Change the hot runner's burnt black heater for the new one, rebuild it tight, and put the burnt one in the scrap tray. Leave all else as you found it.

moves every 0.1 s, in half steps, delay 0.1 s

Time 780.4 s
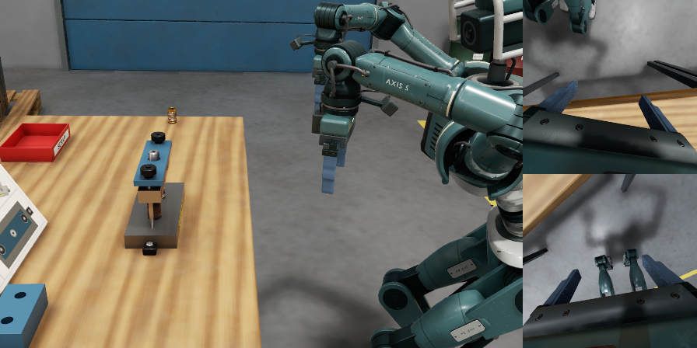C526 R544613591500600500530500595110e590570649 L539614487500600500472500404110e600571445

hold
R500496500 L500496500
R500484500e500484500 L500484500e500484500
R500468500e500468500 L500468500e500468500
R500456500e500458500 L500456500e500458500
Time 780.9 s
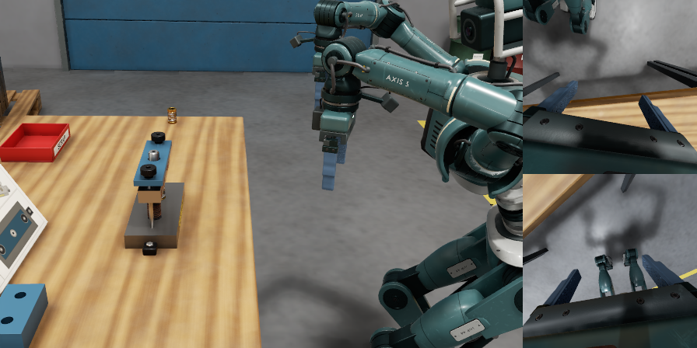C526 R544609591500600500530500595110e590566649 L539610487500600500472500404110e600567445

R500450500e501456497 L500450500e501454502
R500454500e501456497 L500454500e501456502
R500458500e500460500 L500458500e500460500
R500462500e500462500 L500462500e500462500
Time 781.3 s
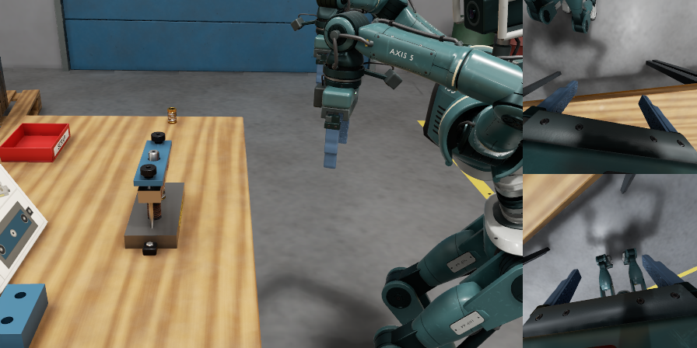C526 R544599591500600500530500596110e590557649 L539600487500600500472500404110e600558446

R500464500e500462500 L500464500e500462500
R500464500e500462500 L500464500e500462500
R500460500e500462500 L500462500e500462500
R500462500e500462500 L500462500e500462500
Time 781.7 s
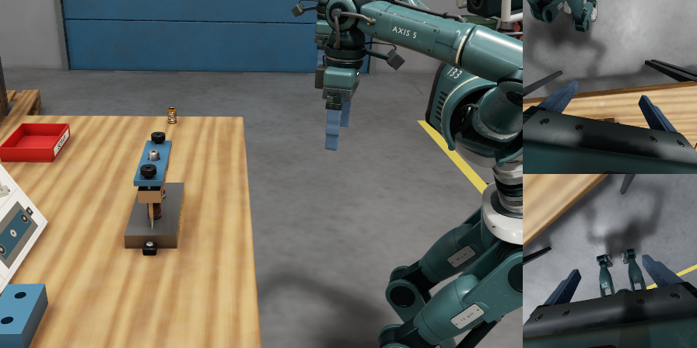C526 R544590591500600500530500595110e590548649 L539591487500600500472500404110e600549446

R500472500e499466503 L500472500e498466496
R500488500e497478504 L500488500e500480496
L500498500
hold
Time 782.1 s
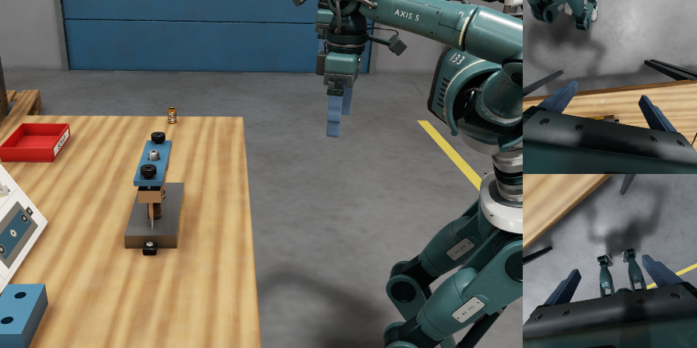C526 R544587591500600500530500595110e590543649 L539588487500600500472500404110e600544445

hold
hold
hold
B504501503
B512503510
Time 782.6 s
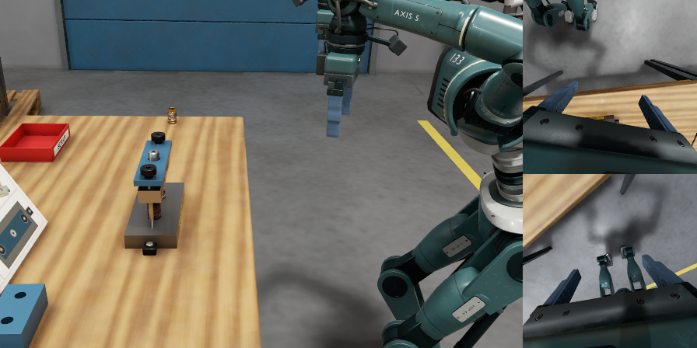C526 R544587591500600500530500595110e589543649 L539587486500600500472500404110e600544445

B523505519
B533507527
B541509534
B549511540
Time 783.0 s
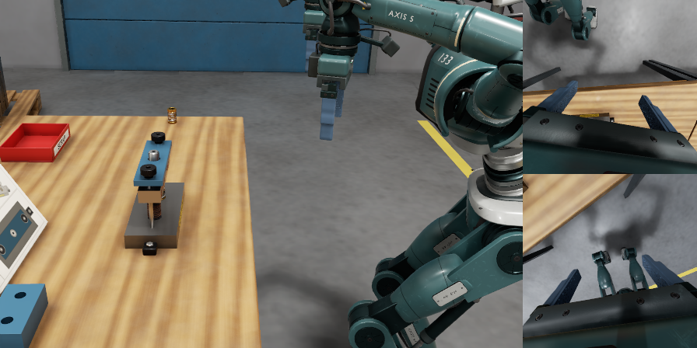C526 R531587586500600500523500597110e568543645 L533587481500600500478500402110e596544443

B555513545
B559515549
B562516552
B564516553
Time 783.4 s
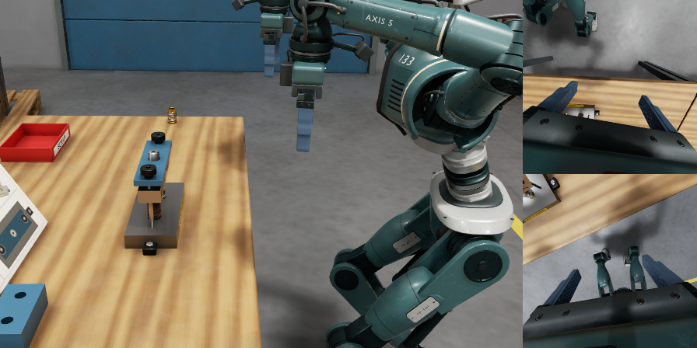C526 R503587570500600500509500600110e530543634 L520587466500600500492500400110e587544438

B564516553
B562516552
B558515549
B554513545
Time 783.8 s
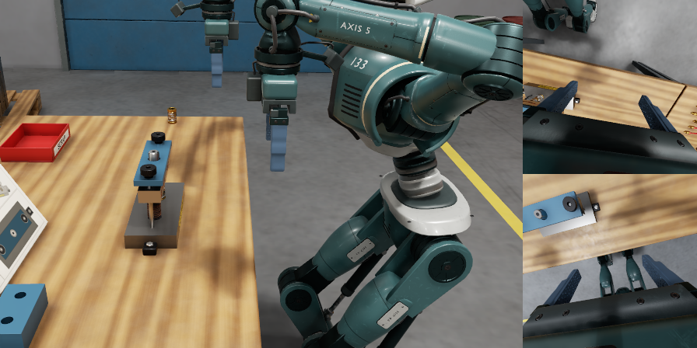C526 R474587547500600500493500600110e491543615 L508588447500600500508500400110e579544430

B548511540
B541509534
B532508527
B523505519
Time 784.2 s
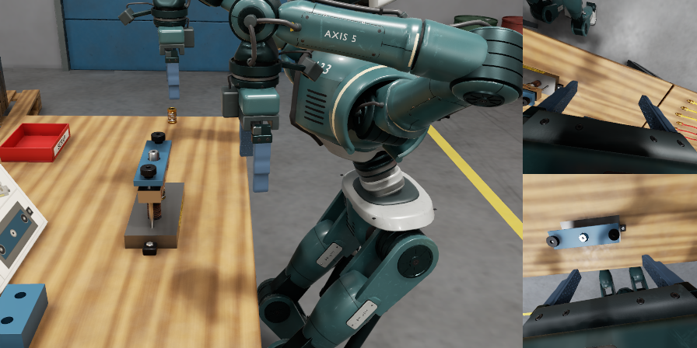C526 R456587528500600500481500598110e467543599 L501588433500600500520500402110e574544425

B513503511
hold
hold
hold
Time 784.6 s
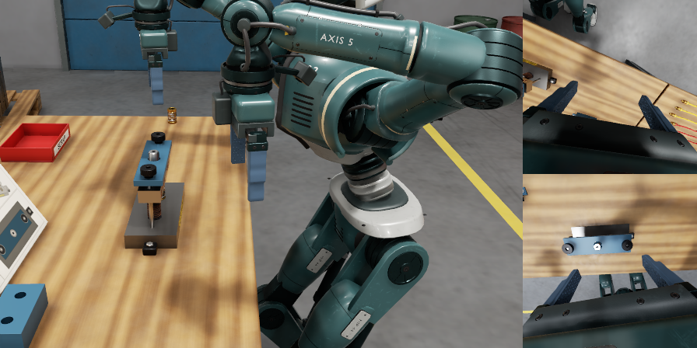C526 R452587523500600500478500598110e463543596 L500587429500600500523500403110e574544424

hold
hold
hold
hold
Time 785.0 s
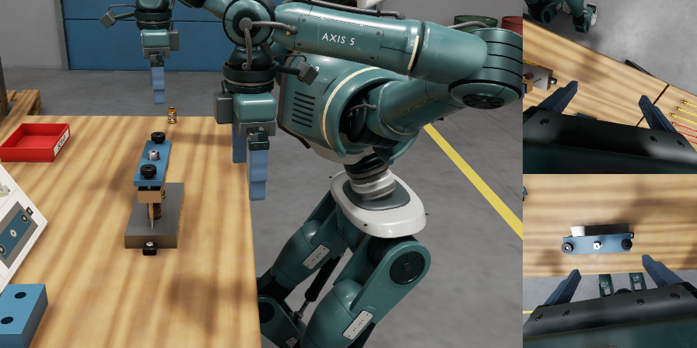C526 R452587523500600500478500598110e463543596 L500587429500600500523500403110e574544424

R492504520
R483508542
R474512563
R467516580
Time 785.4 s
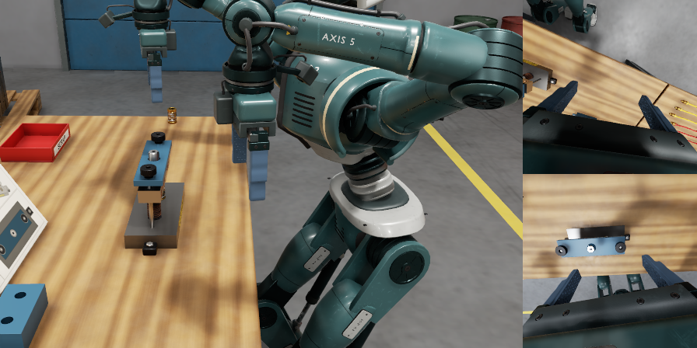C526 R449588531500600500478500598110e462545604 L500587429500600500523500403110e574544424

R464518588
R464518588e508518577
R463520589e512518575
R463518591e512522572
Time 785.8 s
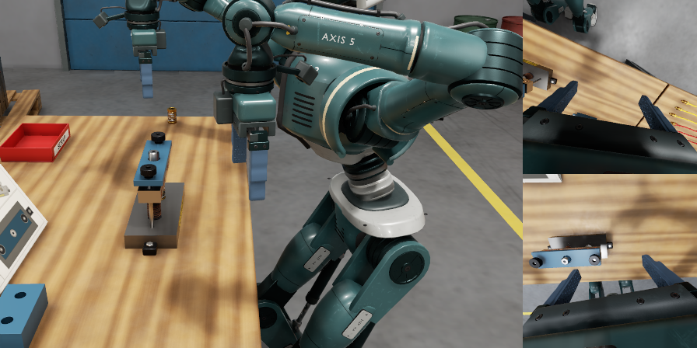C526 R441592551500600500478500598110e463550621 L500587429500600500523500403110e574544424

R463518591e515526569
R463518589e519526562
R463518589e521524559
R463516591
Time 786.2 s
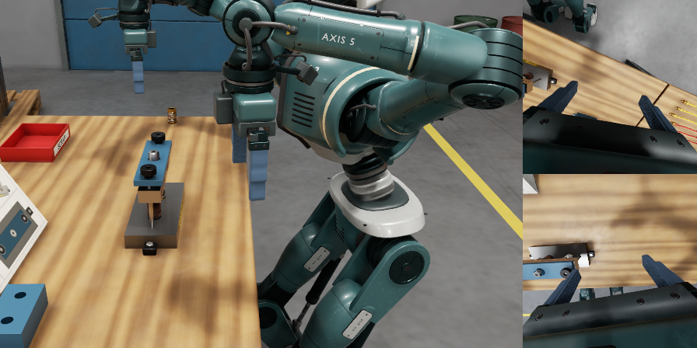C526 R432597571500600500478500598110e467556636 L500587429500600500523500403110e574544424

R465512585
R468510577
R475508560
R484504540
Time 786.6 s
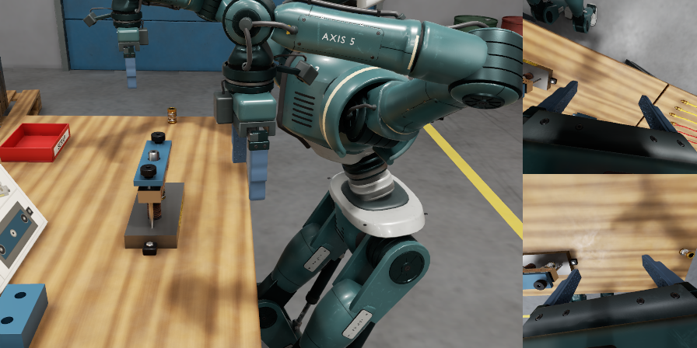C526 R425599587500600500478500598110e470561644 L500587429500600500523500403110e574544424

R492500520
hold
hold
hold
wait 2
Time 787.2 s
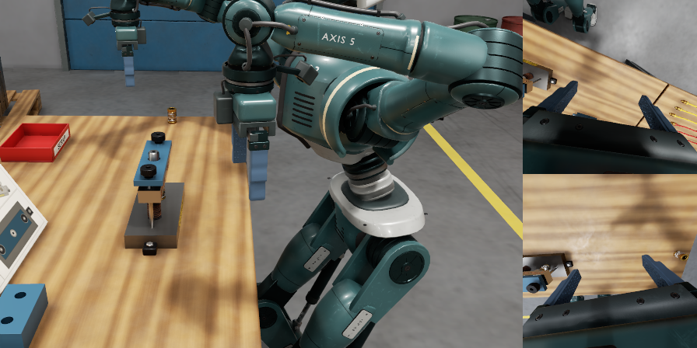C526 R424599590500600500478500598110e471561645 L500587429500600500523500403110e573544424

R500500500 L500502500501502502500
L501506497504508503500
L503510496506512504500e507516492
L503514496509518504500e509520491
L501516497510524506500e510528488
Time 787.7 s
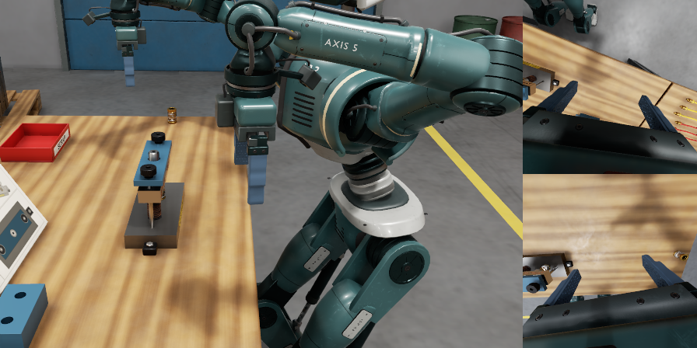C526 R424599590500600500478500598110e471561645 L500589429498600503516504401110e575548422

L499520498512528510500e510538484
L497526499514534511500e511546481
L495530503516542514500e505552479
L489532510515546517500e502558479
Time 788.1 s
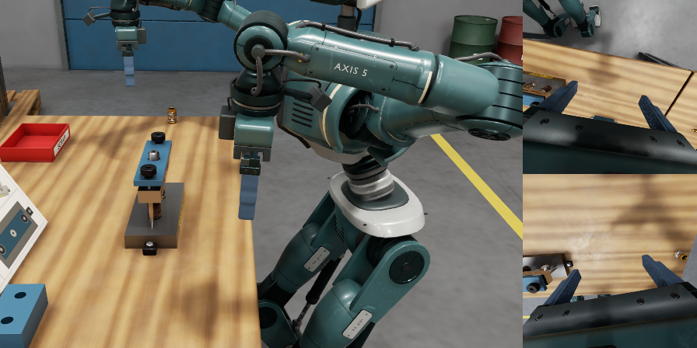C526 R424599590500600500478500598110e471561645 L500594429493599515491514401110e577558418

L484534517515552520500e496562479
L479536524515558524500e487566480
L472536533515564528500e481568481
L466534542514568531500e470568482
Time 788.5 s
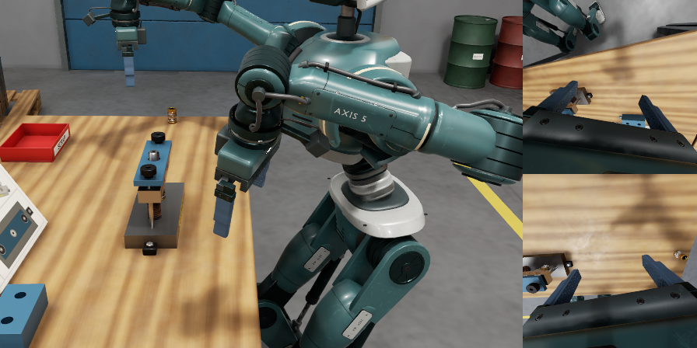C526 R424599590500600500478500598110e471561645 L495601433486594531448519417110e575573414

L460530550512572532500
L454526555509576536500
Re500500500 L451524557506578538500e436558490
L447520559504580538500e427546495
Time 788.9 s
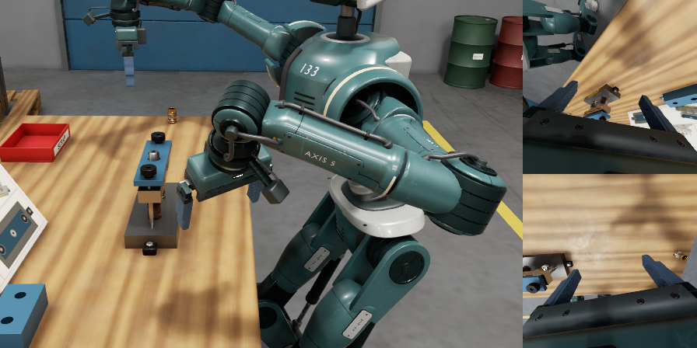C526 R424599590500600500478500598110e471561645 L486608445485587547408506460110e563587410

L443512565501582542500e417532500
L444510571499582541500e411524505
L447504572494582541500e409514511
L448500574489584539500e401500517
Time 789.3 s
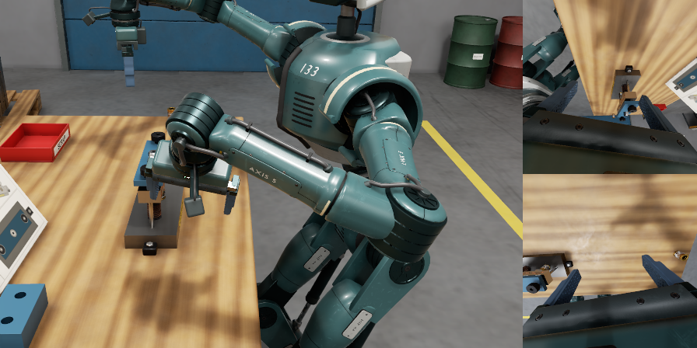C526 R424599590500600500478500598110e471561645 L474611460492583555406476523110e543593411

Re503494501 L452498572486582539500e405484522
L457496569484580535500e413474527
L463494564482578531500e417464531
Re500504500 L467492558480576531500e425454534
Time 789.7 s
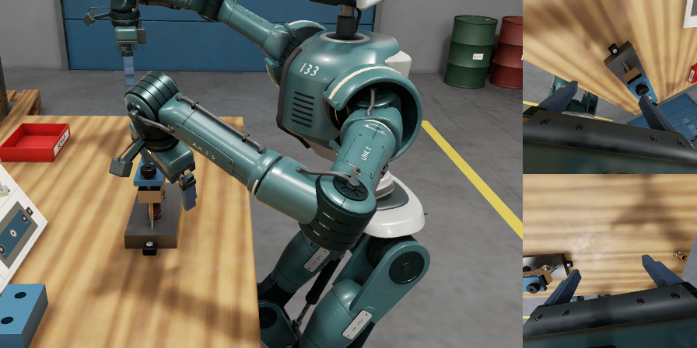C526 R424599590500600500478500598110e471560645 L463610475502589547447461575110e522587417

L470490551478570527500e437450535
L474490545476566524500e443446538
L476492537477562521500e454448537
L480490531477556516500e461448538
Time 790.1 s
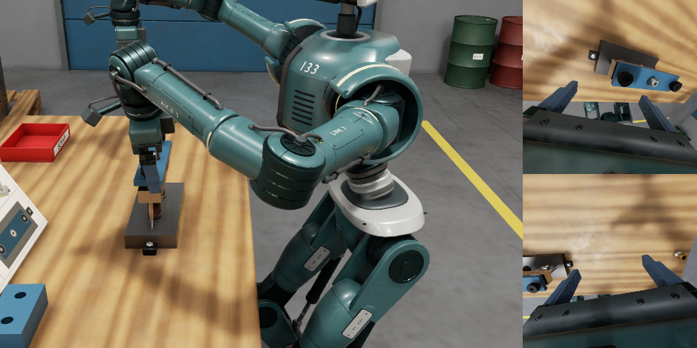C526 R424600590500600500478500598110e471561645 L457608486505596528501472596110e509576425

L482488523478548514500e469448536
L486490516479542511500e476454532
L488490511480536510500e482460530
L488492508484528508500e486468525
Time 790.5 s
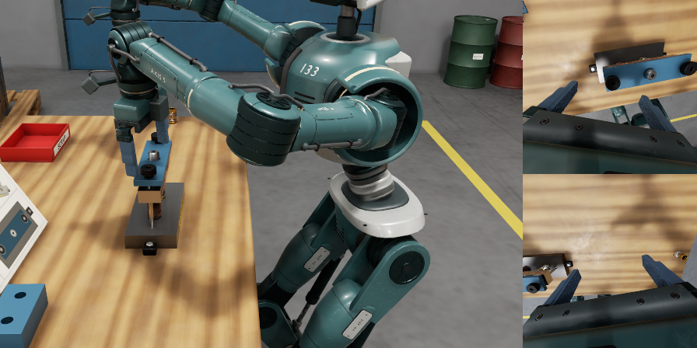C526 R424599590500600500478500598110e471561645 L453606490502600509538491592110e503565433

L492494506488520504500e491476518
L495494503492514502500e494482514
hold
L498498501498502501500
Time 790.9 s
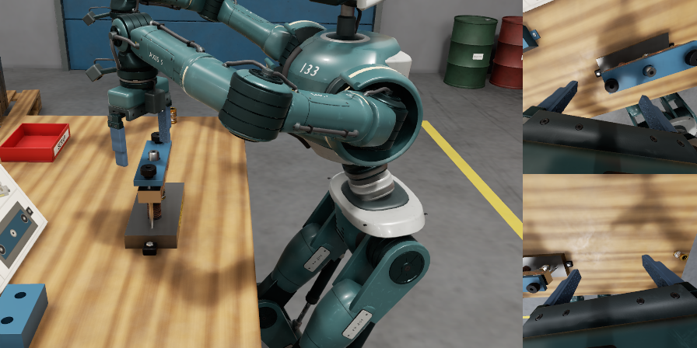C526 R424599590500600500478500598110e471561645 L451604491500600500551500586110e502561436

hold
hold
L500504500500500500460
L503516501500500500460
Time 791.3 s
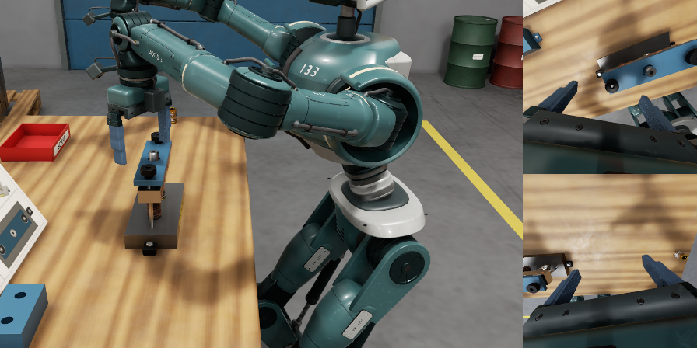C526 R424599590500600500478500598110e471561645 L451604491500600500551500586110e501561436

L506530504500500500460
L506538504
L504540503
L504536503500500500460
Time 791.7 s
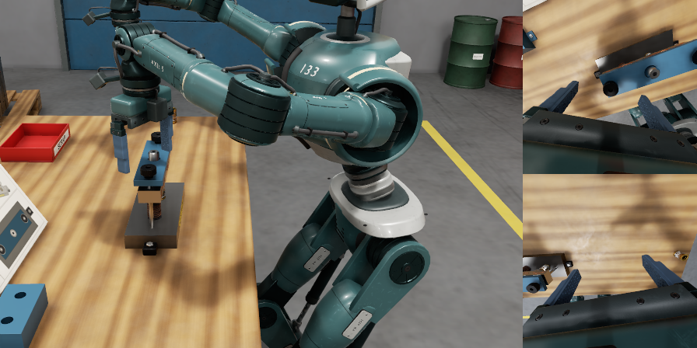C526 R424599590500600500478500598110e471561645 L452611492500600500551500586099e501565435

L501528502500500500460
L500516500500500500460
L500506500500500500466
hold
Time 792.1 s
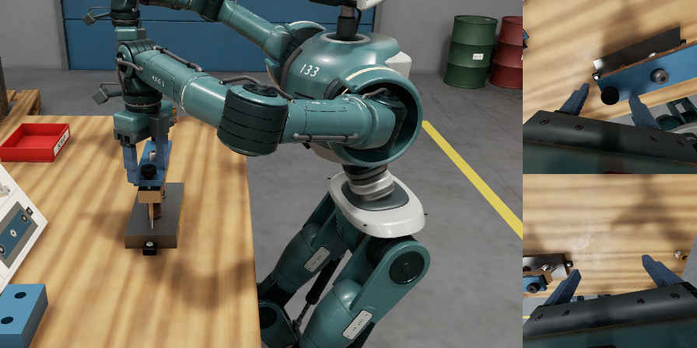C526 R424599590500600500478500598110e471561645 L453616492500600500551500586063e501567435

L500498500500500500460
L500498500500500500468
hold
hold
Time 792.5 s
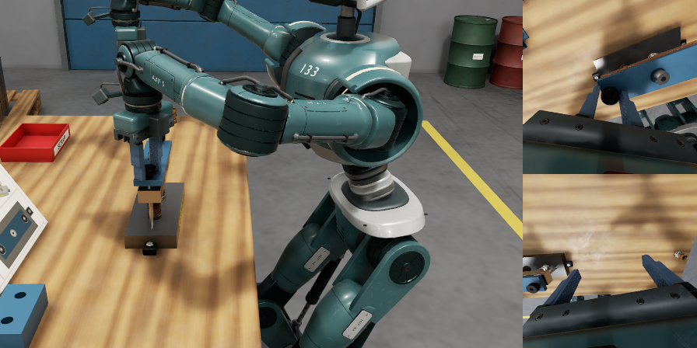C526 R424599590500600500478500598110e471561645 L453616492500600500551500586029e501567435

hold
hold
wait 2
L500500500500464500500e503488501
L500500500500426500500
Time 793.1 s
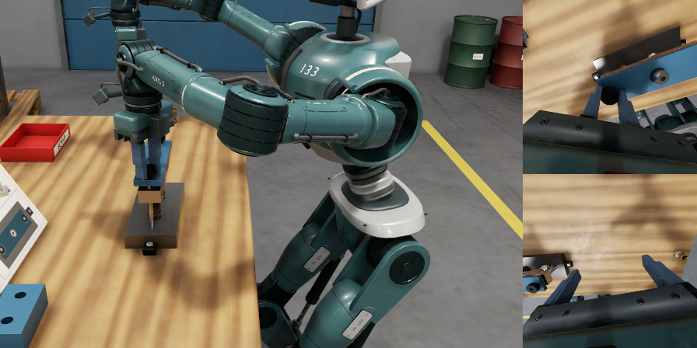C526 R424599590500600500478500598110e471561645 L453616492500600500541500591028e501566435

L500500500500402500500
L500500500499390498500e502486504
L498500501501384497500
L498500501501382497500e505482502
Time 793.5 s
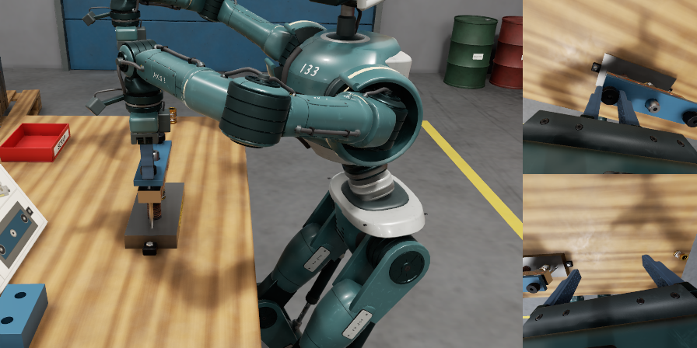C526 R424599590500600500478500598110e471561645 L453616492500600500464500593027e502563435

R500500500 L498500501499384498500
L498500501499384498505
L498498501501384497500e505482504
L498498501501384497500
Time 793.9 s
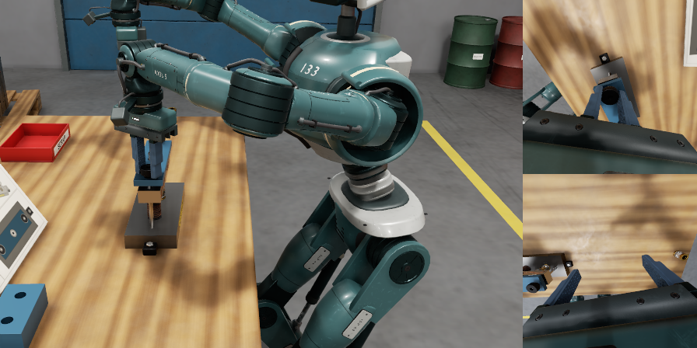C526 R424599590500600500478500598110e471561645 L453616492500600500405500530027e503560436

L498498501499384498500e504480507
L498498501499384498500
L498498501499384498500e504478507
L498498501499384498500
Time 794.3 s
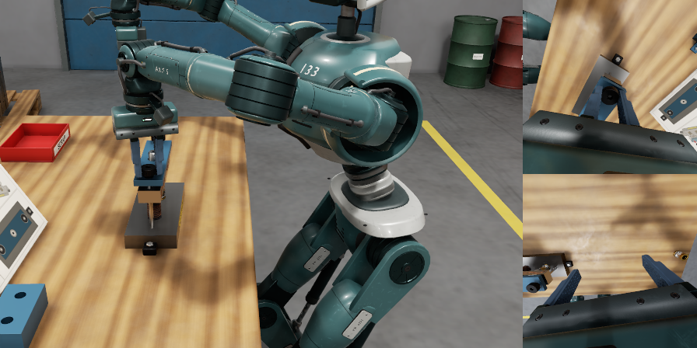C526 R424599590500600500478500598110e471561645 L453616492500600500416500446027e504555437

L498498501501384497500e505478509
L498498501501384497500
L496498502501382497500e504476512
L496498502502384499500
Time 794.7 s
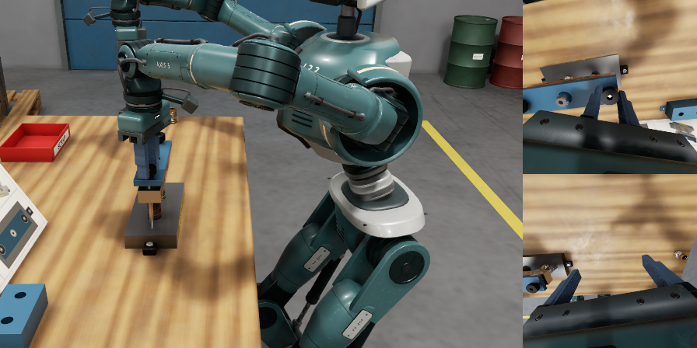C526 R424599590500600500478500598110e471561645 L453616492500600500489500401027e505551439

L496498502500384500500e506474512
L497498504500384500500
L497498504502384499500e508472516
L497498504502386499500
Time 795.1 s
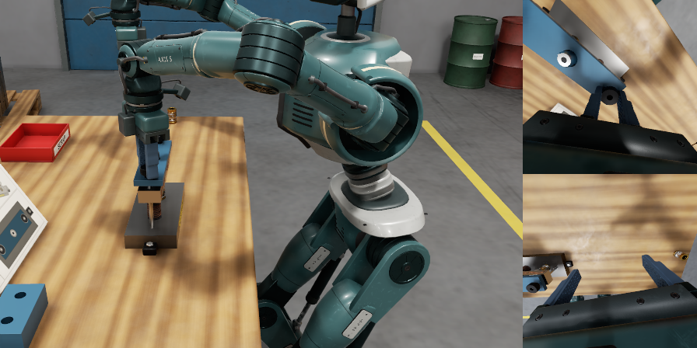C526 R424599590500600500478500598110e471561645 L453616492500600500571500429027e506545442

L497498504500386500500
L497498504502388499500e506472521
L497498504502398499500
L497498504499414498500
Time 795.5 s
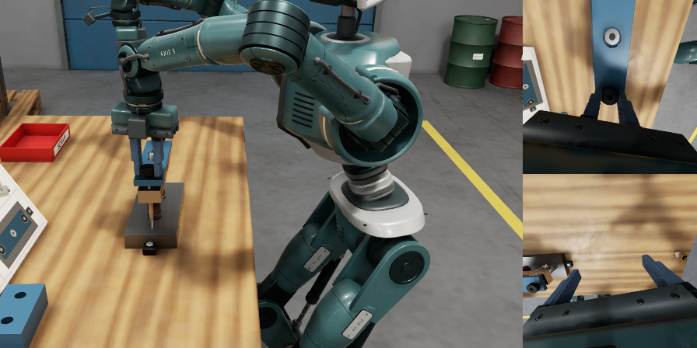C526 R424599590500600500478500598110e471561645 L453616492500600500600500505027e508539446

L497498504500448500500
hold
hold
hold
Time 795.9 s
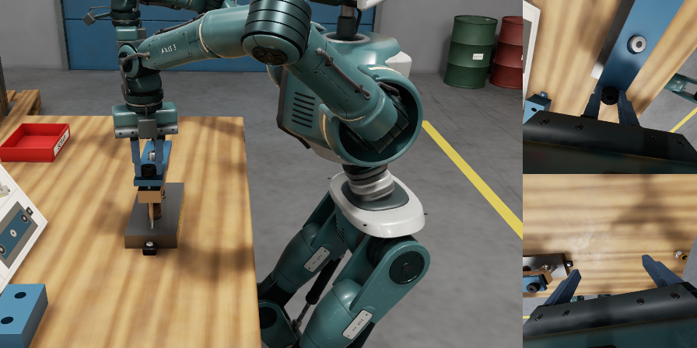C526 R424599590500600500478500598110e471561645 L453616492500600500596500528027e508538447

L500500500500500500500
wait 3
L499498503500538500511
L497498504500576500500
L499498503501596502500e492524484
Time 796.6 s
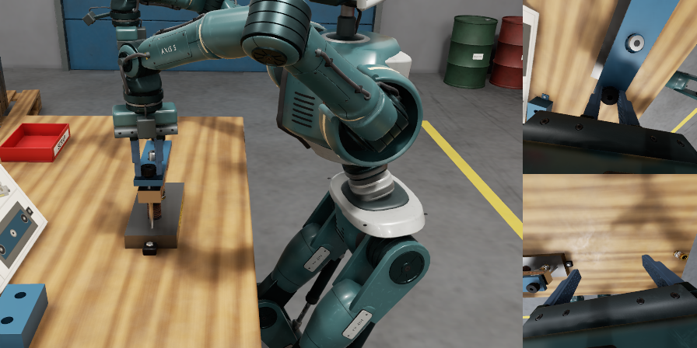C526 R424599590500600500478500598110e471561645 L453616492500600500600500509034e507540445

L500500500501606502500
L500500500500610500500e492526484
L499500498500612500500
L500500500500614500500e495522487
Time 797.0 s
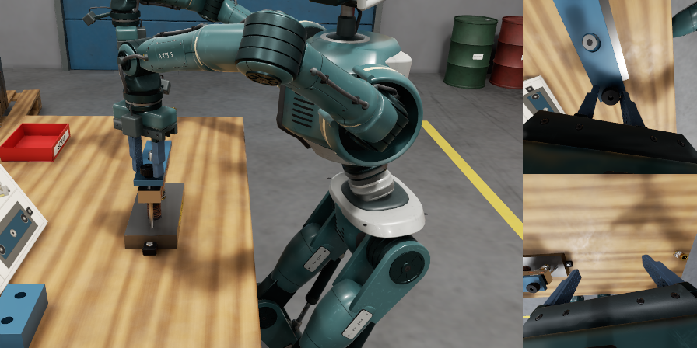C526 R424599590500600500478500598110e471561645 L453616492500600500575500434038e506546441

L502502499501612502500
L500502500501612502500
L500500500499612503500e494520492
L500500500499612503500
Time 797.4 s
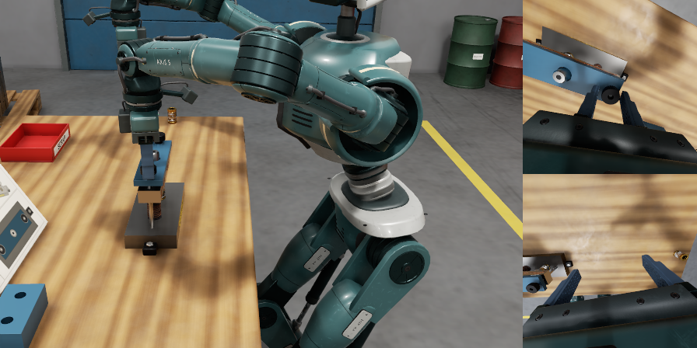C526 R424599590500600500478500598110e471561645 L453616492500600500499500400038e505551439

L502500499500612500500e495520494
L499500498500612500500
L500500500501612502500e495518494
L500502500501612502500
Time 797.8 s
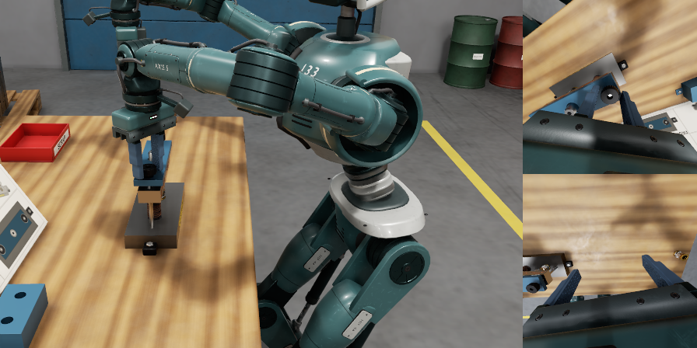C526 R424599590500600500478500598110e471561645 L453616492500600500424500435038e503556437

L500500500499614503500e495516496
L500500500499612503500
L500500500500612500500e497516495
L502502499500612500500
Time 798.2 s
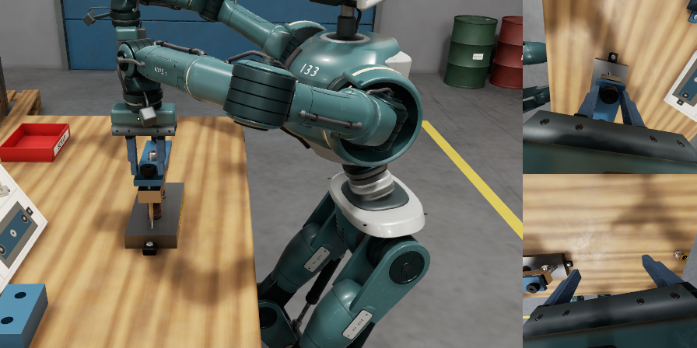C526 R424599590500600500478500598110e471561645 L453616492500600500401500517038e502560436

L500500500501612502500e496514497
L500500500501612502500
L500500500501612502500
L500502500501612502500e498512496
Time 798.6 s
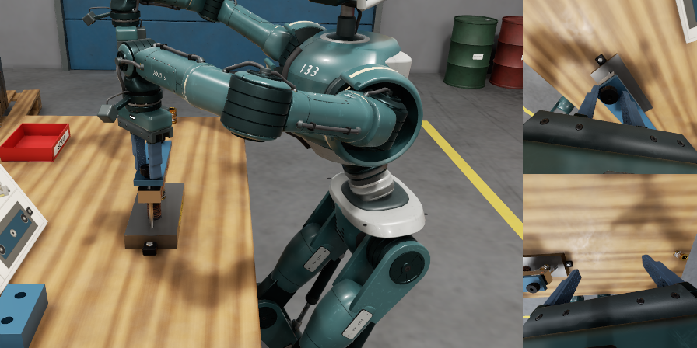C526 R424599590500600500478500598110e471561645 L453616492500600500448500585038e502564435

L500500500501612502500
L500500500499600503500
L500500500498576501484
L500500500500512500500e501494502
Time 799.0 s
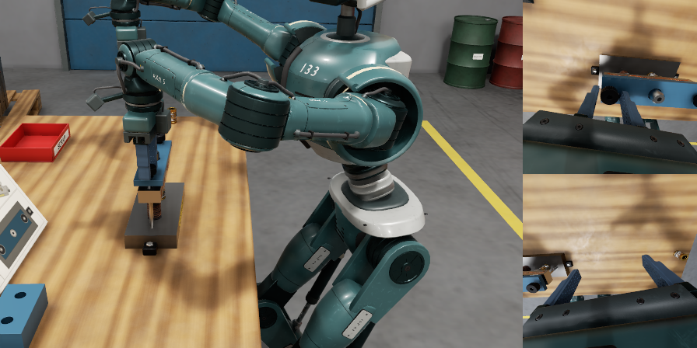C526 R424599590500600500478500598110e471561645 L453616492499600500524500597038e501567435

L500500500502444499500
L500500500499404498500
L500500500499390498500e502486504
L500500500500384500500
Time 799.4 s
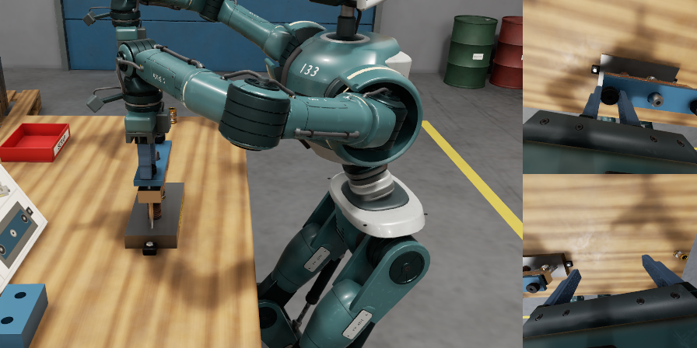C526 R424599590500600500478500598110e471561645 L453616492500600500480500598029e501564435

L501498502500384500500e505484502
L501498502501384497500
L501498502501384497500e503482505
L499498503499382498500
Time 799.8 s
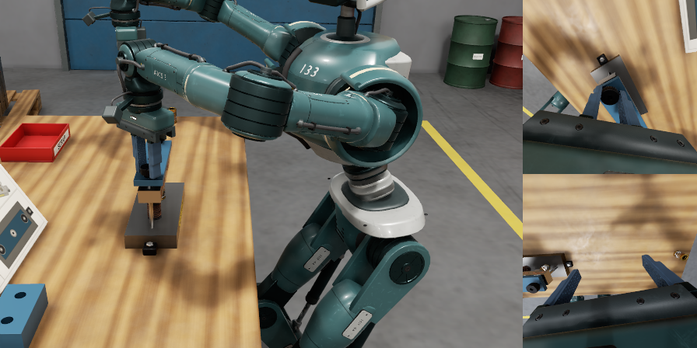C526 R424599590500600500478500598110e471561645 L453616492500600500411500546029e503560435

L499498503499384498500e504478507
L499498503499384498500
L499498503501384497500
L499498503501384497500e504480507
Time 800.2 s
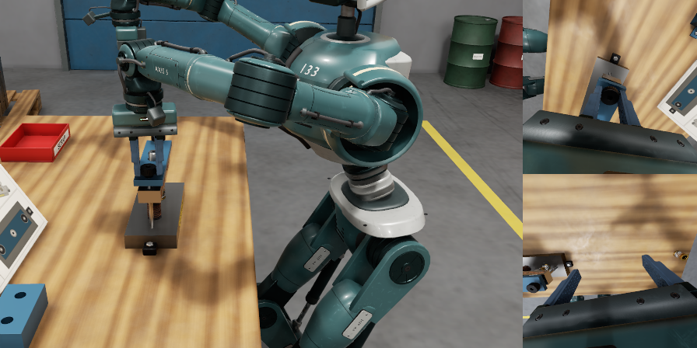C526 R424599590500600500478500598110e471561645 L453616492500600499409500459029e503557437

L499498503502384499500
L497498504502384499500e504476512
L497498504501384497500
L497498504502382499500
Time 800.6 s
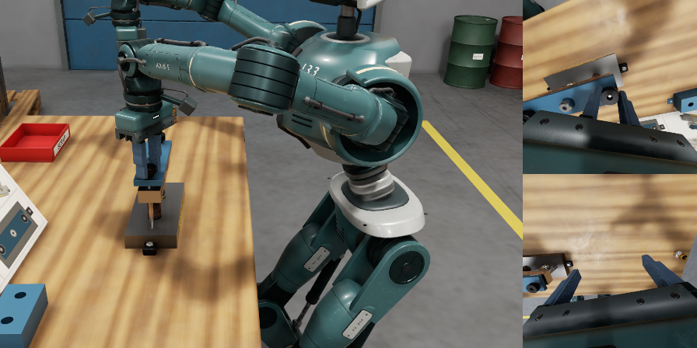C526 R424599590500600500478500598110e471561645 L453616492500600499474500403029e504551439

L497498504500382500500e507476510
L497498504500382500500
L497498504500384500500e507472514
L497498504502384499500
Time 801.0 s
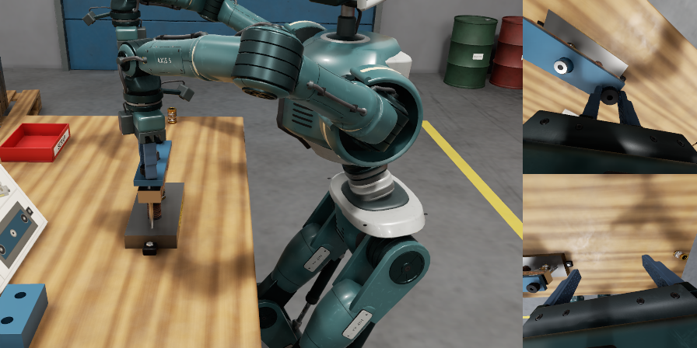C526 R424599590500600500478500598110e471561645 L453616492500600500560500420029e506546441

L497498504502384499500e507472519
L497498504500384500500
L497498504500386500500e507470523
L497498504502396499500
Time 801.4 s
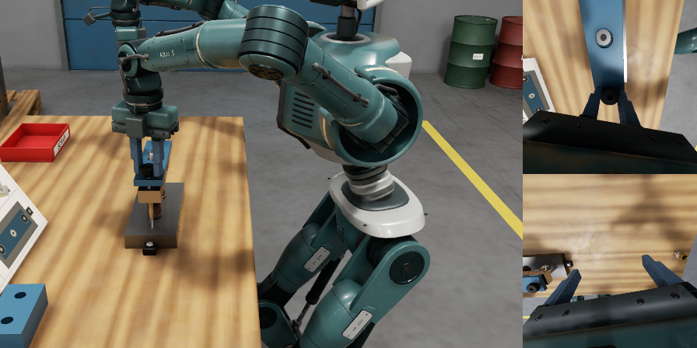C526 R424599590500600500478500598110e471561645 L453616492500600500600500496029e508540445

L497496504502412499500
L497496504500448500500
L497498504500484500500
hold
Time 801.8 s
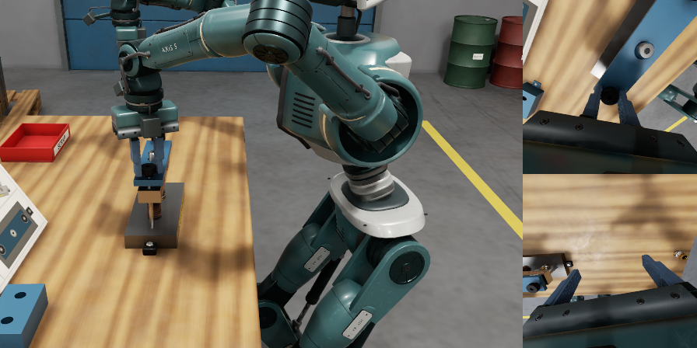C526 R424599590500600500478500598110e471561645 L453616492500600500589500546029e508537447

hold
L500500500500500500500
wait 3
L499498503500538500510
L497498504500578500509
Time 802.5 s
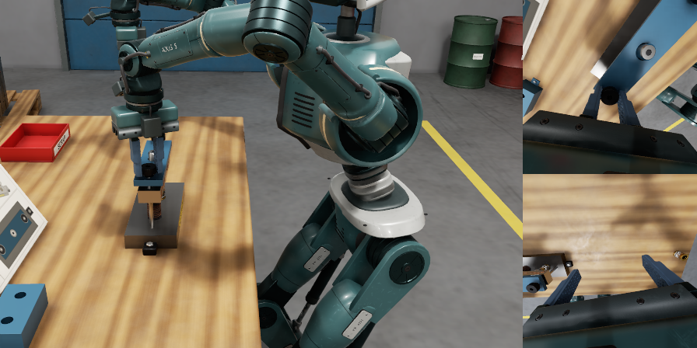C526 R424599590500600500478500598110e471561645 L453616492500600500590500543030e508538447

L498500501500600500500e493526481
L500500500500610500500
L502500499501614502500e494526480
L501500497501616502500
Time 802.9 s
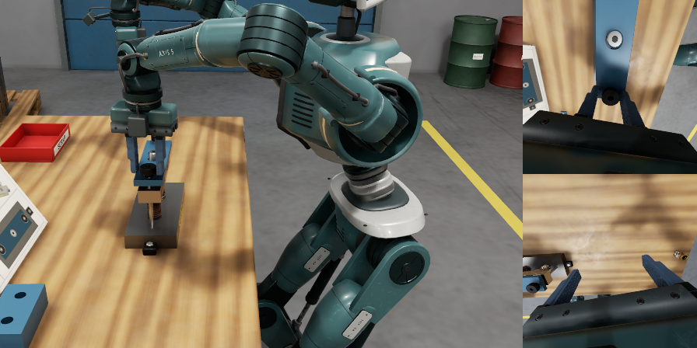C526 R424599590500600500478500598110e471561645 L453615492500600500595500468038e506544442

L500500500500618500500e493526486
L500500500500616500500
L500500500501616502500e495522489
L500502500501618502500
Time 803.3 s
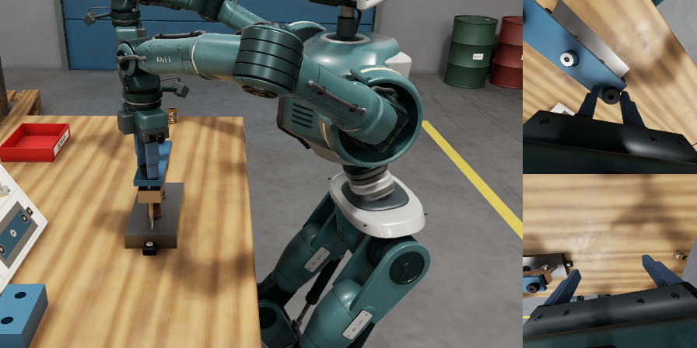C526 R424599590500600500478500598110e471561645 L453615492500600500534500406038e505550439

L500502500499616503500
L499500498499616503500e495520491
L502500499500616500500
L501500502500616500500e494516496
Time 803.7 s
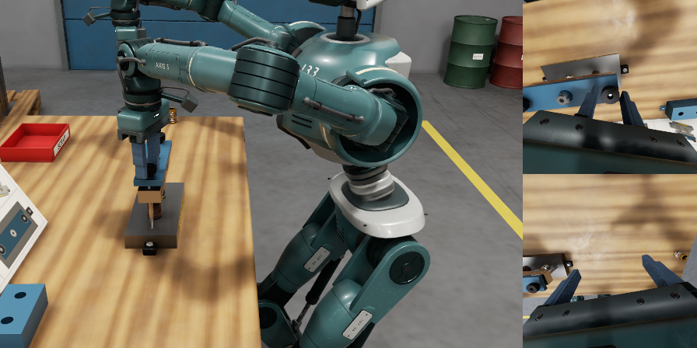C526 R424599590500600500478500598110e471561645 L453615492500600500448500415038e504555437

L500500500501616502500
L500500500501616502500
L502502499501618502500e497516495
L499500498501616502500
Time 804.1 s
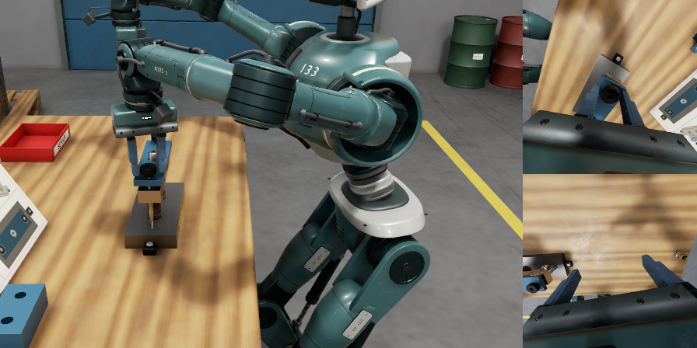C526 R424599590500600500478500598110e471561645 L453616492500600500401500487038e503559436

L500500500499616503500
L500500500499618503500e495516498
L500500500500616500500
L500500500500616500500e498512496
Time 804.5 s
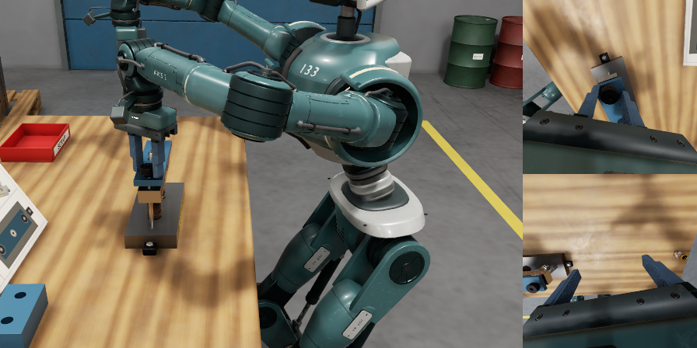C526 R424599590500600500478500598110e471561645 L453615492500600500428500569038e502563435

L500502500501616502500
L500500500501614502500
L500500500501606502500e497510499
L500500500501582502485
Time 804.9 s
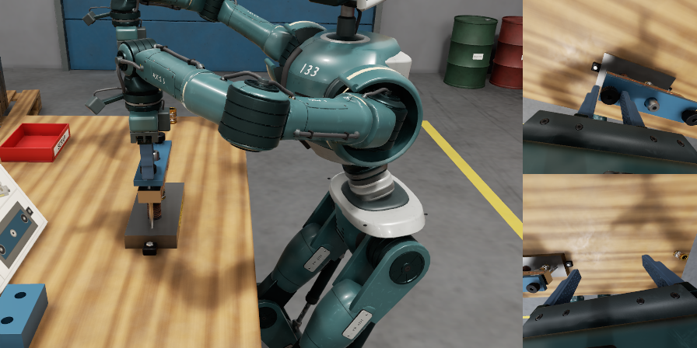C526 R424599590500600500478500598110e471561645 L453615492500600500506500600038e501566435

L500500500500514500500
L500500500499444498500
L500498500499404498500e504484503
L500498500500390500500
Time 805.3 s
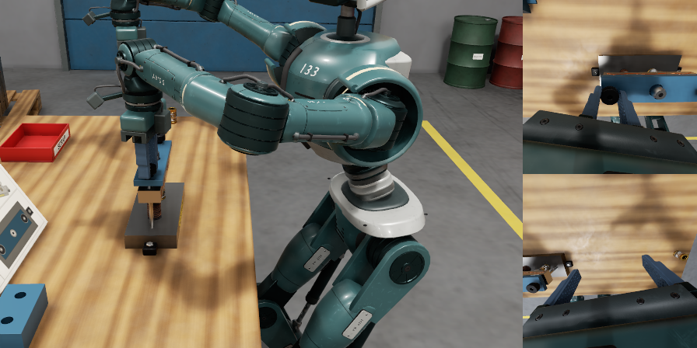C526 R424599590500600500478500598110e471561645 L453616492500600500500500600029e501565435

L500498500499386498500e504482503
L500498500499382498500
L500498500499382498500
L498498501499384498500e503482505
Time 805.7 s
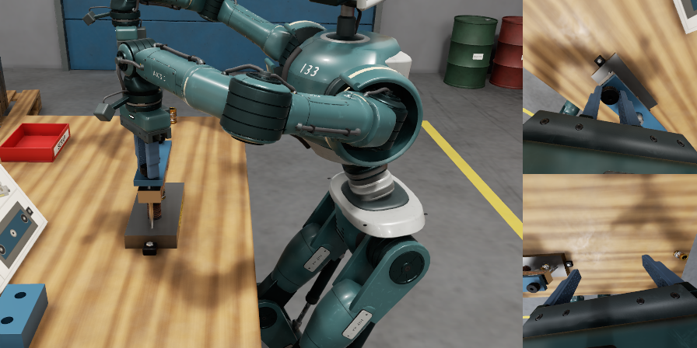C526 R424599590500600500478500598110e471561645 L453616492500600500423500564029e502562435

L498498501499384498500
L498498501499382498500e504478507
L499498503499382498500
L499498503499384498500e504480507
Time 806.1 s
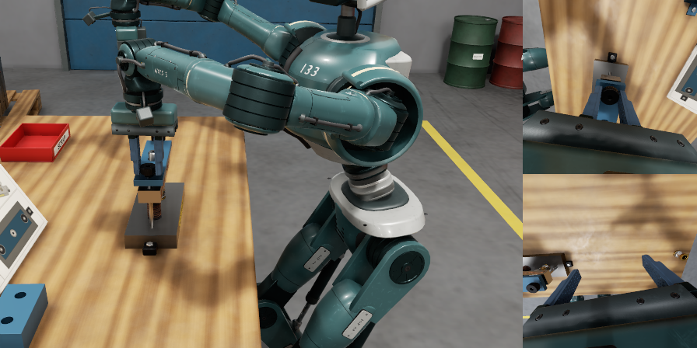C526 R424599590500600500478500598110e471561645 L453616492500600500402500480029e503558436

L499498503501384497500
L499498503501384497500e505478509
L499498503501382497500
L499498503502382499500e506478508
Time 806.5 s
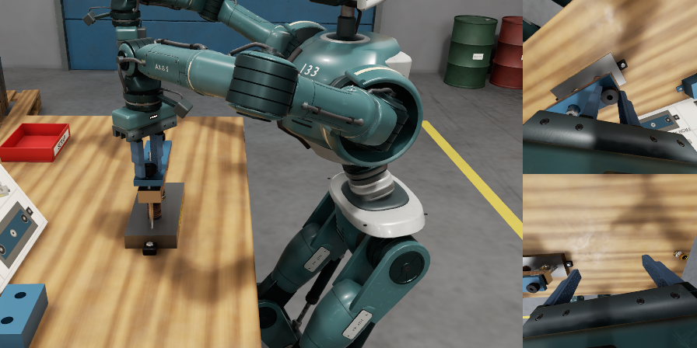C526 R424599590500600500478500598110e471561645 L453616492500600499454500411029e504554438

L499498503502384499500
L497498504502382499500e505476511
L497498504502382499500
L497498504500384500500e507474514
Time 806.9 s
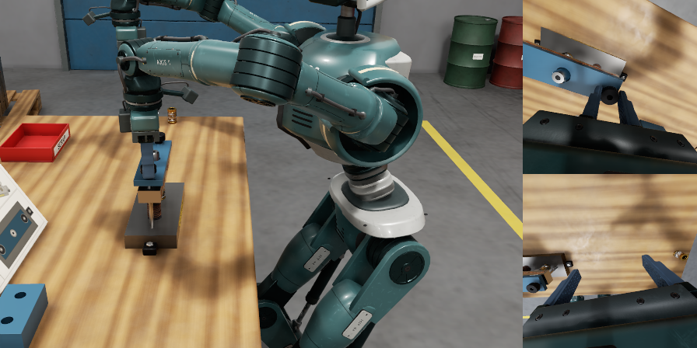C526 R424599590500600500478500598110e471561645 L453616492500600500541500409029e505549440

L497498504500382500500
L497498504502384499500e508472516
L497498504502384499500
L497496504502384499500e506470521
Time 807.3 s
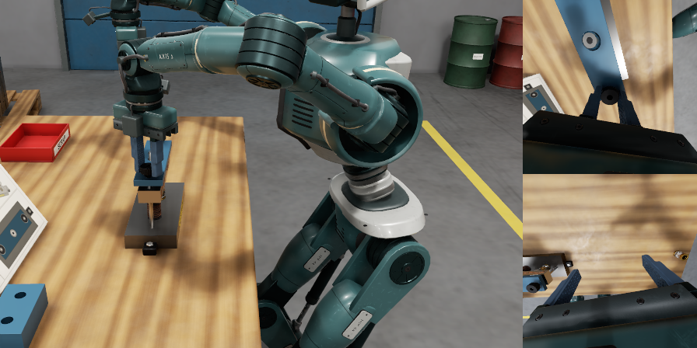C526 R424599590500600500478500598110e471561645 L453616492500600500597500474029e507543443

L497496504501396497500
L497496504499414498500
L497496504500448500500
hold
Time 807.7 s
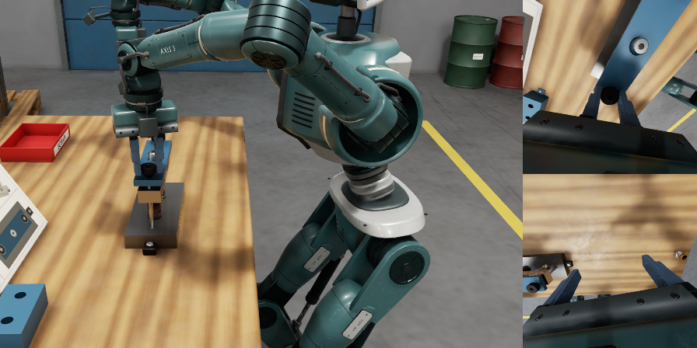C526 R424599590500600500478500598110e471561645 L453616492500600500590500544029e508538447

hold
hold
L500500500500500500500
hold
hold
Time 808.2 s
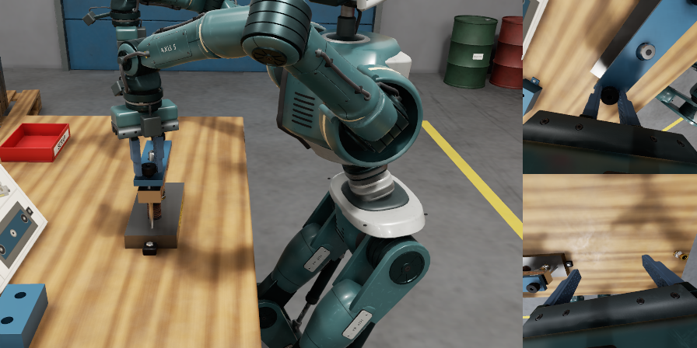C526 R424599590500600500478500598110e471561645 L453616492500600500588500548029e508538447

hold
L499498503501536502510
L497498504501572502509
L498498501500592500500e493522486
L500500500500602500500
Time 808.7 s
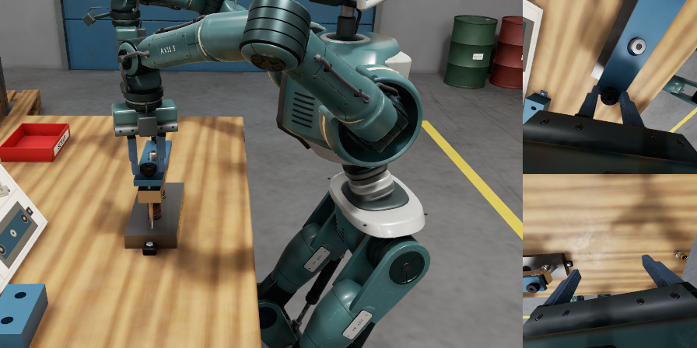C526 R424599590500600500478500598110e471561645 L453615492500600500599500513038e507542444

L502502499500606500500
L501502497501608502500e494524485
L500500500501608502500
L500500500498608501500
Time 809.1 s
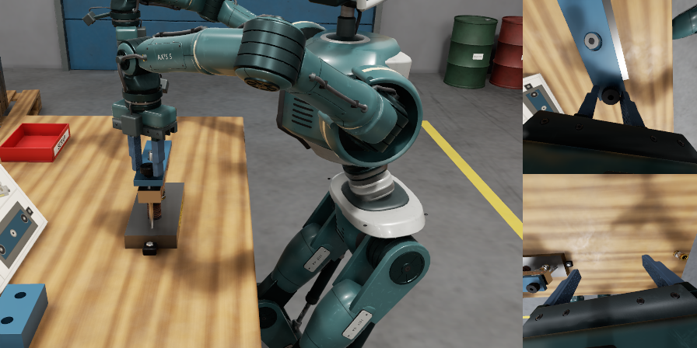C526 R424599590500600500478500598110e471561645 L453615492500600500578500437038e506547440

L500500500501608502500e495520489
L500500500501608502500
L502500499498608501500
L500502500498608501500e495520494
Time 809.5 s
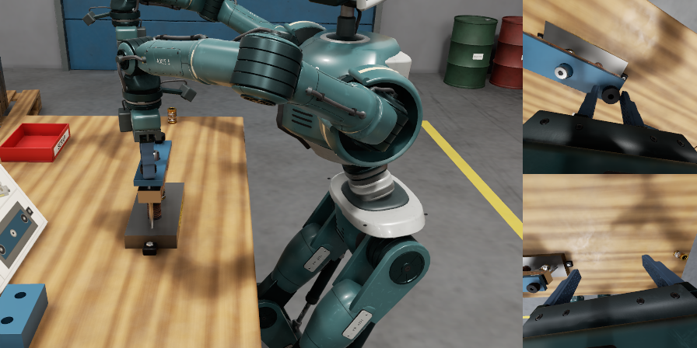C526 R424599590500600500478500598110e471561645 L453615492500600500506500400038e504553438

L500500500501608502500
L500500500501608502500e496518493
L499500498500608500500
L500500500500608500500e494516496
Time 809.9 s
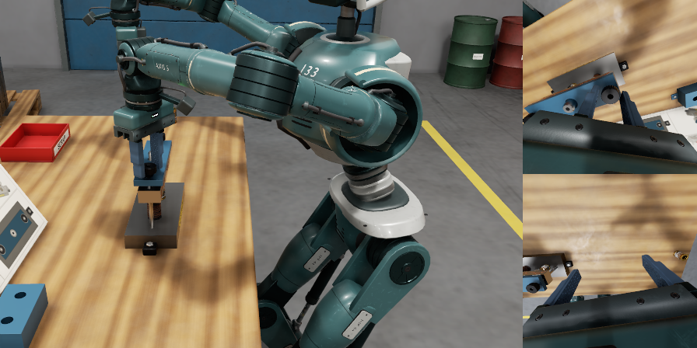C526 R424599590500600500478500598110e471561645 L453615492500600500430500428038e503557437

L500500500501608502500
L500500500501610502500
L502502499498608501500e496514497
L500502500499606503500
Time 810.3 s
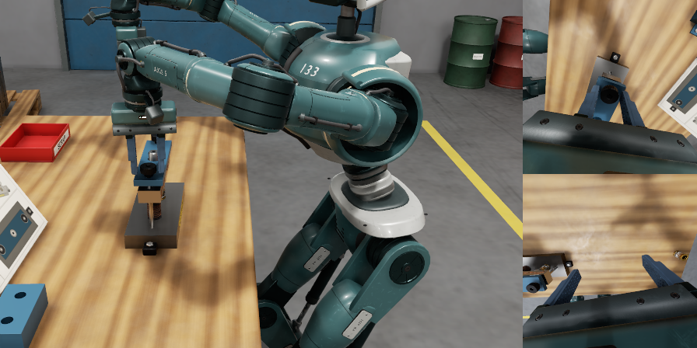C526 R424599590500600500478500598110e471561645 L453615492500600500400500503038e502561436

L500500500501608502500e496512497
L500500500500608500500
L500500500501610502500
L500500500501608502500e497512499
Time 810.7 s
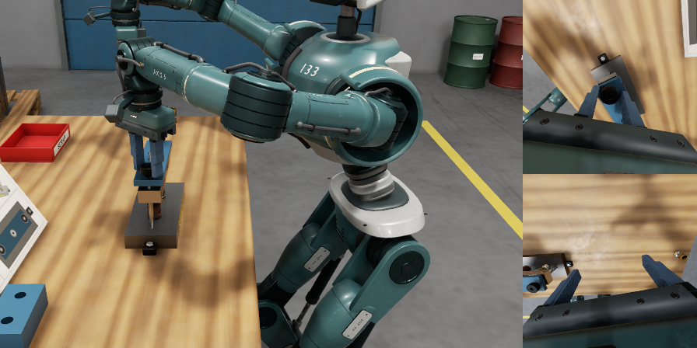C526 R424599590500600500478500598110e471561645 L453615492500600500434500576038e501564435

L500500500501608502500
L500500500501606502500
L500500500500596500500e497508499
L500500500500576500484
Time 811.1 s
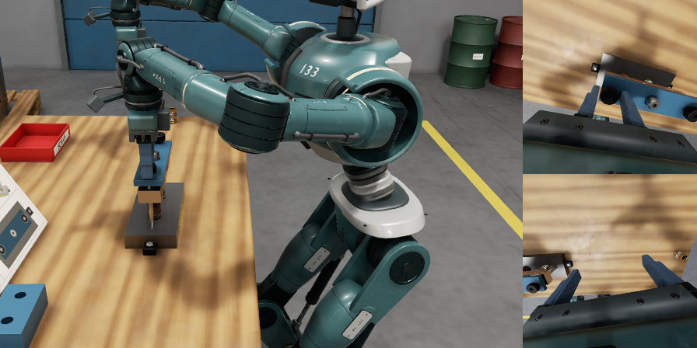C526 R424599590500600500478500598110e471561645 L453615492500600500509500600038e501567435

L500500500500510500500
L500500500500444500500
L500500500500406500500e504484503
L500500500499388498500
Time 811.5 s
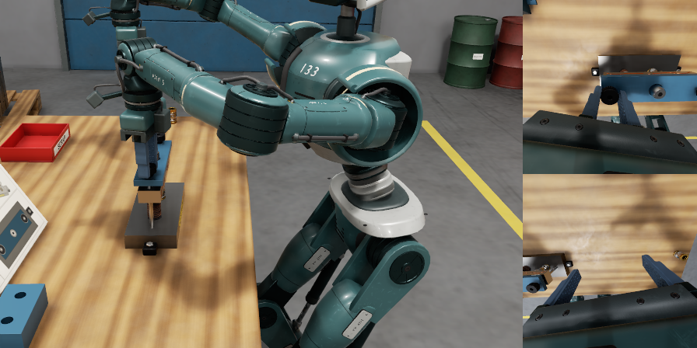C526 R424599590500600500478500598110e471561645 L453615492500600500501500600029e501566435

L500500500499384498500
L501500502499384498504e504482503
L501500502499382498500
L501500502499382498500
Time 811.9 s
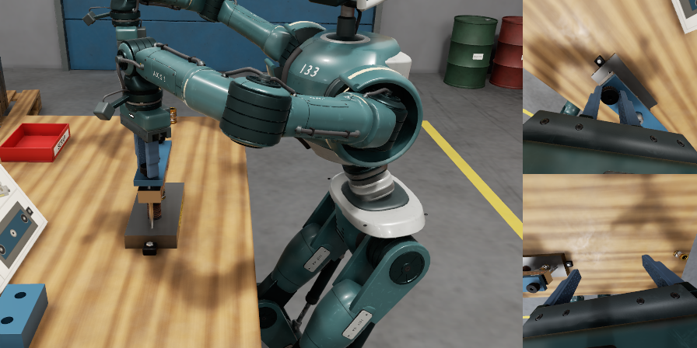C526 R424599590500600500478500598110e471561645 L453615492500600500424500564029e502562435

L501500502499384498500e505482504
L499500503501384497500
L499498503501384497500e504480507
L499498503501382497500
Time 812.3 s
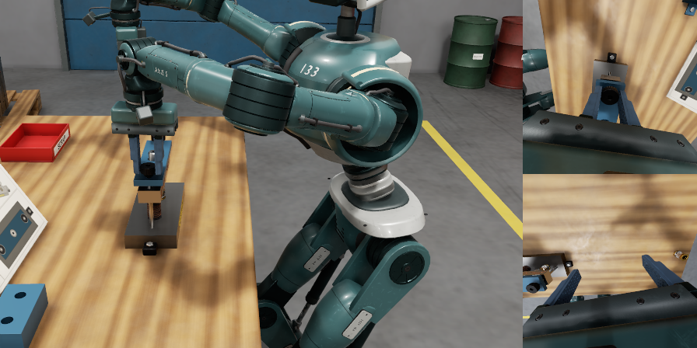C526 R424599590500600500478500598110e471561645 L453615492500600500402500481029e503558436

L499498503501382497500e504480507
L499498503501382497500
L499498503501382497500e505478509
L497498504501384497500
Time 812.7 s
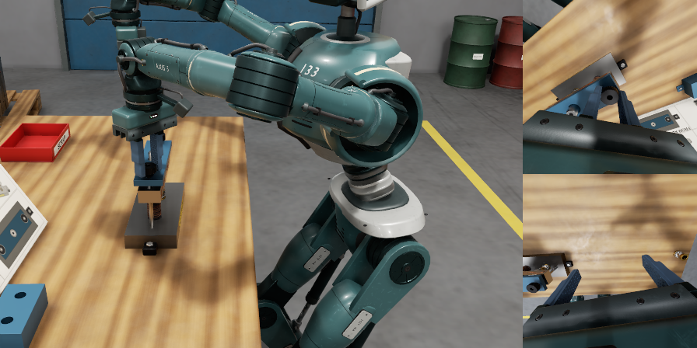C526 R424599590500600500478500598110e471561645 L453615492500600500454500411029e504554437

L497498504502384499500
L497498504500384500500e507474510
L497498504500382500500
L497498504500384500500e508474512
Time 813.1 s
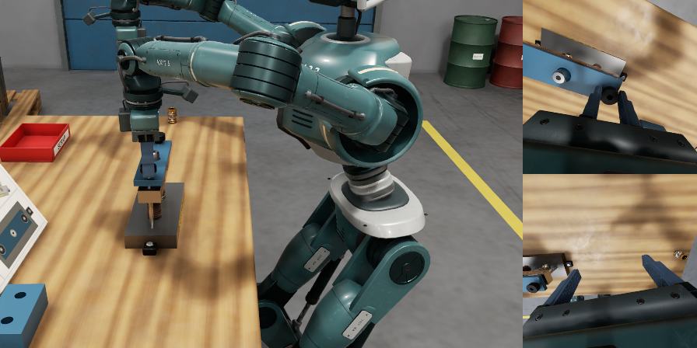C526 R424599590500600500478500598110e471561645 L453615492500600500540499408029e505549440

L497498504500384500500
L497498504500384500500e507472514
L497498504502384499500
L497498504502386499500e507472519
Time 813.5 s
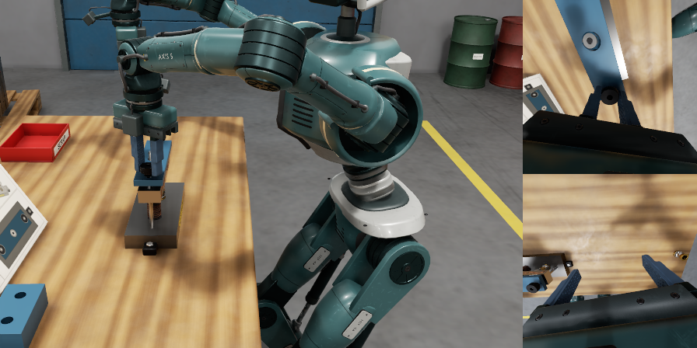C526 R424599590500600500478500598110e471561645 L453615492500600500597500474029e507543442

L497498504502396499500
L497498504499414498500
L497498504500450500500
L497498504502482499500
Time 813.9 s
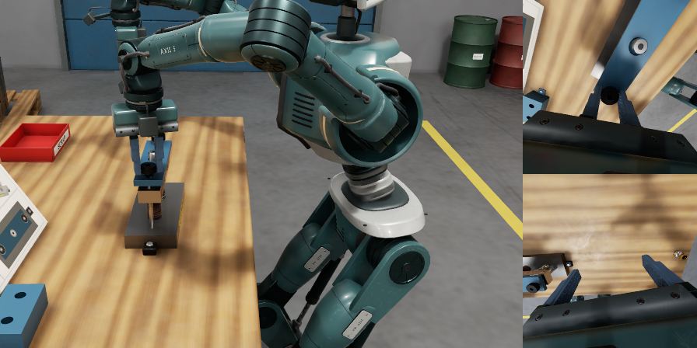C526 R424599590500600500478500598110e471561645 L453615492500600499590500544029e508539446

hold
hold
L500500500500500500500
hold
hold
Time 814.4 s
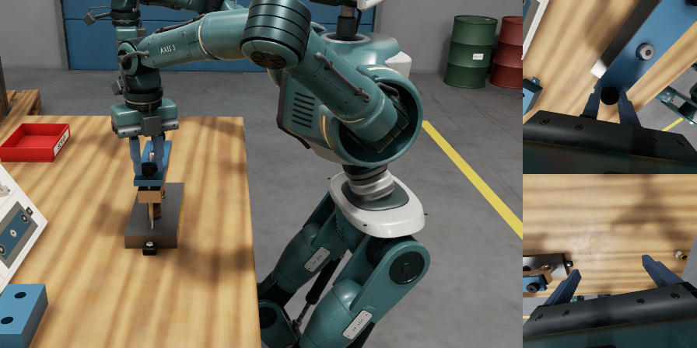C526 R424599590500600500478500598110e471561645 L453615492500600500588500548029e508539446

hold
L499498503501540502510
L499498503501578502509
L499498503501598502500e493522486
L500500500500608500500
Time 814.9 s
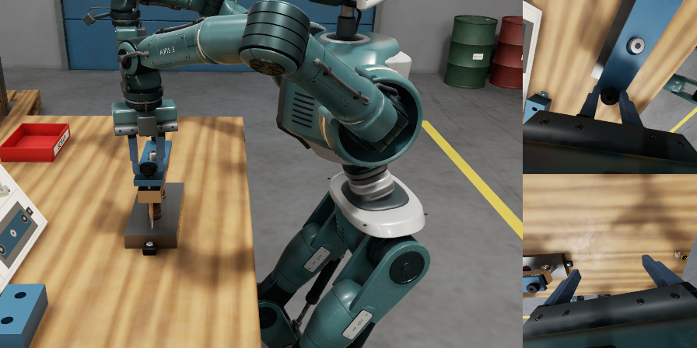C526 R424599590500600500478500598110e471561645 L453615492500600500599500511038e507543443

L499500498500614500500
L499502498501614502500e493526486
L500502500501614502500
L502500499499616503500e495522489
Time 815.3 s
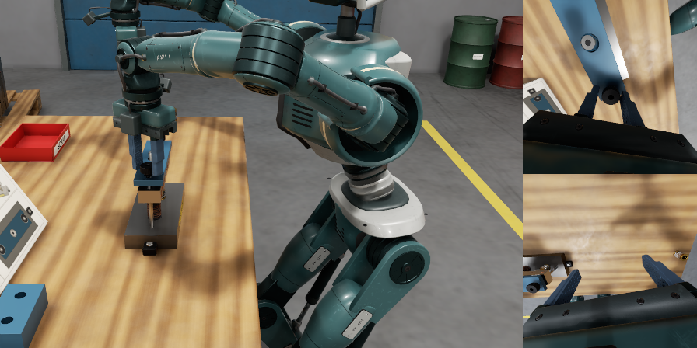C526 R424599590500600500478500598110e471561645 L453615492500600500573500431038e505549440

L500500500499616503500
L500500500500614500500e494520492
L500500500500614500500
L500500500501614502500
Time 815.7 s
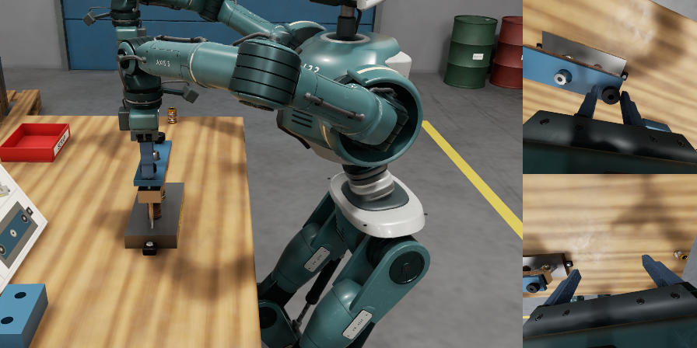C526 R424599590500600500478500598110e471561645 L453615492500600500493500400038e504554438

L500502500501616502500e496520493
L499500498499616503500
L500500500498614501500e495516496
L502502499500614500500
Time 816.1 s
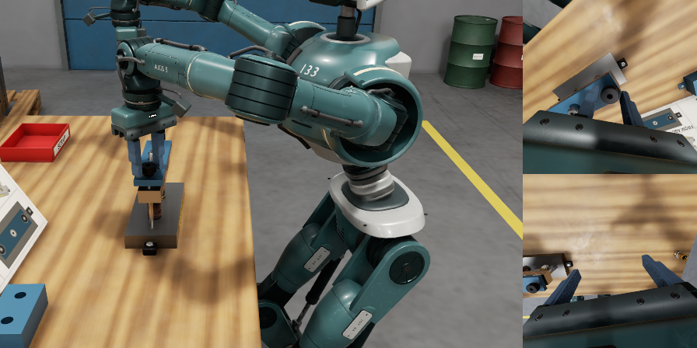C526 R424599590500600500478500598110e471561645 L453615492500600500419500442038e503558436

L500500500501616502500e497516495
L500500500501614502500
L500500500501614502500e496514497
L500500500501614502500
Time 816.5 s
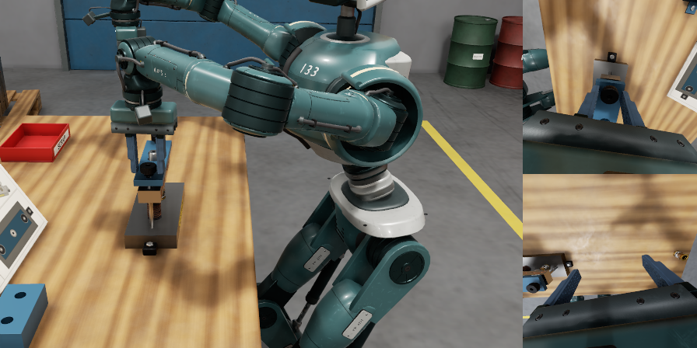C526 R424599590500600500478500598110e471561645 L453615492500600500403500525038e502562435

L500500500499604503500
L500502500498578501484e497508499
L500500500500512500500
L500500500500446500500
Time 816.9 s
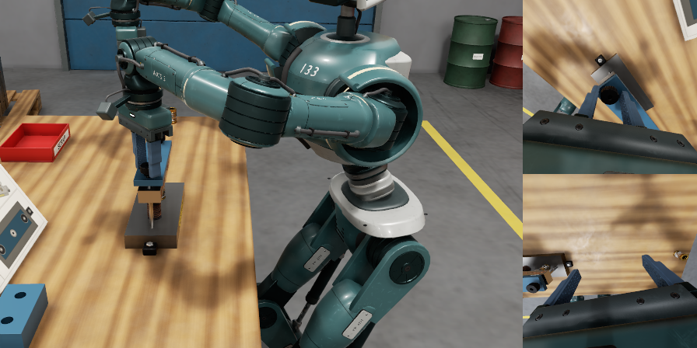C526 R424599590500600500478500598110e471561645 L453615492500600500438500579029e502564435

L501500502500408500500e504484503
L501498502499392498500
L501498502501388497500
L499498503502384499500e505482504
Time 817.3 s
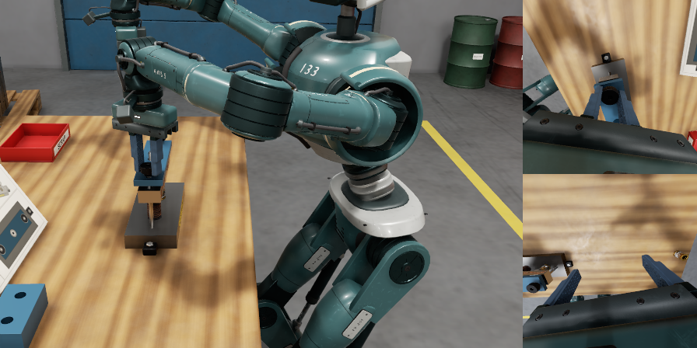C526 R424599590500600500478500598110e471561645 L453615492500600500402500520027e502561435

L499498503499384498500
L499498503501386497500e504480507
L499498503502386499500
L499498503502384499500e504480507
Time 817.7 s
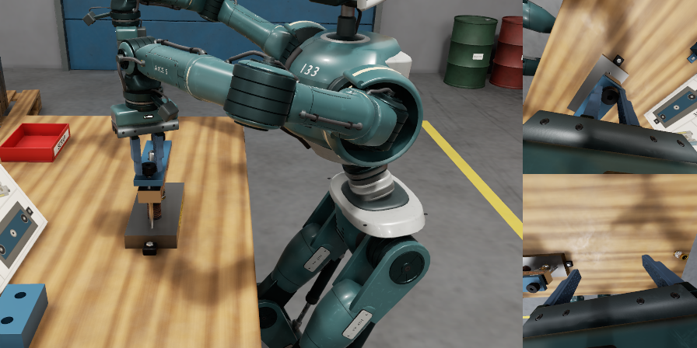C526 R424599590500600500478500598110e471561645 L453615492500600500422500437027e503557436

L497498504501386497500
L497498504501386497500e505480509
L497498504502386499500
L496498502500386500500e506478508
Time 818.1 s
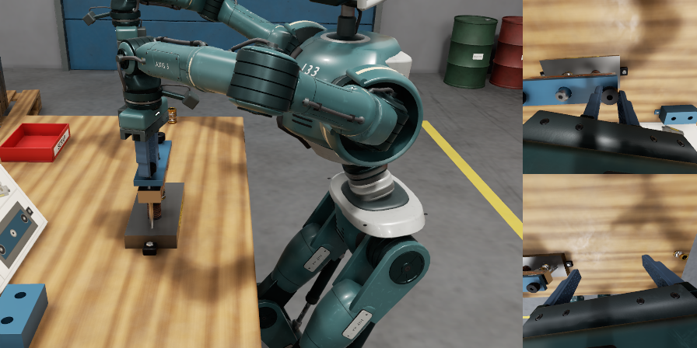C526 R424599590500600500478500598110e471561645 L453615492500600500499500400027e505552438

L496498502500386500500
L496498502502384499500e506474512
L496498502502384499500
L496498502500384500500
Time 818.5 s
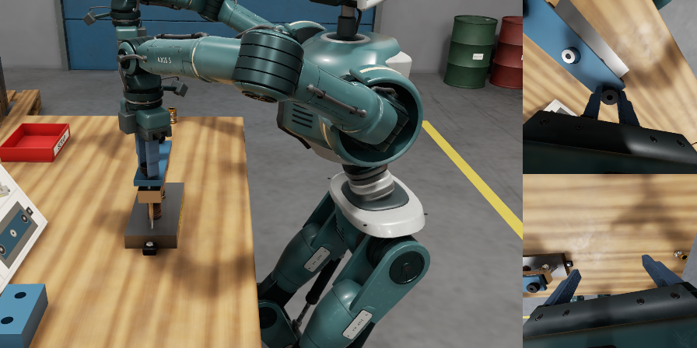C526 R424599590500600500478500598110e471561645 L453615492500600500576500435027e506547440

L496498502499386498500e506472517
L497496504501388497500
L499492503500398500500e509472518
L498490501501414502500e511472517
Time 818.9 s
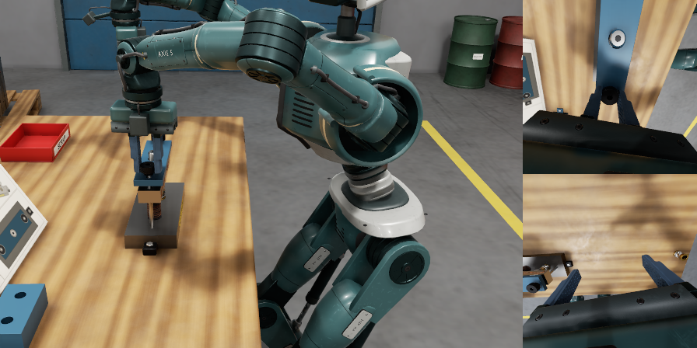C526 R424599590500600500478500598110e471561645 L453615492501600500599499515027e507541444

L499492503500450500500
L499496503500484500500
hold
hold
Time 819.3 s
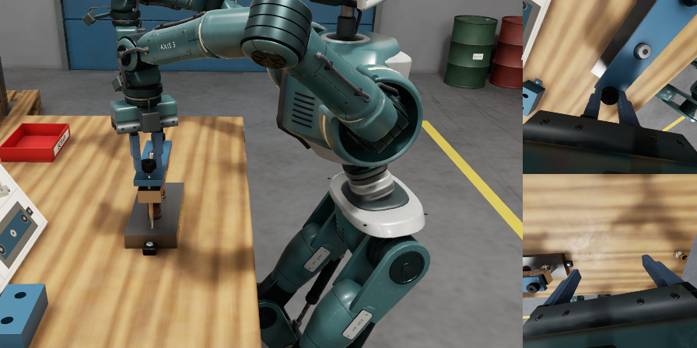C526 R424599590500600500478500598110e471561645 L453613492500600499589500546027e508539446

L498478501
L498460496502506499500
L493470481500524500500
L488494463500544500500
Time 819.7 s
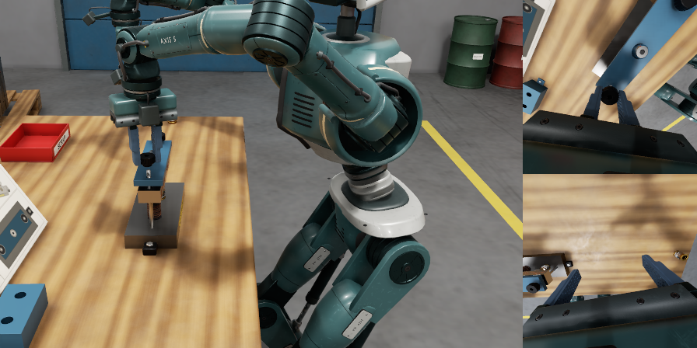C526 R424599590500600500478500598110e471561645 L452608491500600500591500542027e509539445

L481520449500572500500
L478540444501598502500e497546463
L479552441499610503500e496548466
L480556443499614503500e494552467
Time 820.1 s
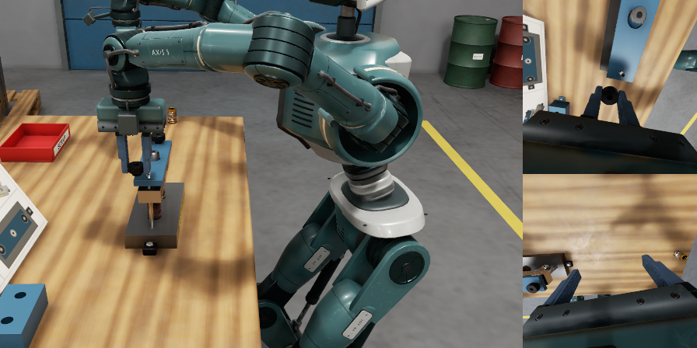C526 R424599590500600500478500598110e471561645 L448614480500600500598500482027e509548437

L481560445498616501500e493554470
L482562447498614501500e494550476
L482562451500616500500e496548479
L482562453501616502500e495548482
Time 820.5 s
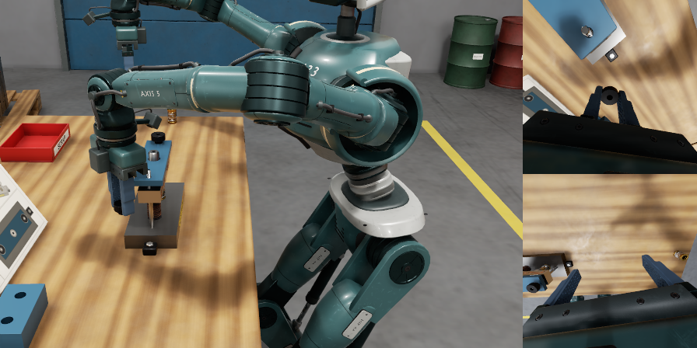C526 R424599590500600500478500598110e471561645 L444627468500600500549500413027e508560431

L484566456499614503500e497544486
L486568460499608503500e495544489
L490566471498584501500e493540495
L494560483500554500500e493530499
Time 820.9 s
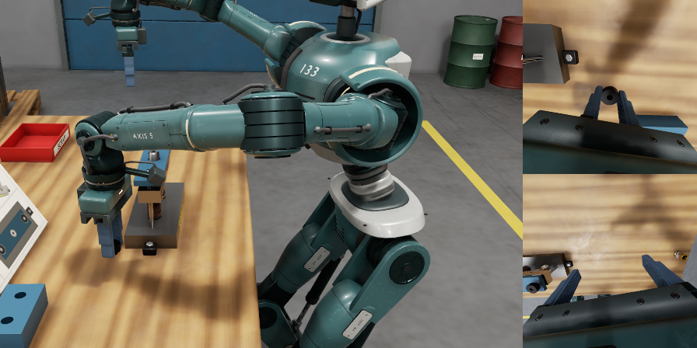C526 R424599590500600500478500598110e471561645 L440642459500600500469500405027e506570429

L498548492500528500500e495526498
L499532498e496516500
L500516500
hold
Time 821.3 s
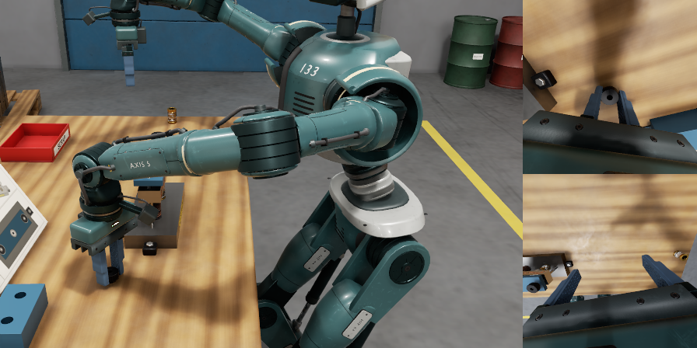C526 R424599590500600500478500598110e471561645 L440651457500600500452500412028e505573429

hold
L500500500500500500500
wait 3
L500500500500500500515
hold
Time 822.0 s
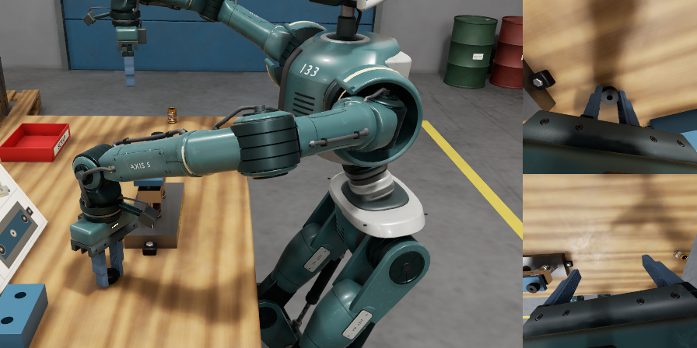C526 R424599590500600500478500598110e471561645 L440651457500600500451500413030e505573429

hold
hold
hold
hold
L500478500
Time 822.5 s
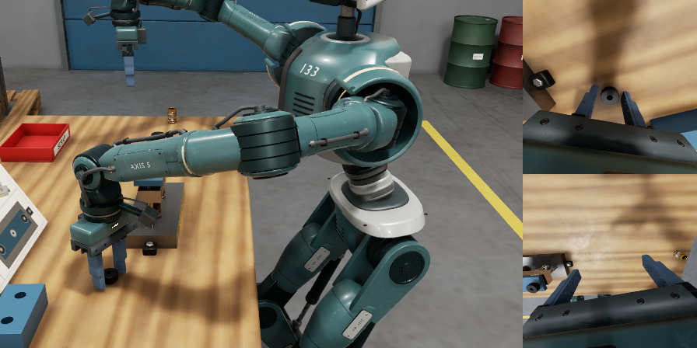C526 R424599590500600500478500598110e471561645 L440651457500600500451500413042e505573429

L501450502500504500500
L501424511500528500500
L504408521500558500500
L505408536500584500500e503462510
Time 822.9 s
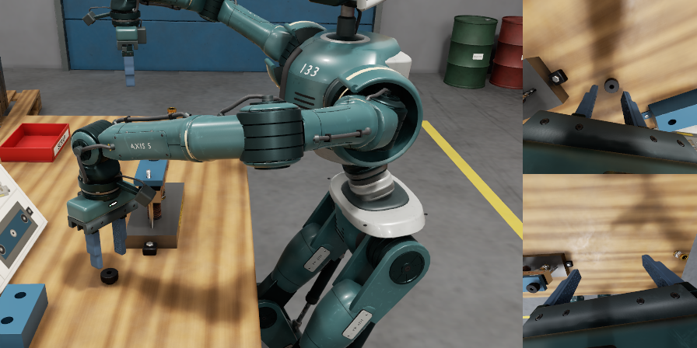C526 R424599590500600500478500598110e471561645 L440636460500600500433500426042e507568428

L508416550500602500500e497464515
L508422563500612500500e489472519
L509430574500616500500e483476524
L510442580500614500500e479480529
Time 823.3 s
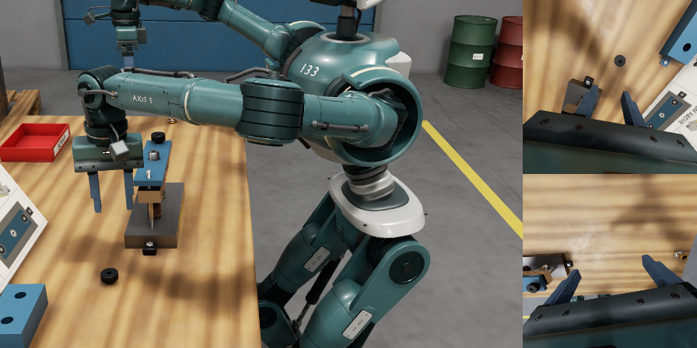C526 R424599590500600500478500598110e471561645 L442618473500600499400500499042e505561433

L512448584503612501500e476482532
L512454588503614501500e472486537
L513460590500614500500e468488543
L514466592500612500500e467488549
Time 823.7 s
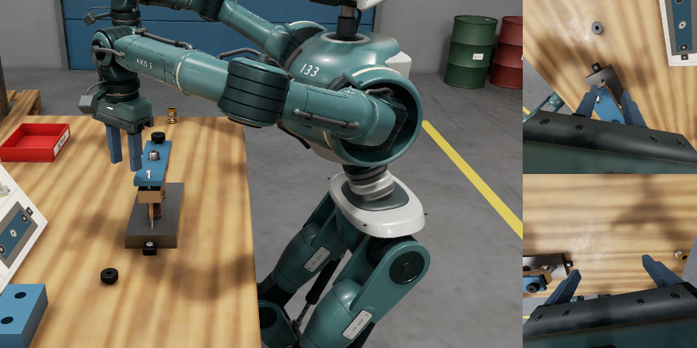C526 R424599590500600500478500598110e471561645 L444608492500600500435500576042e499558441

L513468595501612502500e466494551
L514474596503614501500e465498554
L514480596503614501500e464500561
L514486598501612502500e466502565
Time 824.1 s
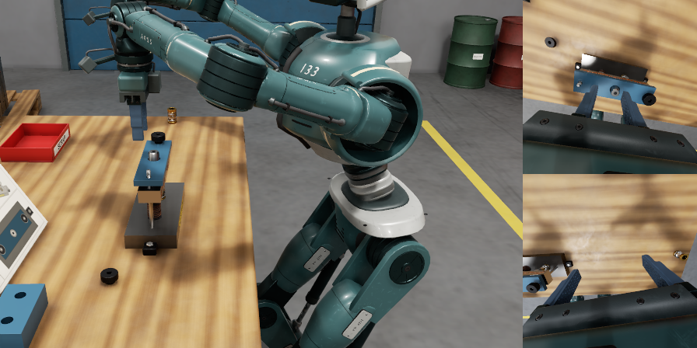C526 R424599590500600500478500598110e471561645 L447602514500600500516500599042e491556453

L514494598501608502500e468506568
L513510586503584501500e471512562
L509526570503556501500e478514549
L505536540501528502500e486518525
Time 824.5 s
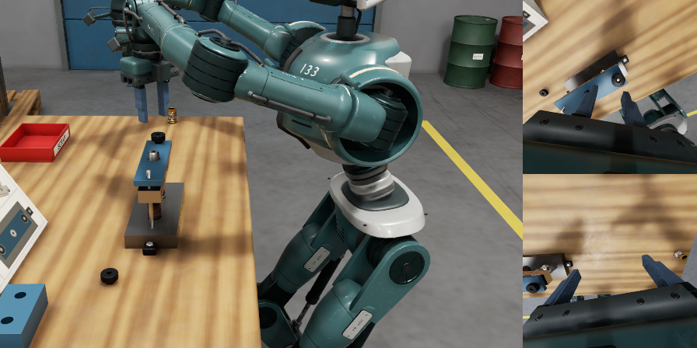C526 R424599590500600500478500598110e471561645 L450604533500600500572500569042e485559467

L503538514500510500500e491522505
L501524502e496512497
L499508498
hold
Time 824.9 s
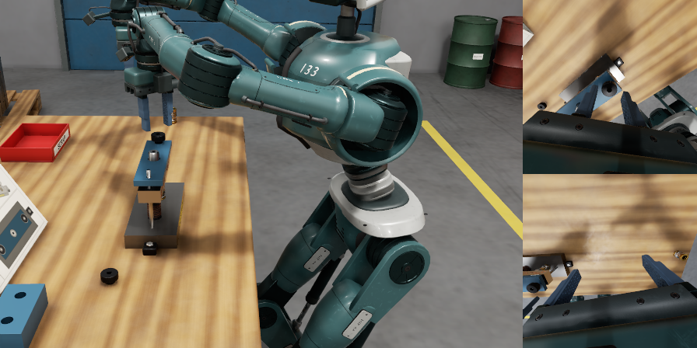C526 R424599590500600500478500598110e471561645 L450609535500600500576500565042e483561467

hold
hold
L502514499500496500500
L502528499500492500500
L502532499500494500500
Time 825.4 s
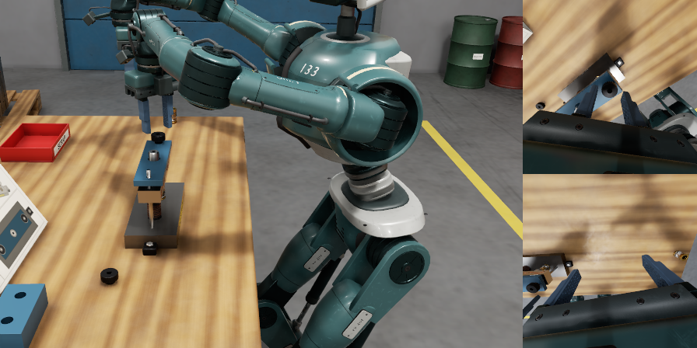C526 R424599590500600500478500598110e471561645 L450612534500600500574500568042e483563467

L502528499
L500518500
hold
hold
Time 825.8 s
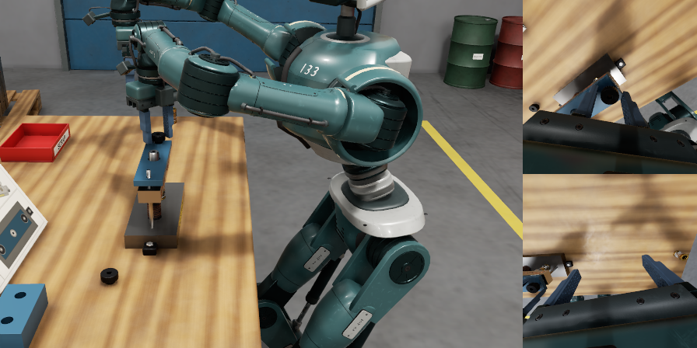C526 R424599590500600500478500598110e471561645 L450616534500600500573500568042e483565466

L500500500500500500475
hold
hold
hold
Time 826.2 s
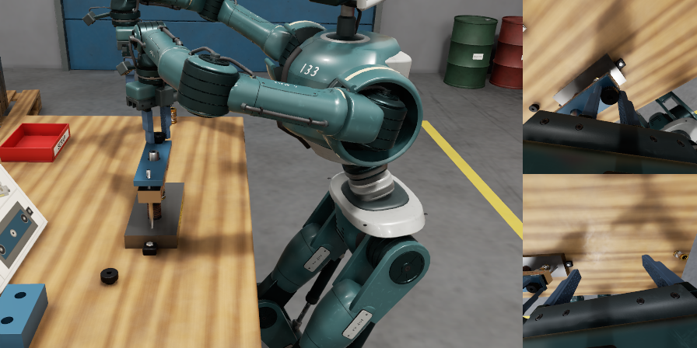C526 R424599590500600500478500598110e471561645 L450616534500600500573500568030e483565466

hold
hold
L500498500500462500500
L500498500500424500500e504484503
L500498500499400498500
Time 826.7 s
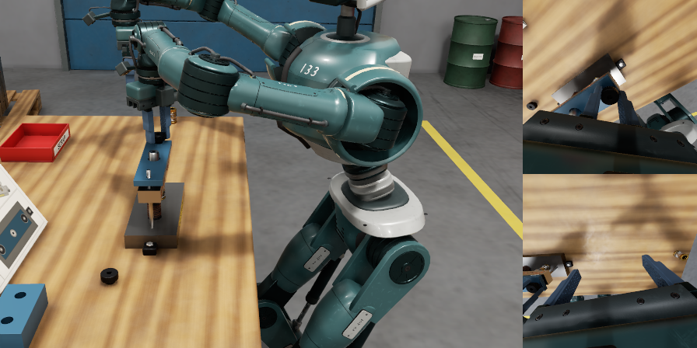C526 R424599590500600500478500598110e471561645 L450616534500600500558500581029e483564466

L500498500499388498500e506478504
L500498500499382498500
L501498502499384498500e505478506
L501498502499384498500
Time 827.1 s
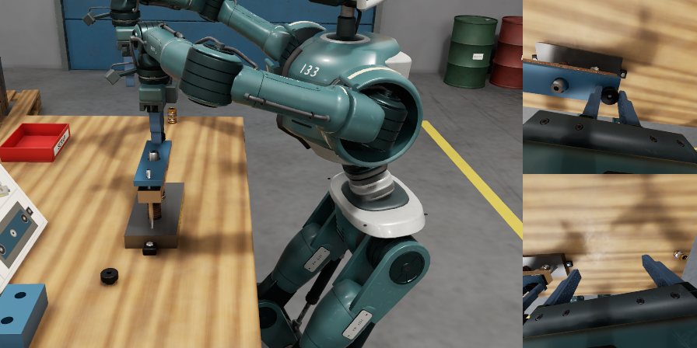C526 R424599590500600500478500598110e471561645 L450616534500600500478500598029e484559467

L499498503499384498504e508476507
L499498503499384498500
L499498503499384498500e509474509
L499498503501384497500
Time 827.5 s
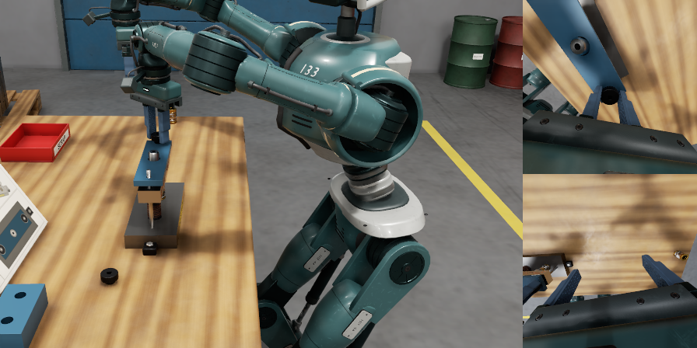C526 R424599590500600500478500598110e471561645 L450616534499600500410500544029e486554468

L500498504501384497500e510472511
L500496504501384497500
L498496505501384497500e512472514
L498496505501384497500
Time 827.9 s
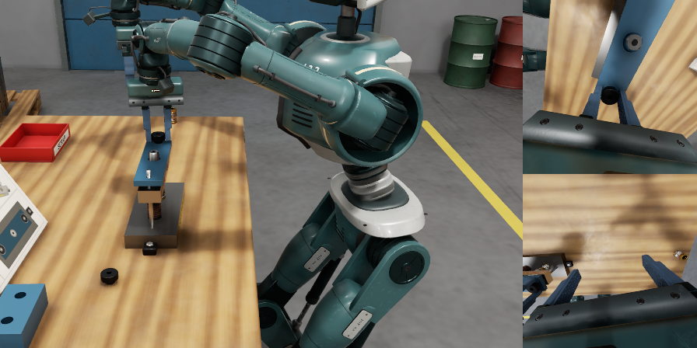C526 R424599590500600500478500598110e471561645 L451616534500600500409500458029e488548471

L498496505501384497500e514470518
L498496505502384499500
L498496505500384500500e515470521
L498496505502382499500
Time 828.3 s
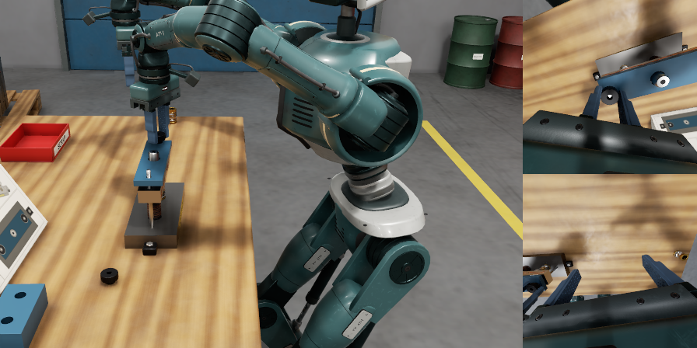C526 R424599590500600500478500598110e471561645 L451616534500600499475500403029e492542475

L498496505502384499500e519468524
L498496505502384499500e513478520
L498496505502384499500e507490510
L498496505502384499500e503496505
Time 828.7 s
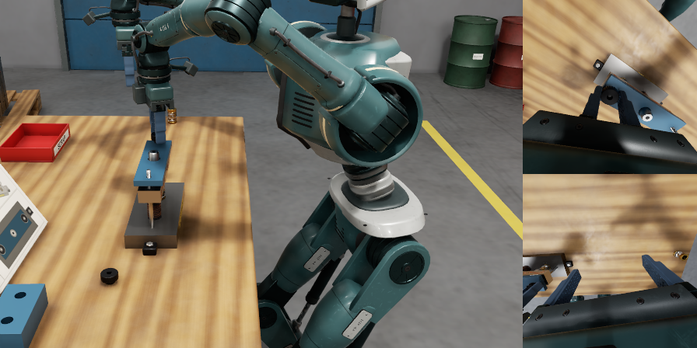C526 R424599590500600500478500598110e471561645 L451616534500600500560500420029e494537478

L498496505501386497500e498500501
L498496505501396497500e498500501
L498496505500412500500e498500501
L498496505500448500500
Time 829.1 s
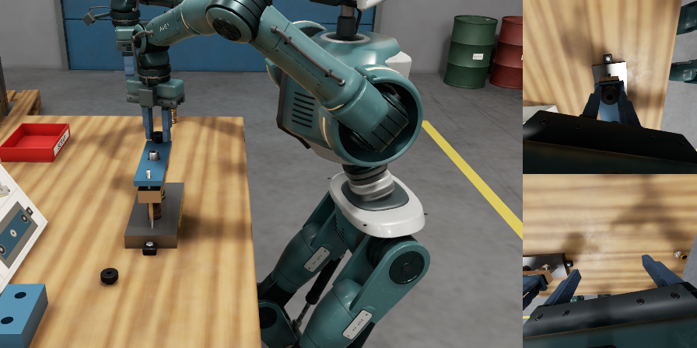C526 R424599590500600500478500598110e471561645 L450616534500600500599500489029e494537478

hold
hold
hold
L500500500500500500500
hold
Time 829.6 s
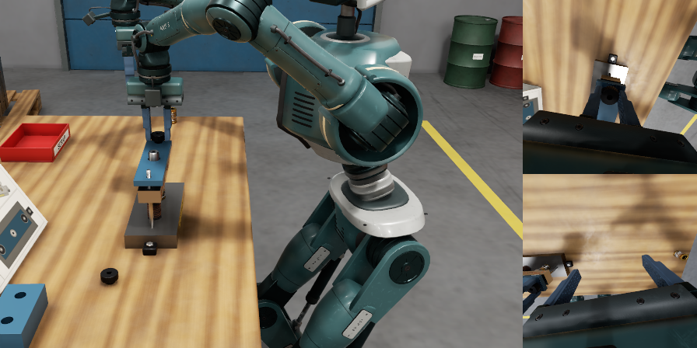C526 R424599590500600500478500598110e471561645 L450616534500600499600500504029e494537478

hold
hold
L499498503502538499510
L498496505503576501509
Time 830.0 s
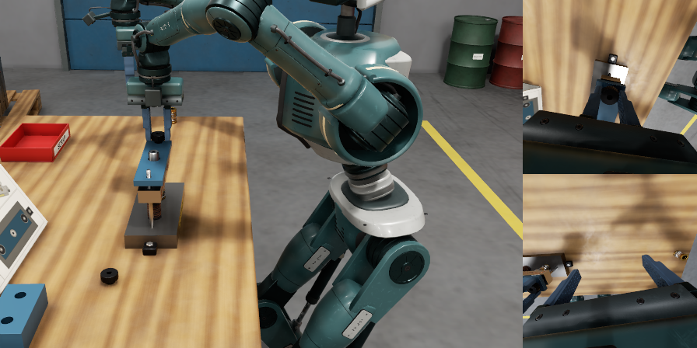C526 R424599590500600500478500598110e471561645 L450616534500600500600500493031e494538477

L499496503501594502500e486522482
L500500500499606503500
L500502500501612502500e485528483
L499502498500612500500
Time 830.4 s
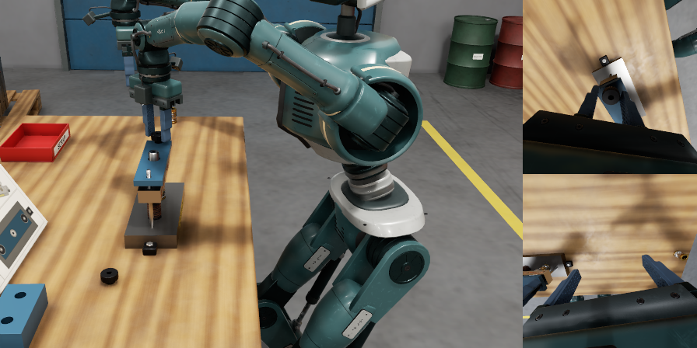C526 R424599590500600500478500598110e471561645 L450616535500600500566500425038e490544473

L499500498501612502500
L502500499501612502500e488526486
L502500499499612503500
L500500500499612503500e489524492
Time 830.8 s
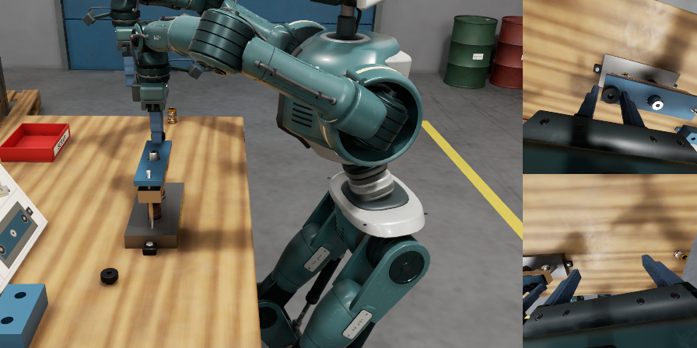C526 R424599590500600500478500598110e471561645 L450615534500600500486500401038e488550470

L500502500500612500500
L499500498500612500500e490524494
L499500498501610502500
L500500500501612502500e493522495
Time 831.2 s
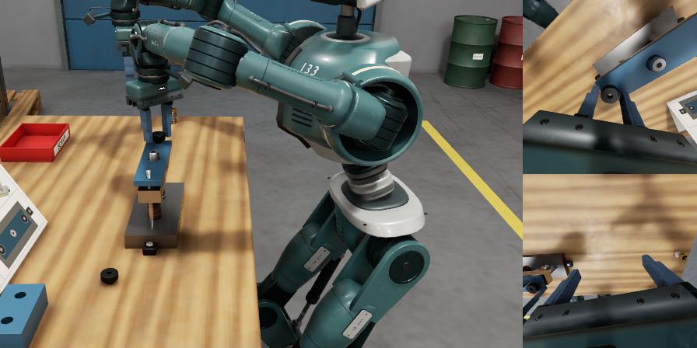C526 R424599590500600500478500598110e471560645 L450615534500600500416500445038e485556468

L502502499501612502500
L500502500501612502500e494518496
L500500500501610502500
L500500500501612502500
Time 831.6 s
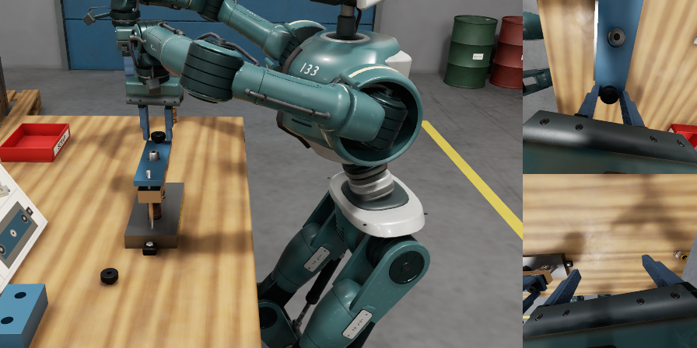C526 R424599590500600500478500598110e471560645 L450615534500600500404500528038e484560467

L500500500499612503500e496516497
L500500500499612503500
L500500500501612502500e496514500
L500502500500610500500
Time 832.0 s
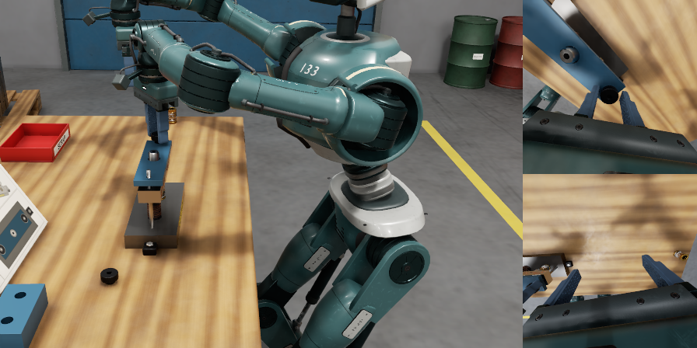C526 R424599590500600500478500598110e471561645 L450616534500600500458500591038e483564466

L500500500501612502500
L500500500501610502500e497512499
L499500498501600502500
L500500500500576500485
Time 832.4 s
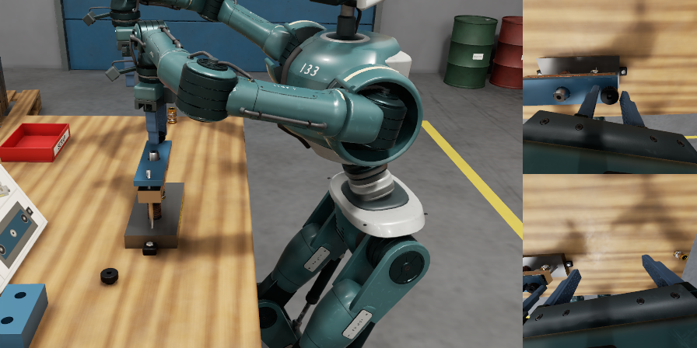C526 R424599590500600500478500598110e471561645 L450615534499600500538500593038e482567466

L500500500500512500500
L500500500500444500500e502492499
L500500500499404498500
L502500499499388498500e504482500
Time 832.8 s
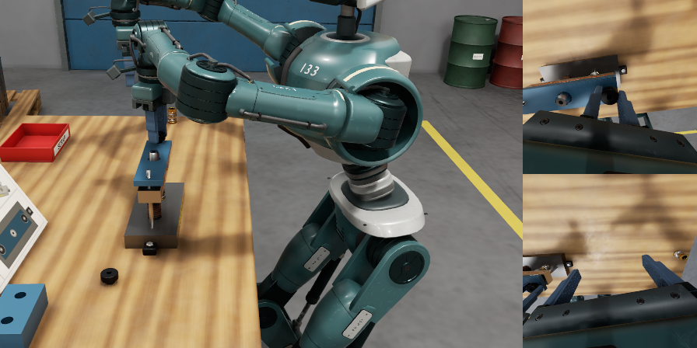C526 R424599590500600500478500598110e471561645 L450616534500600500512500599028e482567466

L500500500499384498500
L501500502499384498500e505480502
L501500502499384498500
L501498502499384498500e506478504
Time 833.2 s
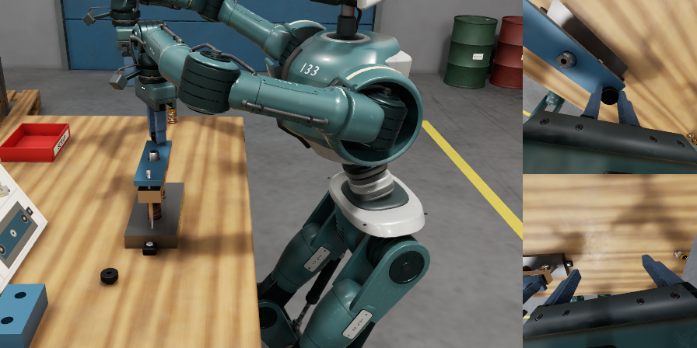C526 R424599590500600500478500598110e471561645 L450616534500600500430500572027e483563466

L501498502499384498500
L499498503499384498500
L499498503501384497500e505478506
L499498503501382497500
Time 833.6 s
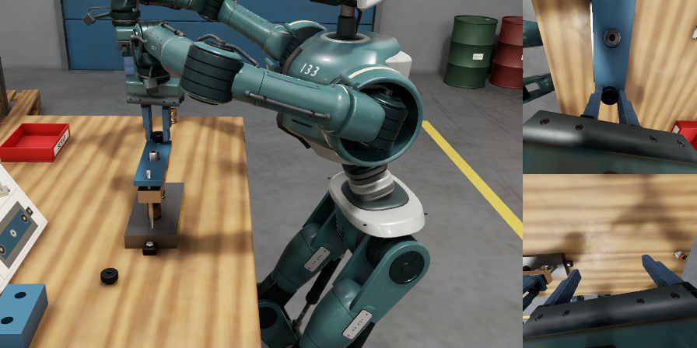C526 R424599590500600500478500598110e471561645 L450616534500600500400500491027e485558467

L499498503499382498500
L497498504501382497500e509474509
L497498504501384497500
L497498504500384500500
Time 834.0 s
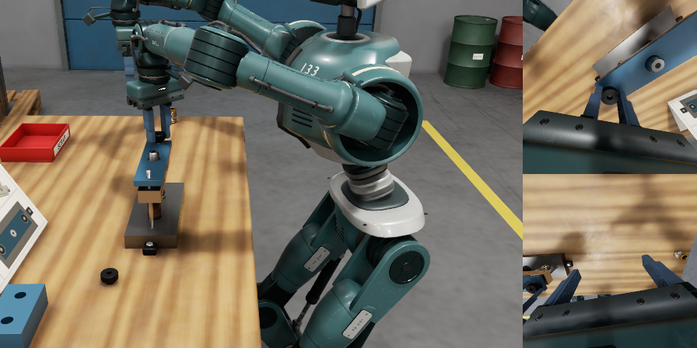C526 R424599590500600500478500598110e471561645 L451616534500600500445500417027e486553469

L497498504500382500500e510472511
L497496504502384499500
L497496504500382500500e513470516
L497496504499384498500
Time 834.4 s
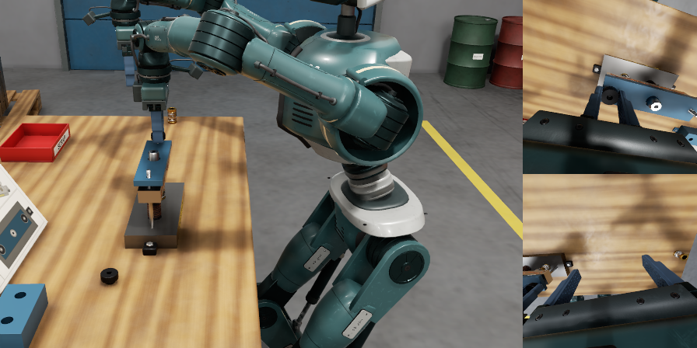C526 R424599590500600500478500598110e471561645 L451616534500600500531500405027e489547471

L497496504502384499500e516468519
L497496504500384500500
L497496504500384500500e516468523
L497496504502386499500
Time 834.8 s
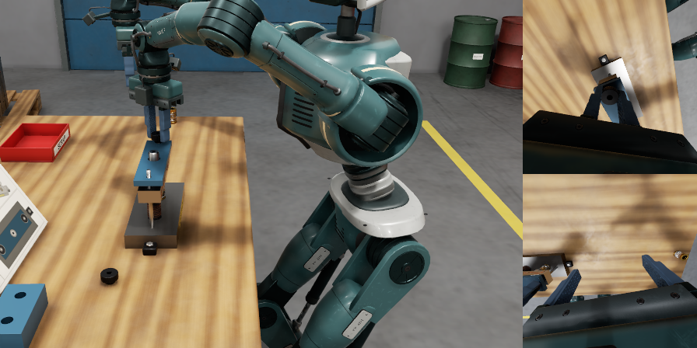C526 R424599590500600500478500598110e471561645 L451616534500600500593500464027e492540475

L497496504501396497500e517472525
L497496504499414498500
L498496505500448500500
hold
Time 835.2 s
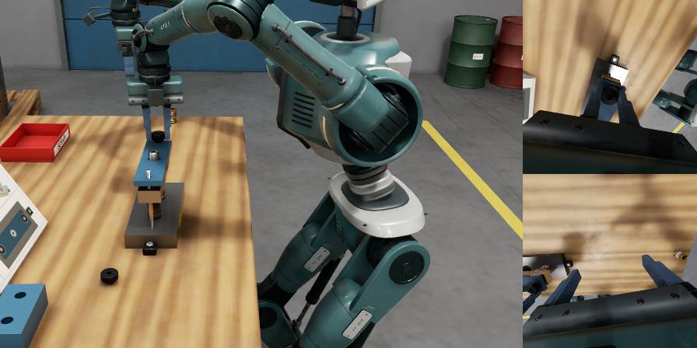C526 R424599590500600500478500598110e471561645 L450616534500600500597500526027e495536479

hold
hold
L501500502500500500500
hold
hold
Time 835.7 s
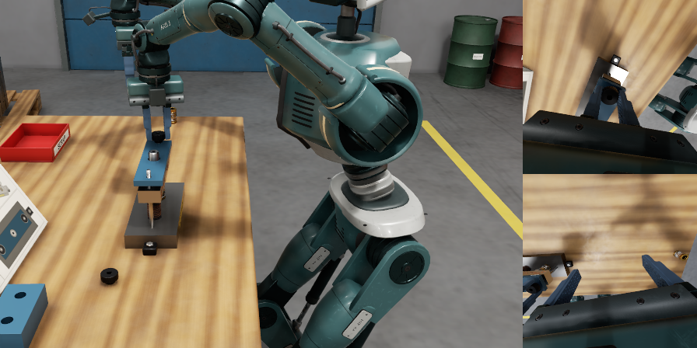C526 R424599590500600500478500598110e471561645 L450616534500600500596500527027e495536479

hold
L500500500500500500500
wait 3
L499498503501540502511
L499496503501578502500
L498498501501600502500e485524479
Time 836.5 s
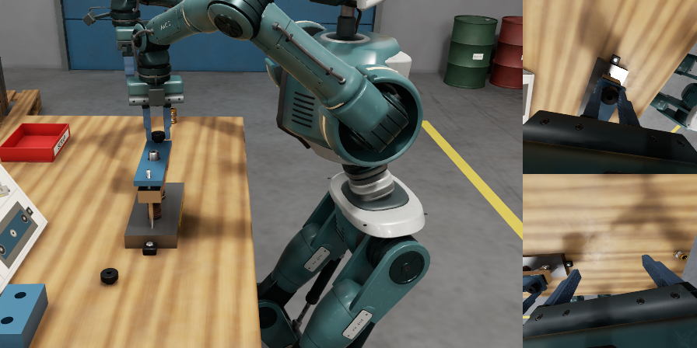C526 R424599590500600500478500598110e471561645 L450615534500600500600500507036e494538477

L500500500500610500500
L500500500500616500500
L500502500501616502500e486528482
L499502498501614502500
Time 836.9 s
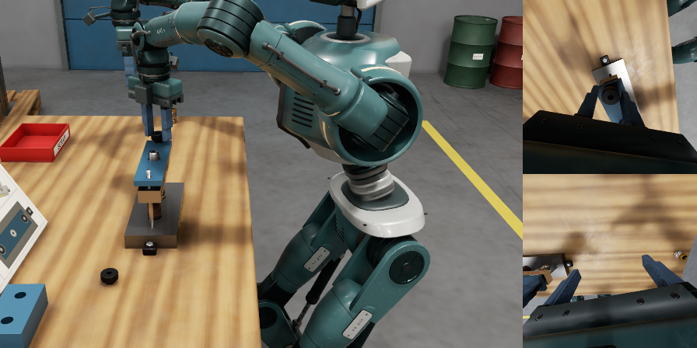C526 R424599590500600500478500598110e471561645 L450615534500600500572500430038e490545472

L502500499501616502500
L500500500501616502500e489524488
L499500498499616503500
L500500500499616503500
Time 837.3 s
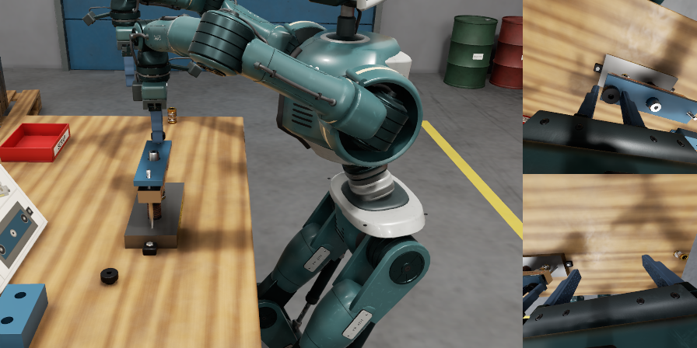C526 R424599590500600500478500598110e471561645 L450615534500600500491500400038e487551469

L502502499500616500500e489526492
L500502500500616500500
L500500500501614502500e493522495
L499500498501616502500
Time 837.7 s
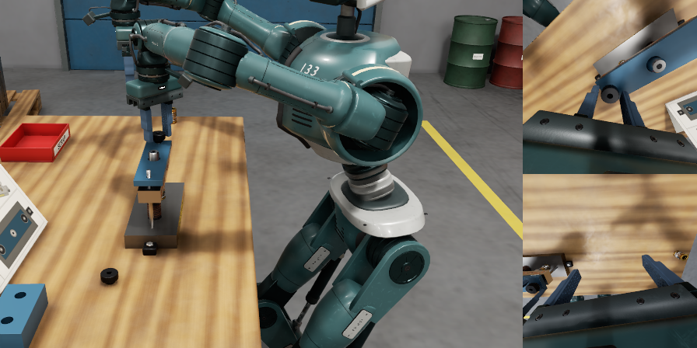C526 R424599590500600500478500598110e471561645 L450615534500600500417500444038e485556468

L500500500501616502500e493522495
L500500500501616502500
L502500499501616502500e495516496
L500502500501616502500
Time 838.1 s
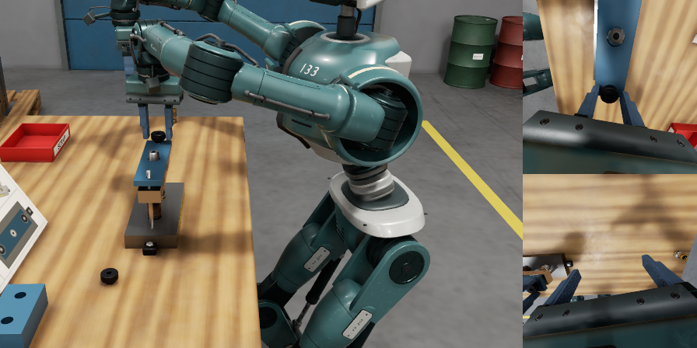C526 R424599590500600500478500598110e471561645 L450615534500600500404500529038e484561467

L500502500501616502500
L500500500501616502500e496516500
L500500500501616502500
L500500500501616502500e497512499
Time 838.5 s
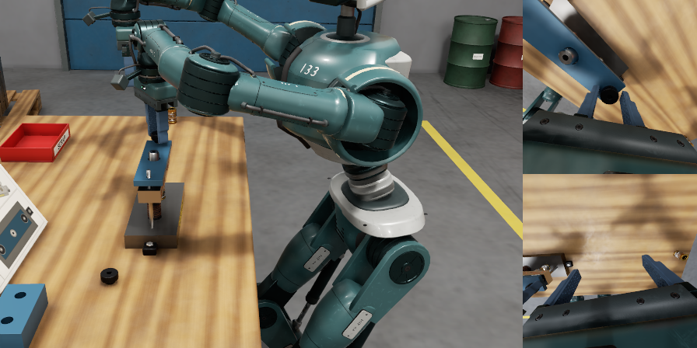C526 R424599590500600500478500598110e471561645 L450615534500600500462500593038e483565466

L500502500501614502500
L500500500501604502500
L500500500501580502484
L500500500500514500500e500498500
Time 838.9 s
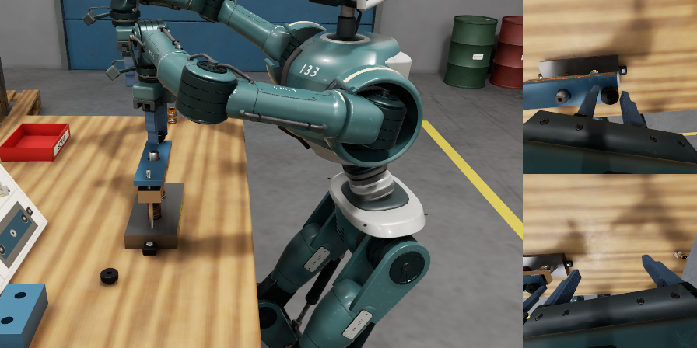C526 R424599590500600500478500598110e471561645 L450615534500600500541500591038e482569466

L500500500499444498500
L500498500499404498500e504482500
L500498500499390498500
L500498500499384498500
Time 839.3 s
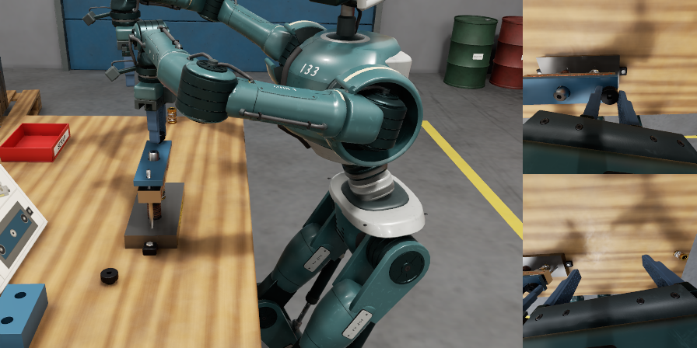C526 R424599590500600500478500598110e471561645 L450615534500600500499500600028e482566466

L500498500499384498500e505480502
L500498500499384498500
L500498500499382498500
L501498502499384498500e505480504
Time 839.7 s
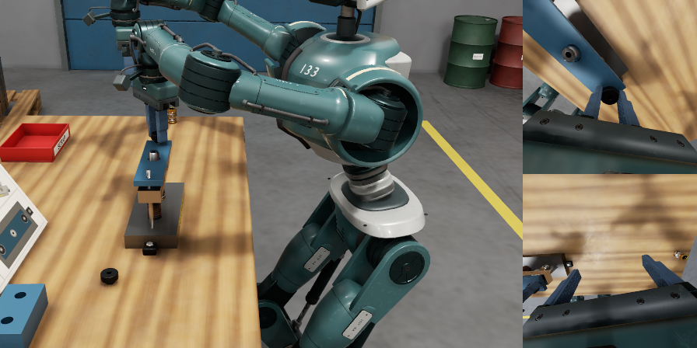C526 R424599590500600500478500598110e471561645 L450615534500600500421500562027e483562466

L499498503499384498500
L499498503498382496500e506474508
L499498503498384496500
L499498503499384498500e508476507
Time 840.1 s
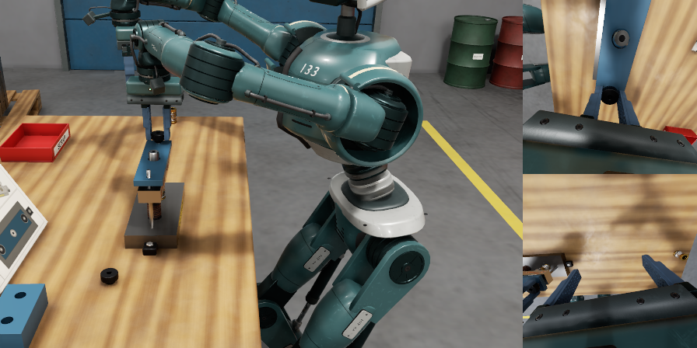C526 R424599590500600500478500598110e471560645 L450615534500600500403500478027e485557467

L499498503501382497500
L499498503501382497500e509476509
L499496503501384497500
L497496504501384497500e510474511
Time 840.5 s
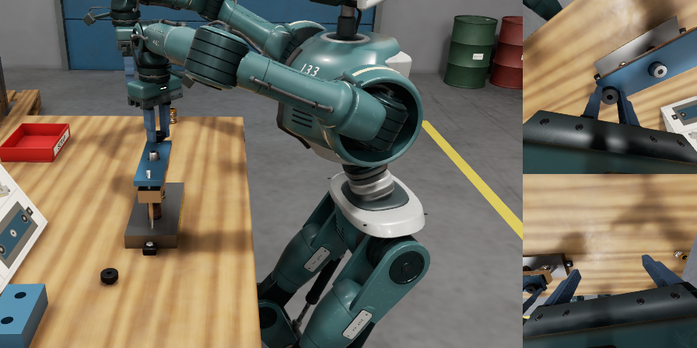C526 R424599590500600500478500598110e471561645 L451615534500600500457500410027e487552469

L497496504501384497500
L497496504500384500500e514470513
L497496504500384500500
L497496504500382500500e515468517
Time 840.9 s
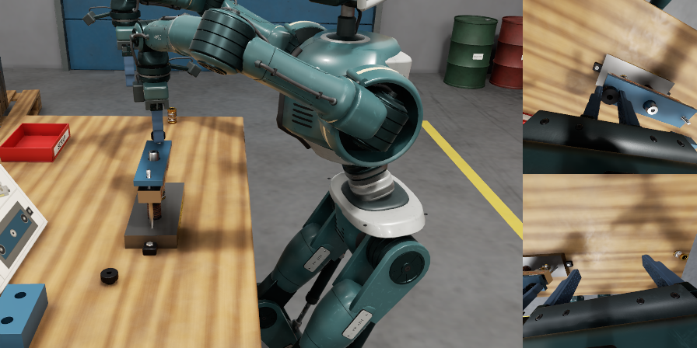C526 R424599590500600500478500598110e471561645 L451615534500600500543500410027e489546472

L497496504500382500500
L498496505501382497500e515468521
L498496505501386497500
L498496505500396500500
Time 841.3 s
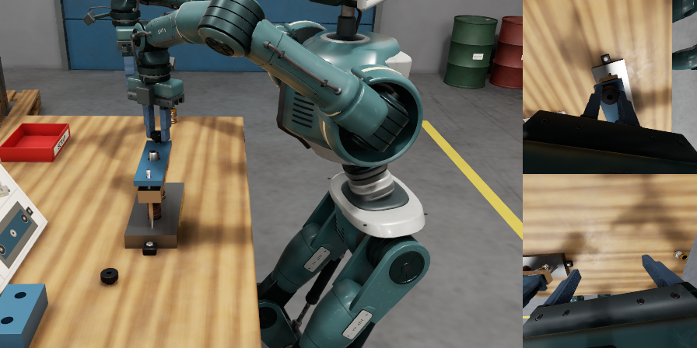C526 R424599590500600500478500598110e471561645 L450615534500600500597500477027e493539476

L498496505500414500500e516476523
L498496505500450500500
L498496505500482500500
hold
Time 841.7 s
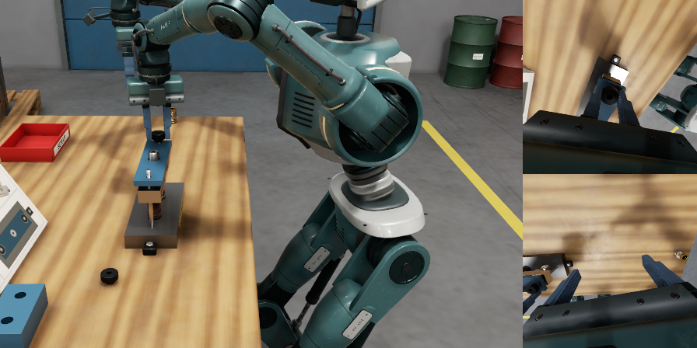C526 R424599590500600500478500598110e471561645 L450615534500600499596500529027e495536479

hold
L500500500500500500500
hold
hold
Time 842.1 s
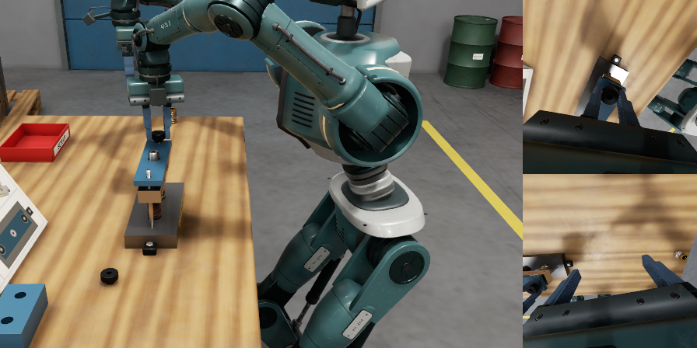C526 R424599590500600500478500598110e471561645 L450615534500600500595500530027e495536479

hold
L499498503500536500511
L498496505501574502500
L499496503503592501500e485524480
L500500500500602500500
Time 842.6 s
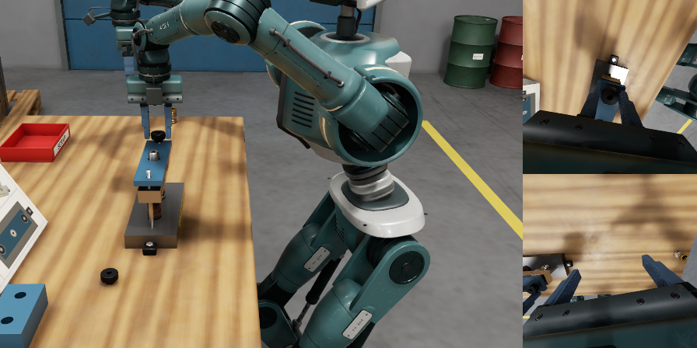C526 R424599590500600500478500598110e471561645 L450615534500600500600500493038e493540476

L499502498498606501500
L500502500501610502500e485526483
L502500499501610502500
L502500499501608502500
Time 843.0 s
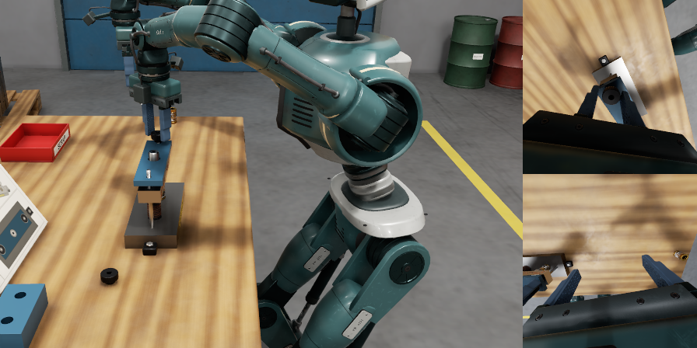C526 R424599590500600500478500598110e471561645 L450615534500600500563500423038e489546472

L499502498500606500500e488526490
L499500498498608501500
L500500500501608502500
L500500500501606502500e491524491
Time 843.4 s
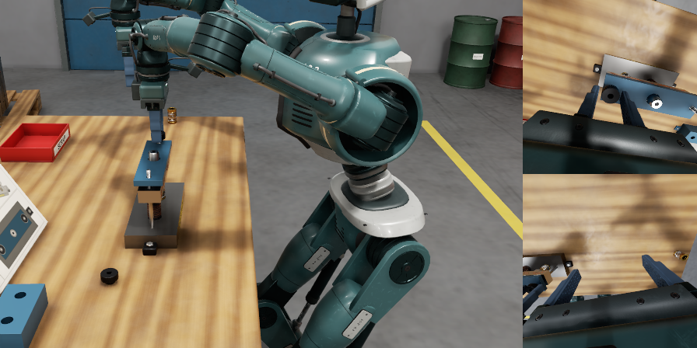C526 R424599590500600500478500598110e471561645 L450615534500600500486500401038e487552469

L500502500501608502500
L500500500501608502500e493520495
L502500499501608502500
L500500500501608502500e494518496
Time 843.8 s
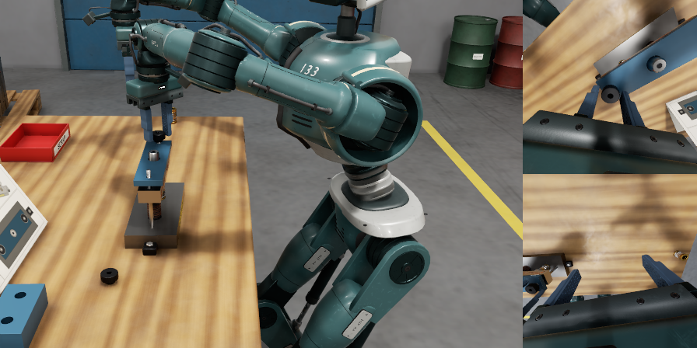C526 R424599590500600500478500598110e471561645 L450615534500600500417500444038e485557467

L499502498498608501500
L500500500499606503500
L500500500501608502500e494520496
L500500500501608502500
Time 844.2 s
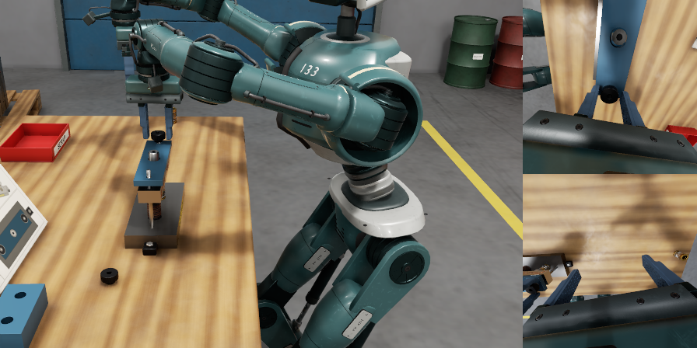C526 R424599590500600500478500598110e471561645 L450615534500600500403500522038e484561467

L500502500501608502500e496514497
L500502500500608500500
L502500499500608500500
L500500500501608502500e498512496
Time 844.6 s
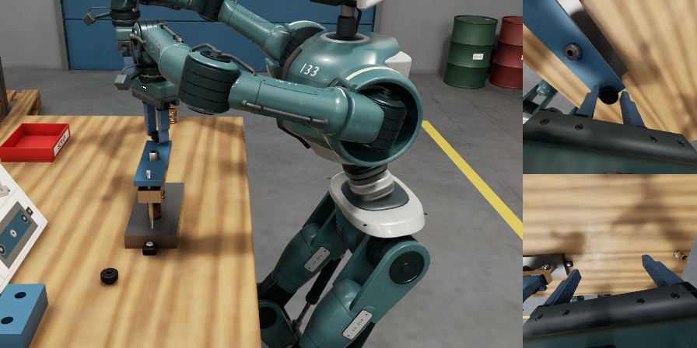C526 R424599590500600500478500598110e471561645 L450615534500600500451500587038e482566467

L499500498501610502500
L500500500501606502500
L500500500501596502500e497510499
L500500500500574500484
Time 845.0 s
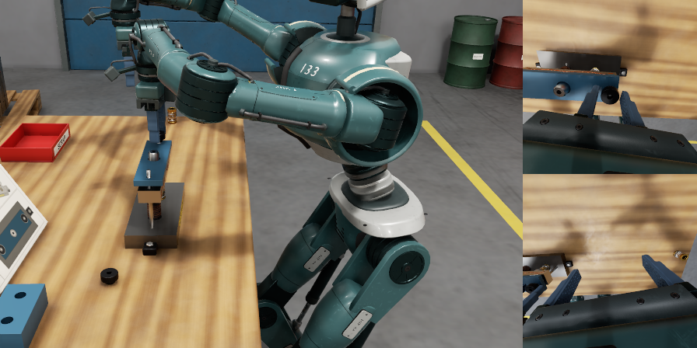C526 R424599590500600500478500598110e471561645 L450615534500600500529500596038e482568466

L500500500500510500500
L501500502500444500500
L500500500500406500500e504484500
L500500500499390498500
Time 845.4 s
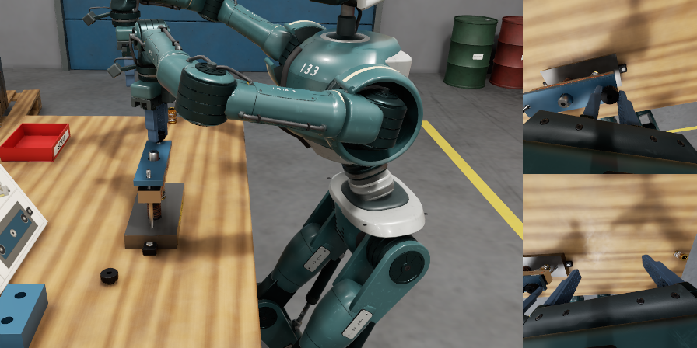C526 R424599590500600500478500598110e471561645 L450615534500600500522500598028e482567466

L500500500499382498500e504482500
L500500500499382498500
L500500500499382498500e505480502
L500500500499384498500
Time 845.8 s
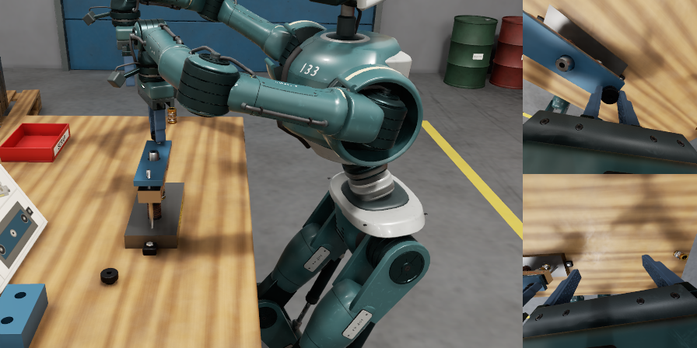C526 R424599590500600500478500598110e471561645 L450615534500600500438500578027e483563466

L498498501499384498500
L499498503499384498500e506480504
L499498503499382498500
L499498503499382498500e507476505
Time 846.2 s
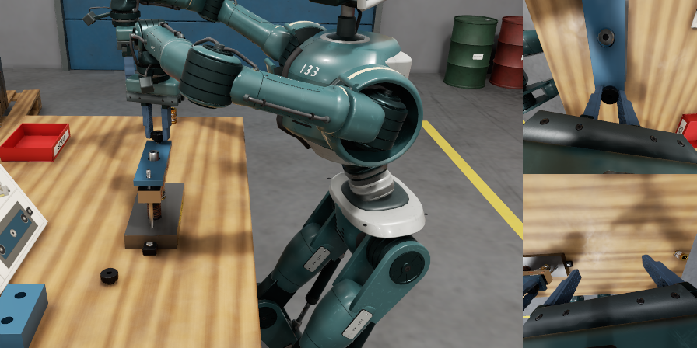C526 R424599590500600500478500598110e471561645 L450615534499600500400499501027e484559467

L499498503501384497500
L499498503501384497500e508476507
L499498503501384497500
L499498503501384497500e509474509
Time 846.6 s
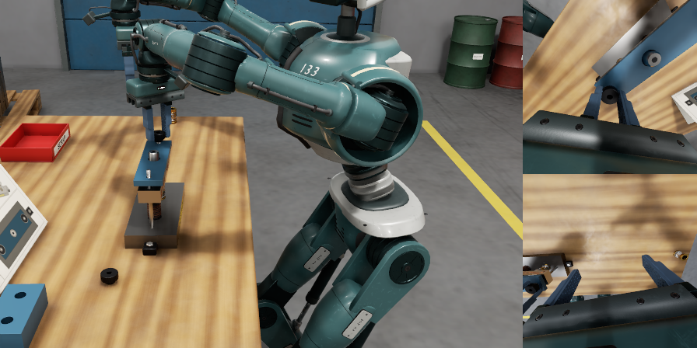C526 R424599590500600500478500598110e471561645 L450615534499600500437499423027e486554468

L499498503501382497500
L497498504501384497500e510474511
L497498504501384497500
L497498504502382499500e514472513
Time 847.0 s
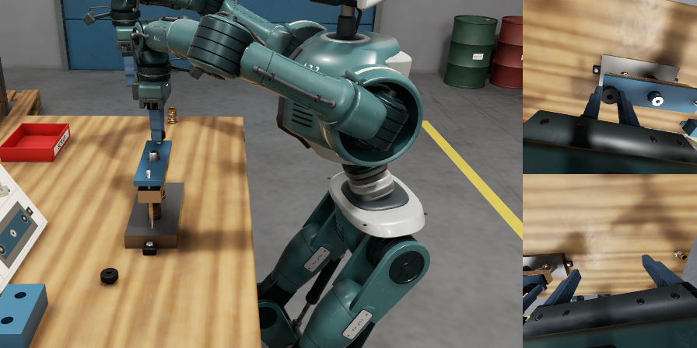C526 R424599590500600500478500598110e471561645 L450615534500600500520499402027e488548471

L497496504502382499500
L498496505500384500500e515470517
L498496505500384500500e516466523
L498496505501386497500
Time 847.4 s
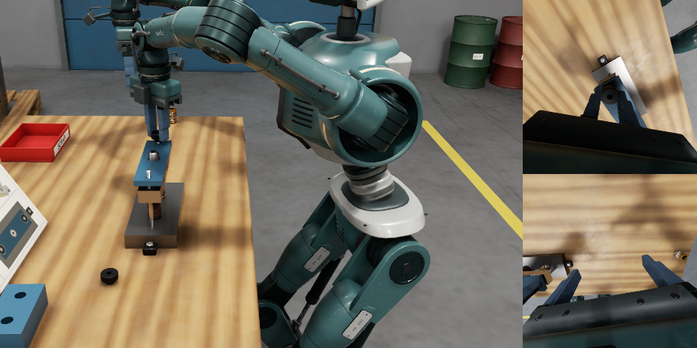C526 R424599590500600500478500598110e471561645 L450615534500600500589500455027e492541474

L498496505501398497500e516472523
L498496505500414500500
L498496505500448500500
hold
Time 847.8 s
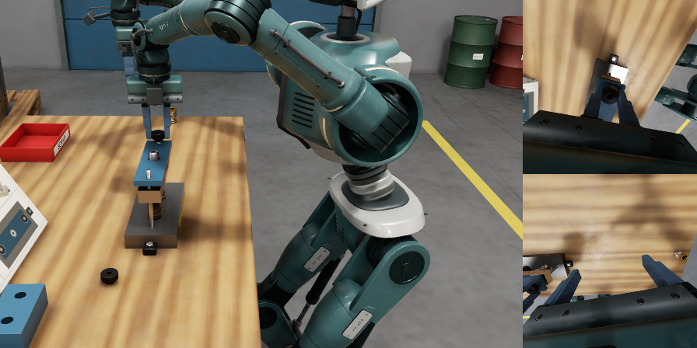C526 R424599590500600500478500598110e471561645 L450615534500600500597500525027e494537478

hold
hold
L500500500500500500500
hold
hold
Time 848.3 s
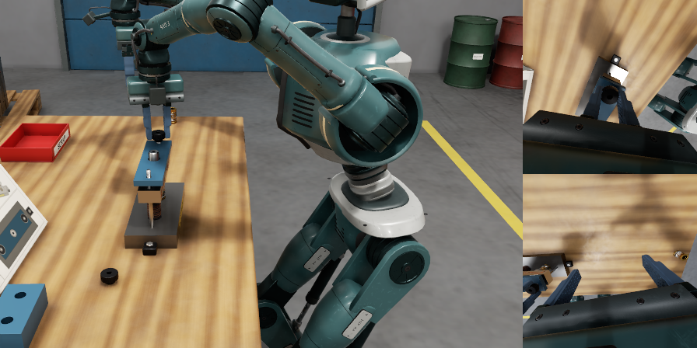C526 R424599590500600500478500598110e471561645 L450615534500600500596500528027e495537478

hold
L499498503501538502511
L498498505501576502500
L498496505501598502500e485524483
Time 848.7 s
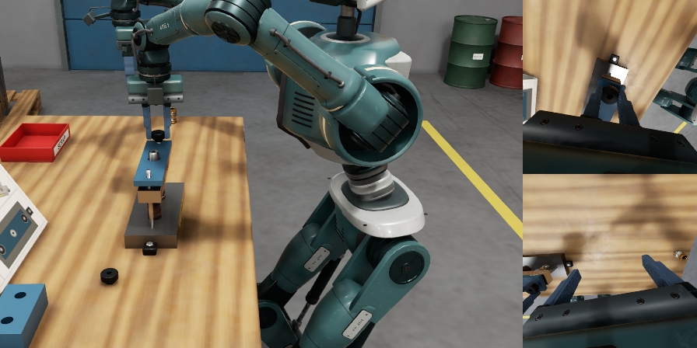C526 R424599590500600500478500598110e471561645 L450615534500600500600500500036e493539476

L500500500500608500500
L501500497500612500500e485528480
L499500498501614502500
L500500500501612502500
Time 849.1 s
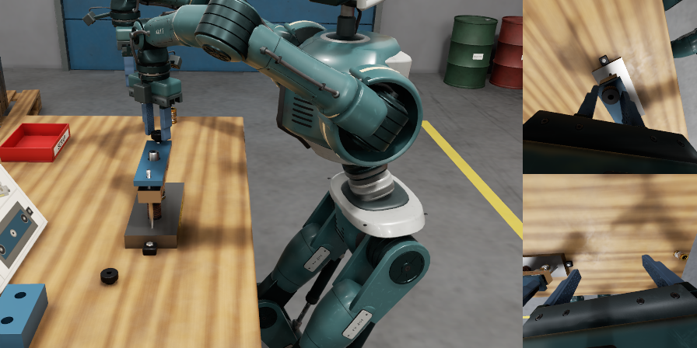C526 R424599590500600500478500598110e471561645 L450614534500600500566500425038e490545472

L502502499501612502500e487526489
L499502498501614502500
L500500500501614502500
L500500500499614503500e490524494
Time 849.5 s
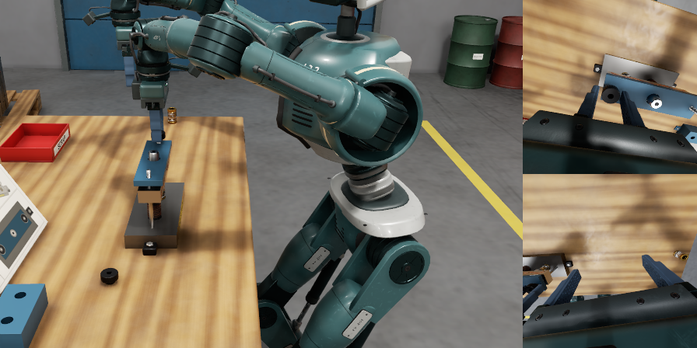C526 R424599590500600500478500598110e471561645 L450614534500600501485501401038e487552469

L500500500499614503500
L500500500500614500500e493520495
L501502497500612500500
L500502500501612502500
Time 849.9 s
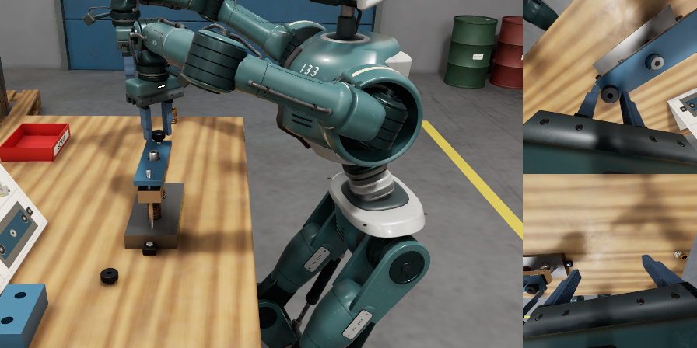C526 R424599590500600500478500598110e471561645 L450615534500600500415500448038e485557468

L500500500501614502500e494520496
L500500500501616502500
L500500500501614502500e495516498
L500500500501614502500
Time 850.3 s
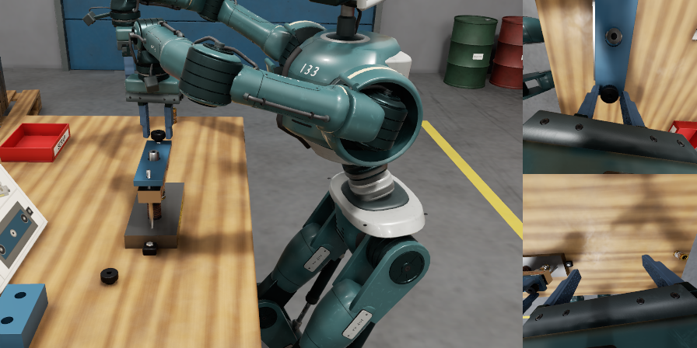C526 R424599590500600500478500598110e471561645 L450615534500600500405500532038e484562467

L500500500501612502500
L499502498501600502500e497512499
L500500500501578502484
L500500500500514500500
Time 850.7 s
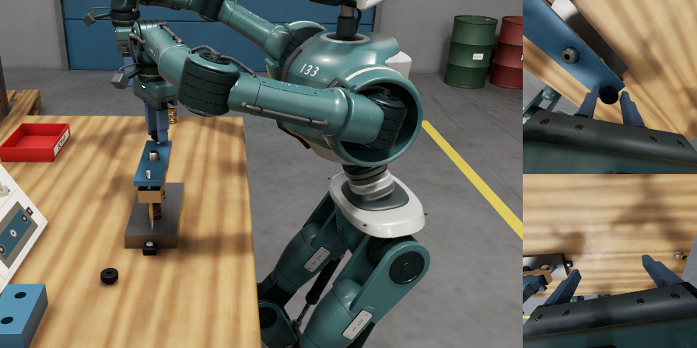C526 R424599590500600500478500598110e471561645 L450615534500600500452500588034e483565466

L500500500499446498500
L501500502499408498500e504484503
L501500502499392498500
L501500502499386498500
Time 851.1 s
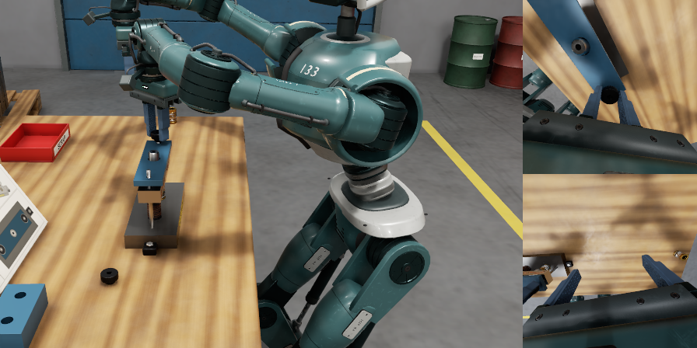C526 R424599590500600500478500598110e471561645 L450615534500600500411500546029e483562466

L499500503499386498504e505478506
L499500503499386498500
L499500503499386498500e506476508
L499498503499386498500
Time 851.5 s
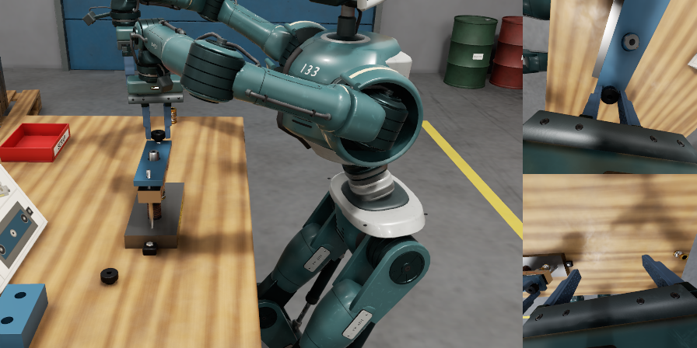C526 R424599590500600500478500598110e471561645 L450615534499600500408499462029e485558467

L499498503501386497500e506478508
L497498504501386497500
L497498504501386497500e509474509
L497498504502386499500
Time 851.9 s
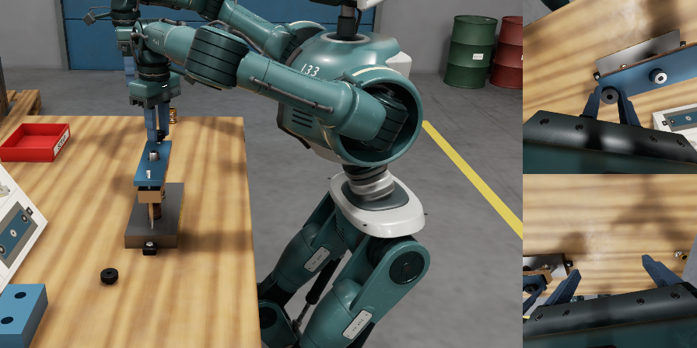C526 R424599590500600500478500598110e471561645 L451615534500600499470500405029e487553469

L497498504500386500500e512472510
L497498504500386500500
L497498504502386499500e514472513
L497498504502386499500
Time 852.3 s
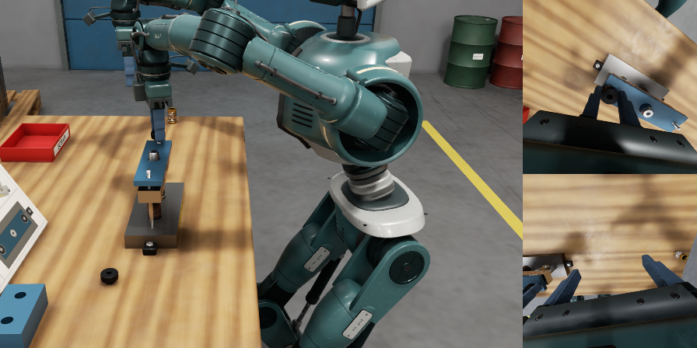C526 R424599590500600500478500598110e471561645 L451615534500600500554500416029e489547471

L497498504499386498500e514470518
L497498504499386498500
L499496503500390500500e517468520
L499492503501400502500
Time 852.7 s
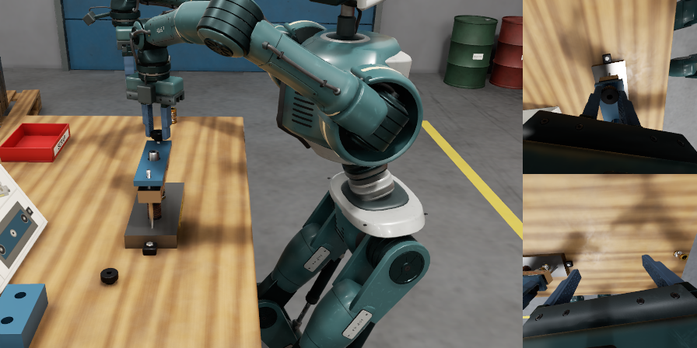C526 R424599590500600500478500598110e471561645 L450614534500600500599499486029e492540475

L499490503500416500500
L499492503502450499500
L499496503
L499498503501498502500
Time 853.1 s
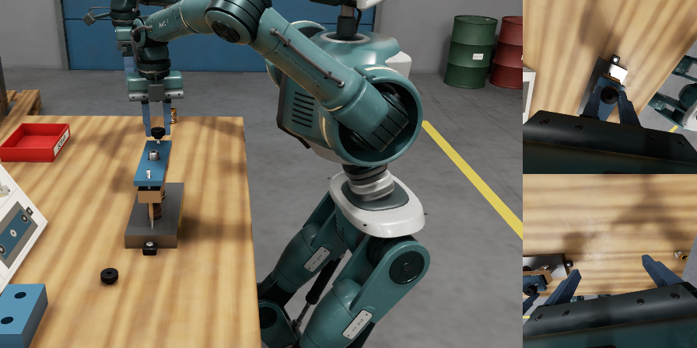C526 R424599590500600500478500598110e471561645 L450613534500600500596500527029e494537477

hold
hold
L501480502
L502460495e515484494
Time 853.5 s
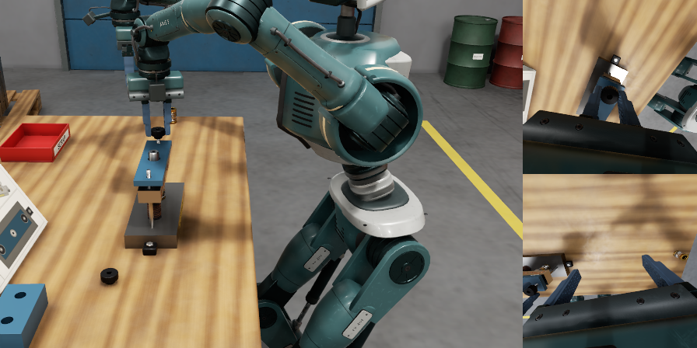C526 R424599590500600500478500598110e471561645 L450612534499600500596501527029e495536477

L508458467500508500500e523480470
L515466436500514500500e527484443
L522478412500524500500e533492420
L525488400500534500500e538500408
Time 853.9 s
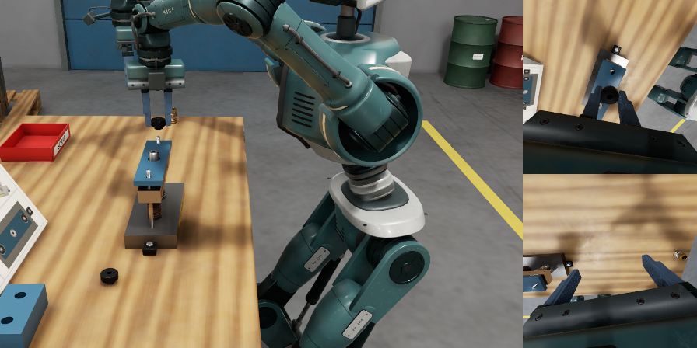C526 R424599590500600500478500598110e471561645 L454604522499600500599501517029e501533465

L527498394499538498500e540510407
L527508394497538499500e541518409
L526518392498538501500e543526413
L525528395500538500500e546532418
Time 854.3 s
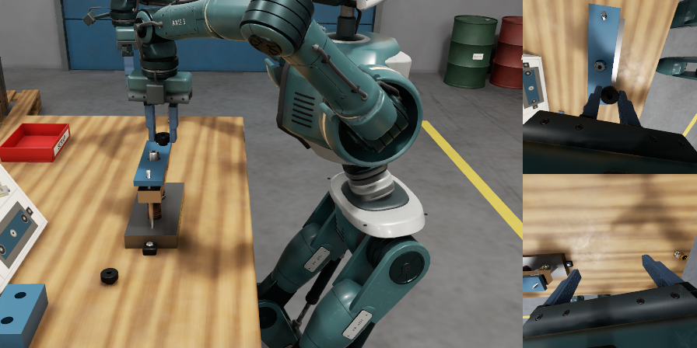C526 R424599590500600500478500598110e471561645 L460606498499600500599501487029e511537445

L525536400499538498500
L523544405497536499500
L523556409498538501500
L521564415500538500500
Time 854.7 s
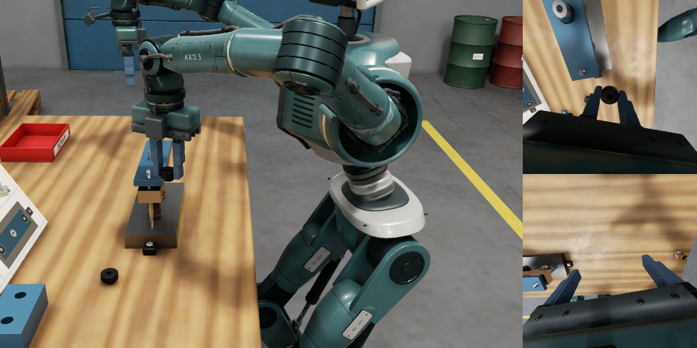C526 R424599590500600500478500598110e471561645 L465616477500600500591500459029e521547429

L519574423500538500500e534568444
L516584431498538501500e528568454
L515592445498536501500e520568465
L511594461497532499500e510564475
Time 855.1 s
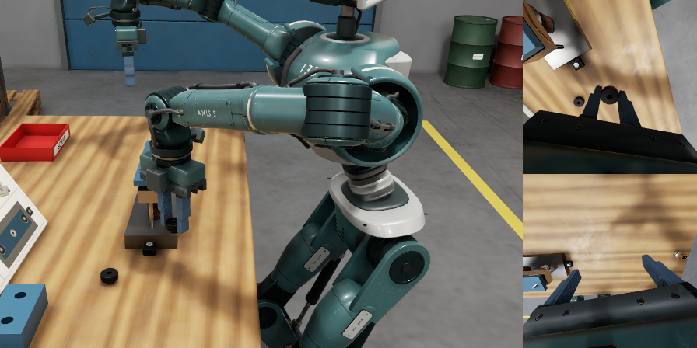C526 R424599590500600500478500598110e471561645 L469634462500600500576500434029e528562418

L506584477498520501500
L503566489500510500500e495538494
L501548497e492528497
L499532498e495518498
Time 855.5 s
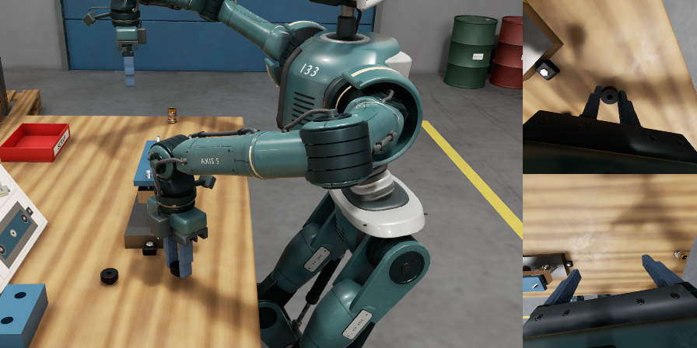C526 R424599590500600500478500598110e471561645 L470649459501600500568500427029e527571416

L500514500
L500504500
hold
hold
L500500500
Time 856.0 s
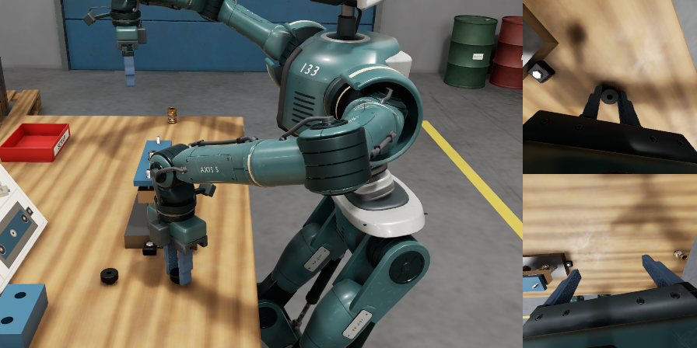C526 R424599590500600500478500598110e471561645 L470651459500600500568500427029e527572416

hold
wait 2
L500500500500500500513
hold
hold
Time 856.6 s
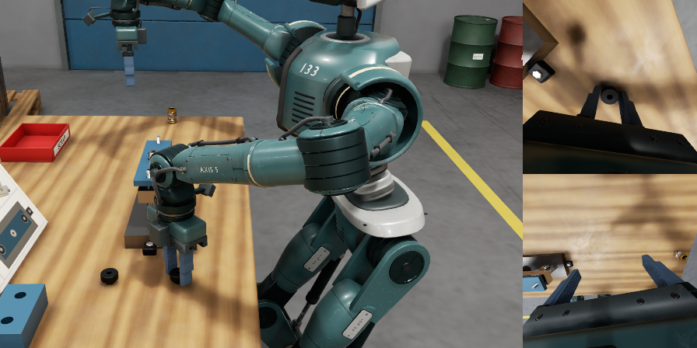C526 R424599590500600500478500598110e471561645 L470651459500600500568500427042e527572416

hold
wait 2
L500478500
L501452502500504500527
L497428508500526500500
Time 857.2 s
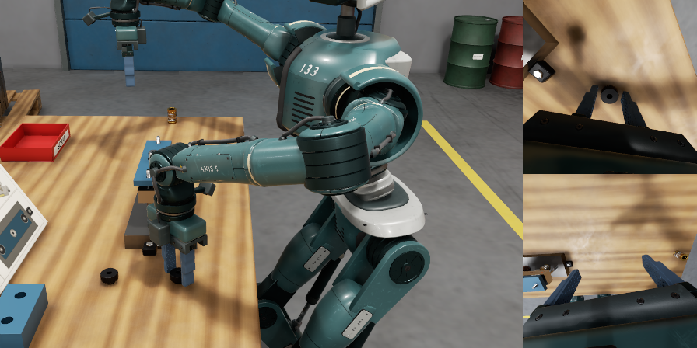C526 R424599590500600500478500598110e471561645 L470647459500600500568500427042e528571416

L495410516500552500500
L490404530500574500500e489460514
L484406544501590502500
L479414560501600502500
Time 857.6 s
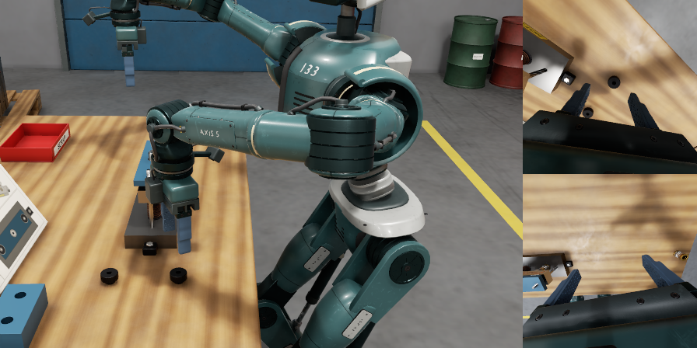C526 R424599590500600500478500598110e471561645 L468628464500600500529500404069e526563418

L477426573500600500500
L472438582500598500500e441466546
L471448589500600500500e437468553
L471458592500600500500e434478559
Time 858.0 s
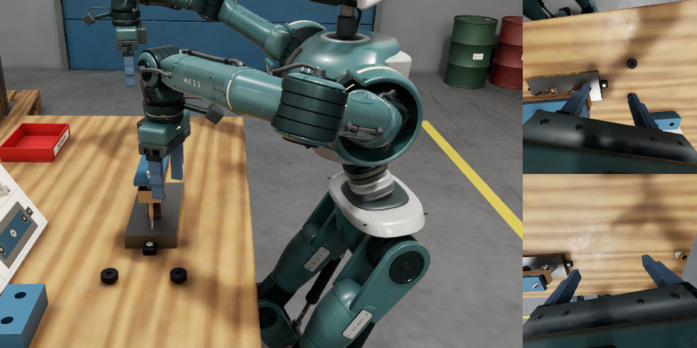C526 R424599590500600500478500598110e471560645 L463612480500600500455500411069e514556428

L468466595502598499500e434486563
L467472598503598501500e435492570
L469480597501594502500e440496571
L473494583501570502500e450502564
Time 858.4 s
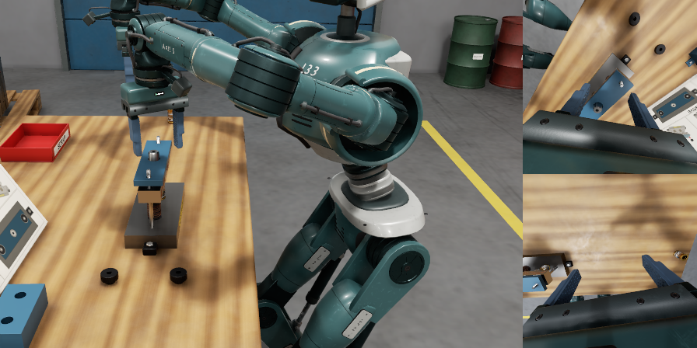C526 R424599590500600500478500598110e471561645 L456605501501600500406501466069e499554444

L479508565501542502500e463506550
L489522535501518502500
L495530512
L498522501500500500500
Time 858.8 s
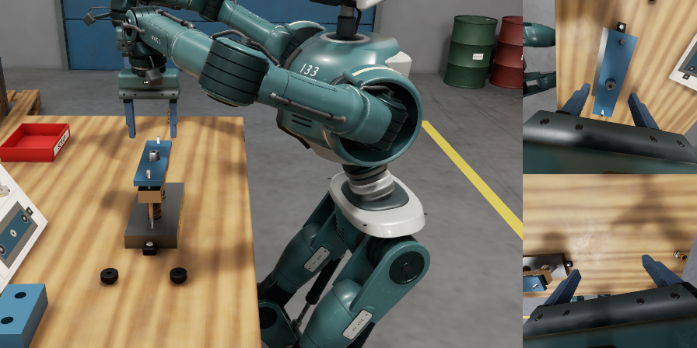C526 R424599590500600500478500598110e471561645 L452607513500600500400500494069e493556450

hold
hold
hold
hold
L500514500
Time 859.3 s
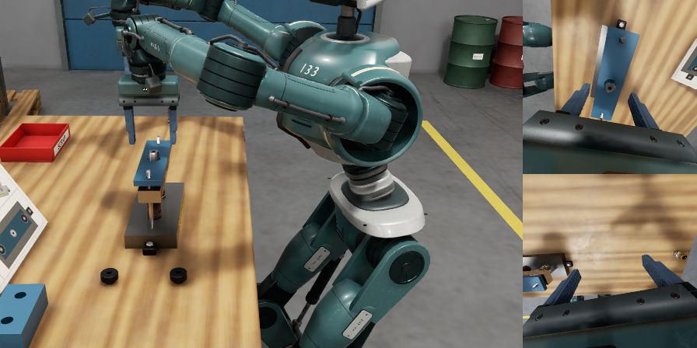C526 R424599590500600500478500598110e471561645 L452609513500600500400500494069e493556450

L502528499
L501536497
L499538498
L500534500
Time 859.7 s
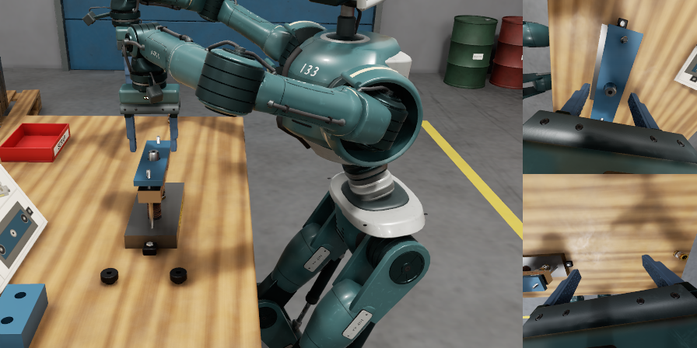C526 R424599590500600500478500598110e471561645 L452615513500600500400500494069e492560449

L500526500
L500514500
hold
hold
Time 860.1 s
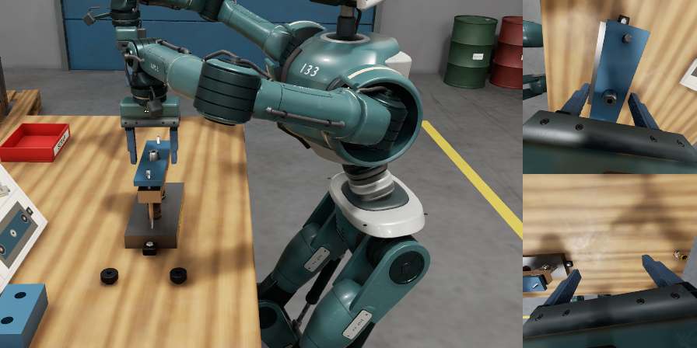C526 R424599590500600500478500598110e471561645 L452620513500600500400500494069e491562449

L500500500500500500473
hold
hold
hold
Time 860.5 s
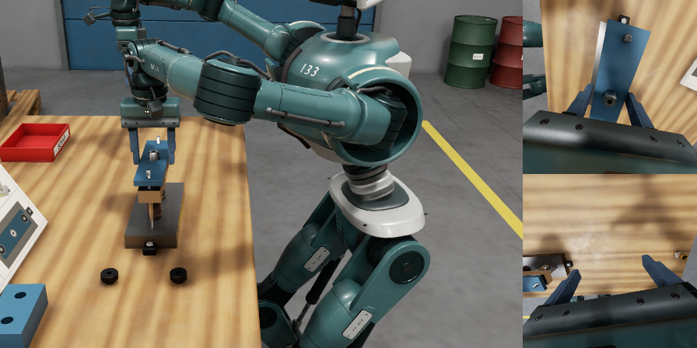C526 R424599590500600500478500598110e471561645 L452620513500600500400500494054e491562449

hold
hold
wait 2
L500480500e504486500
L500462500e509476500
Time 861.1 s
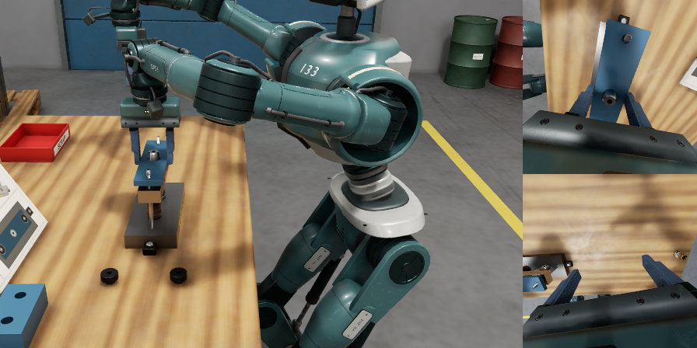C526 R424599590500600500478500598110e471561645 L452619513501600500400501494054e491561449

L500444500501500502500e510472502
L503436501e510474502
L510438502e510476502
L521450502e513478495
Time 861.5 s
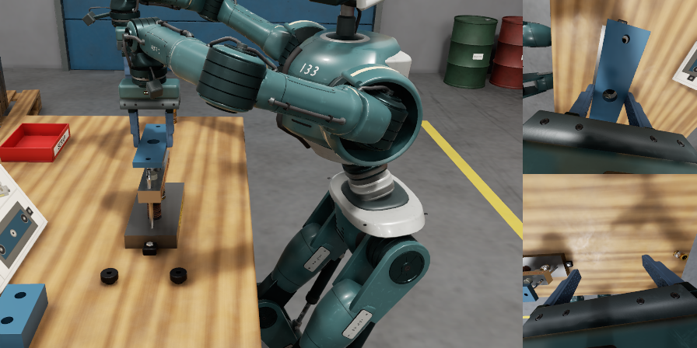C526 R424599590500600500478500598110e471561645 L453608513500600500400500494054e493556450

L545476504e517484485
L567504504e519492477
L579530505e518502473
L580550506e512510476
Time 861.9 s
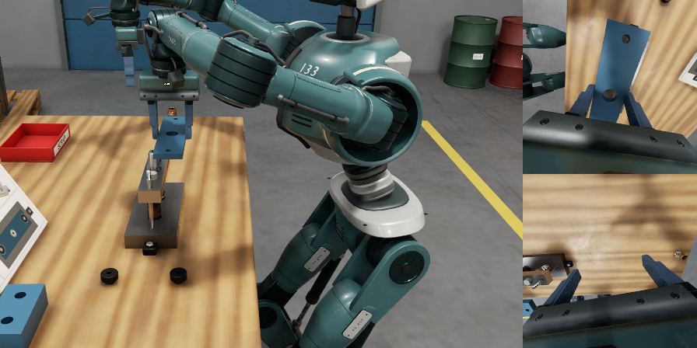C526 R424599590500600500478500598110e471561645 L466609514499600500400499493054e497554445

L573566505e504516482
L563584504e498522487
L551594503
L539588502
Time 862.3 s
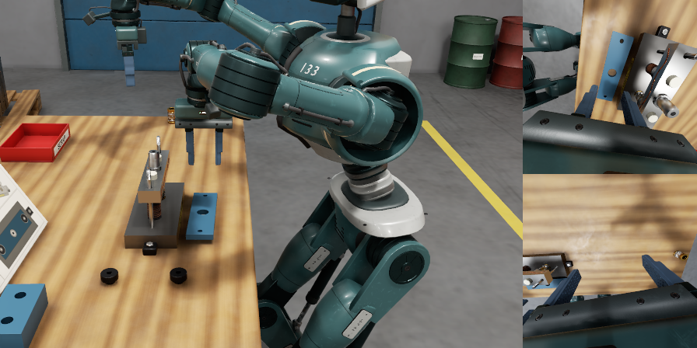C526 R424599590500600500478500598110e471561645 L480626515500600500400500494042e497559442

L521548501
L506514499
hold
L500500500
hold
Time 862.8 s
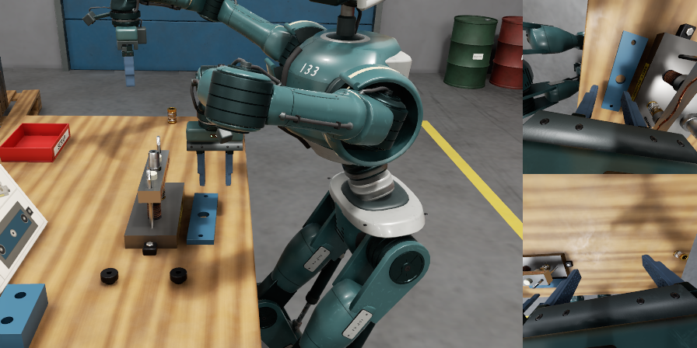C526 R424599590500600500478500598110e471561645 L483632515500600500400500494042e496562442

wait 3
L493474499500500500516
L481448498
L463430499
L445420497
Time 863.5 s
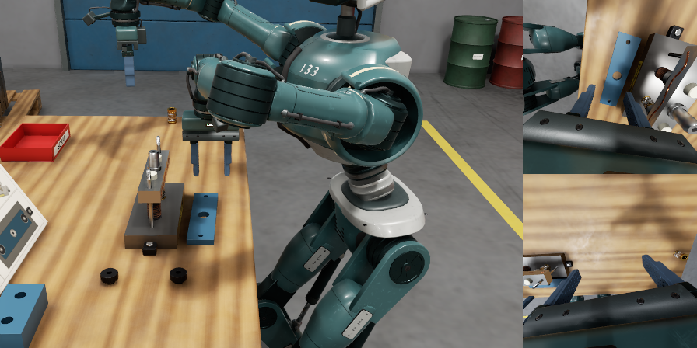C526 R424599590500600500478500598110e471561645 L478623515500600500400500494058e497559442

L428418496e501472515
L421426495e496474522
L419444495e489486526
L423470495e484498526
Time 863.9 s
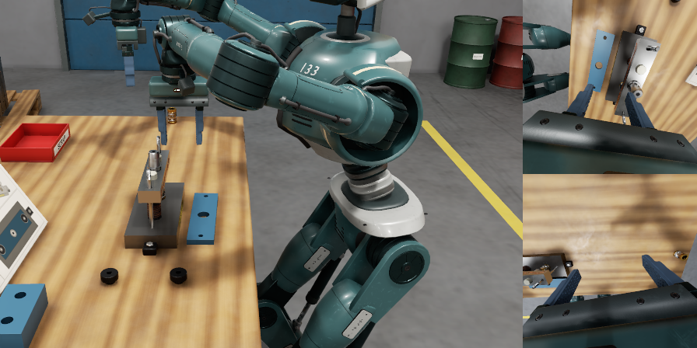C526 R424599590500600500478500598110e471561645 L461607514500600500400500494058e496554447

L440510497e481512521
L461544498e481524512
L481556498e487526502
L493548499e494520496
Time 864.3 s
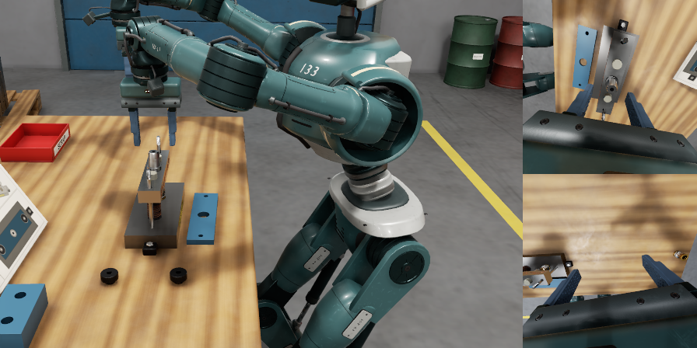C526 R424599590500600500478500598110e471561645 L452613513500600500400500494058e492558450

L499526498
L502508499
hold
hold
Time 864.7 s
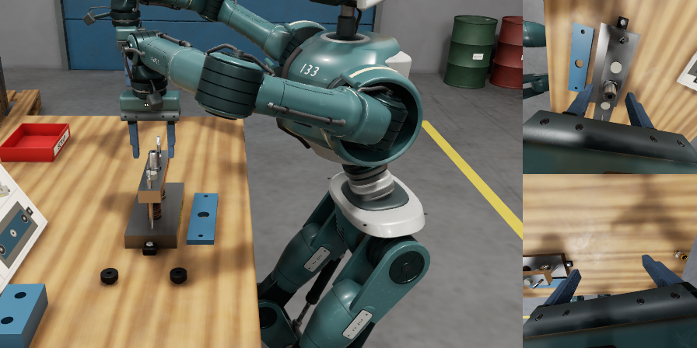C526 R424599590500600500478500598110e471561645 L452616513500600500400500494058e492559449

hold
L500516500
L500532500
L500542500
L500542500
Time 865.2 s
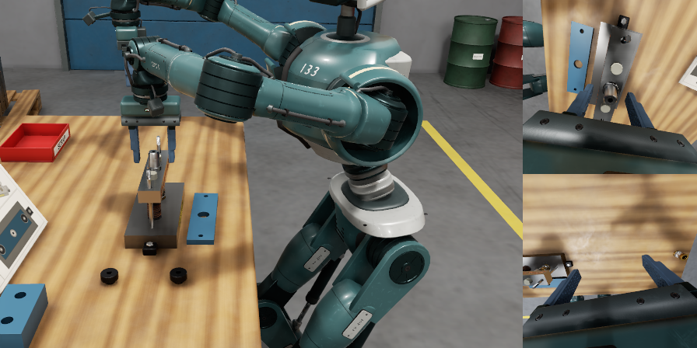C526 R424599590500600500478500598110e471561645 L452621513500600500400500494058e491562449

L500538500
L500530500
L500518500
hold
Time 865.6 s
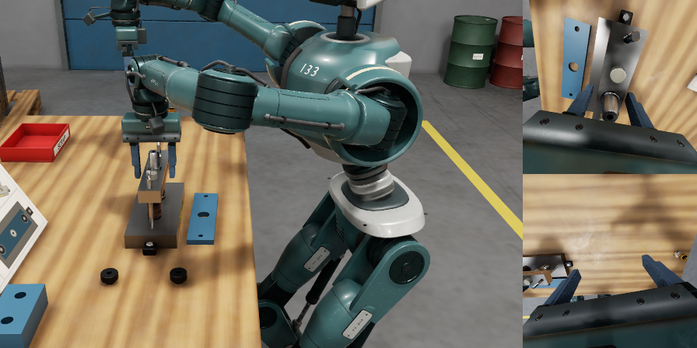C526 R424599590500600500478500598110e471561645 L452629513500600500400500494058e490566449

hold
L500500500500500500472
hold
hold
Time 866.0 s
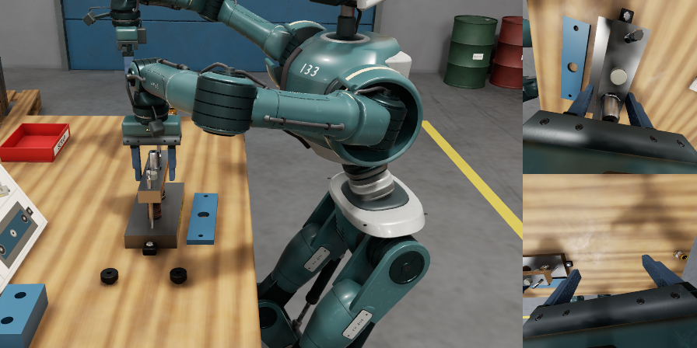C526 R424599590500600500478500598110e471561645 L452629513500600500400500494048e490566449

hold
hold
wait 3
L500480500
L500460500e506474504
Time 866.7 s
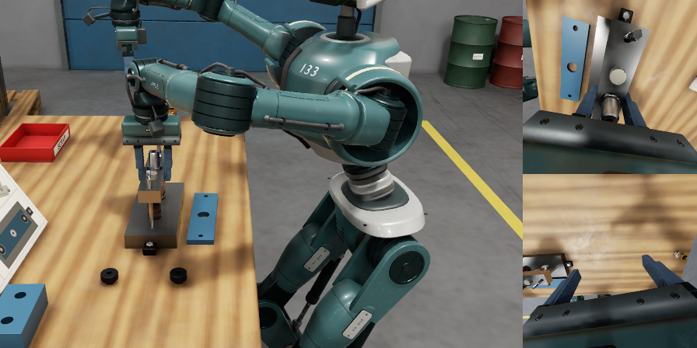C526 R424599590500600500478500598110e471561645 L452629513500600500400500494042e490566449

L500436500
L501428502
L500420500
L500422500
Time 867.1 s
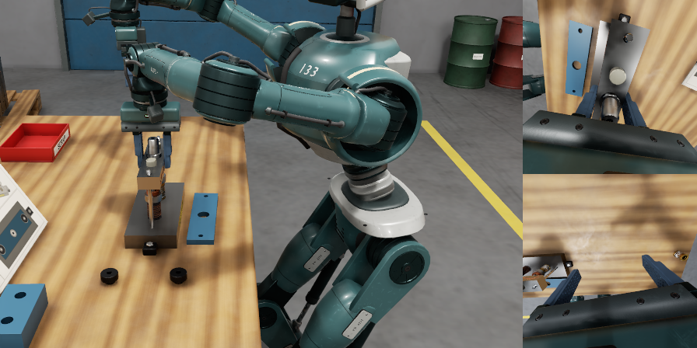C526 R424599590500600500478500598110e471561645 L452619513500600500400500494042e492560449

L500426500
L495436498
L478458489e503486505
L460486480e497500504
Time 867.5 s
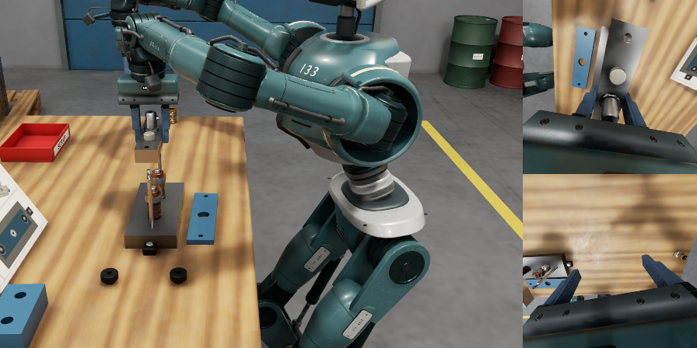C526 R424599590500600500478500598110e471561645 L450606512500600500400500494042e493556450

L442518471e489518505
L433544465e484530508
L432562463e483538506
L434568464e480542510
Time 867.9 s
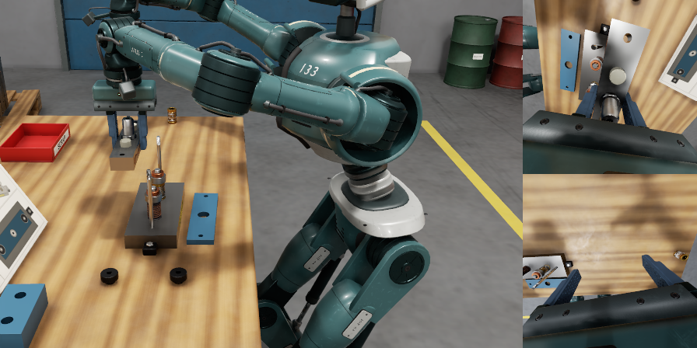C526 R424599590500600500478500598110e471561645 L437614505500600500400500494042e489563452

L441572468e479544515
L445578472e479546520
L454584476e481550519
L466584482e482550518
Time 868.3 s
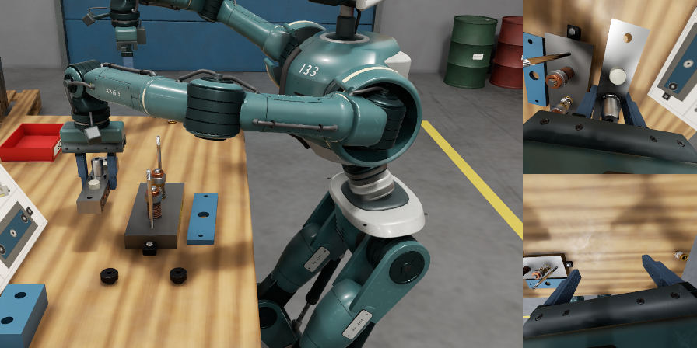C526 R424599590500600500478500598110e471561645 L424633498501600500400501494042e485574455

L479572490e489536514
L490556498e494526510
L498536501e497520504
Re500502500 L501518502e499516503
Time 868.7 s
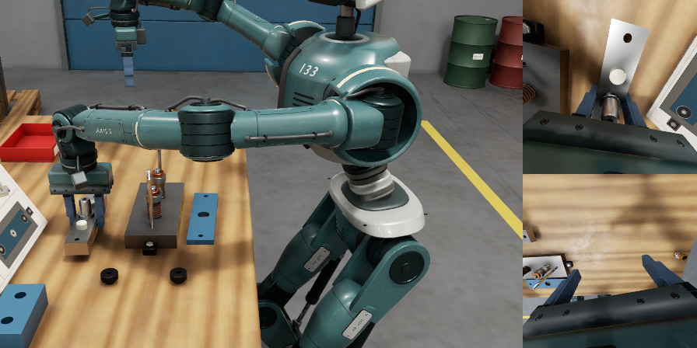C526 R424599590500600500478500598110e471560646 L419650496500600500400501494042e483582458

L503502501e500502500
L503500501
hold
hold
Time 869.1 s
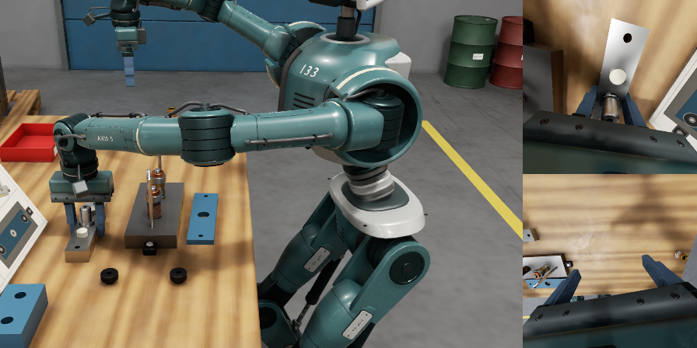C526 R424599590500600500478500598110e471561645 L419652496500600500400500494042e483583458

L500490500
hold
hold
hold
L500488500
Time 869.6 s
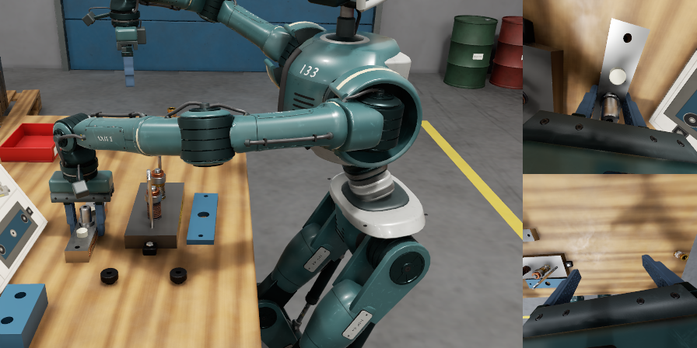C526 R424599590500600500478500598110e471561645 L419652496500600500400500494042e483583458

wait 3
L503498501500500500516
hold
hold
L502506499
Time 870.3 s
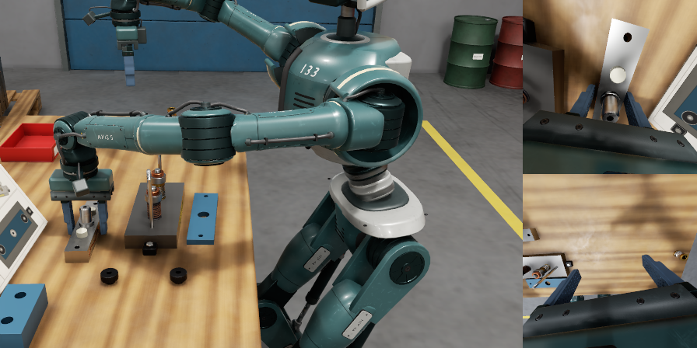C526 R424599590500600500478500598110e471561645 L419651496500600500400500494058e483582458

hold
hold
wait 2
L500498500
L501486502
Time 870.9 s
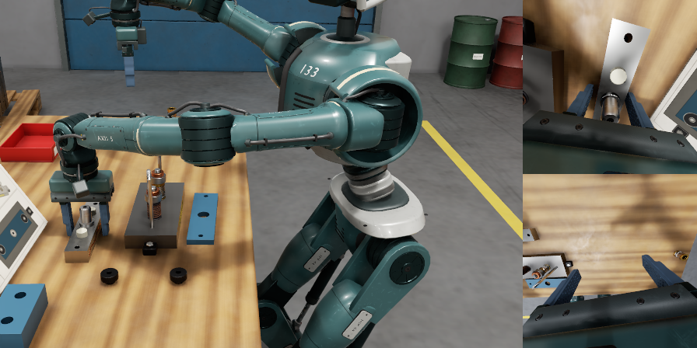C526 R424599590500600500478500598110e471561645 L420651496500600500400500494058e483583458

L501468502
L500452500
L500442500500500500490
L503434501
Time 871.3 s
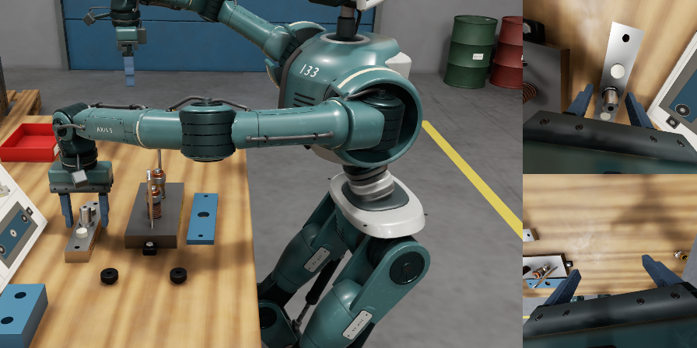C526 R424599590500600500478500598110e471561645 L420643496500600500400500494058e484578457

L507432501e507460496
L527434504500496500500
L550436510500492500500
L570446514500492500500
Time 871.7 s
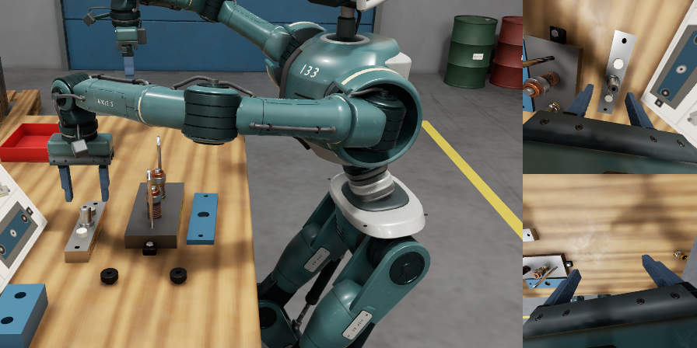C526 R424599590500600500478500598110e471561645 L424629497500600500400500492049e487569453

L582458516500492500500
L590472517499490498500e534468460
L590484517501490497500e532472466
L573500514501492497500
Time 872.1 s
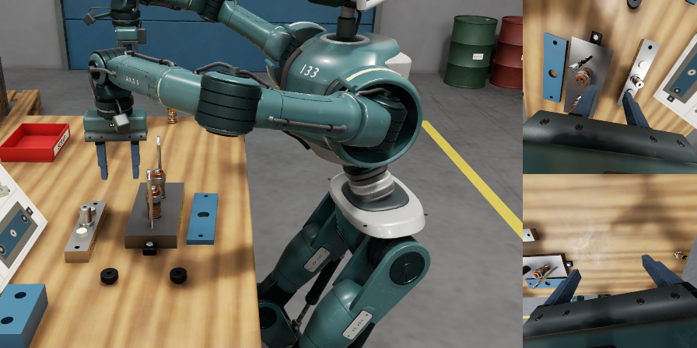C526 R424599590500600500478500598110e471561645 L442621500499600500401499485048e494563444

L555514510
L528526506
L511530503
L503520501500498500500
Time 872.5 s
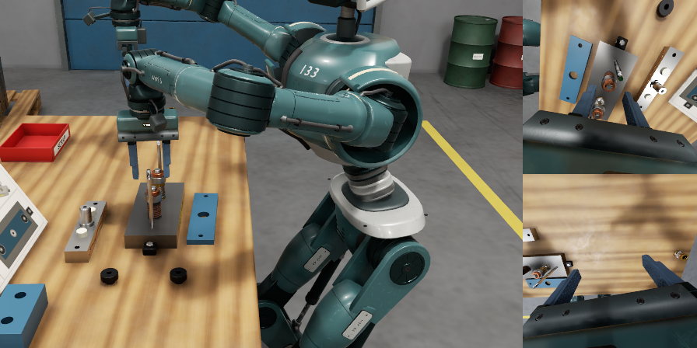C526 R424599590500600500478500598110e471561645 L452624502500600500402500482048e496564441

L500508500
L500502500500500500500
hold
hold
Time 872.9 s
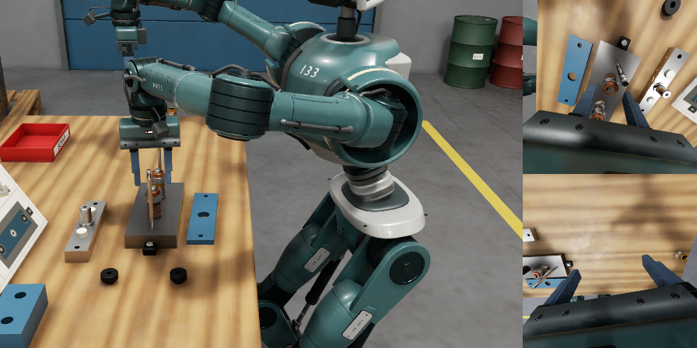C526 R424599590500600500478500598110e471561645 L452626502500600500402500482048e496565441

L497518499
L497536499
L498542501
L500536500
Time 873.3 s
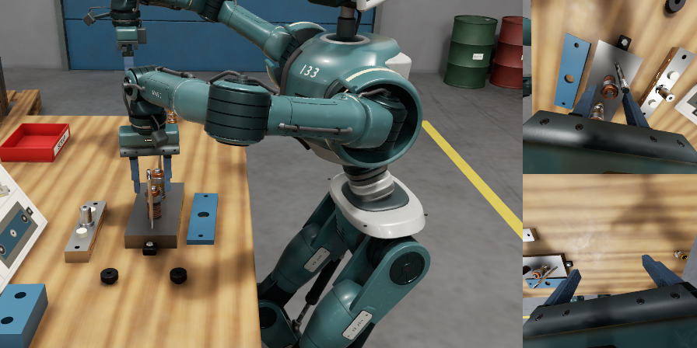C526 R424599590500600500478500598110e471561645 L452632502500600500402500482048e495568441

L500520500
hold
L500500500
L500500500500500500475
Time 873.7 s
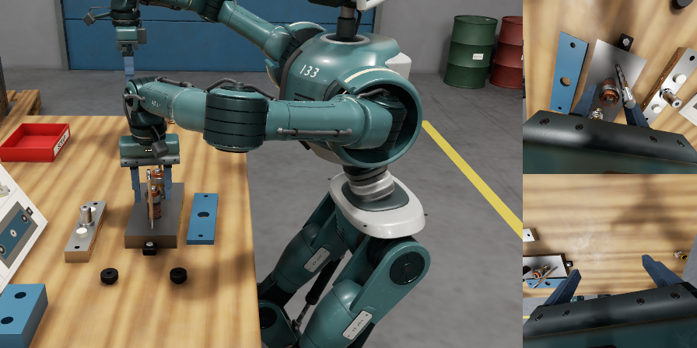C526 R424599590500600500478500598110e471561645 L452635502500600500402500482048e495569441

hold
hold
hold
hold
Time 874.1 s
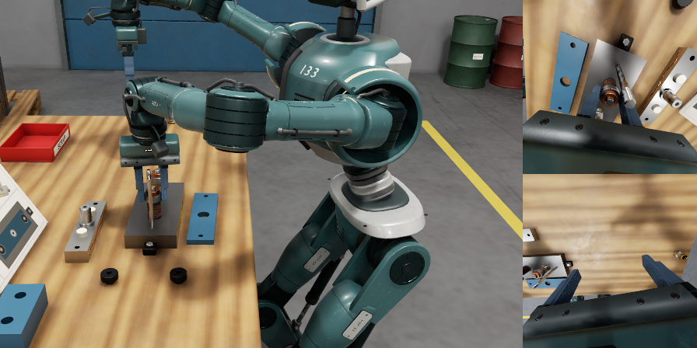C526 R424599590500600500478500598110e471561645 L452635502500600500402500482033e495569441

hold
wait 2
L500478500e502484504
L500458500e505474502
L501444502e507474501
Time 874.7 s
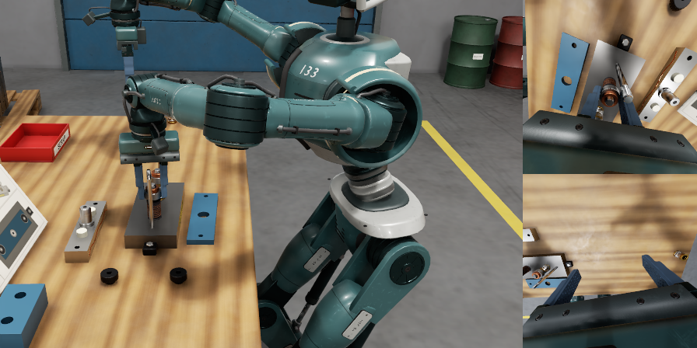C526 R424599590500600500478500598110e471561645 L452631502500600500402500482033e495566441

R501500497500500500460 L500440500e508472503
R507492478500504500460 L500438500
R514486457500510500460 L497438499
R522492430500528500460 L490440489
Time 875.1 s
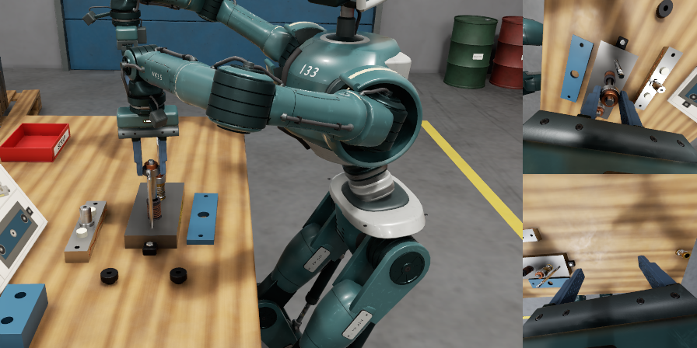C526 R426598585500600500482500598088e470560643 L452617502500600500402500481033e497561442

R528502409500546500460 L476444476
R529508399500556500464e475474443 L463462449
R532512396500562500500e477474438 L454482427
R532516396500564500500e479476432 L457498412
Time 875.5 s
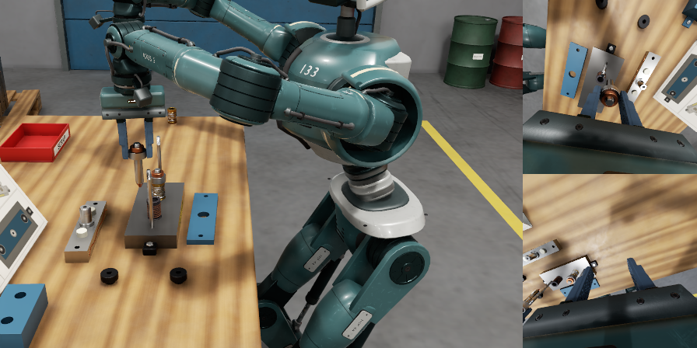C526 R433599564500600500522500598052e465554630 L444609492500600500402500481033e499559440

R531518399498564501500e480478427 L467508405
R531520399498564501500e484480425 L477512399
R533524398497564499500e486482420 L488514398
R531526399500564500500 L495512399
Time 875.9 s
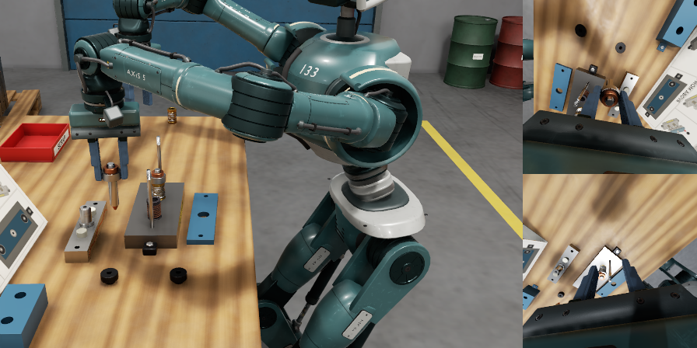C526 R440604541500600500565500576043e461550613 L439611470500600500402500481033e504563433

R530528401500566500500 L498512400
R530534401498566501500 L499510402e529510474
R529538404498564501500 L497506411e524504481
R529546408498564501500 L496502435
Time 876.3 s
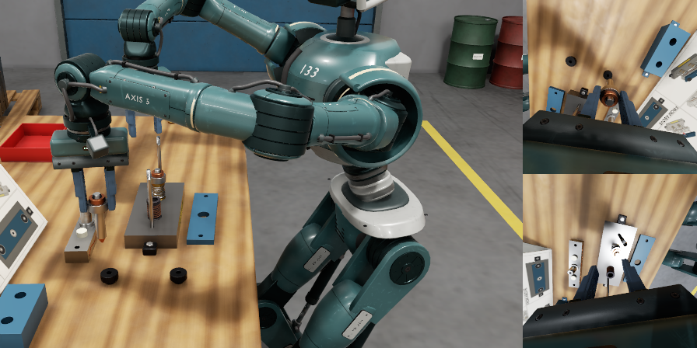C526 R447611519500600501594500535043e461549592 L439613449500600500402500482033e510566427

R528554414498562501500 L495502455
R522566428498552501500 L495500478
R516572447498538501500
R509564473497520499500e499524467
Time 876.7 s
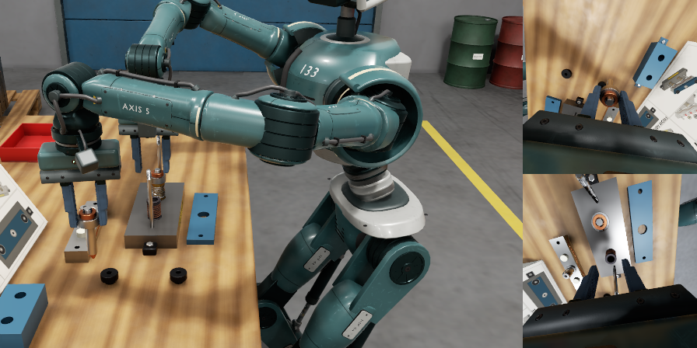C526 R452625503500600500600500497043e462554575 L438614443500600500402500482033e511567426

R503548492
R500522500500500500500
R500506500
hold
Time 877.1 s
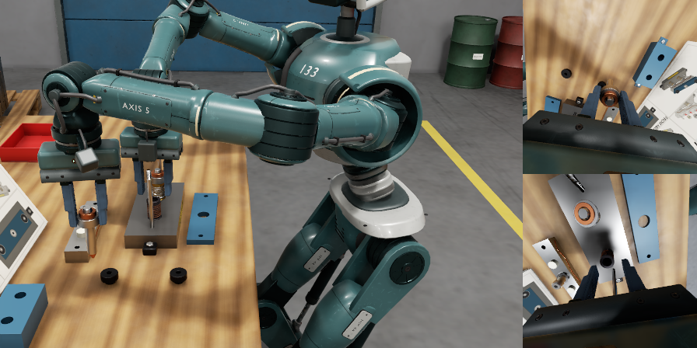C526 R452632502500600500600500494043e461556573 L438614443500600500402500482033e511567426

hold
hold
R497516504
R492530506
R493536504 L500498500
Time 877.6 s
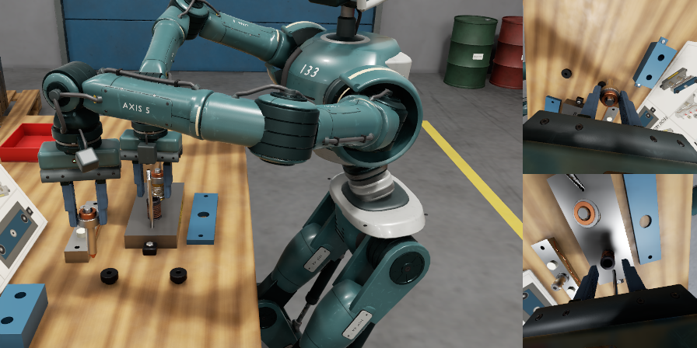C526 R451635503500600500600500494043e461558574 L438614443500600500402500481033e511567426

R496532502
R500518500
hold
hold
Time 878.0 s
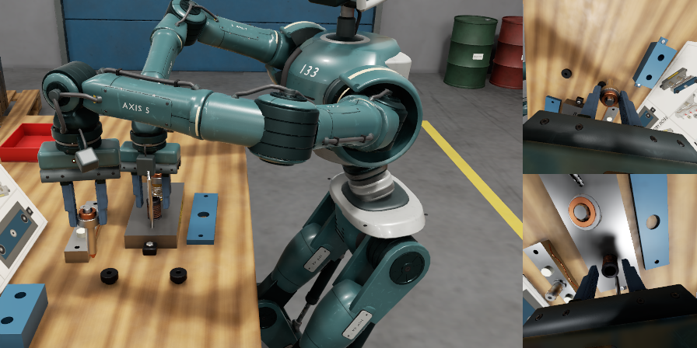C526 R451639503500600500600500494043e460560573 L438614443500600500402500482033e511567426

R500500500500500500474
hold
hold
hold
hold
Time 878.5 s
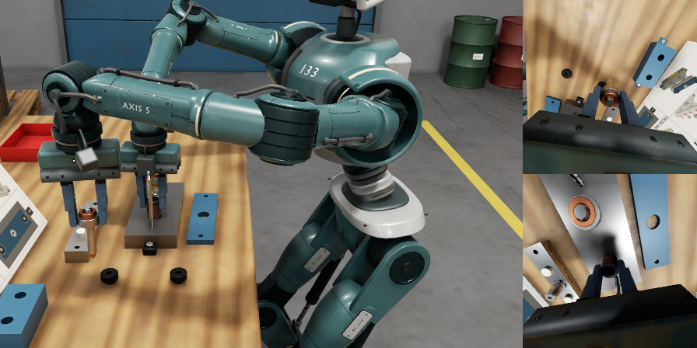C526 R451639503500600500600500494027e460560573 L438614443500600500402500481033e511567426

hold
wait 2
R500480500
R501460502
R496446505
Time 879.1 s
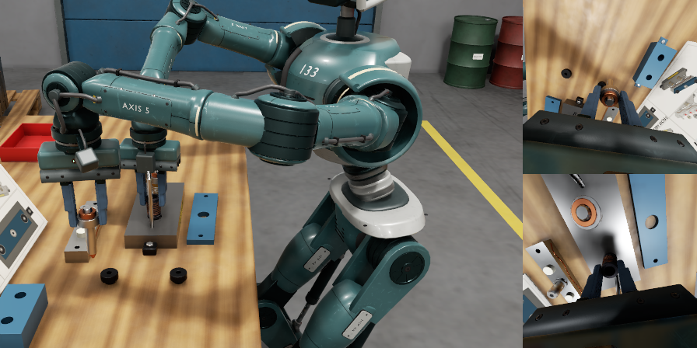C526 R451635503500600500600500494027e460558574 L438614443500600500402500481033e511567426

R489440513
R471438535
R457444560500502500500
R450456577
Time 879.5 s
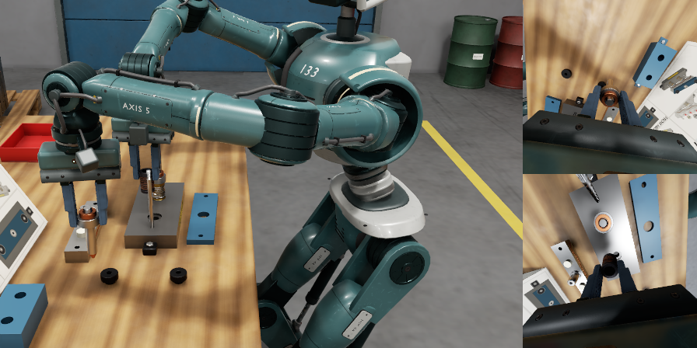C526 R445622511500600500600500494027e460553582 L438614443500600500402500481033e511567426

R454470586e496482576
R458480593e501484580
R466490596500502500500
R474502599
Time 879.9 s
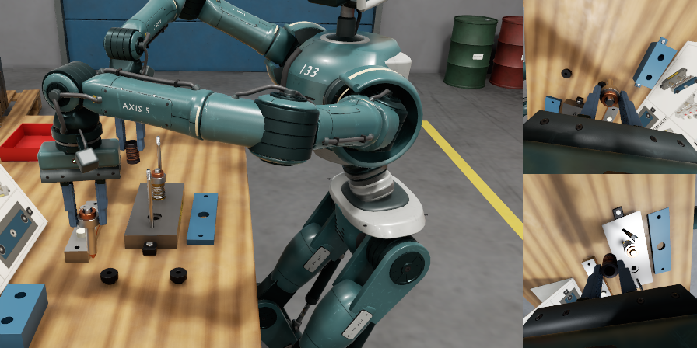C526 R435618531500600499600500493027e460550601 L438614443500600500402500481033e511567426

R481516599
R489536593
R498554584501502502500
R503572563e502524548
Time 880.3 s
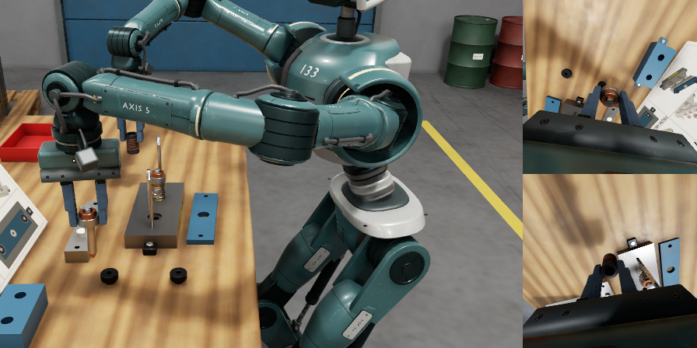C526 R433625551500600499600500492027e461554619 L438614443500600500402500481033e511567426

R504582543e496528527
R504576525e492528511
R501562511
R499544503
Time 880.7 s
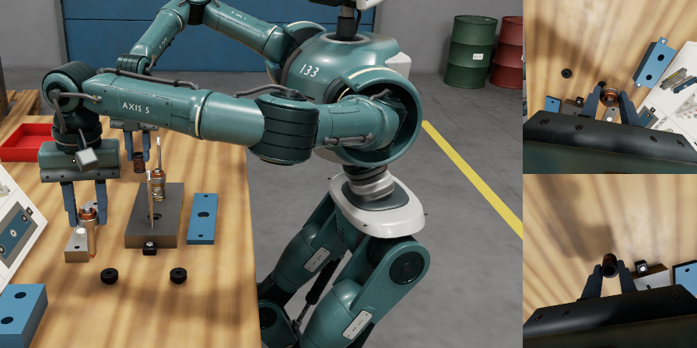C526 R433642558500600500600500492027e459560623 L438614443500600500402500481033e511567426

R500530500
R502514499
hold
hold
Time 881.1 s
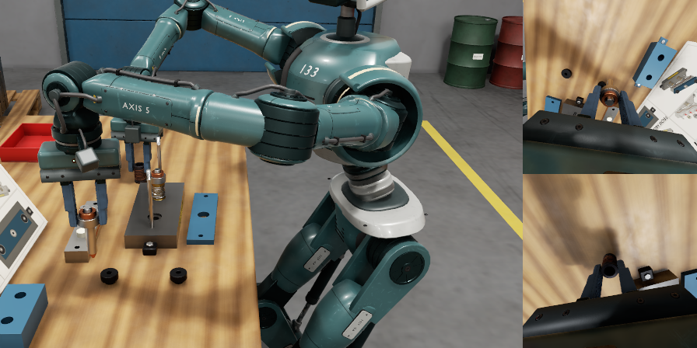C526 R434646558499600500600501492027e458562622 L438614443500600500402500481033e511567426

R500500500500500500516
hold
hold
hold
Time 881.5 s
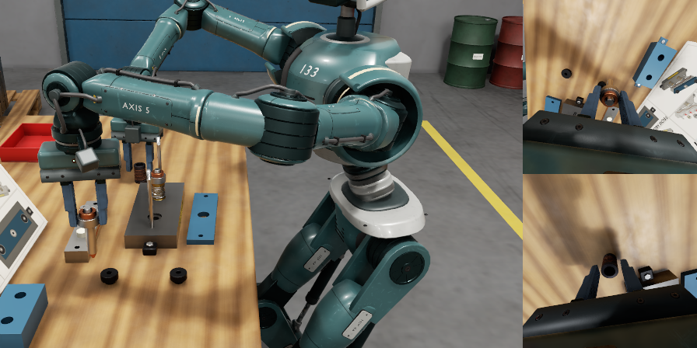C526 R434646558499600500600501492043e458562622 L438614443500600500402500481033e511567426

hold
hold
R500478500
R500456504
R502446521500502500500
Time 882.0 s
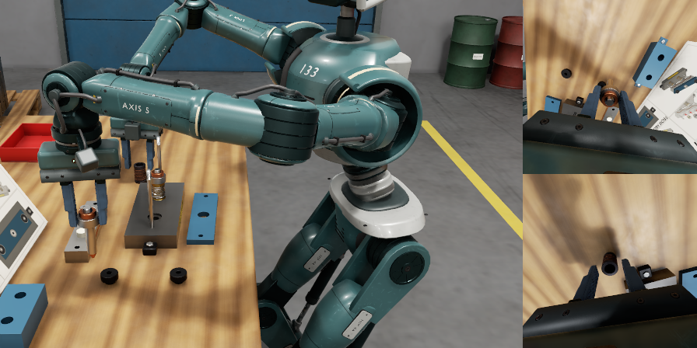C526 R433641558499600500600501492043e460560623 L438614443500600500402500481033e511567426

R502446544501506497500
R504456570501510497500
R505466589500516500500e546490577
R506474600500518500500e553500581
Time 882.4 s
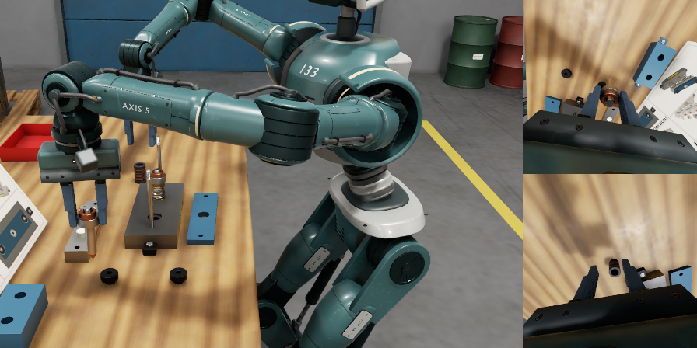C526 R434631572500600499599500484043e467557637 L438614443500600500402500482033e511567426

R507480602500518500500e553526585
R507486605502520499500e554540583
R507488605502520499500
R506490603500518500500e558544565
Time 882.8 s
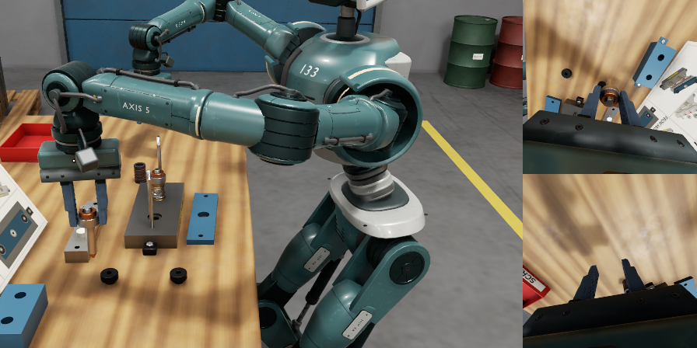C526 R435627595500600499595500470043e480563655 L438614443500600500402500482033e511567426

R507492605500520500500e562546560
R506494607502520499500
R507496605502520499500
R507498605503520501500
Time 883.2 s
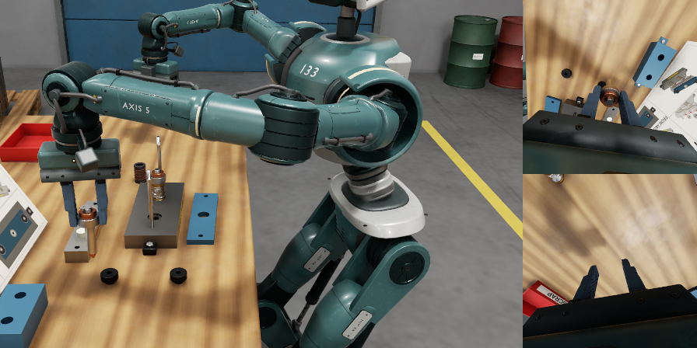C526 R437626618500600499590499456043e493574667 L438614443500600500402500481033e511567426

R507500605503518501500
R507502605500518500500
R506506603500520500500
R506512603502520499500
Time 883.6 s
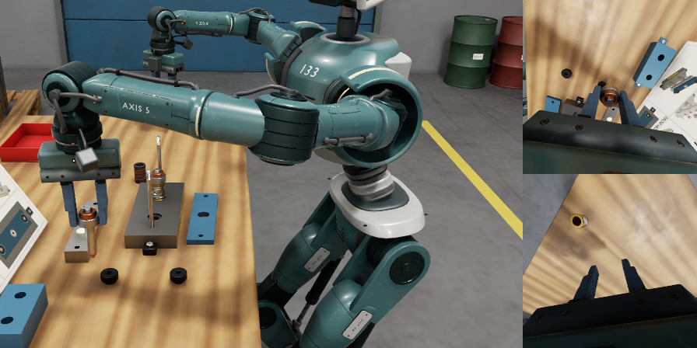C526 R438627641500600499582500443043e505583673 L438614443500600500402500481033e511567426

R506518598502518499500
R505528585502512499500
R503536568503508501500
R501540538
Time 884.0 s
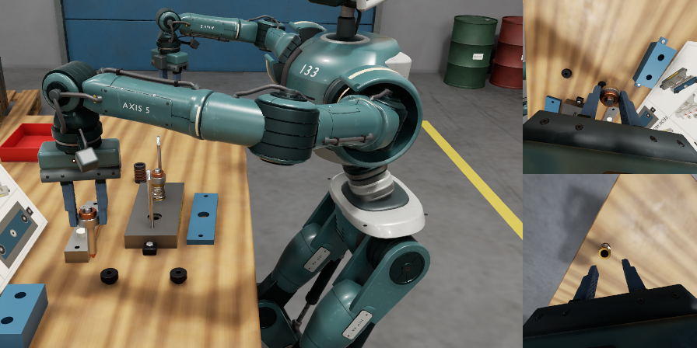C526 R439633660500600500576500435043e511588675 L438614443500600500402500481033e511567426

R502538513500500500500
R498522501
hold
hold
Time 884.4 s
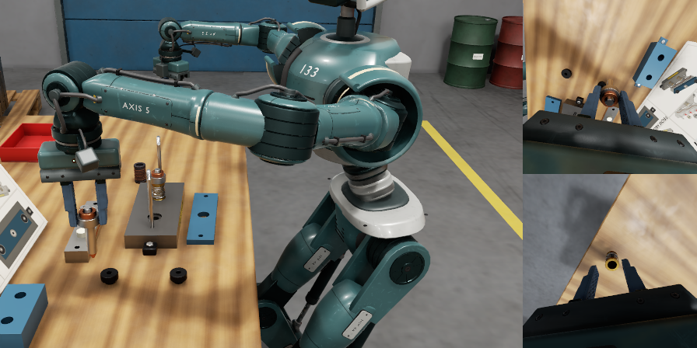C526 R439638662500600500576500435043e512589675 L438614443500600500402500481033e511567426

hold
hold
R499516494
R496532488
R495538491
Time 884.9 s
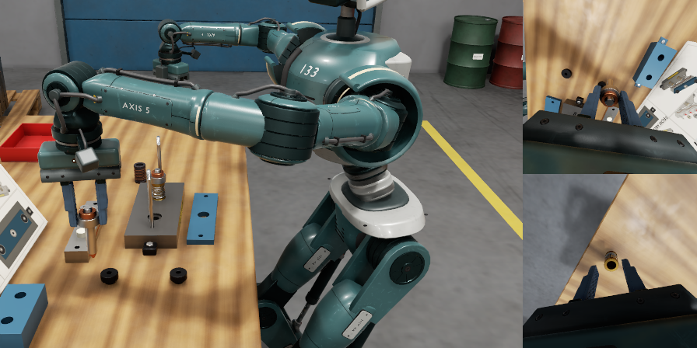C526 R438641661500600500576500435043e512588675 L438614443500600500402500481033e511567426

R498534496
R500520500
hold
R500500500
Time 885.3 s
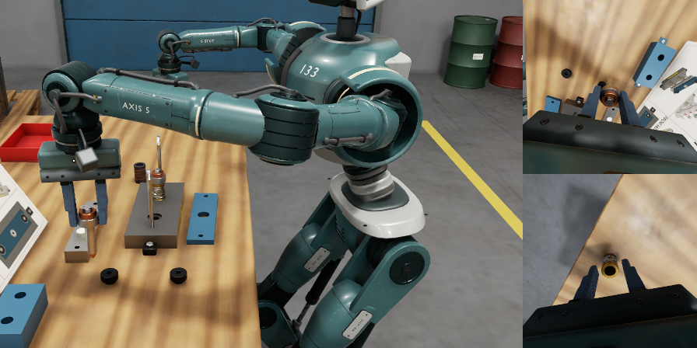C526 R438646660500600500576500435043e511588675 L438614443500600500402500482033e511567426

R500500500500500500474
hold
hold
hold
hold
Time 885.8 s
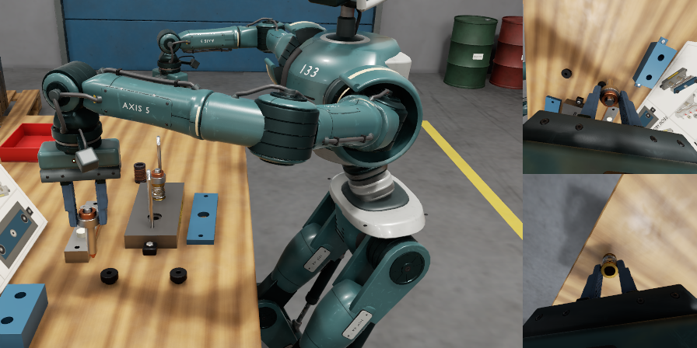C526 R438646660500600500576500435027e511588675 L438614443500600500402500481033e511567426

hold
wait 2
R498478496
R496456488
R489444461500498500500
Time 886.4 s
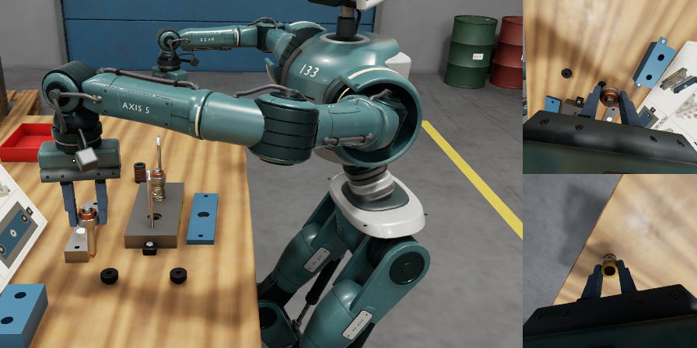C526 R438642659500600500576500435027e511588675 L438614443500600500402500481033e511567426

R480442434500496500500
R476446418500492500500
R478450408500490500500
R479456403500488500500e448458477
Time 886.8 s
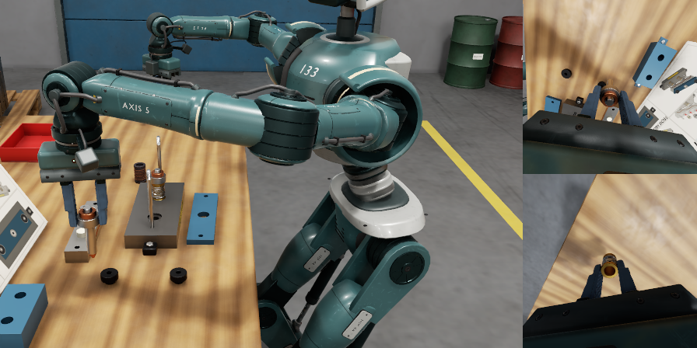C526 R433629642500600500579500439027e501581672 L438614443500600500402500481033e511567426

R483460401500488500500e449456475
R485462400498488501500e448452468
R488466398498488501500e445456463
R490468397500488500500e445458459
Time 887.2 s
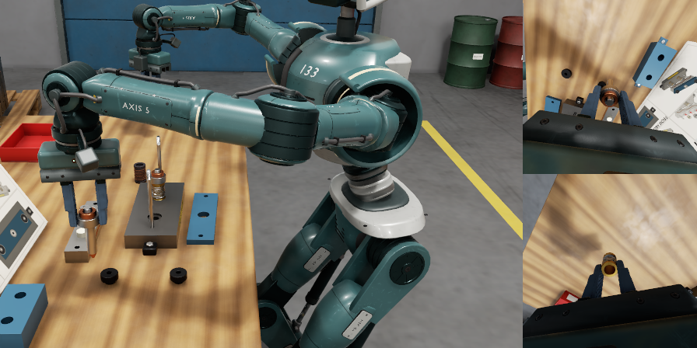C526 R430621620499600500584501446017e489571665 L438614443500600500402500481033e511567426

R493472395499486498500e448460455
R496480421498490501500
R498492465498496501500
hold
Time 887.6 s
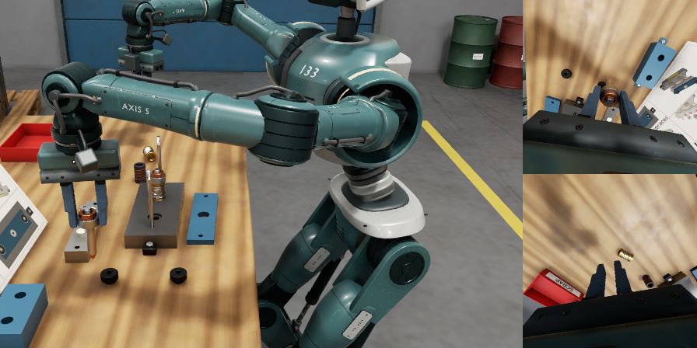C526 R429617603500600500588500452017e481565657 L438614443500600500402500481033e511567426

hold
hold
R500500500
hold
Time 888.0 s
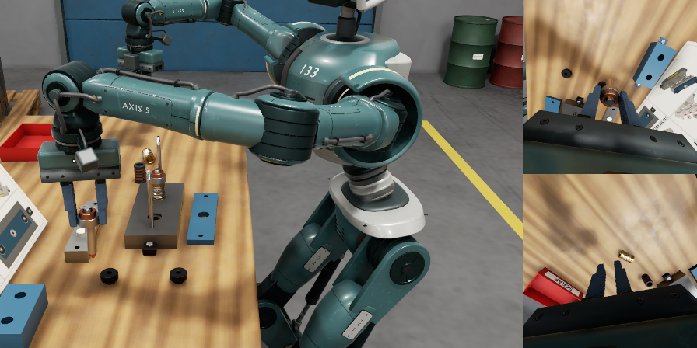C526 R429617603500600500588500452017e481565657 L438614443500600500402500481033e511567426

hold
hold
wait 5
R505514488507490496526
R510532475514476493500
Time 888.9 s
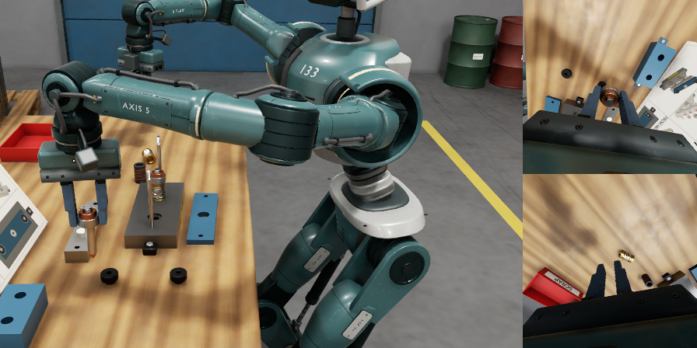C526 R429617603500600500588500453018e480565656 L438614443500600500402500481033e511567426

R512546467525458492500
R514554466534444492500
R513560464538436494500
R509560464538434496500e449490427
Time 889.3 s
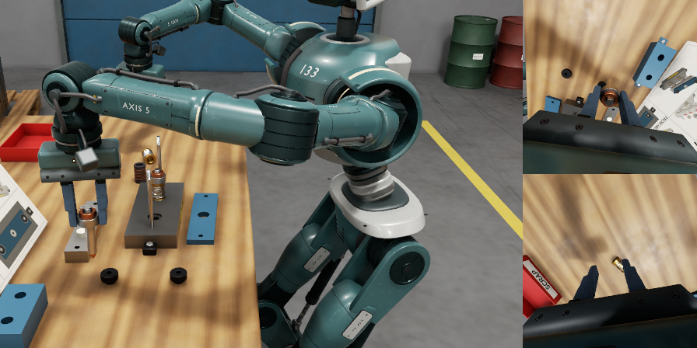C526 R432628596502597522599501487043e469563644 L438614443500600500402500481033e511567426

R504558469537438501500
R502558474535444507500
R502552483523462506500
R502540490508482503500
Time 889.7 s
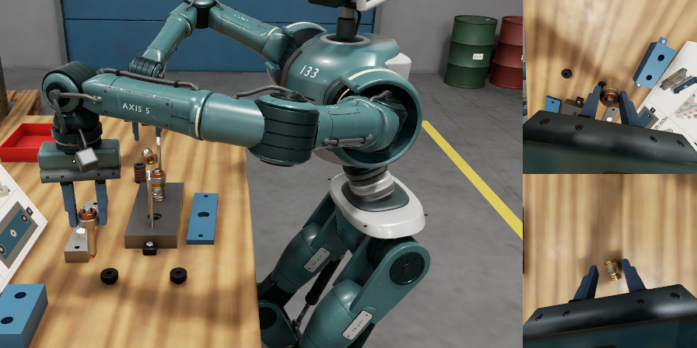C526 R433641590485588546595500532043e461564629 L438614443500600500402500481033e511567426

R501522497501494502500
hold
hold
hold
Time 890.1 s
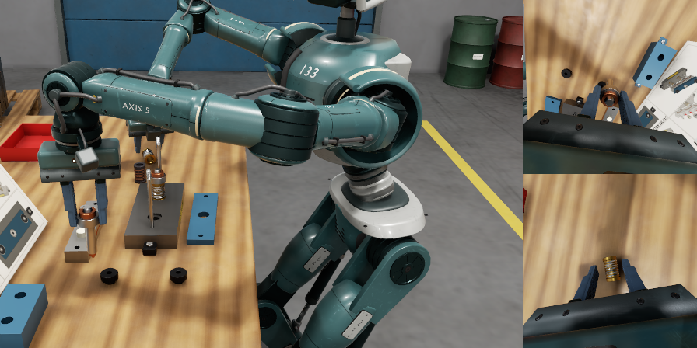C526 R433645589481587546593500537043e460565629 L438614443500600500402500481033e511567426

hold
R499512503
R497526504500502500500
R499530503
R500526500
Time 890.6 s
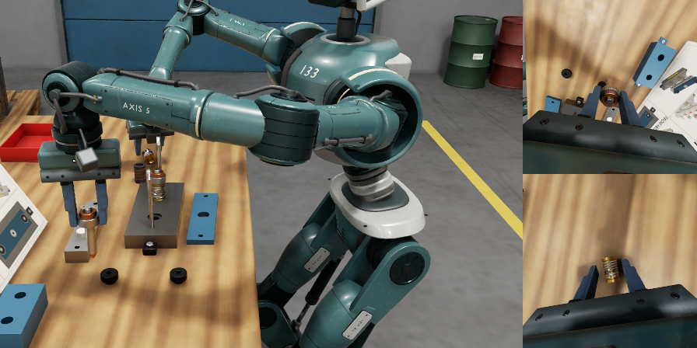C526 R433649589482587547593500536043e459567628 L438614443500600500402500481033e511567426

R500514500
hold
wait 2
R500502500
R500504500
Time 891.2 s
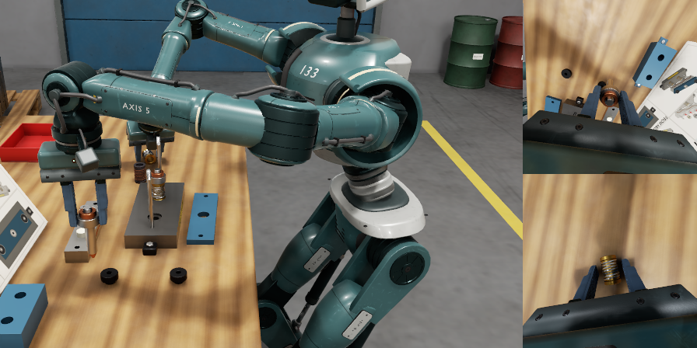C526 R433651589482587546593500536043e459568628 L438614443500600500402500481033e511567426

R500506500
R500506500
R500500500
hold
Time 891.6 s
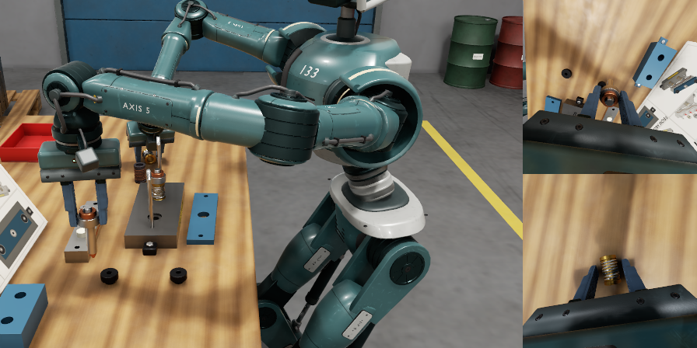C526 R433652589482587547593500536043e458569627 L438614443500600500402500481033e511567426

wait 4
R501498502
R501498502500500500474
hold
hold
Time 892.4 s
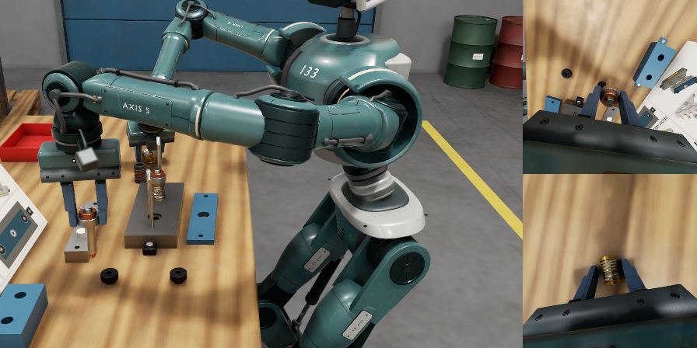C526 R433652590482587547593500536034e459568628 L438614443500600500402500481033e511567426

hold
hold
hold
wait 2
R500484500496500497500
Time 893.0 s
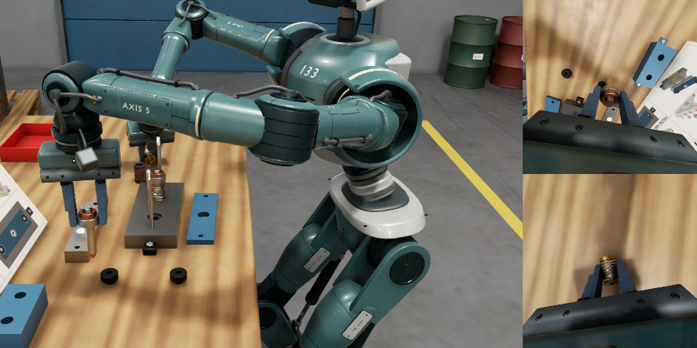C526 R433652590482587547593500536025e459568628 L438614443500600500402500481033e511567426

R500472500491500496500
R500476500478498491500
R500484500466496486500
R498492501458496483500
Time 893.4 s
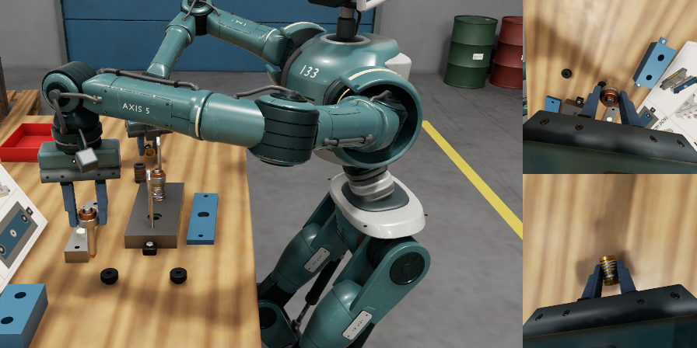C526 R433647589488594532593499537025e464568637 L438614443500600500402500481033e511567426

R498494501455496483500
R499496503455496483500
R499496503452496482500
R499496503454496481500
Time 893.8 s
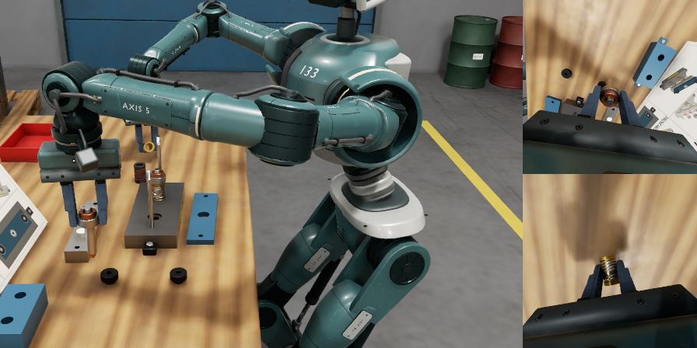C526 R433646590501600497592500540025e473574652 L438614443500600500402500481033e511567426

R499496503456496480500
R499496503453496479500
R500496504453496479500
R500496504455496478500e514522513
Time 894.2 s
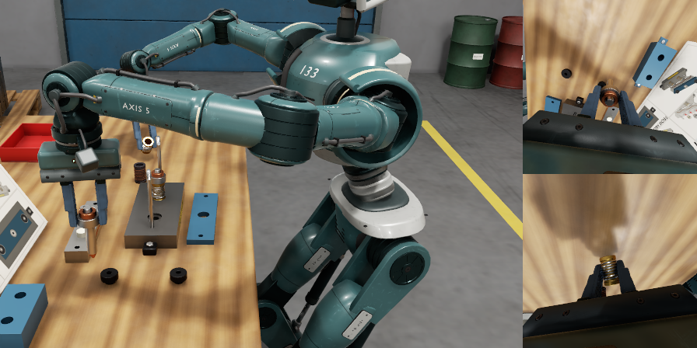C526 R432645590518591463590500543025e478580658 L438614443500600500402500481033e511567426

R500496504455496478500
R500494504453496479500
R500496504455496478500
R500498504458496479500
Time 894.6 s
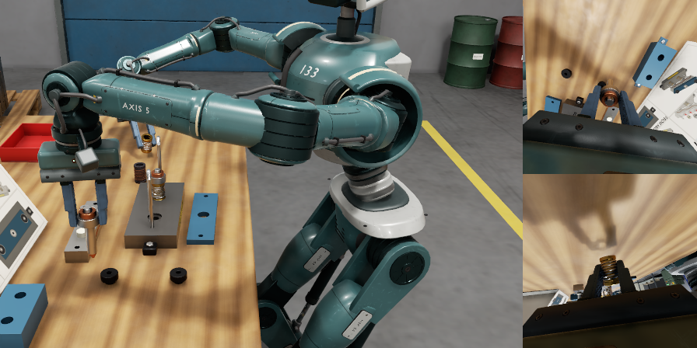C526 R432644592533569436589499545025e479586658 L438614443500600500402500481033e511567426

R501502502461496482500
R501512502474498489500
R500520500486498494500e486510487
R502514499e488504490
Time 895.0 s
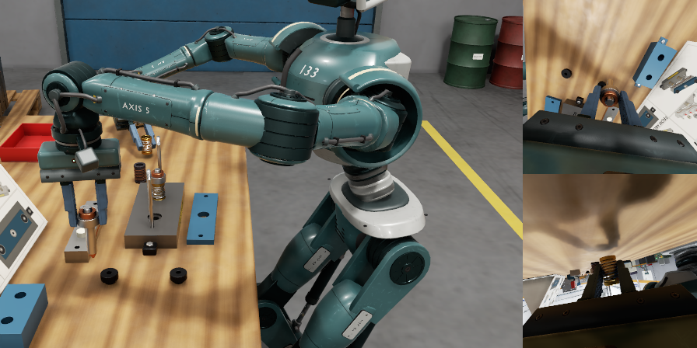C526 R432647592541550424588500547025e476591655 L438614443500600500402500481033e511567426

hold
hold
hold
hold
R500502500
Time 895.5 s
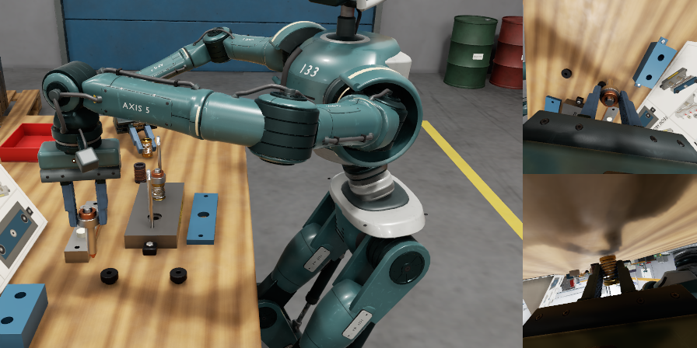C526 R432647592541550424588500547025e475591655 L438614443500600500402500481033e511566426

R500504500
R500504500
R500504500
R500504500
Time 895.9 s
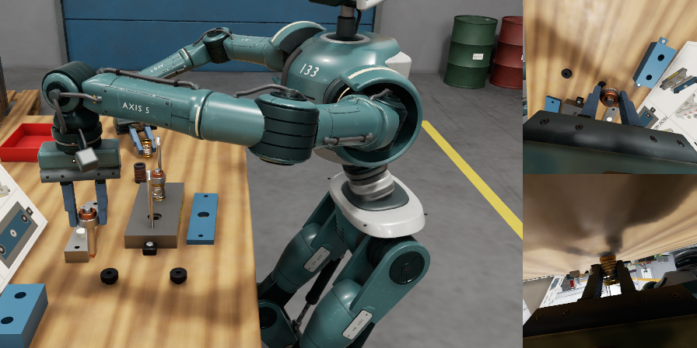C526 R432648592541550424588500547025e475591655 L438614443500600500402500481033e511566426

R501504502
R501504502
R500504500
R500500500
hold
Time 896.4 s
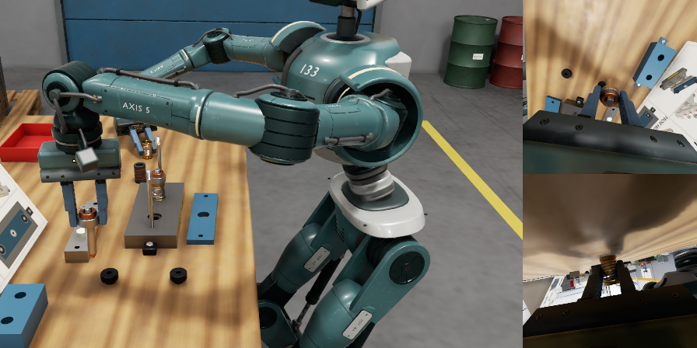C526 R432649592541550424588500547025e475592655 L438614443500600500402500481033e511566426

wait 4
R500500500500500500518
hold
hold
hold
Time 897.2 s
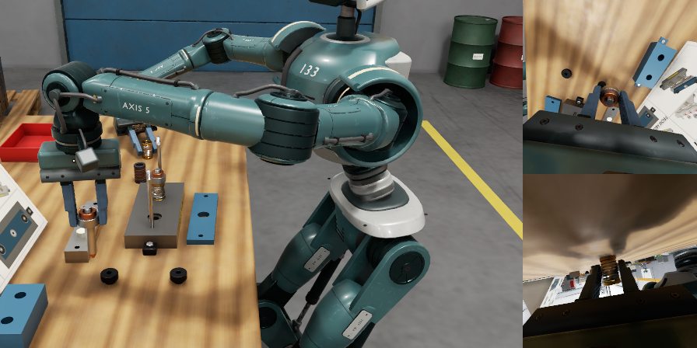C526 R432649592541550424588500547040e475592655 L438614443500600500402500481033e511566426

hold
hold
R500476500
R500452500503502501500
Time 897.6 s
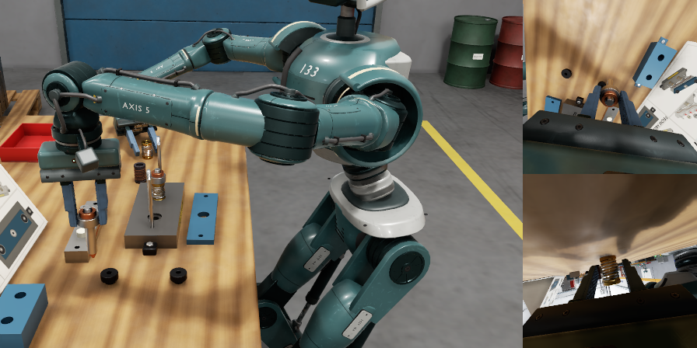C526 R432647592541550424588500547043e476591655 L438614443500600500402500481033e511566426

R499444503515510508500
R496446506530518514500
R497450508540524516500
R500454509547528516500
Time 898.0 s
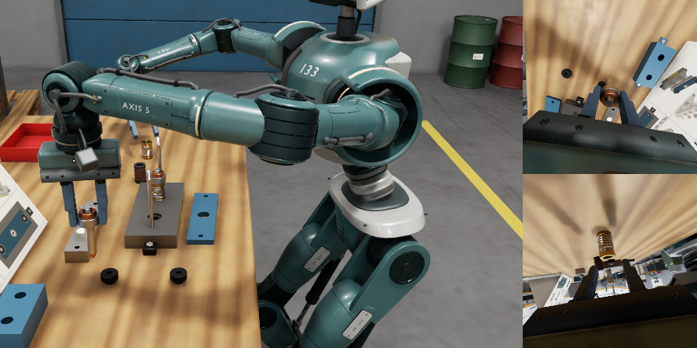C526 R432635593527568432593500536043e483584662 L438614443500600500402500481033e511566426

R504456512548528516500
R507458514548528511500
R513460516549528508500
R516464514550528506500
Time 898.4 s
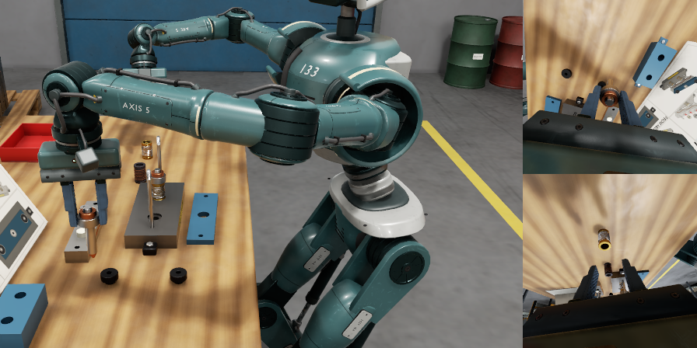C526 R433626596506591458599500515043e488578665 L438614443500600500402500481033e511566426

R512484505547526503500e480466483
R502508495543524500500
R487524489540522500500
R479530486533520499500
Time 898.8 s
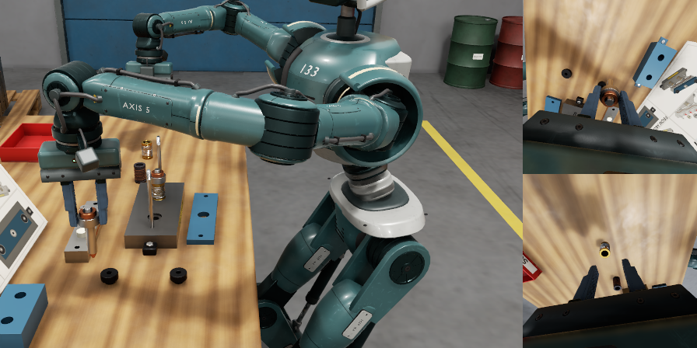C526 R434626595499600491600500497043e481571659 L438614443500600500402500481033e511566426

R484532490520512499500
R493532495
R497520499
R500506500500500500500
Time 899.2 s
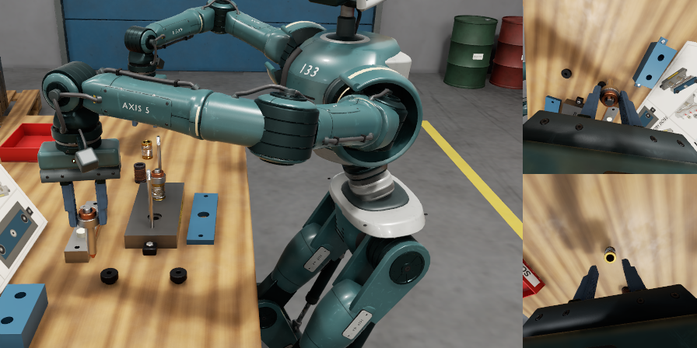C526 R431632594500600500600500491043e476571654 L438614443500600500402500482033e511566426

hold
hold
hold
R499518498
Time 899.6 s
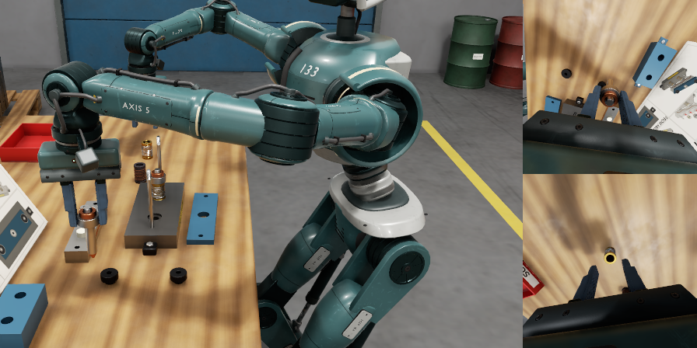C526 R431632594500600500600500491043e476571654 L438614443500600500402500481033e511566426

R499536498
R501546497
R501548497
R501544497
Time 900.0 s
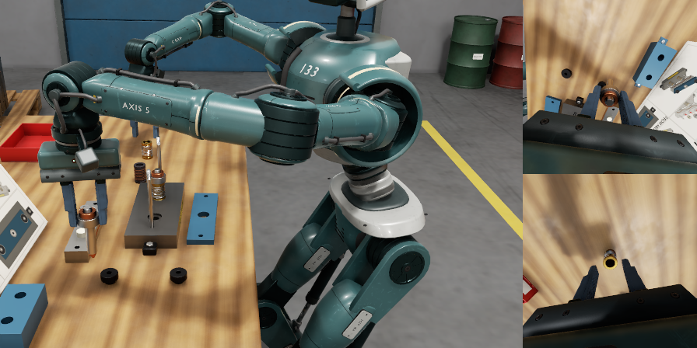C526 R431641593500600500600500491043e474574653 L438614443500600500402500481033e511566426

R500534500
R500520500
hold
hold
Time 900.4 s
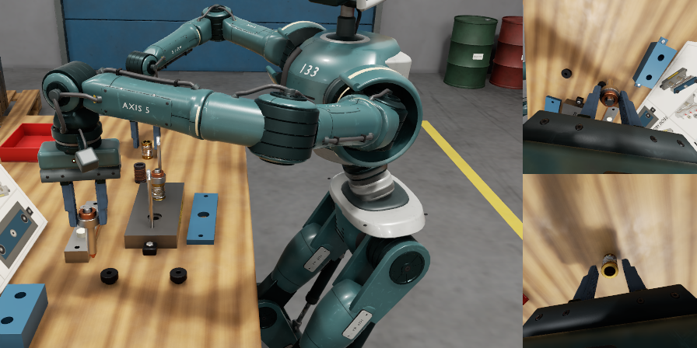C526 R431646593500600500600500491043e474575653 L438614443500600500402500481033e511566426

R500498500500500500474
hold
hold
hold
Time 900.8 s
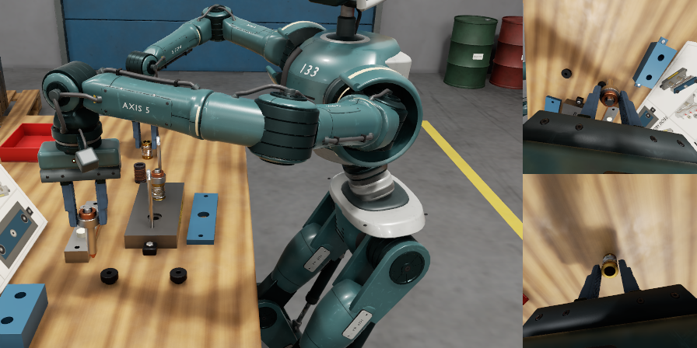C526 R431646593500600500600500491027e474575653 L438614443500600500402500481033e511566426

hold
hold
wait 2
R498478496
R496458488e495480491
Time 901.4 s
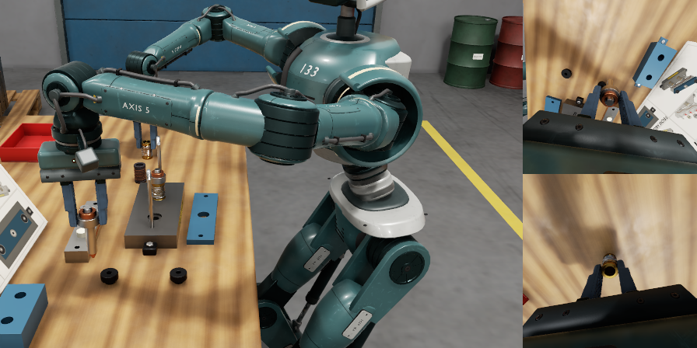C526 R431644593500600500600500491027e474575653 L438614443500600500402500481033e511566426

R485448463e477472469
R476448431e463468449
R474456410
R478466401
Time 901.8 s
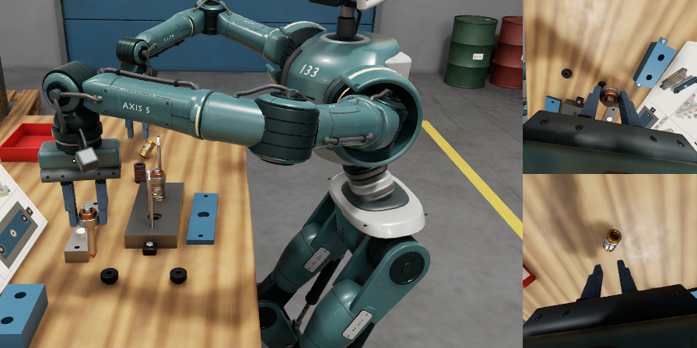C526 R427633580500600500600500491020e466568642 L438614443500600500402500481033e511567426

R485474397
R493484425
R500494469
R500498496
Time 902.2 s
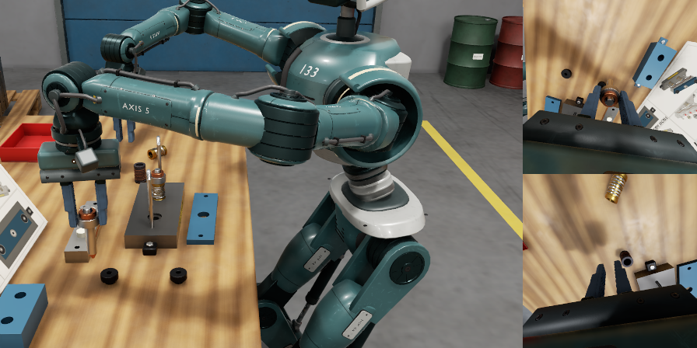C526 R425629564500600501600500491017e460566629 L438614443500600500402500482033e511567426

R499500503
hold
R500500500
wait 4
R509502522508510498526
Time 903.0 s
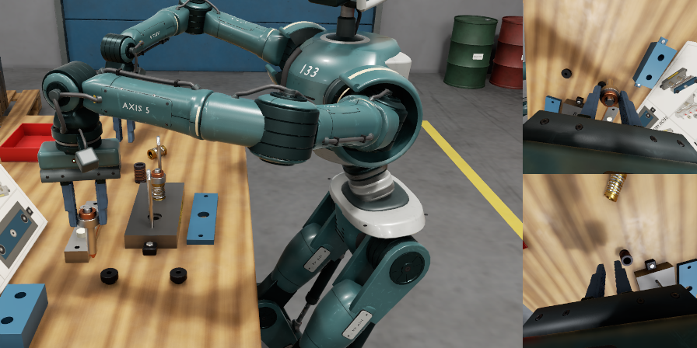C526 R425629564500600500600500491017e460566629 L438614443500600500402500481033e511567426

R518506547517520498500
R525510566529534494500
R531516578537546488500
R536520583541552483500
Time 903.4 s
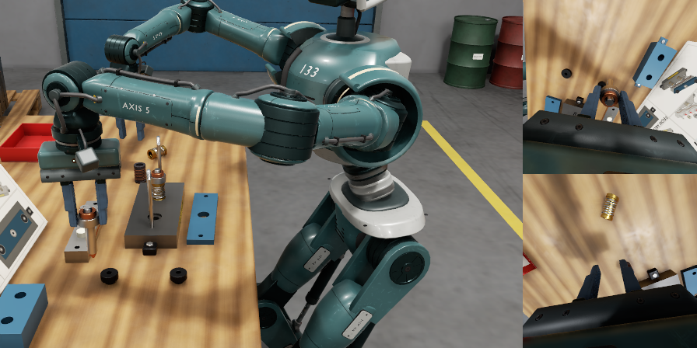C526 R429631575505599516596500471043e461565631 L438614443500600500402500481033e511567426

R537524580541554479500
R537534571539552475500
R532540558535546475500
R521542536522532482500e488522486
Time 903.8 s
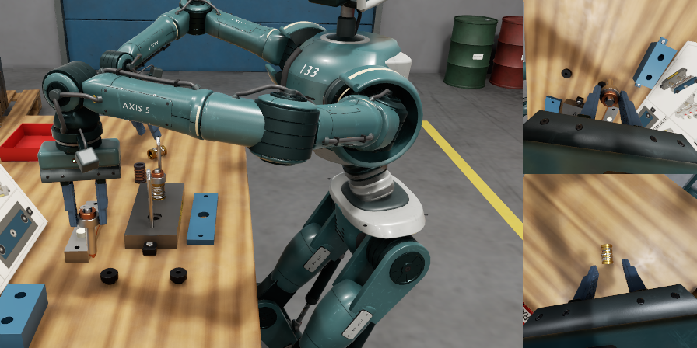C526 R437638592531587538577500436043e459569630 L438614443500600500402500481033e511567426

R510540515509514491500
R504524503503504496500
R500508500
hold
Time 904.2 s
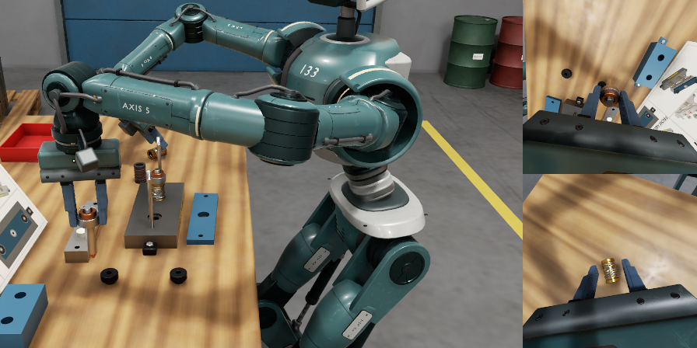C526 R439644595542582540569500428043e458572628 L438614443500600500402500481033e511567426

hold
hold
R502512508500494500500
R505524513500490500500
R504532512
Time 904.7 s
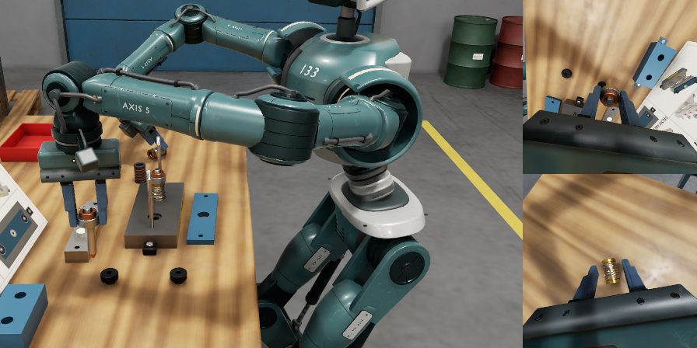C526 R439647597540582542572500431043e458573629 L438614443500600500402500481033e511567426

R500530504
R500516500
hold
R500500500
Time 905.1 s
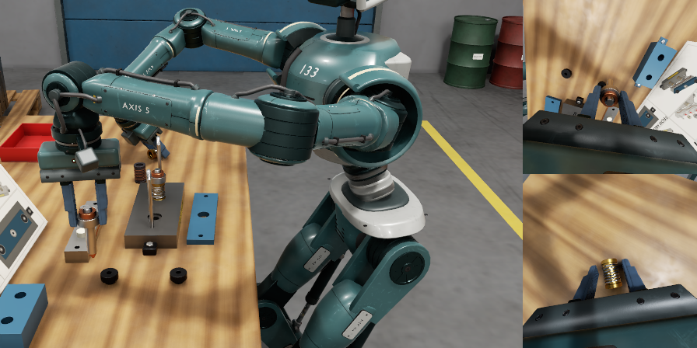C526 R439651597540582542573500431043e458575629 L438614443500600500402500481033e511567426

R500500500
hold
R500502500
R500504500
R500506500
R500506500
R500500500
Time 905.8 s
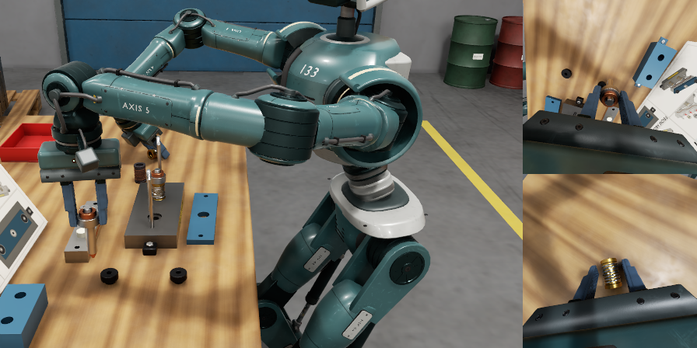C526 R439652597540582542573500431043e458575629 L438614443500600500402500481033e511567426

hold
hold
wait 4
R500498500499500503473
hold
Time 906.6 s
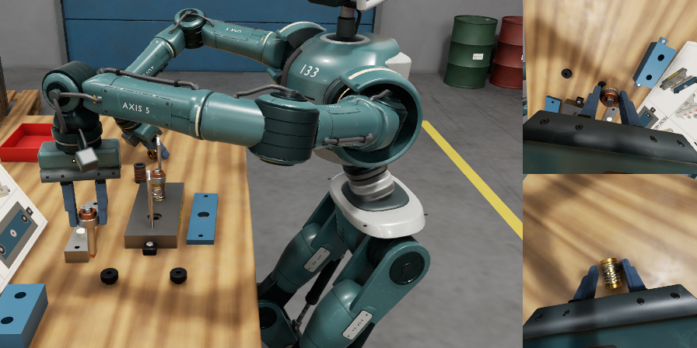C526 R439651597539582542573500431043e458575629 L438614443500600500402500481033e511567426

R500498500500500500500
R500500500
hold
hold
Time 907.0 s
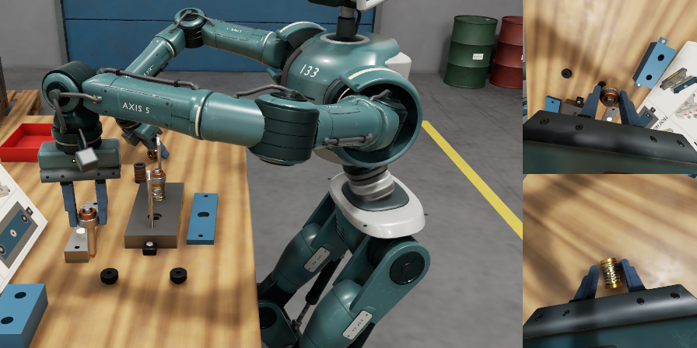C526 R439651597539582542573500431033e458575629 L438614443500600500402500481033e511567426

hold
hold
hold
hold
R500486500496496502500
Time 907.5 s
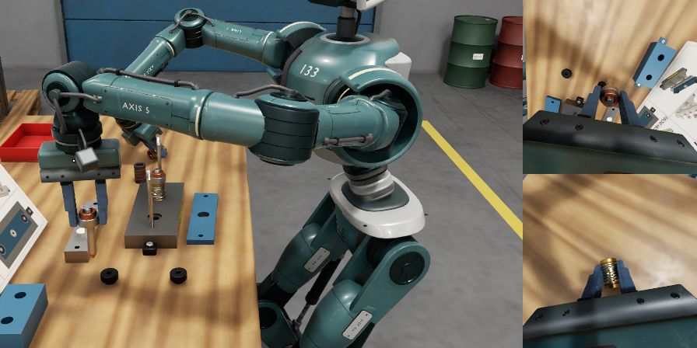C526 R439651597539582542573500431025e458575629 L438614443500600500402500481033e511567426

R498474501494490505500
R495478503484478513500
R495490503476464519500
R495496503468456521500
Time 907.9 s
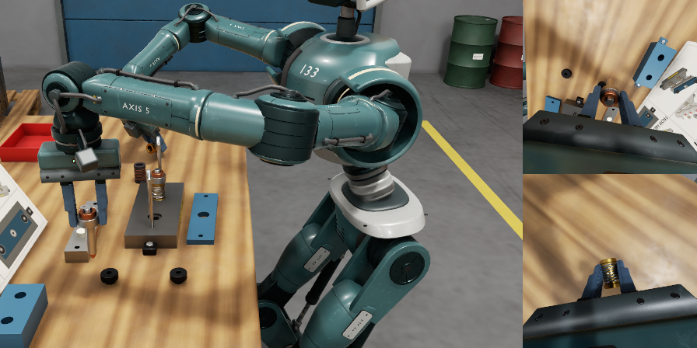C526 R439648598524590537583500444025e462571636 L438614443500600500402500481033e511567426

R494498501461452520500
R493498499459450517500
R496498500457450513500
R499496498455450509500
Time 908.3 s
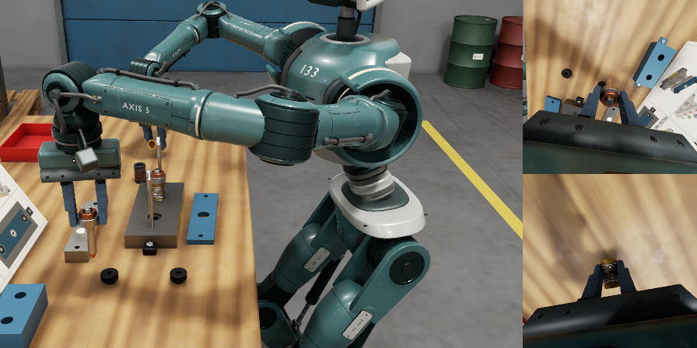C526 R437647597503599511598500480025e474574653 L438614443500600500402500481033e511567426

R502496499455450505500
R504498500454450499500
R506498499455450496500
R506496499457450491500
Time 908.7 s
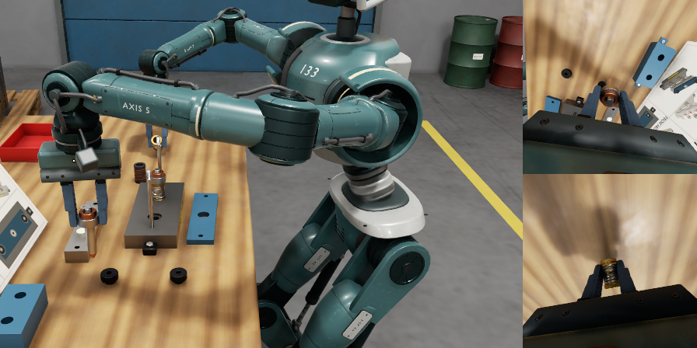C526 R438646597504597477598500518025e486580664 L438614443500600500402500481033e511567426

R511494499458450488500e510506506
R512494501458448483500
R513494503459448481500
R515496503462448474500
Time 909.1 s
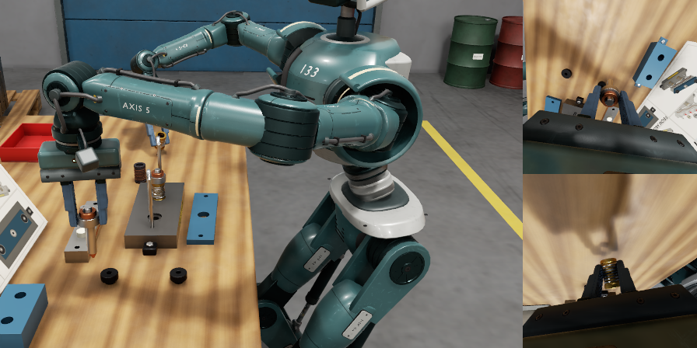C526 R441645597530584454584500554025e485582663 L438614443500600500402500481033e511567426

R516496505466450473500
R514496506469452471500
R513500507475456473500
R509508504483470480500
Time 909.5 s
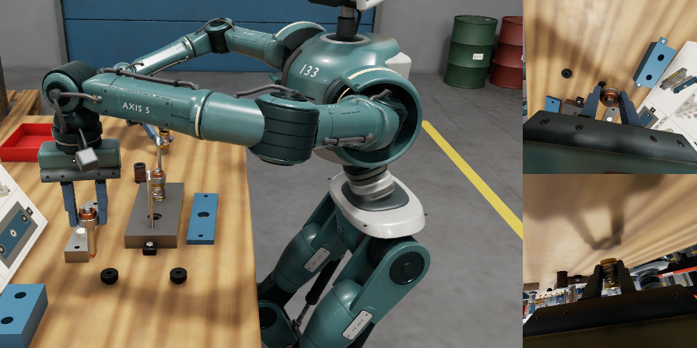C526 R443645599563562454560500580025e473586653 L438614443500600500402500481033e511567426

R506516504490484489500
R504512503495492496500
hold
R500500500
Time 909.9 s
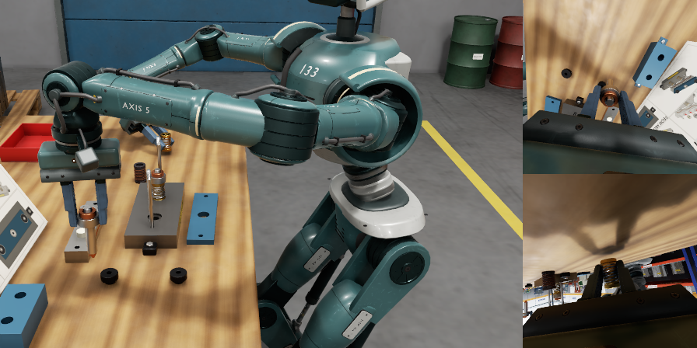C526 R444647600570556456553500585025e470589650 L438614443500600500402500481033e511567426

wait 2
R500502500
R500504500
R500504500
R500504500
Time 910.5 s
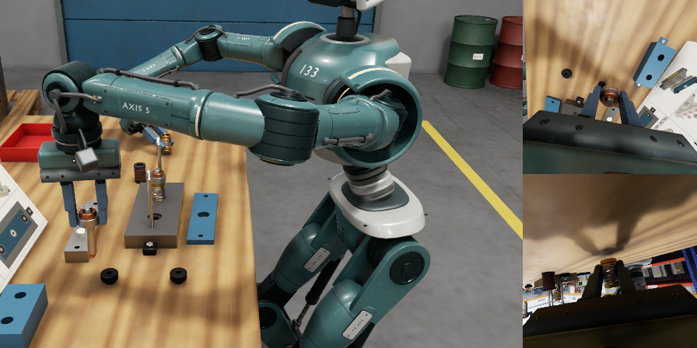C526 R444648600570556456553500585025e470589650 L438614443500600500402500481033e511567426

R500504500
R500504500
R500504500
R500504500
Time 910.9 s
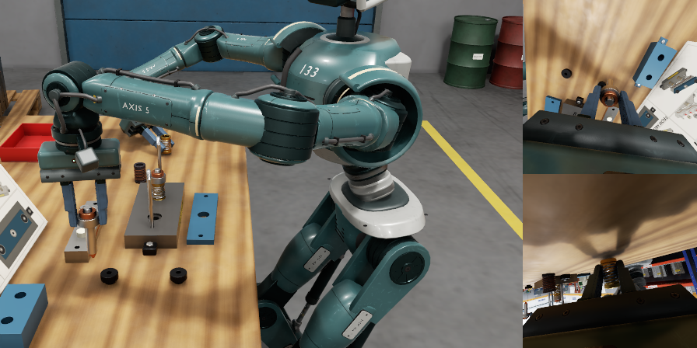C526 R444649600570556456553500585025e470589649 L438614443500600500402500481033e511567426

R501504502
R501504502
R500506500
hold
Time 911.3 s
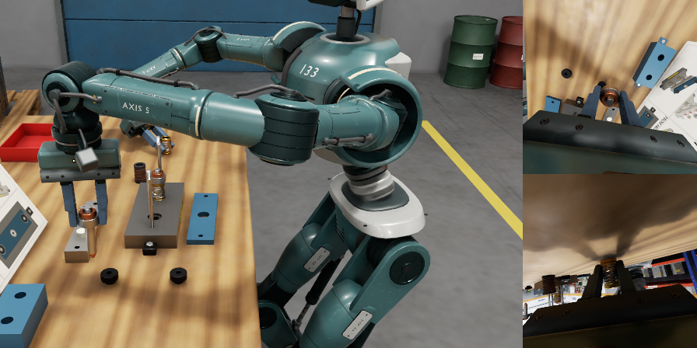C526 R444650600570556456553500585025e470590649 L438614443500600500402500482033e511567426

R500504500
R500500500
hold
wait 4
R500500500500500500518
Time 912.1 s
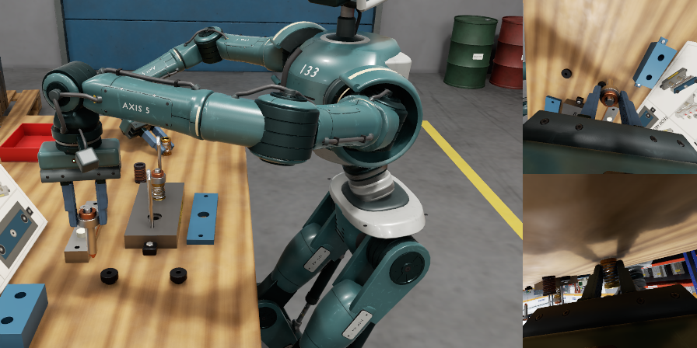C526 R444650600570556456553500585025e470590649 L438614443500600500402500481033e511567426

hold
hold
hold
hold
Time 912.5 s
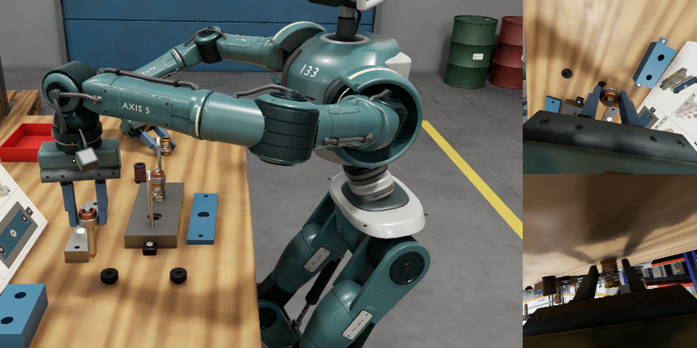C526 R444650600570556456553500585043e470590649 L438614443500600500402500481033e511567426

hold
R501478502
R501454502501500502500
R500434500505506506500
R497420499509512513500
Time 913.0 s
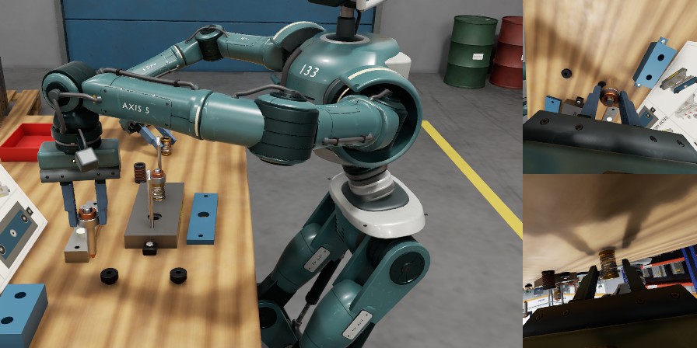C526 R444643600569558456554500584043e472586652 L438614443500600500402500481033e511567426

R495410498515522521500
R493406499523530527500
R494404501526532529500
R494406501528532528500e540464525
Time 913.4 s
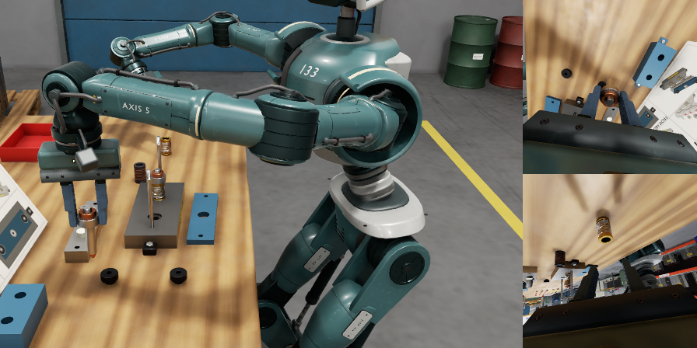C526 R443623599549575455568500573043e483578661 L438614443500600500402500481033e511567426

R494406501531532525500e527462513
R496410502532532522500e515464503
R500426500527528518500
R504452498521522514500
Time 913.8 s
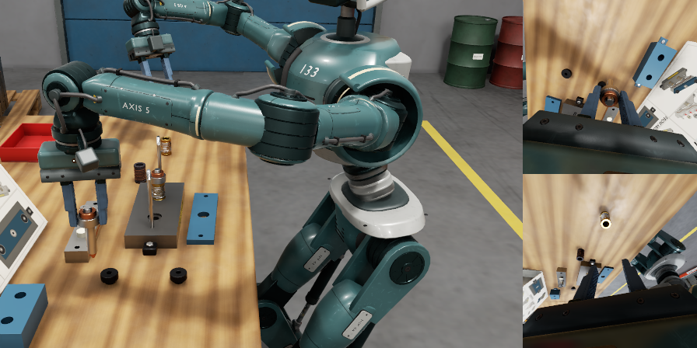C526 R442603600522591465584500555043e487571663 L438614443500600500402500481033e511567426

R504504500522520511500
R503552501523520510500
R502582504529526512500
R500596504533530512500
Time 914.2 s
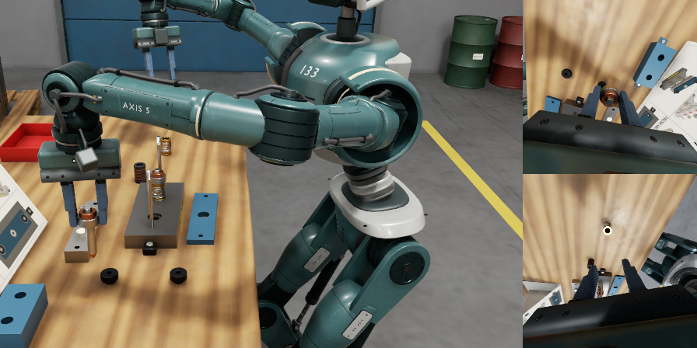C526 R442607600509597480592500540043e488571663 L438614443500600500402500481033e511567426

R500596504530526510500
R500588504524520508500e484506490
R502568504513510504500e490502494
R501544502
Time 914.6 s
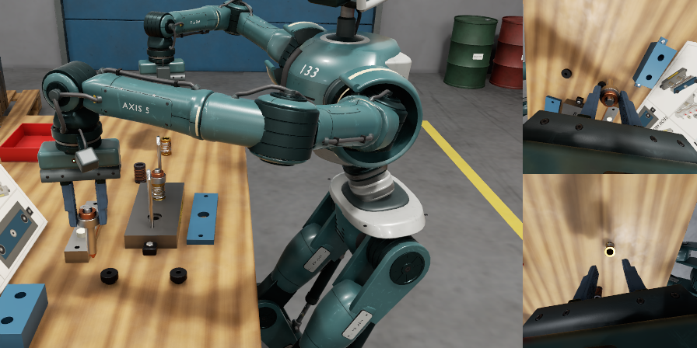C526 R443627601500600500597500523043e485573662 L438614443500600500402500482033e511566426

R500522500500500500500
R500508500
hold
hold
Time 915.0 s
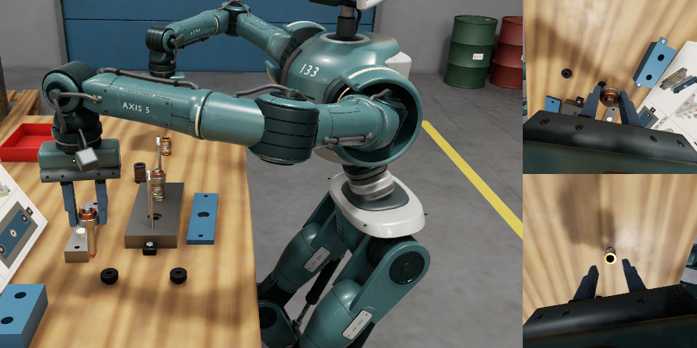C526 R443632601500600500597500523043e485574662 L438614443500600500402500481033e511566426

hold
R500518500
R501536497
R501546497
R501548497
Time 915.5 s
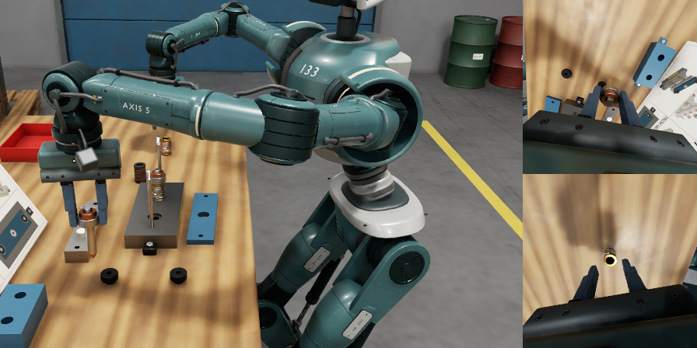C526 R443637600500600500597500523043e484575662 L438614443500600500402500481033e511566426

R501544497
R502536499
R500520500
R500506500
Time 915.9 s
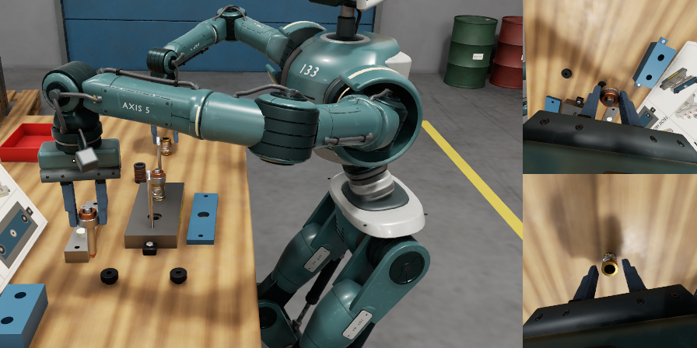C526 R443646600500600500597500523043e483577661 L438614443500600500402500481033e511566426

hold
R500500500500500500474
hold
hold
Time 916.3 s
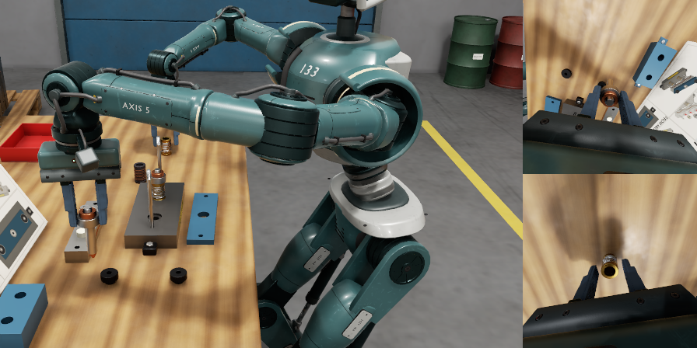C526 R443646600500600500597500523035e483577661 L438614443500600500402500481033e511566426

hold
hold
hold
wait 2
R504476498
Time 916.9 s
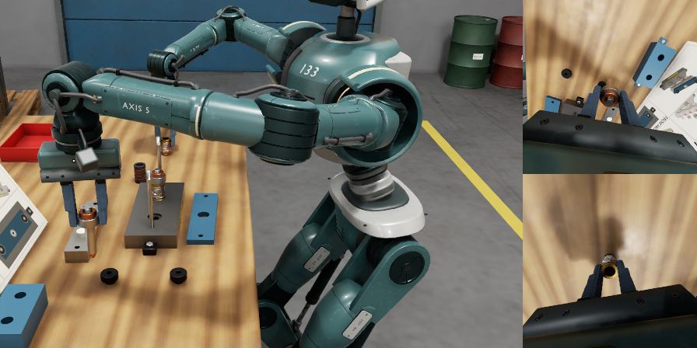C526 R443646600500600500597500523025e483577661 L438614443500600500402500481033e511566426

R509454491
R524442468500504500500
R539440444500506500500e480468479
R546444427500506500500e469458466
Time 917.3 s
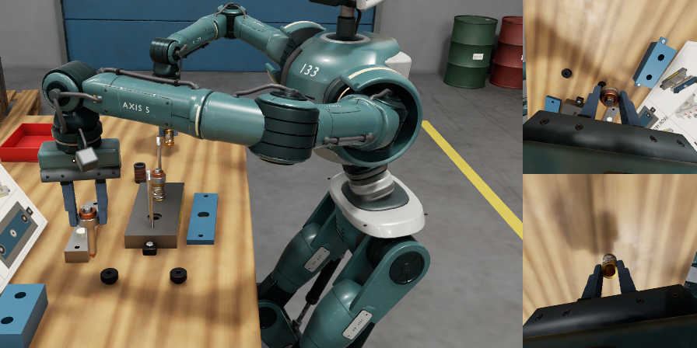C526 R448635593500600500598500521025e481573659 L438614443500600500402500481033e511567426

R546450418500508500500
R541456409499508498500
R538458404499508498500
R533462402500510500500
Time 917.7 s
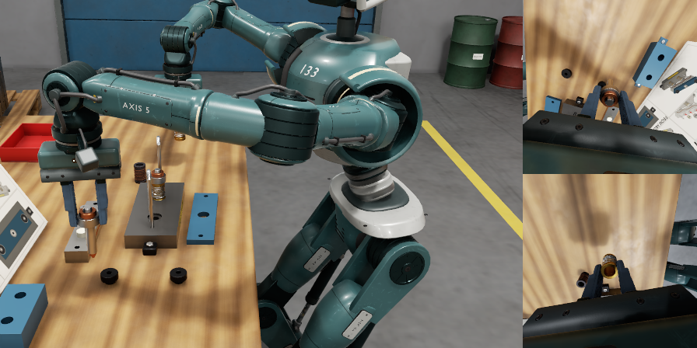C526 R457624574500600501599500515025e471564646 L438614443500600500402500481033e511567426

R525464400498510501500e456452410
R517468397497508499500e462454405
R511470395499508498500
R506474393500510500500
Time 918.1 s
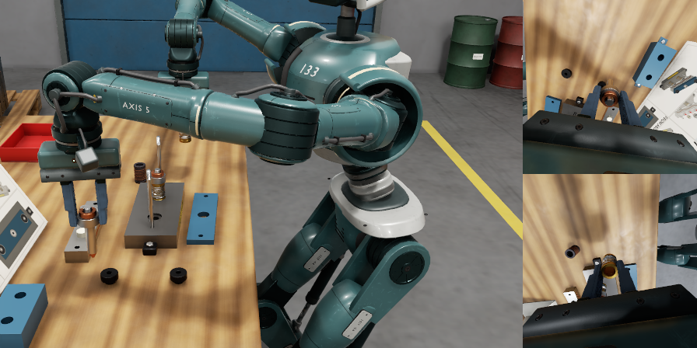C526 R462617551500600501600500508025e462554624 L438614443500600500402500482033e511566426

R498480395498510501500
R490486393498508501500
R484492394498508501500e493492395
R475502394498510501500
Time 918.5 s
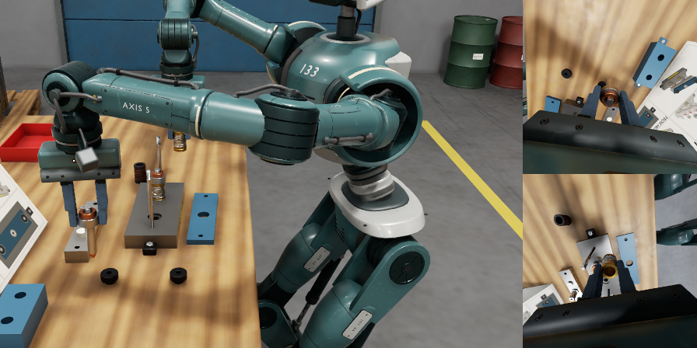C526 R460614527500600501600500500025e459551601 L438614443500600500402500481033e511567426

R468514399498510501500
R463536411498508501500
R462556423498506501500
R471574448500506500500
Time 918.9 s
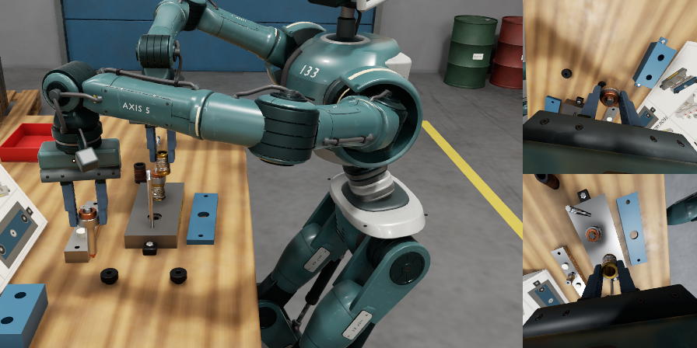C526 R454621506501600500600499494025e459557580 L438614443500600500402500481033e511567426

R480580474
R489568492
R496550500
R499524503
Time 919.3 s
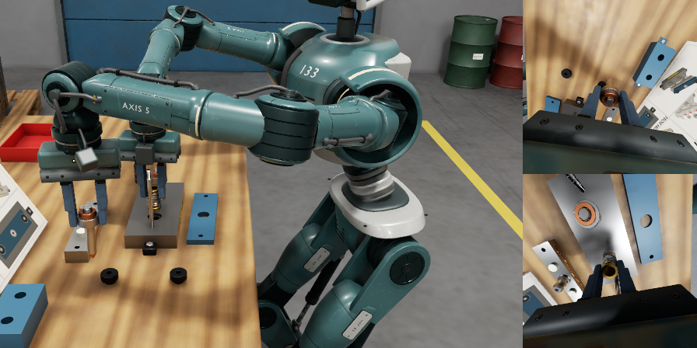C526 R451636503500600501600500492025e458566575 L438614443500600500402500482033e511567426

R499508503
hold
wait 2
R500500500
R500504500498500501500
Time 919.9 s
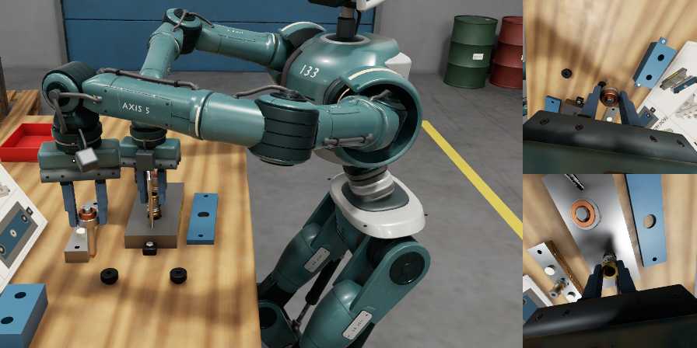C526 R451637503500600501600500492025e458566575 L438614443500600500402500481033e511567426

R500510500
R499510503
R500510500
R500510500
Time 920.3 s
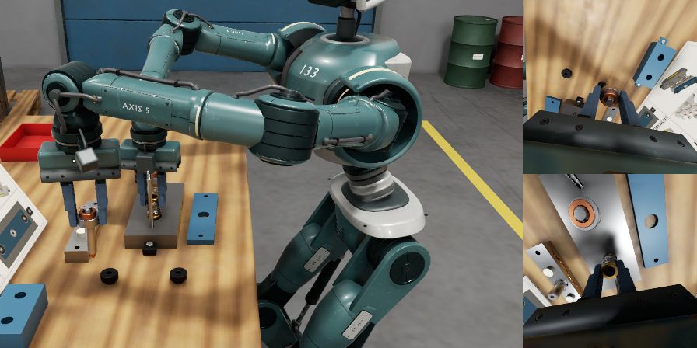C526 R451639503500600500600500492025e457567576 L438614443500600500402500481033e511567426

R500508500
hold
hold
R501502502500500500518
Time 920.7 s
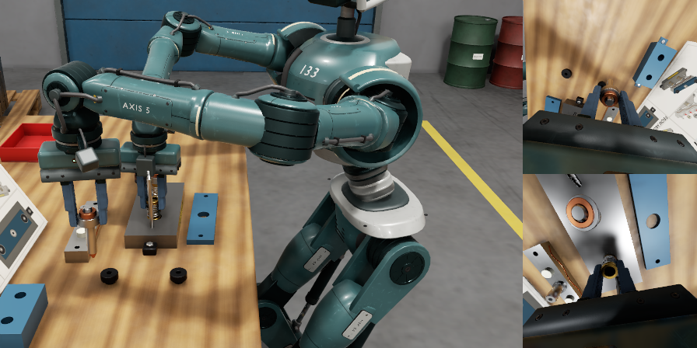C526 R451640503500600500600500492025e457568575 L438614443500600500402500481033e511567426

hold
hold
hold
hold
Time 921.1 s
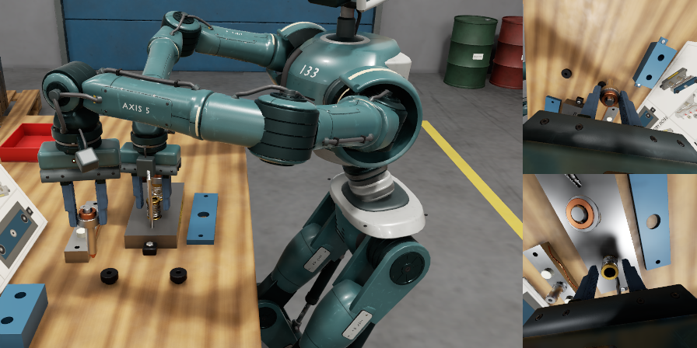C526 R451640503500600500600500492043e457568576 L438614443500600500402500481033e511567426

hold
R500480500
R500456500
R493440508
R482434523e505462522
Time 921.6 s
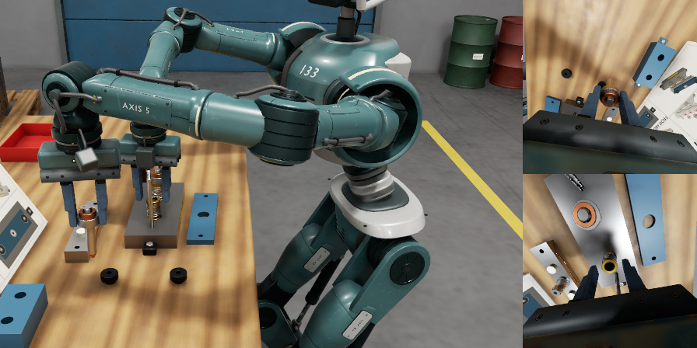C526 R450632504500600500600500492043e458564577 L438614443500600500402500481033e511567426

R466442542
R451458563 L497498504
R440476576 L488496520
R436490580 L477490539
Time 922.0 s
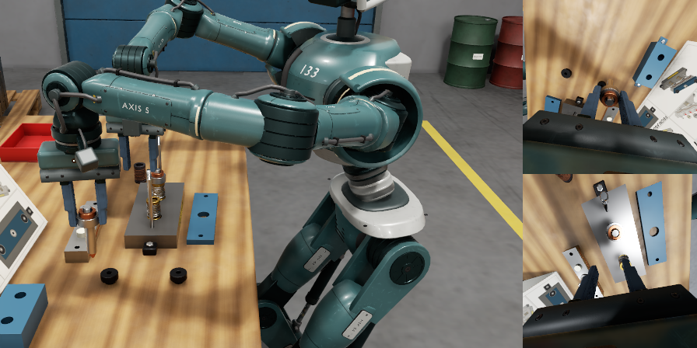C526 R440622516500600500600500492043e456559589 L437613445500600500402500481033e510567427

R434500581 L471488562
R436506580 L468486582
R437508579 L474486594e460484545
R436512580 L485486598e466480544
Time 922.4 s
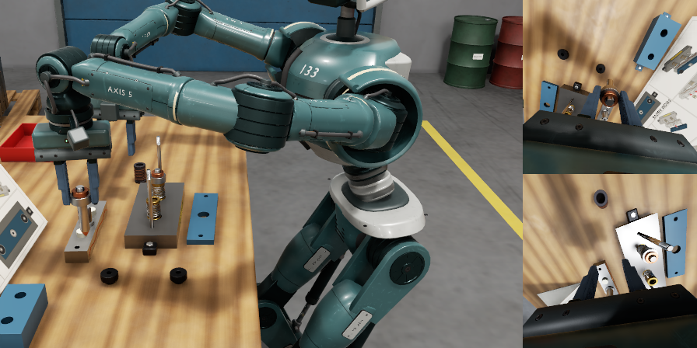C526 R426623534500600500600500492043e455561603 L430611461500600500402500481033e501564436

R436514580 L501486598
R437514579 L516488597
R437514579 L531490594
R439514578e501512529 L544494590
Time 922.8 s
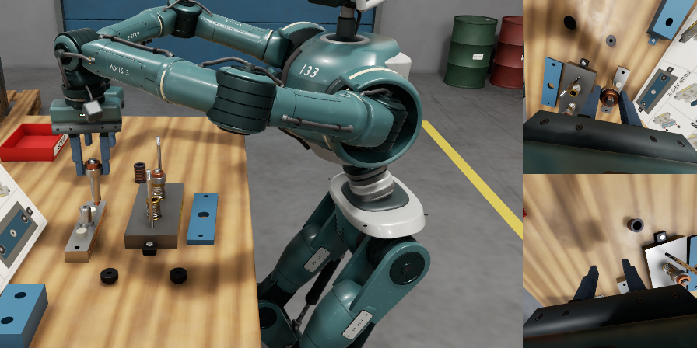C526 R411626552500600500600500492043e455566612 L433609483500600499402500481033e496562442

R440512576e503510523 L558500583
R445510569 L564506573e505486502
R457506551 L566518558e505492497
R471502535 L560530543e505500493
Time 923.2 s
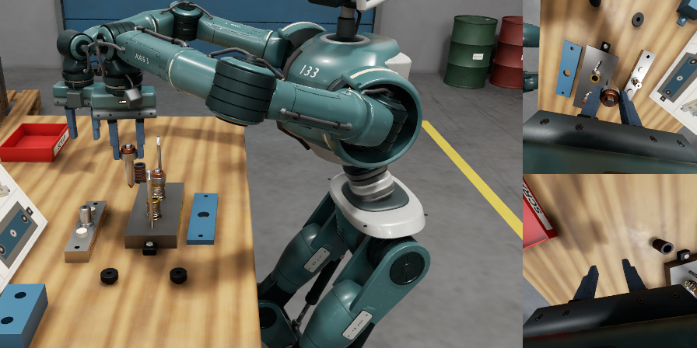C526 R399628567500600500600499492043e455568616 L447611499499600499402499481033e497559443

R486500516 L539534523
L516532510
R500500500 L505520502
hold
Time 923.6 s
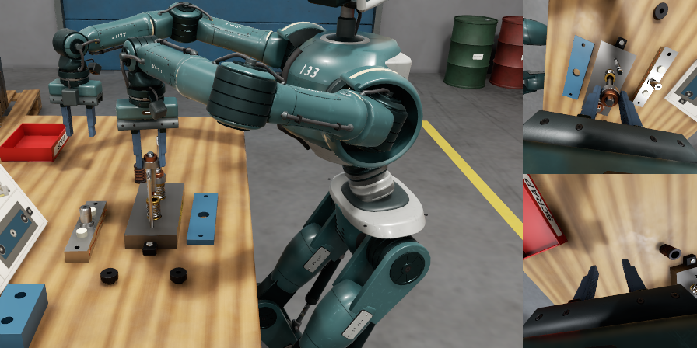C526 R397629569500600500600500492043e455569616 L452618503500600500402500481033e497561442

hold
hold
hold
L499516498
L498534496
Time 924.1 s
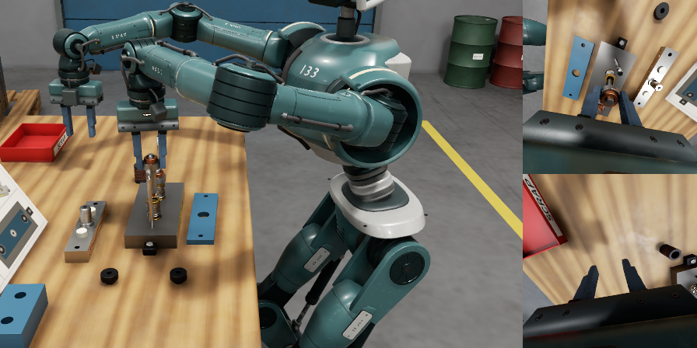C526 R397629569500600500600500492043e455569616 L452619502500600500402500481033e497562442

L500544496
L499544498
L500546500
L500544500e494516501
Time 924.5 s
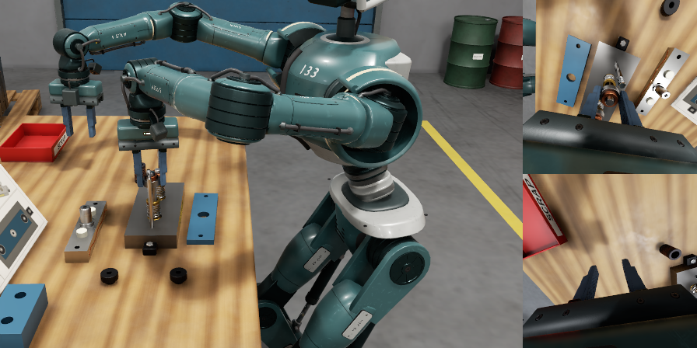C526 R397629569500600500600500492043e455569616 L452629502500600500402500482033e495567441

L500534500e496508502
L500524500
L500514500
hold
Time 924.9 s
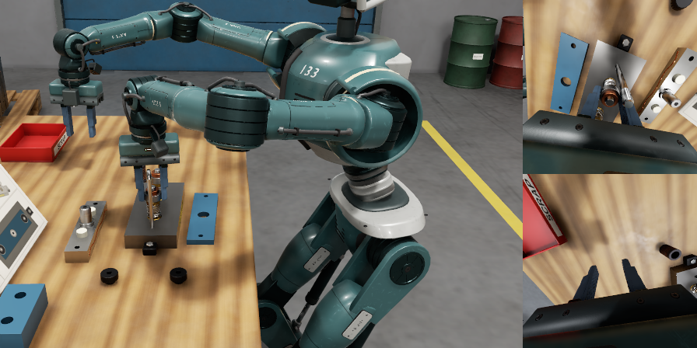C526 R397629569500600500600500492043e455569616 L452635502500600500402500482033e495569441

hold
L499500498500500500515
hold
hold
hold
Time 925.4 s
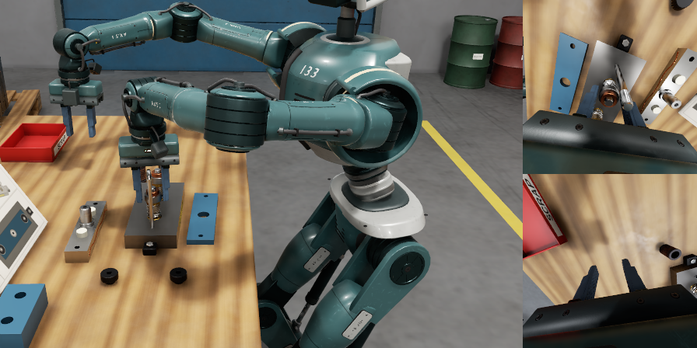C526 R397629569500600500600500492043e455569616 L452635502500600500402500482048e495569441

hold
hold
L500478500
L498456501500500500510
R500500500 L487450497500502500500
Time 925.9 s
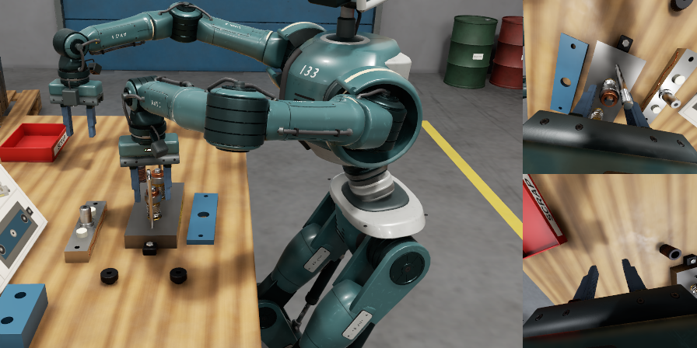C526 R397629569500600500600500492043e455569616 L452632502500600500402500482048e495567441

L472456494
L443472489500506500500
L416488485500510500500e474502536
L401502483500512500500e467508549
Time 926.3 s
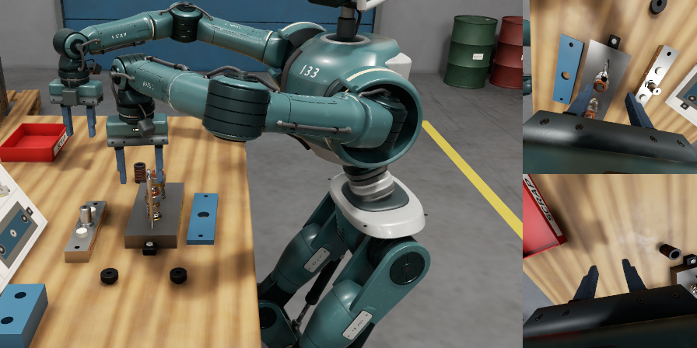C526 R397629569500600500600500492043e455568616 L442624500500600500401500485058e492566446

L401512483500510500500
L413526484498508501500
L430534486499508503500
L460538491
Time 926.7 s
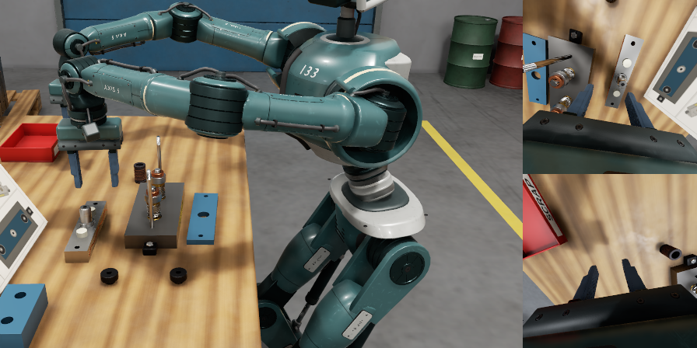C526 R397629569500600500600500492043e455569616 L422627496501600500400501492058e485572457

L486538498
L497524499
hold
hold
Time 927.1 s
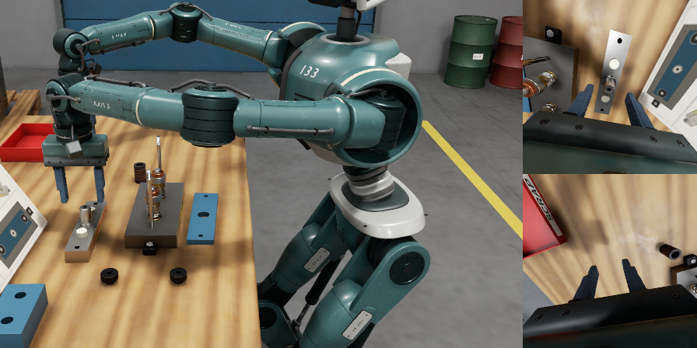C526 R397629569500600500600500492043e455569616 L419633496500600500400500494058e484575458

hold
hold
L500518500
L502534499
L502544499e499514498
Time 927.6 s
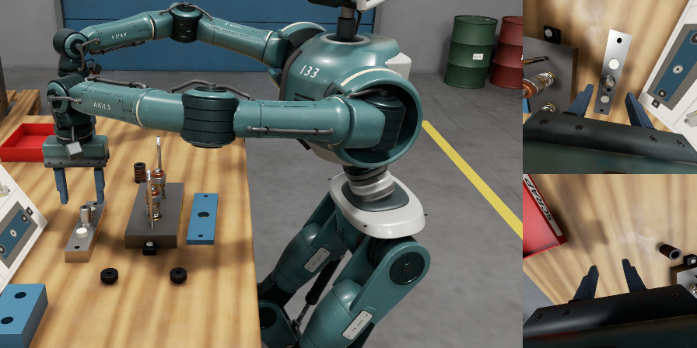C526 R397629569500600500600500492043e455569616 L419636496500600500400500494058e484577457

L502546499
L502546499
L499544498
L500540500500498500500
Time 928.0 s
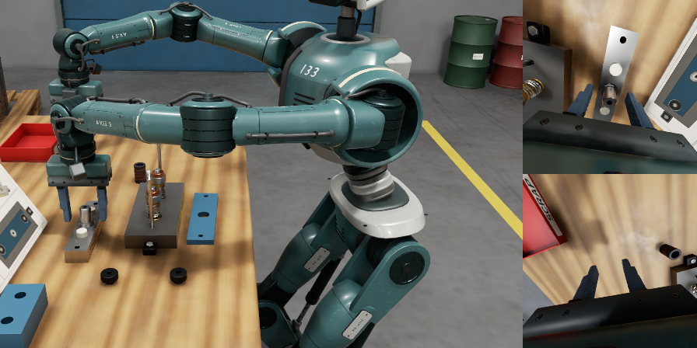C526 R397629569500600500600500492043e455568616 L419646496500600500400500494058e483581458

L500534500
L500518500
hold
hold
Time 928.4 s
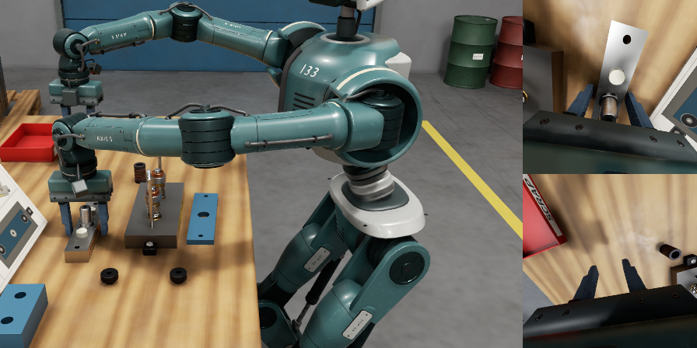C526 R397629569500600500600500492043e455568616 L419651496500600500400500493058e483583458

L500500500500500500472
hold
hold
hold
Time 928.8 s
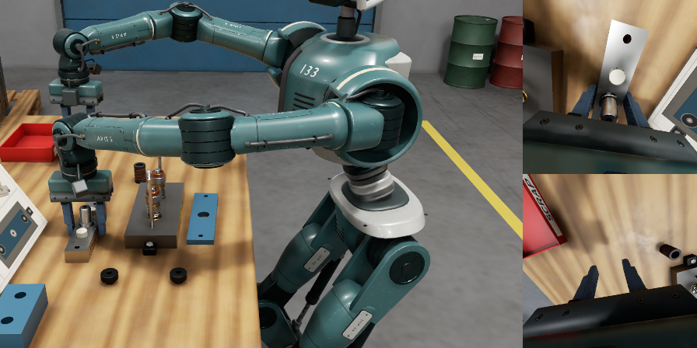C526 R397629569500600500600500492043e455568616 L419651496500600500400500493042e483583458

hold
hold
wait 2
L500478500
L502454504500500500500
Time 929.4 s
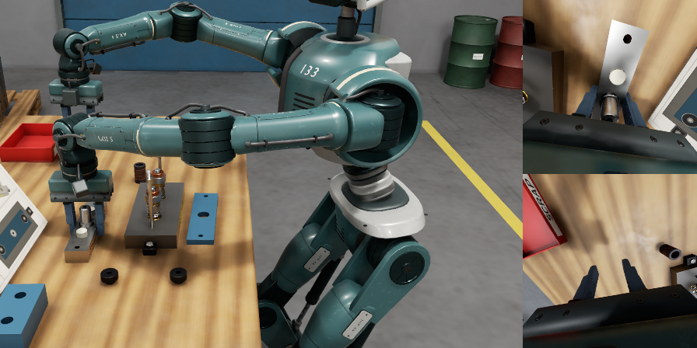C526 R397629569500600500600500492043e455568616 L419651496500600500400500493042e483583458

L510418515e506452495
L523384527e508438494
L532380535e511440495
L537392537e512444496
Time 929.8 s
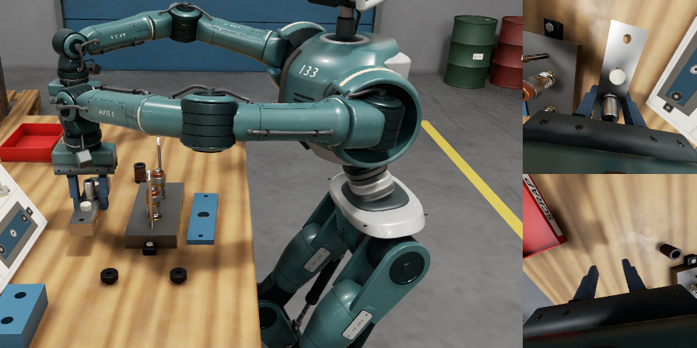C526 R397629569500600500600500492043e455568616 L424632500500600500400500493042e485573456

L545402540502502499500e513446498
L551404541e513448500
L557412541e518452495
L559424535e517458494
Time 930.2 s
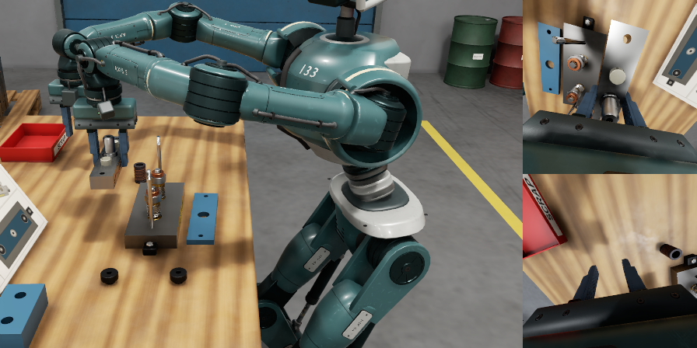C526 R397629569500600500600500492043e455568616 L435614509500600500400500494042e488562456

L551446521e515472490
L539468511e514480488
L522482504e508488494
Le504494498
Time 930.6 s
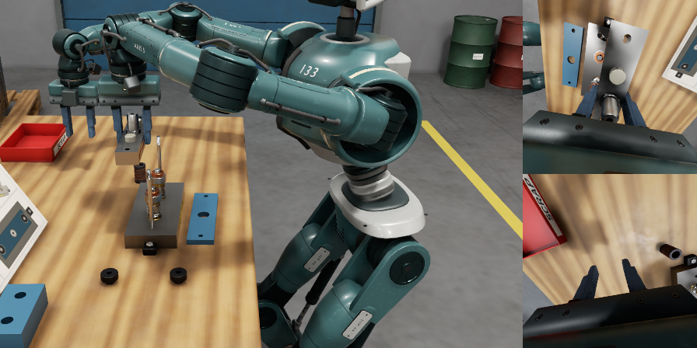C526 R397629569500600500600500492043e455568616 L443609512501600500400501494042e490558454

hold
hold
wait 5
L504488503
hold
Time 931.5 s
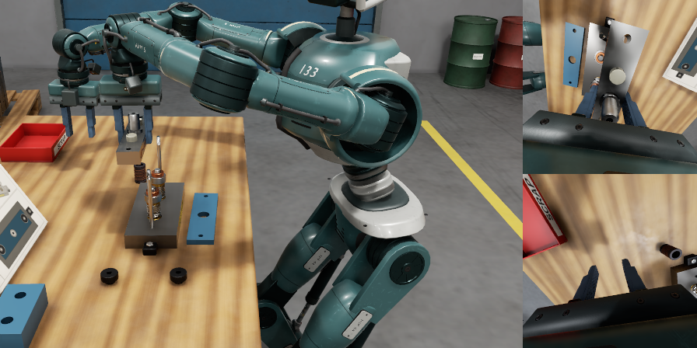C526 R397629569500600500600500492043e455568616 L443608512500600500400500494042e490558454

hold
hold
L519492502
L535498502501502502500
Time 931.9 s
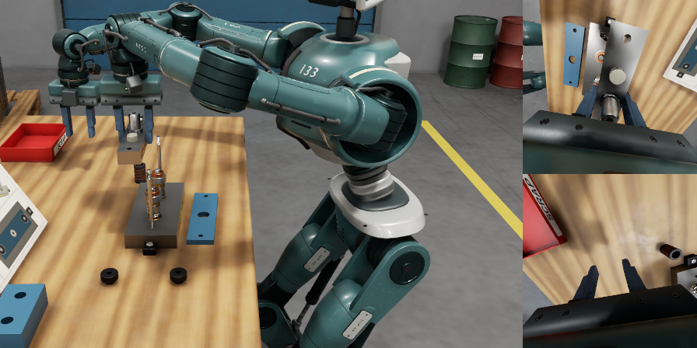C526 R397629569500600500600500492043e455568616 L445609513500600500400500494042e491558453

L540500504
L535500502e511494486
L521502501e504496495
L507504501e500500500
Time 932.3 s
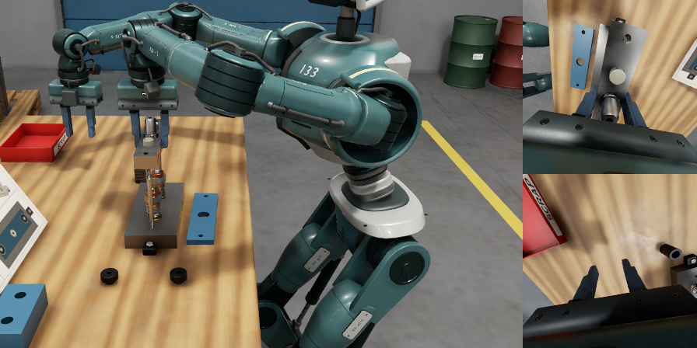C526 R397629569500600500600500492043e455568616 L452612513500600500400500495042e492559449

L501506502e498502501
L503504501e498502501
L503498501500500500500
hold
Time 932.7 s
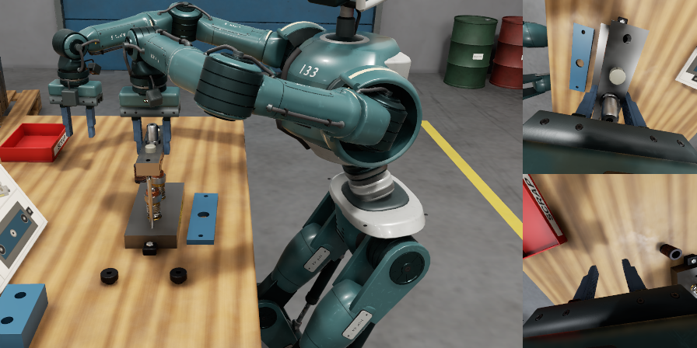C526 R397629569500600500600500492043e455568616 L452615513500600500400500495042e492560449

hold
hold
L503504501
L503522501
L500532500
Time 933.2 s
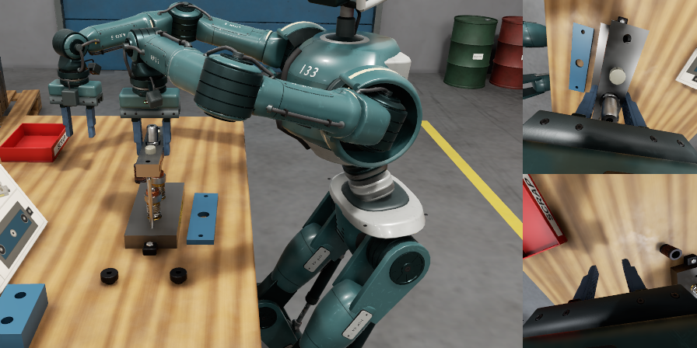C526 R397629569500600500600500492043e455568616 L452617513500600500400500494042e492562449

L503530501e496512500
L503526501e497510499
L503522501e496510502
L501516502e496508502
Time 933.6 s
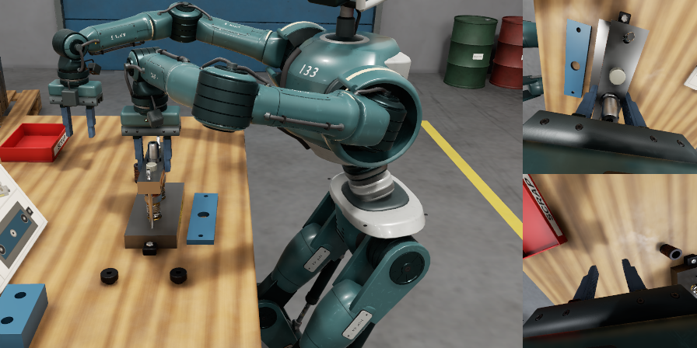C526 R397629569500600500600500492043e455569616 L452626513500600500400500495042e491565449

L501508502e498504501
L503498501e500500500
hold
hold
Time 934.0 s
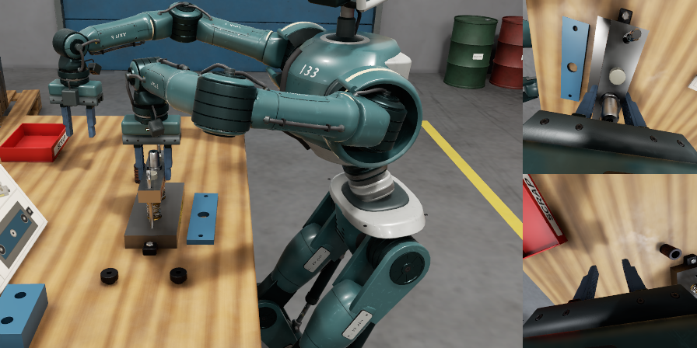C526 R397629569500600500600500492043e455569616 L452629513499600500400499495042e490566449

L500490500500500500500
hold
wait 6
L502500499500500500516
hold
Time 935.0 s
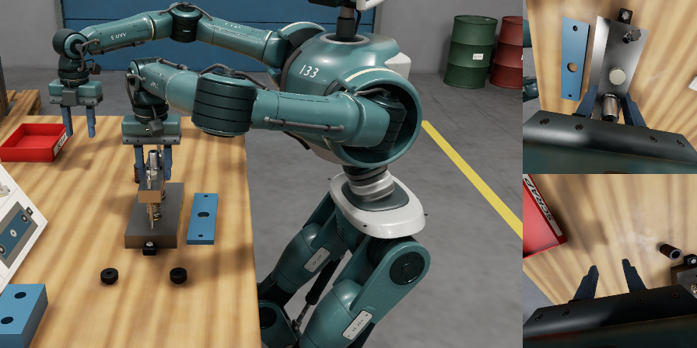C526 R397629569500600500600500492043e455568616 L452629513499600500400499495043e490566448

L502502499
hold
hold
hold
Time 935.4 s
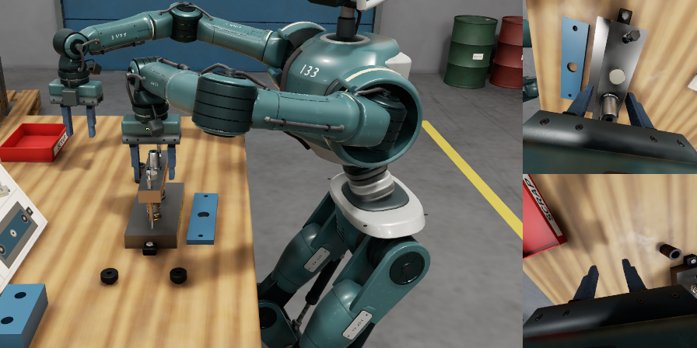C526 R397629569500600500600500492043e455569616 L452628513499600500400499495058e490566449

hold
hold
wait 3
L500482500
L500460500500500500511
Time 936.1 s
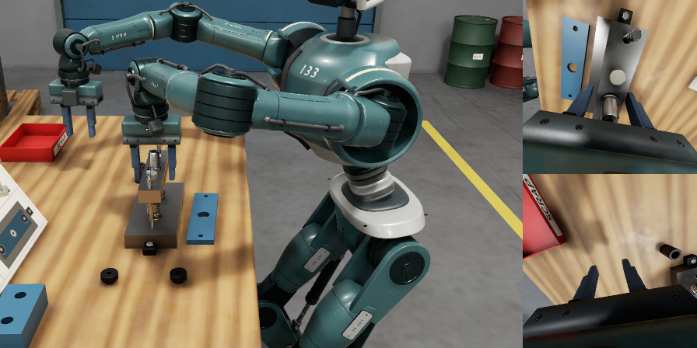C526 R397629569500600500600500492043e455569616 L452627513500600500400500495058e490566449

L500438500
L504428500
L518420500e516458501
L536420500e522456495
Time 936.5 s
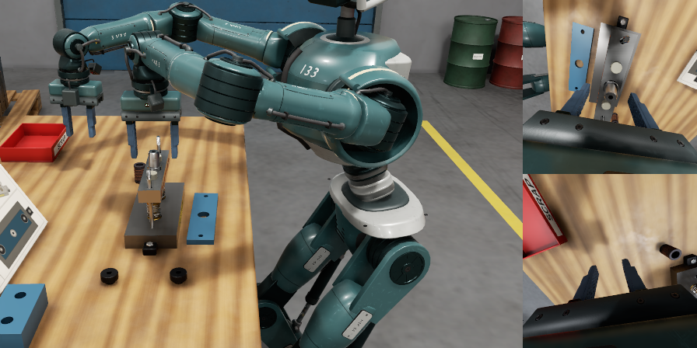C526 R397629569500600500600500492043e455569616 L453612513499600500400499495069e493559449

L556448500500502500500e524470485
L572484501e524484476
L577526501e518502473
L570560500499502498500e508518476
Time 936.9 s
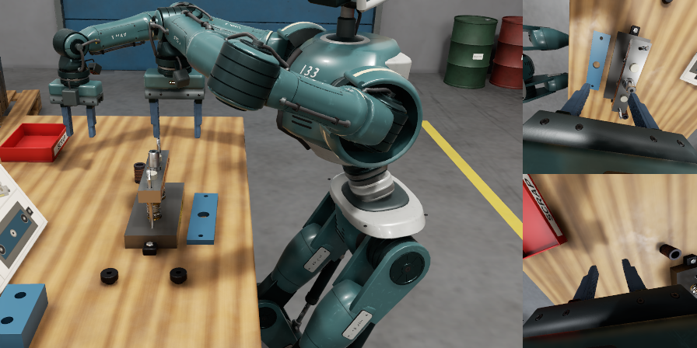C526 R397628569500600500600500492043e455569616 L468608513499600500400499495069e498555444

L552586500e498530483
L534596501e491536491
L521598501e485542497
L509590500500502500500e484542499
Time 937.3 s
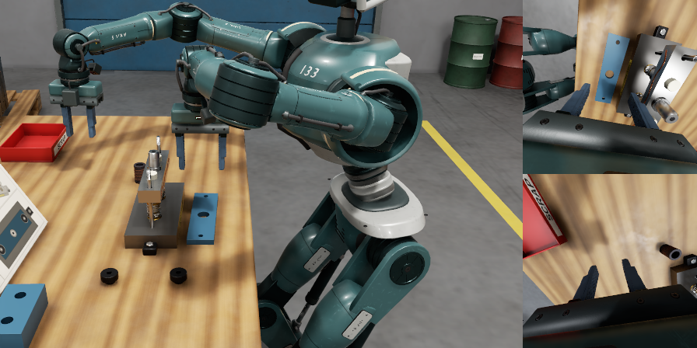C526 R397629569500600500600500492043e455568616 L477628513500600500400500496069e496563442

L504570500e487534502
L503548501e490526503
L500524500e495512503
hold
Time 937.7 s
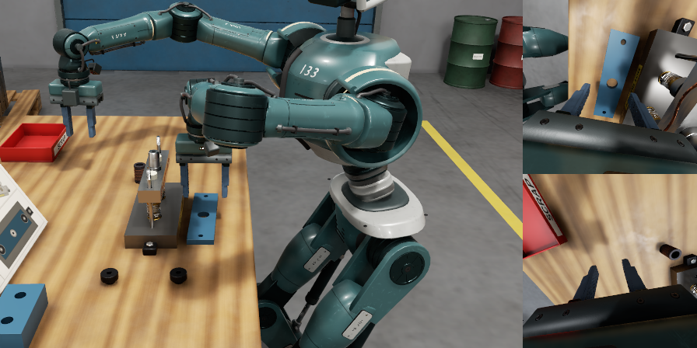C526 R397628569500600500600500492043e455568616 L477639513500600500400500497069e494568442

hold
hold
L500500500
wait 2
L498516501
L498534501
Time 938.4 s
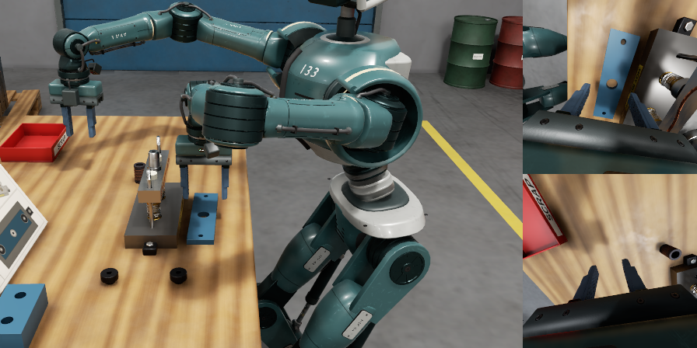C526 R397629569500600500600500492043e455568616 L477640513500600500400500497069e494569442

L500542500
L500542500
L499538498
L499532498
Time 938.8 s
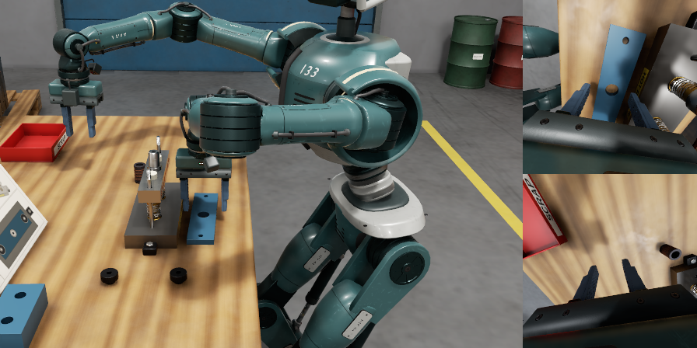C526 R397629569500600500600500492043e455568616 L477649513500600500400500497069e492574443

L500518500
hold
hold
L500500500500500500473
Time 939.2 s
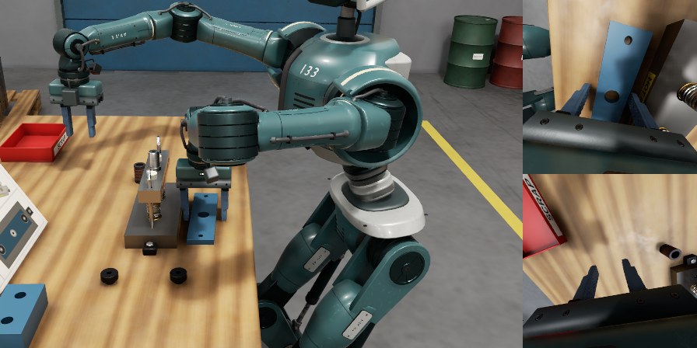C526 R397629569500600500600500492043e455568616 L477652513500600500400500497069e492576443

hold
hold
hold
hold
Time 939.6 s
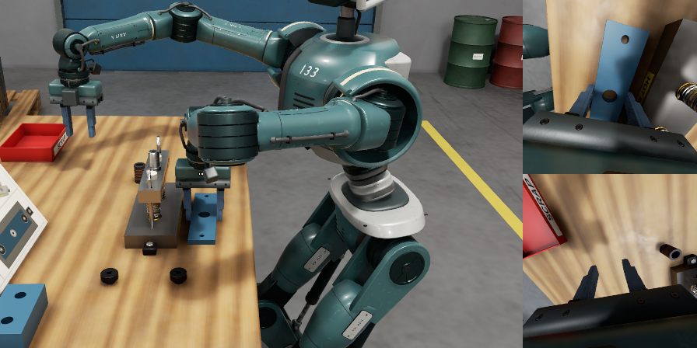C526 R397629569500600500600500492043e455568616 L477652513500600500400500497054e492576443

hold
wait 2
L503480501
L503460501
L498442501e510462497
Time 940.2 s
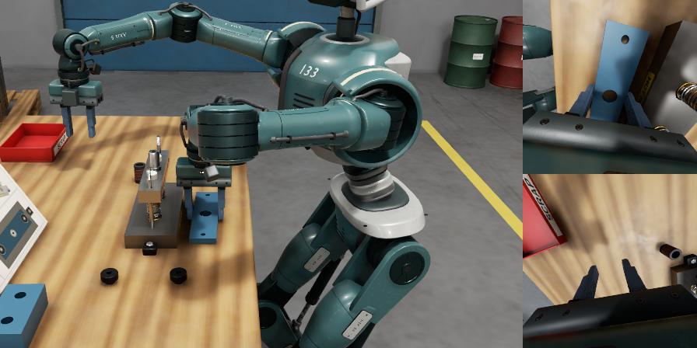C526 R397629569500600500600500492043e455569616 L477649513500600500400500497054e492574442

L498430501
L496414502500498500500
L492404502
L483398502501498502500
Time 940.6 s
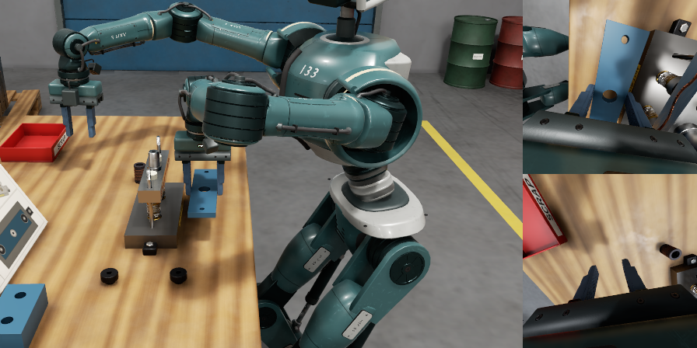C526 R397629569500600500600500492043e455569616 L476632513500600500400500496054e495565442

L474398502501498502500e514454506
L461404502500498500500e507460514
L453418504500498500500e500470518
L452446502e496482518
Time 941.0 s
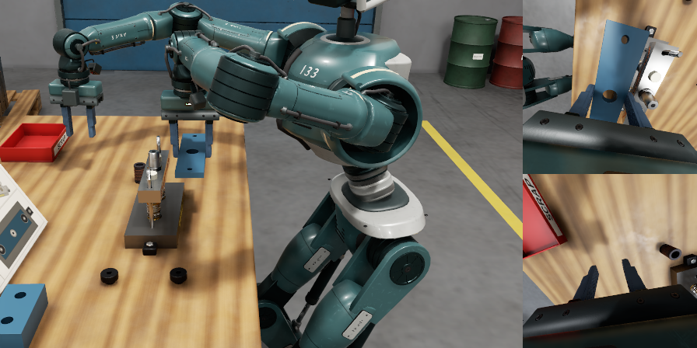C526 R397629569500600500600500492043e455569616 L468612514500600500400500495054e497557444

L462470500e495492512
L479486499e496498506
Le499498503
hold
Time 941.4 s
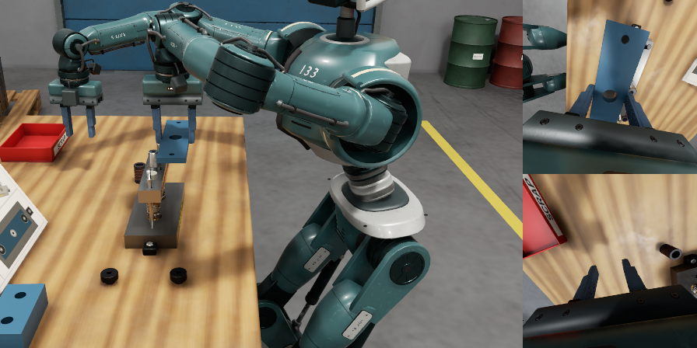C526 R397629569500600500600500492043e455569616 L463609514500600500400500495054e496556446

hold
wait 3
L486498498
L469502496
L459504494
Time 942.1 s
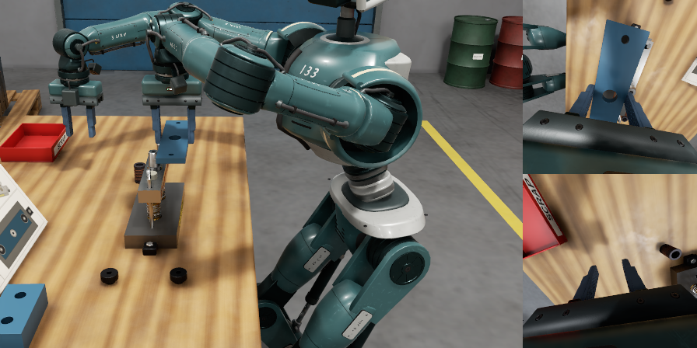C526 R397629569500600500600500492043e455569616 L461609513500600500400500494054e495557447

L460502496
L467502497e492502511
L476504497e495500507
L488506499e496504502
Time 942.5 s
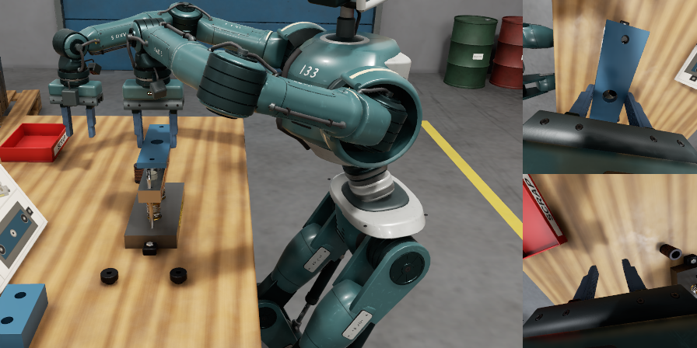C526 R397629569500600500600500492043e455568616 L452611512500600500400500494054e493559449

L498508501e499506498
L503508501e501504497
L502508499e501504497
Le501502497
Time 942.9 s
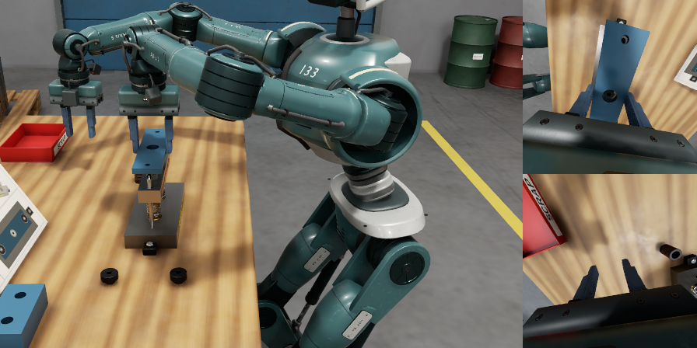C526 R397629569500600500600500492043e455569616 L451614513500600500400500495054e492560449

L499498498
hold
hold
L499508498
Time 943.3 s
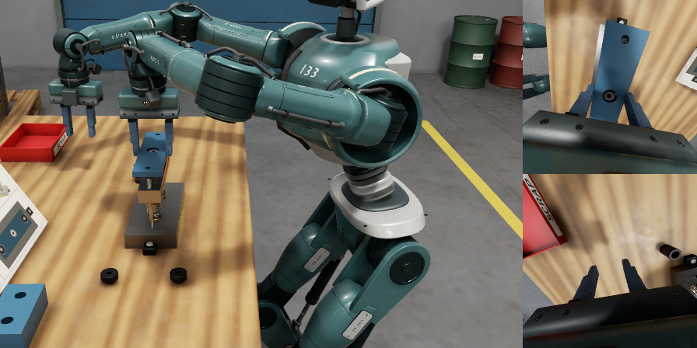C526 R397629569500600500600500492043e455569616 L451615513500600500400500495054e492561449

L500520500
L501522497
L502514499
L499506498
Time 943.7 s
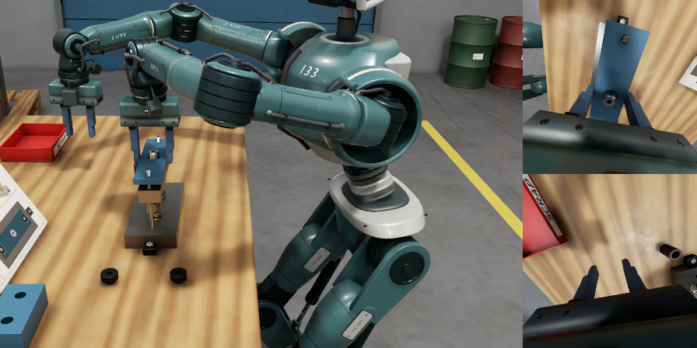C526 R397629569500600500600500492043e455569616 L452620513500600500400500495054e491563449

hold
hold
L500494500
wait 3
L500500500500500500515
hold
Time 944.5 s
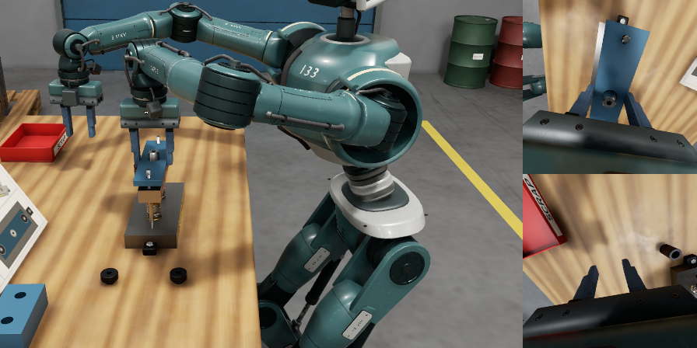C526 R397629569500600500600500492043e455569616 L452620513500600500400500495054e491563449

hold
hold
hold
hold
L500478500
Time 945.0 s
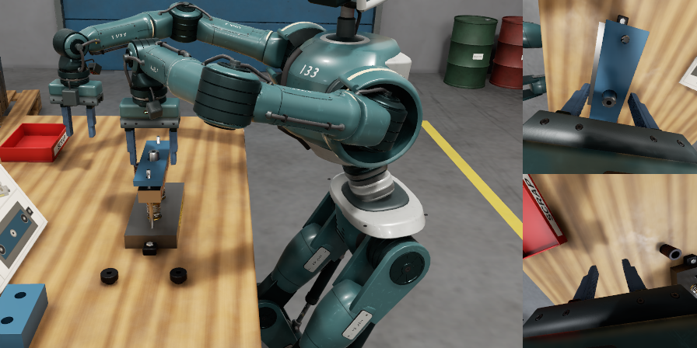C526 R397629569500600500600500492043e455569616 L451620513500600500400500495069e491563449

L500454496500496500473
L497436481500482500500
L492428463500466500500
L486446433500444500500e532472470
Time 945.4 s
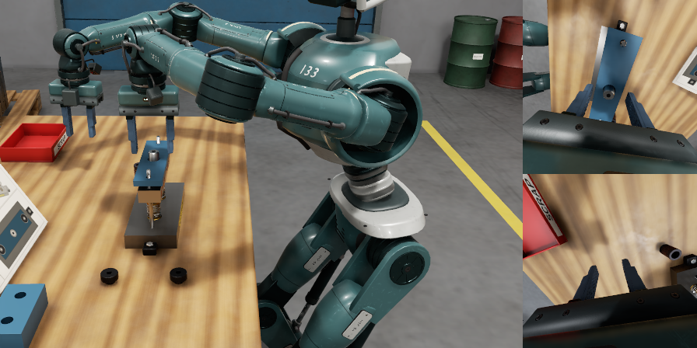C526 R397629569500600500600500492043e455569616 L451609510500600500401500485050e494558447

L479472407499426498500e539482458
L477496395501418497500e539498453
L477514395500418500500e536510452
L478532396498418501500e532516457
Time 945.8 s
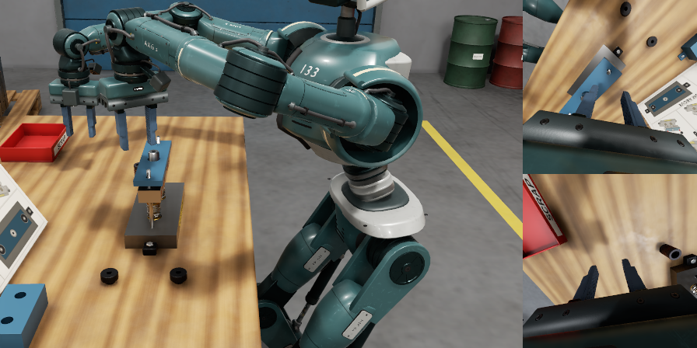C526 R397629569500600500600500492043e455569616 L447604490500600500424500435042e503557437

L480544400499418498500e528518463
L482558408499418498500
L482568417499418498500
L484580430500418500500
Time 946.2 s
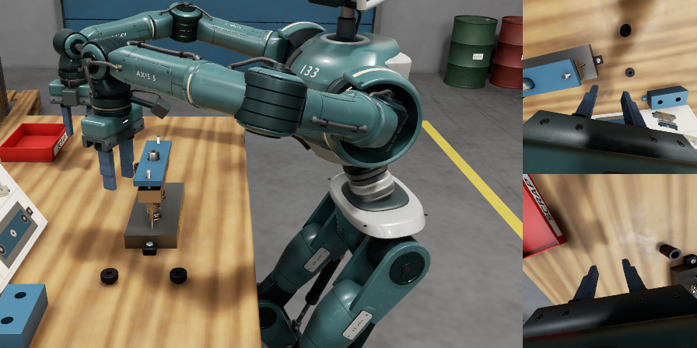C526 R397629569500600500600500492043e455569616 L443615468500600500478500402042e508563430

L489590443498420501500e507530483
L493596461497430499500e500530491
L495594478499444498500e494532496
L497576490500468500500
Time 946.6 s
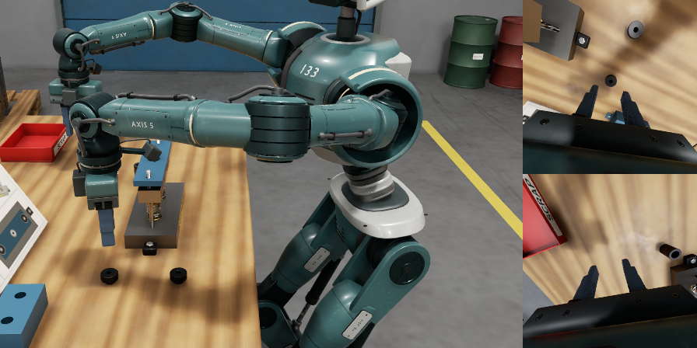C526 R397629569500600500600500492043e455569616 L441635457501600500534500406042e508570428

L499550498
L500524500
L500508500500500500500
L500500500
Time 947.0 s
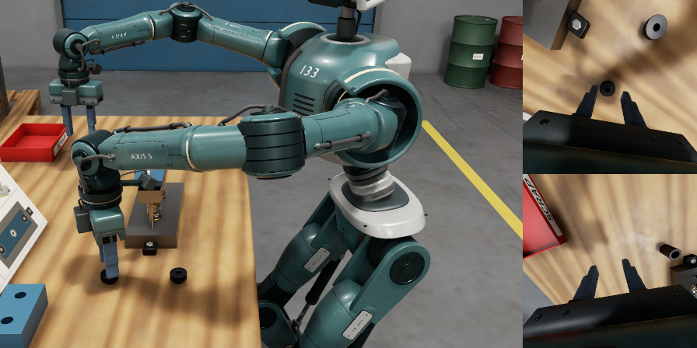C526 R397629569500600500600500492043e455569616 L440645457500600500542500409042e507573427

hold
hold
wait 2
L498512505
L496524506
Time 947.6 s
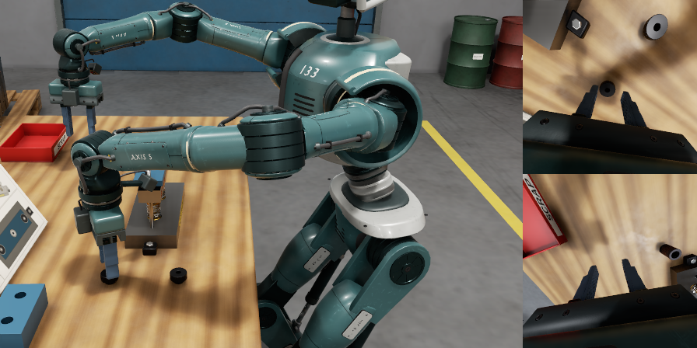C526 R397629569500600500600500492043e455569616 L440646457500600500542500409042e507573427

L497530504498500501500
L498526501
L501514502
hold
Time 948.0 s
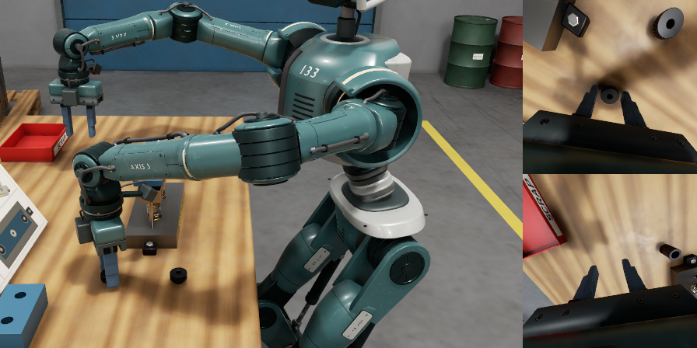C526 R397629569500600500600500492043e455569616 L440651458500600499542500409042e506576428

hold
L499500498500500500481
hold
hold
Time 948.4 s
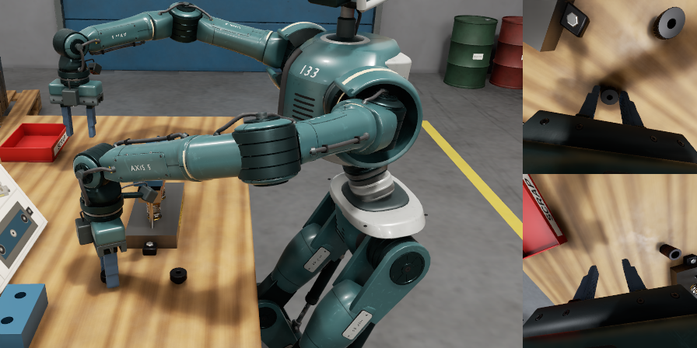C526 R397629569500600500600500492043e455569616 L440651458500600500542500409029e506576428

hold
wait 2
L501478502500498500500
L504452507500492500500
L508426520502472499500e508458503
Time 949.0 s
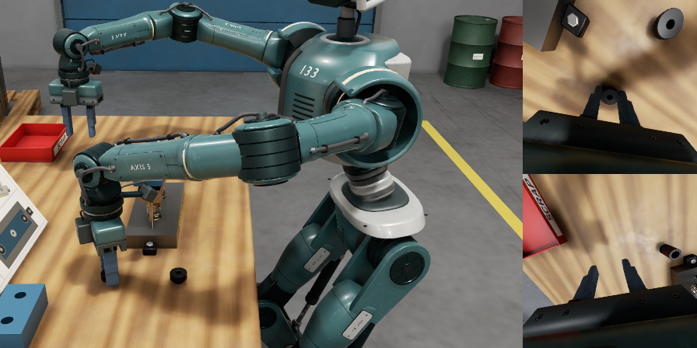C526 R397629569500600500600500492043e455569616 L440647458500600499544500410029e507574428

L512410537502450499500
L518406547500438500500
L522408556499432498500
L524410560501428497500
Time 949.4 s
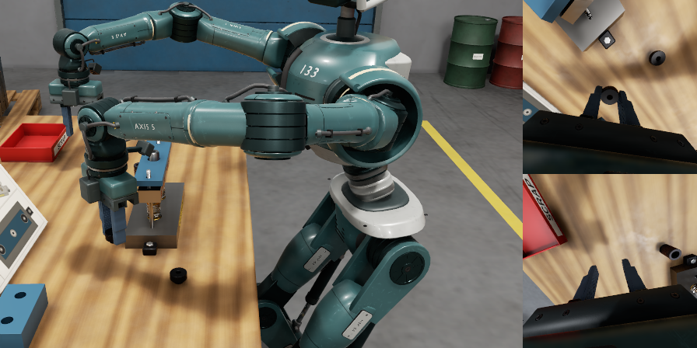C526 R397629569500600500600500492043e455569616 L443628466500600500575500434029e508563430

L524412564502428499500e501446524
L525414566500428500500e502440530
L526418568499428498500e501444533
L526428563501438497500e501452533
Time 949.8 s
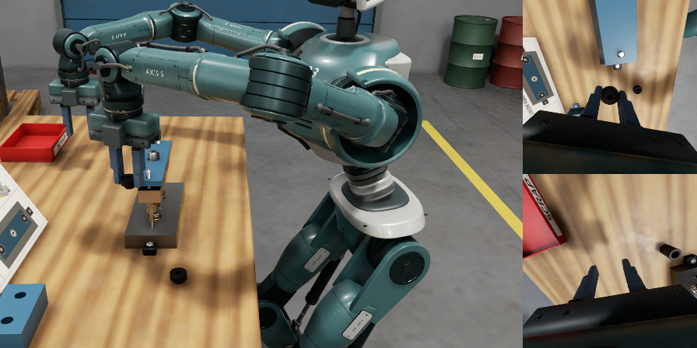C526 R397629569500600500600500492043e455569616 L449609480500600499599500483029e508550436

L522444556502452499500
L516476539502472499500
L509504522500490500500
L502510508
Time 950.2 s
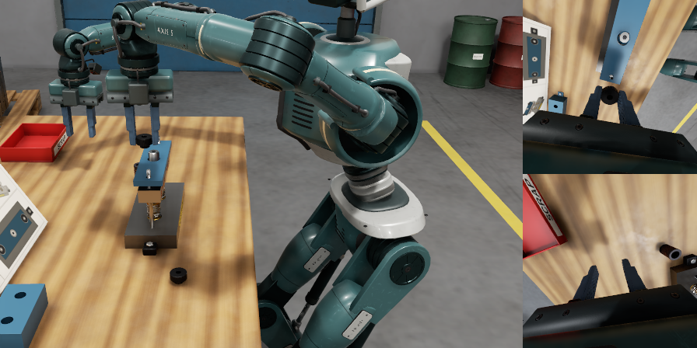C526 R397629569500600500600500492043e455569616 L453600491500600500599500513029e508545440

hold
hold
L500500500
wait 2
L500524500
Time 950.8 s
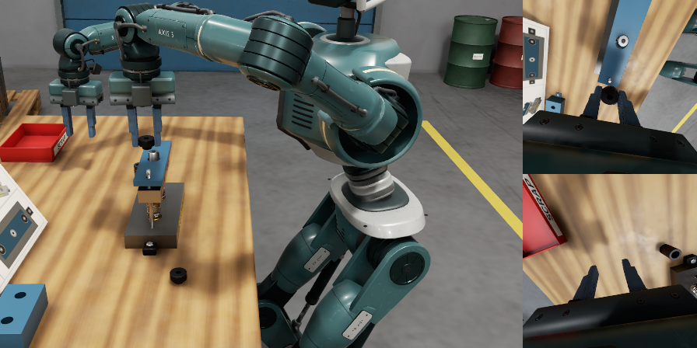C526 R397629569500600500600500492043e455569616 L453601491500600500599500513029e508545440

L500546500
L500550500
L500542500
L501532502
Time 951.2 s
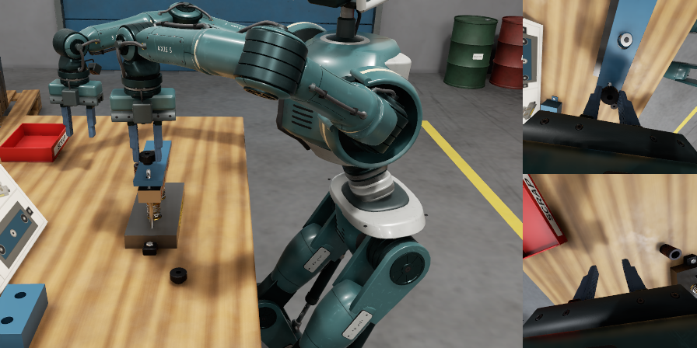C526 R397629569500600500600500492043e455569616 L453611492500600500599500513029e506549439

L500522500
L500512500
hold
hold
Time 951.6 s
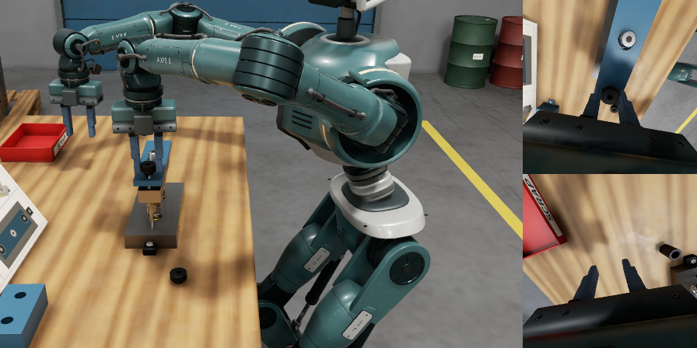C526 R397629569500600500600500492043e455569616 L453614492500600500599500513028e505550439

hold
hold
hold
L499498498
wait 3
L500504500
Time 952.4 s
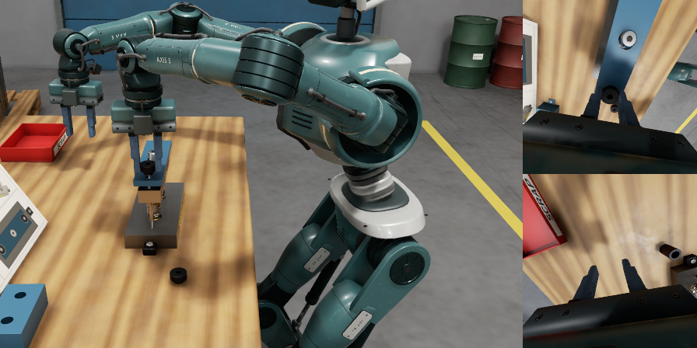C526 R397629569500600500600500492043e455569616 L453614491500600500599500513027e505550439

L500510500500504500500e500498500
L500508500500534500500e499504498
L499504498500570500500e497512495
L499506498501594502500
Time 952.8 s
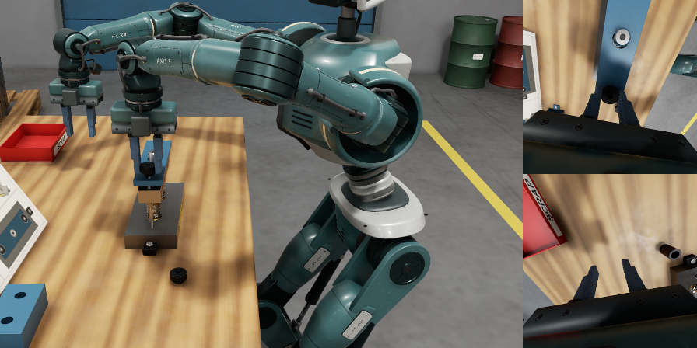C526 R397629569500600500600500492043e455569616 L453615492500600500599500486027e505551439

L501506497501606502500
L501506497501612502500e495522491
L501506497501612502500
L501506497500612500500
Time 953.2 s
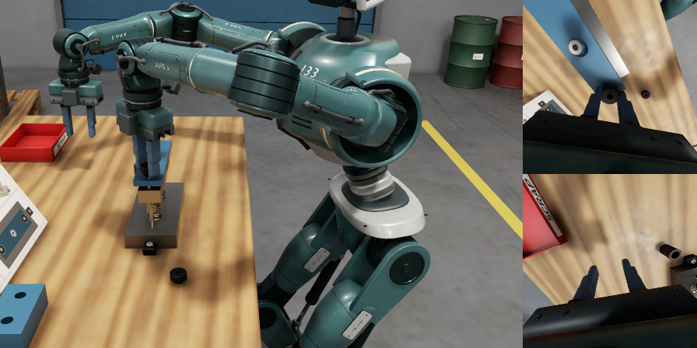C526 R397629569500600500600500492043e455569616 L453615492500600500558500418027e504556437

L501506497500614500500e495518494
L503506496501614502500
L503506496501614502500
L503506496500612500500e497518495
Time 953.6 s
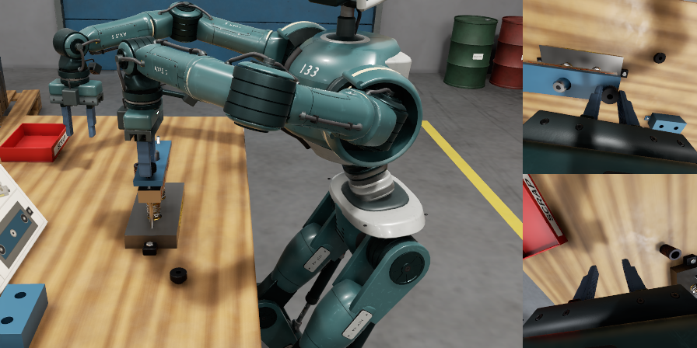C526 R397629569500600500600500492043e455568616 L453615492500600500475500403027e503560435

L502506495500612500500
L502506495498612501500
L502506495499612503500e498514496
L502506495500612500500
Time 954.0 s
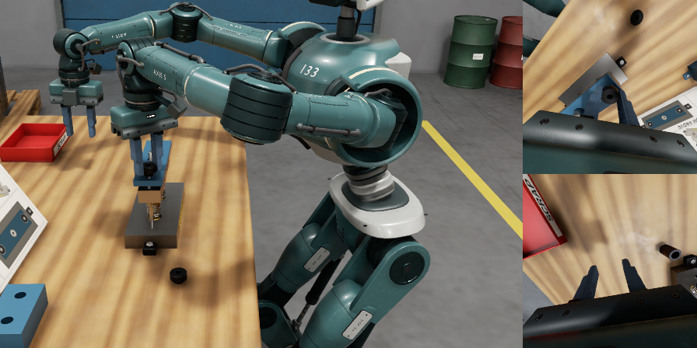C526 R397629569500600500600500492043e455569616 L453615492500600500411500454027e502563435

L502506495498612501500
L501506493498612501500e498514496
L501506493500612500500
L501506493499614503500e500514496
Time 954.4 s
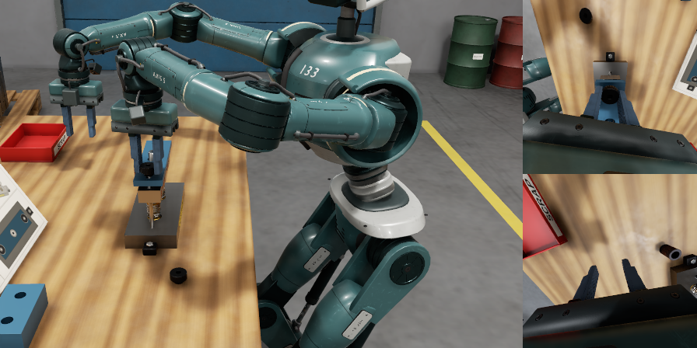C526 R397629569500600500600500492043e455569616 L453615492500600500407500537027e501567434

L501506493499612503500
L501506493500612500500e500512496
L501506493500612500500
L499506494501612502500
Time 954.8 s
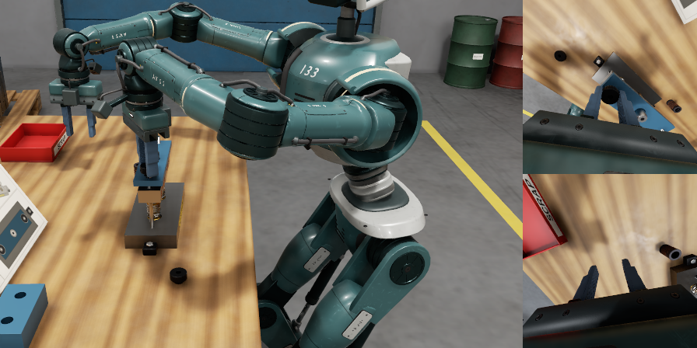C526 R397628569500600500600500492043e455568616 L453615492500600500467500595027e501569434

L499506494501610502500e502512495
L500506496501600502500
L500506496501584502500
L500506496500550500500
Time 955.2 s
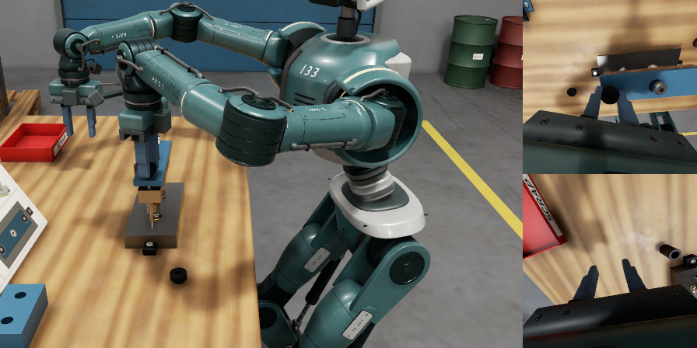C526 R397629569500600500600500492043e455569616 L453615492500600500540500592027e500572434

L500506496500518500500
hold
hold
L499500498
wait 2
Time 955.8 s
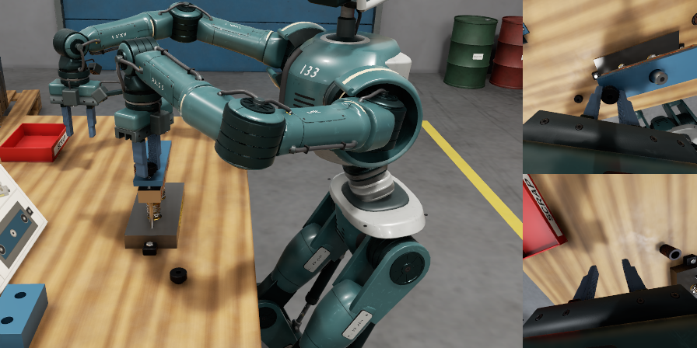C526 R397629569500600500600500492043e455569616 L453615492500600500547500588027e500572434

hold
L500500500
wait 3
L501504497500464500511
L500506496499426498500
L500506496499402498500e504492498
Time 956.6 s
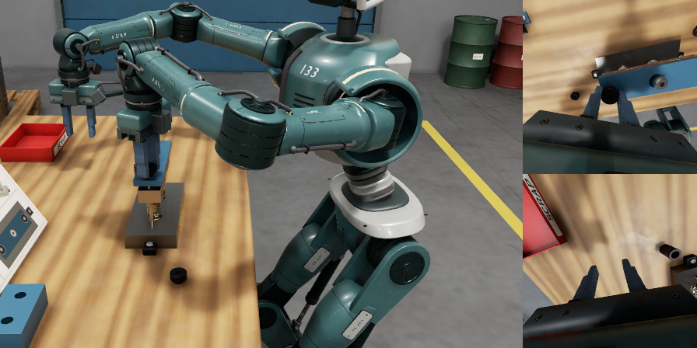C526 R397629569500600500600500492043e455569616 L453615492500600500521500598037e500572434

L500502500499390498500
L500498500499386498500
L500500500499386498500e504486500
L500500500499386498500
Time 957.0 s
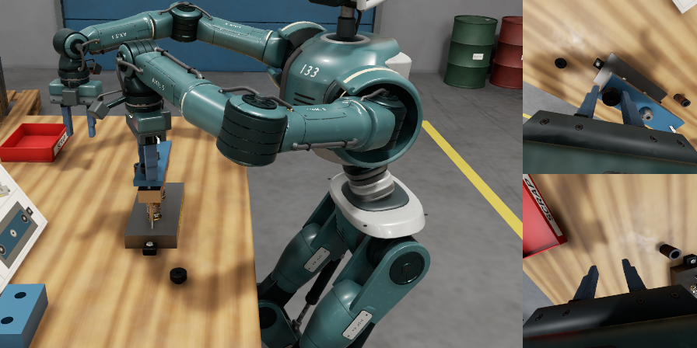C526 R397629569500600500600500492043e455569616 L453616491500600500440500580038e501569434

L500498500499386498500
L500500500499386498500e502484504
L500500500499386498500
L500500500500384500500
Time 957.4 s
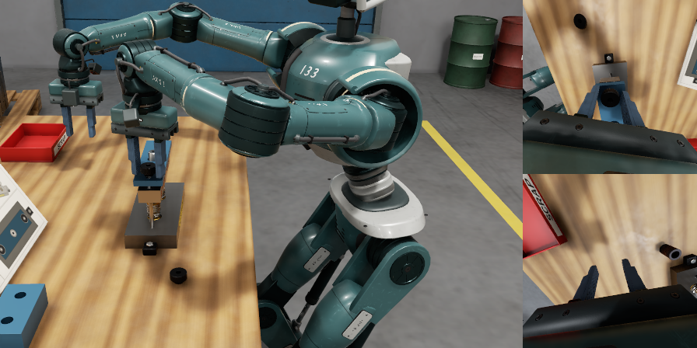C526 R397629569500600500600500492043e455569616 L453616491500600500400500506038e502566434

L500500500500386500500e504484503
L500500500499386498500
L499498503499384498500
L500500500499386498500e504484503
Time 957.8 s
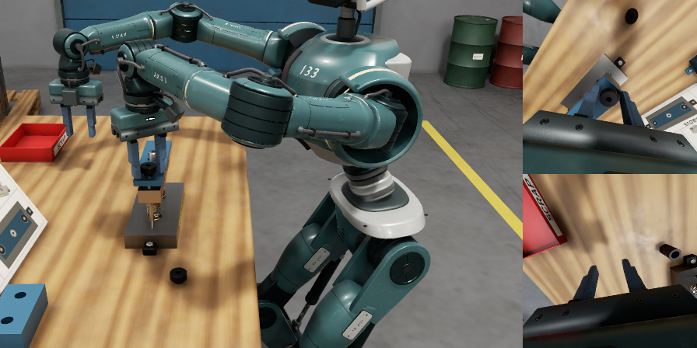C526 R397629569500600500600500492043e455569616 L453616492500600500432500427038e502564435

L500500500499386498500
L500500500500386500500e505482504
L500500500500386500500
L500500500501386497500e505482504
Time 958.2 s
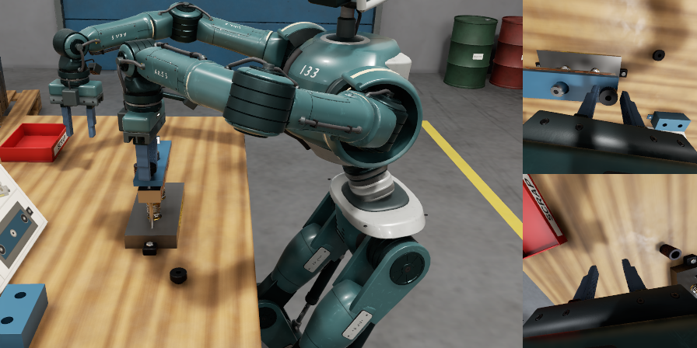C526 R397629569500600500600500492043e455569616 L453616491500600500513500401038e503560435

L500500500501386497500
L500500500500386500500
L500500500500386500500e505478506
L500498500499386498500
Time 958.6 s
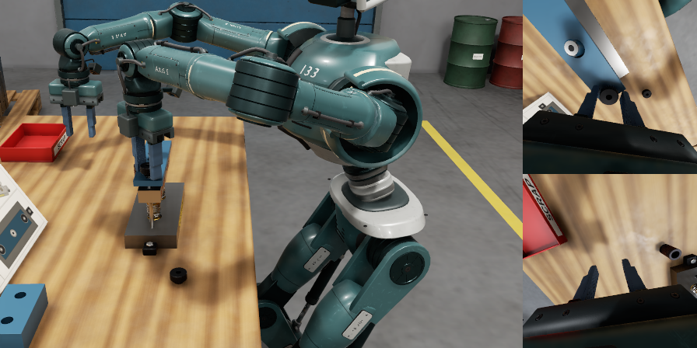C526 R397629569500600500600500492043e455568616 L453616491500600500584500446038e504556437

L498498501499388498500
L499500503500398500500e505482509
L501500502500420500484
L502500499500486500500
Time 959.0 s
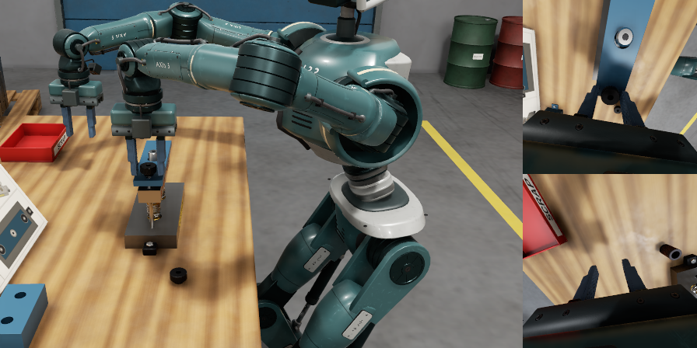C526 R397629569500600500600500492043e455569616 L453616492500600500598500518032e505552438

L499500498500556500500
L499502498500596500500e496516493
L499502498501610502500
L502502499501616502500
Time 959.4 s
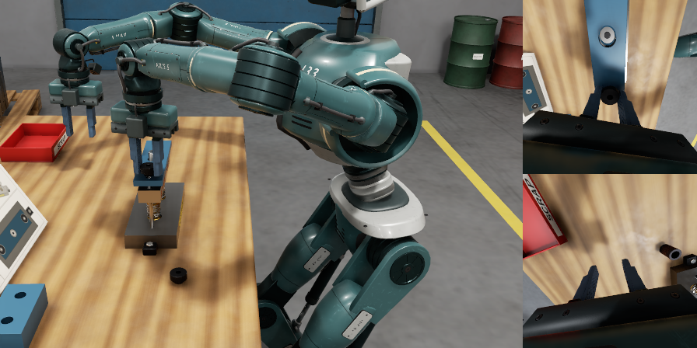C526 R397629569500600500600500492043e455569616 L453616492500600500591500458029e504555437

L502502499501616502500e496518493
L501502497500616500500
L501502497500618500500
L503502496501616502500e499516494
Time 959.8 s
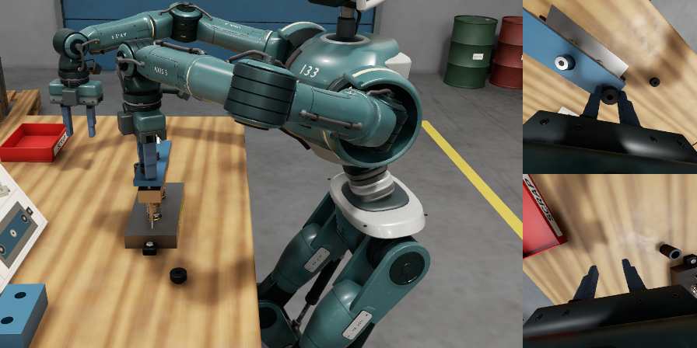C526 R397629569500600500600500492043e455569616 L453616492500600500524500403029e503560436

L503502496501616502500
L503502496500616500500
L503502496500616500500e497516495
L502502495500618500500
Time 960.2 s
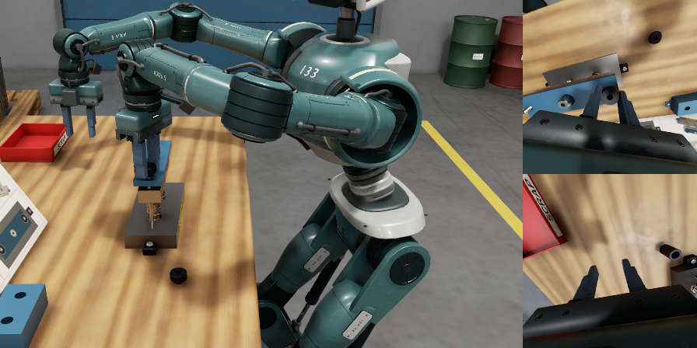C526 R397629569500600500600500492043e455569616 L453616492500600500440500420029e502563435

L502502495500618500500
L502502495499616503500e498514496
L502502495499616503500
L502502495500616500500e500512496
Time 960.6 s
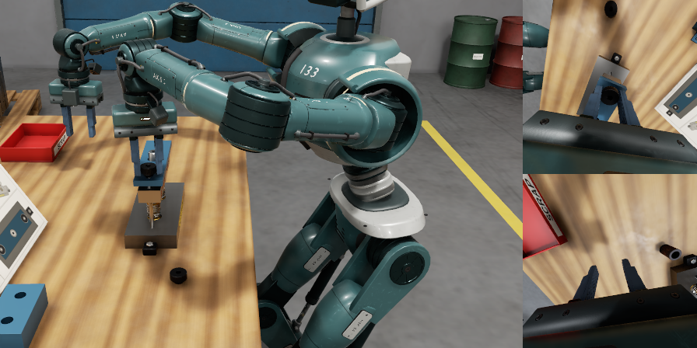C526 R397629569500600500600500492043e455569616 L453616492499600500400499497028e501567434

L502504495500618500500
L503502496501618502500
L503504496501616502500e499510498
L503504496499616503500
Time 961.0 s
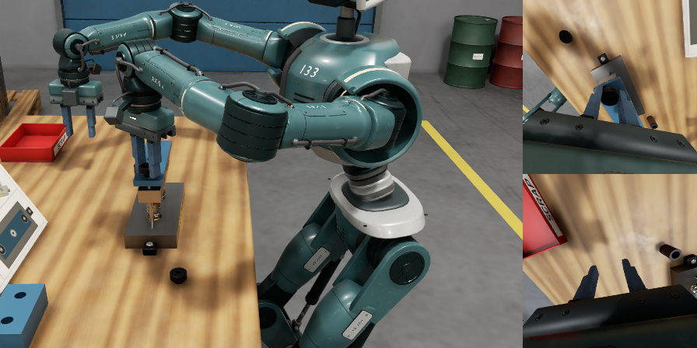C526 R397629569500600500600500492043e455569616 L452616492500600501435500576027e501569434

L503502496499618503500
L503504496500618500500e497512499
L504504495500616500500
L504504495501604502500
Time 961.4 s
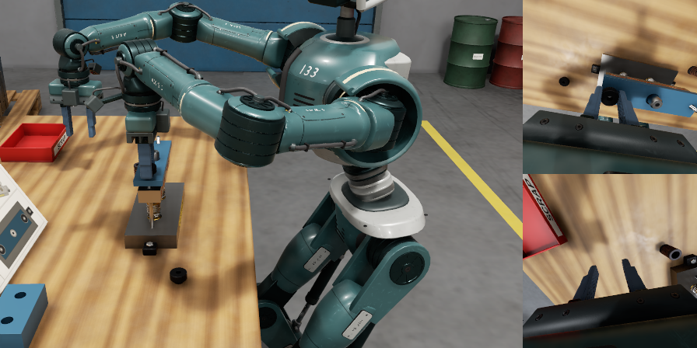C526 R397629569500600500600500492043e455568616 L452616492500600500518500598027e500572434

L504504494500588500500e501508497
L504504494500552500500
L504504494499516498500
L504504494499502498500
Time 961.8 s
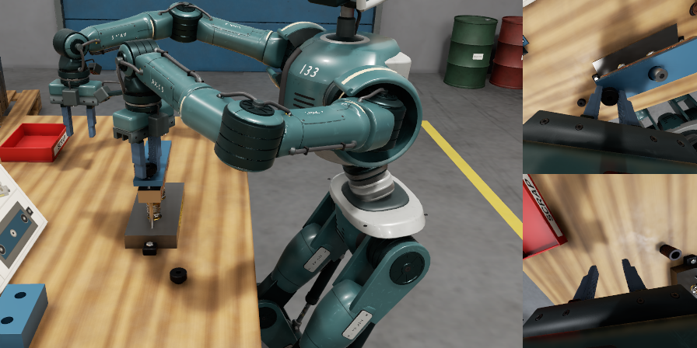C526 R397629569500600500600500492043e455569616 L452616492499600501557500582027e500573434

hold
L499500498500500500500
hold
hold
L501500497
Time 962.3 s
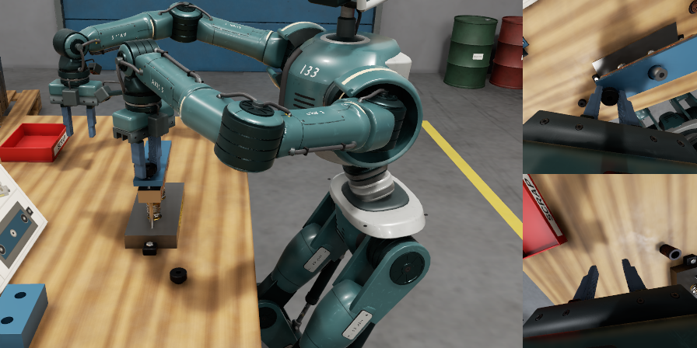C526 R397629569500600500600500492043e455569616 L452616492499600501558500582027e500573434

L500500500500500500500
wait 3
L500500500500492500511
L503502496499460498500
L504502494499426498500
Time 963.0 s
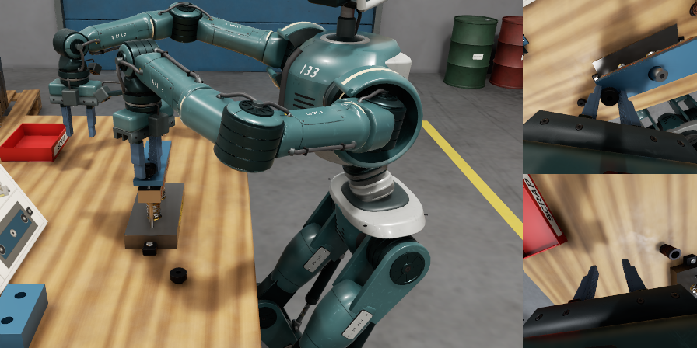C526 R397629569500600500600500492043e455569616 L453616492500600500546500589039e500573434

L502502495499402498500e504492498
L499500498499390498500
L500500500499384498500e503486501
L501500502499384498500
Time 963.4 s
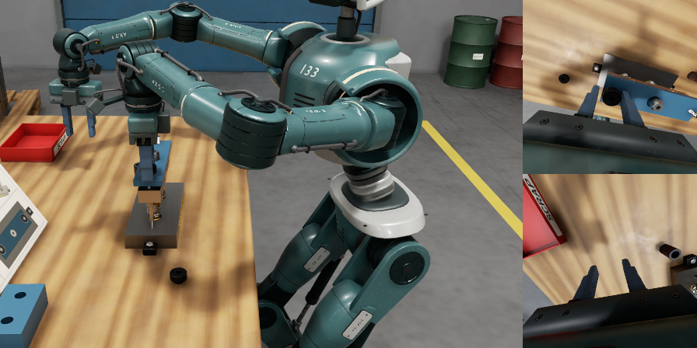C526 R397629569500600500600500492043e455568616 L453616492500600500468500595038e500571434

L500500500499384498500
L500500500500384500500e504486500
L500500500500382500500
L500500500499382498500e502484504
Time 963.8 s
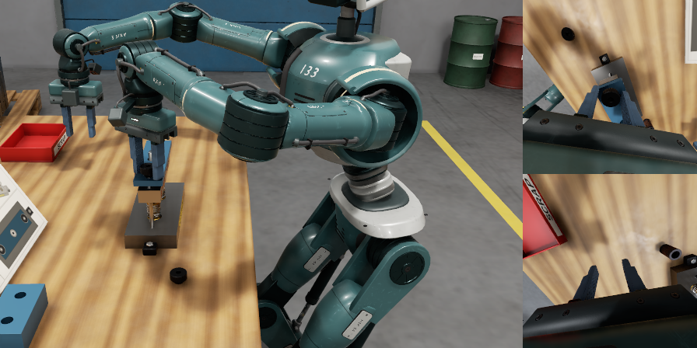C526 R397629569500600500600500492043e455569616 L453616492499600500406499534038e501568434

L500500500499384498500
L498498501499384498500
L500500500499384498500e504484503
L500500500500382500500
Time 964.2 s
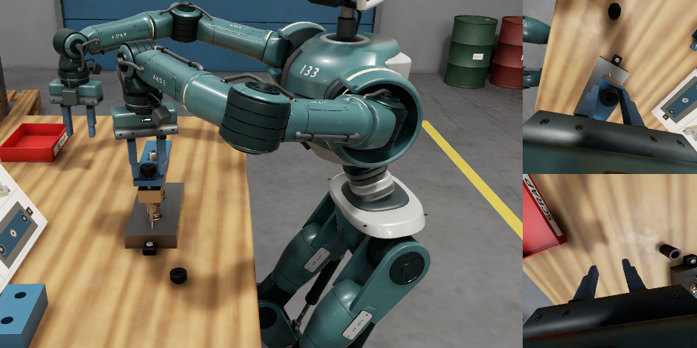C526 R397629569500600500600500492043e455569616 L453616491500600500414500448038e502565435

L501500502500382500500
L500500500501384497500e505482502
L500500500501384497500
L500500500499384498500
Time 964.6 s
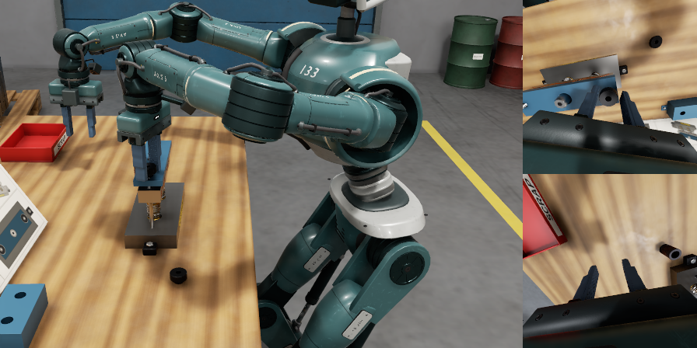C526 R397628569500600500600500492043e455568616 L453616491500600500487500401038e503561435

L500500500499384498500e505482504
L498500501500384500500
L500498500500384500500
L500500500499384498500e505480506
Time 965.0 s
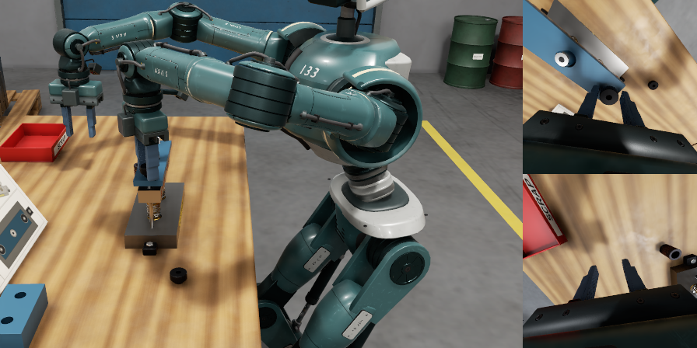C526 R397629569500600500600500492043e455569616 L453616492500600500569500428038e504558436

L500500500499384498500
L501498502500386500500
L500500500500396500500e505480506
L500500500500418500484
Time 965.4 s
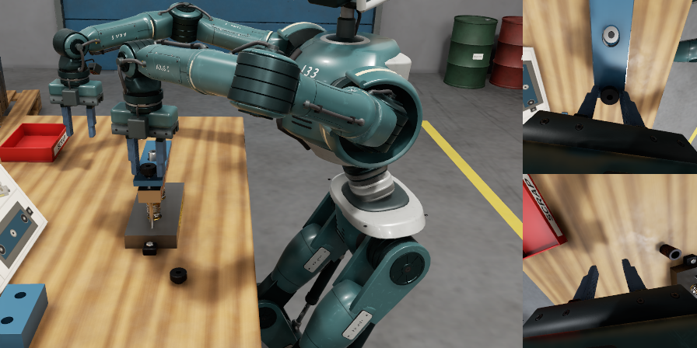C526 R397629569500600500600500492043e455569616 L453616491500600500600500504038e505553438

L498500501500486500500
L500500500500556500500
L499500498500594500500e496516493
L500500500500610500500
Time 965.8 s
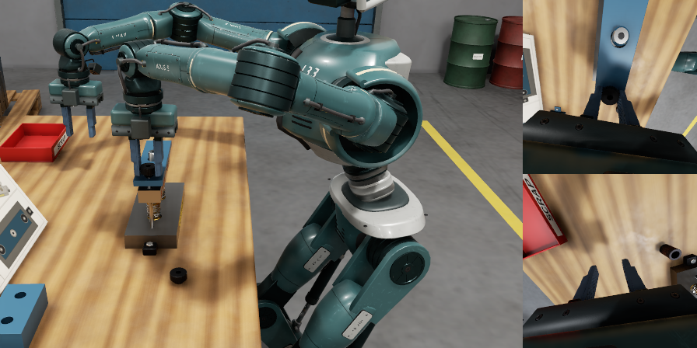C526 R397629569500600500600500492043e455569616 L453616492500600500598500479028e504555437

L500500500501616502500e496518493
L502500499501618502500
L502500499501616502500
L501500497501618502500e497516495
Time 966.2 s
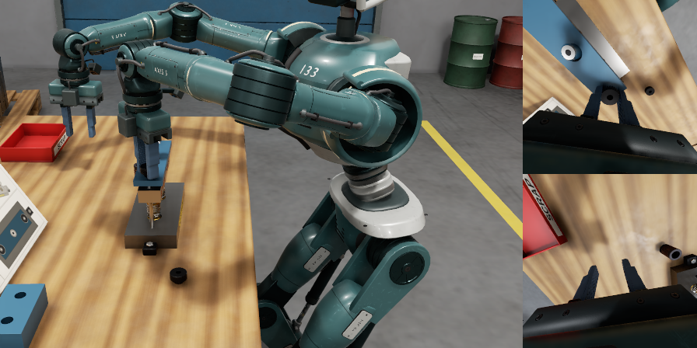C526 R397629569500600500600500492043e455569616 L452616492500600500545500411027e503560436

L503500496501616502500
L503502496501616502500
L503502496500618500500e499516494
L503502496500616500500
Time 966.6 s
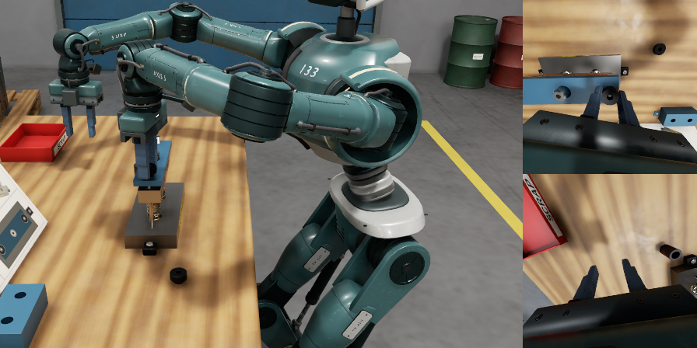C526 R397629569500600500600500492043e455569616 L452616492500600500459500409027e502563435

L502502495501616502500
L502502495501618502500e498514496
L502502495500616500500
L501502493498616501500
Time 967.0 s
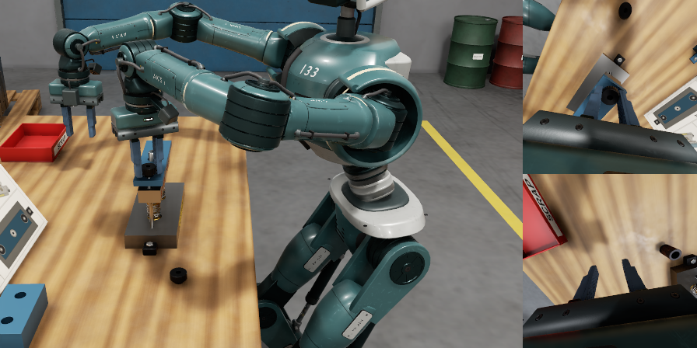C526 R397629569500600500600500492043e455569616 L453616492500600500403500475027e501566435

L501502493499618503500e500512496
L501502493501616502500
L501502493501616502500
L501502493499616503500e501510497
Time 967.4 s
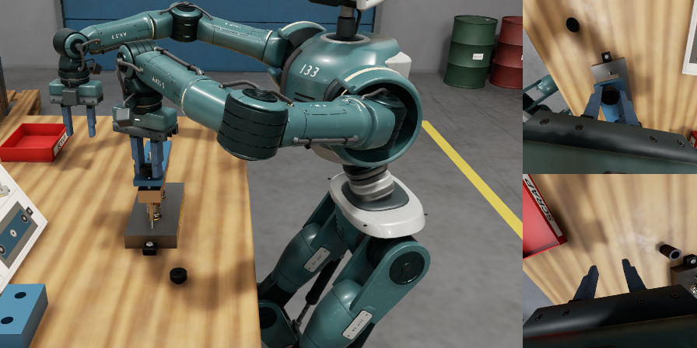C526 R397629569500600500600500492043e455568616 L453616492500600501420500560027e500570434

L499502494499616503500
L499502494499618503500
L499502494501618502500e499508498
L499502494501614502500
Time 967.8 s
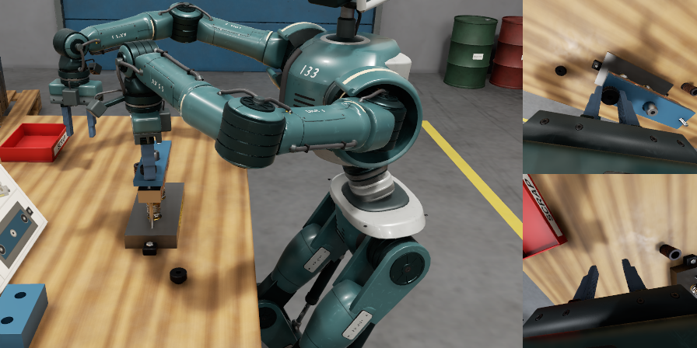C526 R397628569500600500600500492043e455569616 L453616492501600500497500600027e500572434

L499502494501602502500
L500502496501588502500
L500502496501552502500e503504496
hold
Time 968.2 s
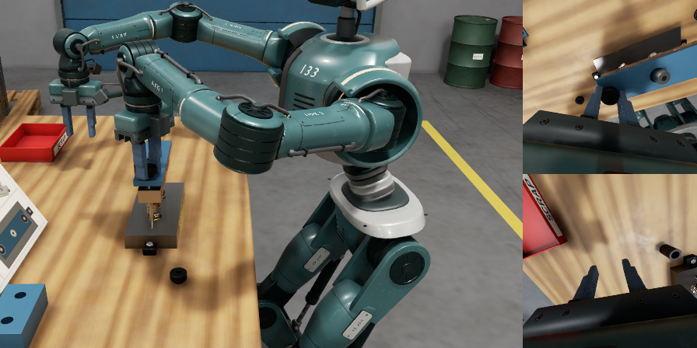C526 R397629569500600500600500492043e455569616 L453616492500600500556500583027e500574434

L500502496500502500500
hold
hold
L500500500500500500500
hold
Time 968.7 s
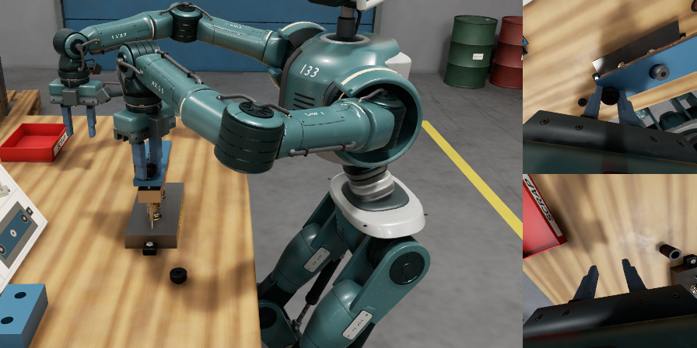C526 R397629569500600500600500492043e455569616 L453616492500600500557500582027e500573434

hold
hold
L501502497500464500511
L500502496500426500500
L500502496499406498500e504492498
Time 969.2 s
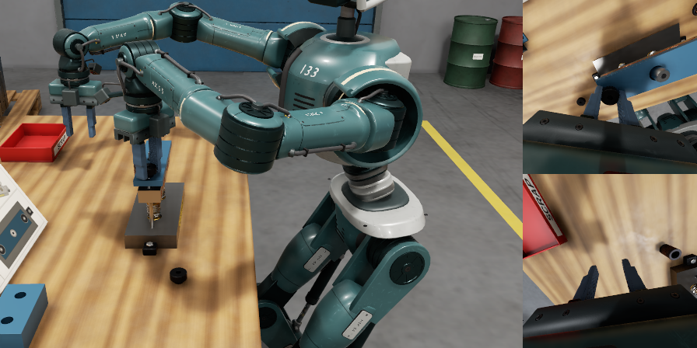C526 R397629569500600500600500492043e455569616 L453616492500600500541500591033e500573434

L500500500499398498500
L499498503500394500500
L500500500500392500500e503486501
L499500498499392498500
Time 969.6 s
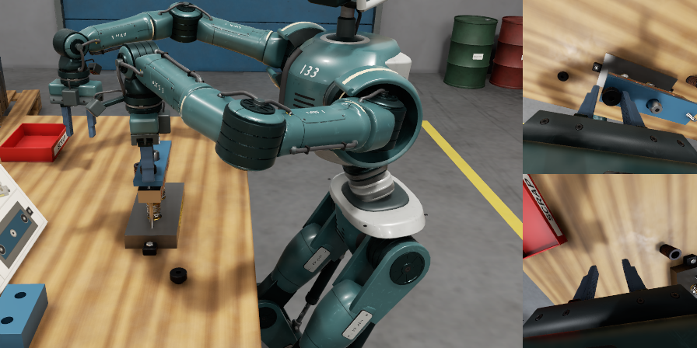C526 R397629569500600500600500492043e455568616 L453616492500600500465500594038e501571434

L500500500499392498500
L501500502500392500500e503488501
L500500500500392500500
L500500500499392498500
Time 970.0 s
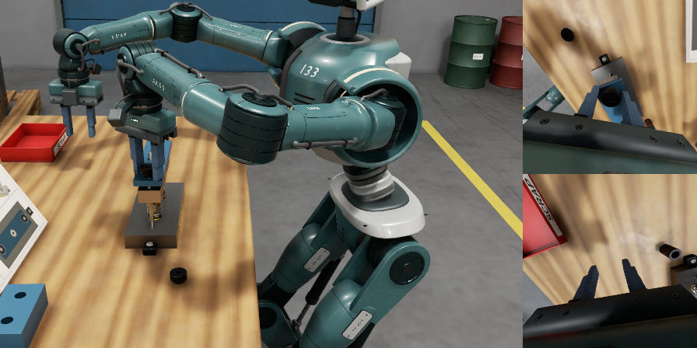C526 R397629569500600500600500492043e455568616 L453616492500600500407500537038e501569434

L500500500501394497500e504486500
L500500500499392498500
L500498500499390498500
L500500500500392500500e504486503
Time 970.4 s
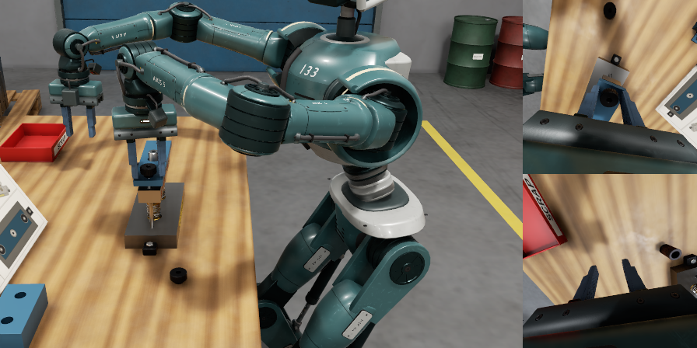C526 R397629569500600500600500492043e455568616 L453616491500600500410500457038e501566434

L500500500500392500500
L500500500499392498500
L500500500499392498500e502484504
L500500500500392500500
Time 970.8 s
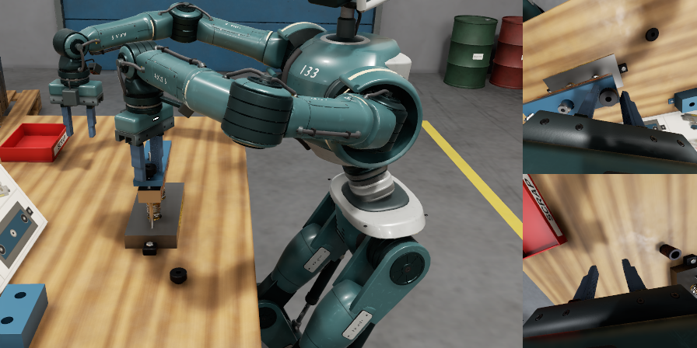C526 R397629569500600500600500492043e455568616 L453616491500600500471500404038e502563435

L500498500500392500500
L500500500501392497500e505482504
L498500501501392497500
L498500501499392498500
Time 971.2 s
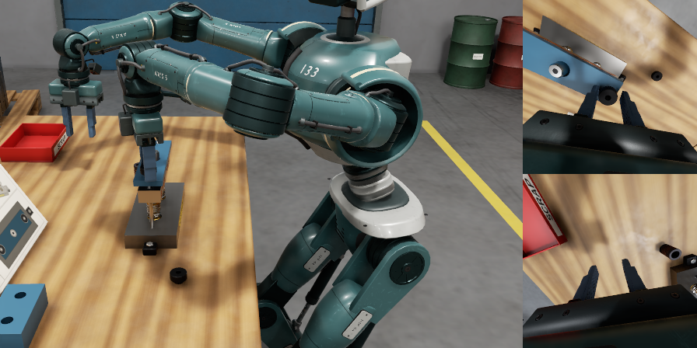C526 R397629569500600500600500492043e455569616 L453616491500600500551500414038e503559436

L500500500500392500500e505482504
L500500500500392500500
L500498500499394498500
L500500500499402498500e504482507
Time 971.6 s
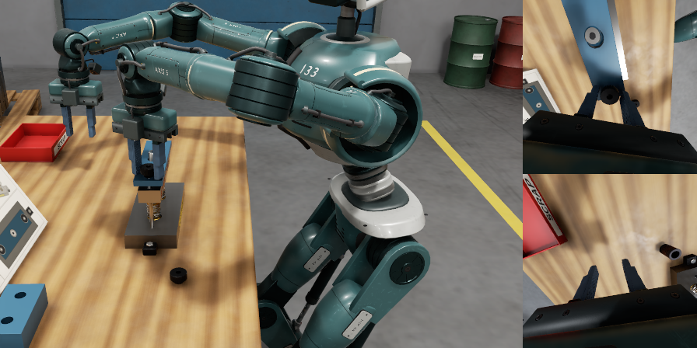C526 R397628569500600500600500492043e455568616 L453616491500600500598500478038e504556437

L500500500500424500484
L501500502500490500500
L500500500500558500500
L500500500501596502500e497514495
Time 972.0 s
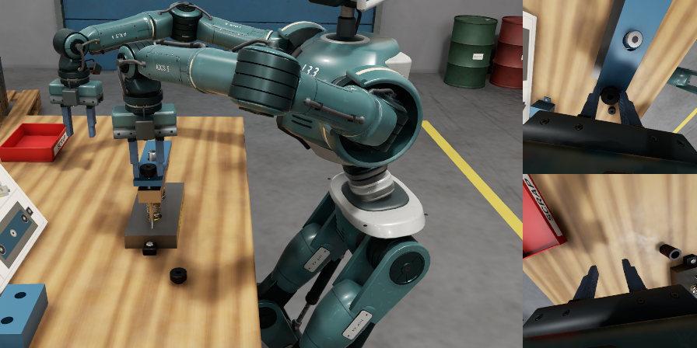C526 R397629569500600500600500492043e455568616 L453616492500600500600500508029e504555437

L500500500501612502500
L502502499501616502500
L502502499501616502500e497516495
L502502499500616500500
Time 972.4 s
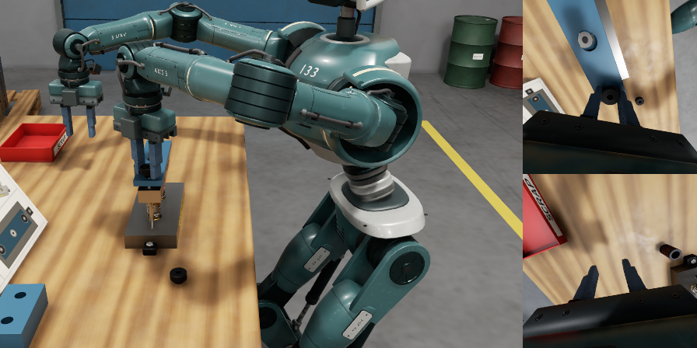C526 R397629569500600500600500492043e455568616 L453616492500600500572500431028e503559436

L503502496500616500500
L503502496501618502500e497516495
L503502496501618502500
L503502496501616502500
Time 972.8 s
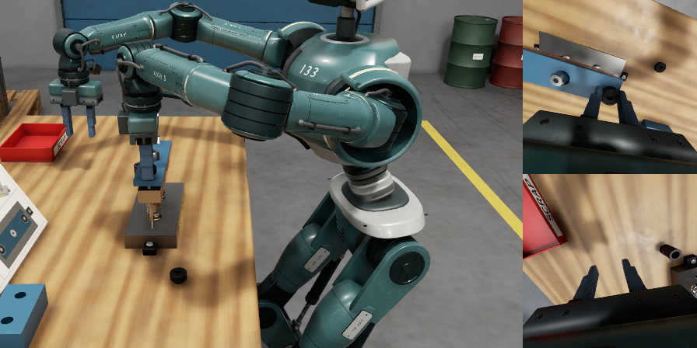C526 R397629569500600500600500492043e455568616 L452616492500600500491500400027e502563435

L502502495498616501500e498514496
L502502495498616501500
L502502495500616500500
L502502495501616502500e500512496
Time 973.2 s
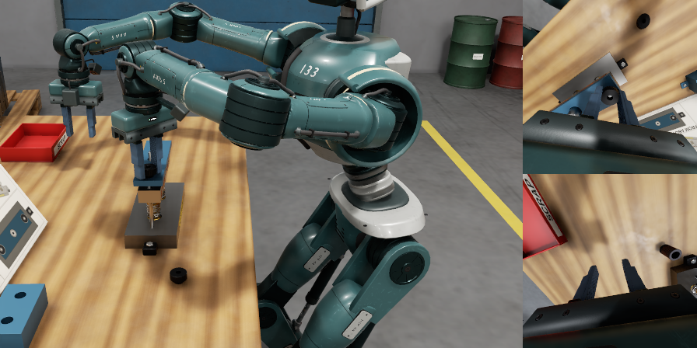C526 R397629569500600500600500492043e455568616 L453616492500600500417500445027e501567434

L501502493501616502500
L501502493499616503500
L501502493499616503500e499510498
L501502493499616503500
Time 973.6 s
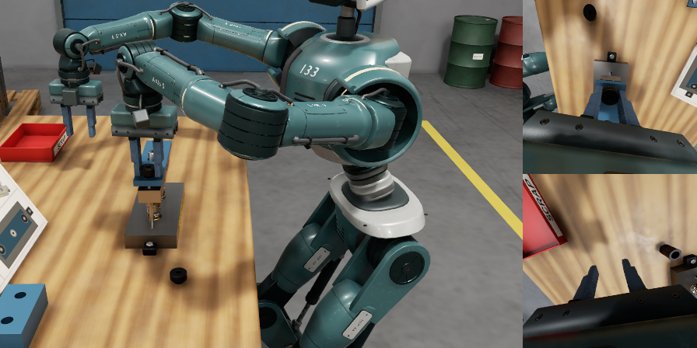C526 R397629569500600500600500492043e455568616 L453616492500600501405500530027e501569434

L501502493499616503500
L501502493499616503500e499510498
L501502493501618502500
L499502494501616502500
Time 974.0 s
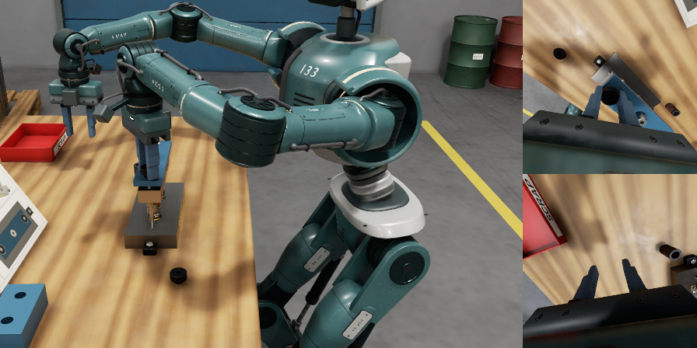C526 R397629569500600500600500492043e455568616 L453616492500600500464500593027e500572434

L499502494501614502500e501508497
L499502494501604502500
L500502496501586502500
L500502496501552502500
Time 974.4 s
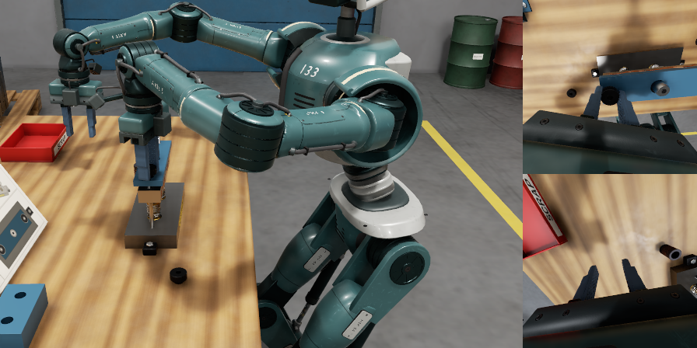C526 R397629569500600500600500492043e455569616 L453616492500600500544500590027e500574434

hold
hold
hold
L500500500500500500500
hold
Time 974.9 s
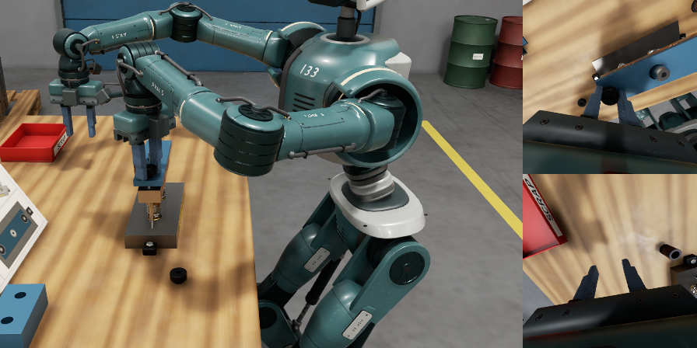C526 R397629569500600500600500492043e455569616 L453616492500600500557500582027e499574434

hold
hold
L501502497500462500511
L500502496499422498500
L500502496499400498500e504492498
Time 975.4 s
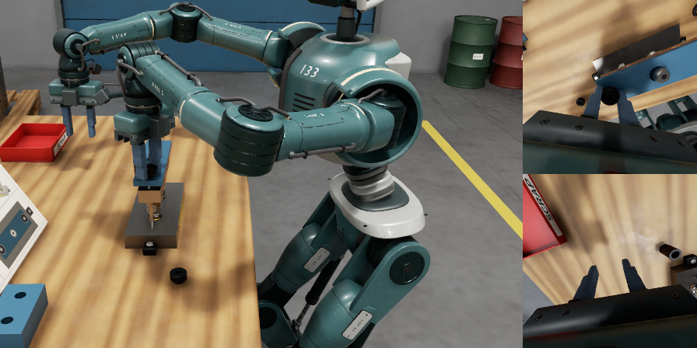C526 R397629569500600500600500492043e455569616 L453617492500600500540500592033e500574434

L499500498499390498500
L500500500499386498500
L501500502500386500500e503486501
L501500502500384500500
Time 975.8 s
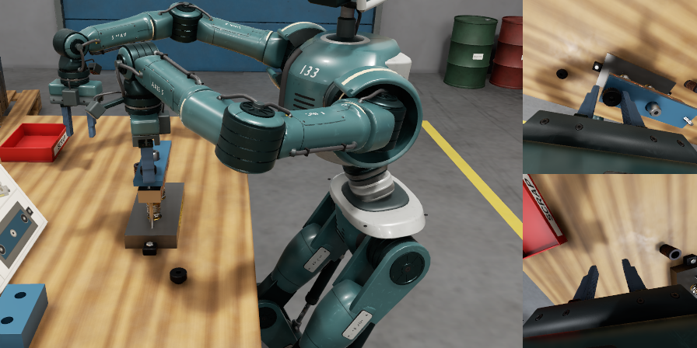C526 R397629569500600500600500492043e455569616 L453617491500600500458500591038e500572434

L500498500499384498500
L499500498499384498500e503486501
L500500500499386498500
L500500500499384498500
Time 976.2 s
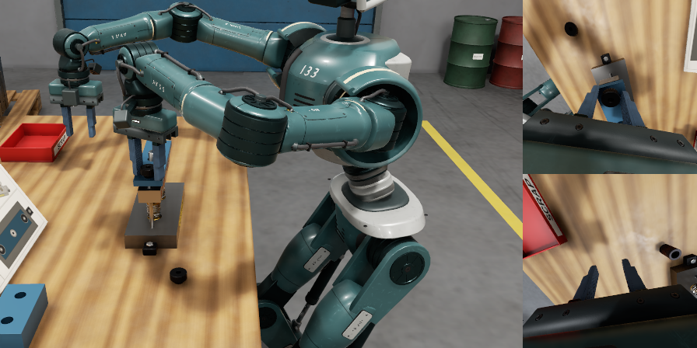C526 R397629569500600500600500492043e455568616 L453617491500600500403500525038e501569434

L500500500499384498500e503488501
L500500500500384500500
L500500500500384500500e504484503
L500498500499384498500
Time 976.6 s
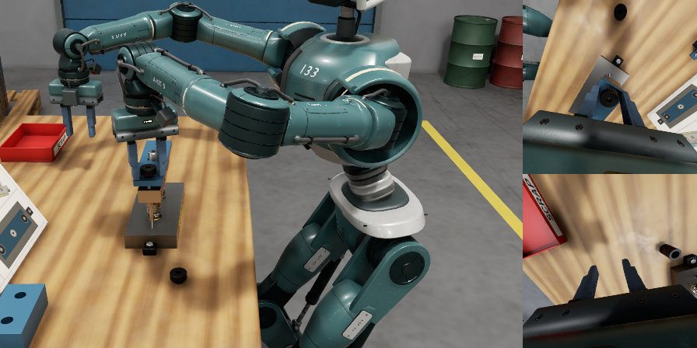C526 R397629569500600500600500492043e455569616 L453617491499600500419500441038e502567434

L500498500501384497500
L498500501500384500500e504484503
L500500500499384498500
L501500502499386498500
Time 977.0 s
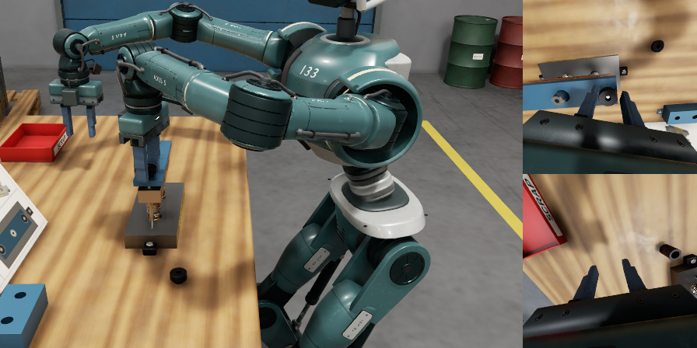C526 R397629569500600500600500492043e455569616 L453617491500600500495500400038e502563435

L498500501500384500500e504482503
L500500500500384500500
L500500500501386497500
L500502500501396497500e505484504
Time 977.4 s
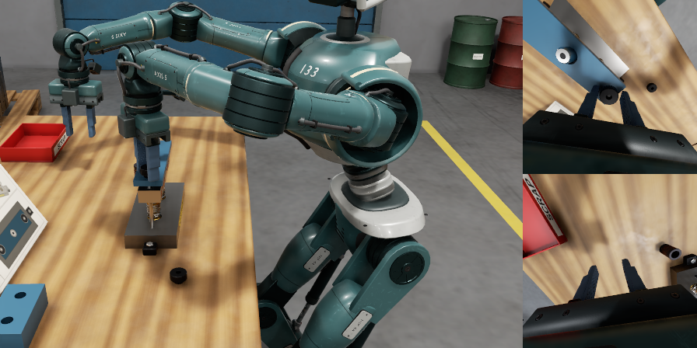C526 R397628569500600500600500492043e455568616 L453617491500600500573500432038e503560435

L500500500500420500484
L501498502500486500500
L500500500500554500500
L499500498501594502500e498512496
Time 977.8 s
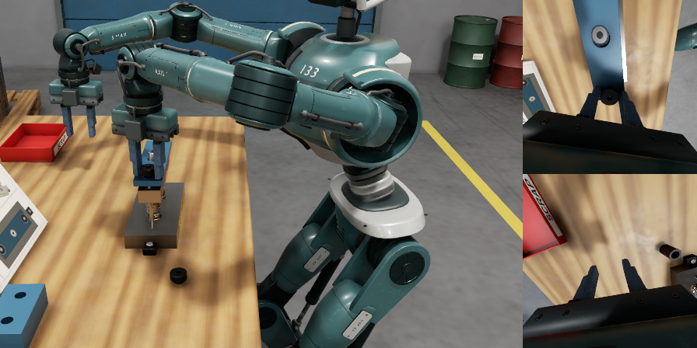C526 R397629569500600500600500492043e455569616 L453617492500600500592500460029e503559436

L502500499501610502500
L504500498501616502500
L504500498501612502500e497516495
L504500498501584502500
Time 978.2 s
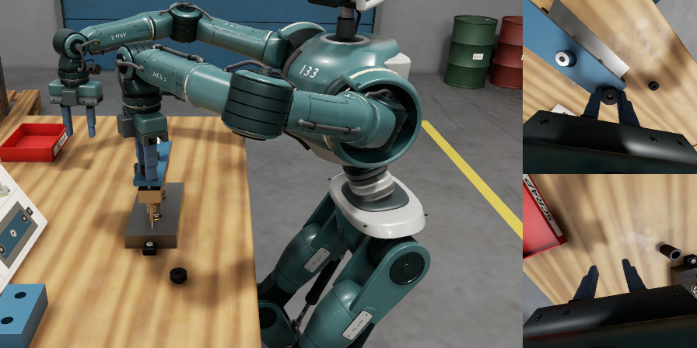C526 R397629569500600500600500492043e455568616 L452617492500600500533500405027e502563435

L503500496500556500500
L504500495500542500500
L504500495500538500500
L504502495500538500500
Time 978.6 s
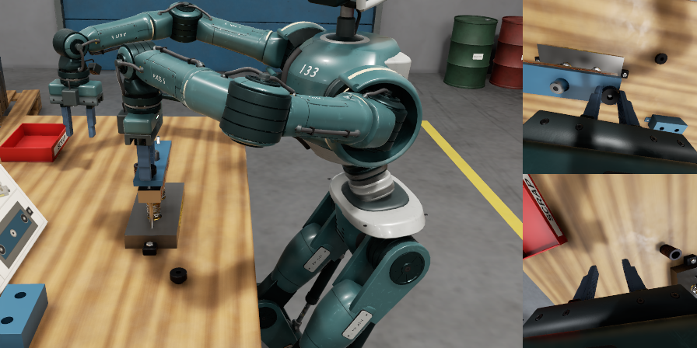C526 R397629569500600500600500492043e455568616 L452617492500600500490500401027e502565435

L504502495500544500500e502500499
L504502495500572500500
L504502494500596500500
L504502494498582501500
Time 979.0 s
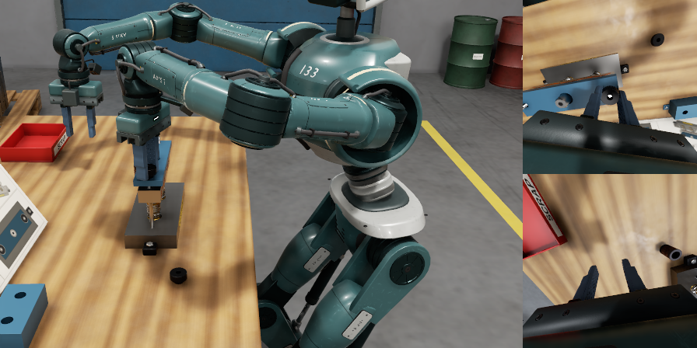C526 R397629569500600500600500492043e455569616 L452617492500600501447500415027e501566434

L504502494498554501500
L504502494500540500500
L503502492499538498500e502496499
L503502492497538499500
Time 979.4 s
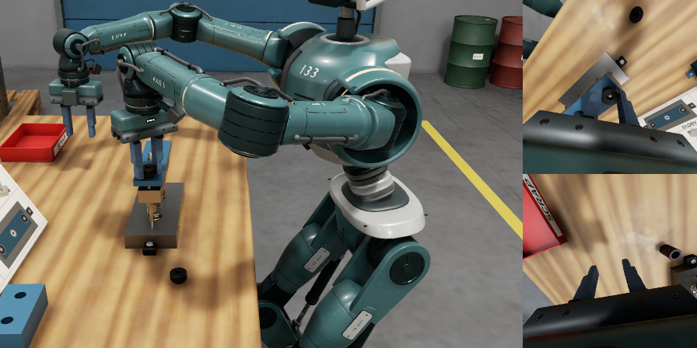C526 R397629569500600500600500492043e455569616 L452617492499600501417500445027e501567434

L503502492498544501500
L503502492498572501500
L503502492498600501500
L503502492498612501500e499510498
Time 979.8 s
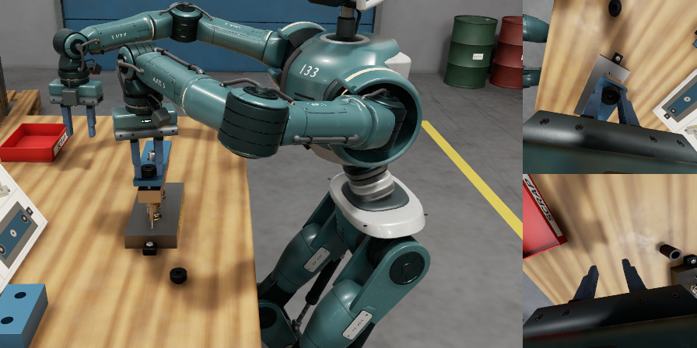C526 R397629569500600500600500492043e455569616 L453617493500600501401500489027e501569434

L500502491498616501500
L500502491499616503500
L499500498500500500500e500500500
hold
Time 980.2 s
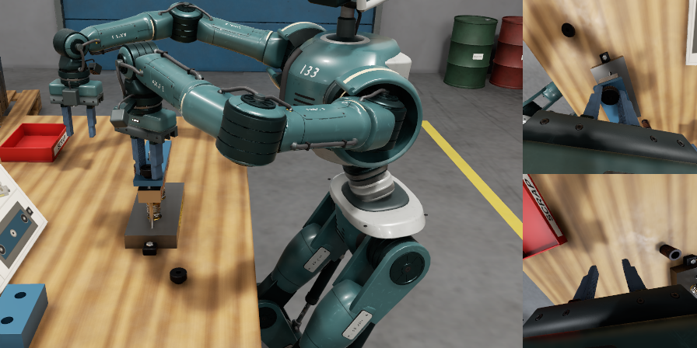C526 R397629569500600500600500492043e455569616 L453617492500600501420500560028e500571434

hold
hold
hold
L501500497500500500490
L499500498500512500500
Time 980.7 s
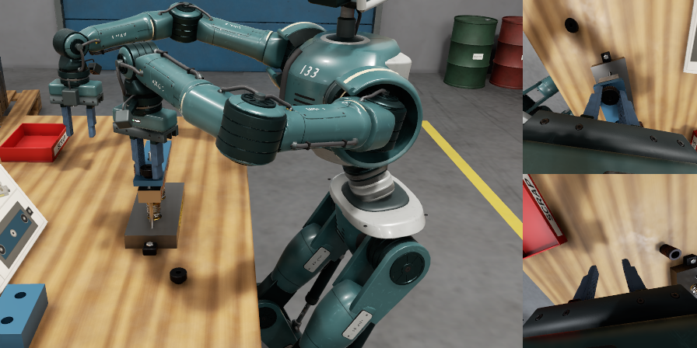C526 R397629569500600500600500492043e455569616 L453617492500600501410500543027e500570434

L499500498498524501500
L499500498498532501500
L499500498498534501500
L499500498498526501500
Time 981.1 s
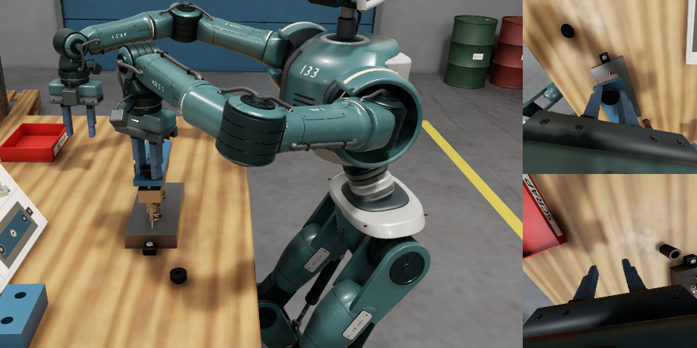C526 R397629569500600500600500492043e455569616 L453617492500600500418500558027e500571434

L499500498498516501500
L499500498498514501500
L500500500500498500500
hold
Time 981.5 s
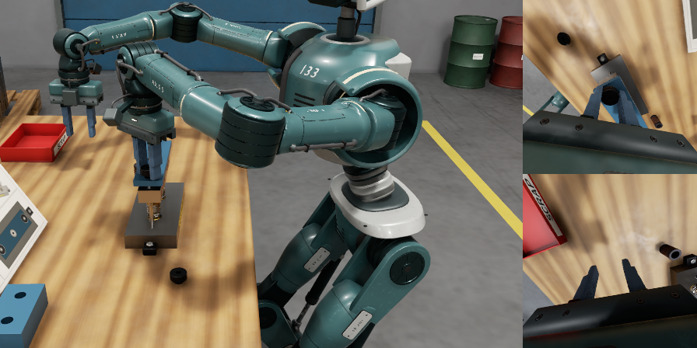C526 R397629569500600500600500492043e455569616 L453617492500600500424500565027e500572434

hold
hold
hold
L500500500500498500515
hold
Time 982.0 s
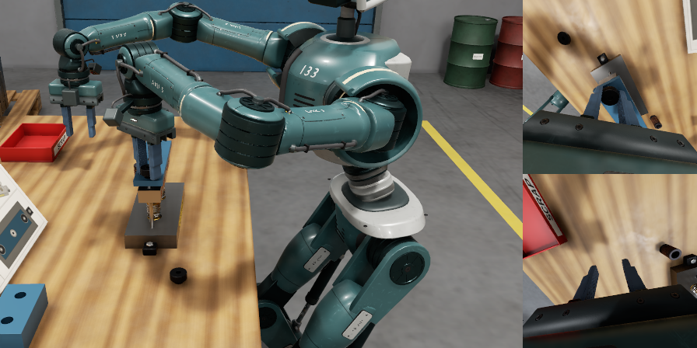C526 R397629569500600500600500492043e455569616 L453617492500600500423500563029e500572434

hold
hold
hold
hold
L500476500
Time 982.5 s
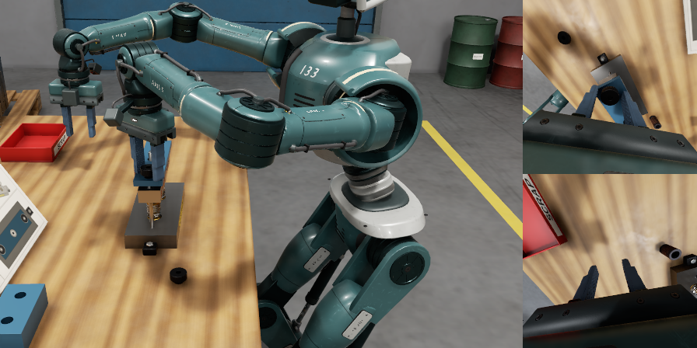C526 R397629569500600500600500492043e455569616 L453617492500600500422500563042e500572434

L501454497500498500500
L508454485500482500500
L517470467500462500500
L527492448500434500500e543492462
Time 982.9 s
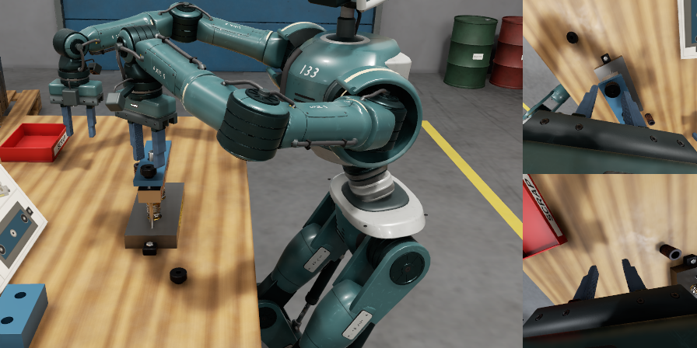C526 R397629569500600500600500492043e455569616 L455608489500600500414500551042e503568432

L533516433499408498500e558500450
L534534431499396498500e560510451
L534546431499390498500
L531554434499390498500
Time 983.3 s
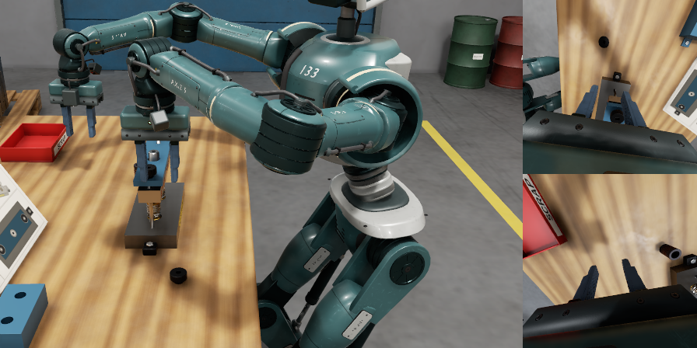C526 R397629569500600500600500492043e455569616 L462615474500600500403500477042e516570422

L530560440499390498500
L528568445499388498500e552524471
L524574454499390498500e544524477
L517580467497400499500e530524484
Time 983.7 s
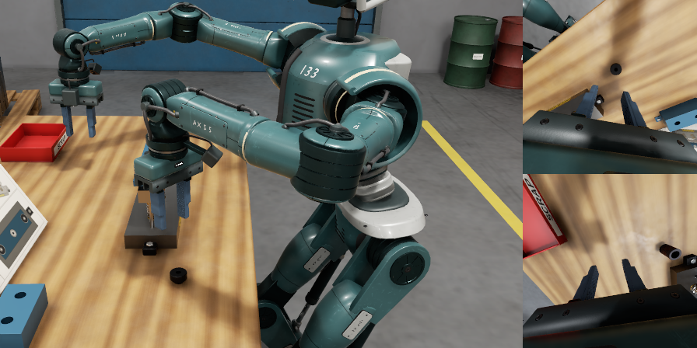C526 R397629569500600500600500492043e455569616 L468629462500600500453500412042e528576415

L510580477497416499500
L505566488500450500500
L503548496500482500500
L502524499
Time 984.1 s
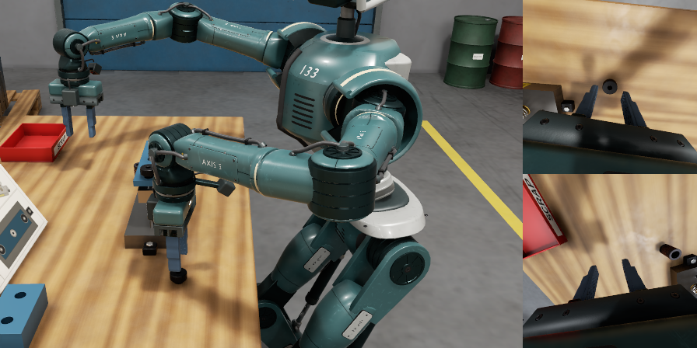C526 R397629569500600500600500492043e455569616 L470644459500600500492500400042e530581414

hold
L500500500
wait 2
L498512501
L498526501
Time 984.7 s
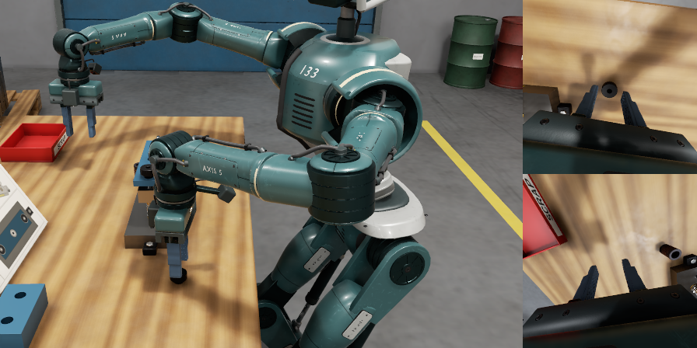C526 R397629569500600500600500492043e455569616 L470645459500600500492500400042e530582414

L498530501
L500524500
L500514500
L500504500
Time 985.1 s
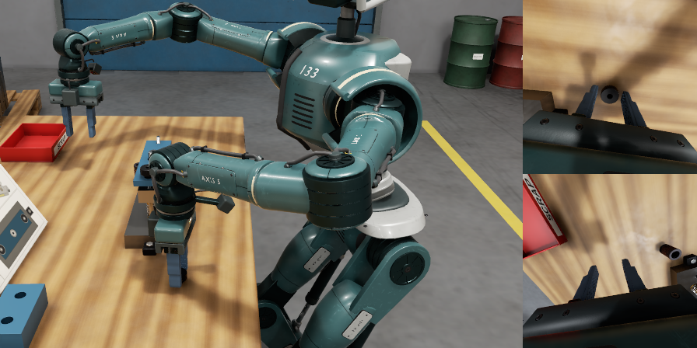C526 R397629569500600500600500492043e455569616 L470651459500600500491500400042e529584414

hold
L500500500500500500481
hold
hold
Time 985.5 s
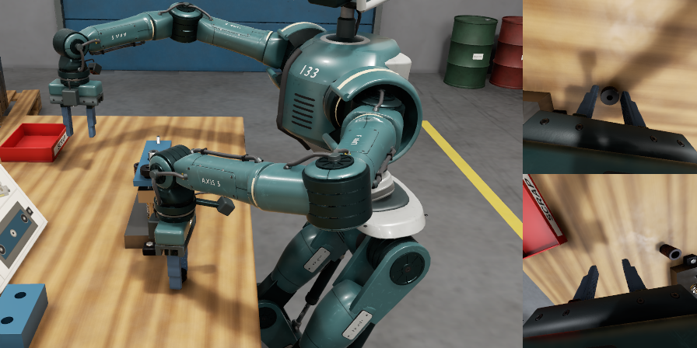C526 R397629569500600500600500492043e455569616 L470651459500600500491500400032e529584414

hold
hold
L500500500500500500494
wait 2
L500476500500498500500
L499450503500496500500
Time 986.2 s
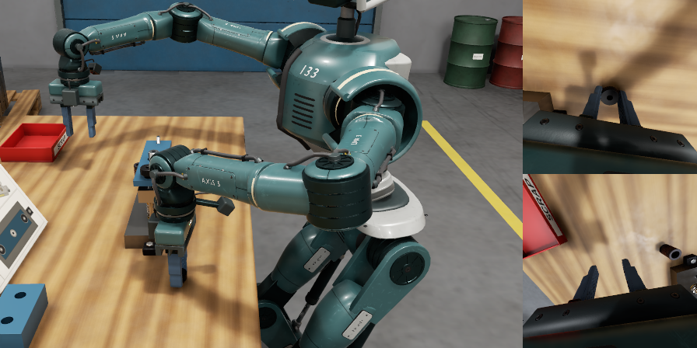C526 R397629569500600500600500492043e455569616 L470649459500600500492500400029e529583414

L497426511500486500500
L493412522500476500500e491466505
L490406537500464500500e477460512
L487406549502454499500e464458521
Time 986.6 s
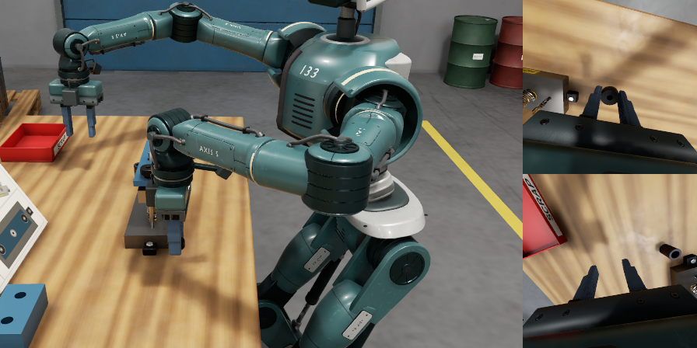C526 R397628569500600500600500492043e455568616 L468631464500600500510500401029e527576416

L485414562502452499500e456458527
L482422570500452500500e449456535
L481428577500450500500e444452544
L479432583502450499500e443450552
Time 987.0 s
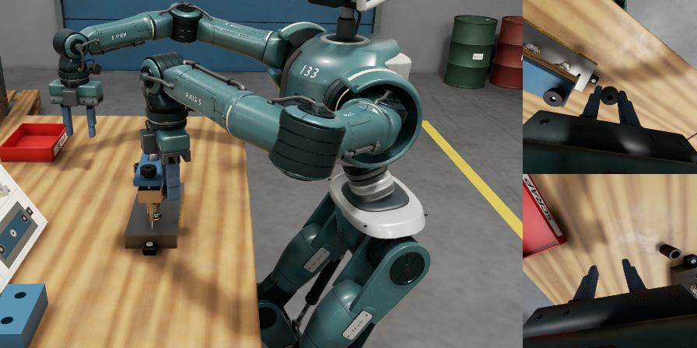C526 R397629569500600500600500492043e455569616 L465613478500600500546500411029e515566423

L479438585502450499500
L478444588500450500500
L475448592500450500500
L476454593502452499500
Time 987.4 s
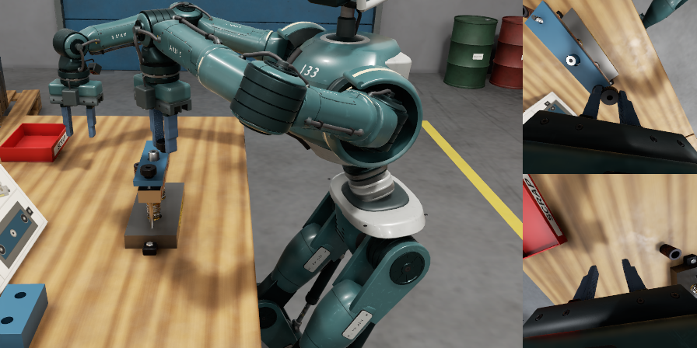C526 R397629569500600500600500492043e455568616 L459600498500600499576500435029e503556438

L477460595502452499500e461456581
L475466596500450500500
L475474600500450500500
L477488600500452500500
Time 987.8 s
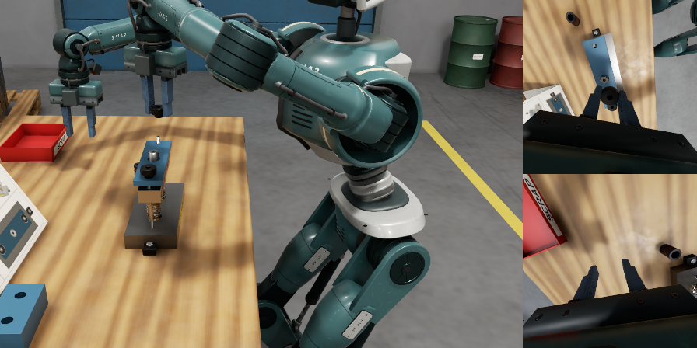C526 R397629569500600500600500492043e455569616 L454593520500600500595499468029e494548457

L479512583500462500500
L483534563501476502500
L489542535501486502500
L496540513e493510508
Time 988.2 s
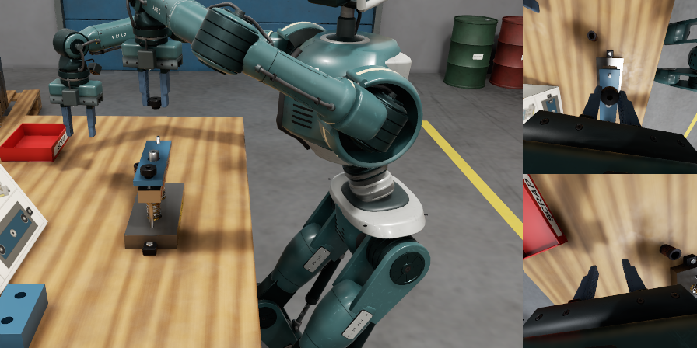C526 R397629569500600500600500492043e455569616 L450598534500600499599500489029e489549469

L501524502
hold
hold
hold
hold
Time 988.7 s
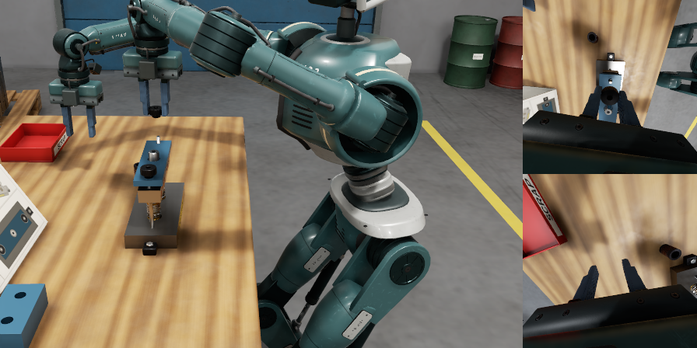C526 R397629569500600500600500492043e455569616 L450602534500600500599500489029e488549469

L502524499
L504546498
L501550497
L499542498
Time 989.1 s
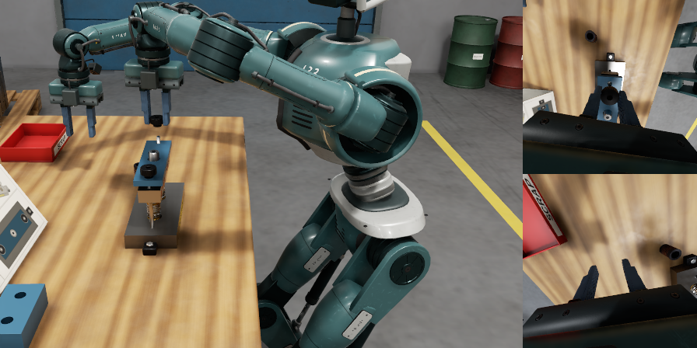C526 R397629569500600500600500492043e455569616 L450609534500600500599500489029e487553468

L500532500
L500522500
L500514500
hold
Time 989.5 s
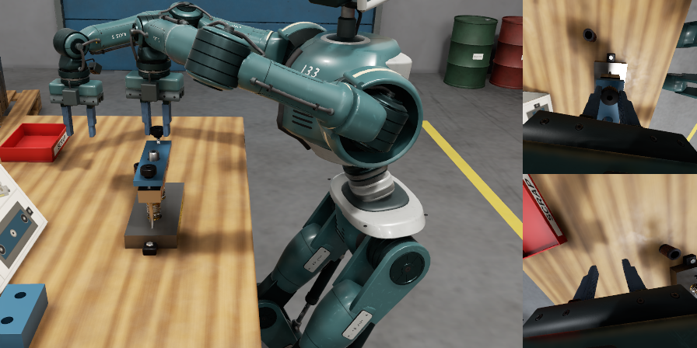C526 R398628569500600500600500492043e455569616 L450613534499600500599501489029e486554467

hold
hold
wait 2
L501510502
hold
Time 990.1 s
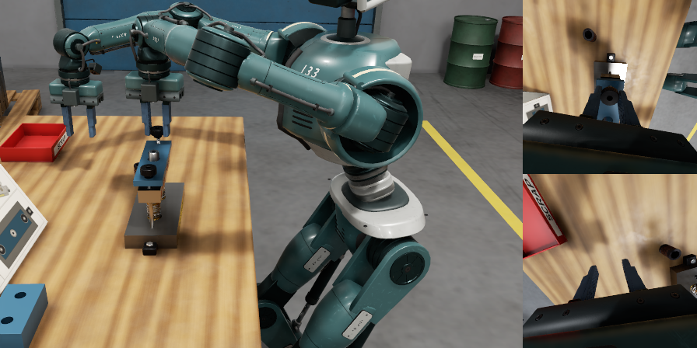C526 R397629569500600500600500492043e455569616 L450613534499600500599501489029e486554467

L502508499
L500506500
L500506500499500498500
L498506501
hold
L499508503
hold
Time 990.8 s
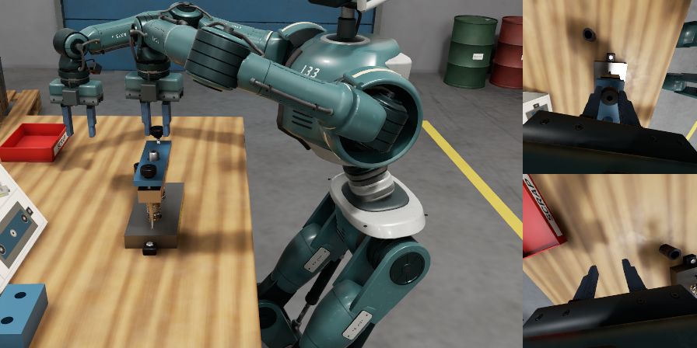C526 R397628569500600500600500492043e455569616 L450613534500600500599500489029e486554468

L502506504
hold
L504506503
L502502499
L499502498
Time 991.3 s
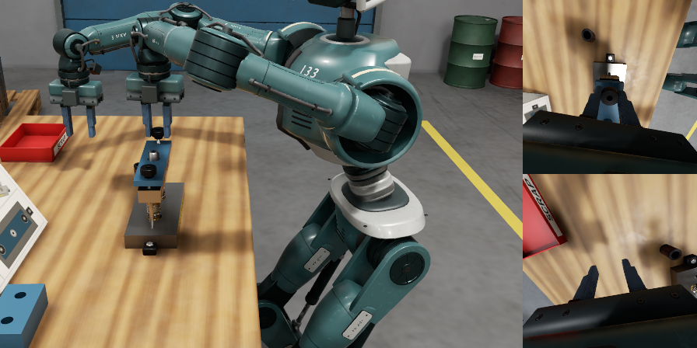C526 R397629569500600500600500492043e455569616 L451614534500600500599500489029e486555468

L499506498
L500506500
L500506500
L500508500500498500500
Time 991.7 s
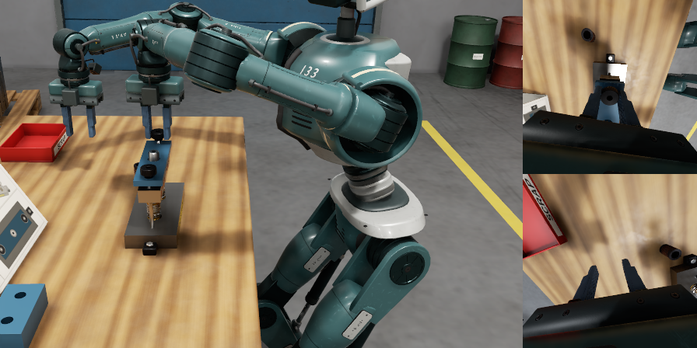C526 R397629569500600500600500492043e455569616 L450615534500600500599500489029e486555468

L500508500501498502500
L499510498
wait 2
L502508499
hold
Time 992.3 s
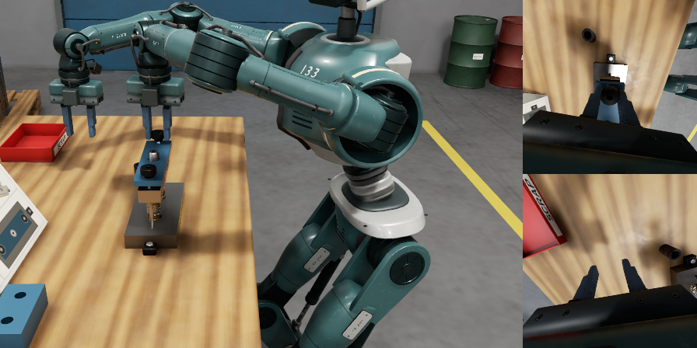C526 R397629569500600500600500492043e455569616 L450615534499600501599501490029e486555467

hold
L500506500
L500500500500500500500
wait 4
L500500500500536500500
L500500500500574500500
L500500500500596500500
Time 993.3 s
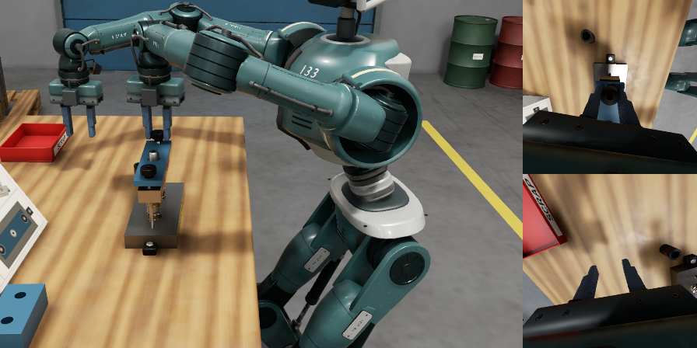C526 R397629569500600500600500492043e455569616 L450615534499600501596501471029e485558467

L502500499500608500500e493518499
L501500497501612502500
L501502497501614502500
L501502497501614502500e495516498
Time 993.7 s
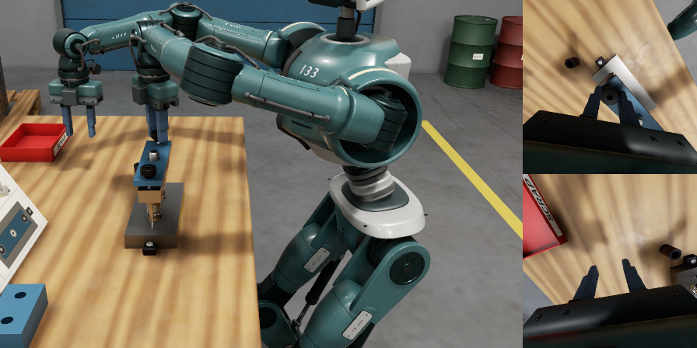C526 R397629569500600500600500492043e455569616 L450615534500600500545500411029e484562466

L501502497501614502500
L501502497501612502500
L501502497501612502500
L501502497501614502500e498514496
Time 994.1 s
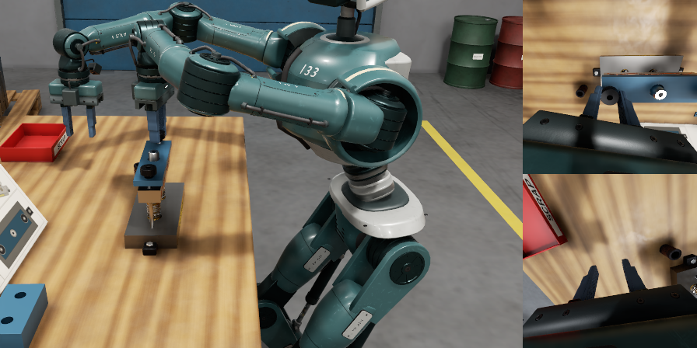C526 R397629569500600500600500492043e455569616 L450615534500600500461500408029e482566466

L501502497501614502500
L500502496501612502500
L500502496500614500500e497512499
L500502496500612500500
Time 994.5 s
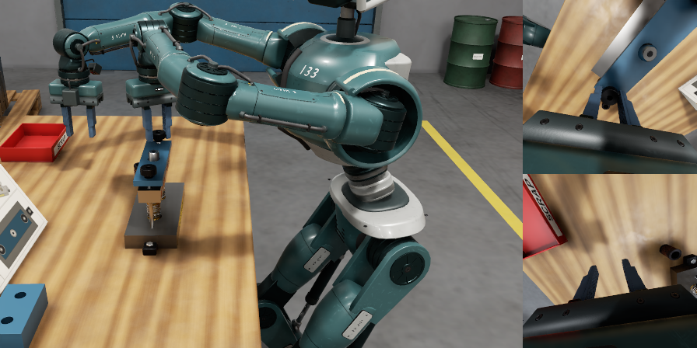C526 R397629569500600500600500492043e455569616 L450615534500600500405500470029e482569466

L500502500501614502500
L500502500501614502500e497514499
L502502499500614500500
L502502499500612500500e499510498
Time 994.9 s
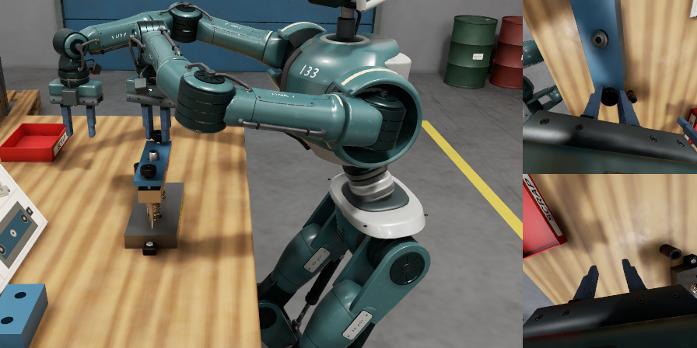C526 R397629569500600500600500492043e455569616 L450615534500600500415500553027e481572466

L504502498503612501500
L504502498503614501500
L503502496501614502500e499508498
L504502495501614502500
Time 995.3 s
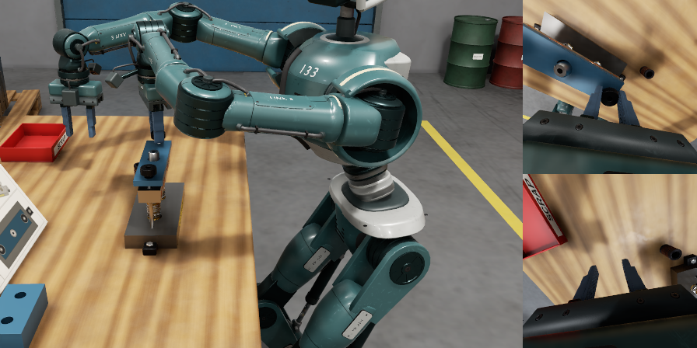C526 R397629569500600500600500492043e455569616 L450615534500600500485500599027e481574467

L504502495500612500500
L504502494500600500500e501504497
L504502494500584500500
L503502492500550500500
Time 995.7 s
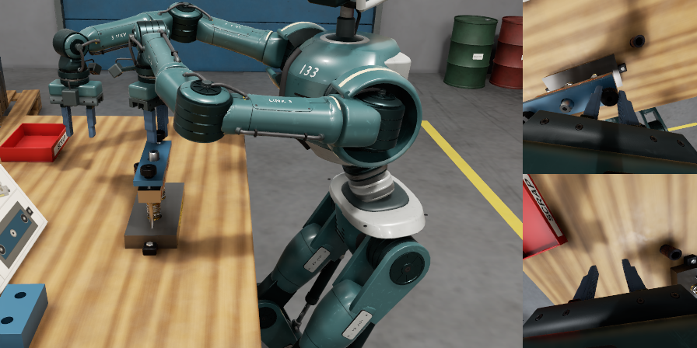C526 R397629569500600500600500492043e455569616 L450615535499600500561500580027e481576467

L503502492499516498500
hold
hold
L501500497500500500500
hold
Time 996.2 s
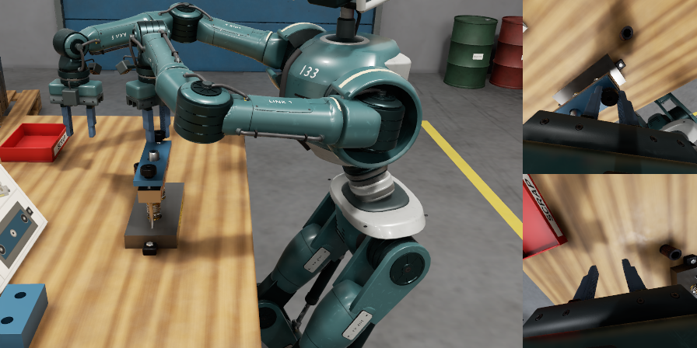C526 R397629569500600500600500492043e455569616 L450615535499600500572500570027e481576467

hold
L501500497
L500500500500500500500
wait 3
L502502495499460498511
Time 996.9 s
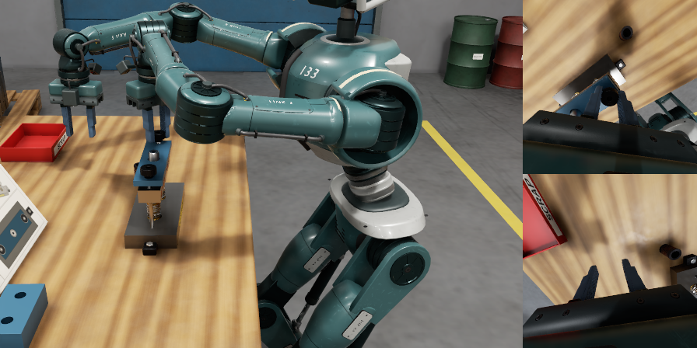C526 R397629569500600500600500492043e455569616 L450615535499600501572500569027e480576467

L503502492498422496500
L504502494498400496500
L502500499499390498500e503488496
L498500501499388498500
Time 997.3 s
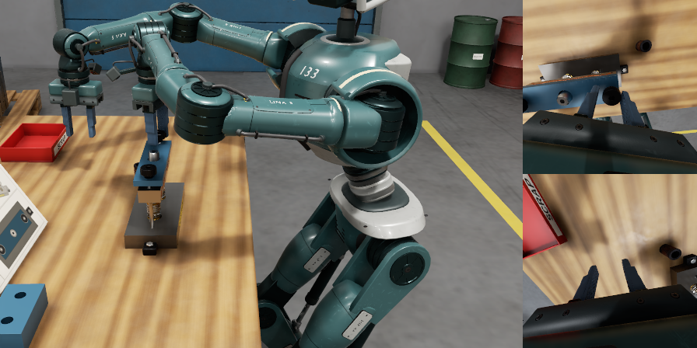C526 R397629569500600500600500492043e455569616 L450616534500600500510500600038e481575466

L500500500499386498500
L500500500497384499500e502492499
L500500500497384499500
L501500502499386498500e503484501
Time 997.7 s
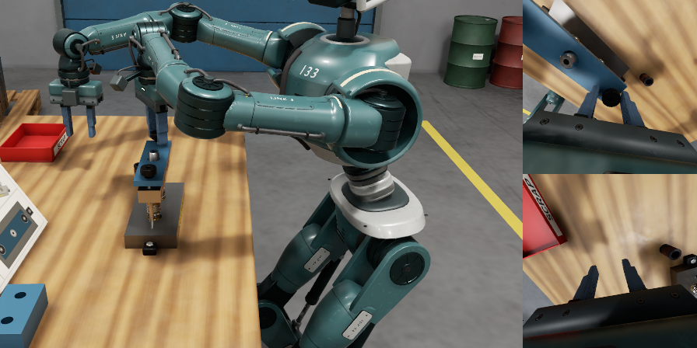C526 R397629569500600500600500492043e455569616 L450616534500600500429500571038e481573466

L500500500499386498500
L499498498499384498500
L500500500499384498500
L501500502499386498500e503484501
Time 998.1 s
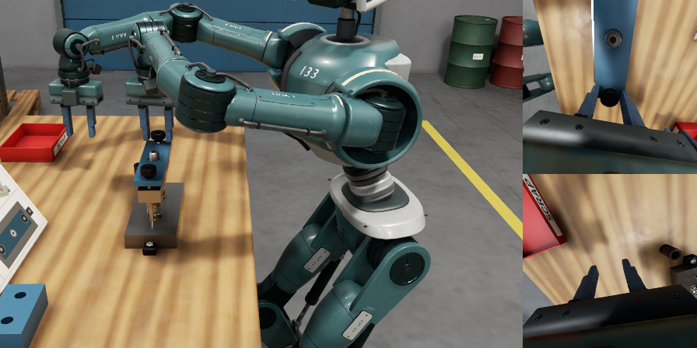C526 R397629569500600500600500492043e455569616 L450616534500600500401500490038e482571466

L501500502499386498500
L500500500499384498500
L500500500499384498500e504482500
L498498501497384499500
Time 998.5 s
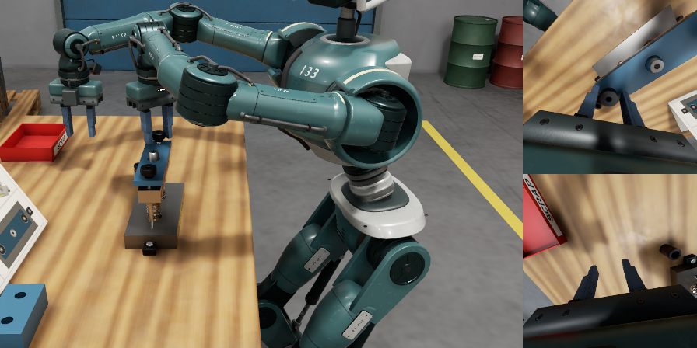C526 R397629569500600500600500492043e455569616 L450616534500600500444500417038e483567466

L500500500499386498500
L500500500499386498500e504486500
L500500500499386498500
L501498502500384500500e506478504
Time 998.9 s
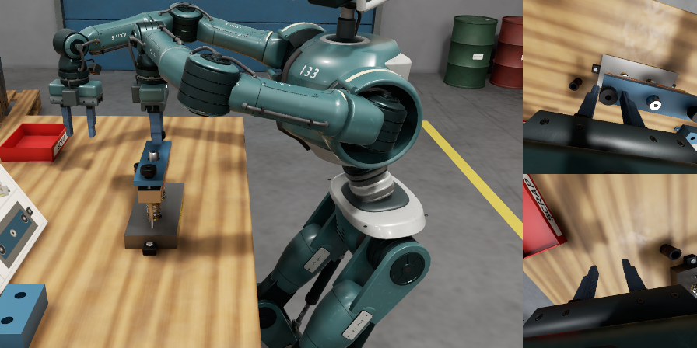C526 R397629569500600500600500492043e455569616 L450616534500600500528500404038e483564466

L500500500499386498500
L500500500499384498500e506478504
L500500500499386498500
L500498500500398500500
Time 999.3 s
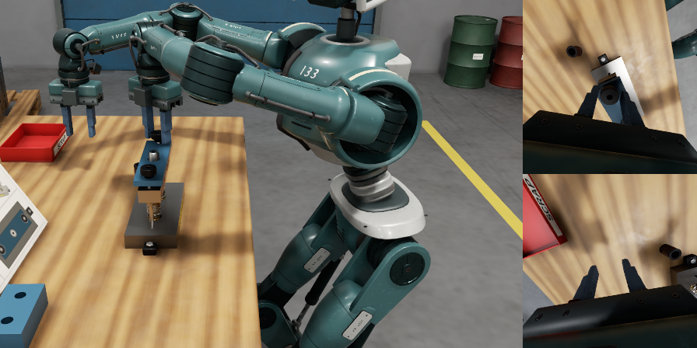C526 R397628569500600500600500492043e455569616 L450616534500600500592500461038e485559467

L498500501500420500484e506482504
L500500500500486500500
L500500500500556500500
L500502500501596502500
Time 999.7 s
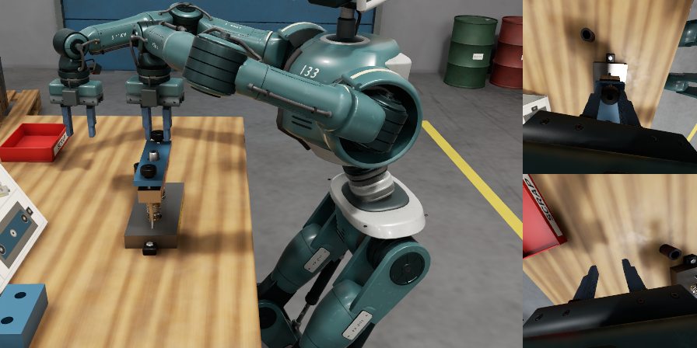C526 R397629569500600500600500492043e455569616 L450616534500600500596500473029e485558467

L500502500501610502500e494520496
L502502499501616502500
L501502497501616502500
L501502497500616500500e495518498
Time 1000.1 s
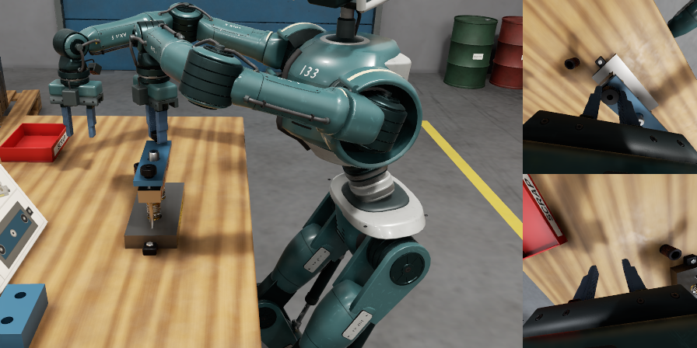C526 R397629569500600500600500492043e455569616 L450616534500600500542500409029e484563466

L501502497500618500500
L501502497501618502500
L503502496501618502500e496516497
L502502495500616500500
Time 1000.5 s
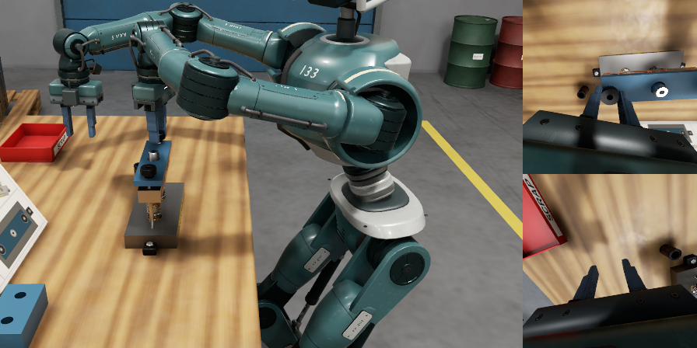C526 R397629569500600500600500492043e455569616 L450616534499600500455500411029e483567466

L502502495500616500500
L498502496501616502500e496516500
L498502496501618502500
L499502498501616502500e499508498
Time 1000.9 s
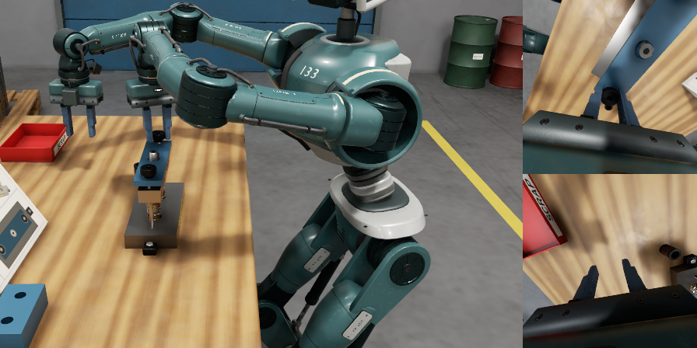C526 R397628569500600500600500492043e455569616 L450616534500600500402500479027e482570466

L501502497501616502500
L501502497501618502500
L501502497501618502500
L501502497501616502500e499508498
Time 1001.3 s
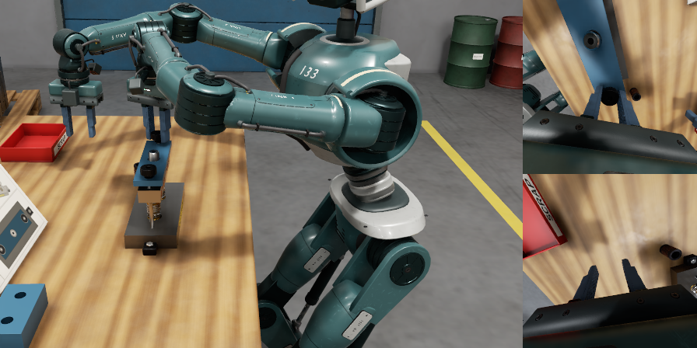C526 R397629569500600500600500492043e455569616 L450616534500600500422500563027e481573466

L501502497501616502500
L501502497501616502500
L502502495501616502500e499508498
L502502495503618501500
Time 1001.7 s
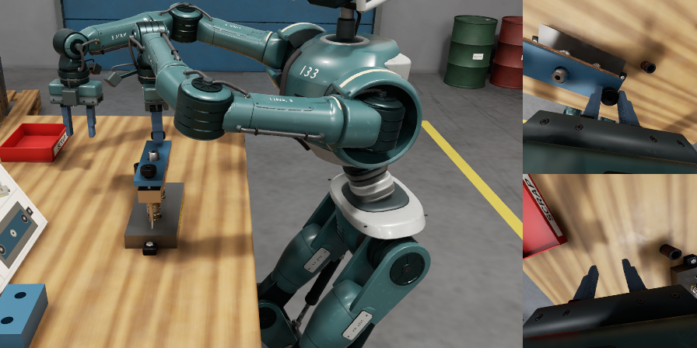C526 R397629569500600500600500492043e455569616 L450616534500600500500500600027e481575467

L502504495503616501500
L502504495501604502500e500508496
L502504495500586500500
L502502495500550500500
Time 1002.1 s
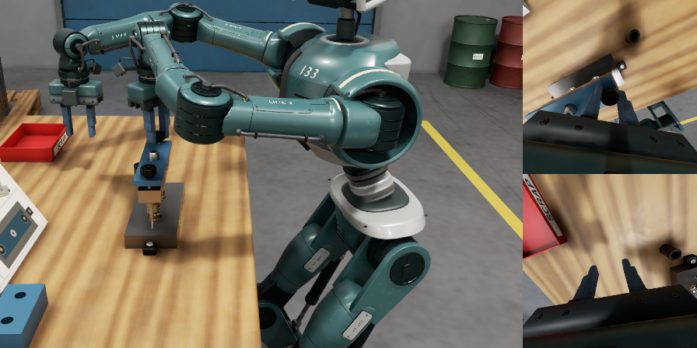C526 R397629569500600500600500492043e455569616 L450616535500600500571500570027e480576467

hold
L501502493499502498500
hold
hold
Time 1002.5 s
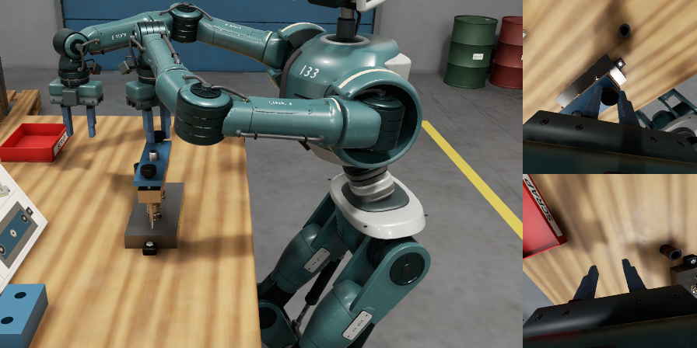C526 R397629569500600500600500492043e455569616 L450616535499600500576500564027e480577467

L499500498500500500500
hold
hold
hold
L500500500500500500500
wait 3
L500500500500492500511
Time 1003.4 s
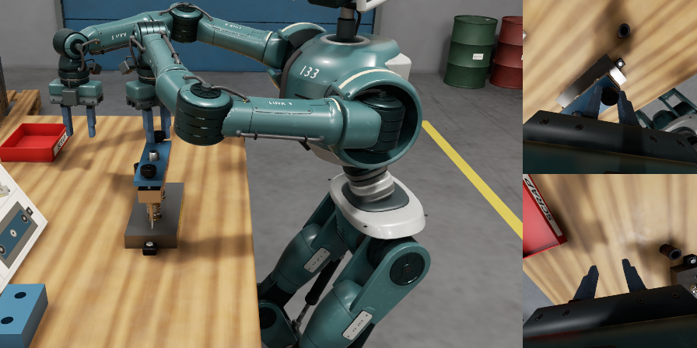C526 R397629569500600500600500492043e455569616 L450616535499600500577500564027e480577467

L501502497499460498500
L502502495499426498500
L500502496499402498500
L501500497499390498500e503488496
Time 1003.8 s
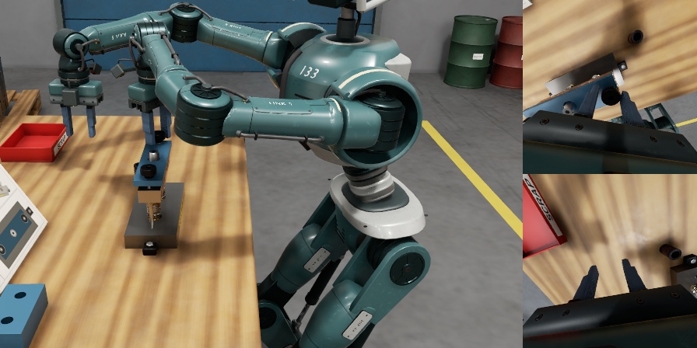C526 R397629569500600500600500492043e455569616 L450616534500600500537500593038e480577466

L500500500499384498500
L500500500497384499500
L500500500499384498500
L500500500499384498500e502488499
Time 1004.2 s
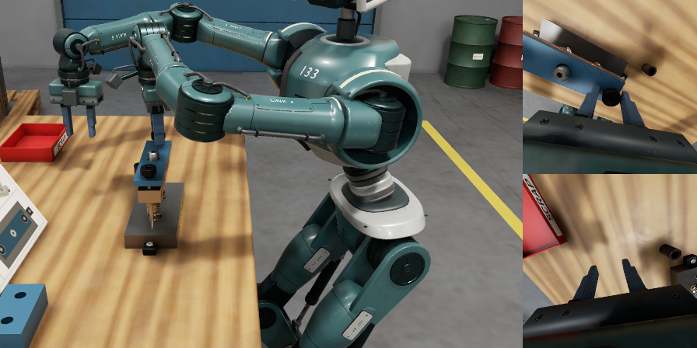C526 R397629569500600500600500492043e455569616 L450616534500600500452500587038e481575466

L500500500499382498500
L500500500499382498500
L500500500499384498500e501488502
L500498500497384499500
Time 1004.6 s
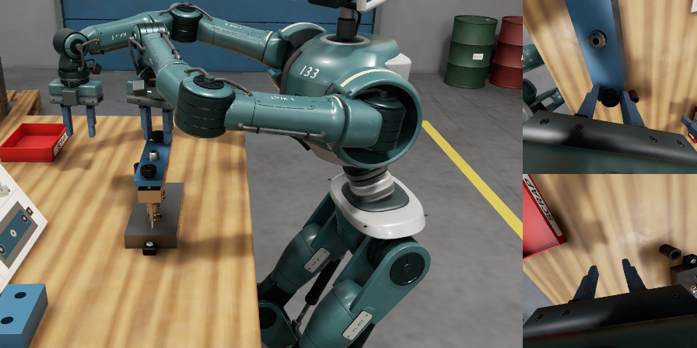C526 R397629569500600500600500492043e455569616 L450616534500600500401500517038e481572466

L500498500499384498500
L501500502499384498500e504482500
L500500500499384498500
L498500501499382498500
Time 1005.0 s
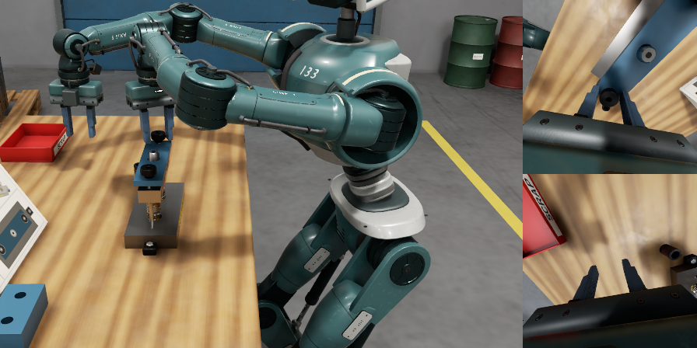C526 R397629569500600500600500492043e455569616 L450616534500600500425500434038e482569466

L500500500499382498500
L500500500499382498500e504482500
L500500500499384498500
L500498500499384498500
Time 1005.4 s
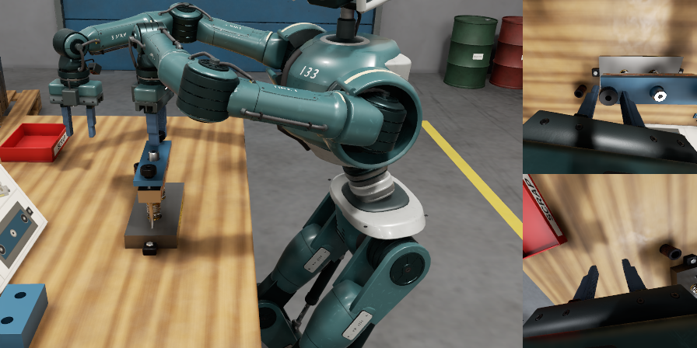C526 R397629569500600500600500492043e455569616 L450616534500600500505500400038e483566466

L500500500499384498500e505480502
L501500502499384498500
L501500502499384498500
L500500500500386500500
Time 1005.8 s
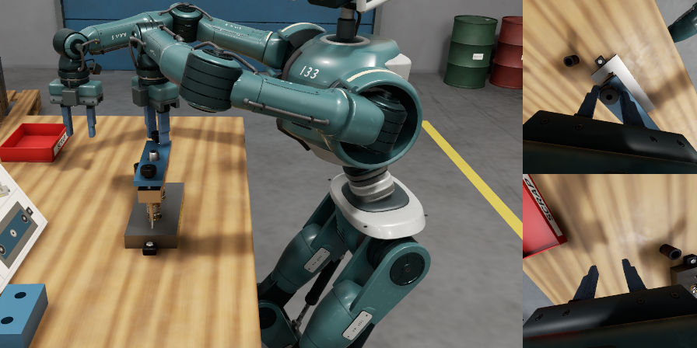C526 R397629569500600500600500492043e455569616 L450616534500600500581500441038e484562466

L500500500498394501500e506478504
L500498500499418498484
L500498500500486500500
L498500501501556502500
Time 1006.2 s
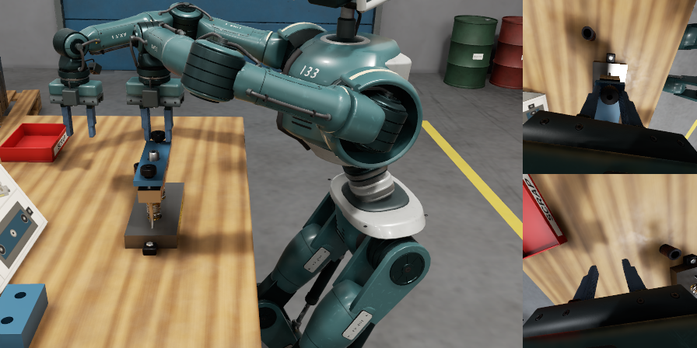C526 R397629569500600500600500492043e455569616 L450616534500600500599500488028e485559467

L500502500500596500500e496514497
L500502500500612500500
L502502499501614502500
L502502499503616501500e495518496
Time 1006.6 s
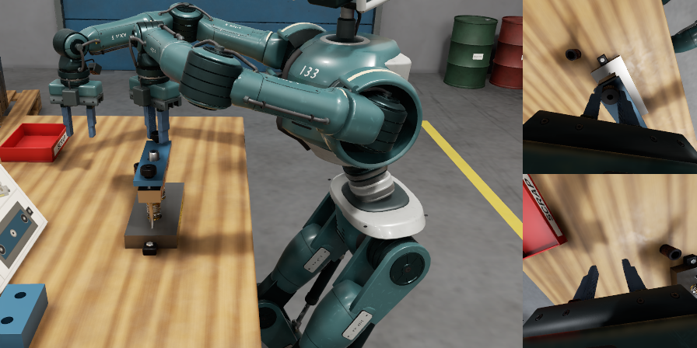C526 R397629569500600500600500492043e455569616 L450616534500600500561500421027e483563466

L502502499501618502500
L501502497501618502500
L503502496503618501500
L503502496503616501500e497514495
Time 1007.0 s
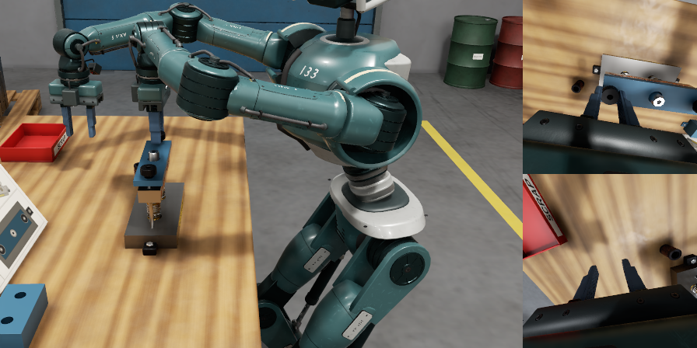C526 R397629569500600500600500492043e455569616 L450616534500600500476500403027e482568466

L503502496501618502500
L502502495501618502500
L502504495500618500500
L501504493500616500500e499510498
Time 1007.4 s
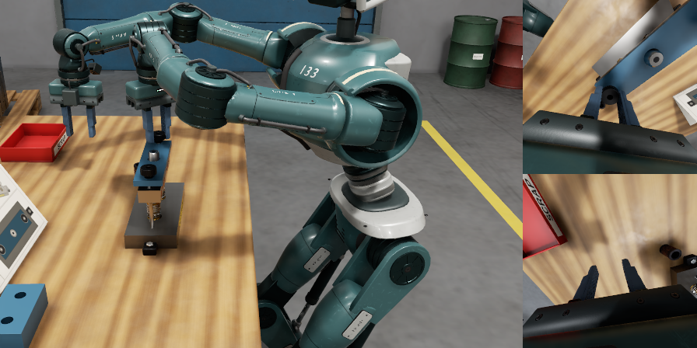C526 R397629569500600500600500492043e455569616 L450616535500600500409500458027e481571466

L501504493500616500500
L501504493501616502500
L501504493501616502500
L499504494499616503500e499508498
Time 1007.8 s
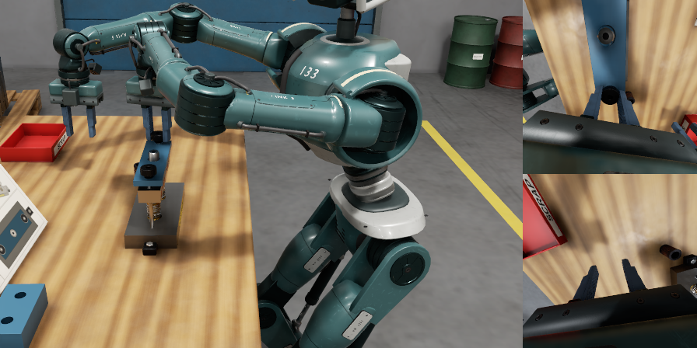C526 R397629569500600500600500492043e455569616 L450616535500600501411500545027e481574466

L498504492499616503500
L499504494501616502500
L499504494501616502500e499508498
L499504494501616502500
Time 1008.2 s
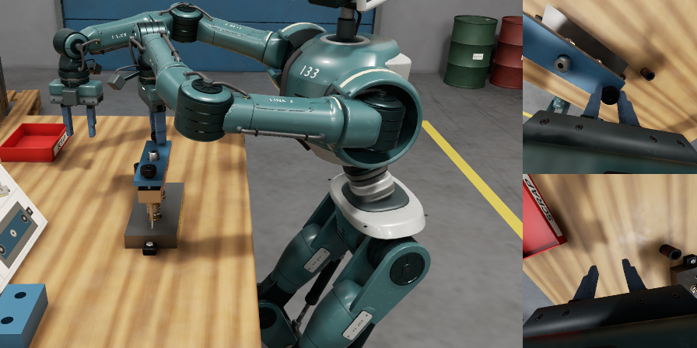C526 R397629569500600500600500492043e455569616 L451616535501600500478500598027e481575467

L497504495501616502500
L497504495502614504500e500508496
L497504495504604503500
L498504496503588501500
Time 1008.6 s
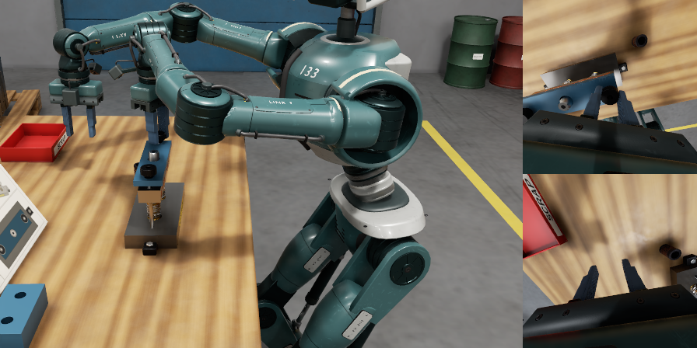C526 R397629569500600500600500492043e455569616 L451616534500600500559500581027e480577467

L498504496500552500500
hold
L498504496500502500500
hold
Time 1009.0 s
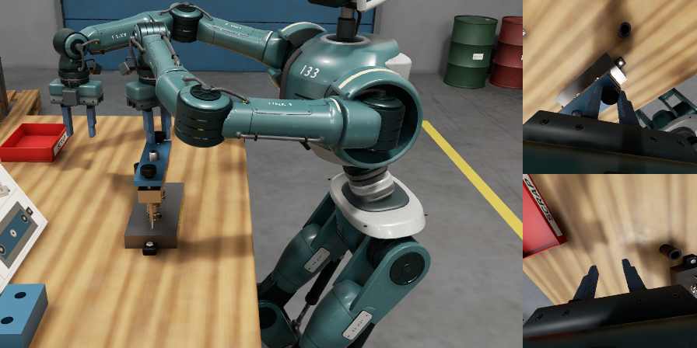C526 R397629569500600500600500492043e455569616 L450616534500600500577500564027e480578467

L500500500
hold
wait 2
L499502498500462500511
L498504496499422498500
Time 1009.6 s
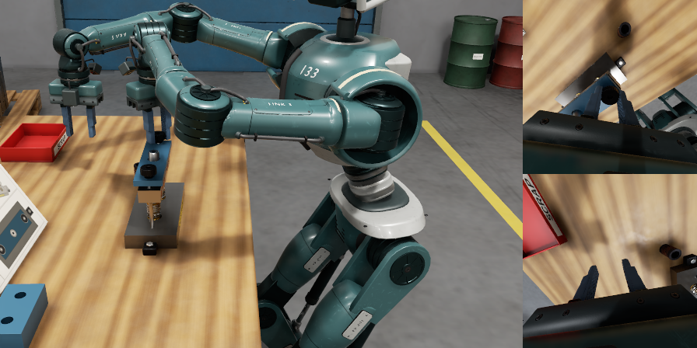C526 R397629569500600500600500492043e455569616 L450616534500600500568500573033e480578467

L498502496499400498500
L499500498499390498500e503488496
L500500500499384498500
L500500500497382499500
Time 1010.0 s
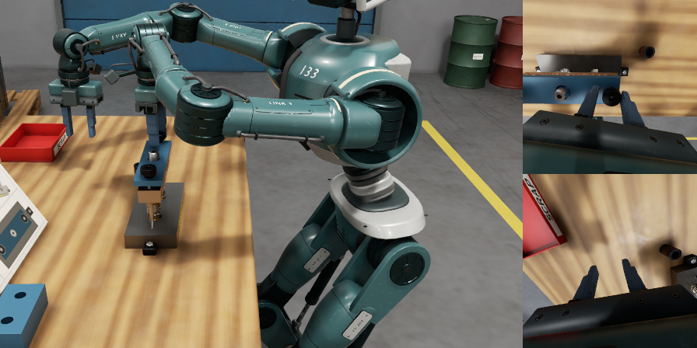C526 R397629569500600500600500492043e455569616 L450616534500600500494500600038e481576466

L501500502497384499500
L501500502499384498500e502488499
L500500500499384498500
L499500498497382499500
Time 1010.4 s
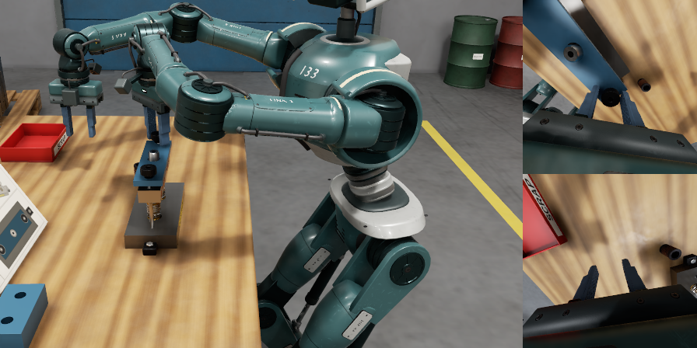C526 R397628569500600500600500492043e455569616 L450616534500600500418500558038e481574466

L500500500497384499500
L501498502499384498500e502488499
L500500500500382500500
L500500500499384498500
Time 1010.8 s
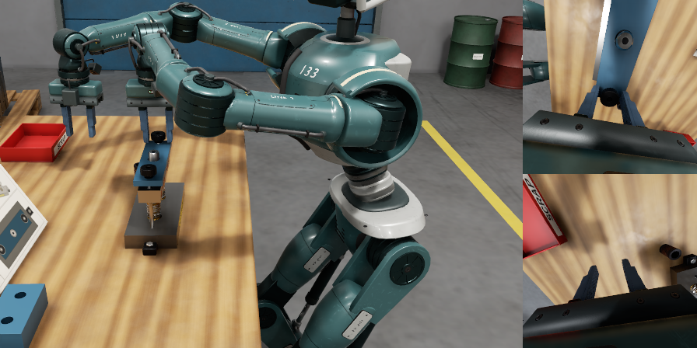C526 R397628569500600500600500492043e455569616 L450616534500600500404500472038e481572466

L500500500499384498500e503486501
L500500500499382498500
L500500500499384498500
L500500500499384498500e503484501
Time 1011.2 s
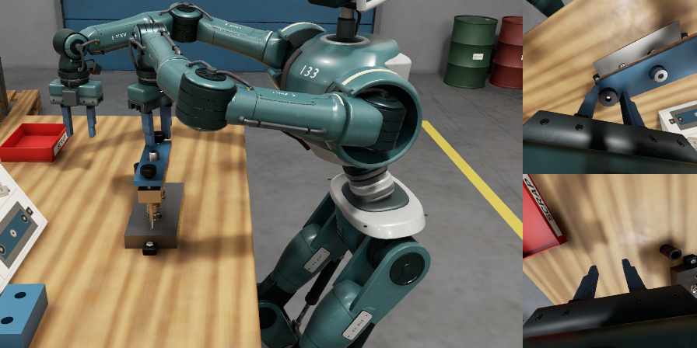C526 R397629569500600500600500492043e455569616 L450616534500600500461500408038e482570466

L500500500499384498500
L500498500499384498500
L500500500499382498500
L500500500499384498500e505480502
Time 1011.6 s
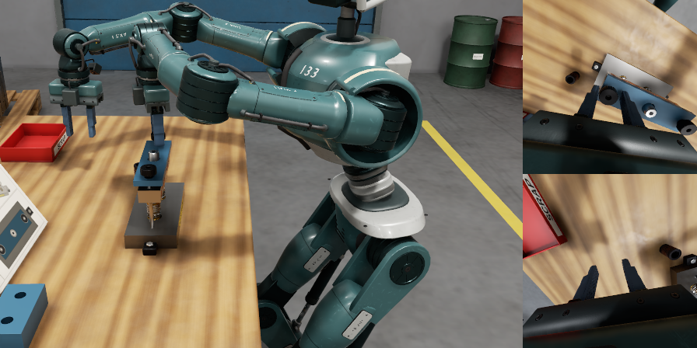C526 R397629569500600500600500492043e455569616 L450616534500600500547500412038e483567466

L501500502499384498500
L500498500499384498500
L500500500499396498500
L498500501500418500484e504484503
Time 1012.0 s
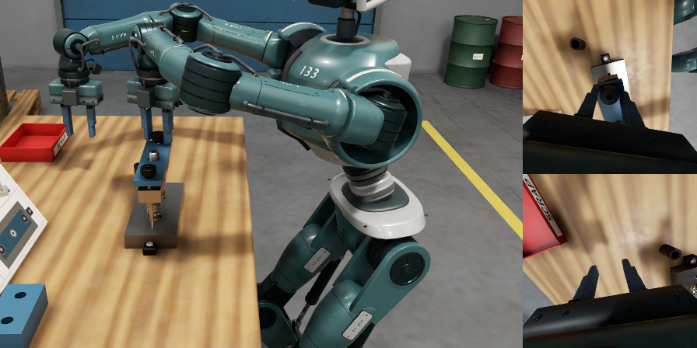C526 R397629569500600500600500492043e455569616 L450616534500600500598500478038e484563466

L501500502500486500500
L502500499500556500500
L500502500501596502500
L501502497501612502500e496514497
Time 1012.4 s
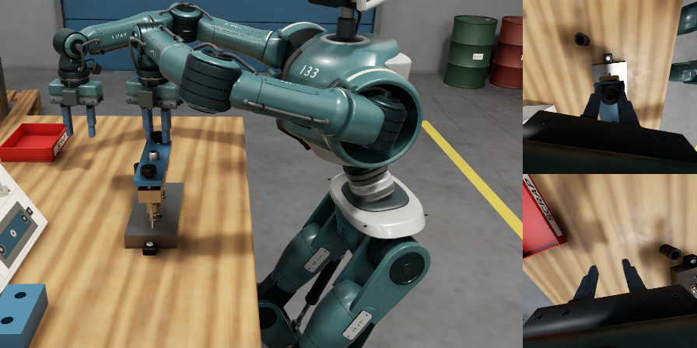C526 R397629569500600500600500492043e455569616 L450616534500600500589500454028e483564466

L501502497501616502500
L501502497501616502500
L501502497501618502500
L503502496501618502500e497512499
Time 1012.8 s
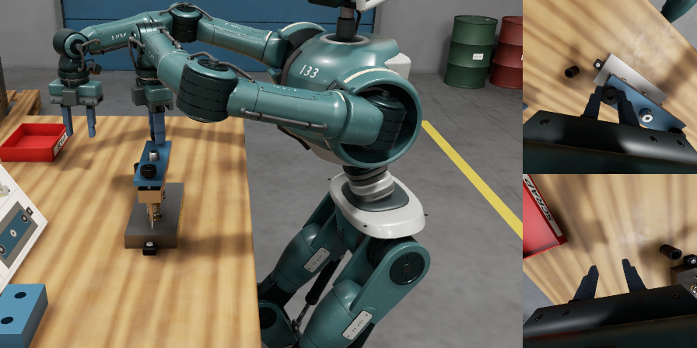C526 R397629569500600500600500492043e455569616 L450616534500600500520500402027e482568466

L503502496501618502500
L503502496501618502500
L502502495501616502500e498514496
L502502495501618502500
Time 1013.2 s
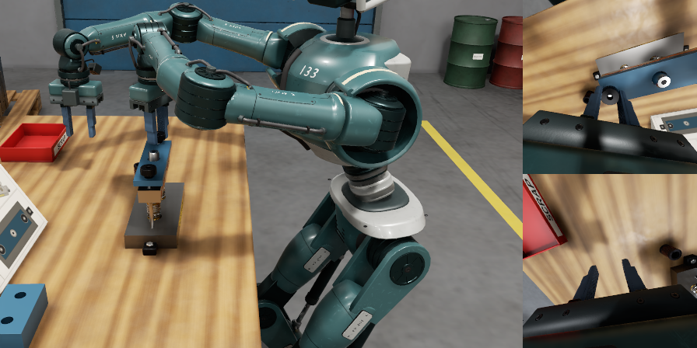C526 R397629569500600500600500492043e455569616 L450616535500600500436500423027e482571466

L504502494500618500500
L501502493500616500500e500508496
L501502493500616500500
L501502493501616502500
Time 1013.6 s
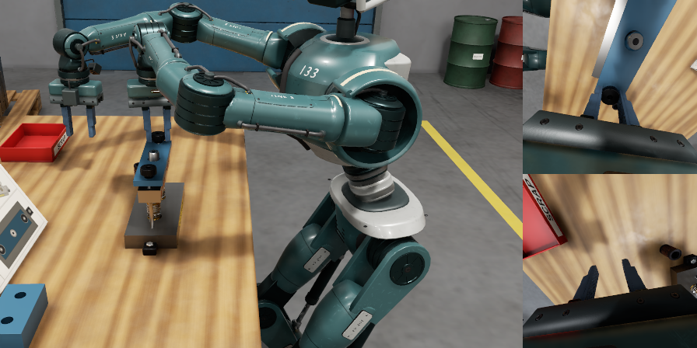C526 R397628569500600500600500492043e455569616 L450616535500600500400500501027e481573466

L501502493501616502500
L500502491501618502500e499506498
L498502492501618502500e499506498
L498504492501616502500e499508498
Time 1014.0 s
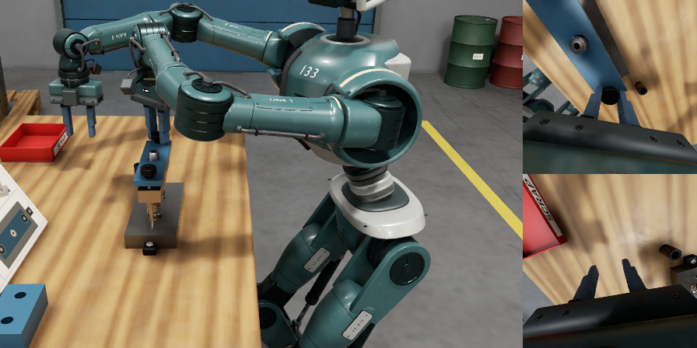C526 R397629569500600500600500492043e455569616 L451616535501600500439500579027e481575466

L498504492501616502500e498508501
L499502494501616502500e499510498
L497504495502616504500
L497504495502614504500
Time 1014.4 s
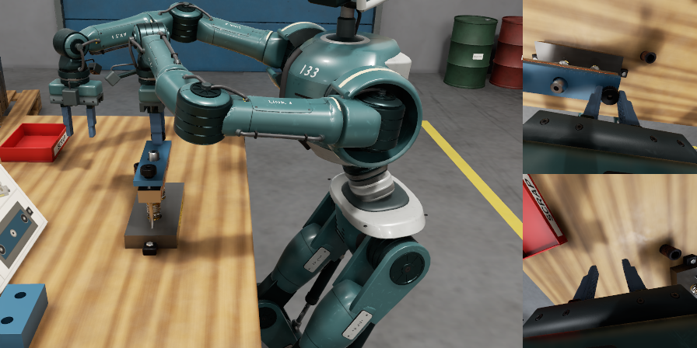C526 R397628569500600500600500492043e455568616 L451616534500600500523500597027e480577467

L497504495501604502500e502504495
L497504495501586502500
L498502496501552502500
hold
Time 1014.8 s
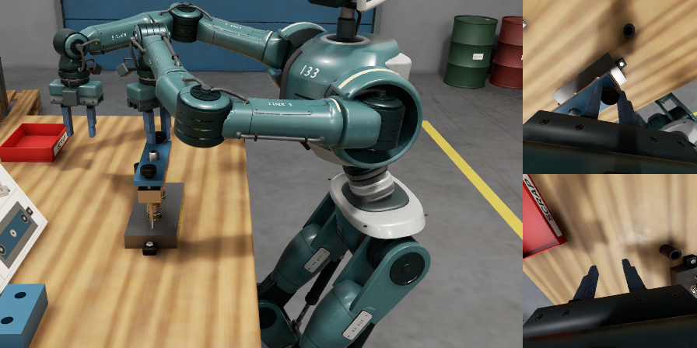C526 R397629569500600500600500492043e455569616 L450616534500600500576500565027e480578467

hold
hold
L498502496500464500511
L498502496499426498500
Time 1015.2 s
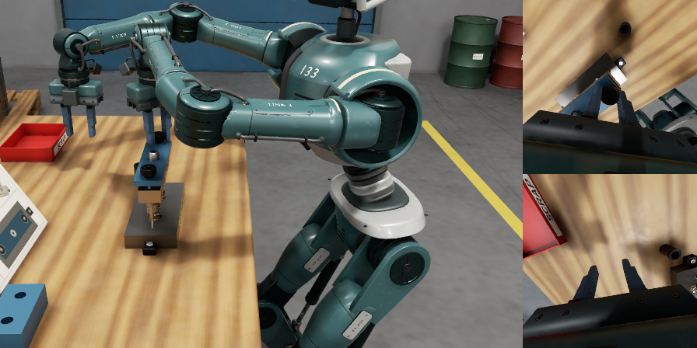C526 R397629569500600500600500492043e455569616 L450616534500600500569500572030e480578467

L498502496499402498500e501496497
L500500500499390498500
L500500500500388500500e504490494
L500500500499386498500
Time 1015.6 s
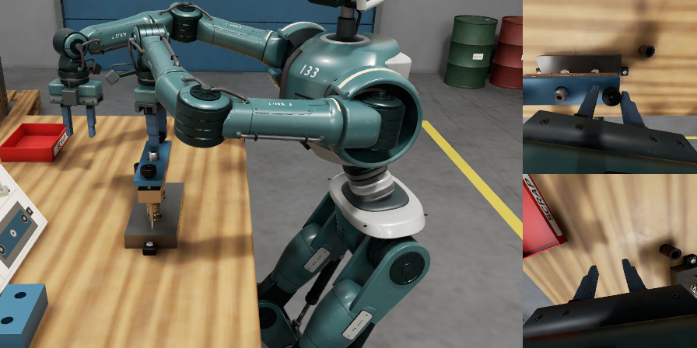C526 R397629569500600500600500492043e455569616 L450617534500600500497500600038e481577466

L500500500499388498500
L501500502497388499500
L500500500497388499500e502488499
L500498500499388498500
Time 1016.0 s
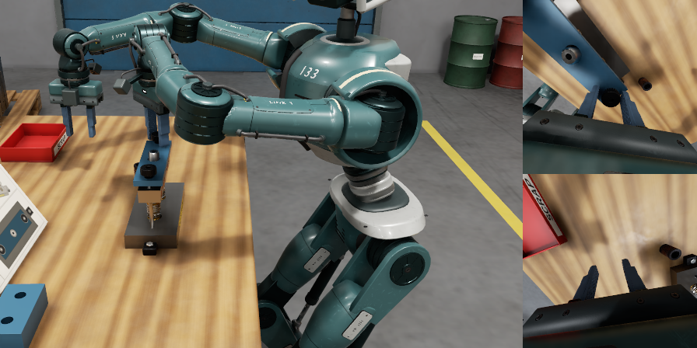C526 R397628569500600500600500492043e455569616 L450617534500600500422500563038e481575466

L500500500499386498500
L500500500499386498500e502488499
L500500500499386498500
L500500500499386498500
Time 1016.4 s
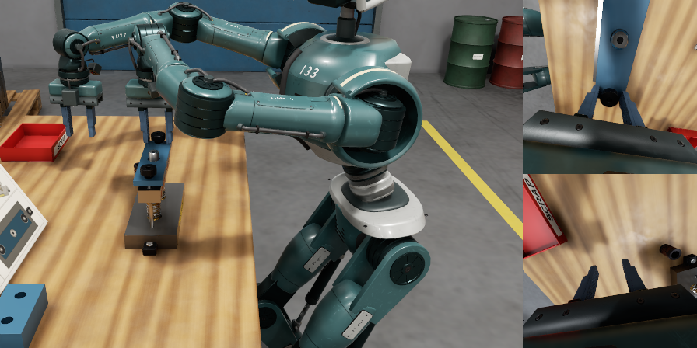C526 R397629569500600500600500492043e455569616 L450617534500600500402500480038e481573466

L500500500499388498500
L500500500499388498500e503484501
L500500500499386498500
L500500500497386499500
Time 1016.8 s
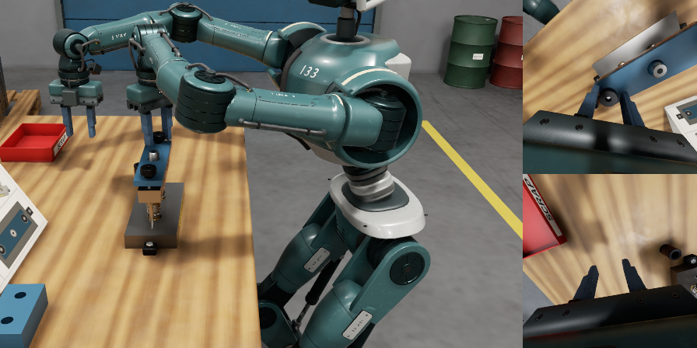C526 R397629569500600500600500492043e455569616 L450617534500600500451500413038e482570466

L500500500499388498500
L500500500499386498500e504482500
L500500500499386498500
L499498503500388500500
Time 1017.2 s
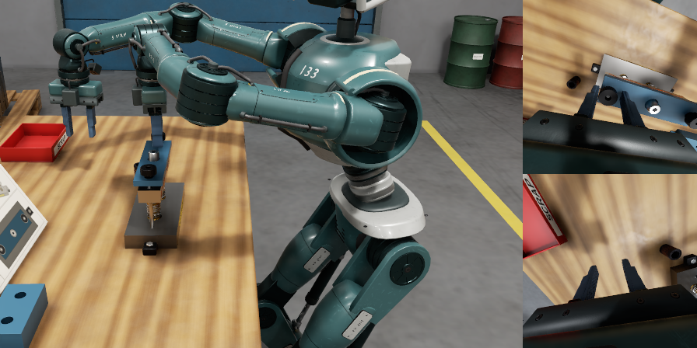C526 R397629569500600500600500492043e455569616 L450617534500600500535500406038e482567466

L500498500499400498500
L500500500499422498484e503488501
L500502500500486500500
L500500500501554502500
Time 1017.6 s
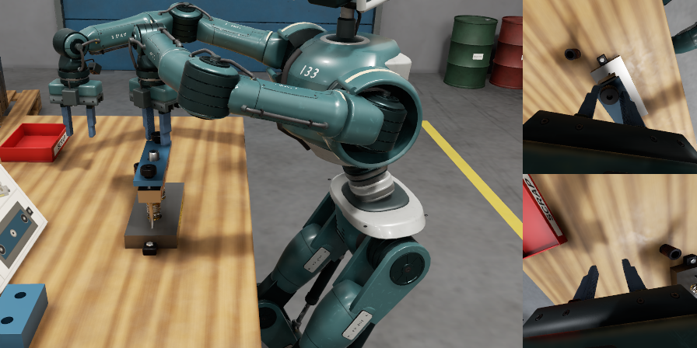C526 R397628569500600500600500492043e455569616 L450617534500600500575500434030e483566466

L502500499501592502500e497510499
L504500498501608502500
L504500498500616500500
L504500498500616500500e497514499
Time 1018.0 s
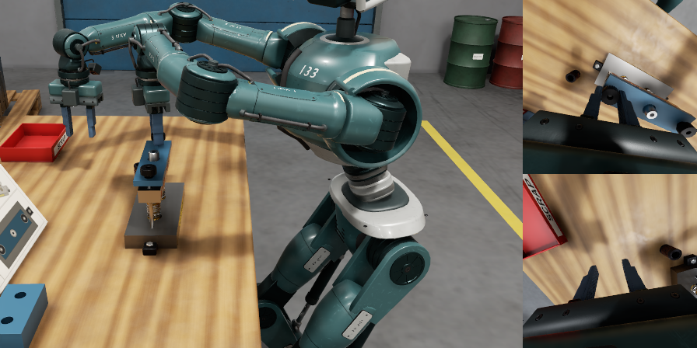C526 R397629569500600500600500492043e455569616 L450617534500600500508500400027e482569466

L504500495501616502500
L504500495501616502500
L504500494500614500500e498514496
L504502494500614500500
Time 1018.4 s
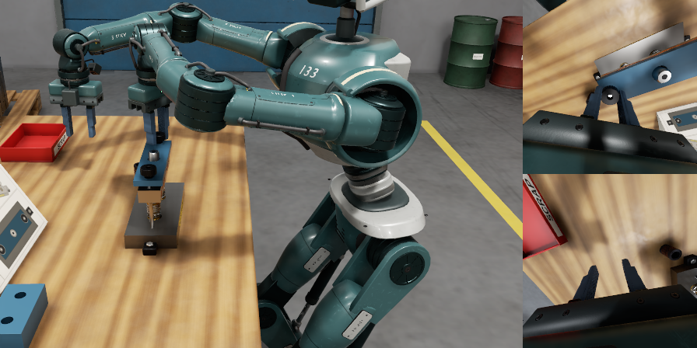C526 R397629569500600500600500492043e455569616 L450617535500600500429500429027e481572466

L503502492500614500500e499508498
L503502492500616500500
L502502490500616500500
L502502490501616502500
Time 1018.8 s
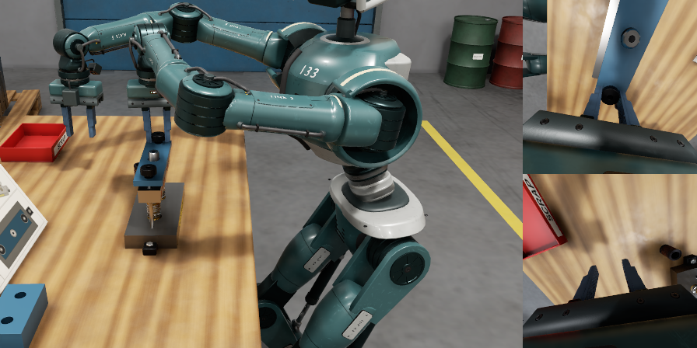C526 R397629569500600500600500492043e455569616 L450617535500600501400500509027e481574466

L500502491499614503500e499508498
L500502491499614503500e501500497
L498502492499614503500
L498502492501614502500
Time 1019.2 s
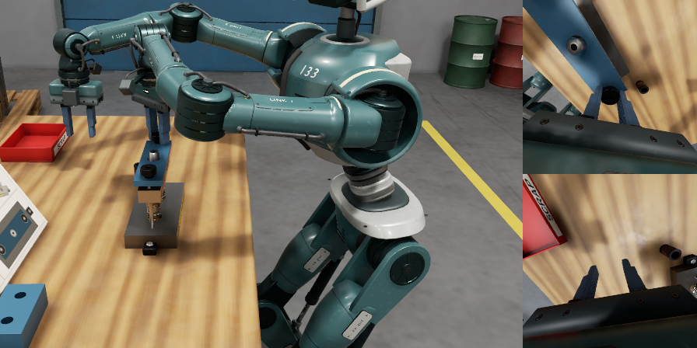C526 R397629569500600500600500492043e455569616 L451617535500600500442500581027e481575467

L498502492501614502500
L500500500500456500500e500496500
L503500501
hold
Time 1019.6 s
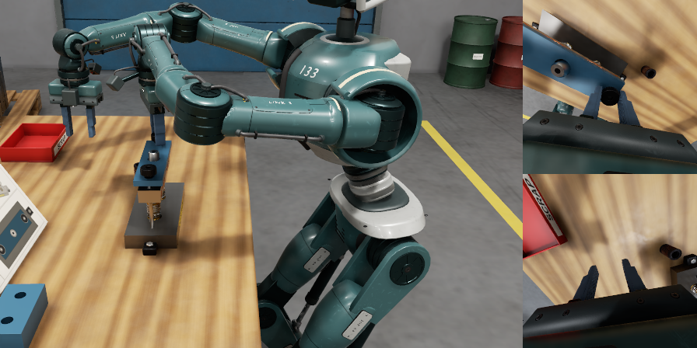C526 R397628569500600500600500492043e455569616 L450617535500600500447500585028e481576467

hold
hold
L502500499500514500490
L502500499500528500500
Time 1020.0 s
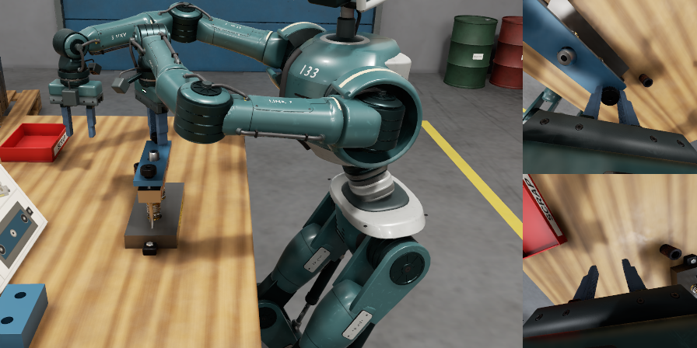C526 R397629569500600500600500492043e455569616 L451617535500600500446500584027e481576466

L502500499500534500500
L502500499500534500500
L502500499500526500500
L502500499500520500500
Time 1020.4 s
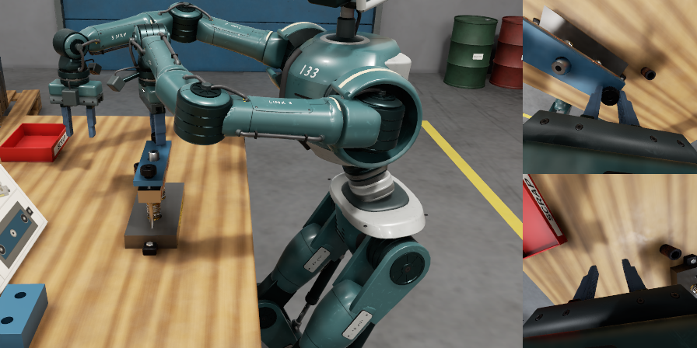C526 R397629569500600500600500492043e455569616 L451617535500600500463500593027e480577467

L500500500500496500500
hold
hold
hold
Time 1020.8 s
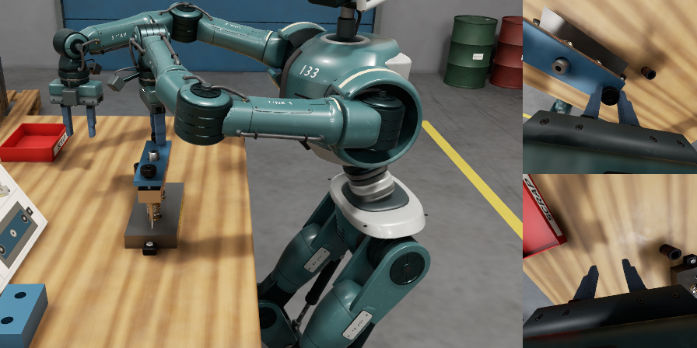C526 R397629569500600500600500492043e455569616 L451617535500600500462500592027e480577467

hold
L500500500500500500515
hold
hold
hold
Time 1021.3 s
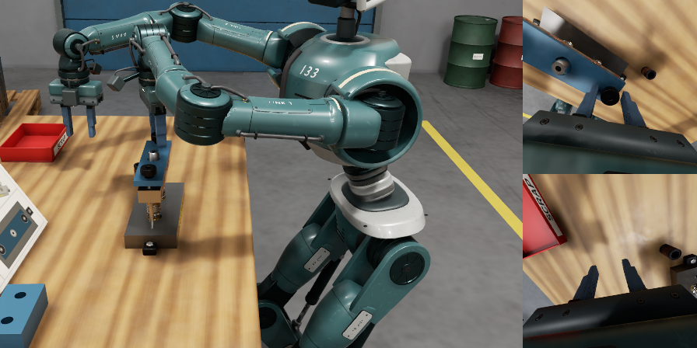C526 R397629569500600500600500492043e455569616 L451617535500600500462500592042e480577467

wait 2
L500478500
L501456497501500502500
L512442492e510452493
R504500498 L527436482e519436479
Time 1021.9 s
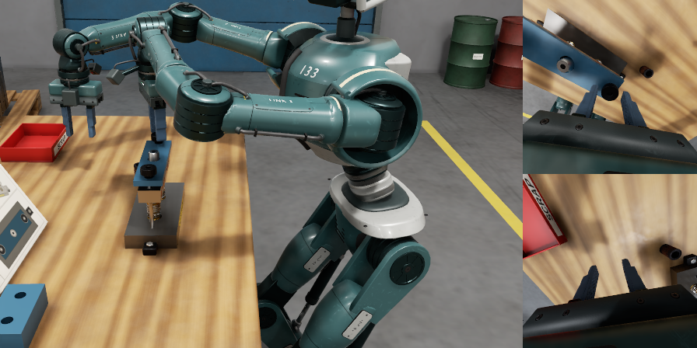C526 R397629569500600500600500492043e455569616 L451611534500600500462500592042e481571466

R523496493 L550444465e530436458
R547490487 L570462453e536456439
R574488478 L580476445e537478432
R591492471 L582488445
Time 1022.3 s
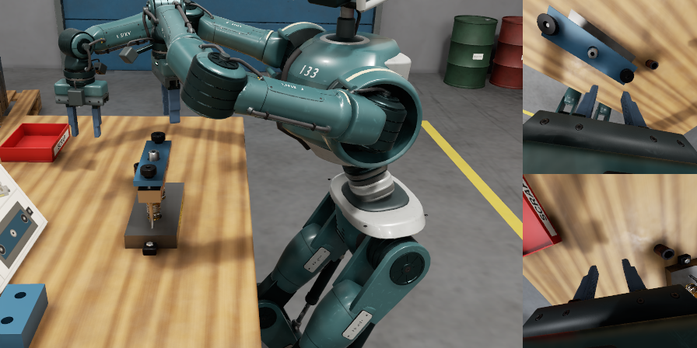C526 R405627567500600500600500492043e457566621 L463600526499600500461500592042e489561454

R601500468 L580494445
R599508469 L574498451
R586526476 L557500462
R566542480499502498500 L538500474
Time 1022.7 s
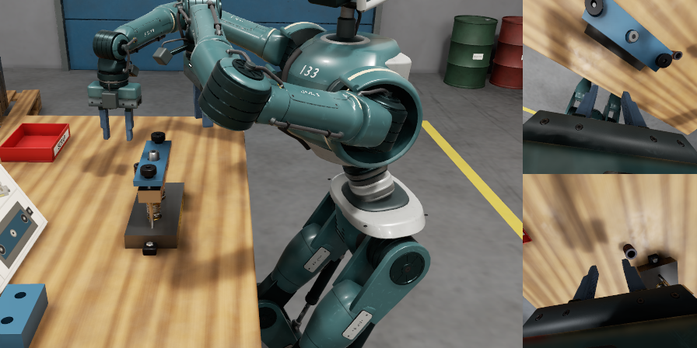C526 R426628560499600500600501492043e460564627 L480599515499600500461499592042e497562442

R537550488 L519502488
R512544496 L505500497
R503526501 L500500500
hold
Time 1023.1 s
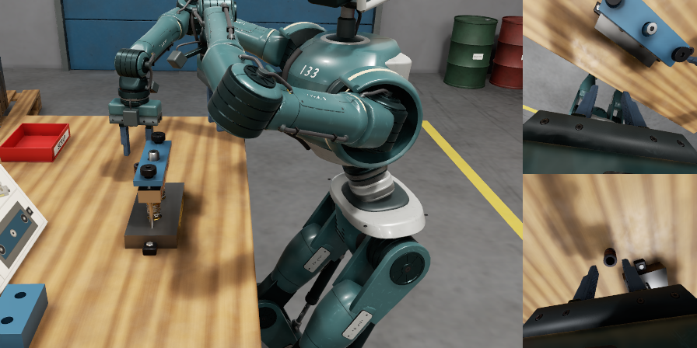C526 R433638558500600500600500491043e459567627 L484599512500600500461500592042e498562440

R500500500
hold
hold
hold
R499516498e498500496
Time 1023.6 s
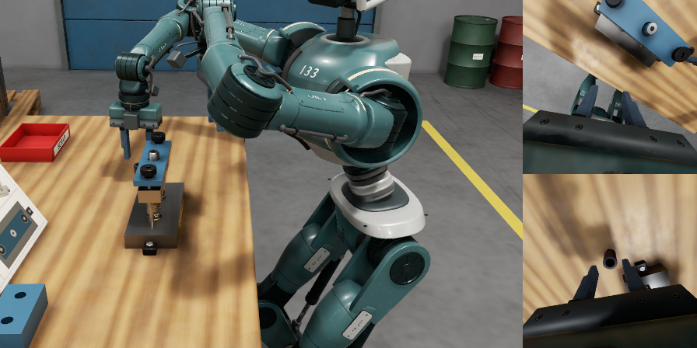C526 R433638558500600499600500491043e459567627 L484599512500600500461500592042e498562440

R499532498501500502500e495506491
R500536500e495512494
R500530500
R500518500
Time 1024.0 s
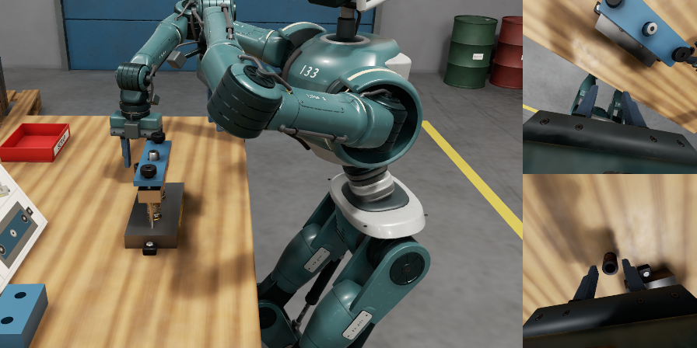C526 R433645558500600500600500491043e458569626 L484599512500600500461500592042e498562440

hold
hold
R500500500500500500474
hold
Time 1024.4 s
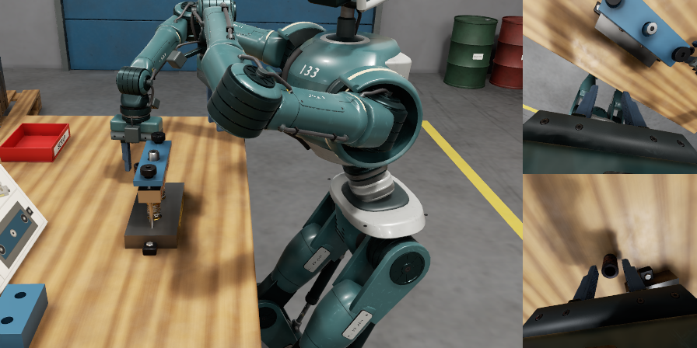C526 R433646558500600500600500491038e458570625 L484599512500600500461500592042e498562440

hold
hold
hold
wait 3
R502478504
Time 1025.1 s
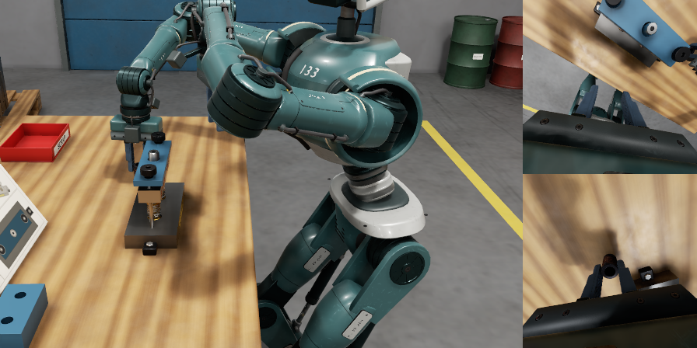C526 R433646558500600500600500491027e457570625 L484599512500600500461500592042e498562440

R503456514
R505448545500502500500
R507454575500506500500
R511464596500512500500
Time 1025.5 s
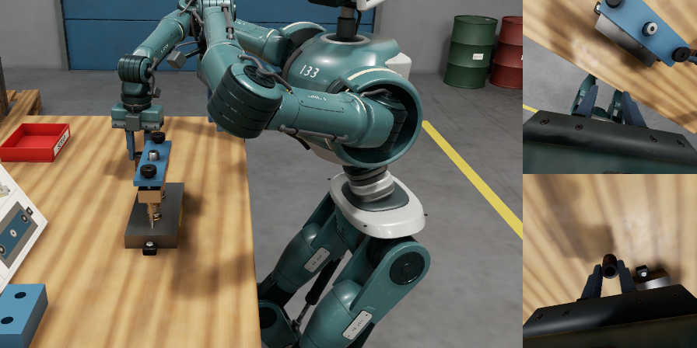C526 R434637565499600500600501490027e463566635 L484599512500600500461500592042e498562440

R512472606502516499500e559496584
R513478608502516499500
R513480608502516499500
R511484609502516499500
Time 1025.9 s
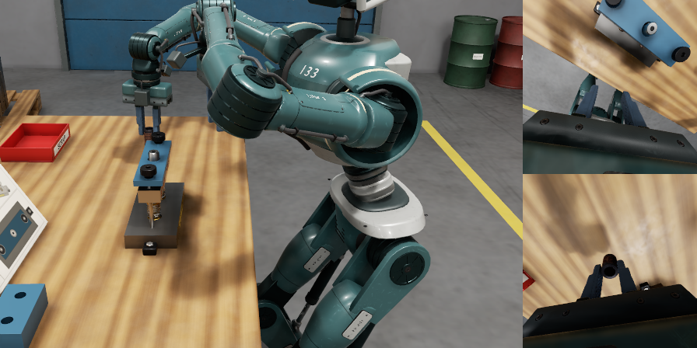C526 R437631588499600500598500479027e477568654 L484599512500600500461500592042e498562440

R512486611500518500500
R514488610500518500500
R514488610502518499500
R511488609502518499500
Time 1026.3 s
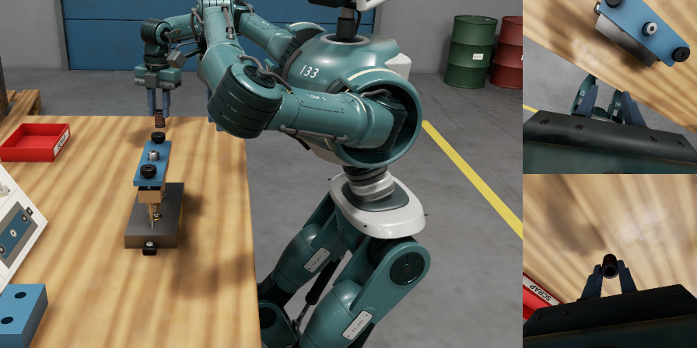C526 R439628612499600499594500466027e493576668 L484599512500600500461500592042e498562440

R511490609502516499500
R512490611502516499500
R512492611502518499500
R512492611500518500500
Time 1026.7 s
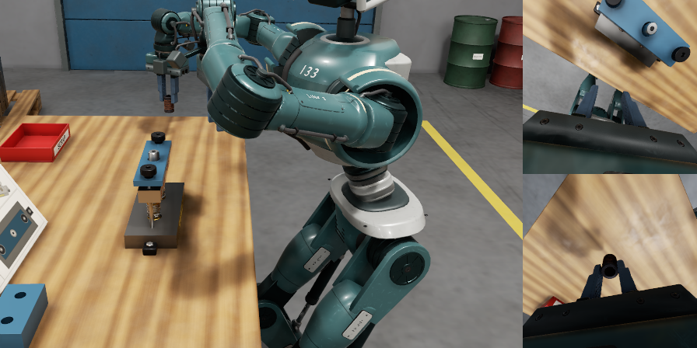C526 R442626636500600500589500454027e507585674 L484599512500600500461500592042e498562440

R512492611500518500500
R512492611502518499500e533528503
R512492611502516499500
R511492609503516501500
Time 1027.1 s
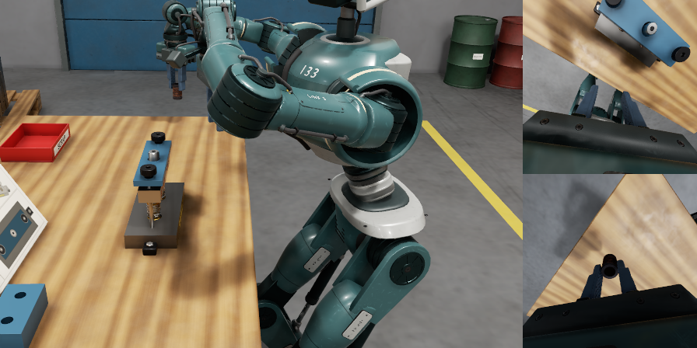C526 R444625661500600499582500442027e515591675 L484599512500600500461500592042e498562440

R512494611503518501500
R512494611502518499500
R512494611500516500500
R511494609501516502500
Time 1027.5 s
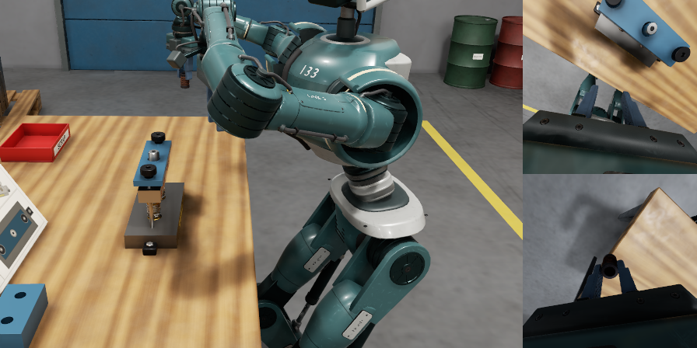C526 R447623685500600499574499432027e517592676 L484599512500600500461500592042e498562440

R509494610503516501500
R509494605502514499500
R508494599502510499500
R506496578
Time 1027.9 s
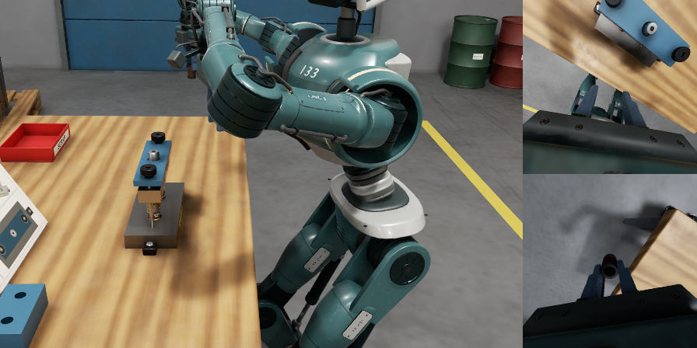C526 R450623709500600499565499424027e512587675 L484599512500600500461500592042e498562440

R502498553
R499498525503500501500
R497498508
hold
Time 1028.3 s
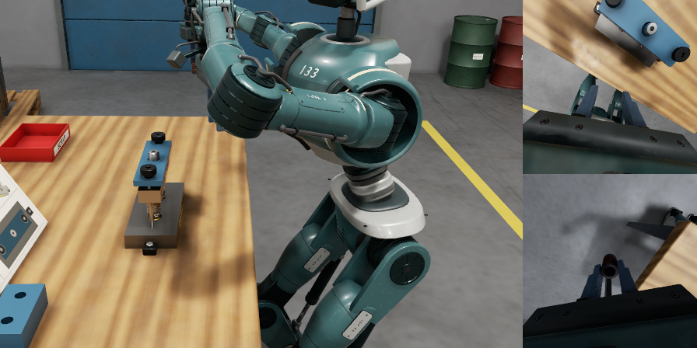C526 R451623719500600500565500424027e508585674 L484599512500600500461500592042e498562440

hold
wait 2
R497498499
hold
hold
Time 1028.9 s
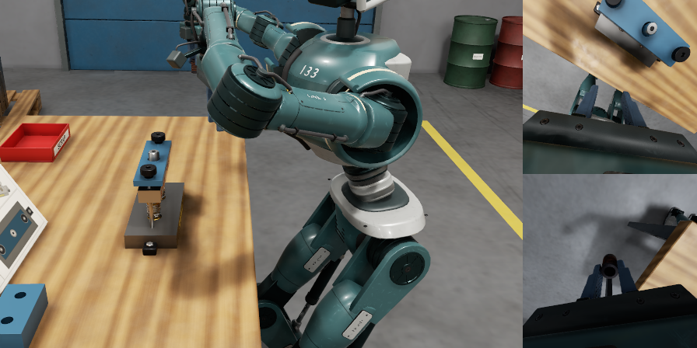C526 R450622719500600500565500424027e508584674 L484599512500600500461500592042e498562440

R500500500
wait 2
B499499502
B497497508
B495495518
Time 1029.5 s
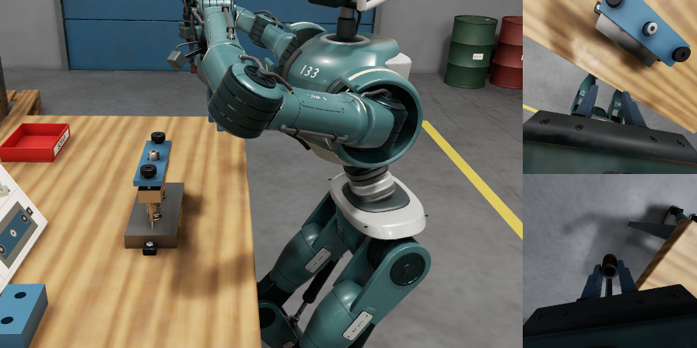C526 R449622718500600500565500424027e507584674 L485599512500600500461500592042e499562440

B492492528
B489488536
B486485544
B484483551
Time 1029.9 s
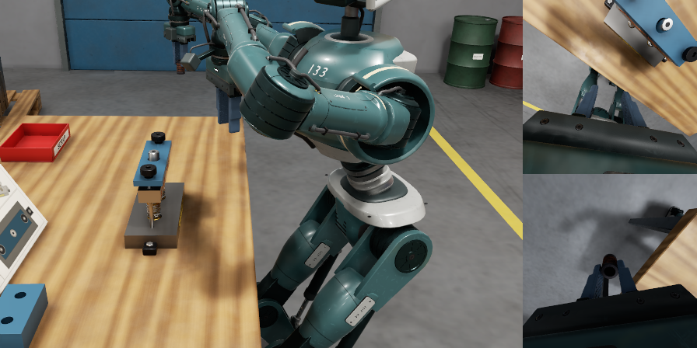C526 R434622712500600500573500432027e497584674 L492599511500600500451500587042e514562441

B483482558
B481479565
B480477570
B478476573
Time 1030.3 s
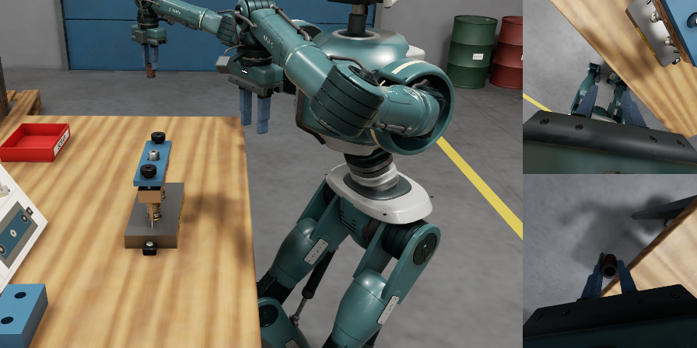C526 R410622696500600500585500447027e478584671 L506599510500600500435500576042e541562446

B478475576
B477474578
B477474580
B477474580
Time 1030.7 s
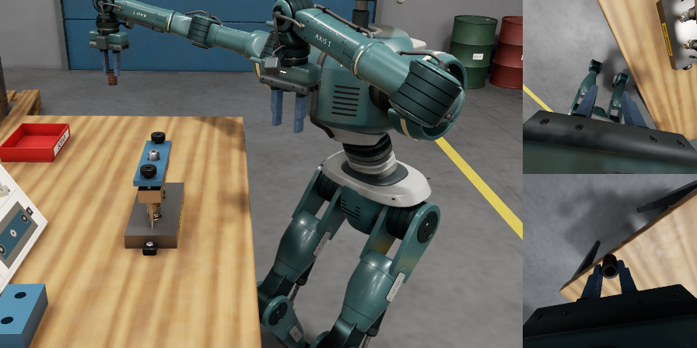C526 R385622671500600500595500469027e457584663 L522599514500600500419500558042e572562460

B478474577
B478475574
B479477571
B480478567
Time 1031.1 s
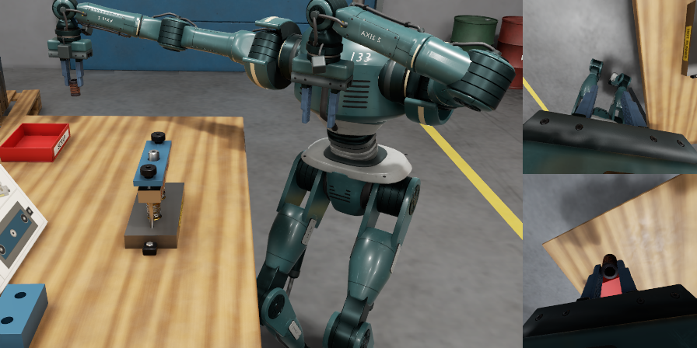C526 R367623642500600500600500492027e439584651 L537599520500600500407500538042e598562480

B482480561
B484483554
B486485548
B488487540
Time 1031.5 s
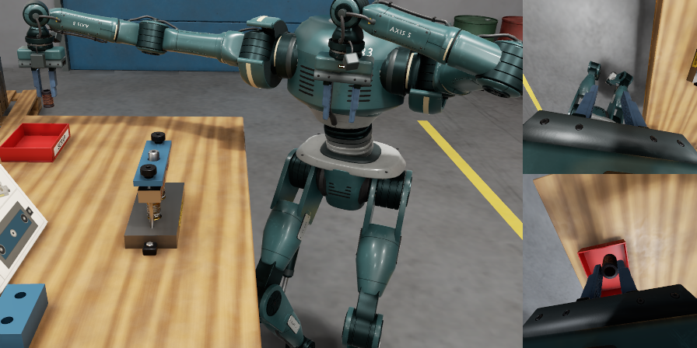C526 R358622618500600500600500509027e428584639 L547599528500600500402500521042e614562498

B491490531
B493493522
B496496512
hold
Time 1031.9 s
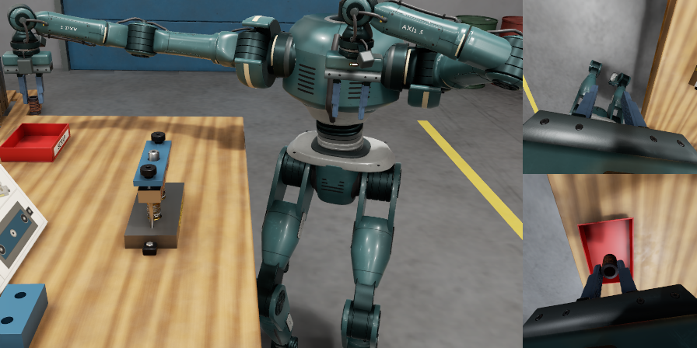C526 R356622607500600500599500517027e424584634 L550599531500600500401500514042e620562506

hold
hold
hold
R499524494500502500500
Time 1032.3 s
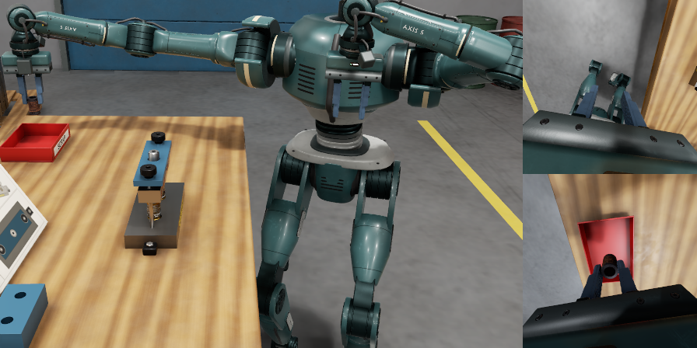C526 R356622607500600500599500517027e424584634 L550599531500600500401500514042e620562506

R497548486500506500500
R497562486500506500500
R499564489500506500500
R500558496
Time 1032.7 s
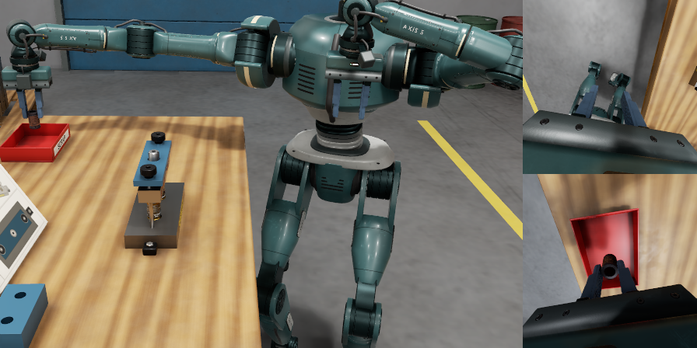C526 R355635605500600500599500512027e424586634 L550599531500600500401500514042e620562506

R499548498
R499540498
R500534500
R500520500
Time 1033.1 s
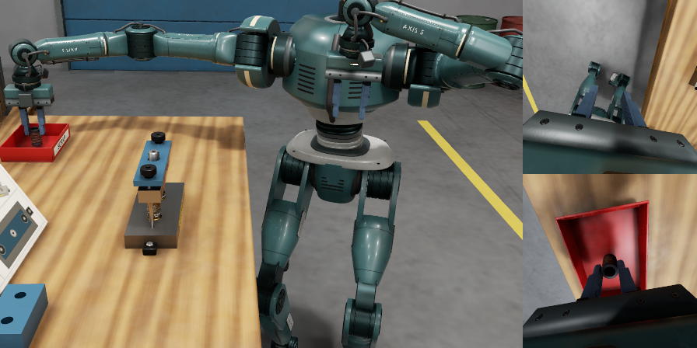C526 R355645604500600500599500512027e424586634 L550599531500600500401500514042e620562506

hold
hold
hold
R500500500500500500516
hold
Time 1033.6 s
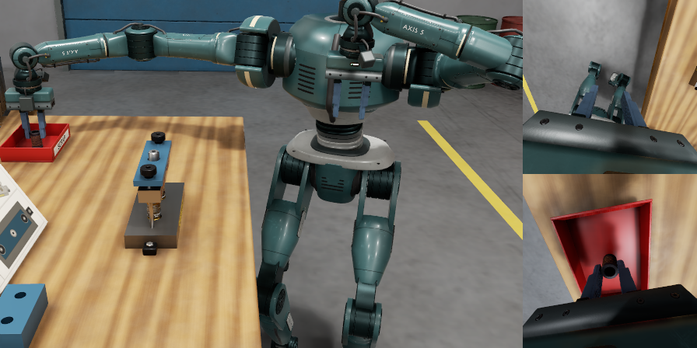C526 R355645604500600500599500512029e424586634 L550599531500600500401500514042e620562506

hold
hold
hold
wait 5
R501478502
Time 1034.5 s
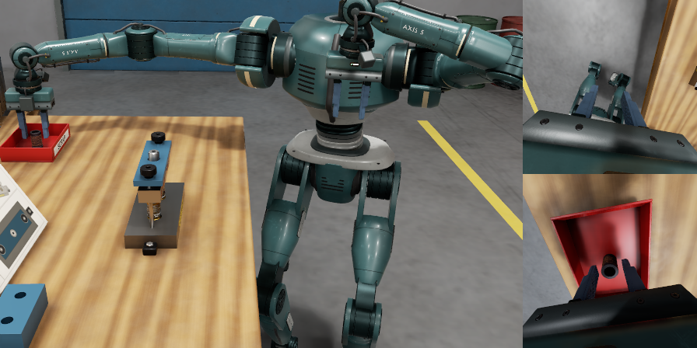C526 R355645605500600500599500512043e424586634 L550599531500600500401500514042e620562506

R501454502500500500532
R505436497
R513426491
R529418483
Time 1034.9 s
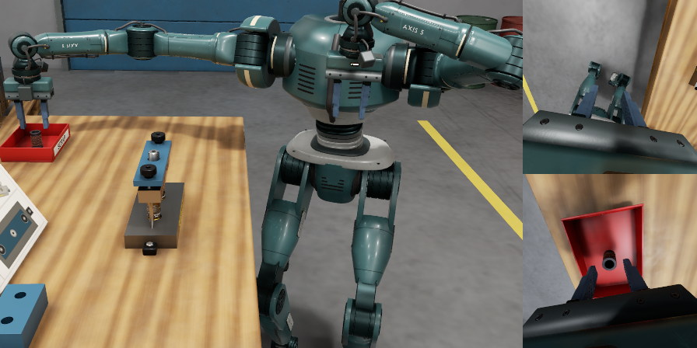C526 R356634604500600500599500512056e424586635 L550599531500600500401500514042e620562506

R543418474
R552426469
R555438467
R548460471
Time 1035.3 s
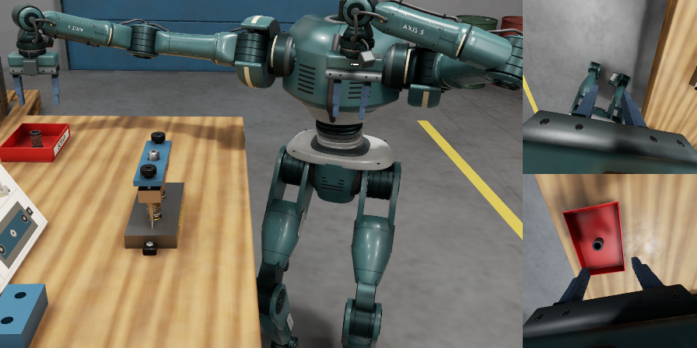C526 R366617598499600500599501512075e425586638 L550599531500600500401500514042e620562506

R536480477
R520494487
hold
hold
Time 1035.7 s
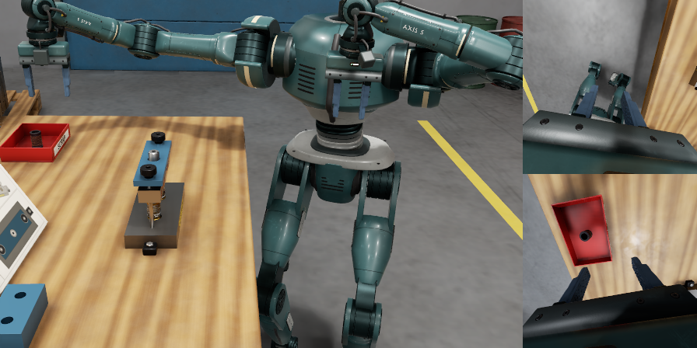C526 R373613594500600500599500512075e425586639 L550599531500600500401500514042e620562506

hold
hold
hold
hold
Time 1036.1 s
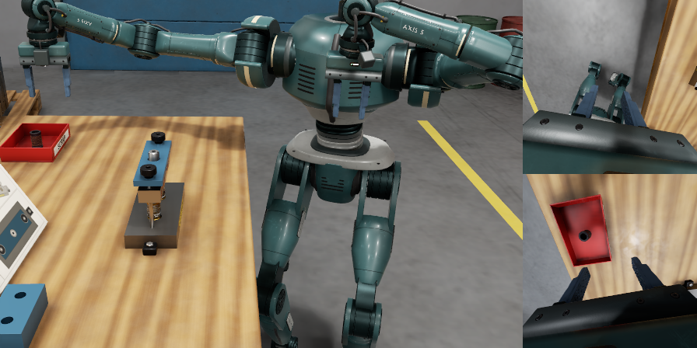C526 R372613594500600500599500512075e425586639 L550599531500600500401500514042e620562506

hold
hold
hold
hold
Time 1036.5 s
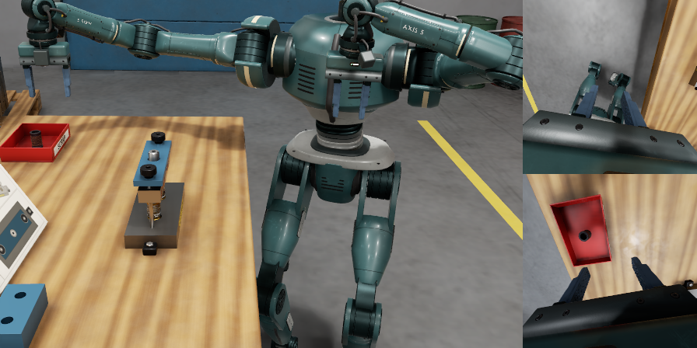C526 R372613594500600500599500512075e425586639 L550599531500600500401500514042e620562506

done
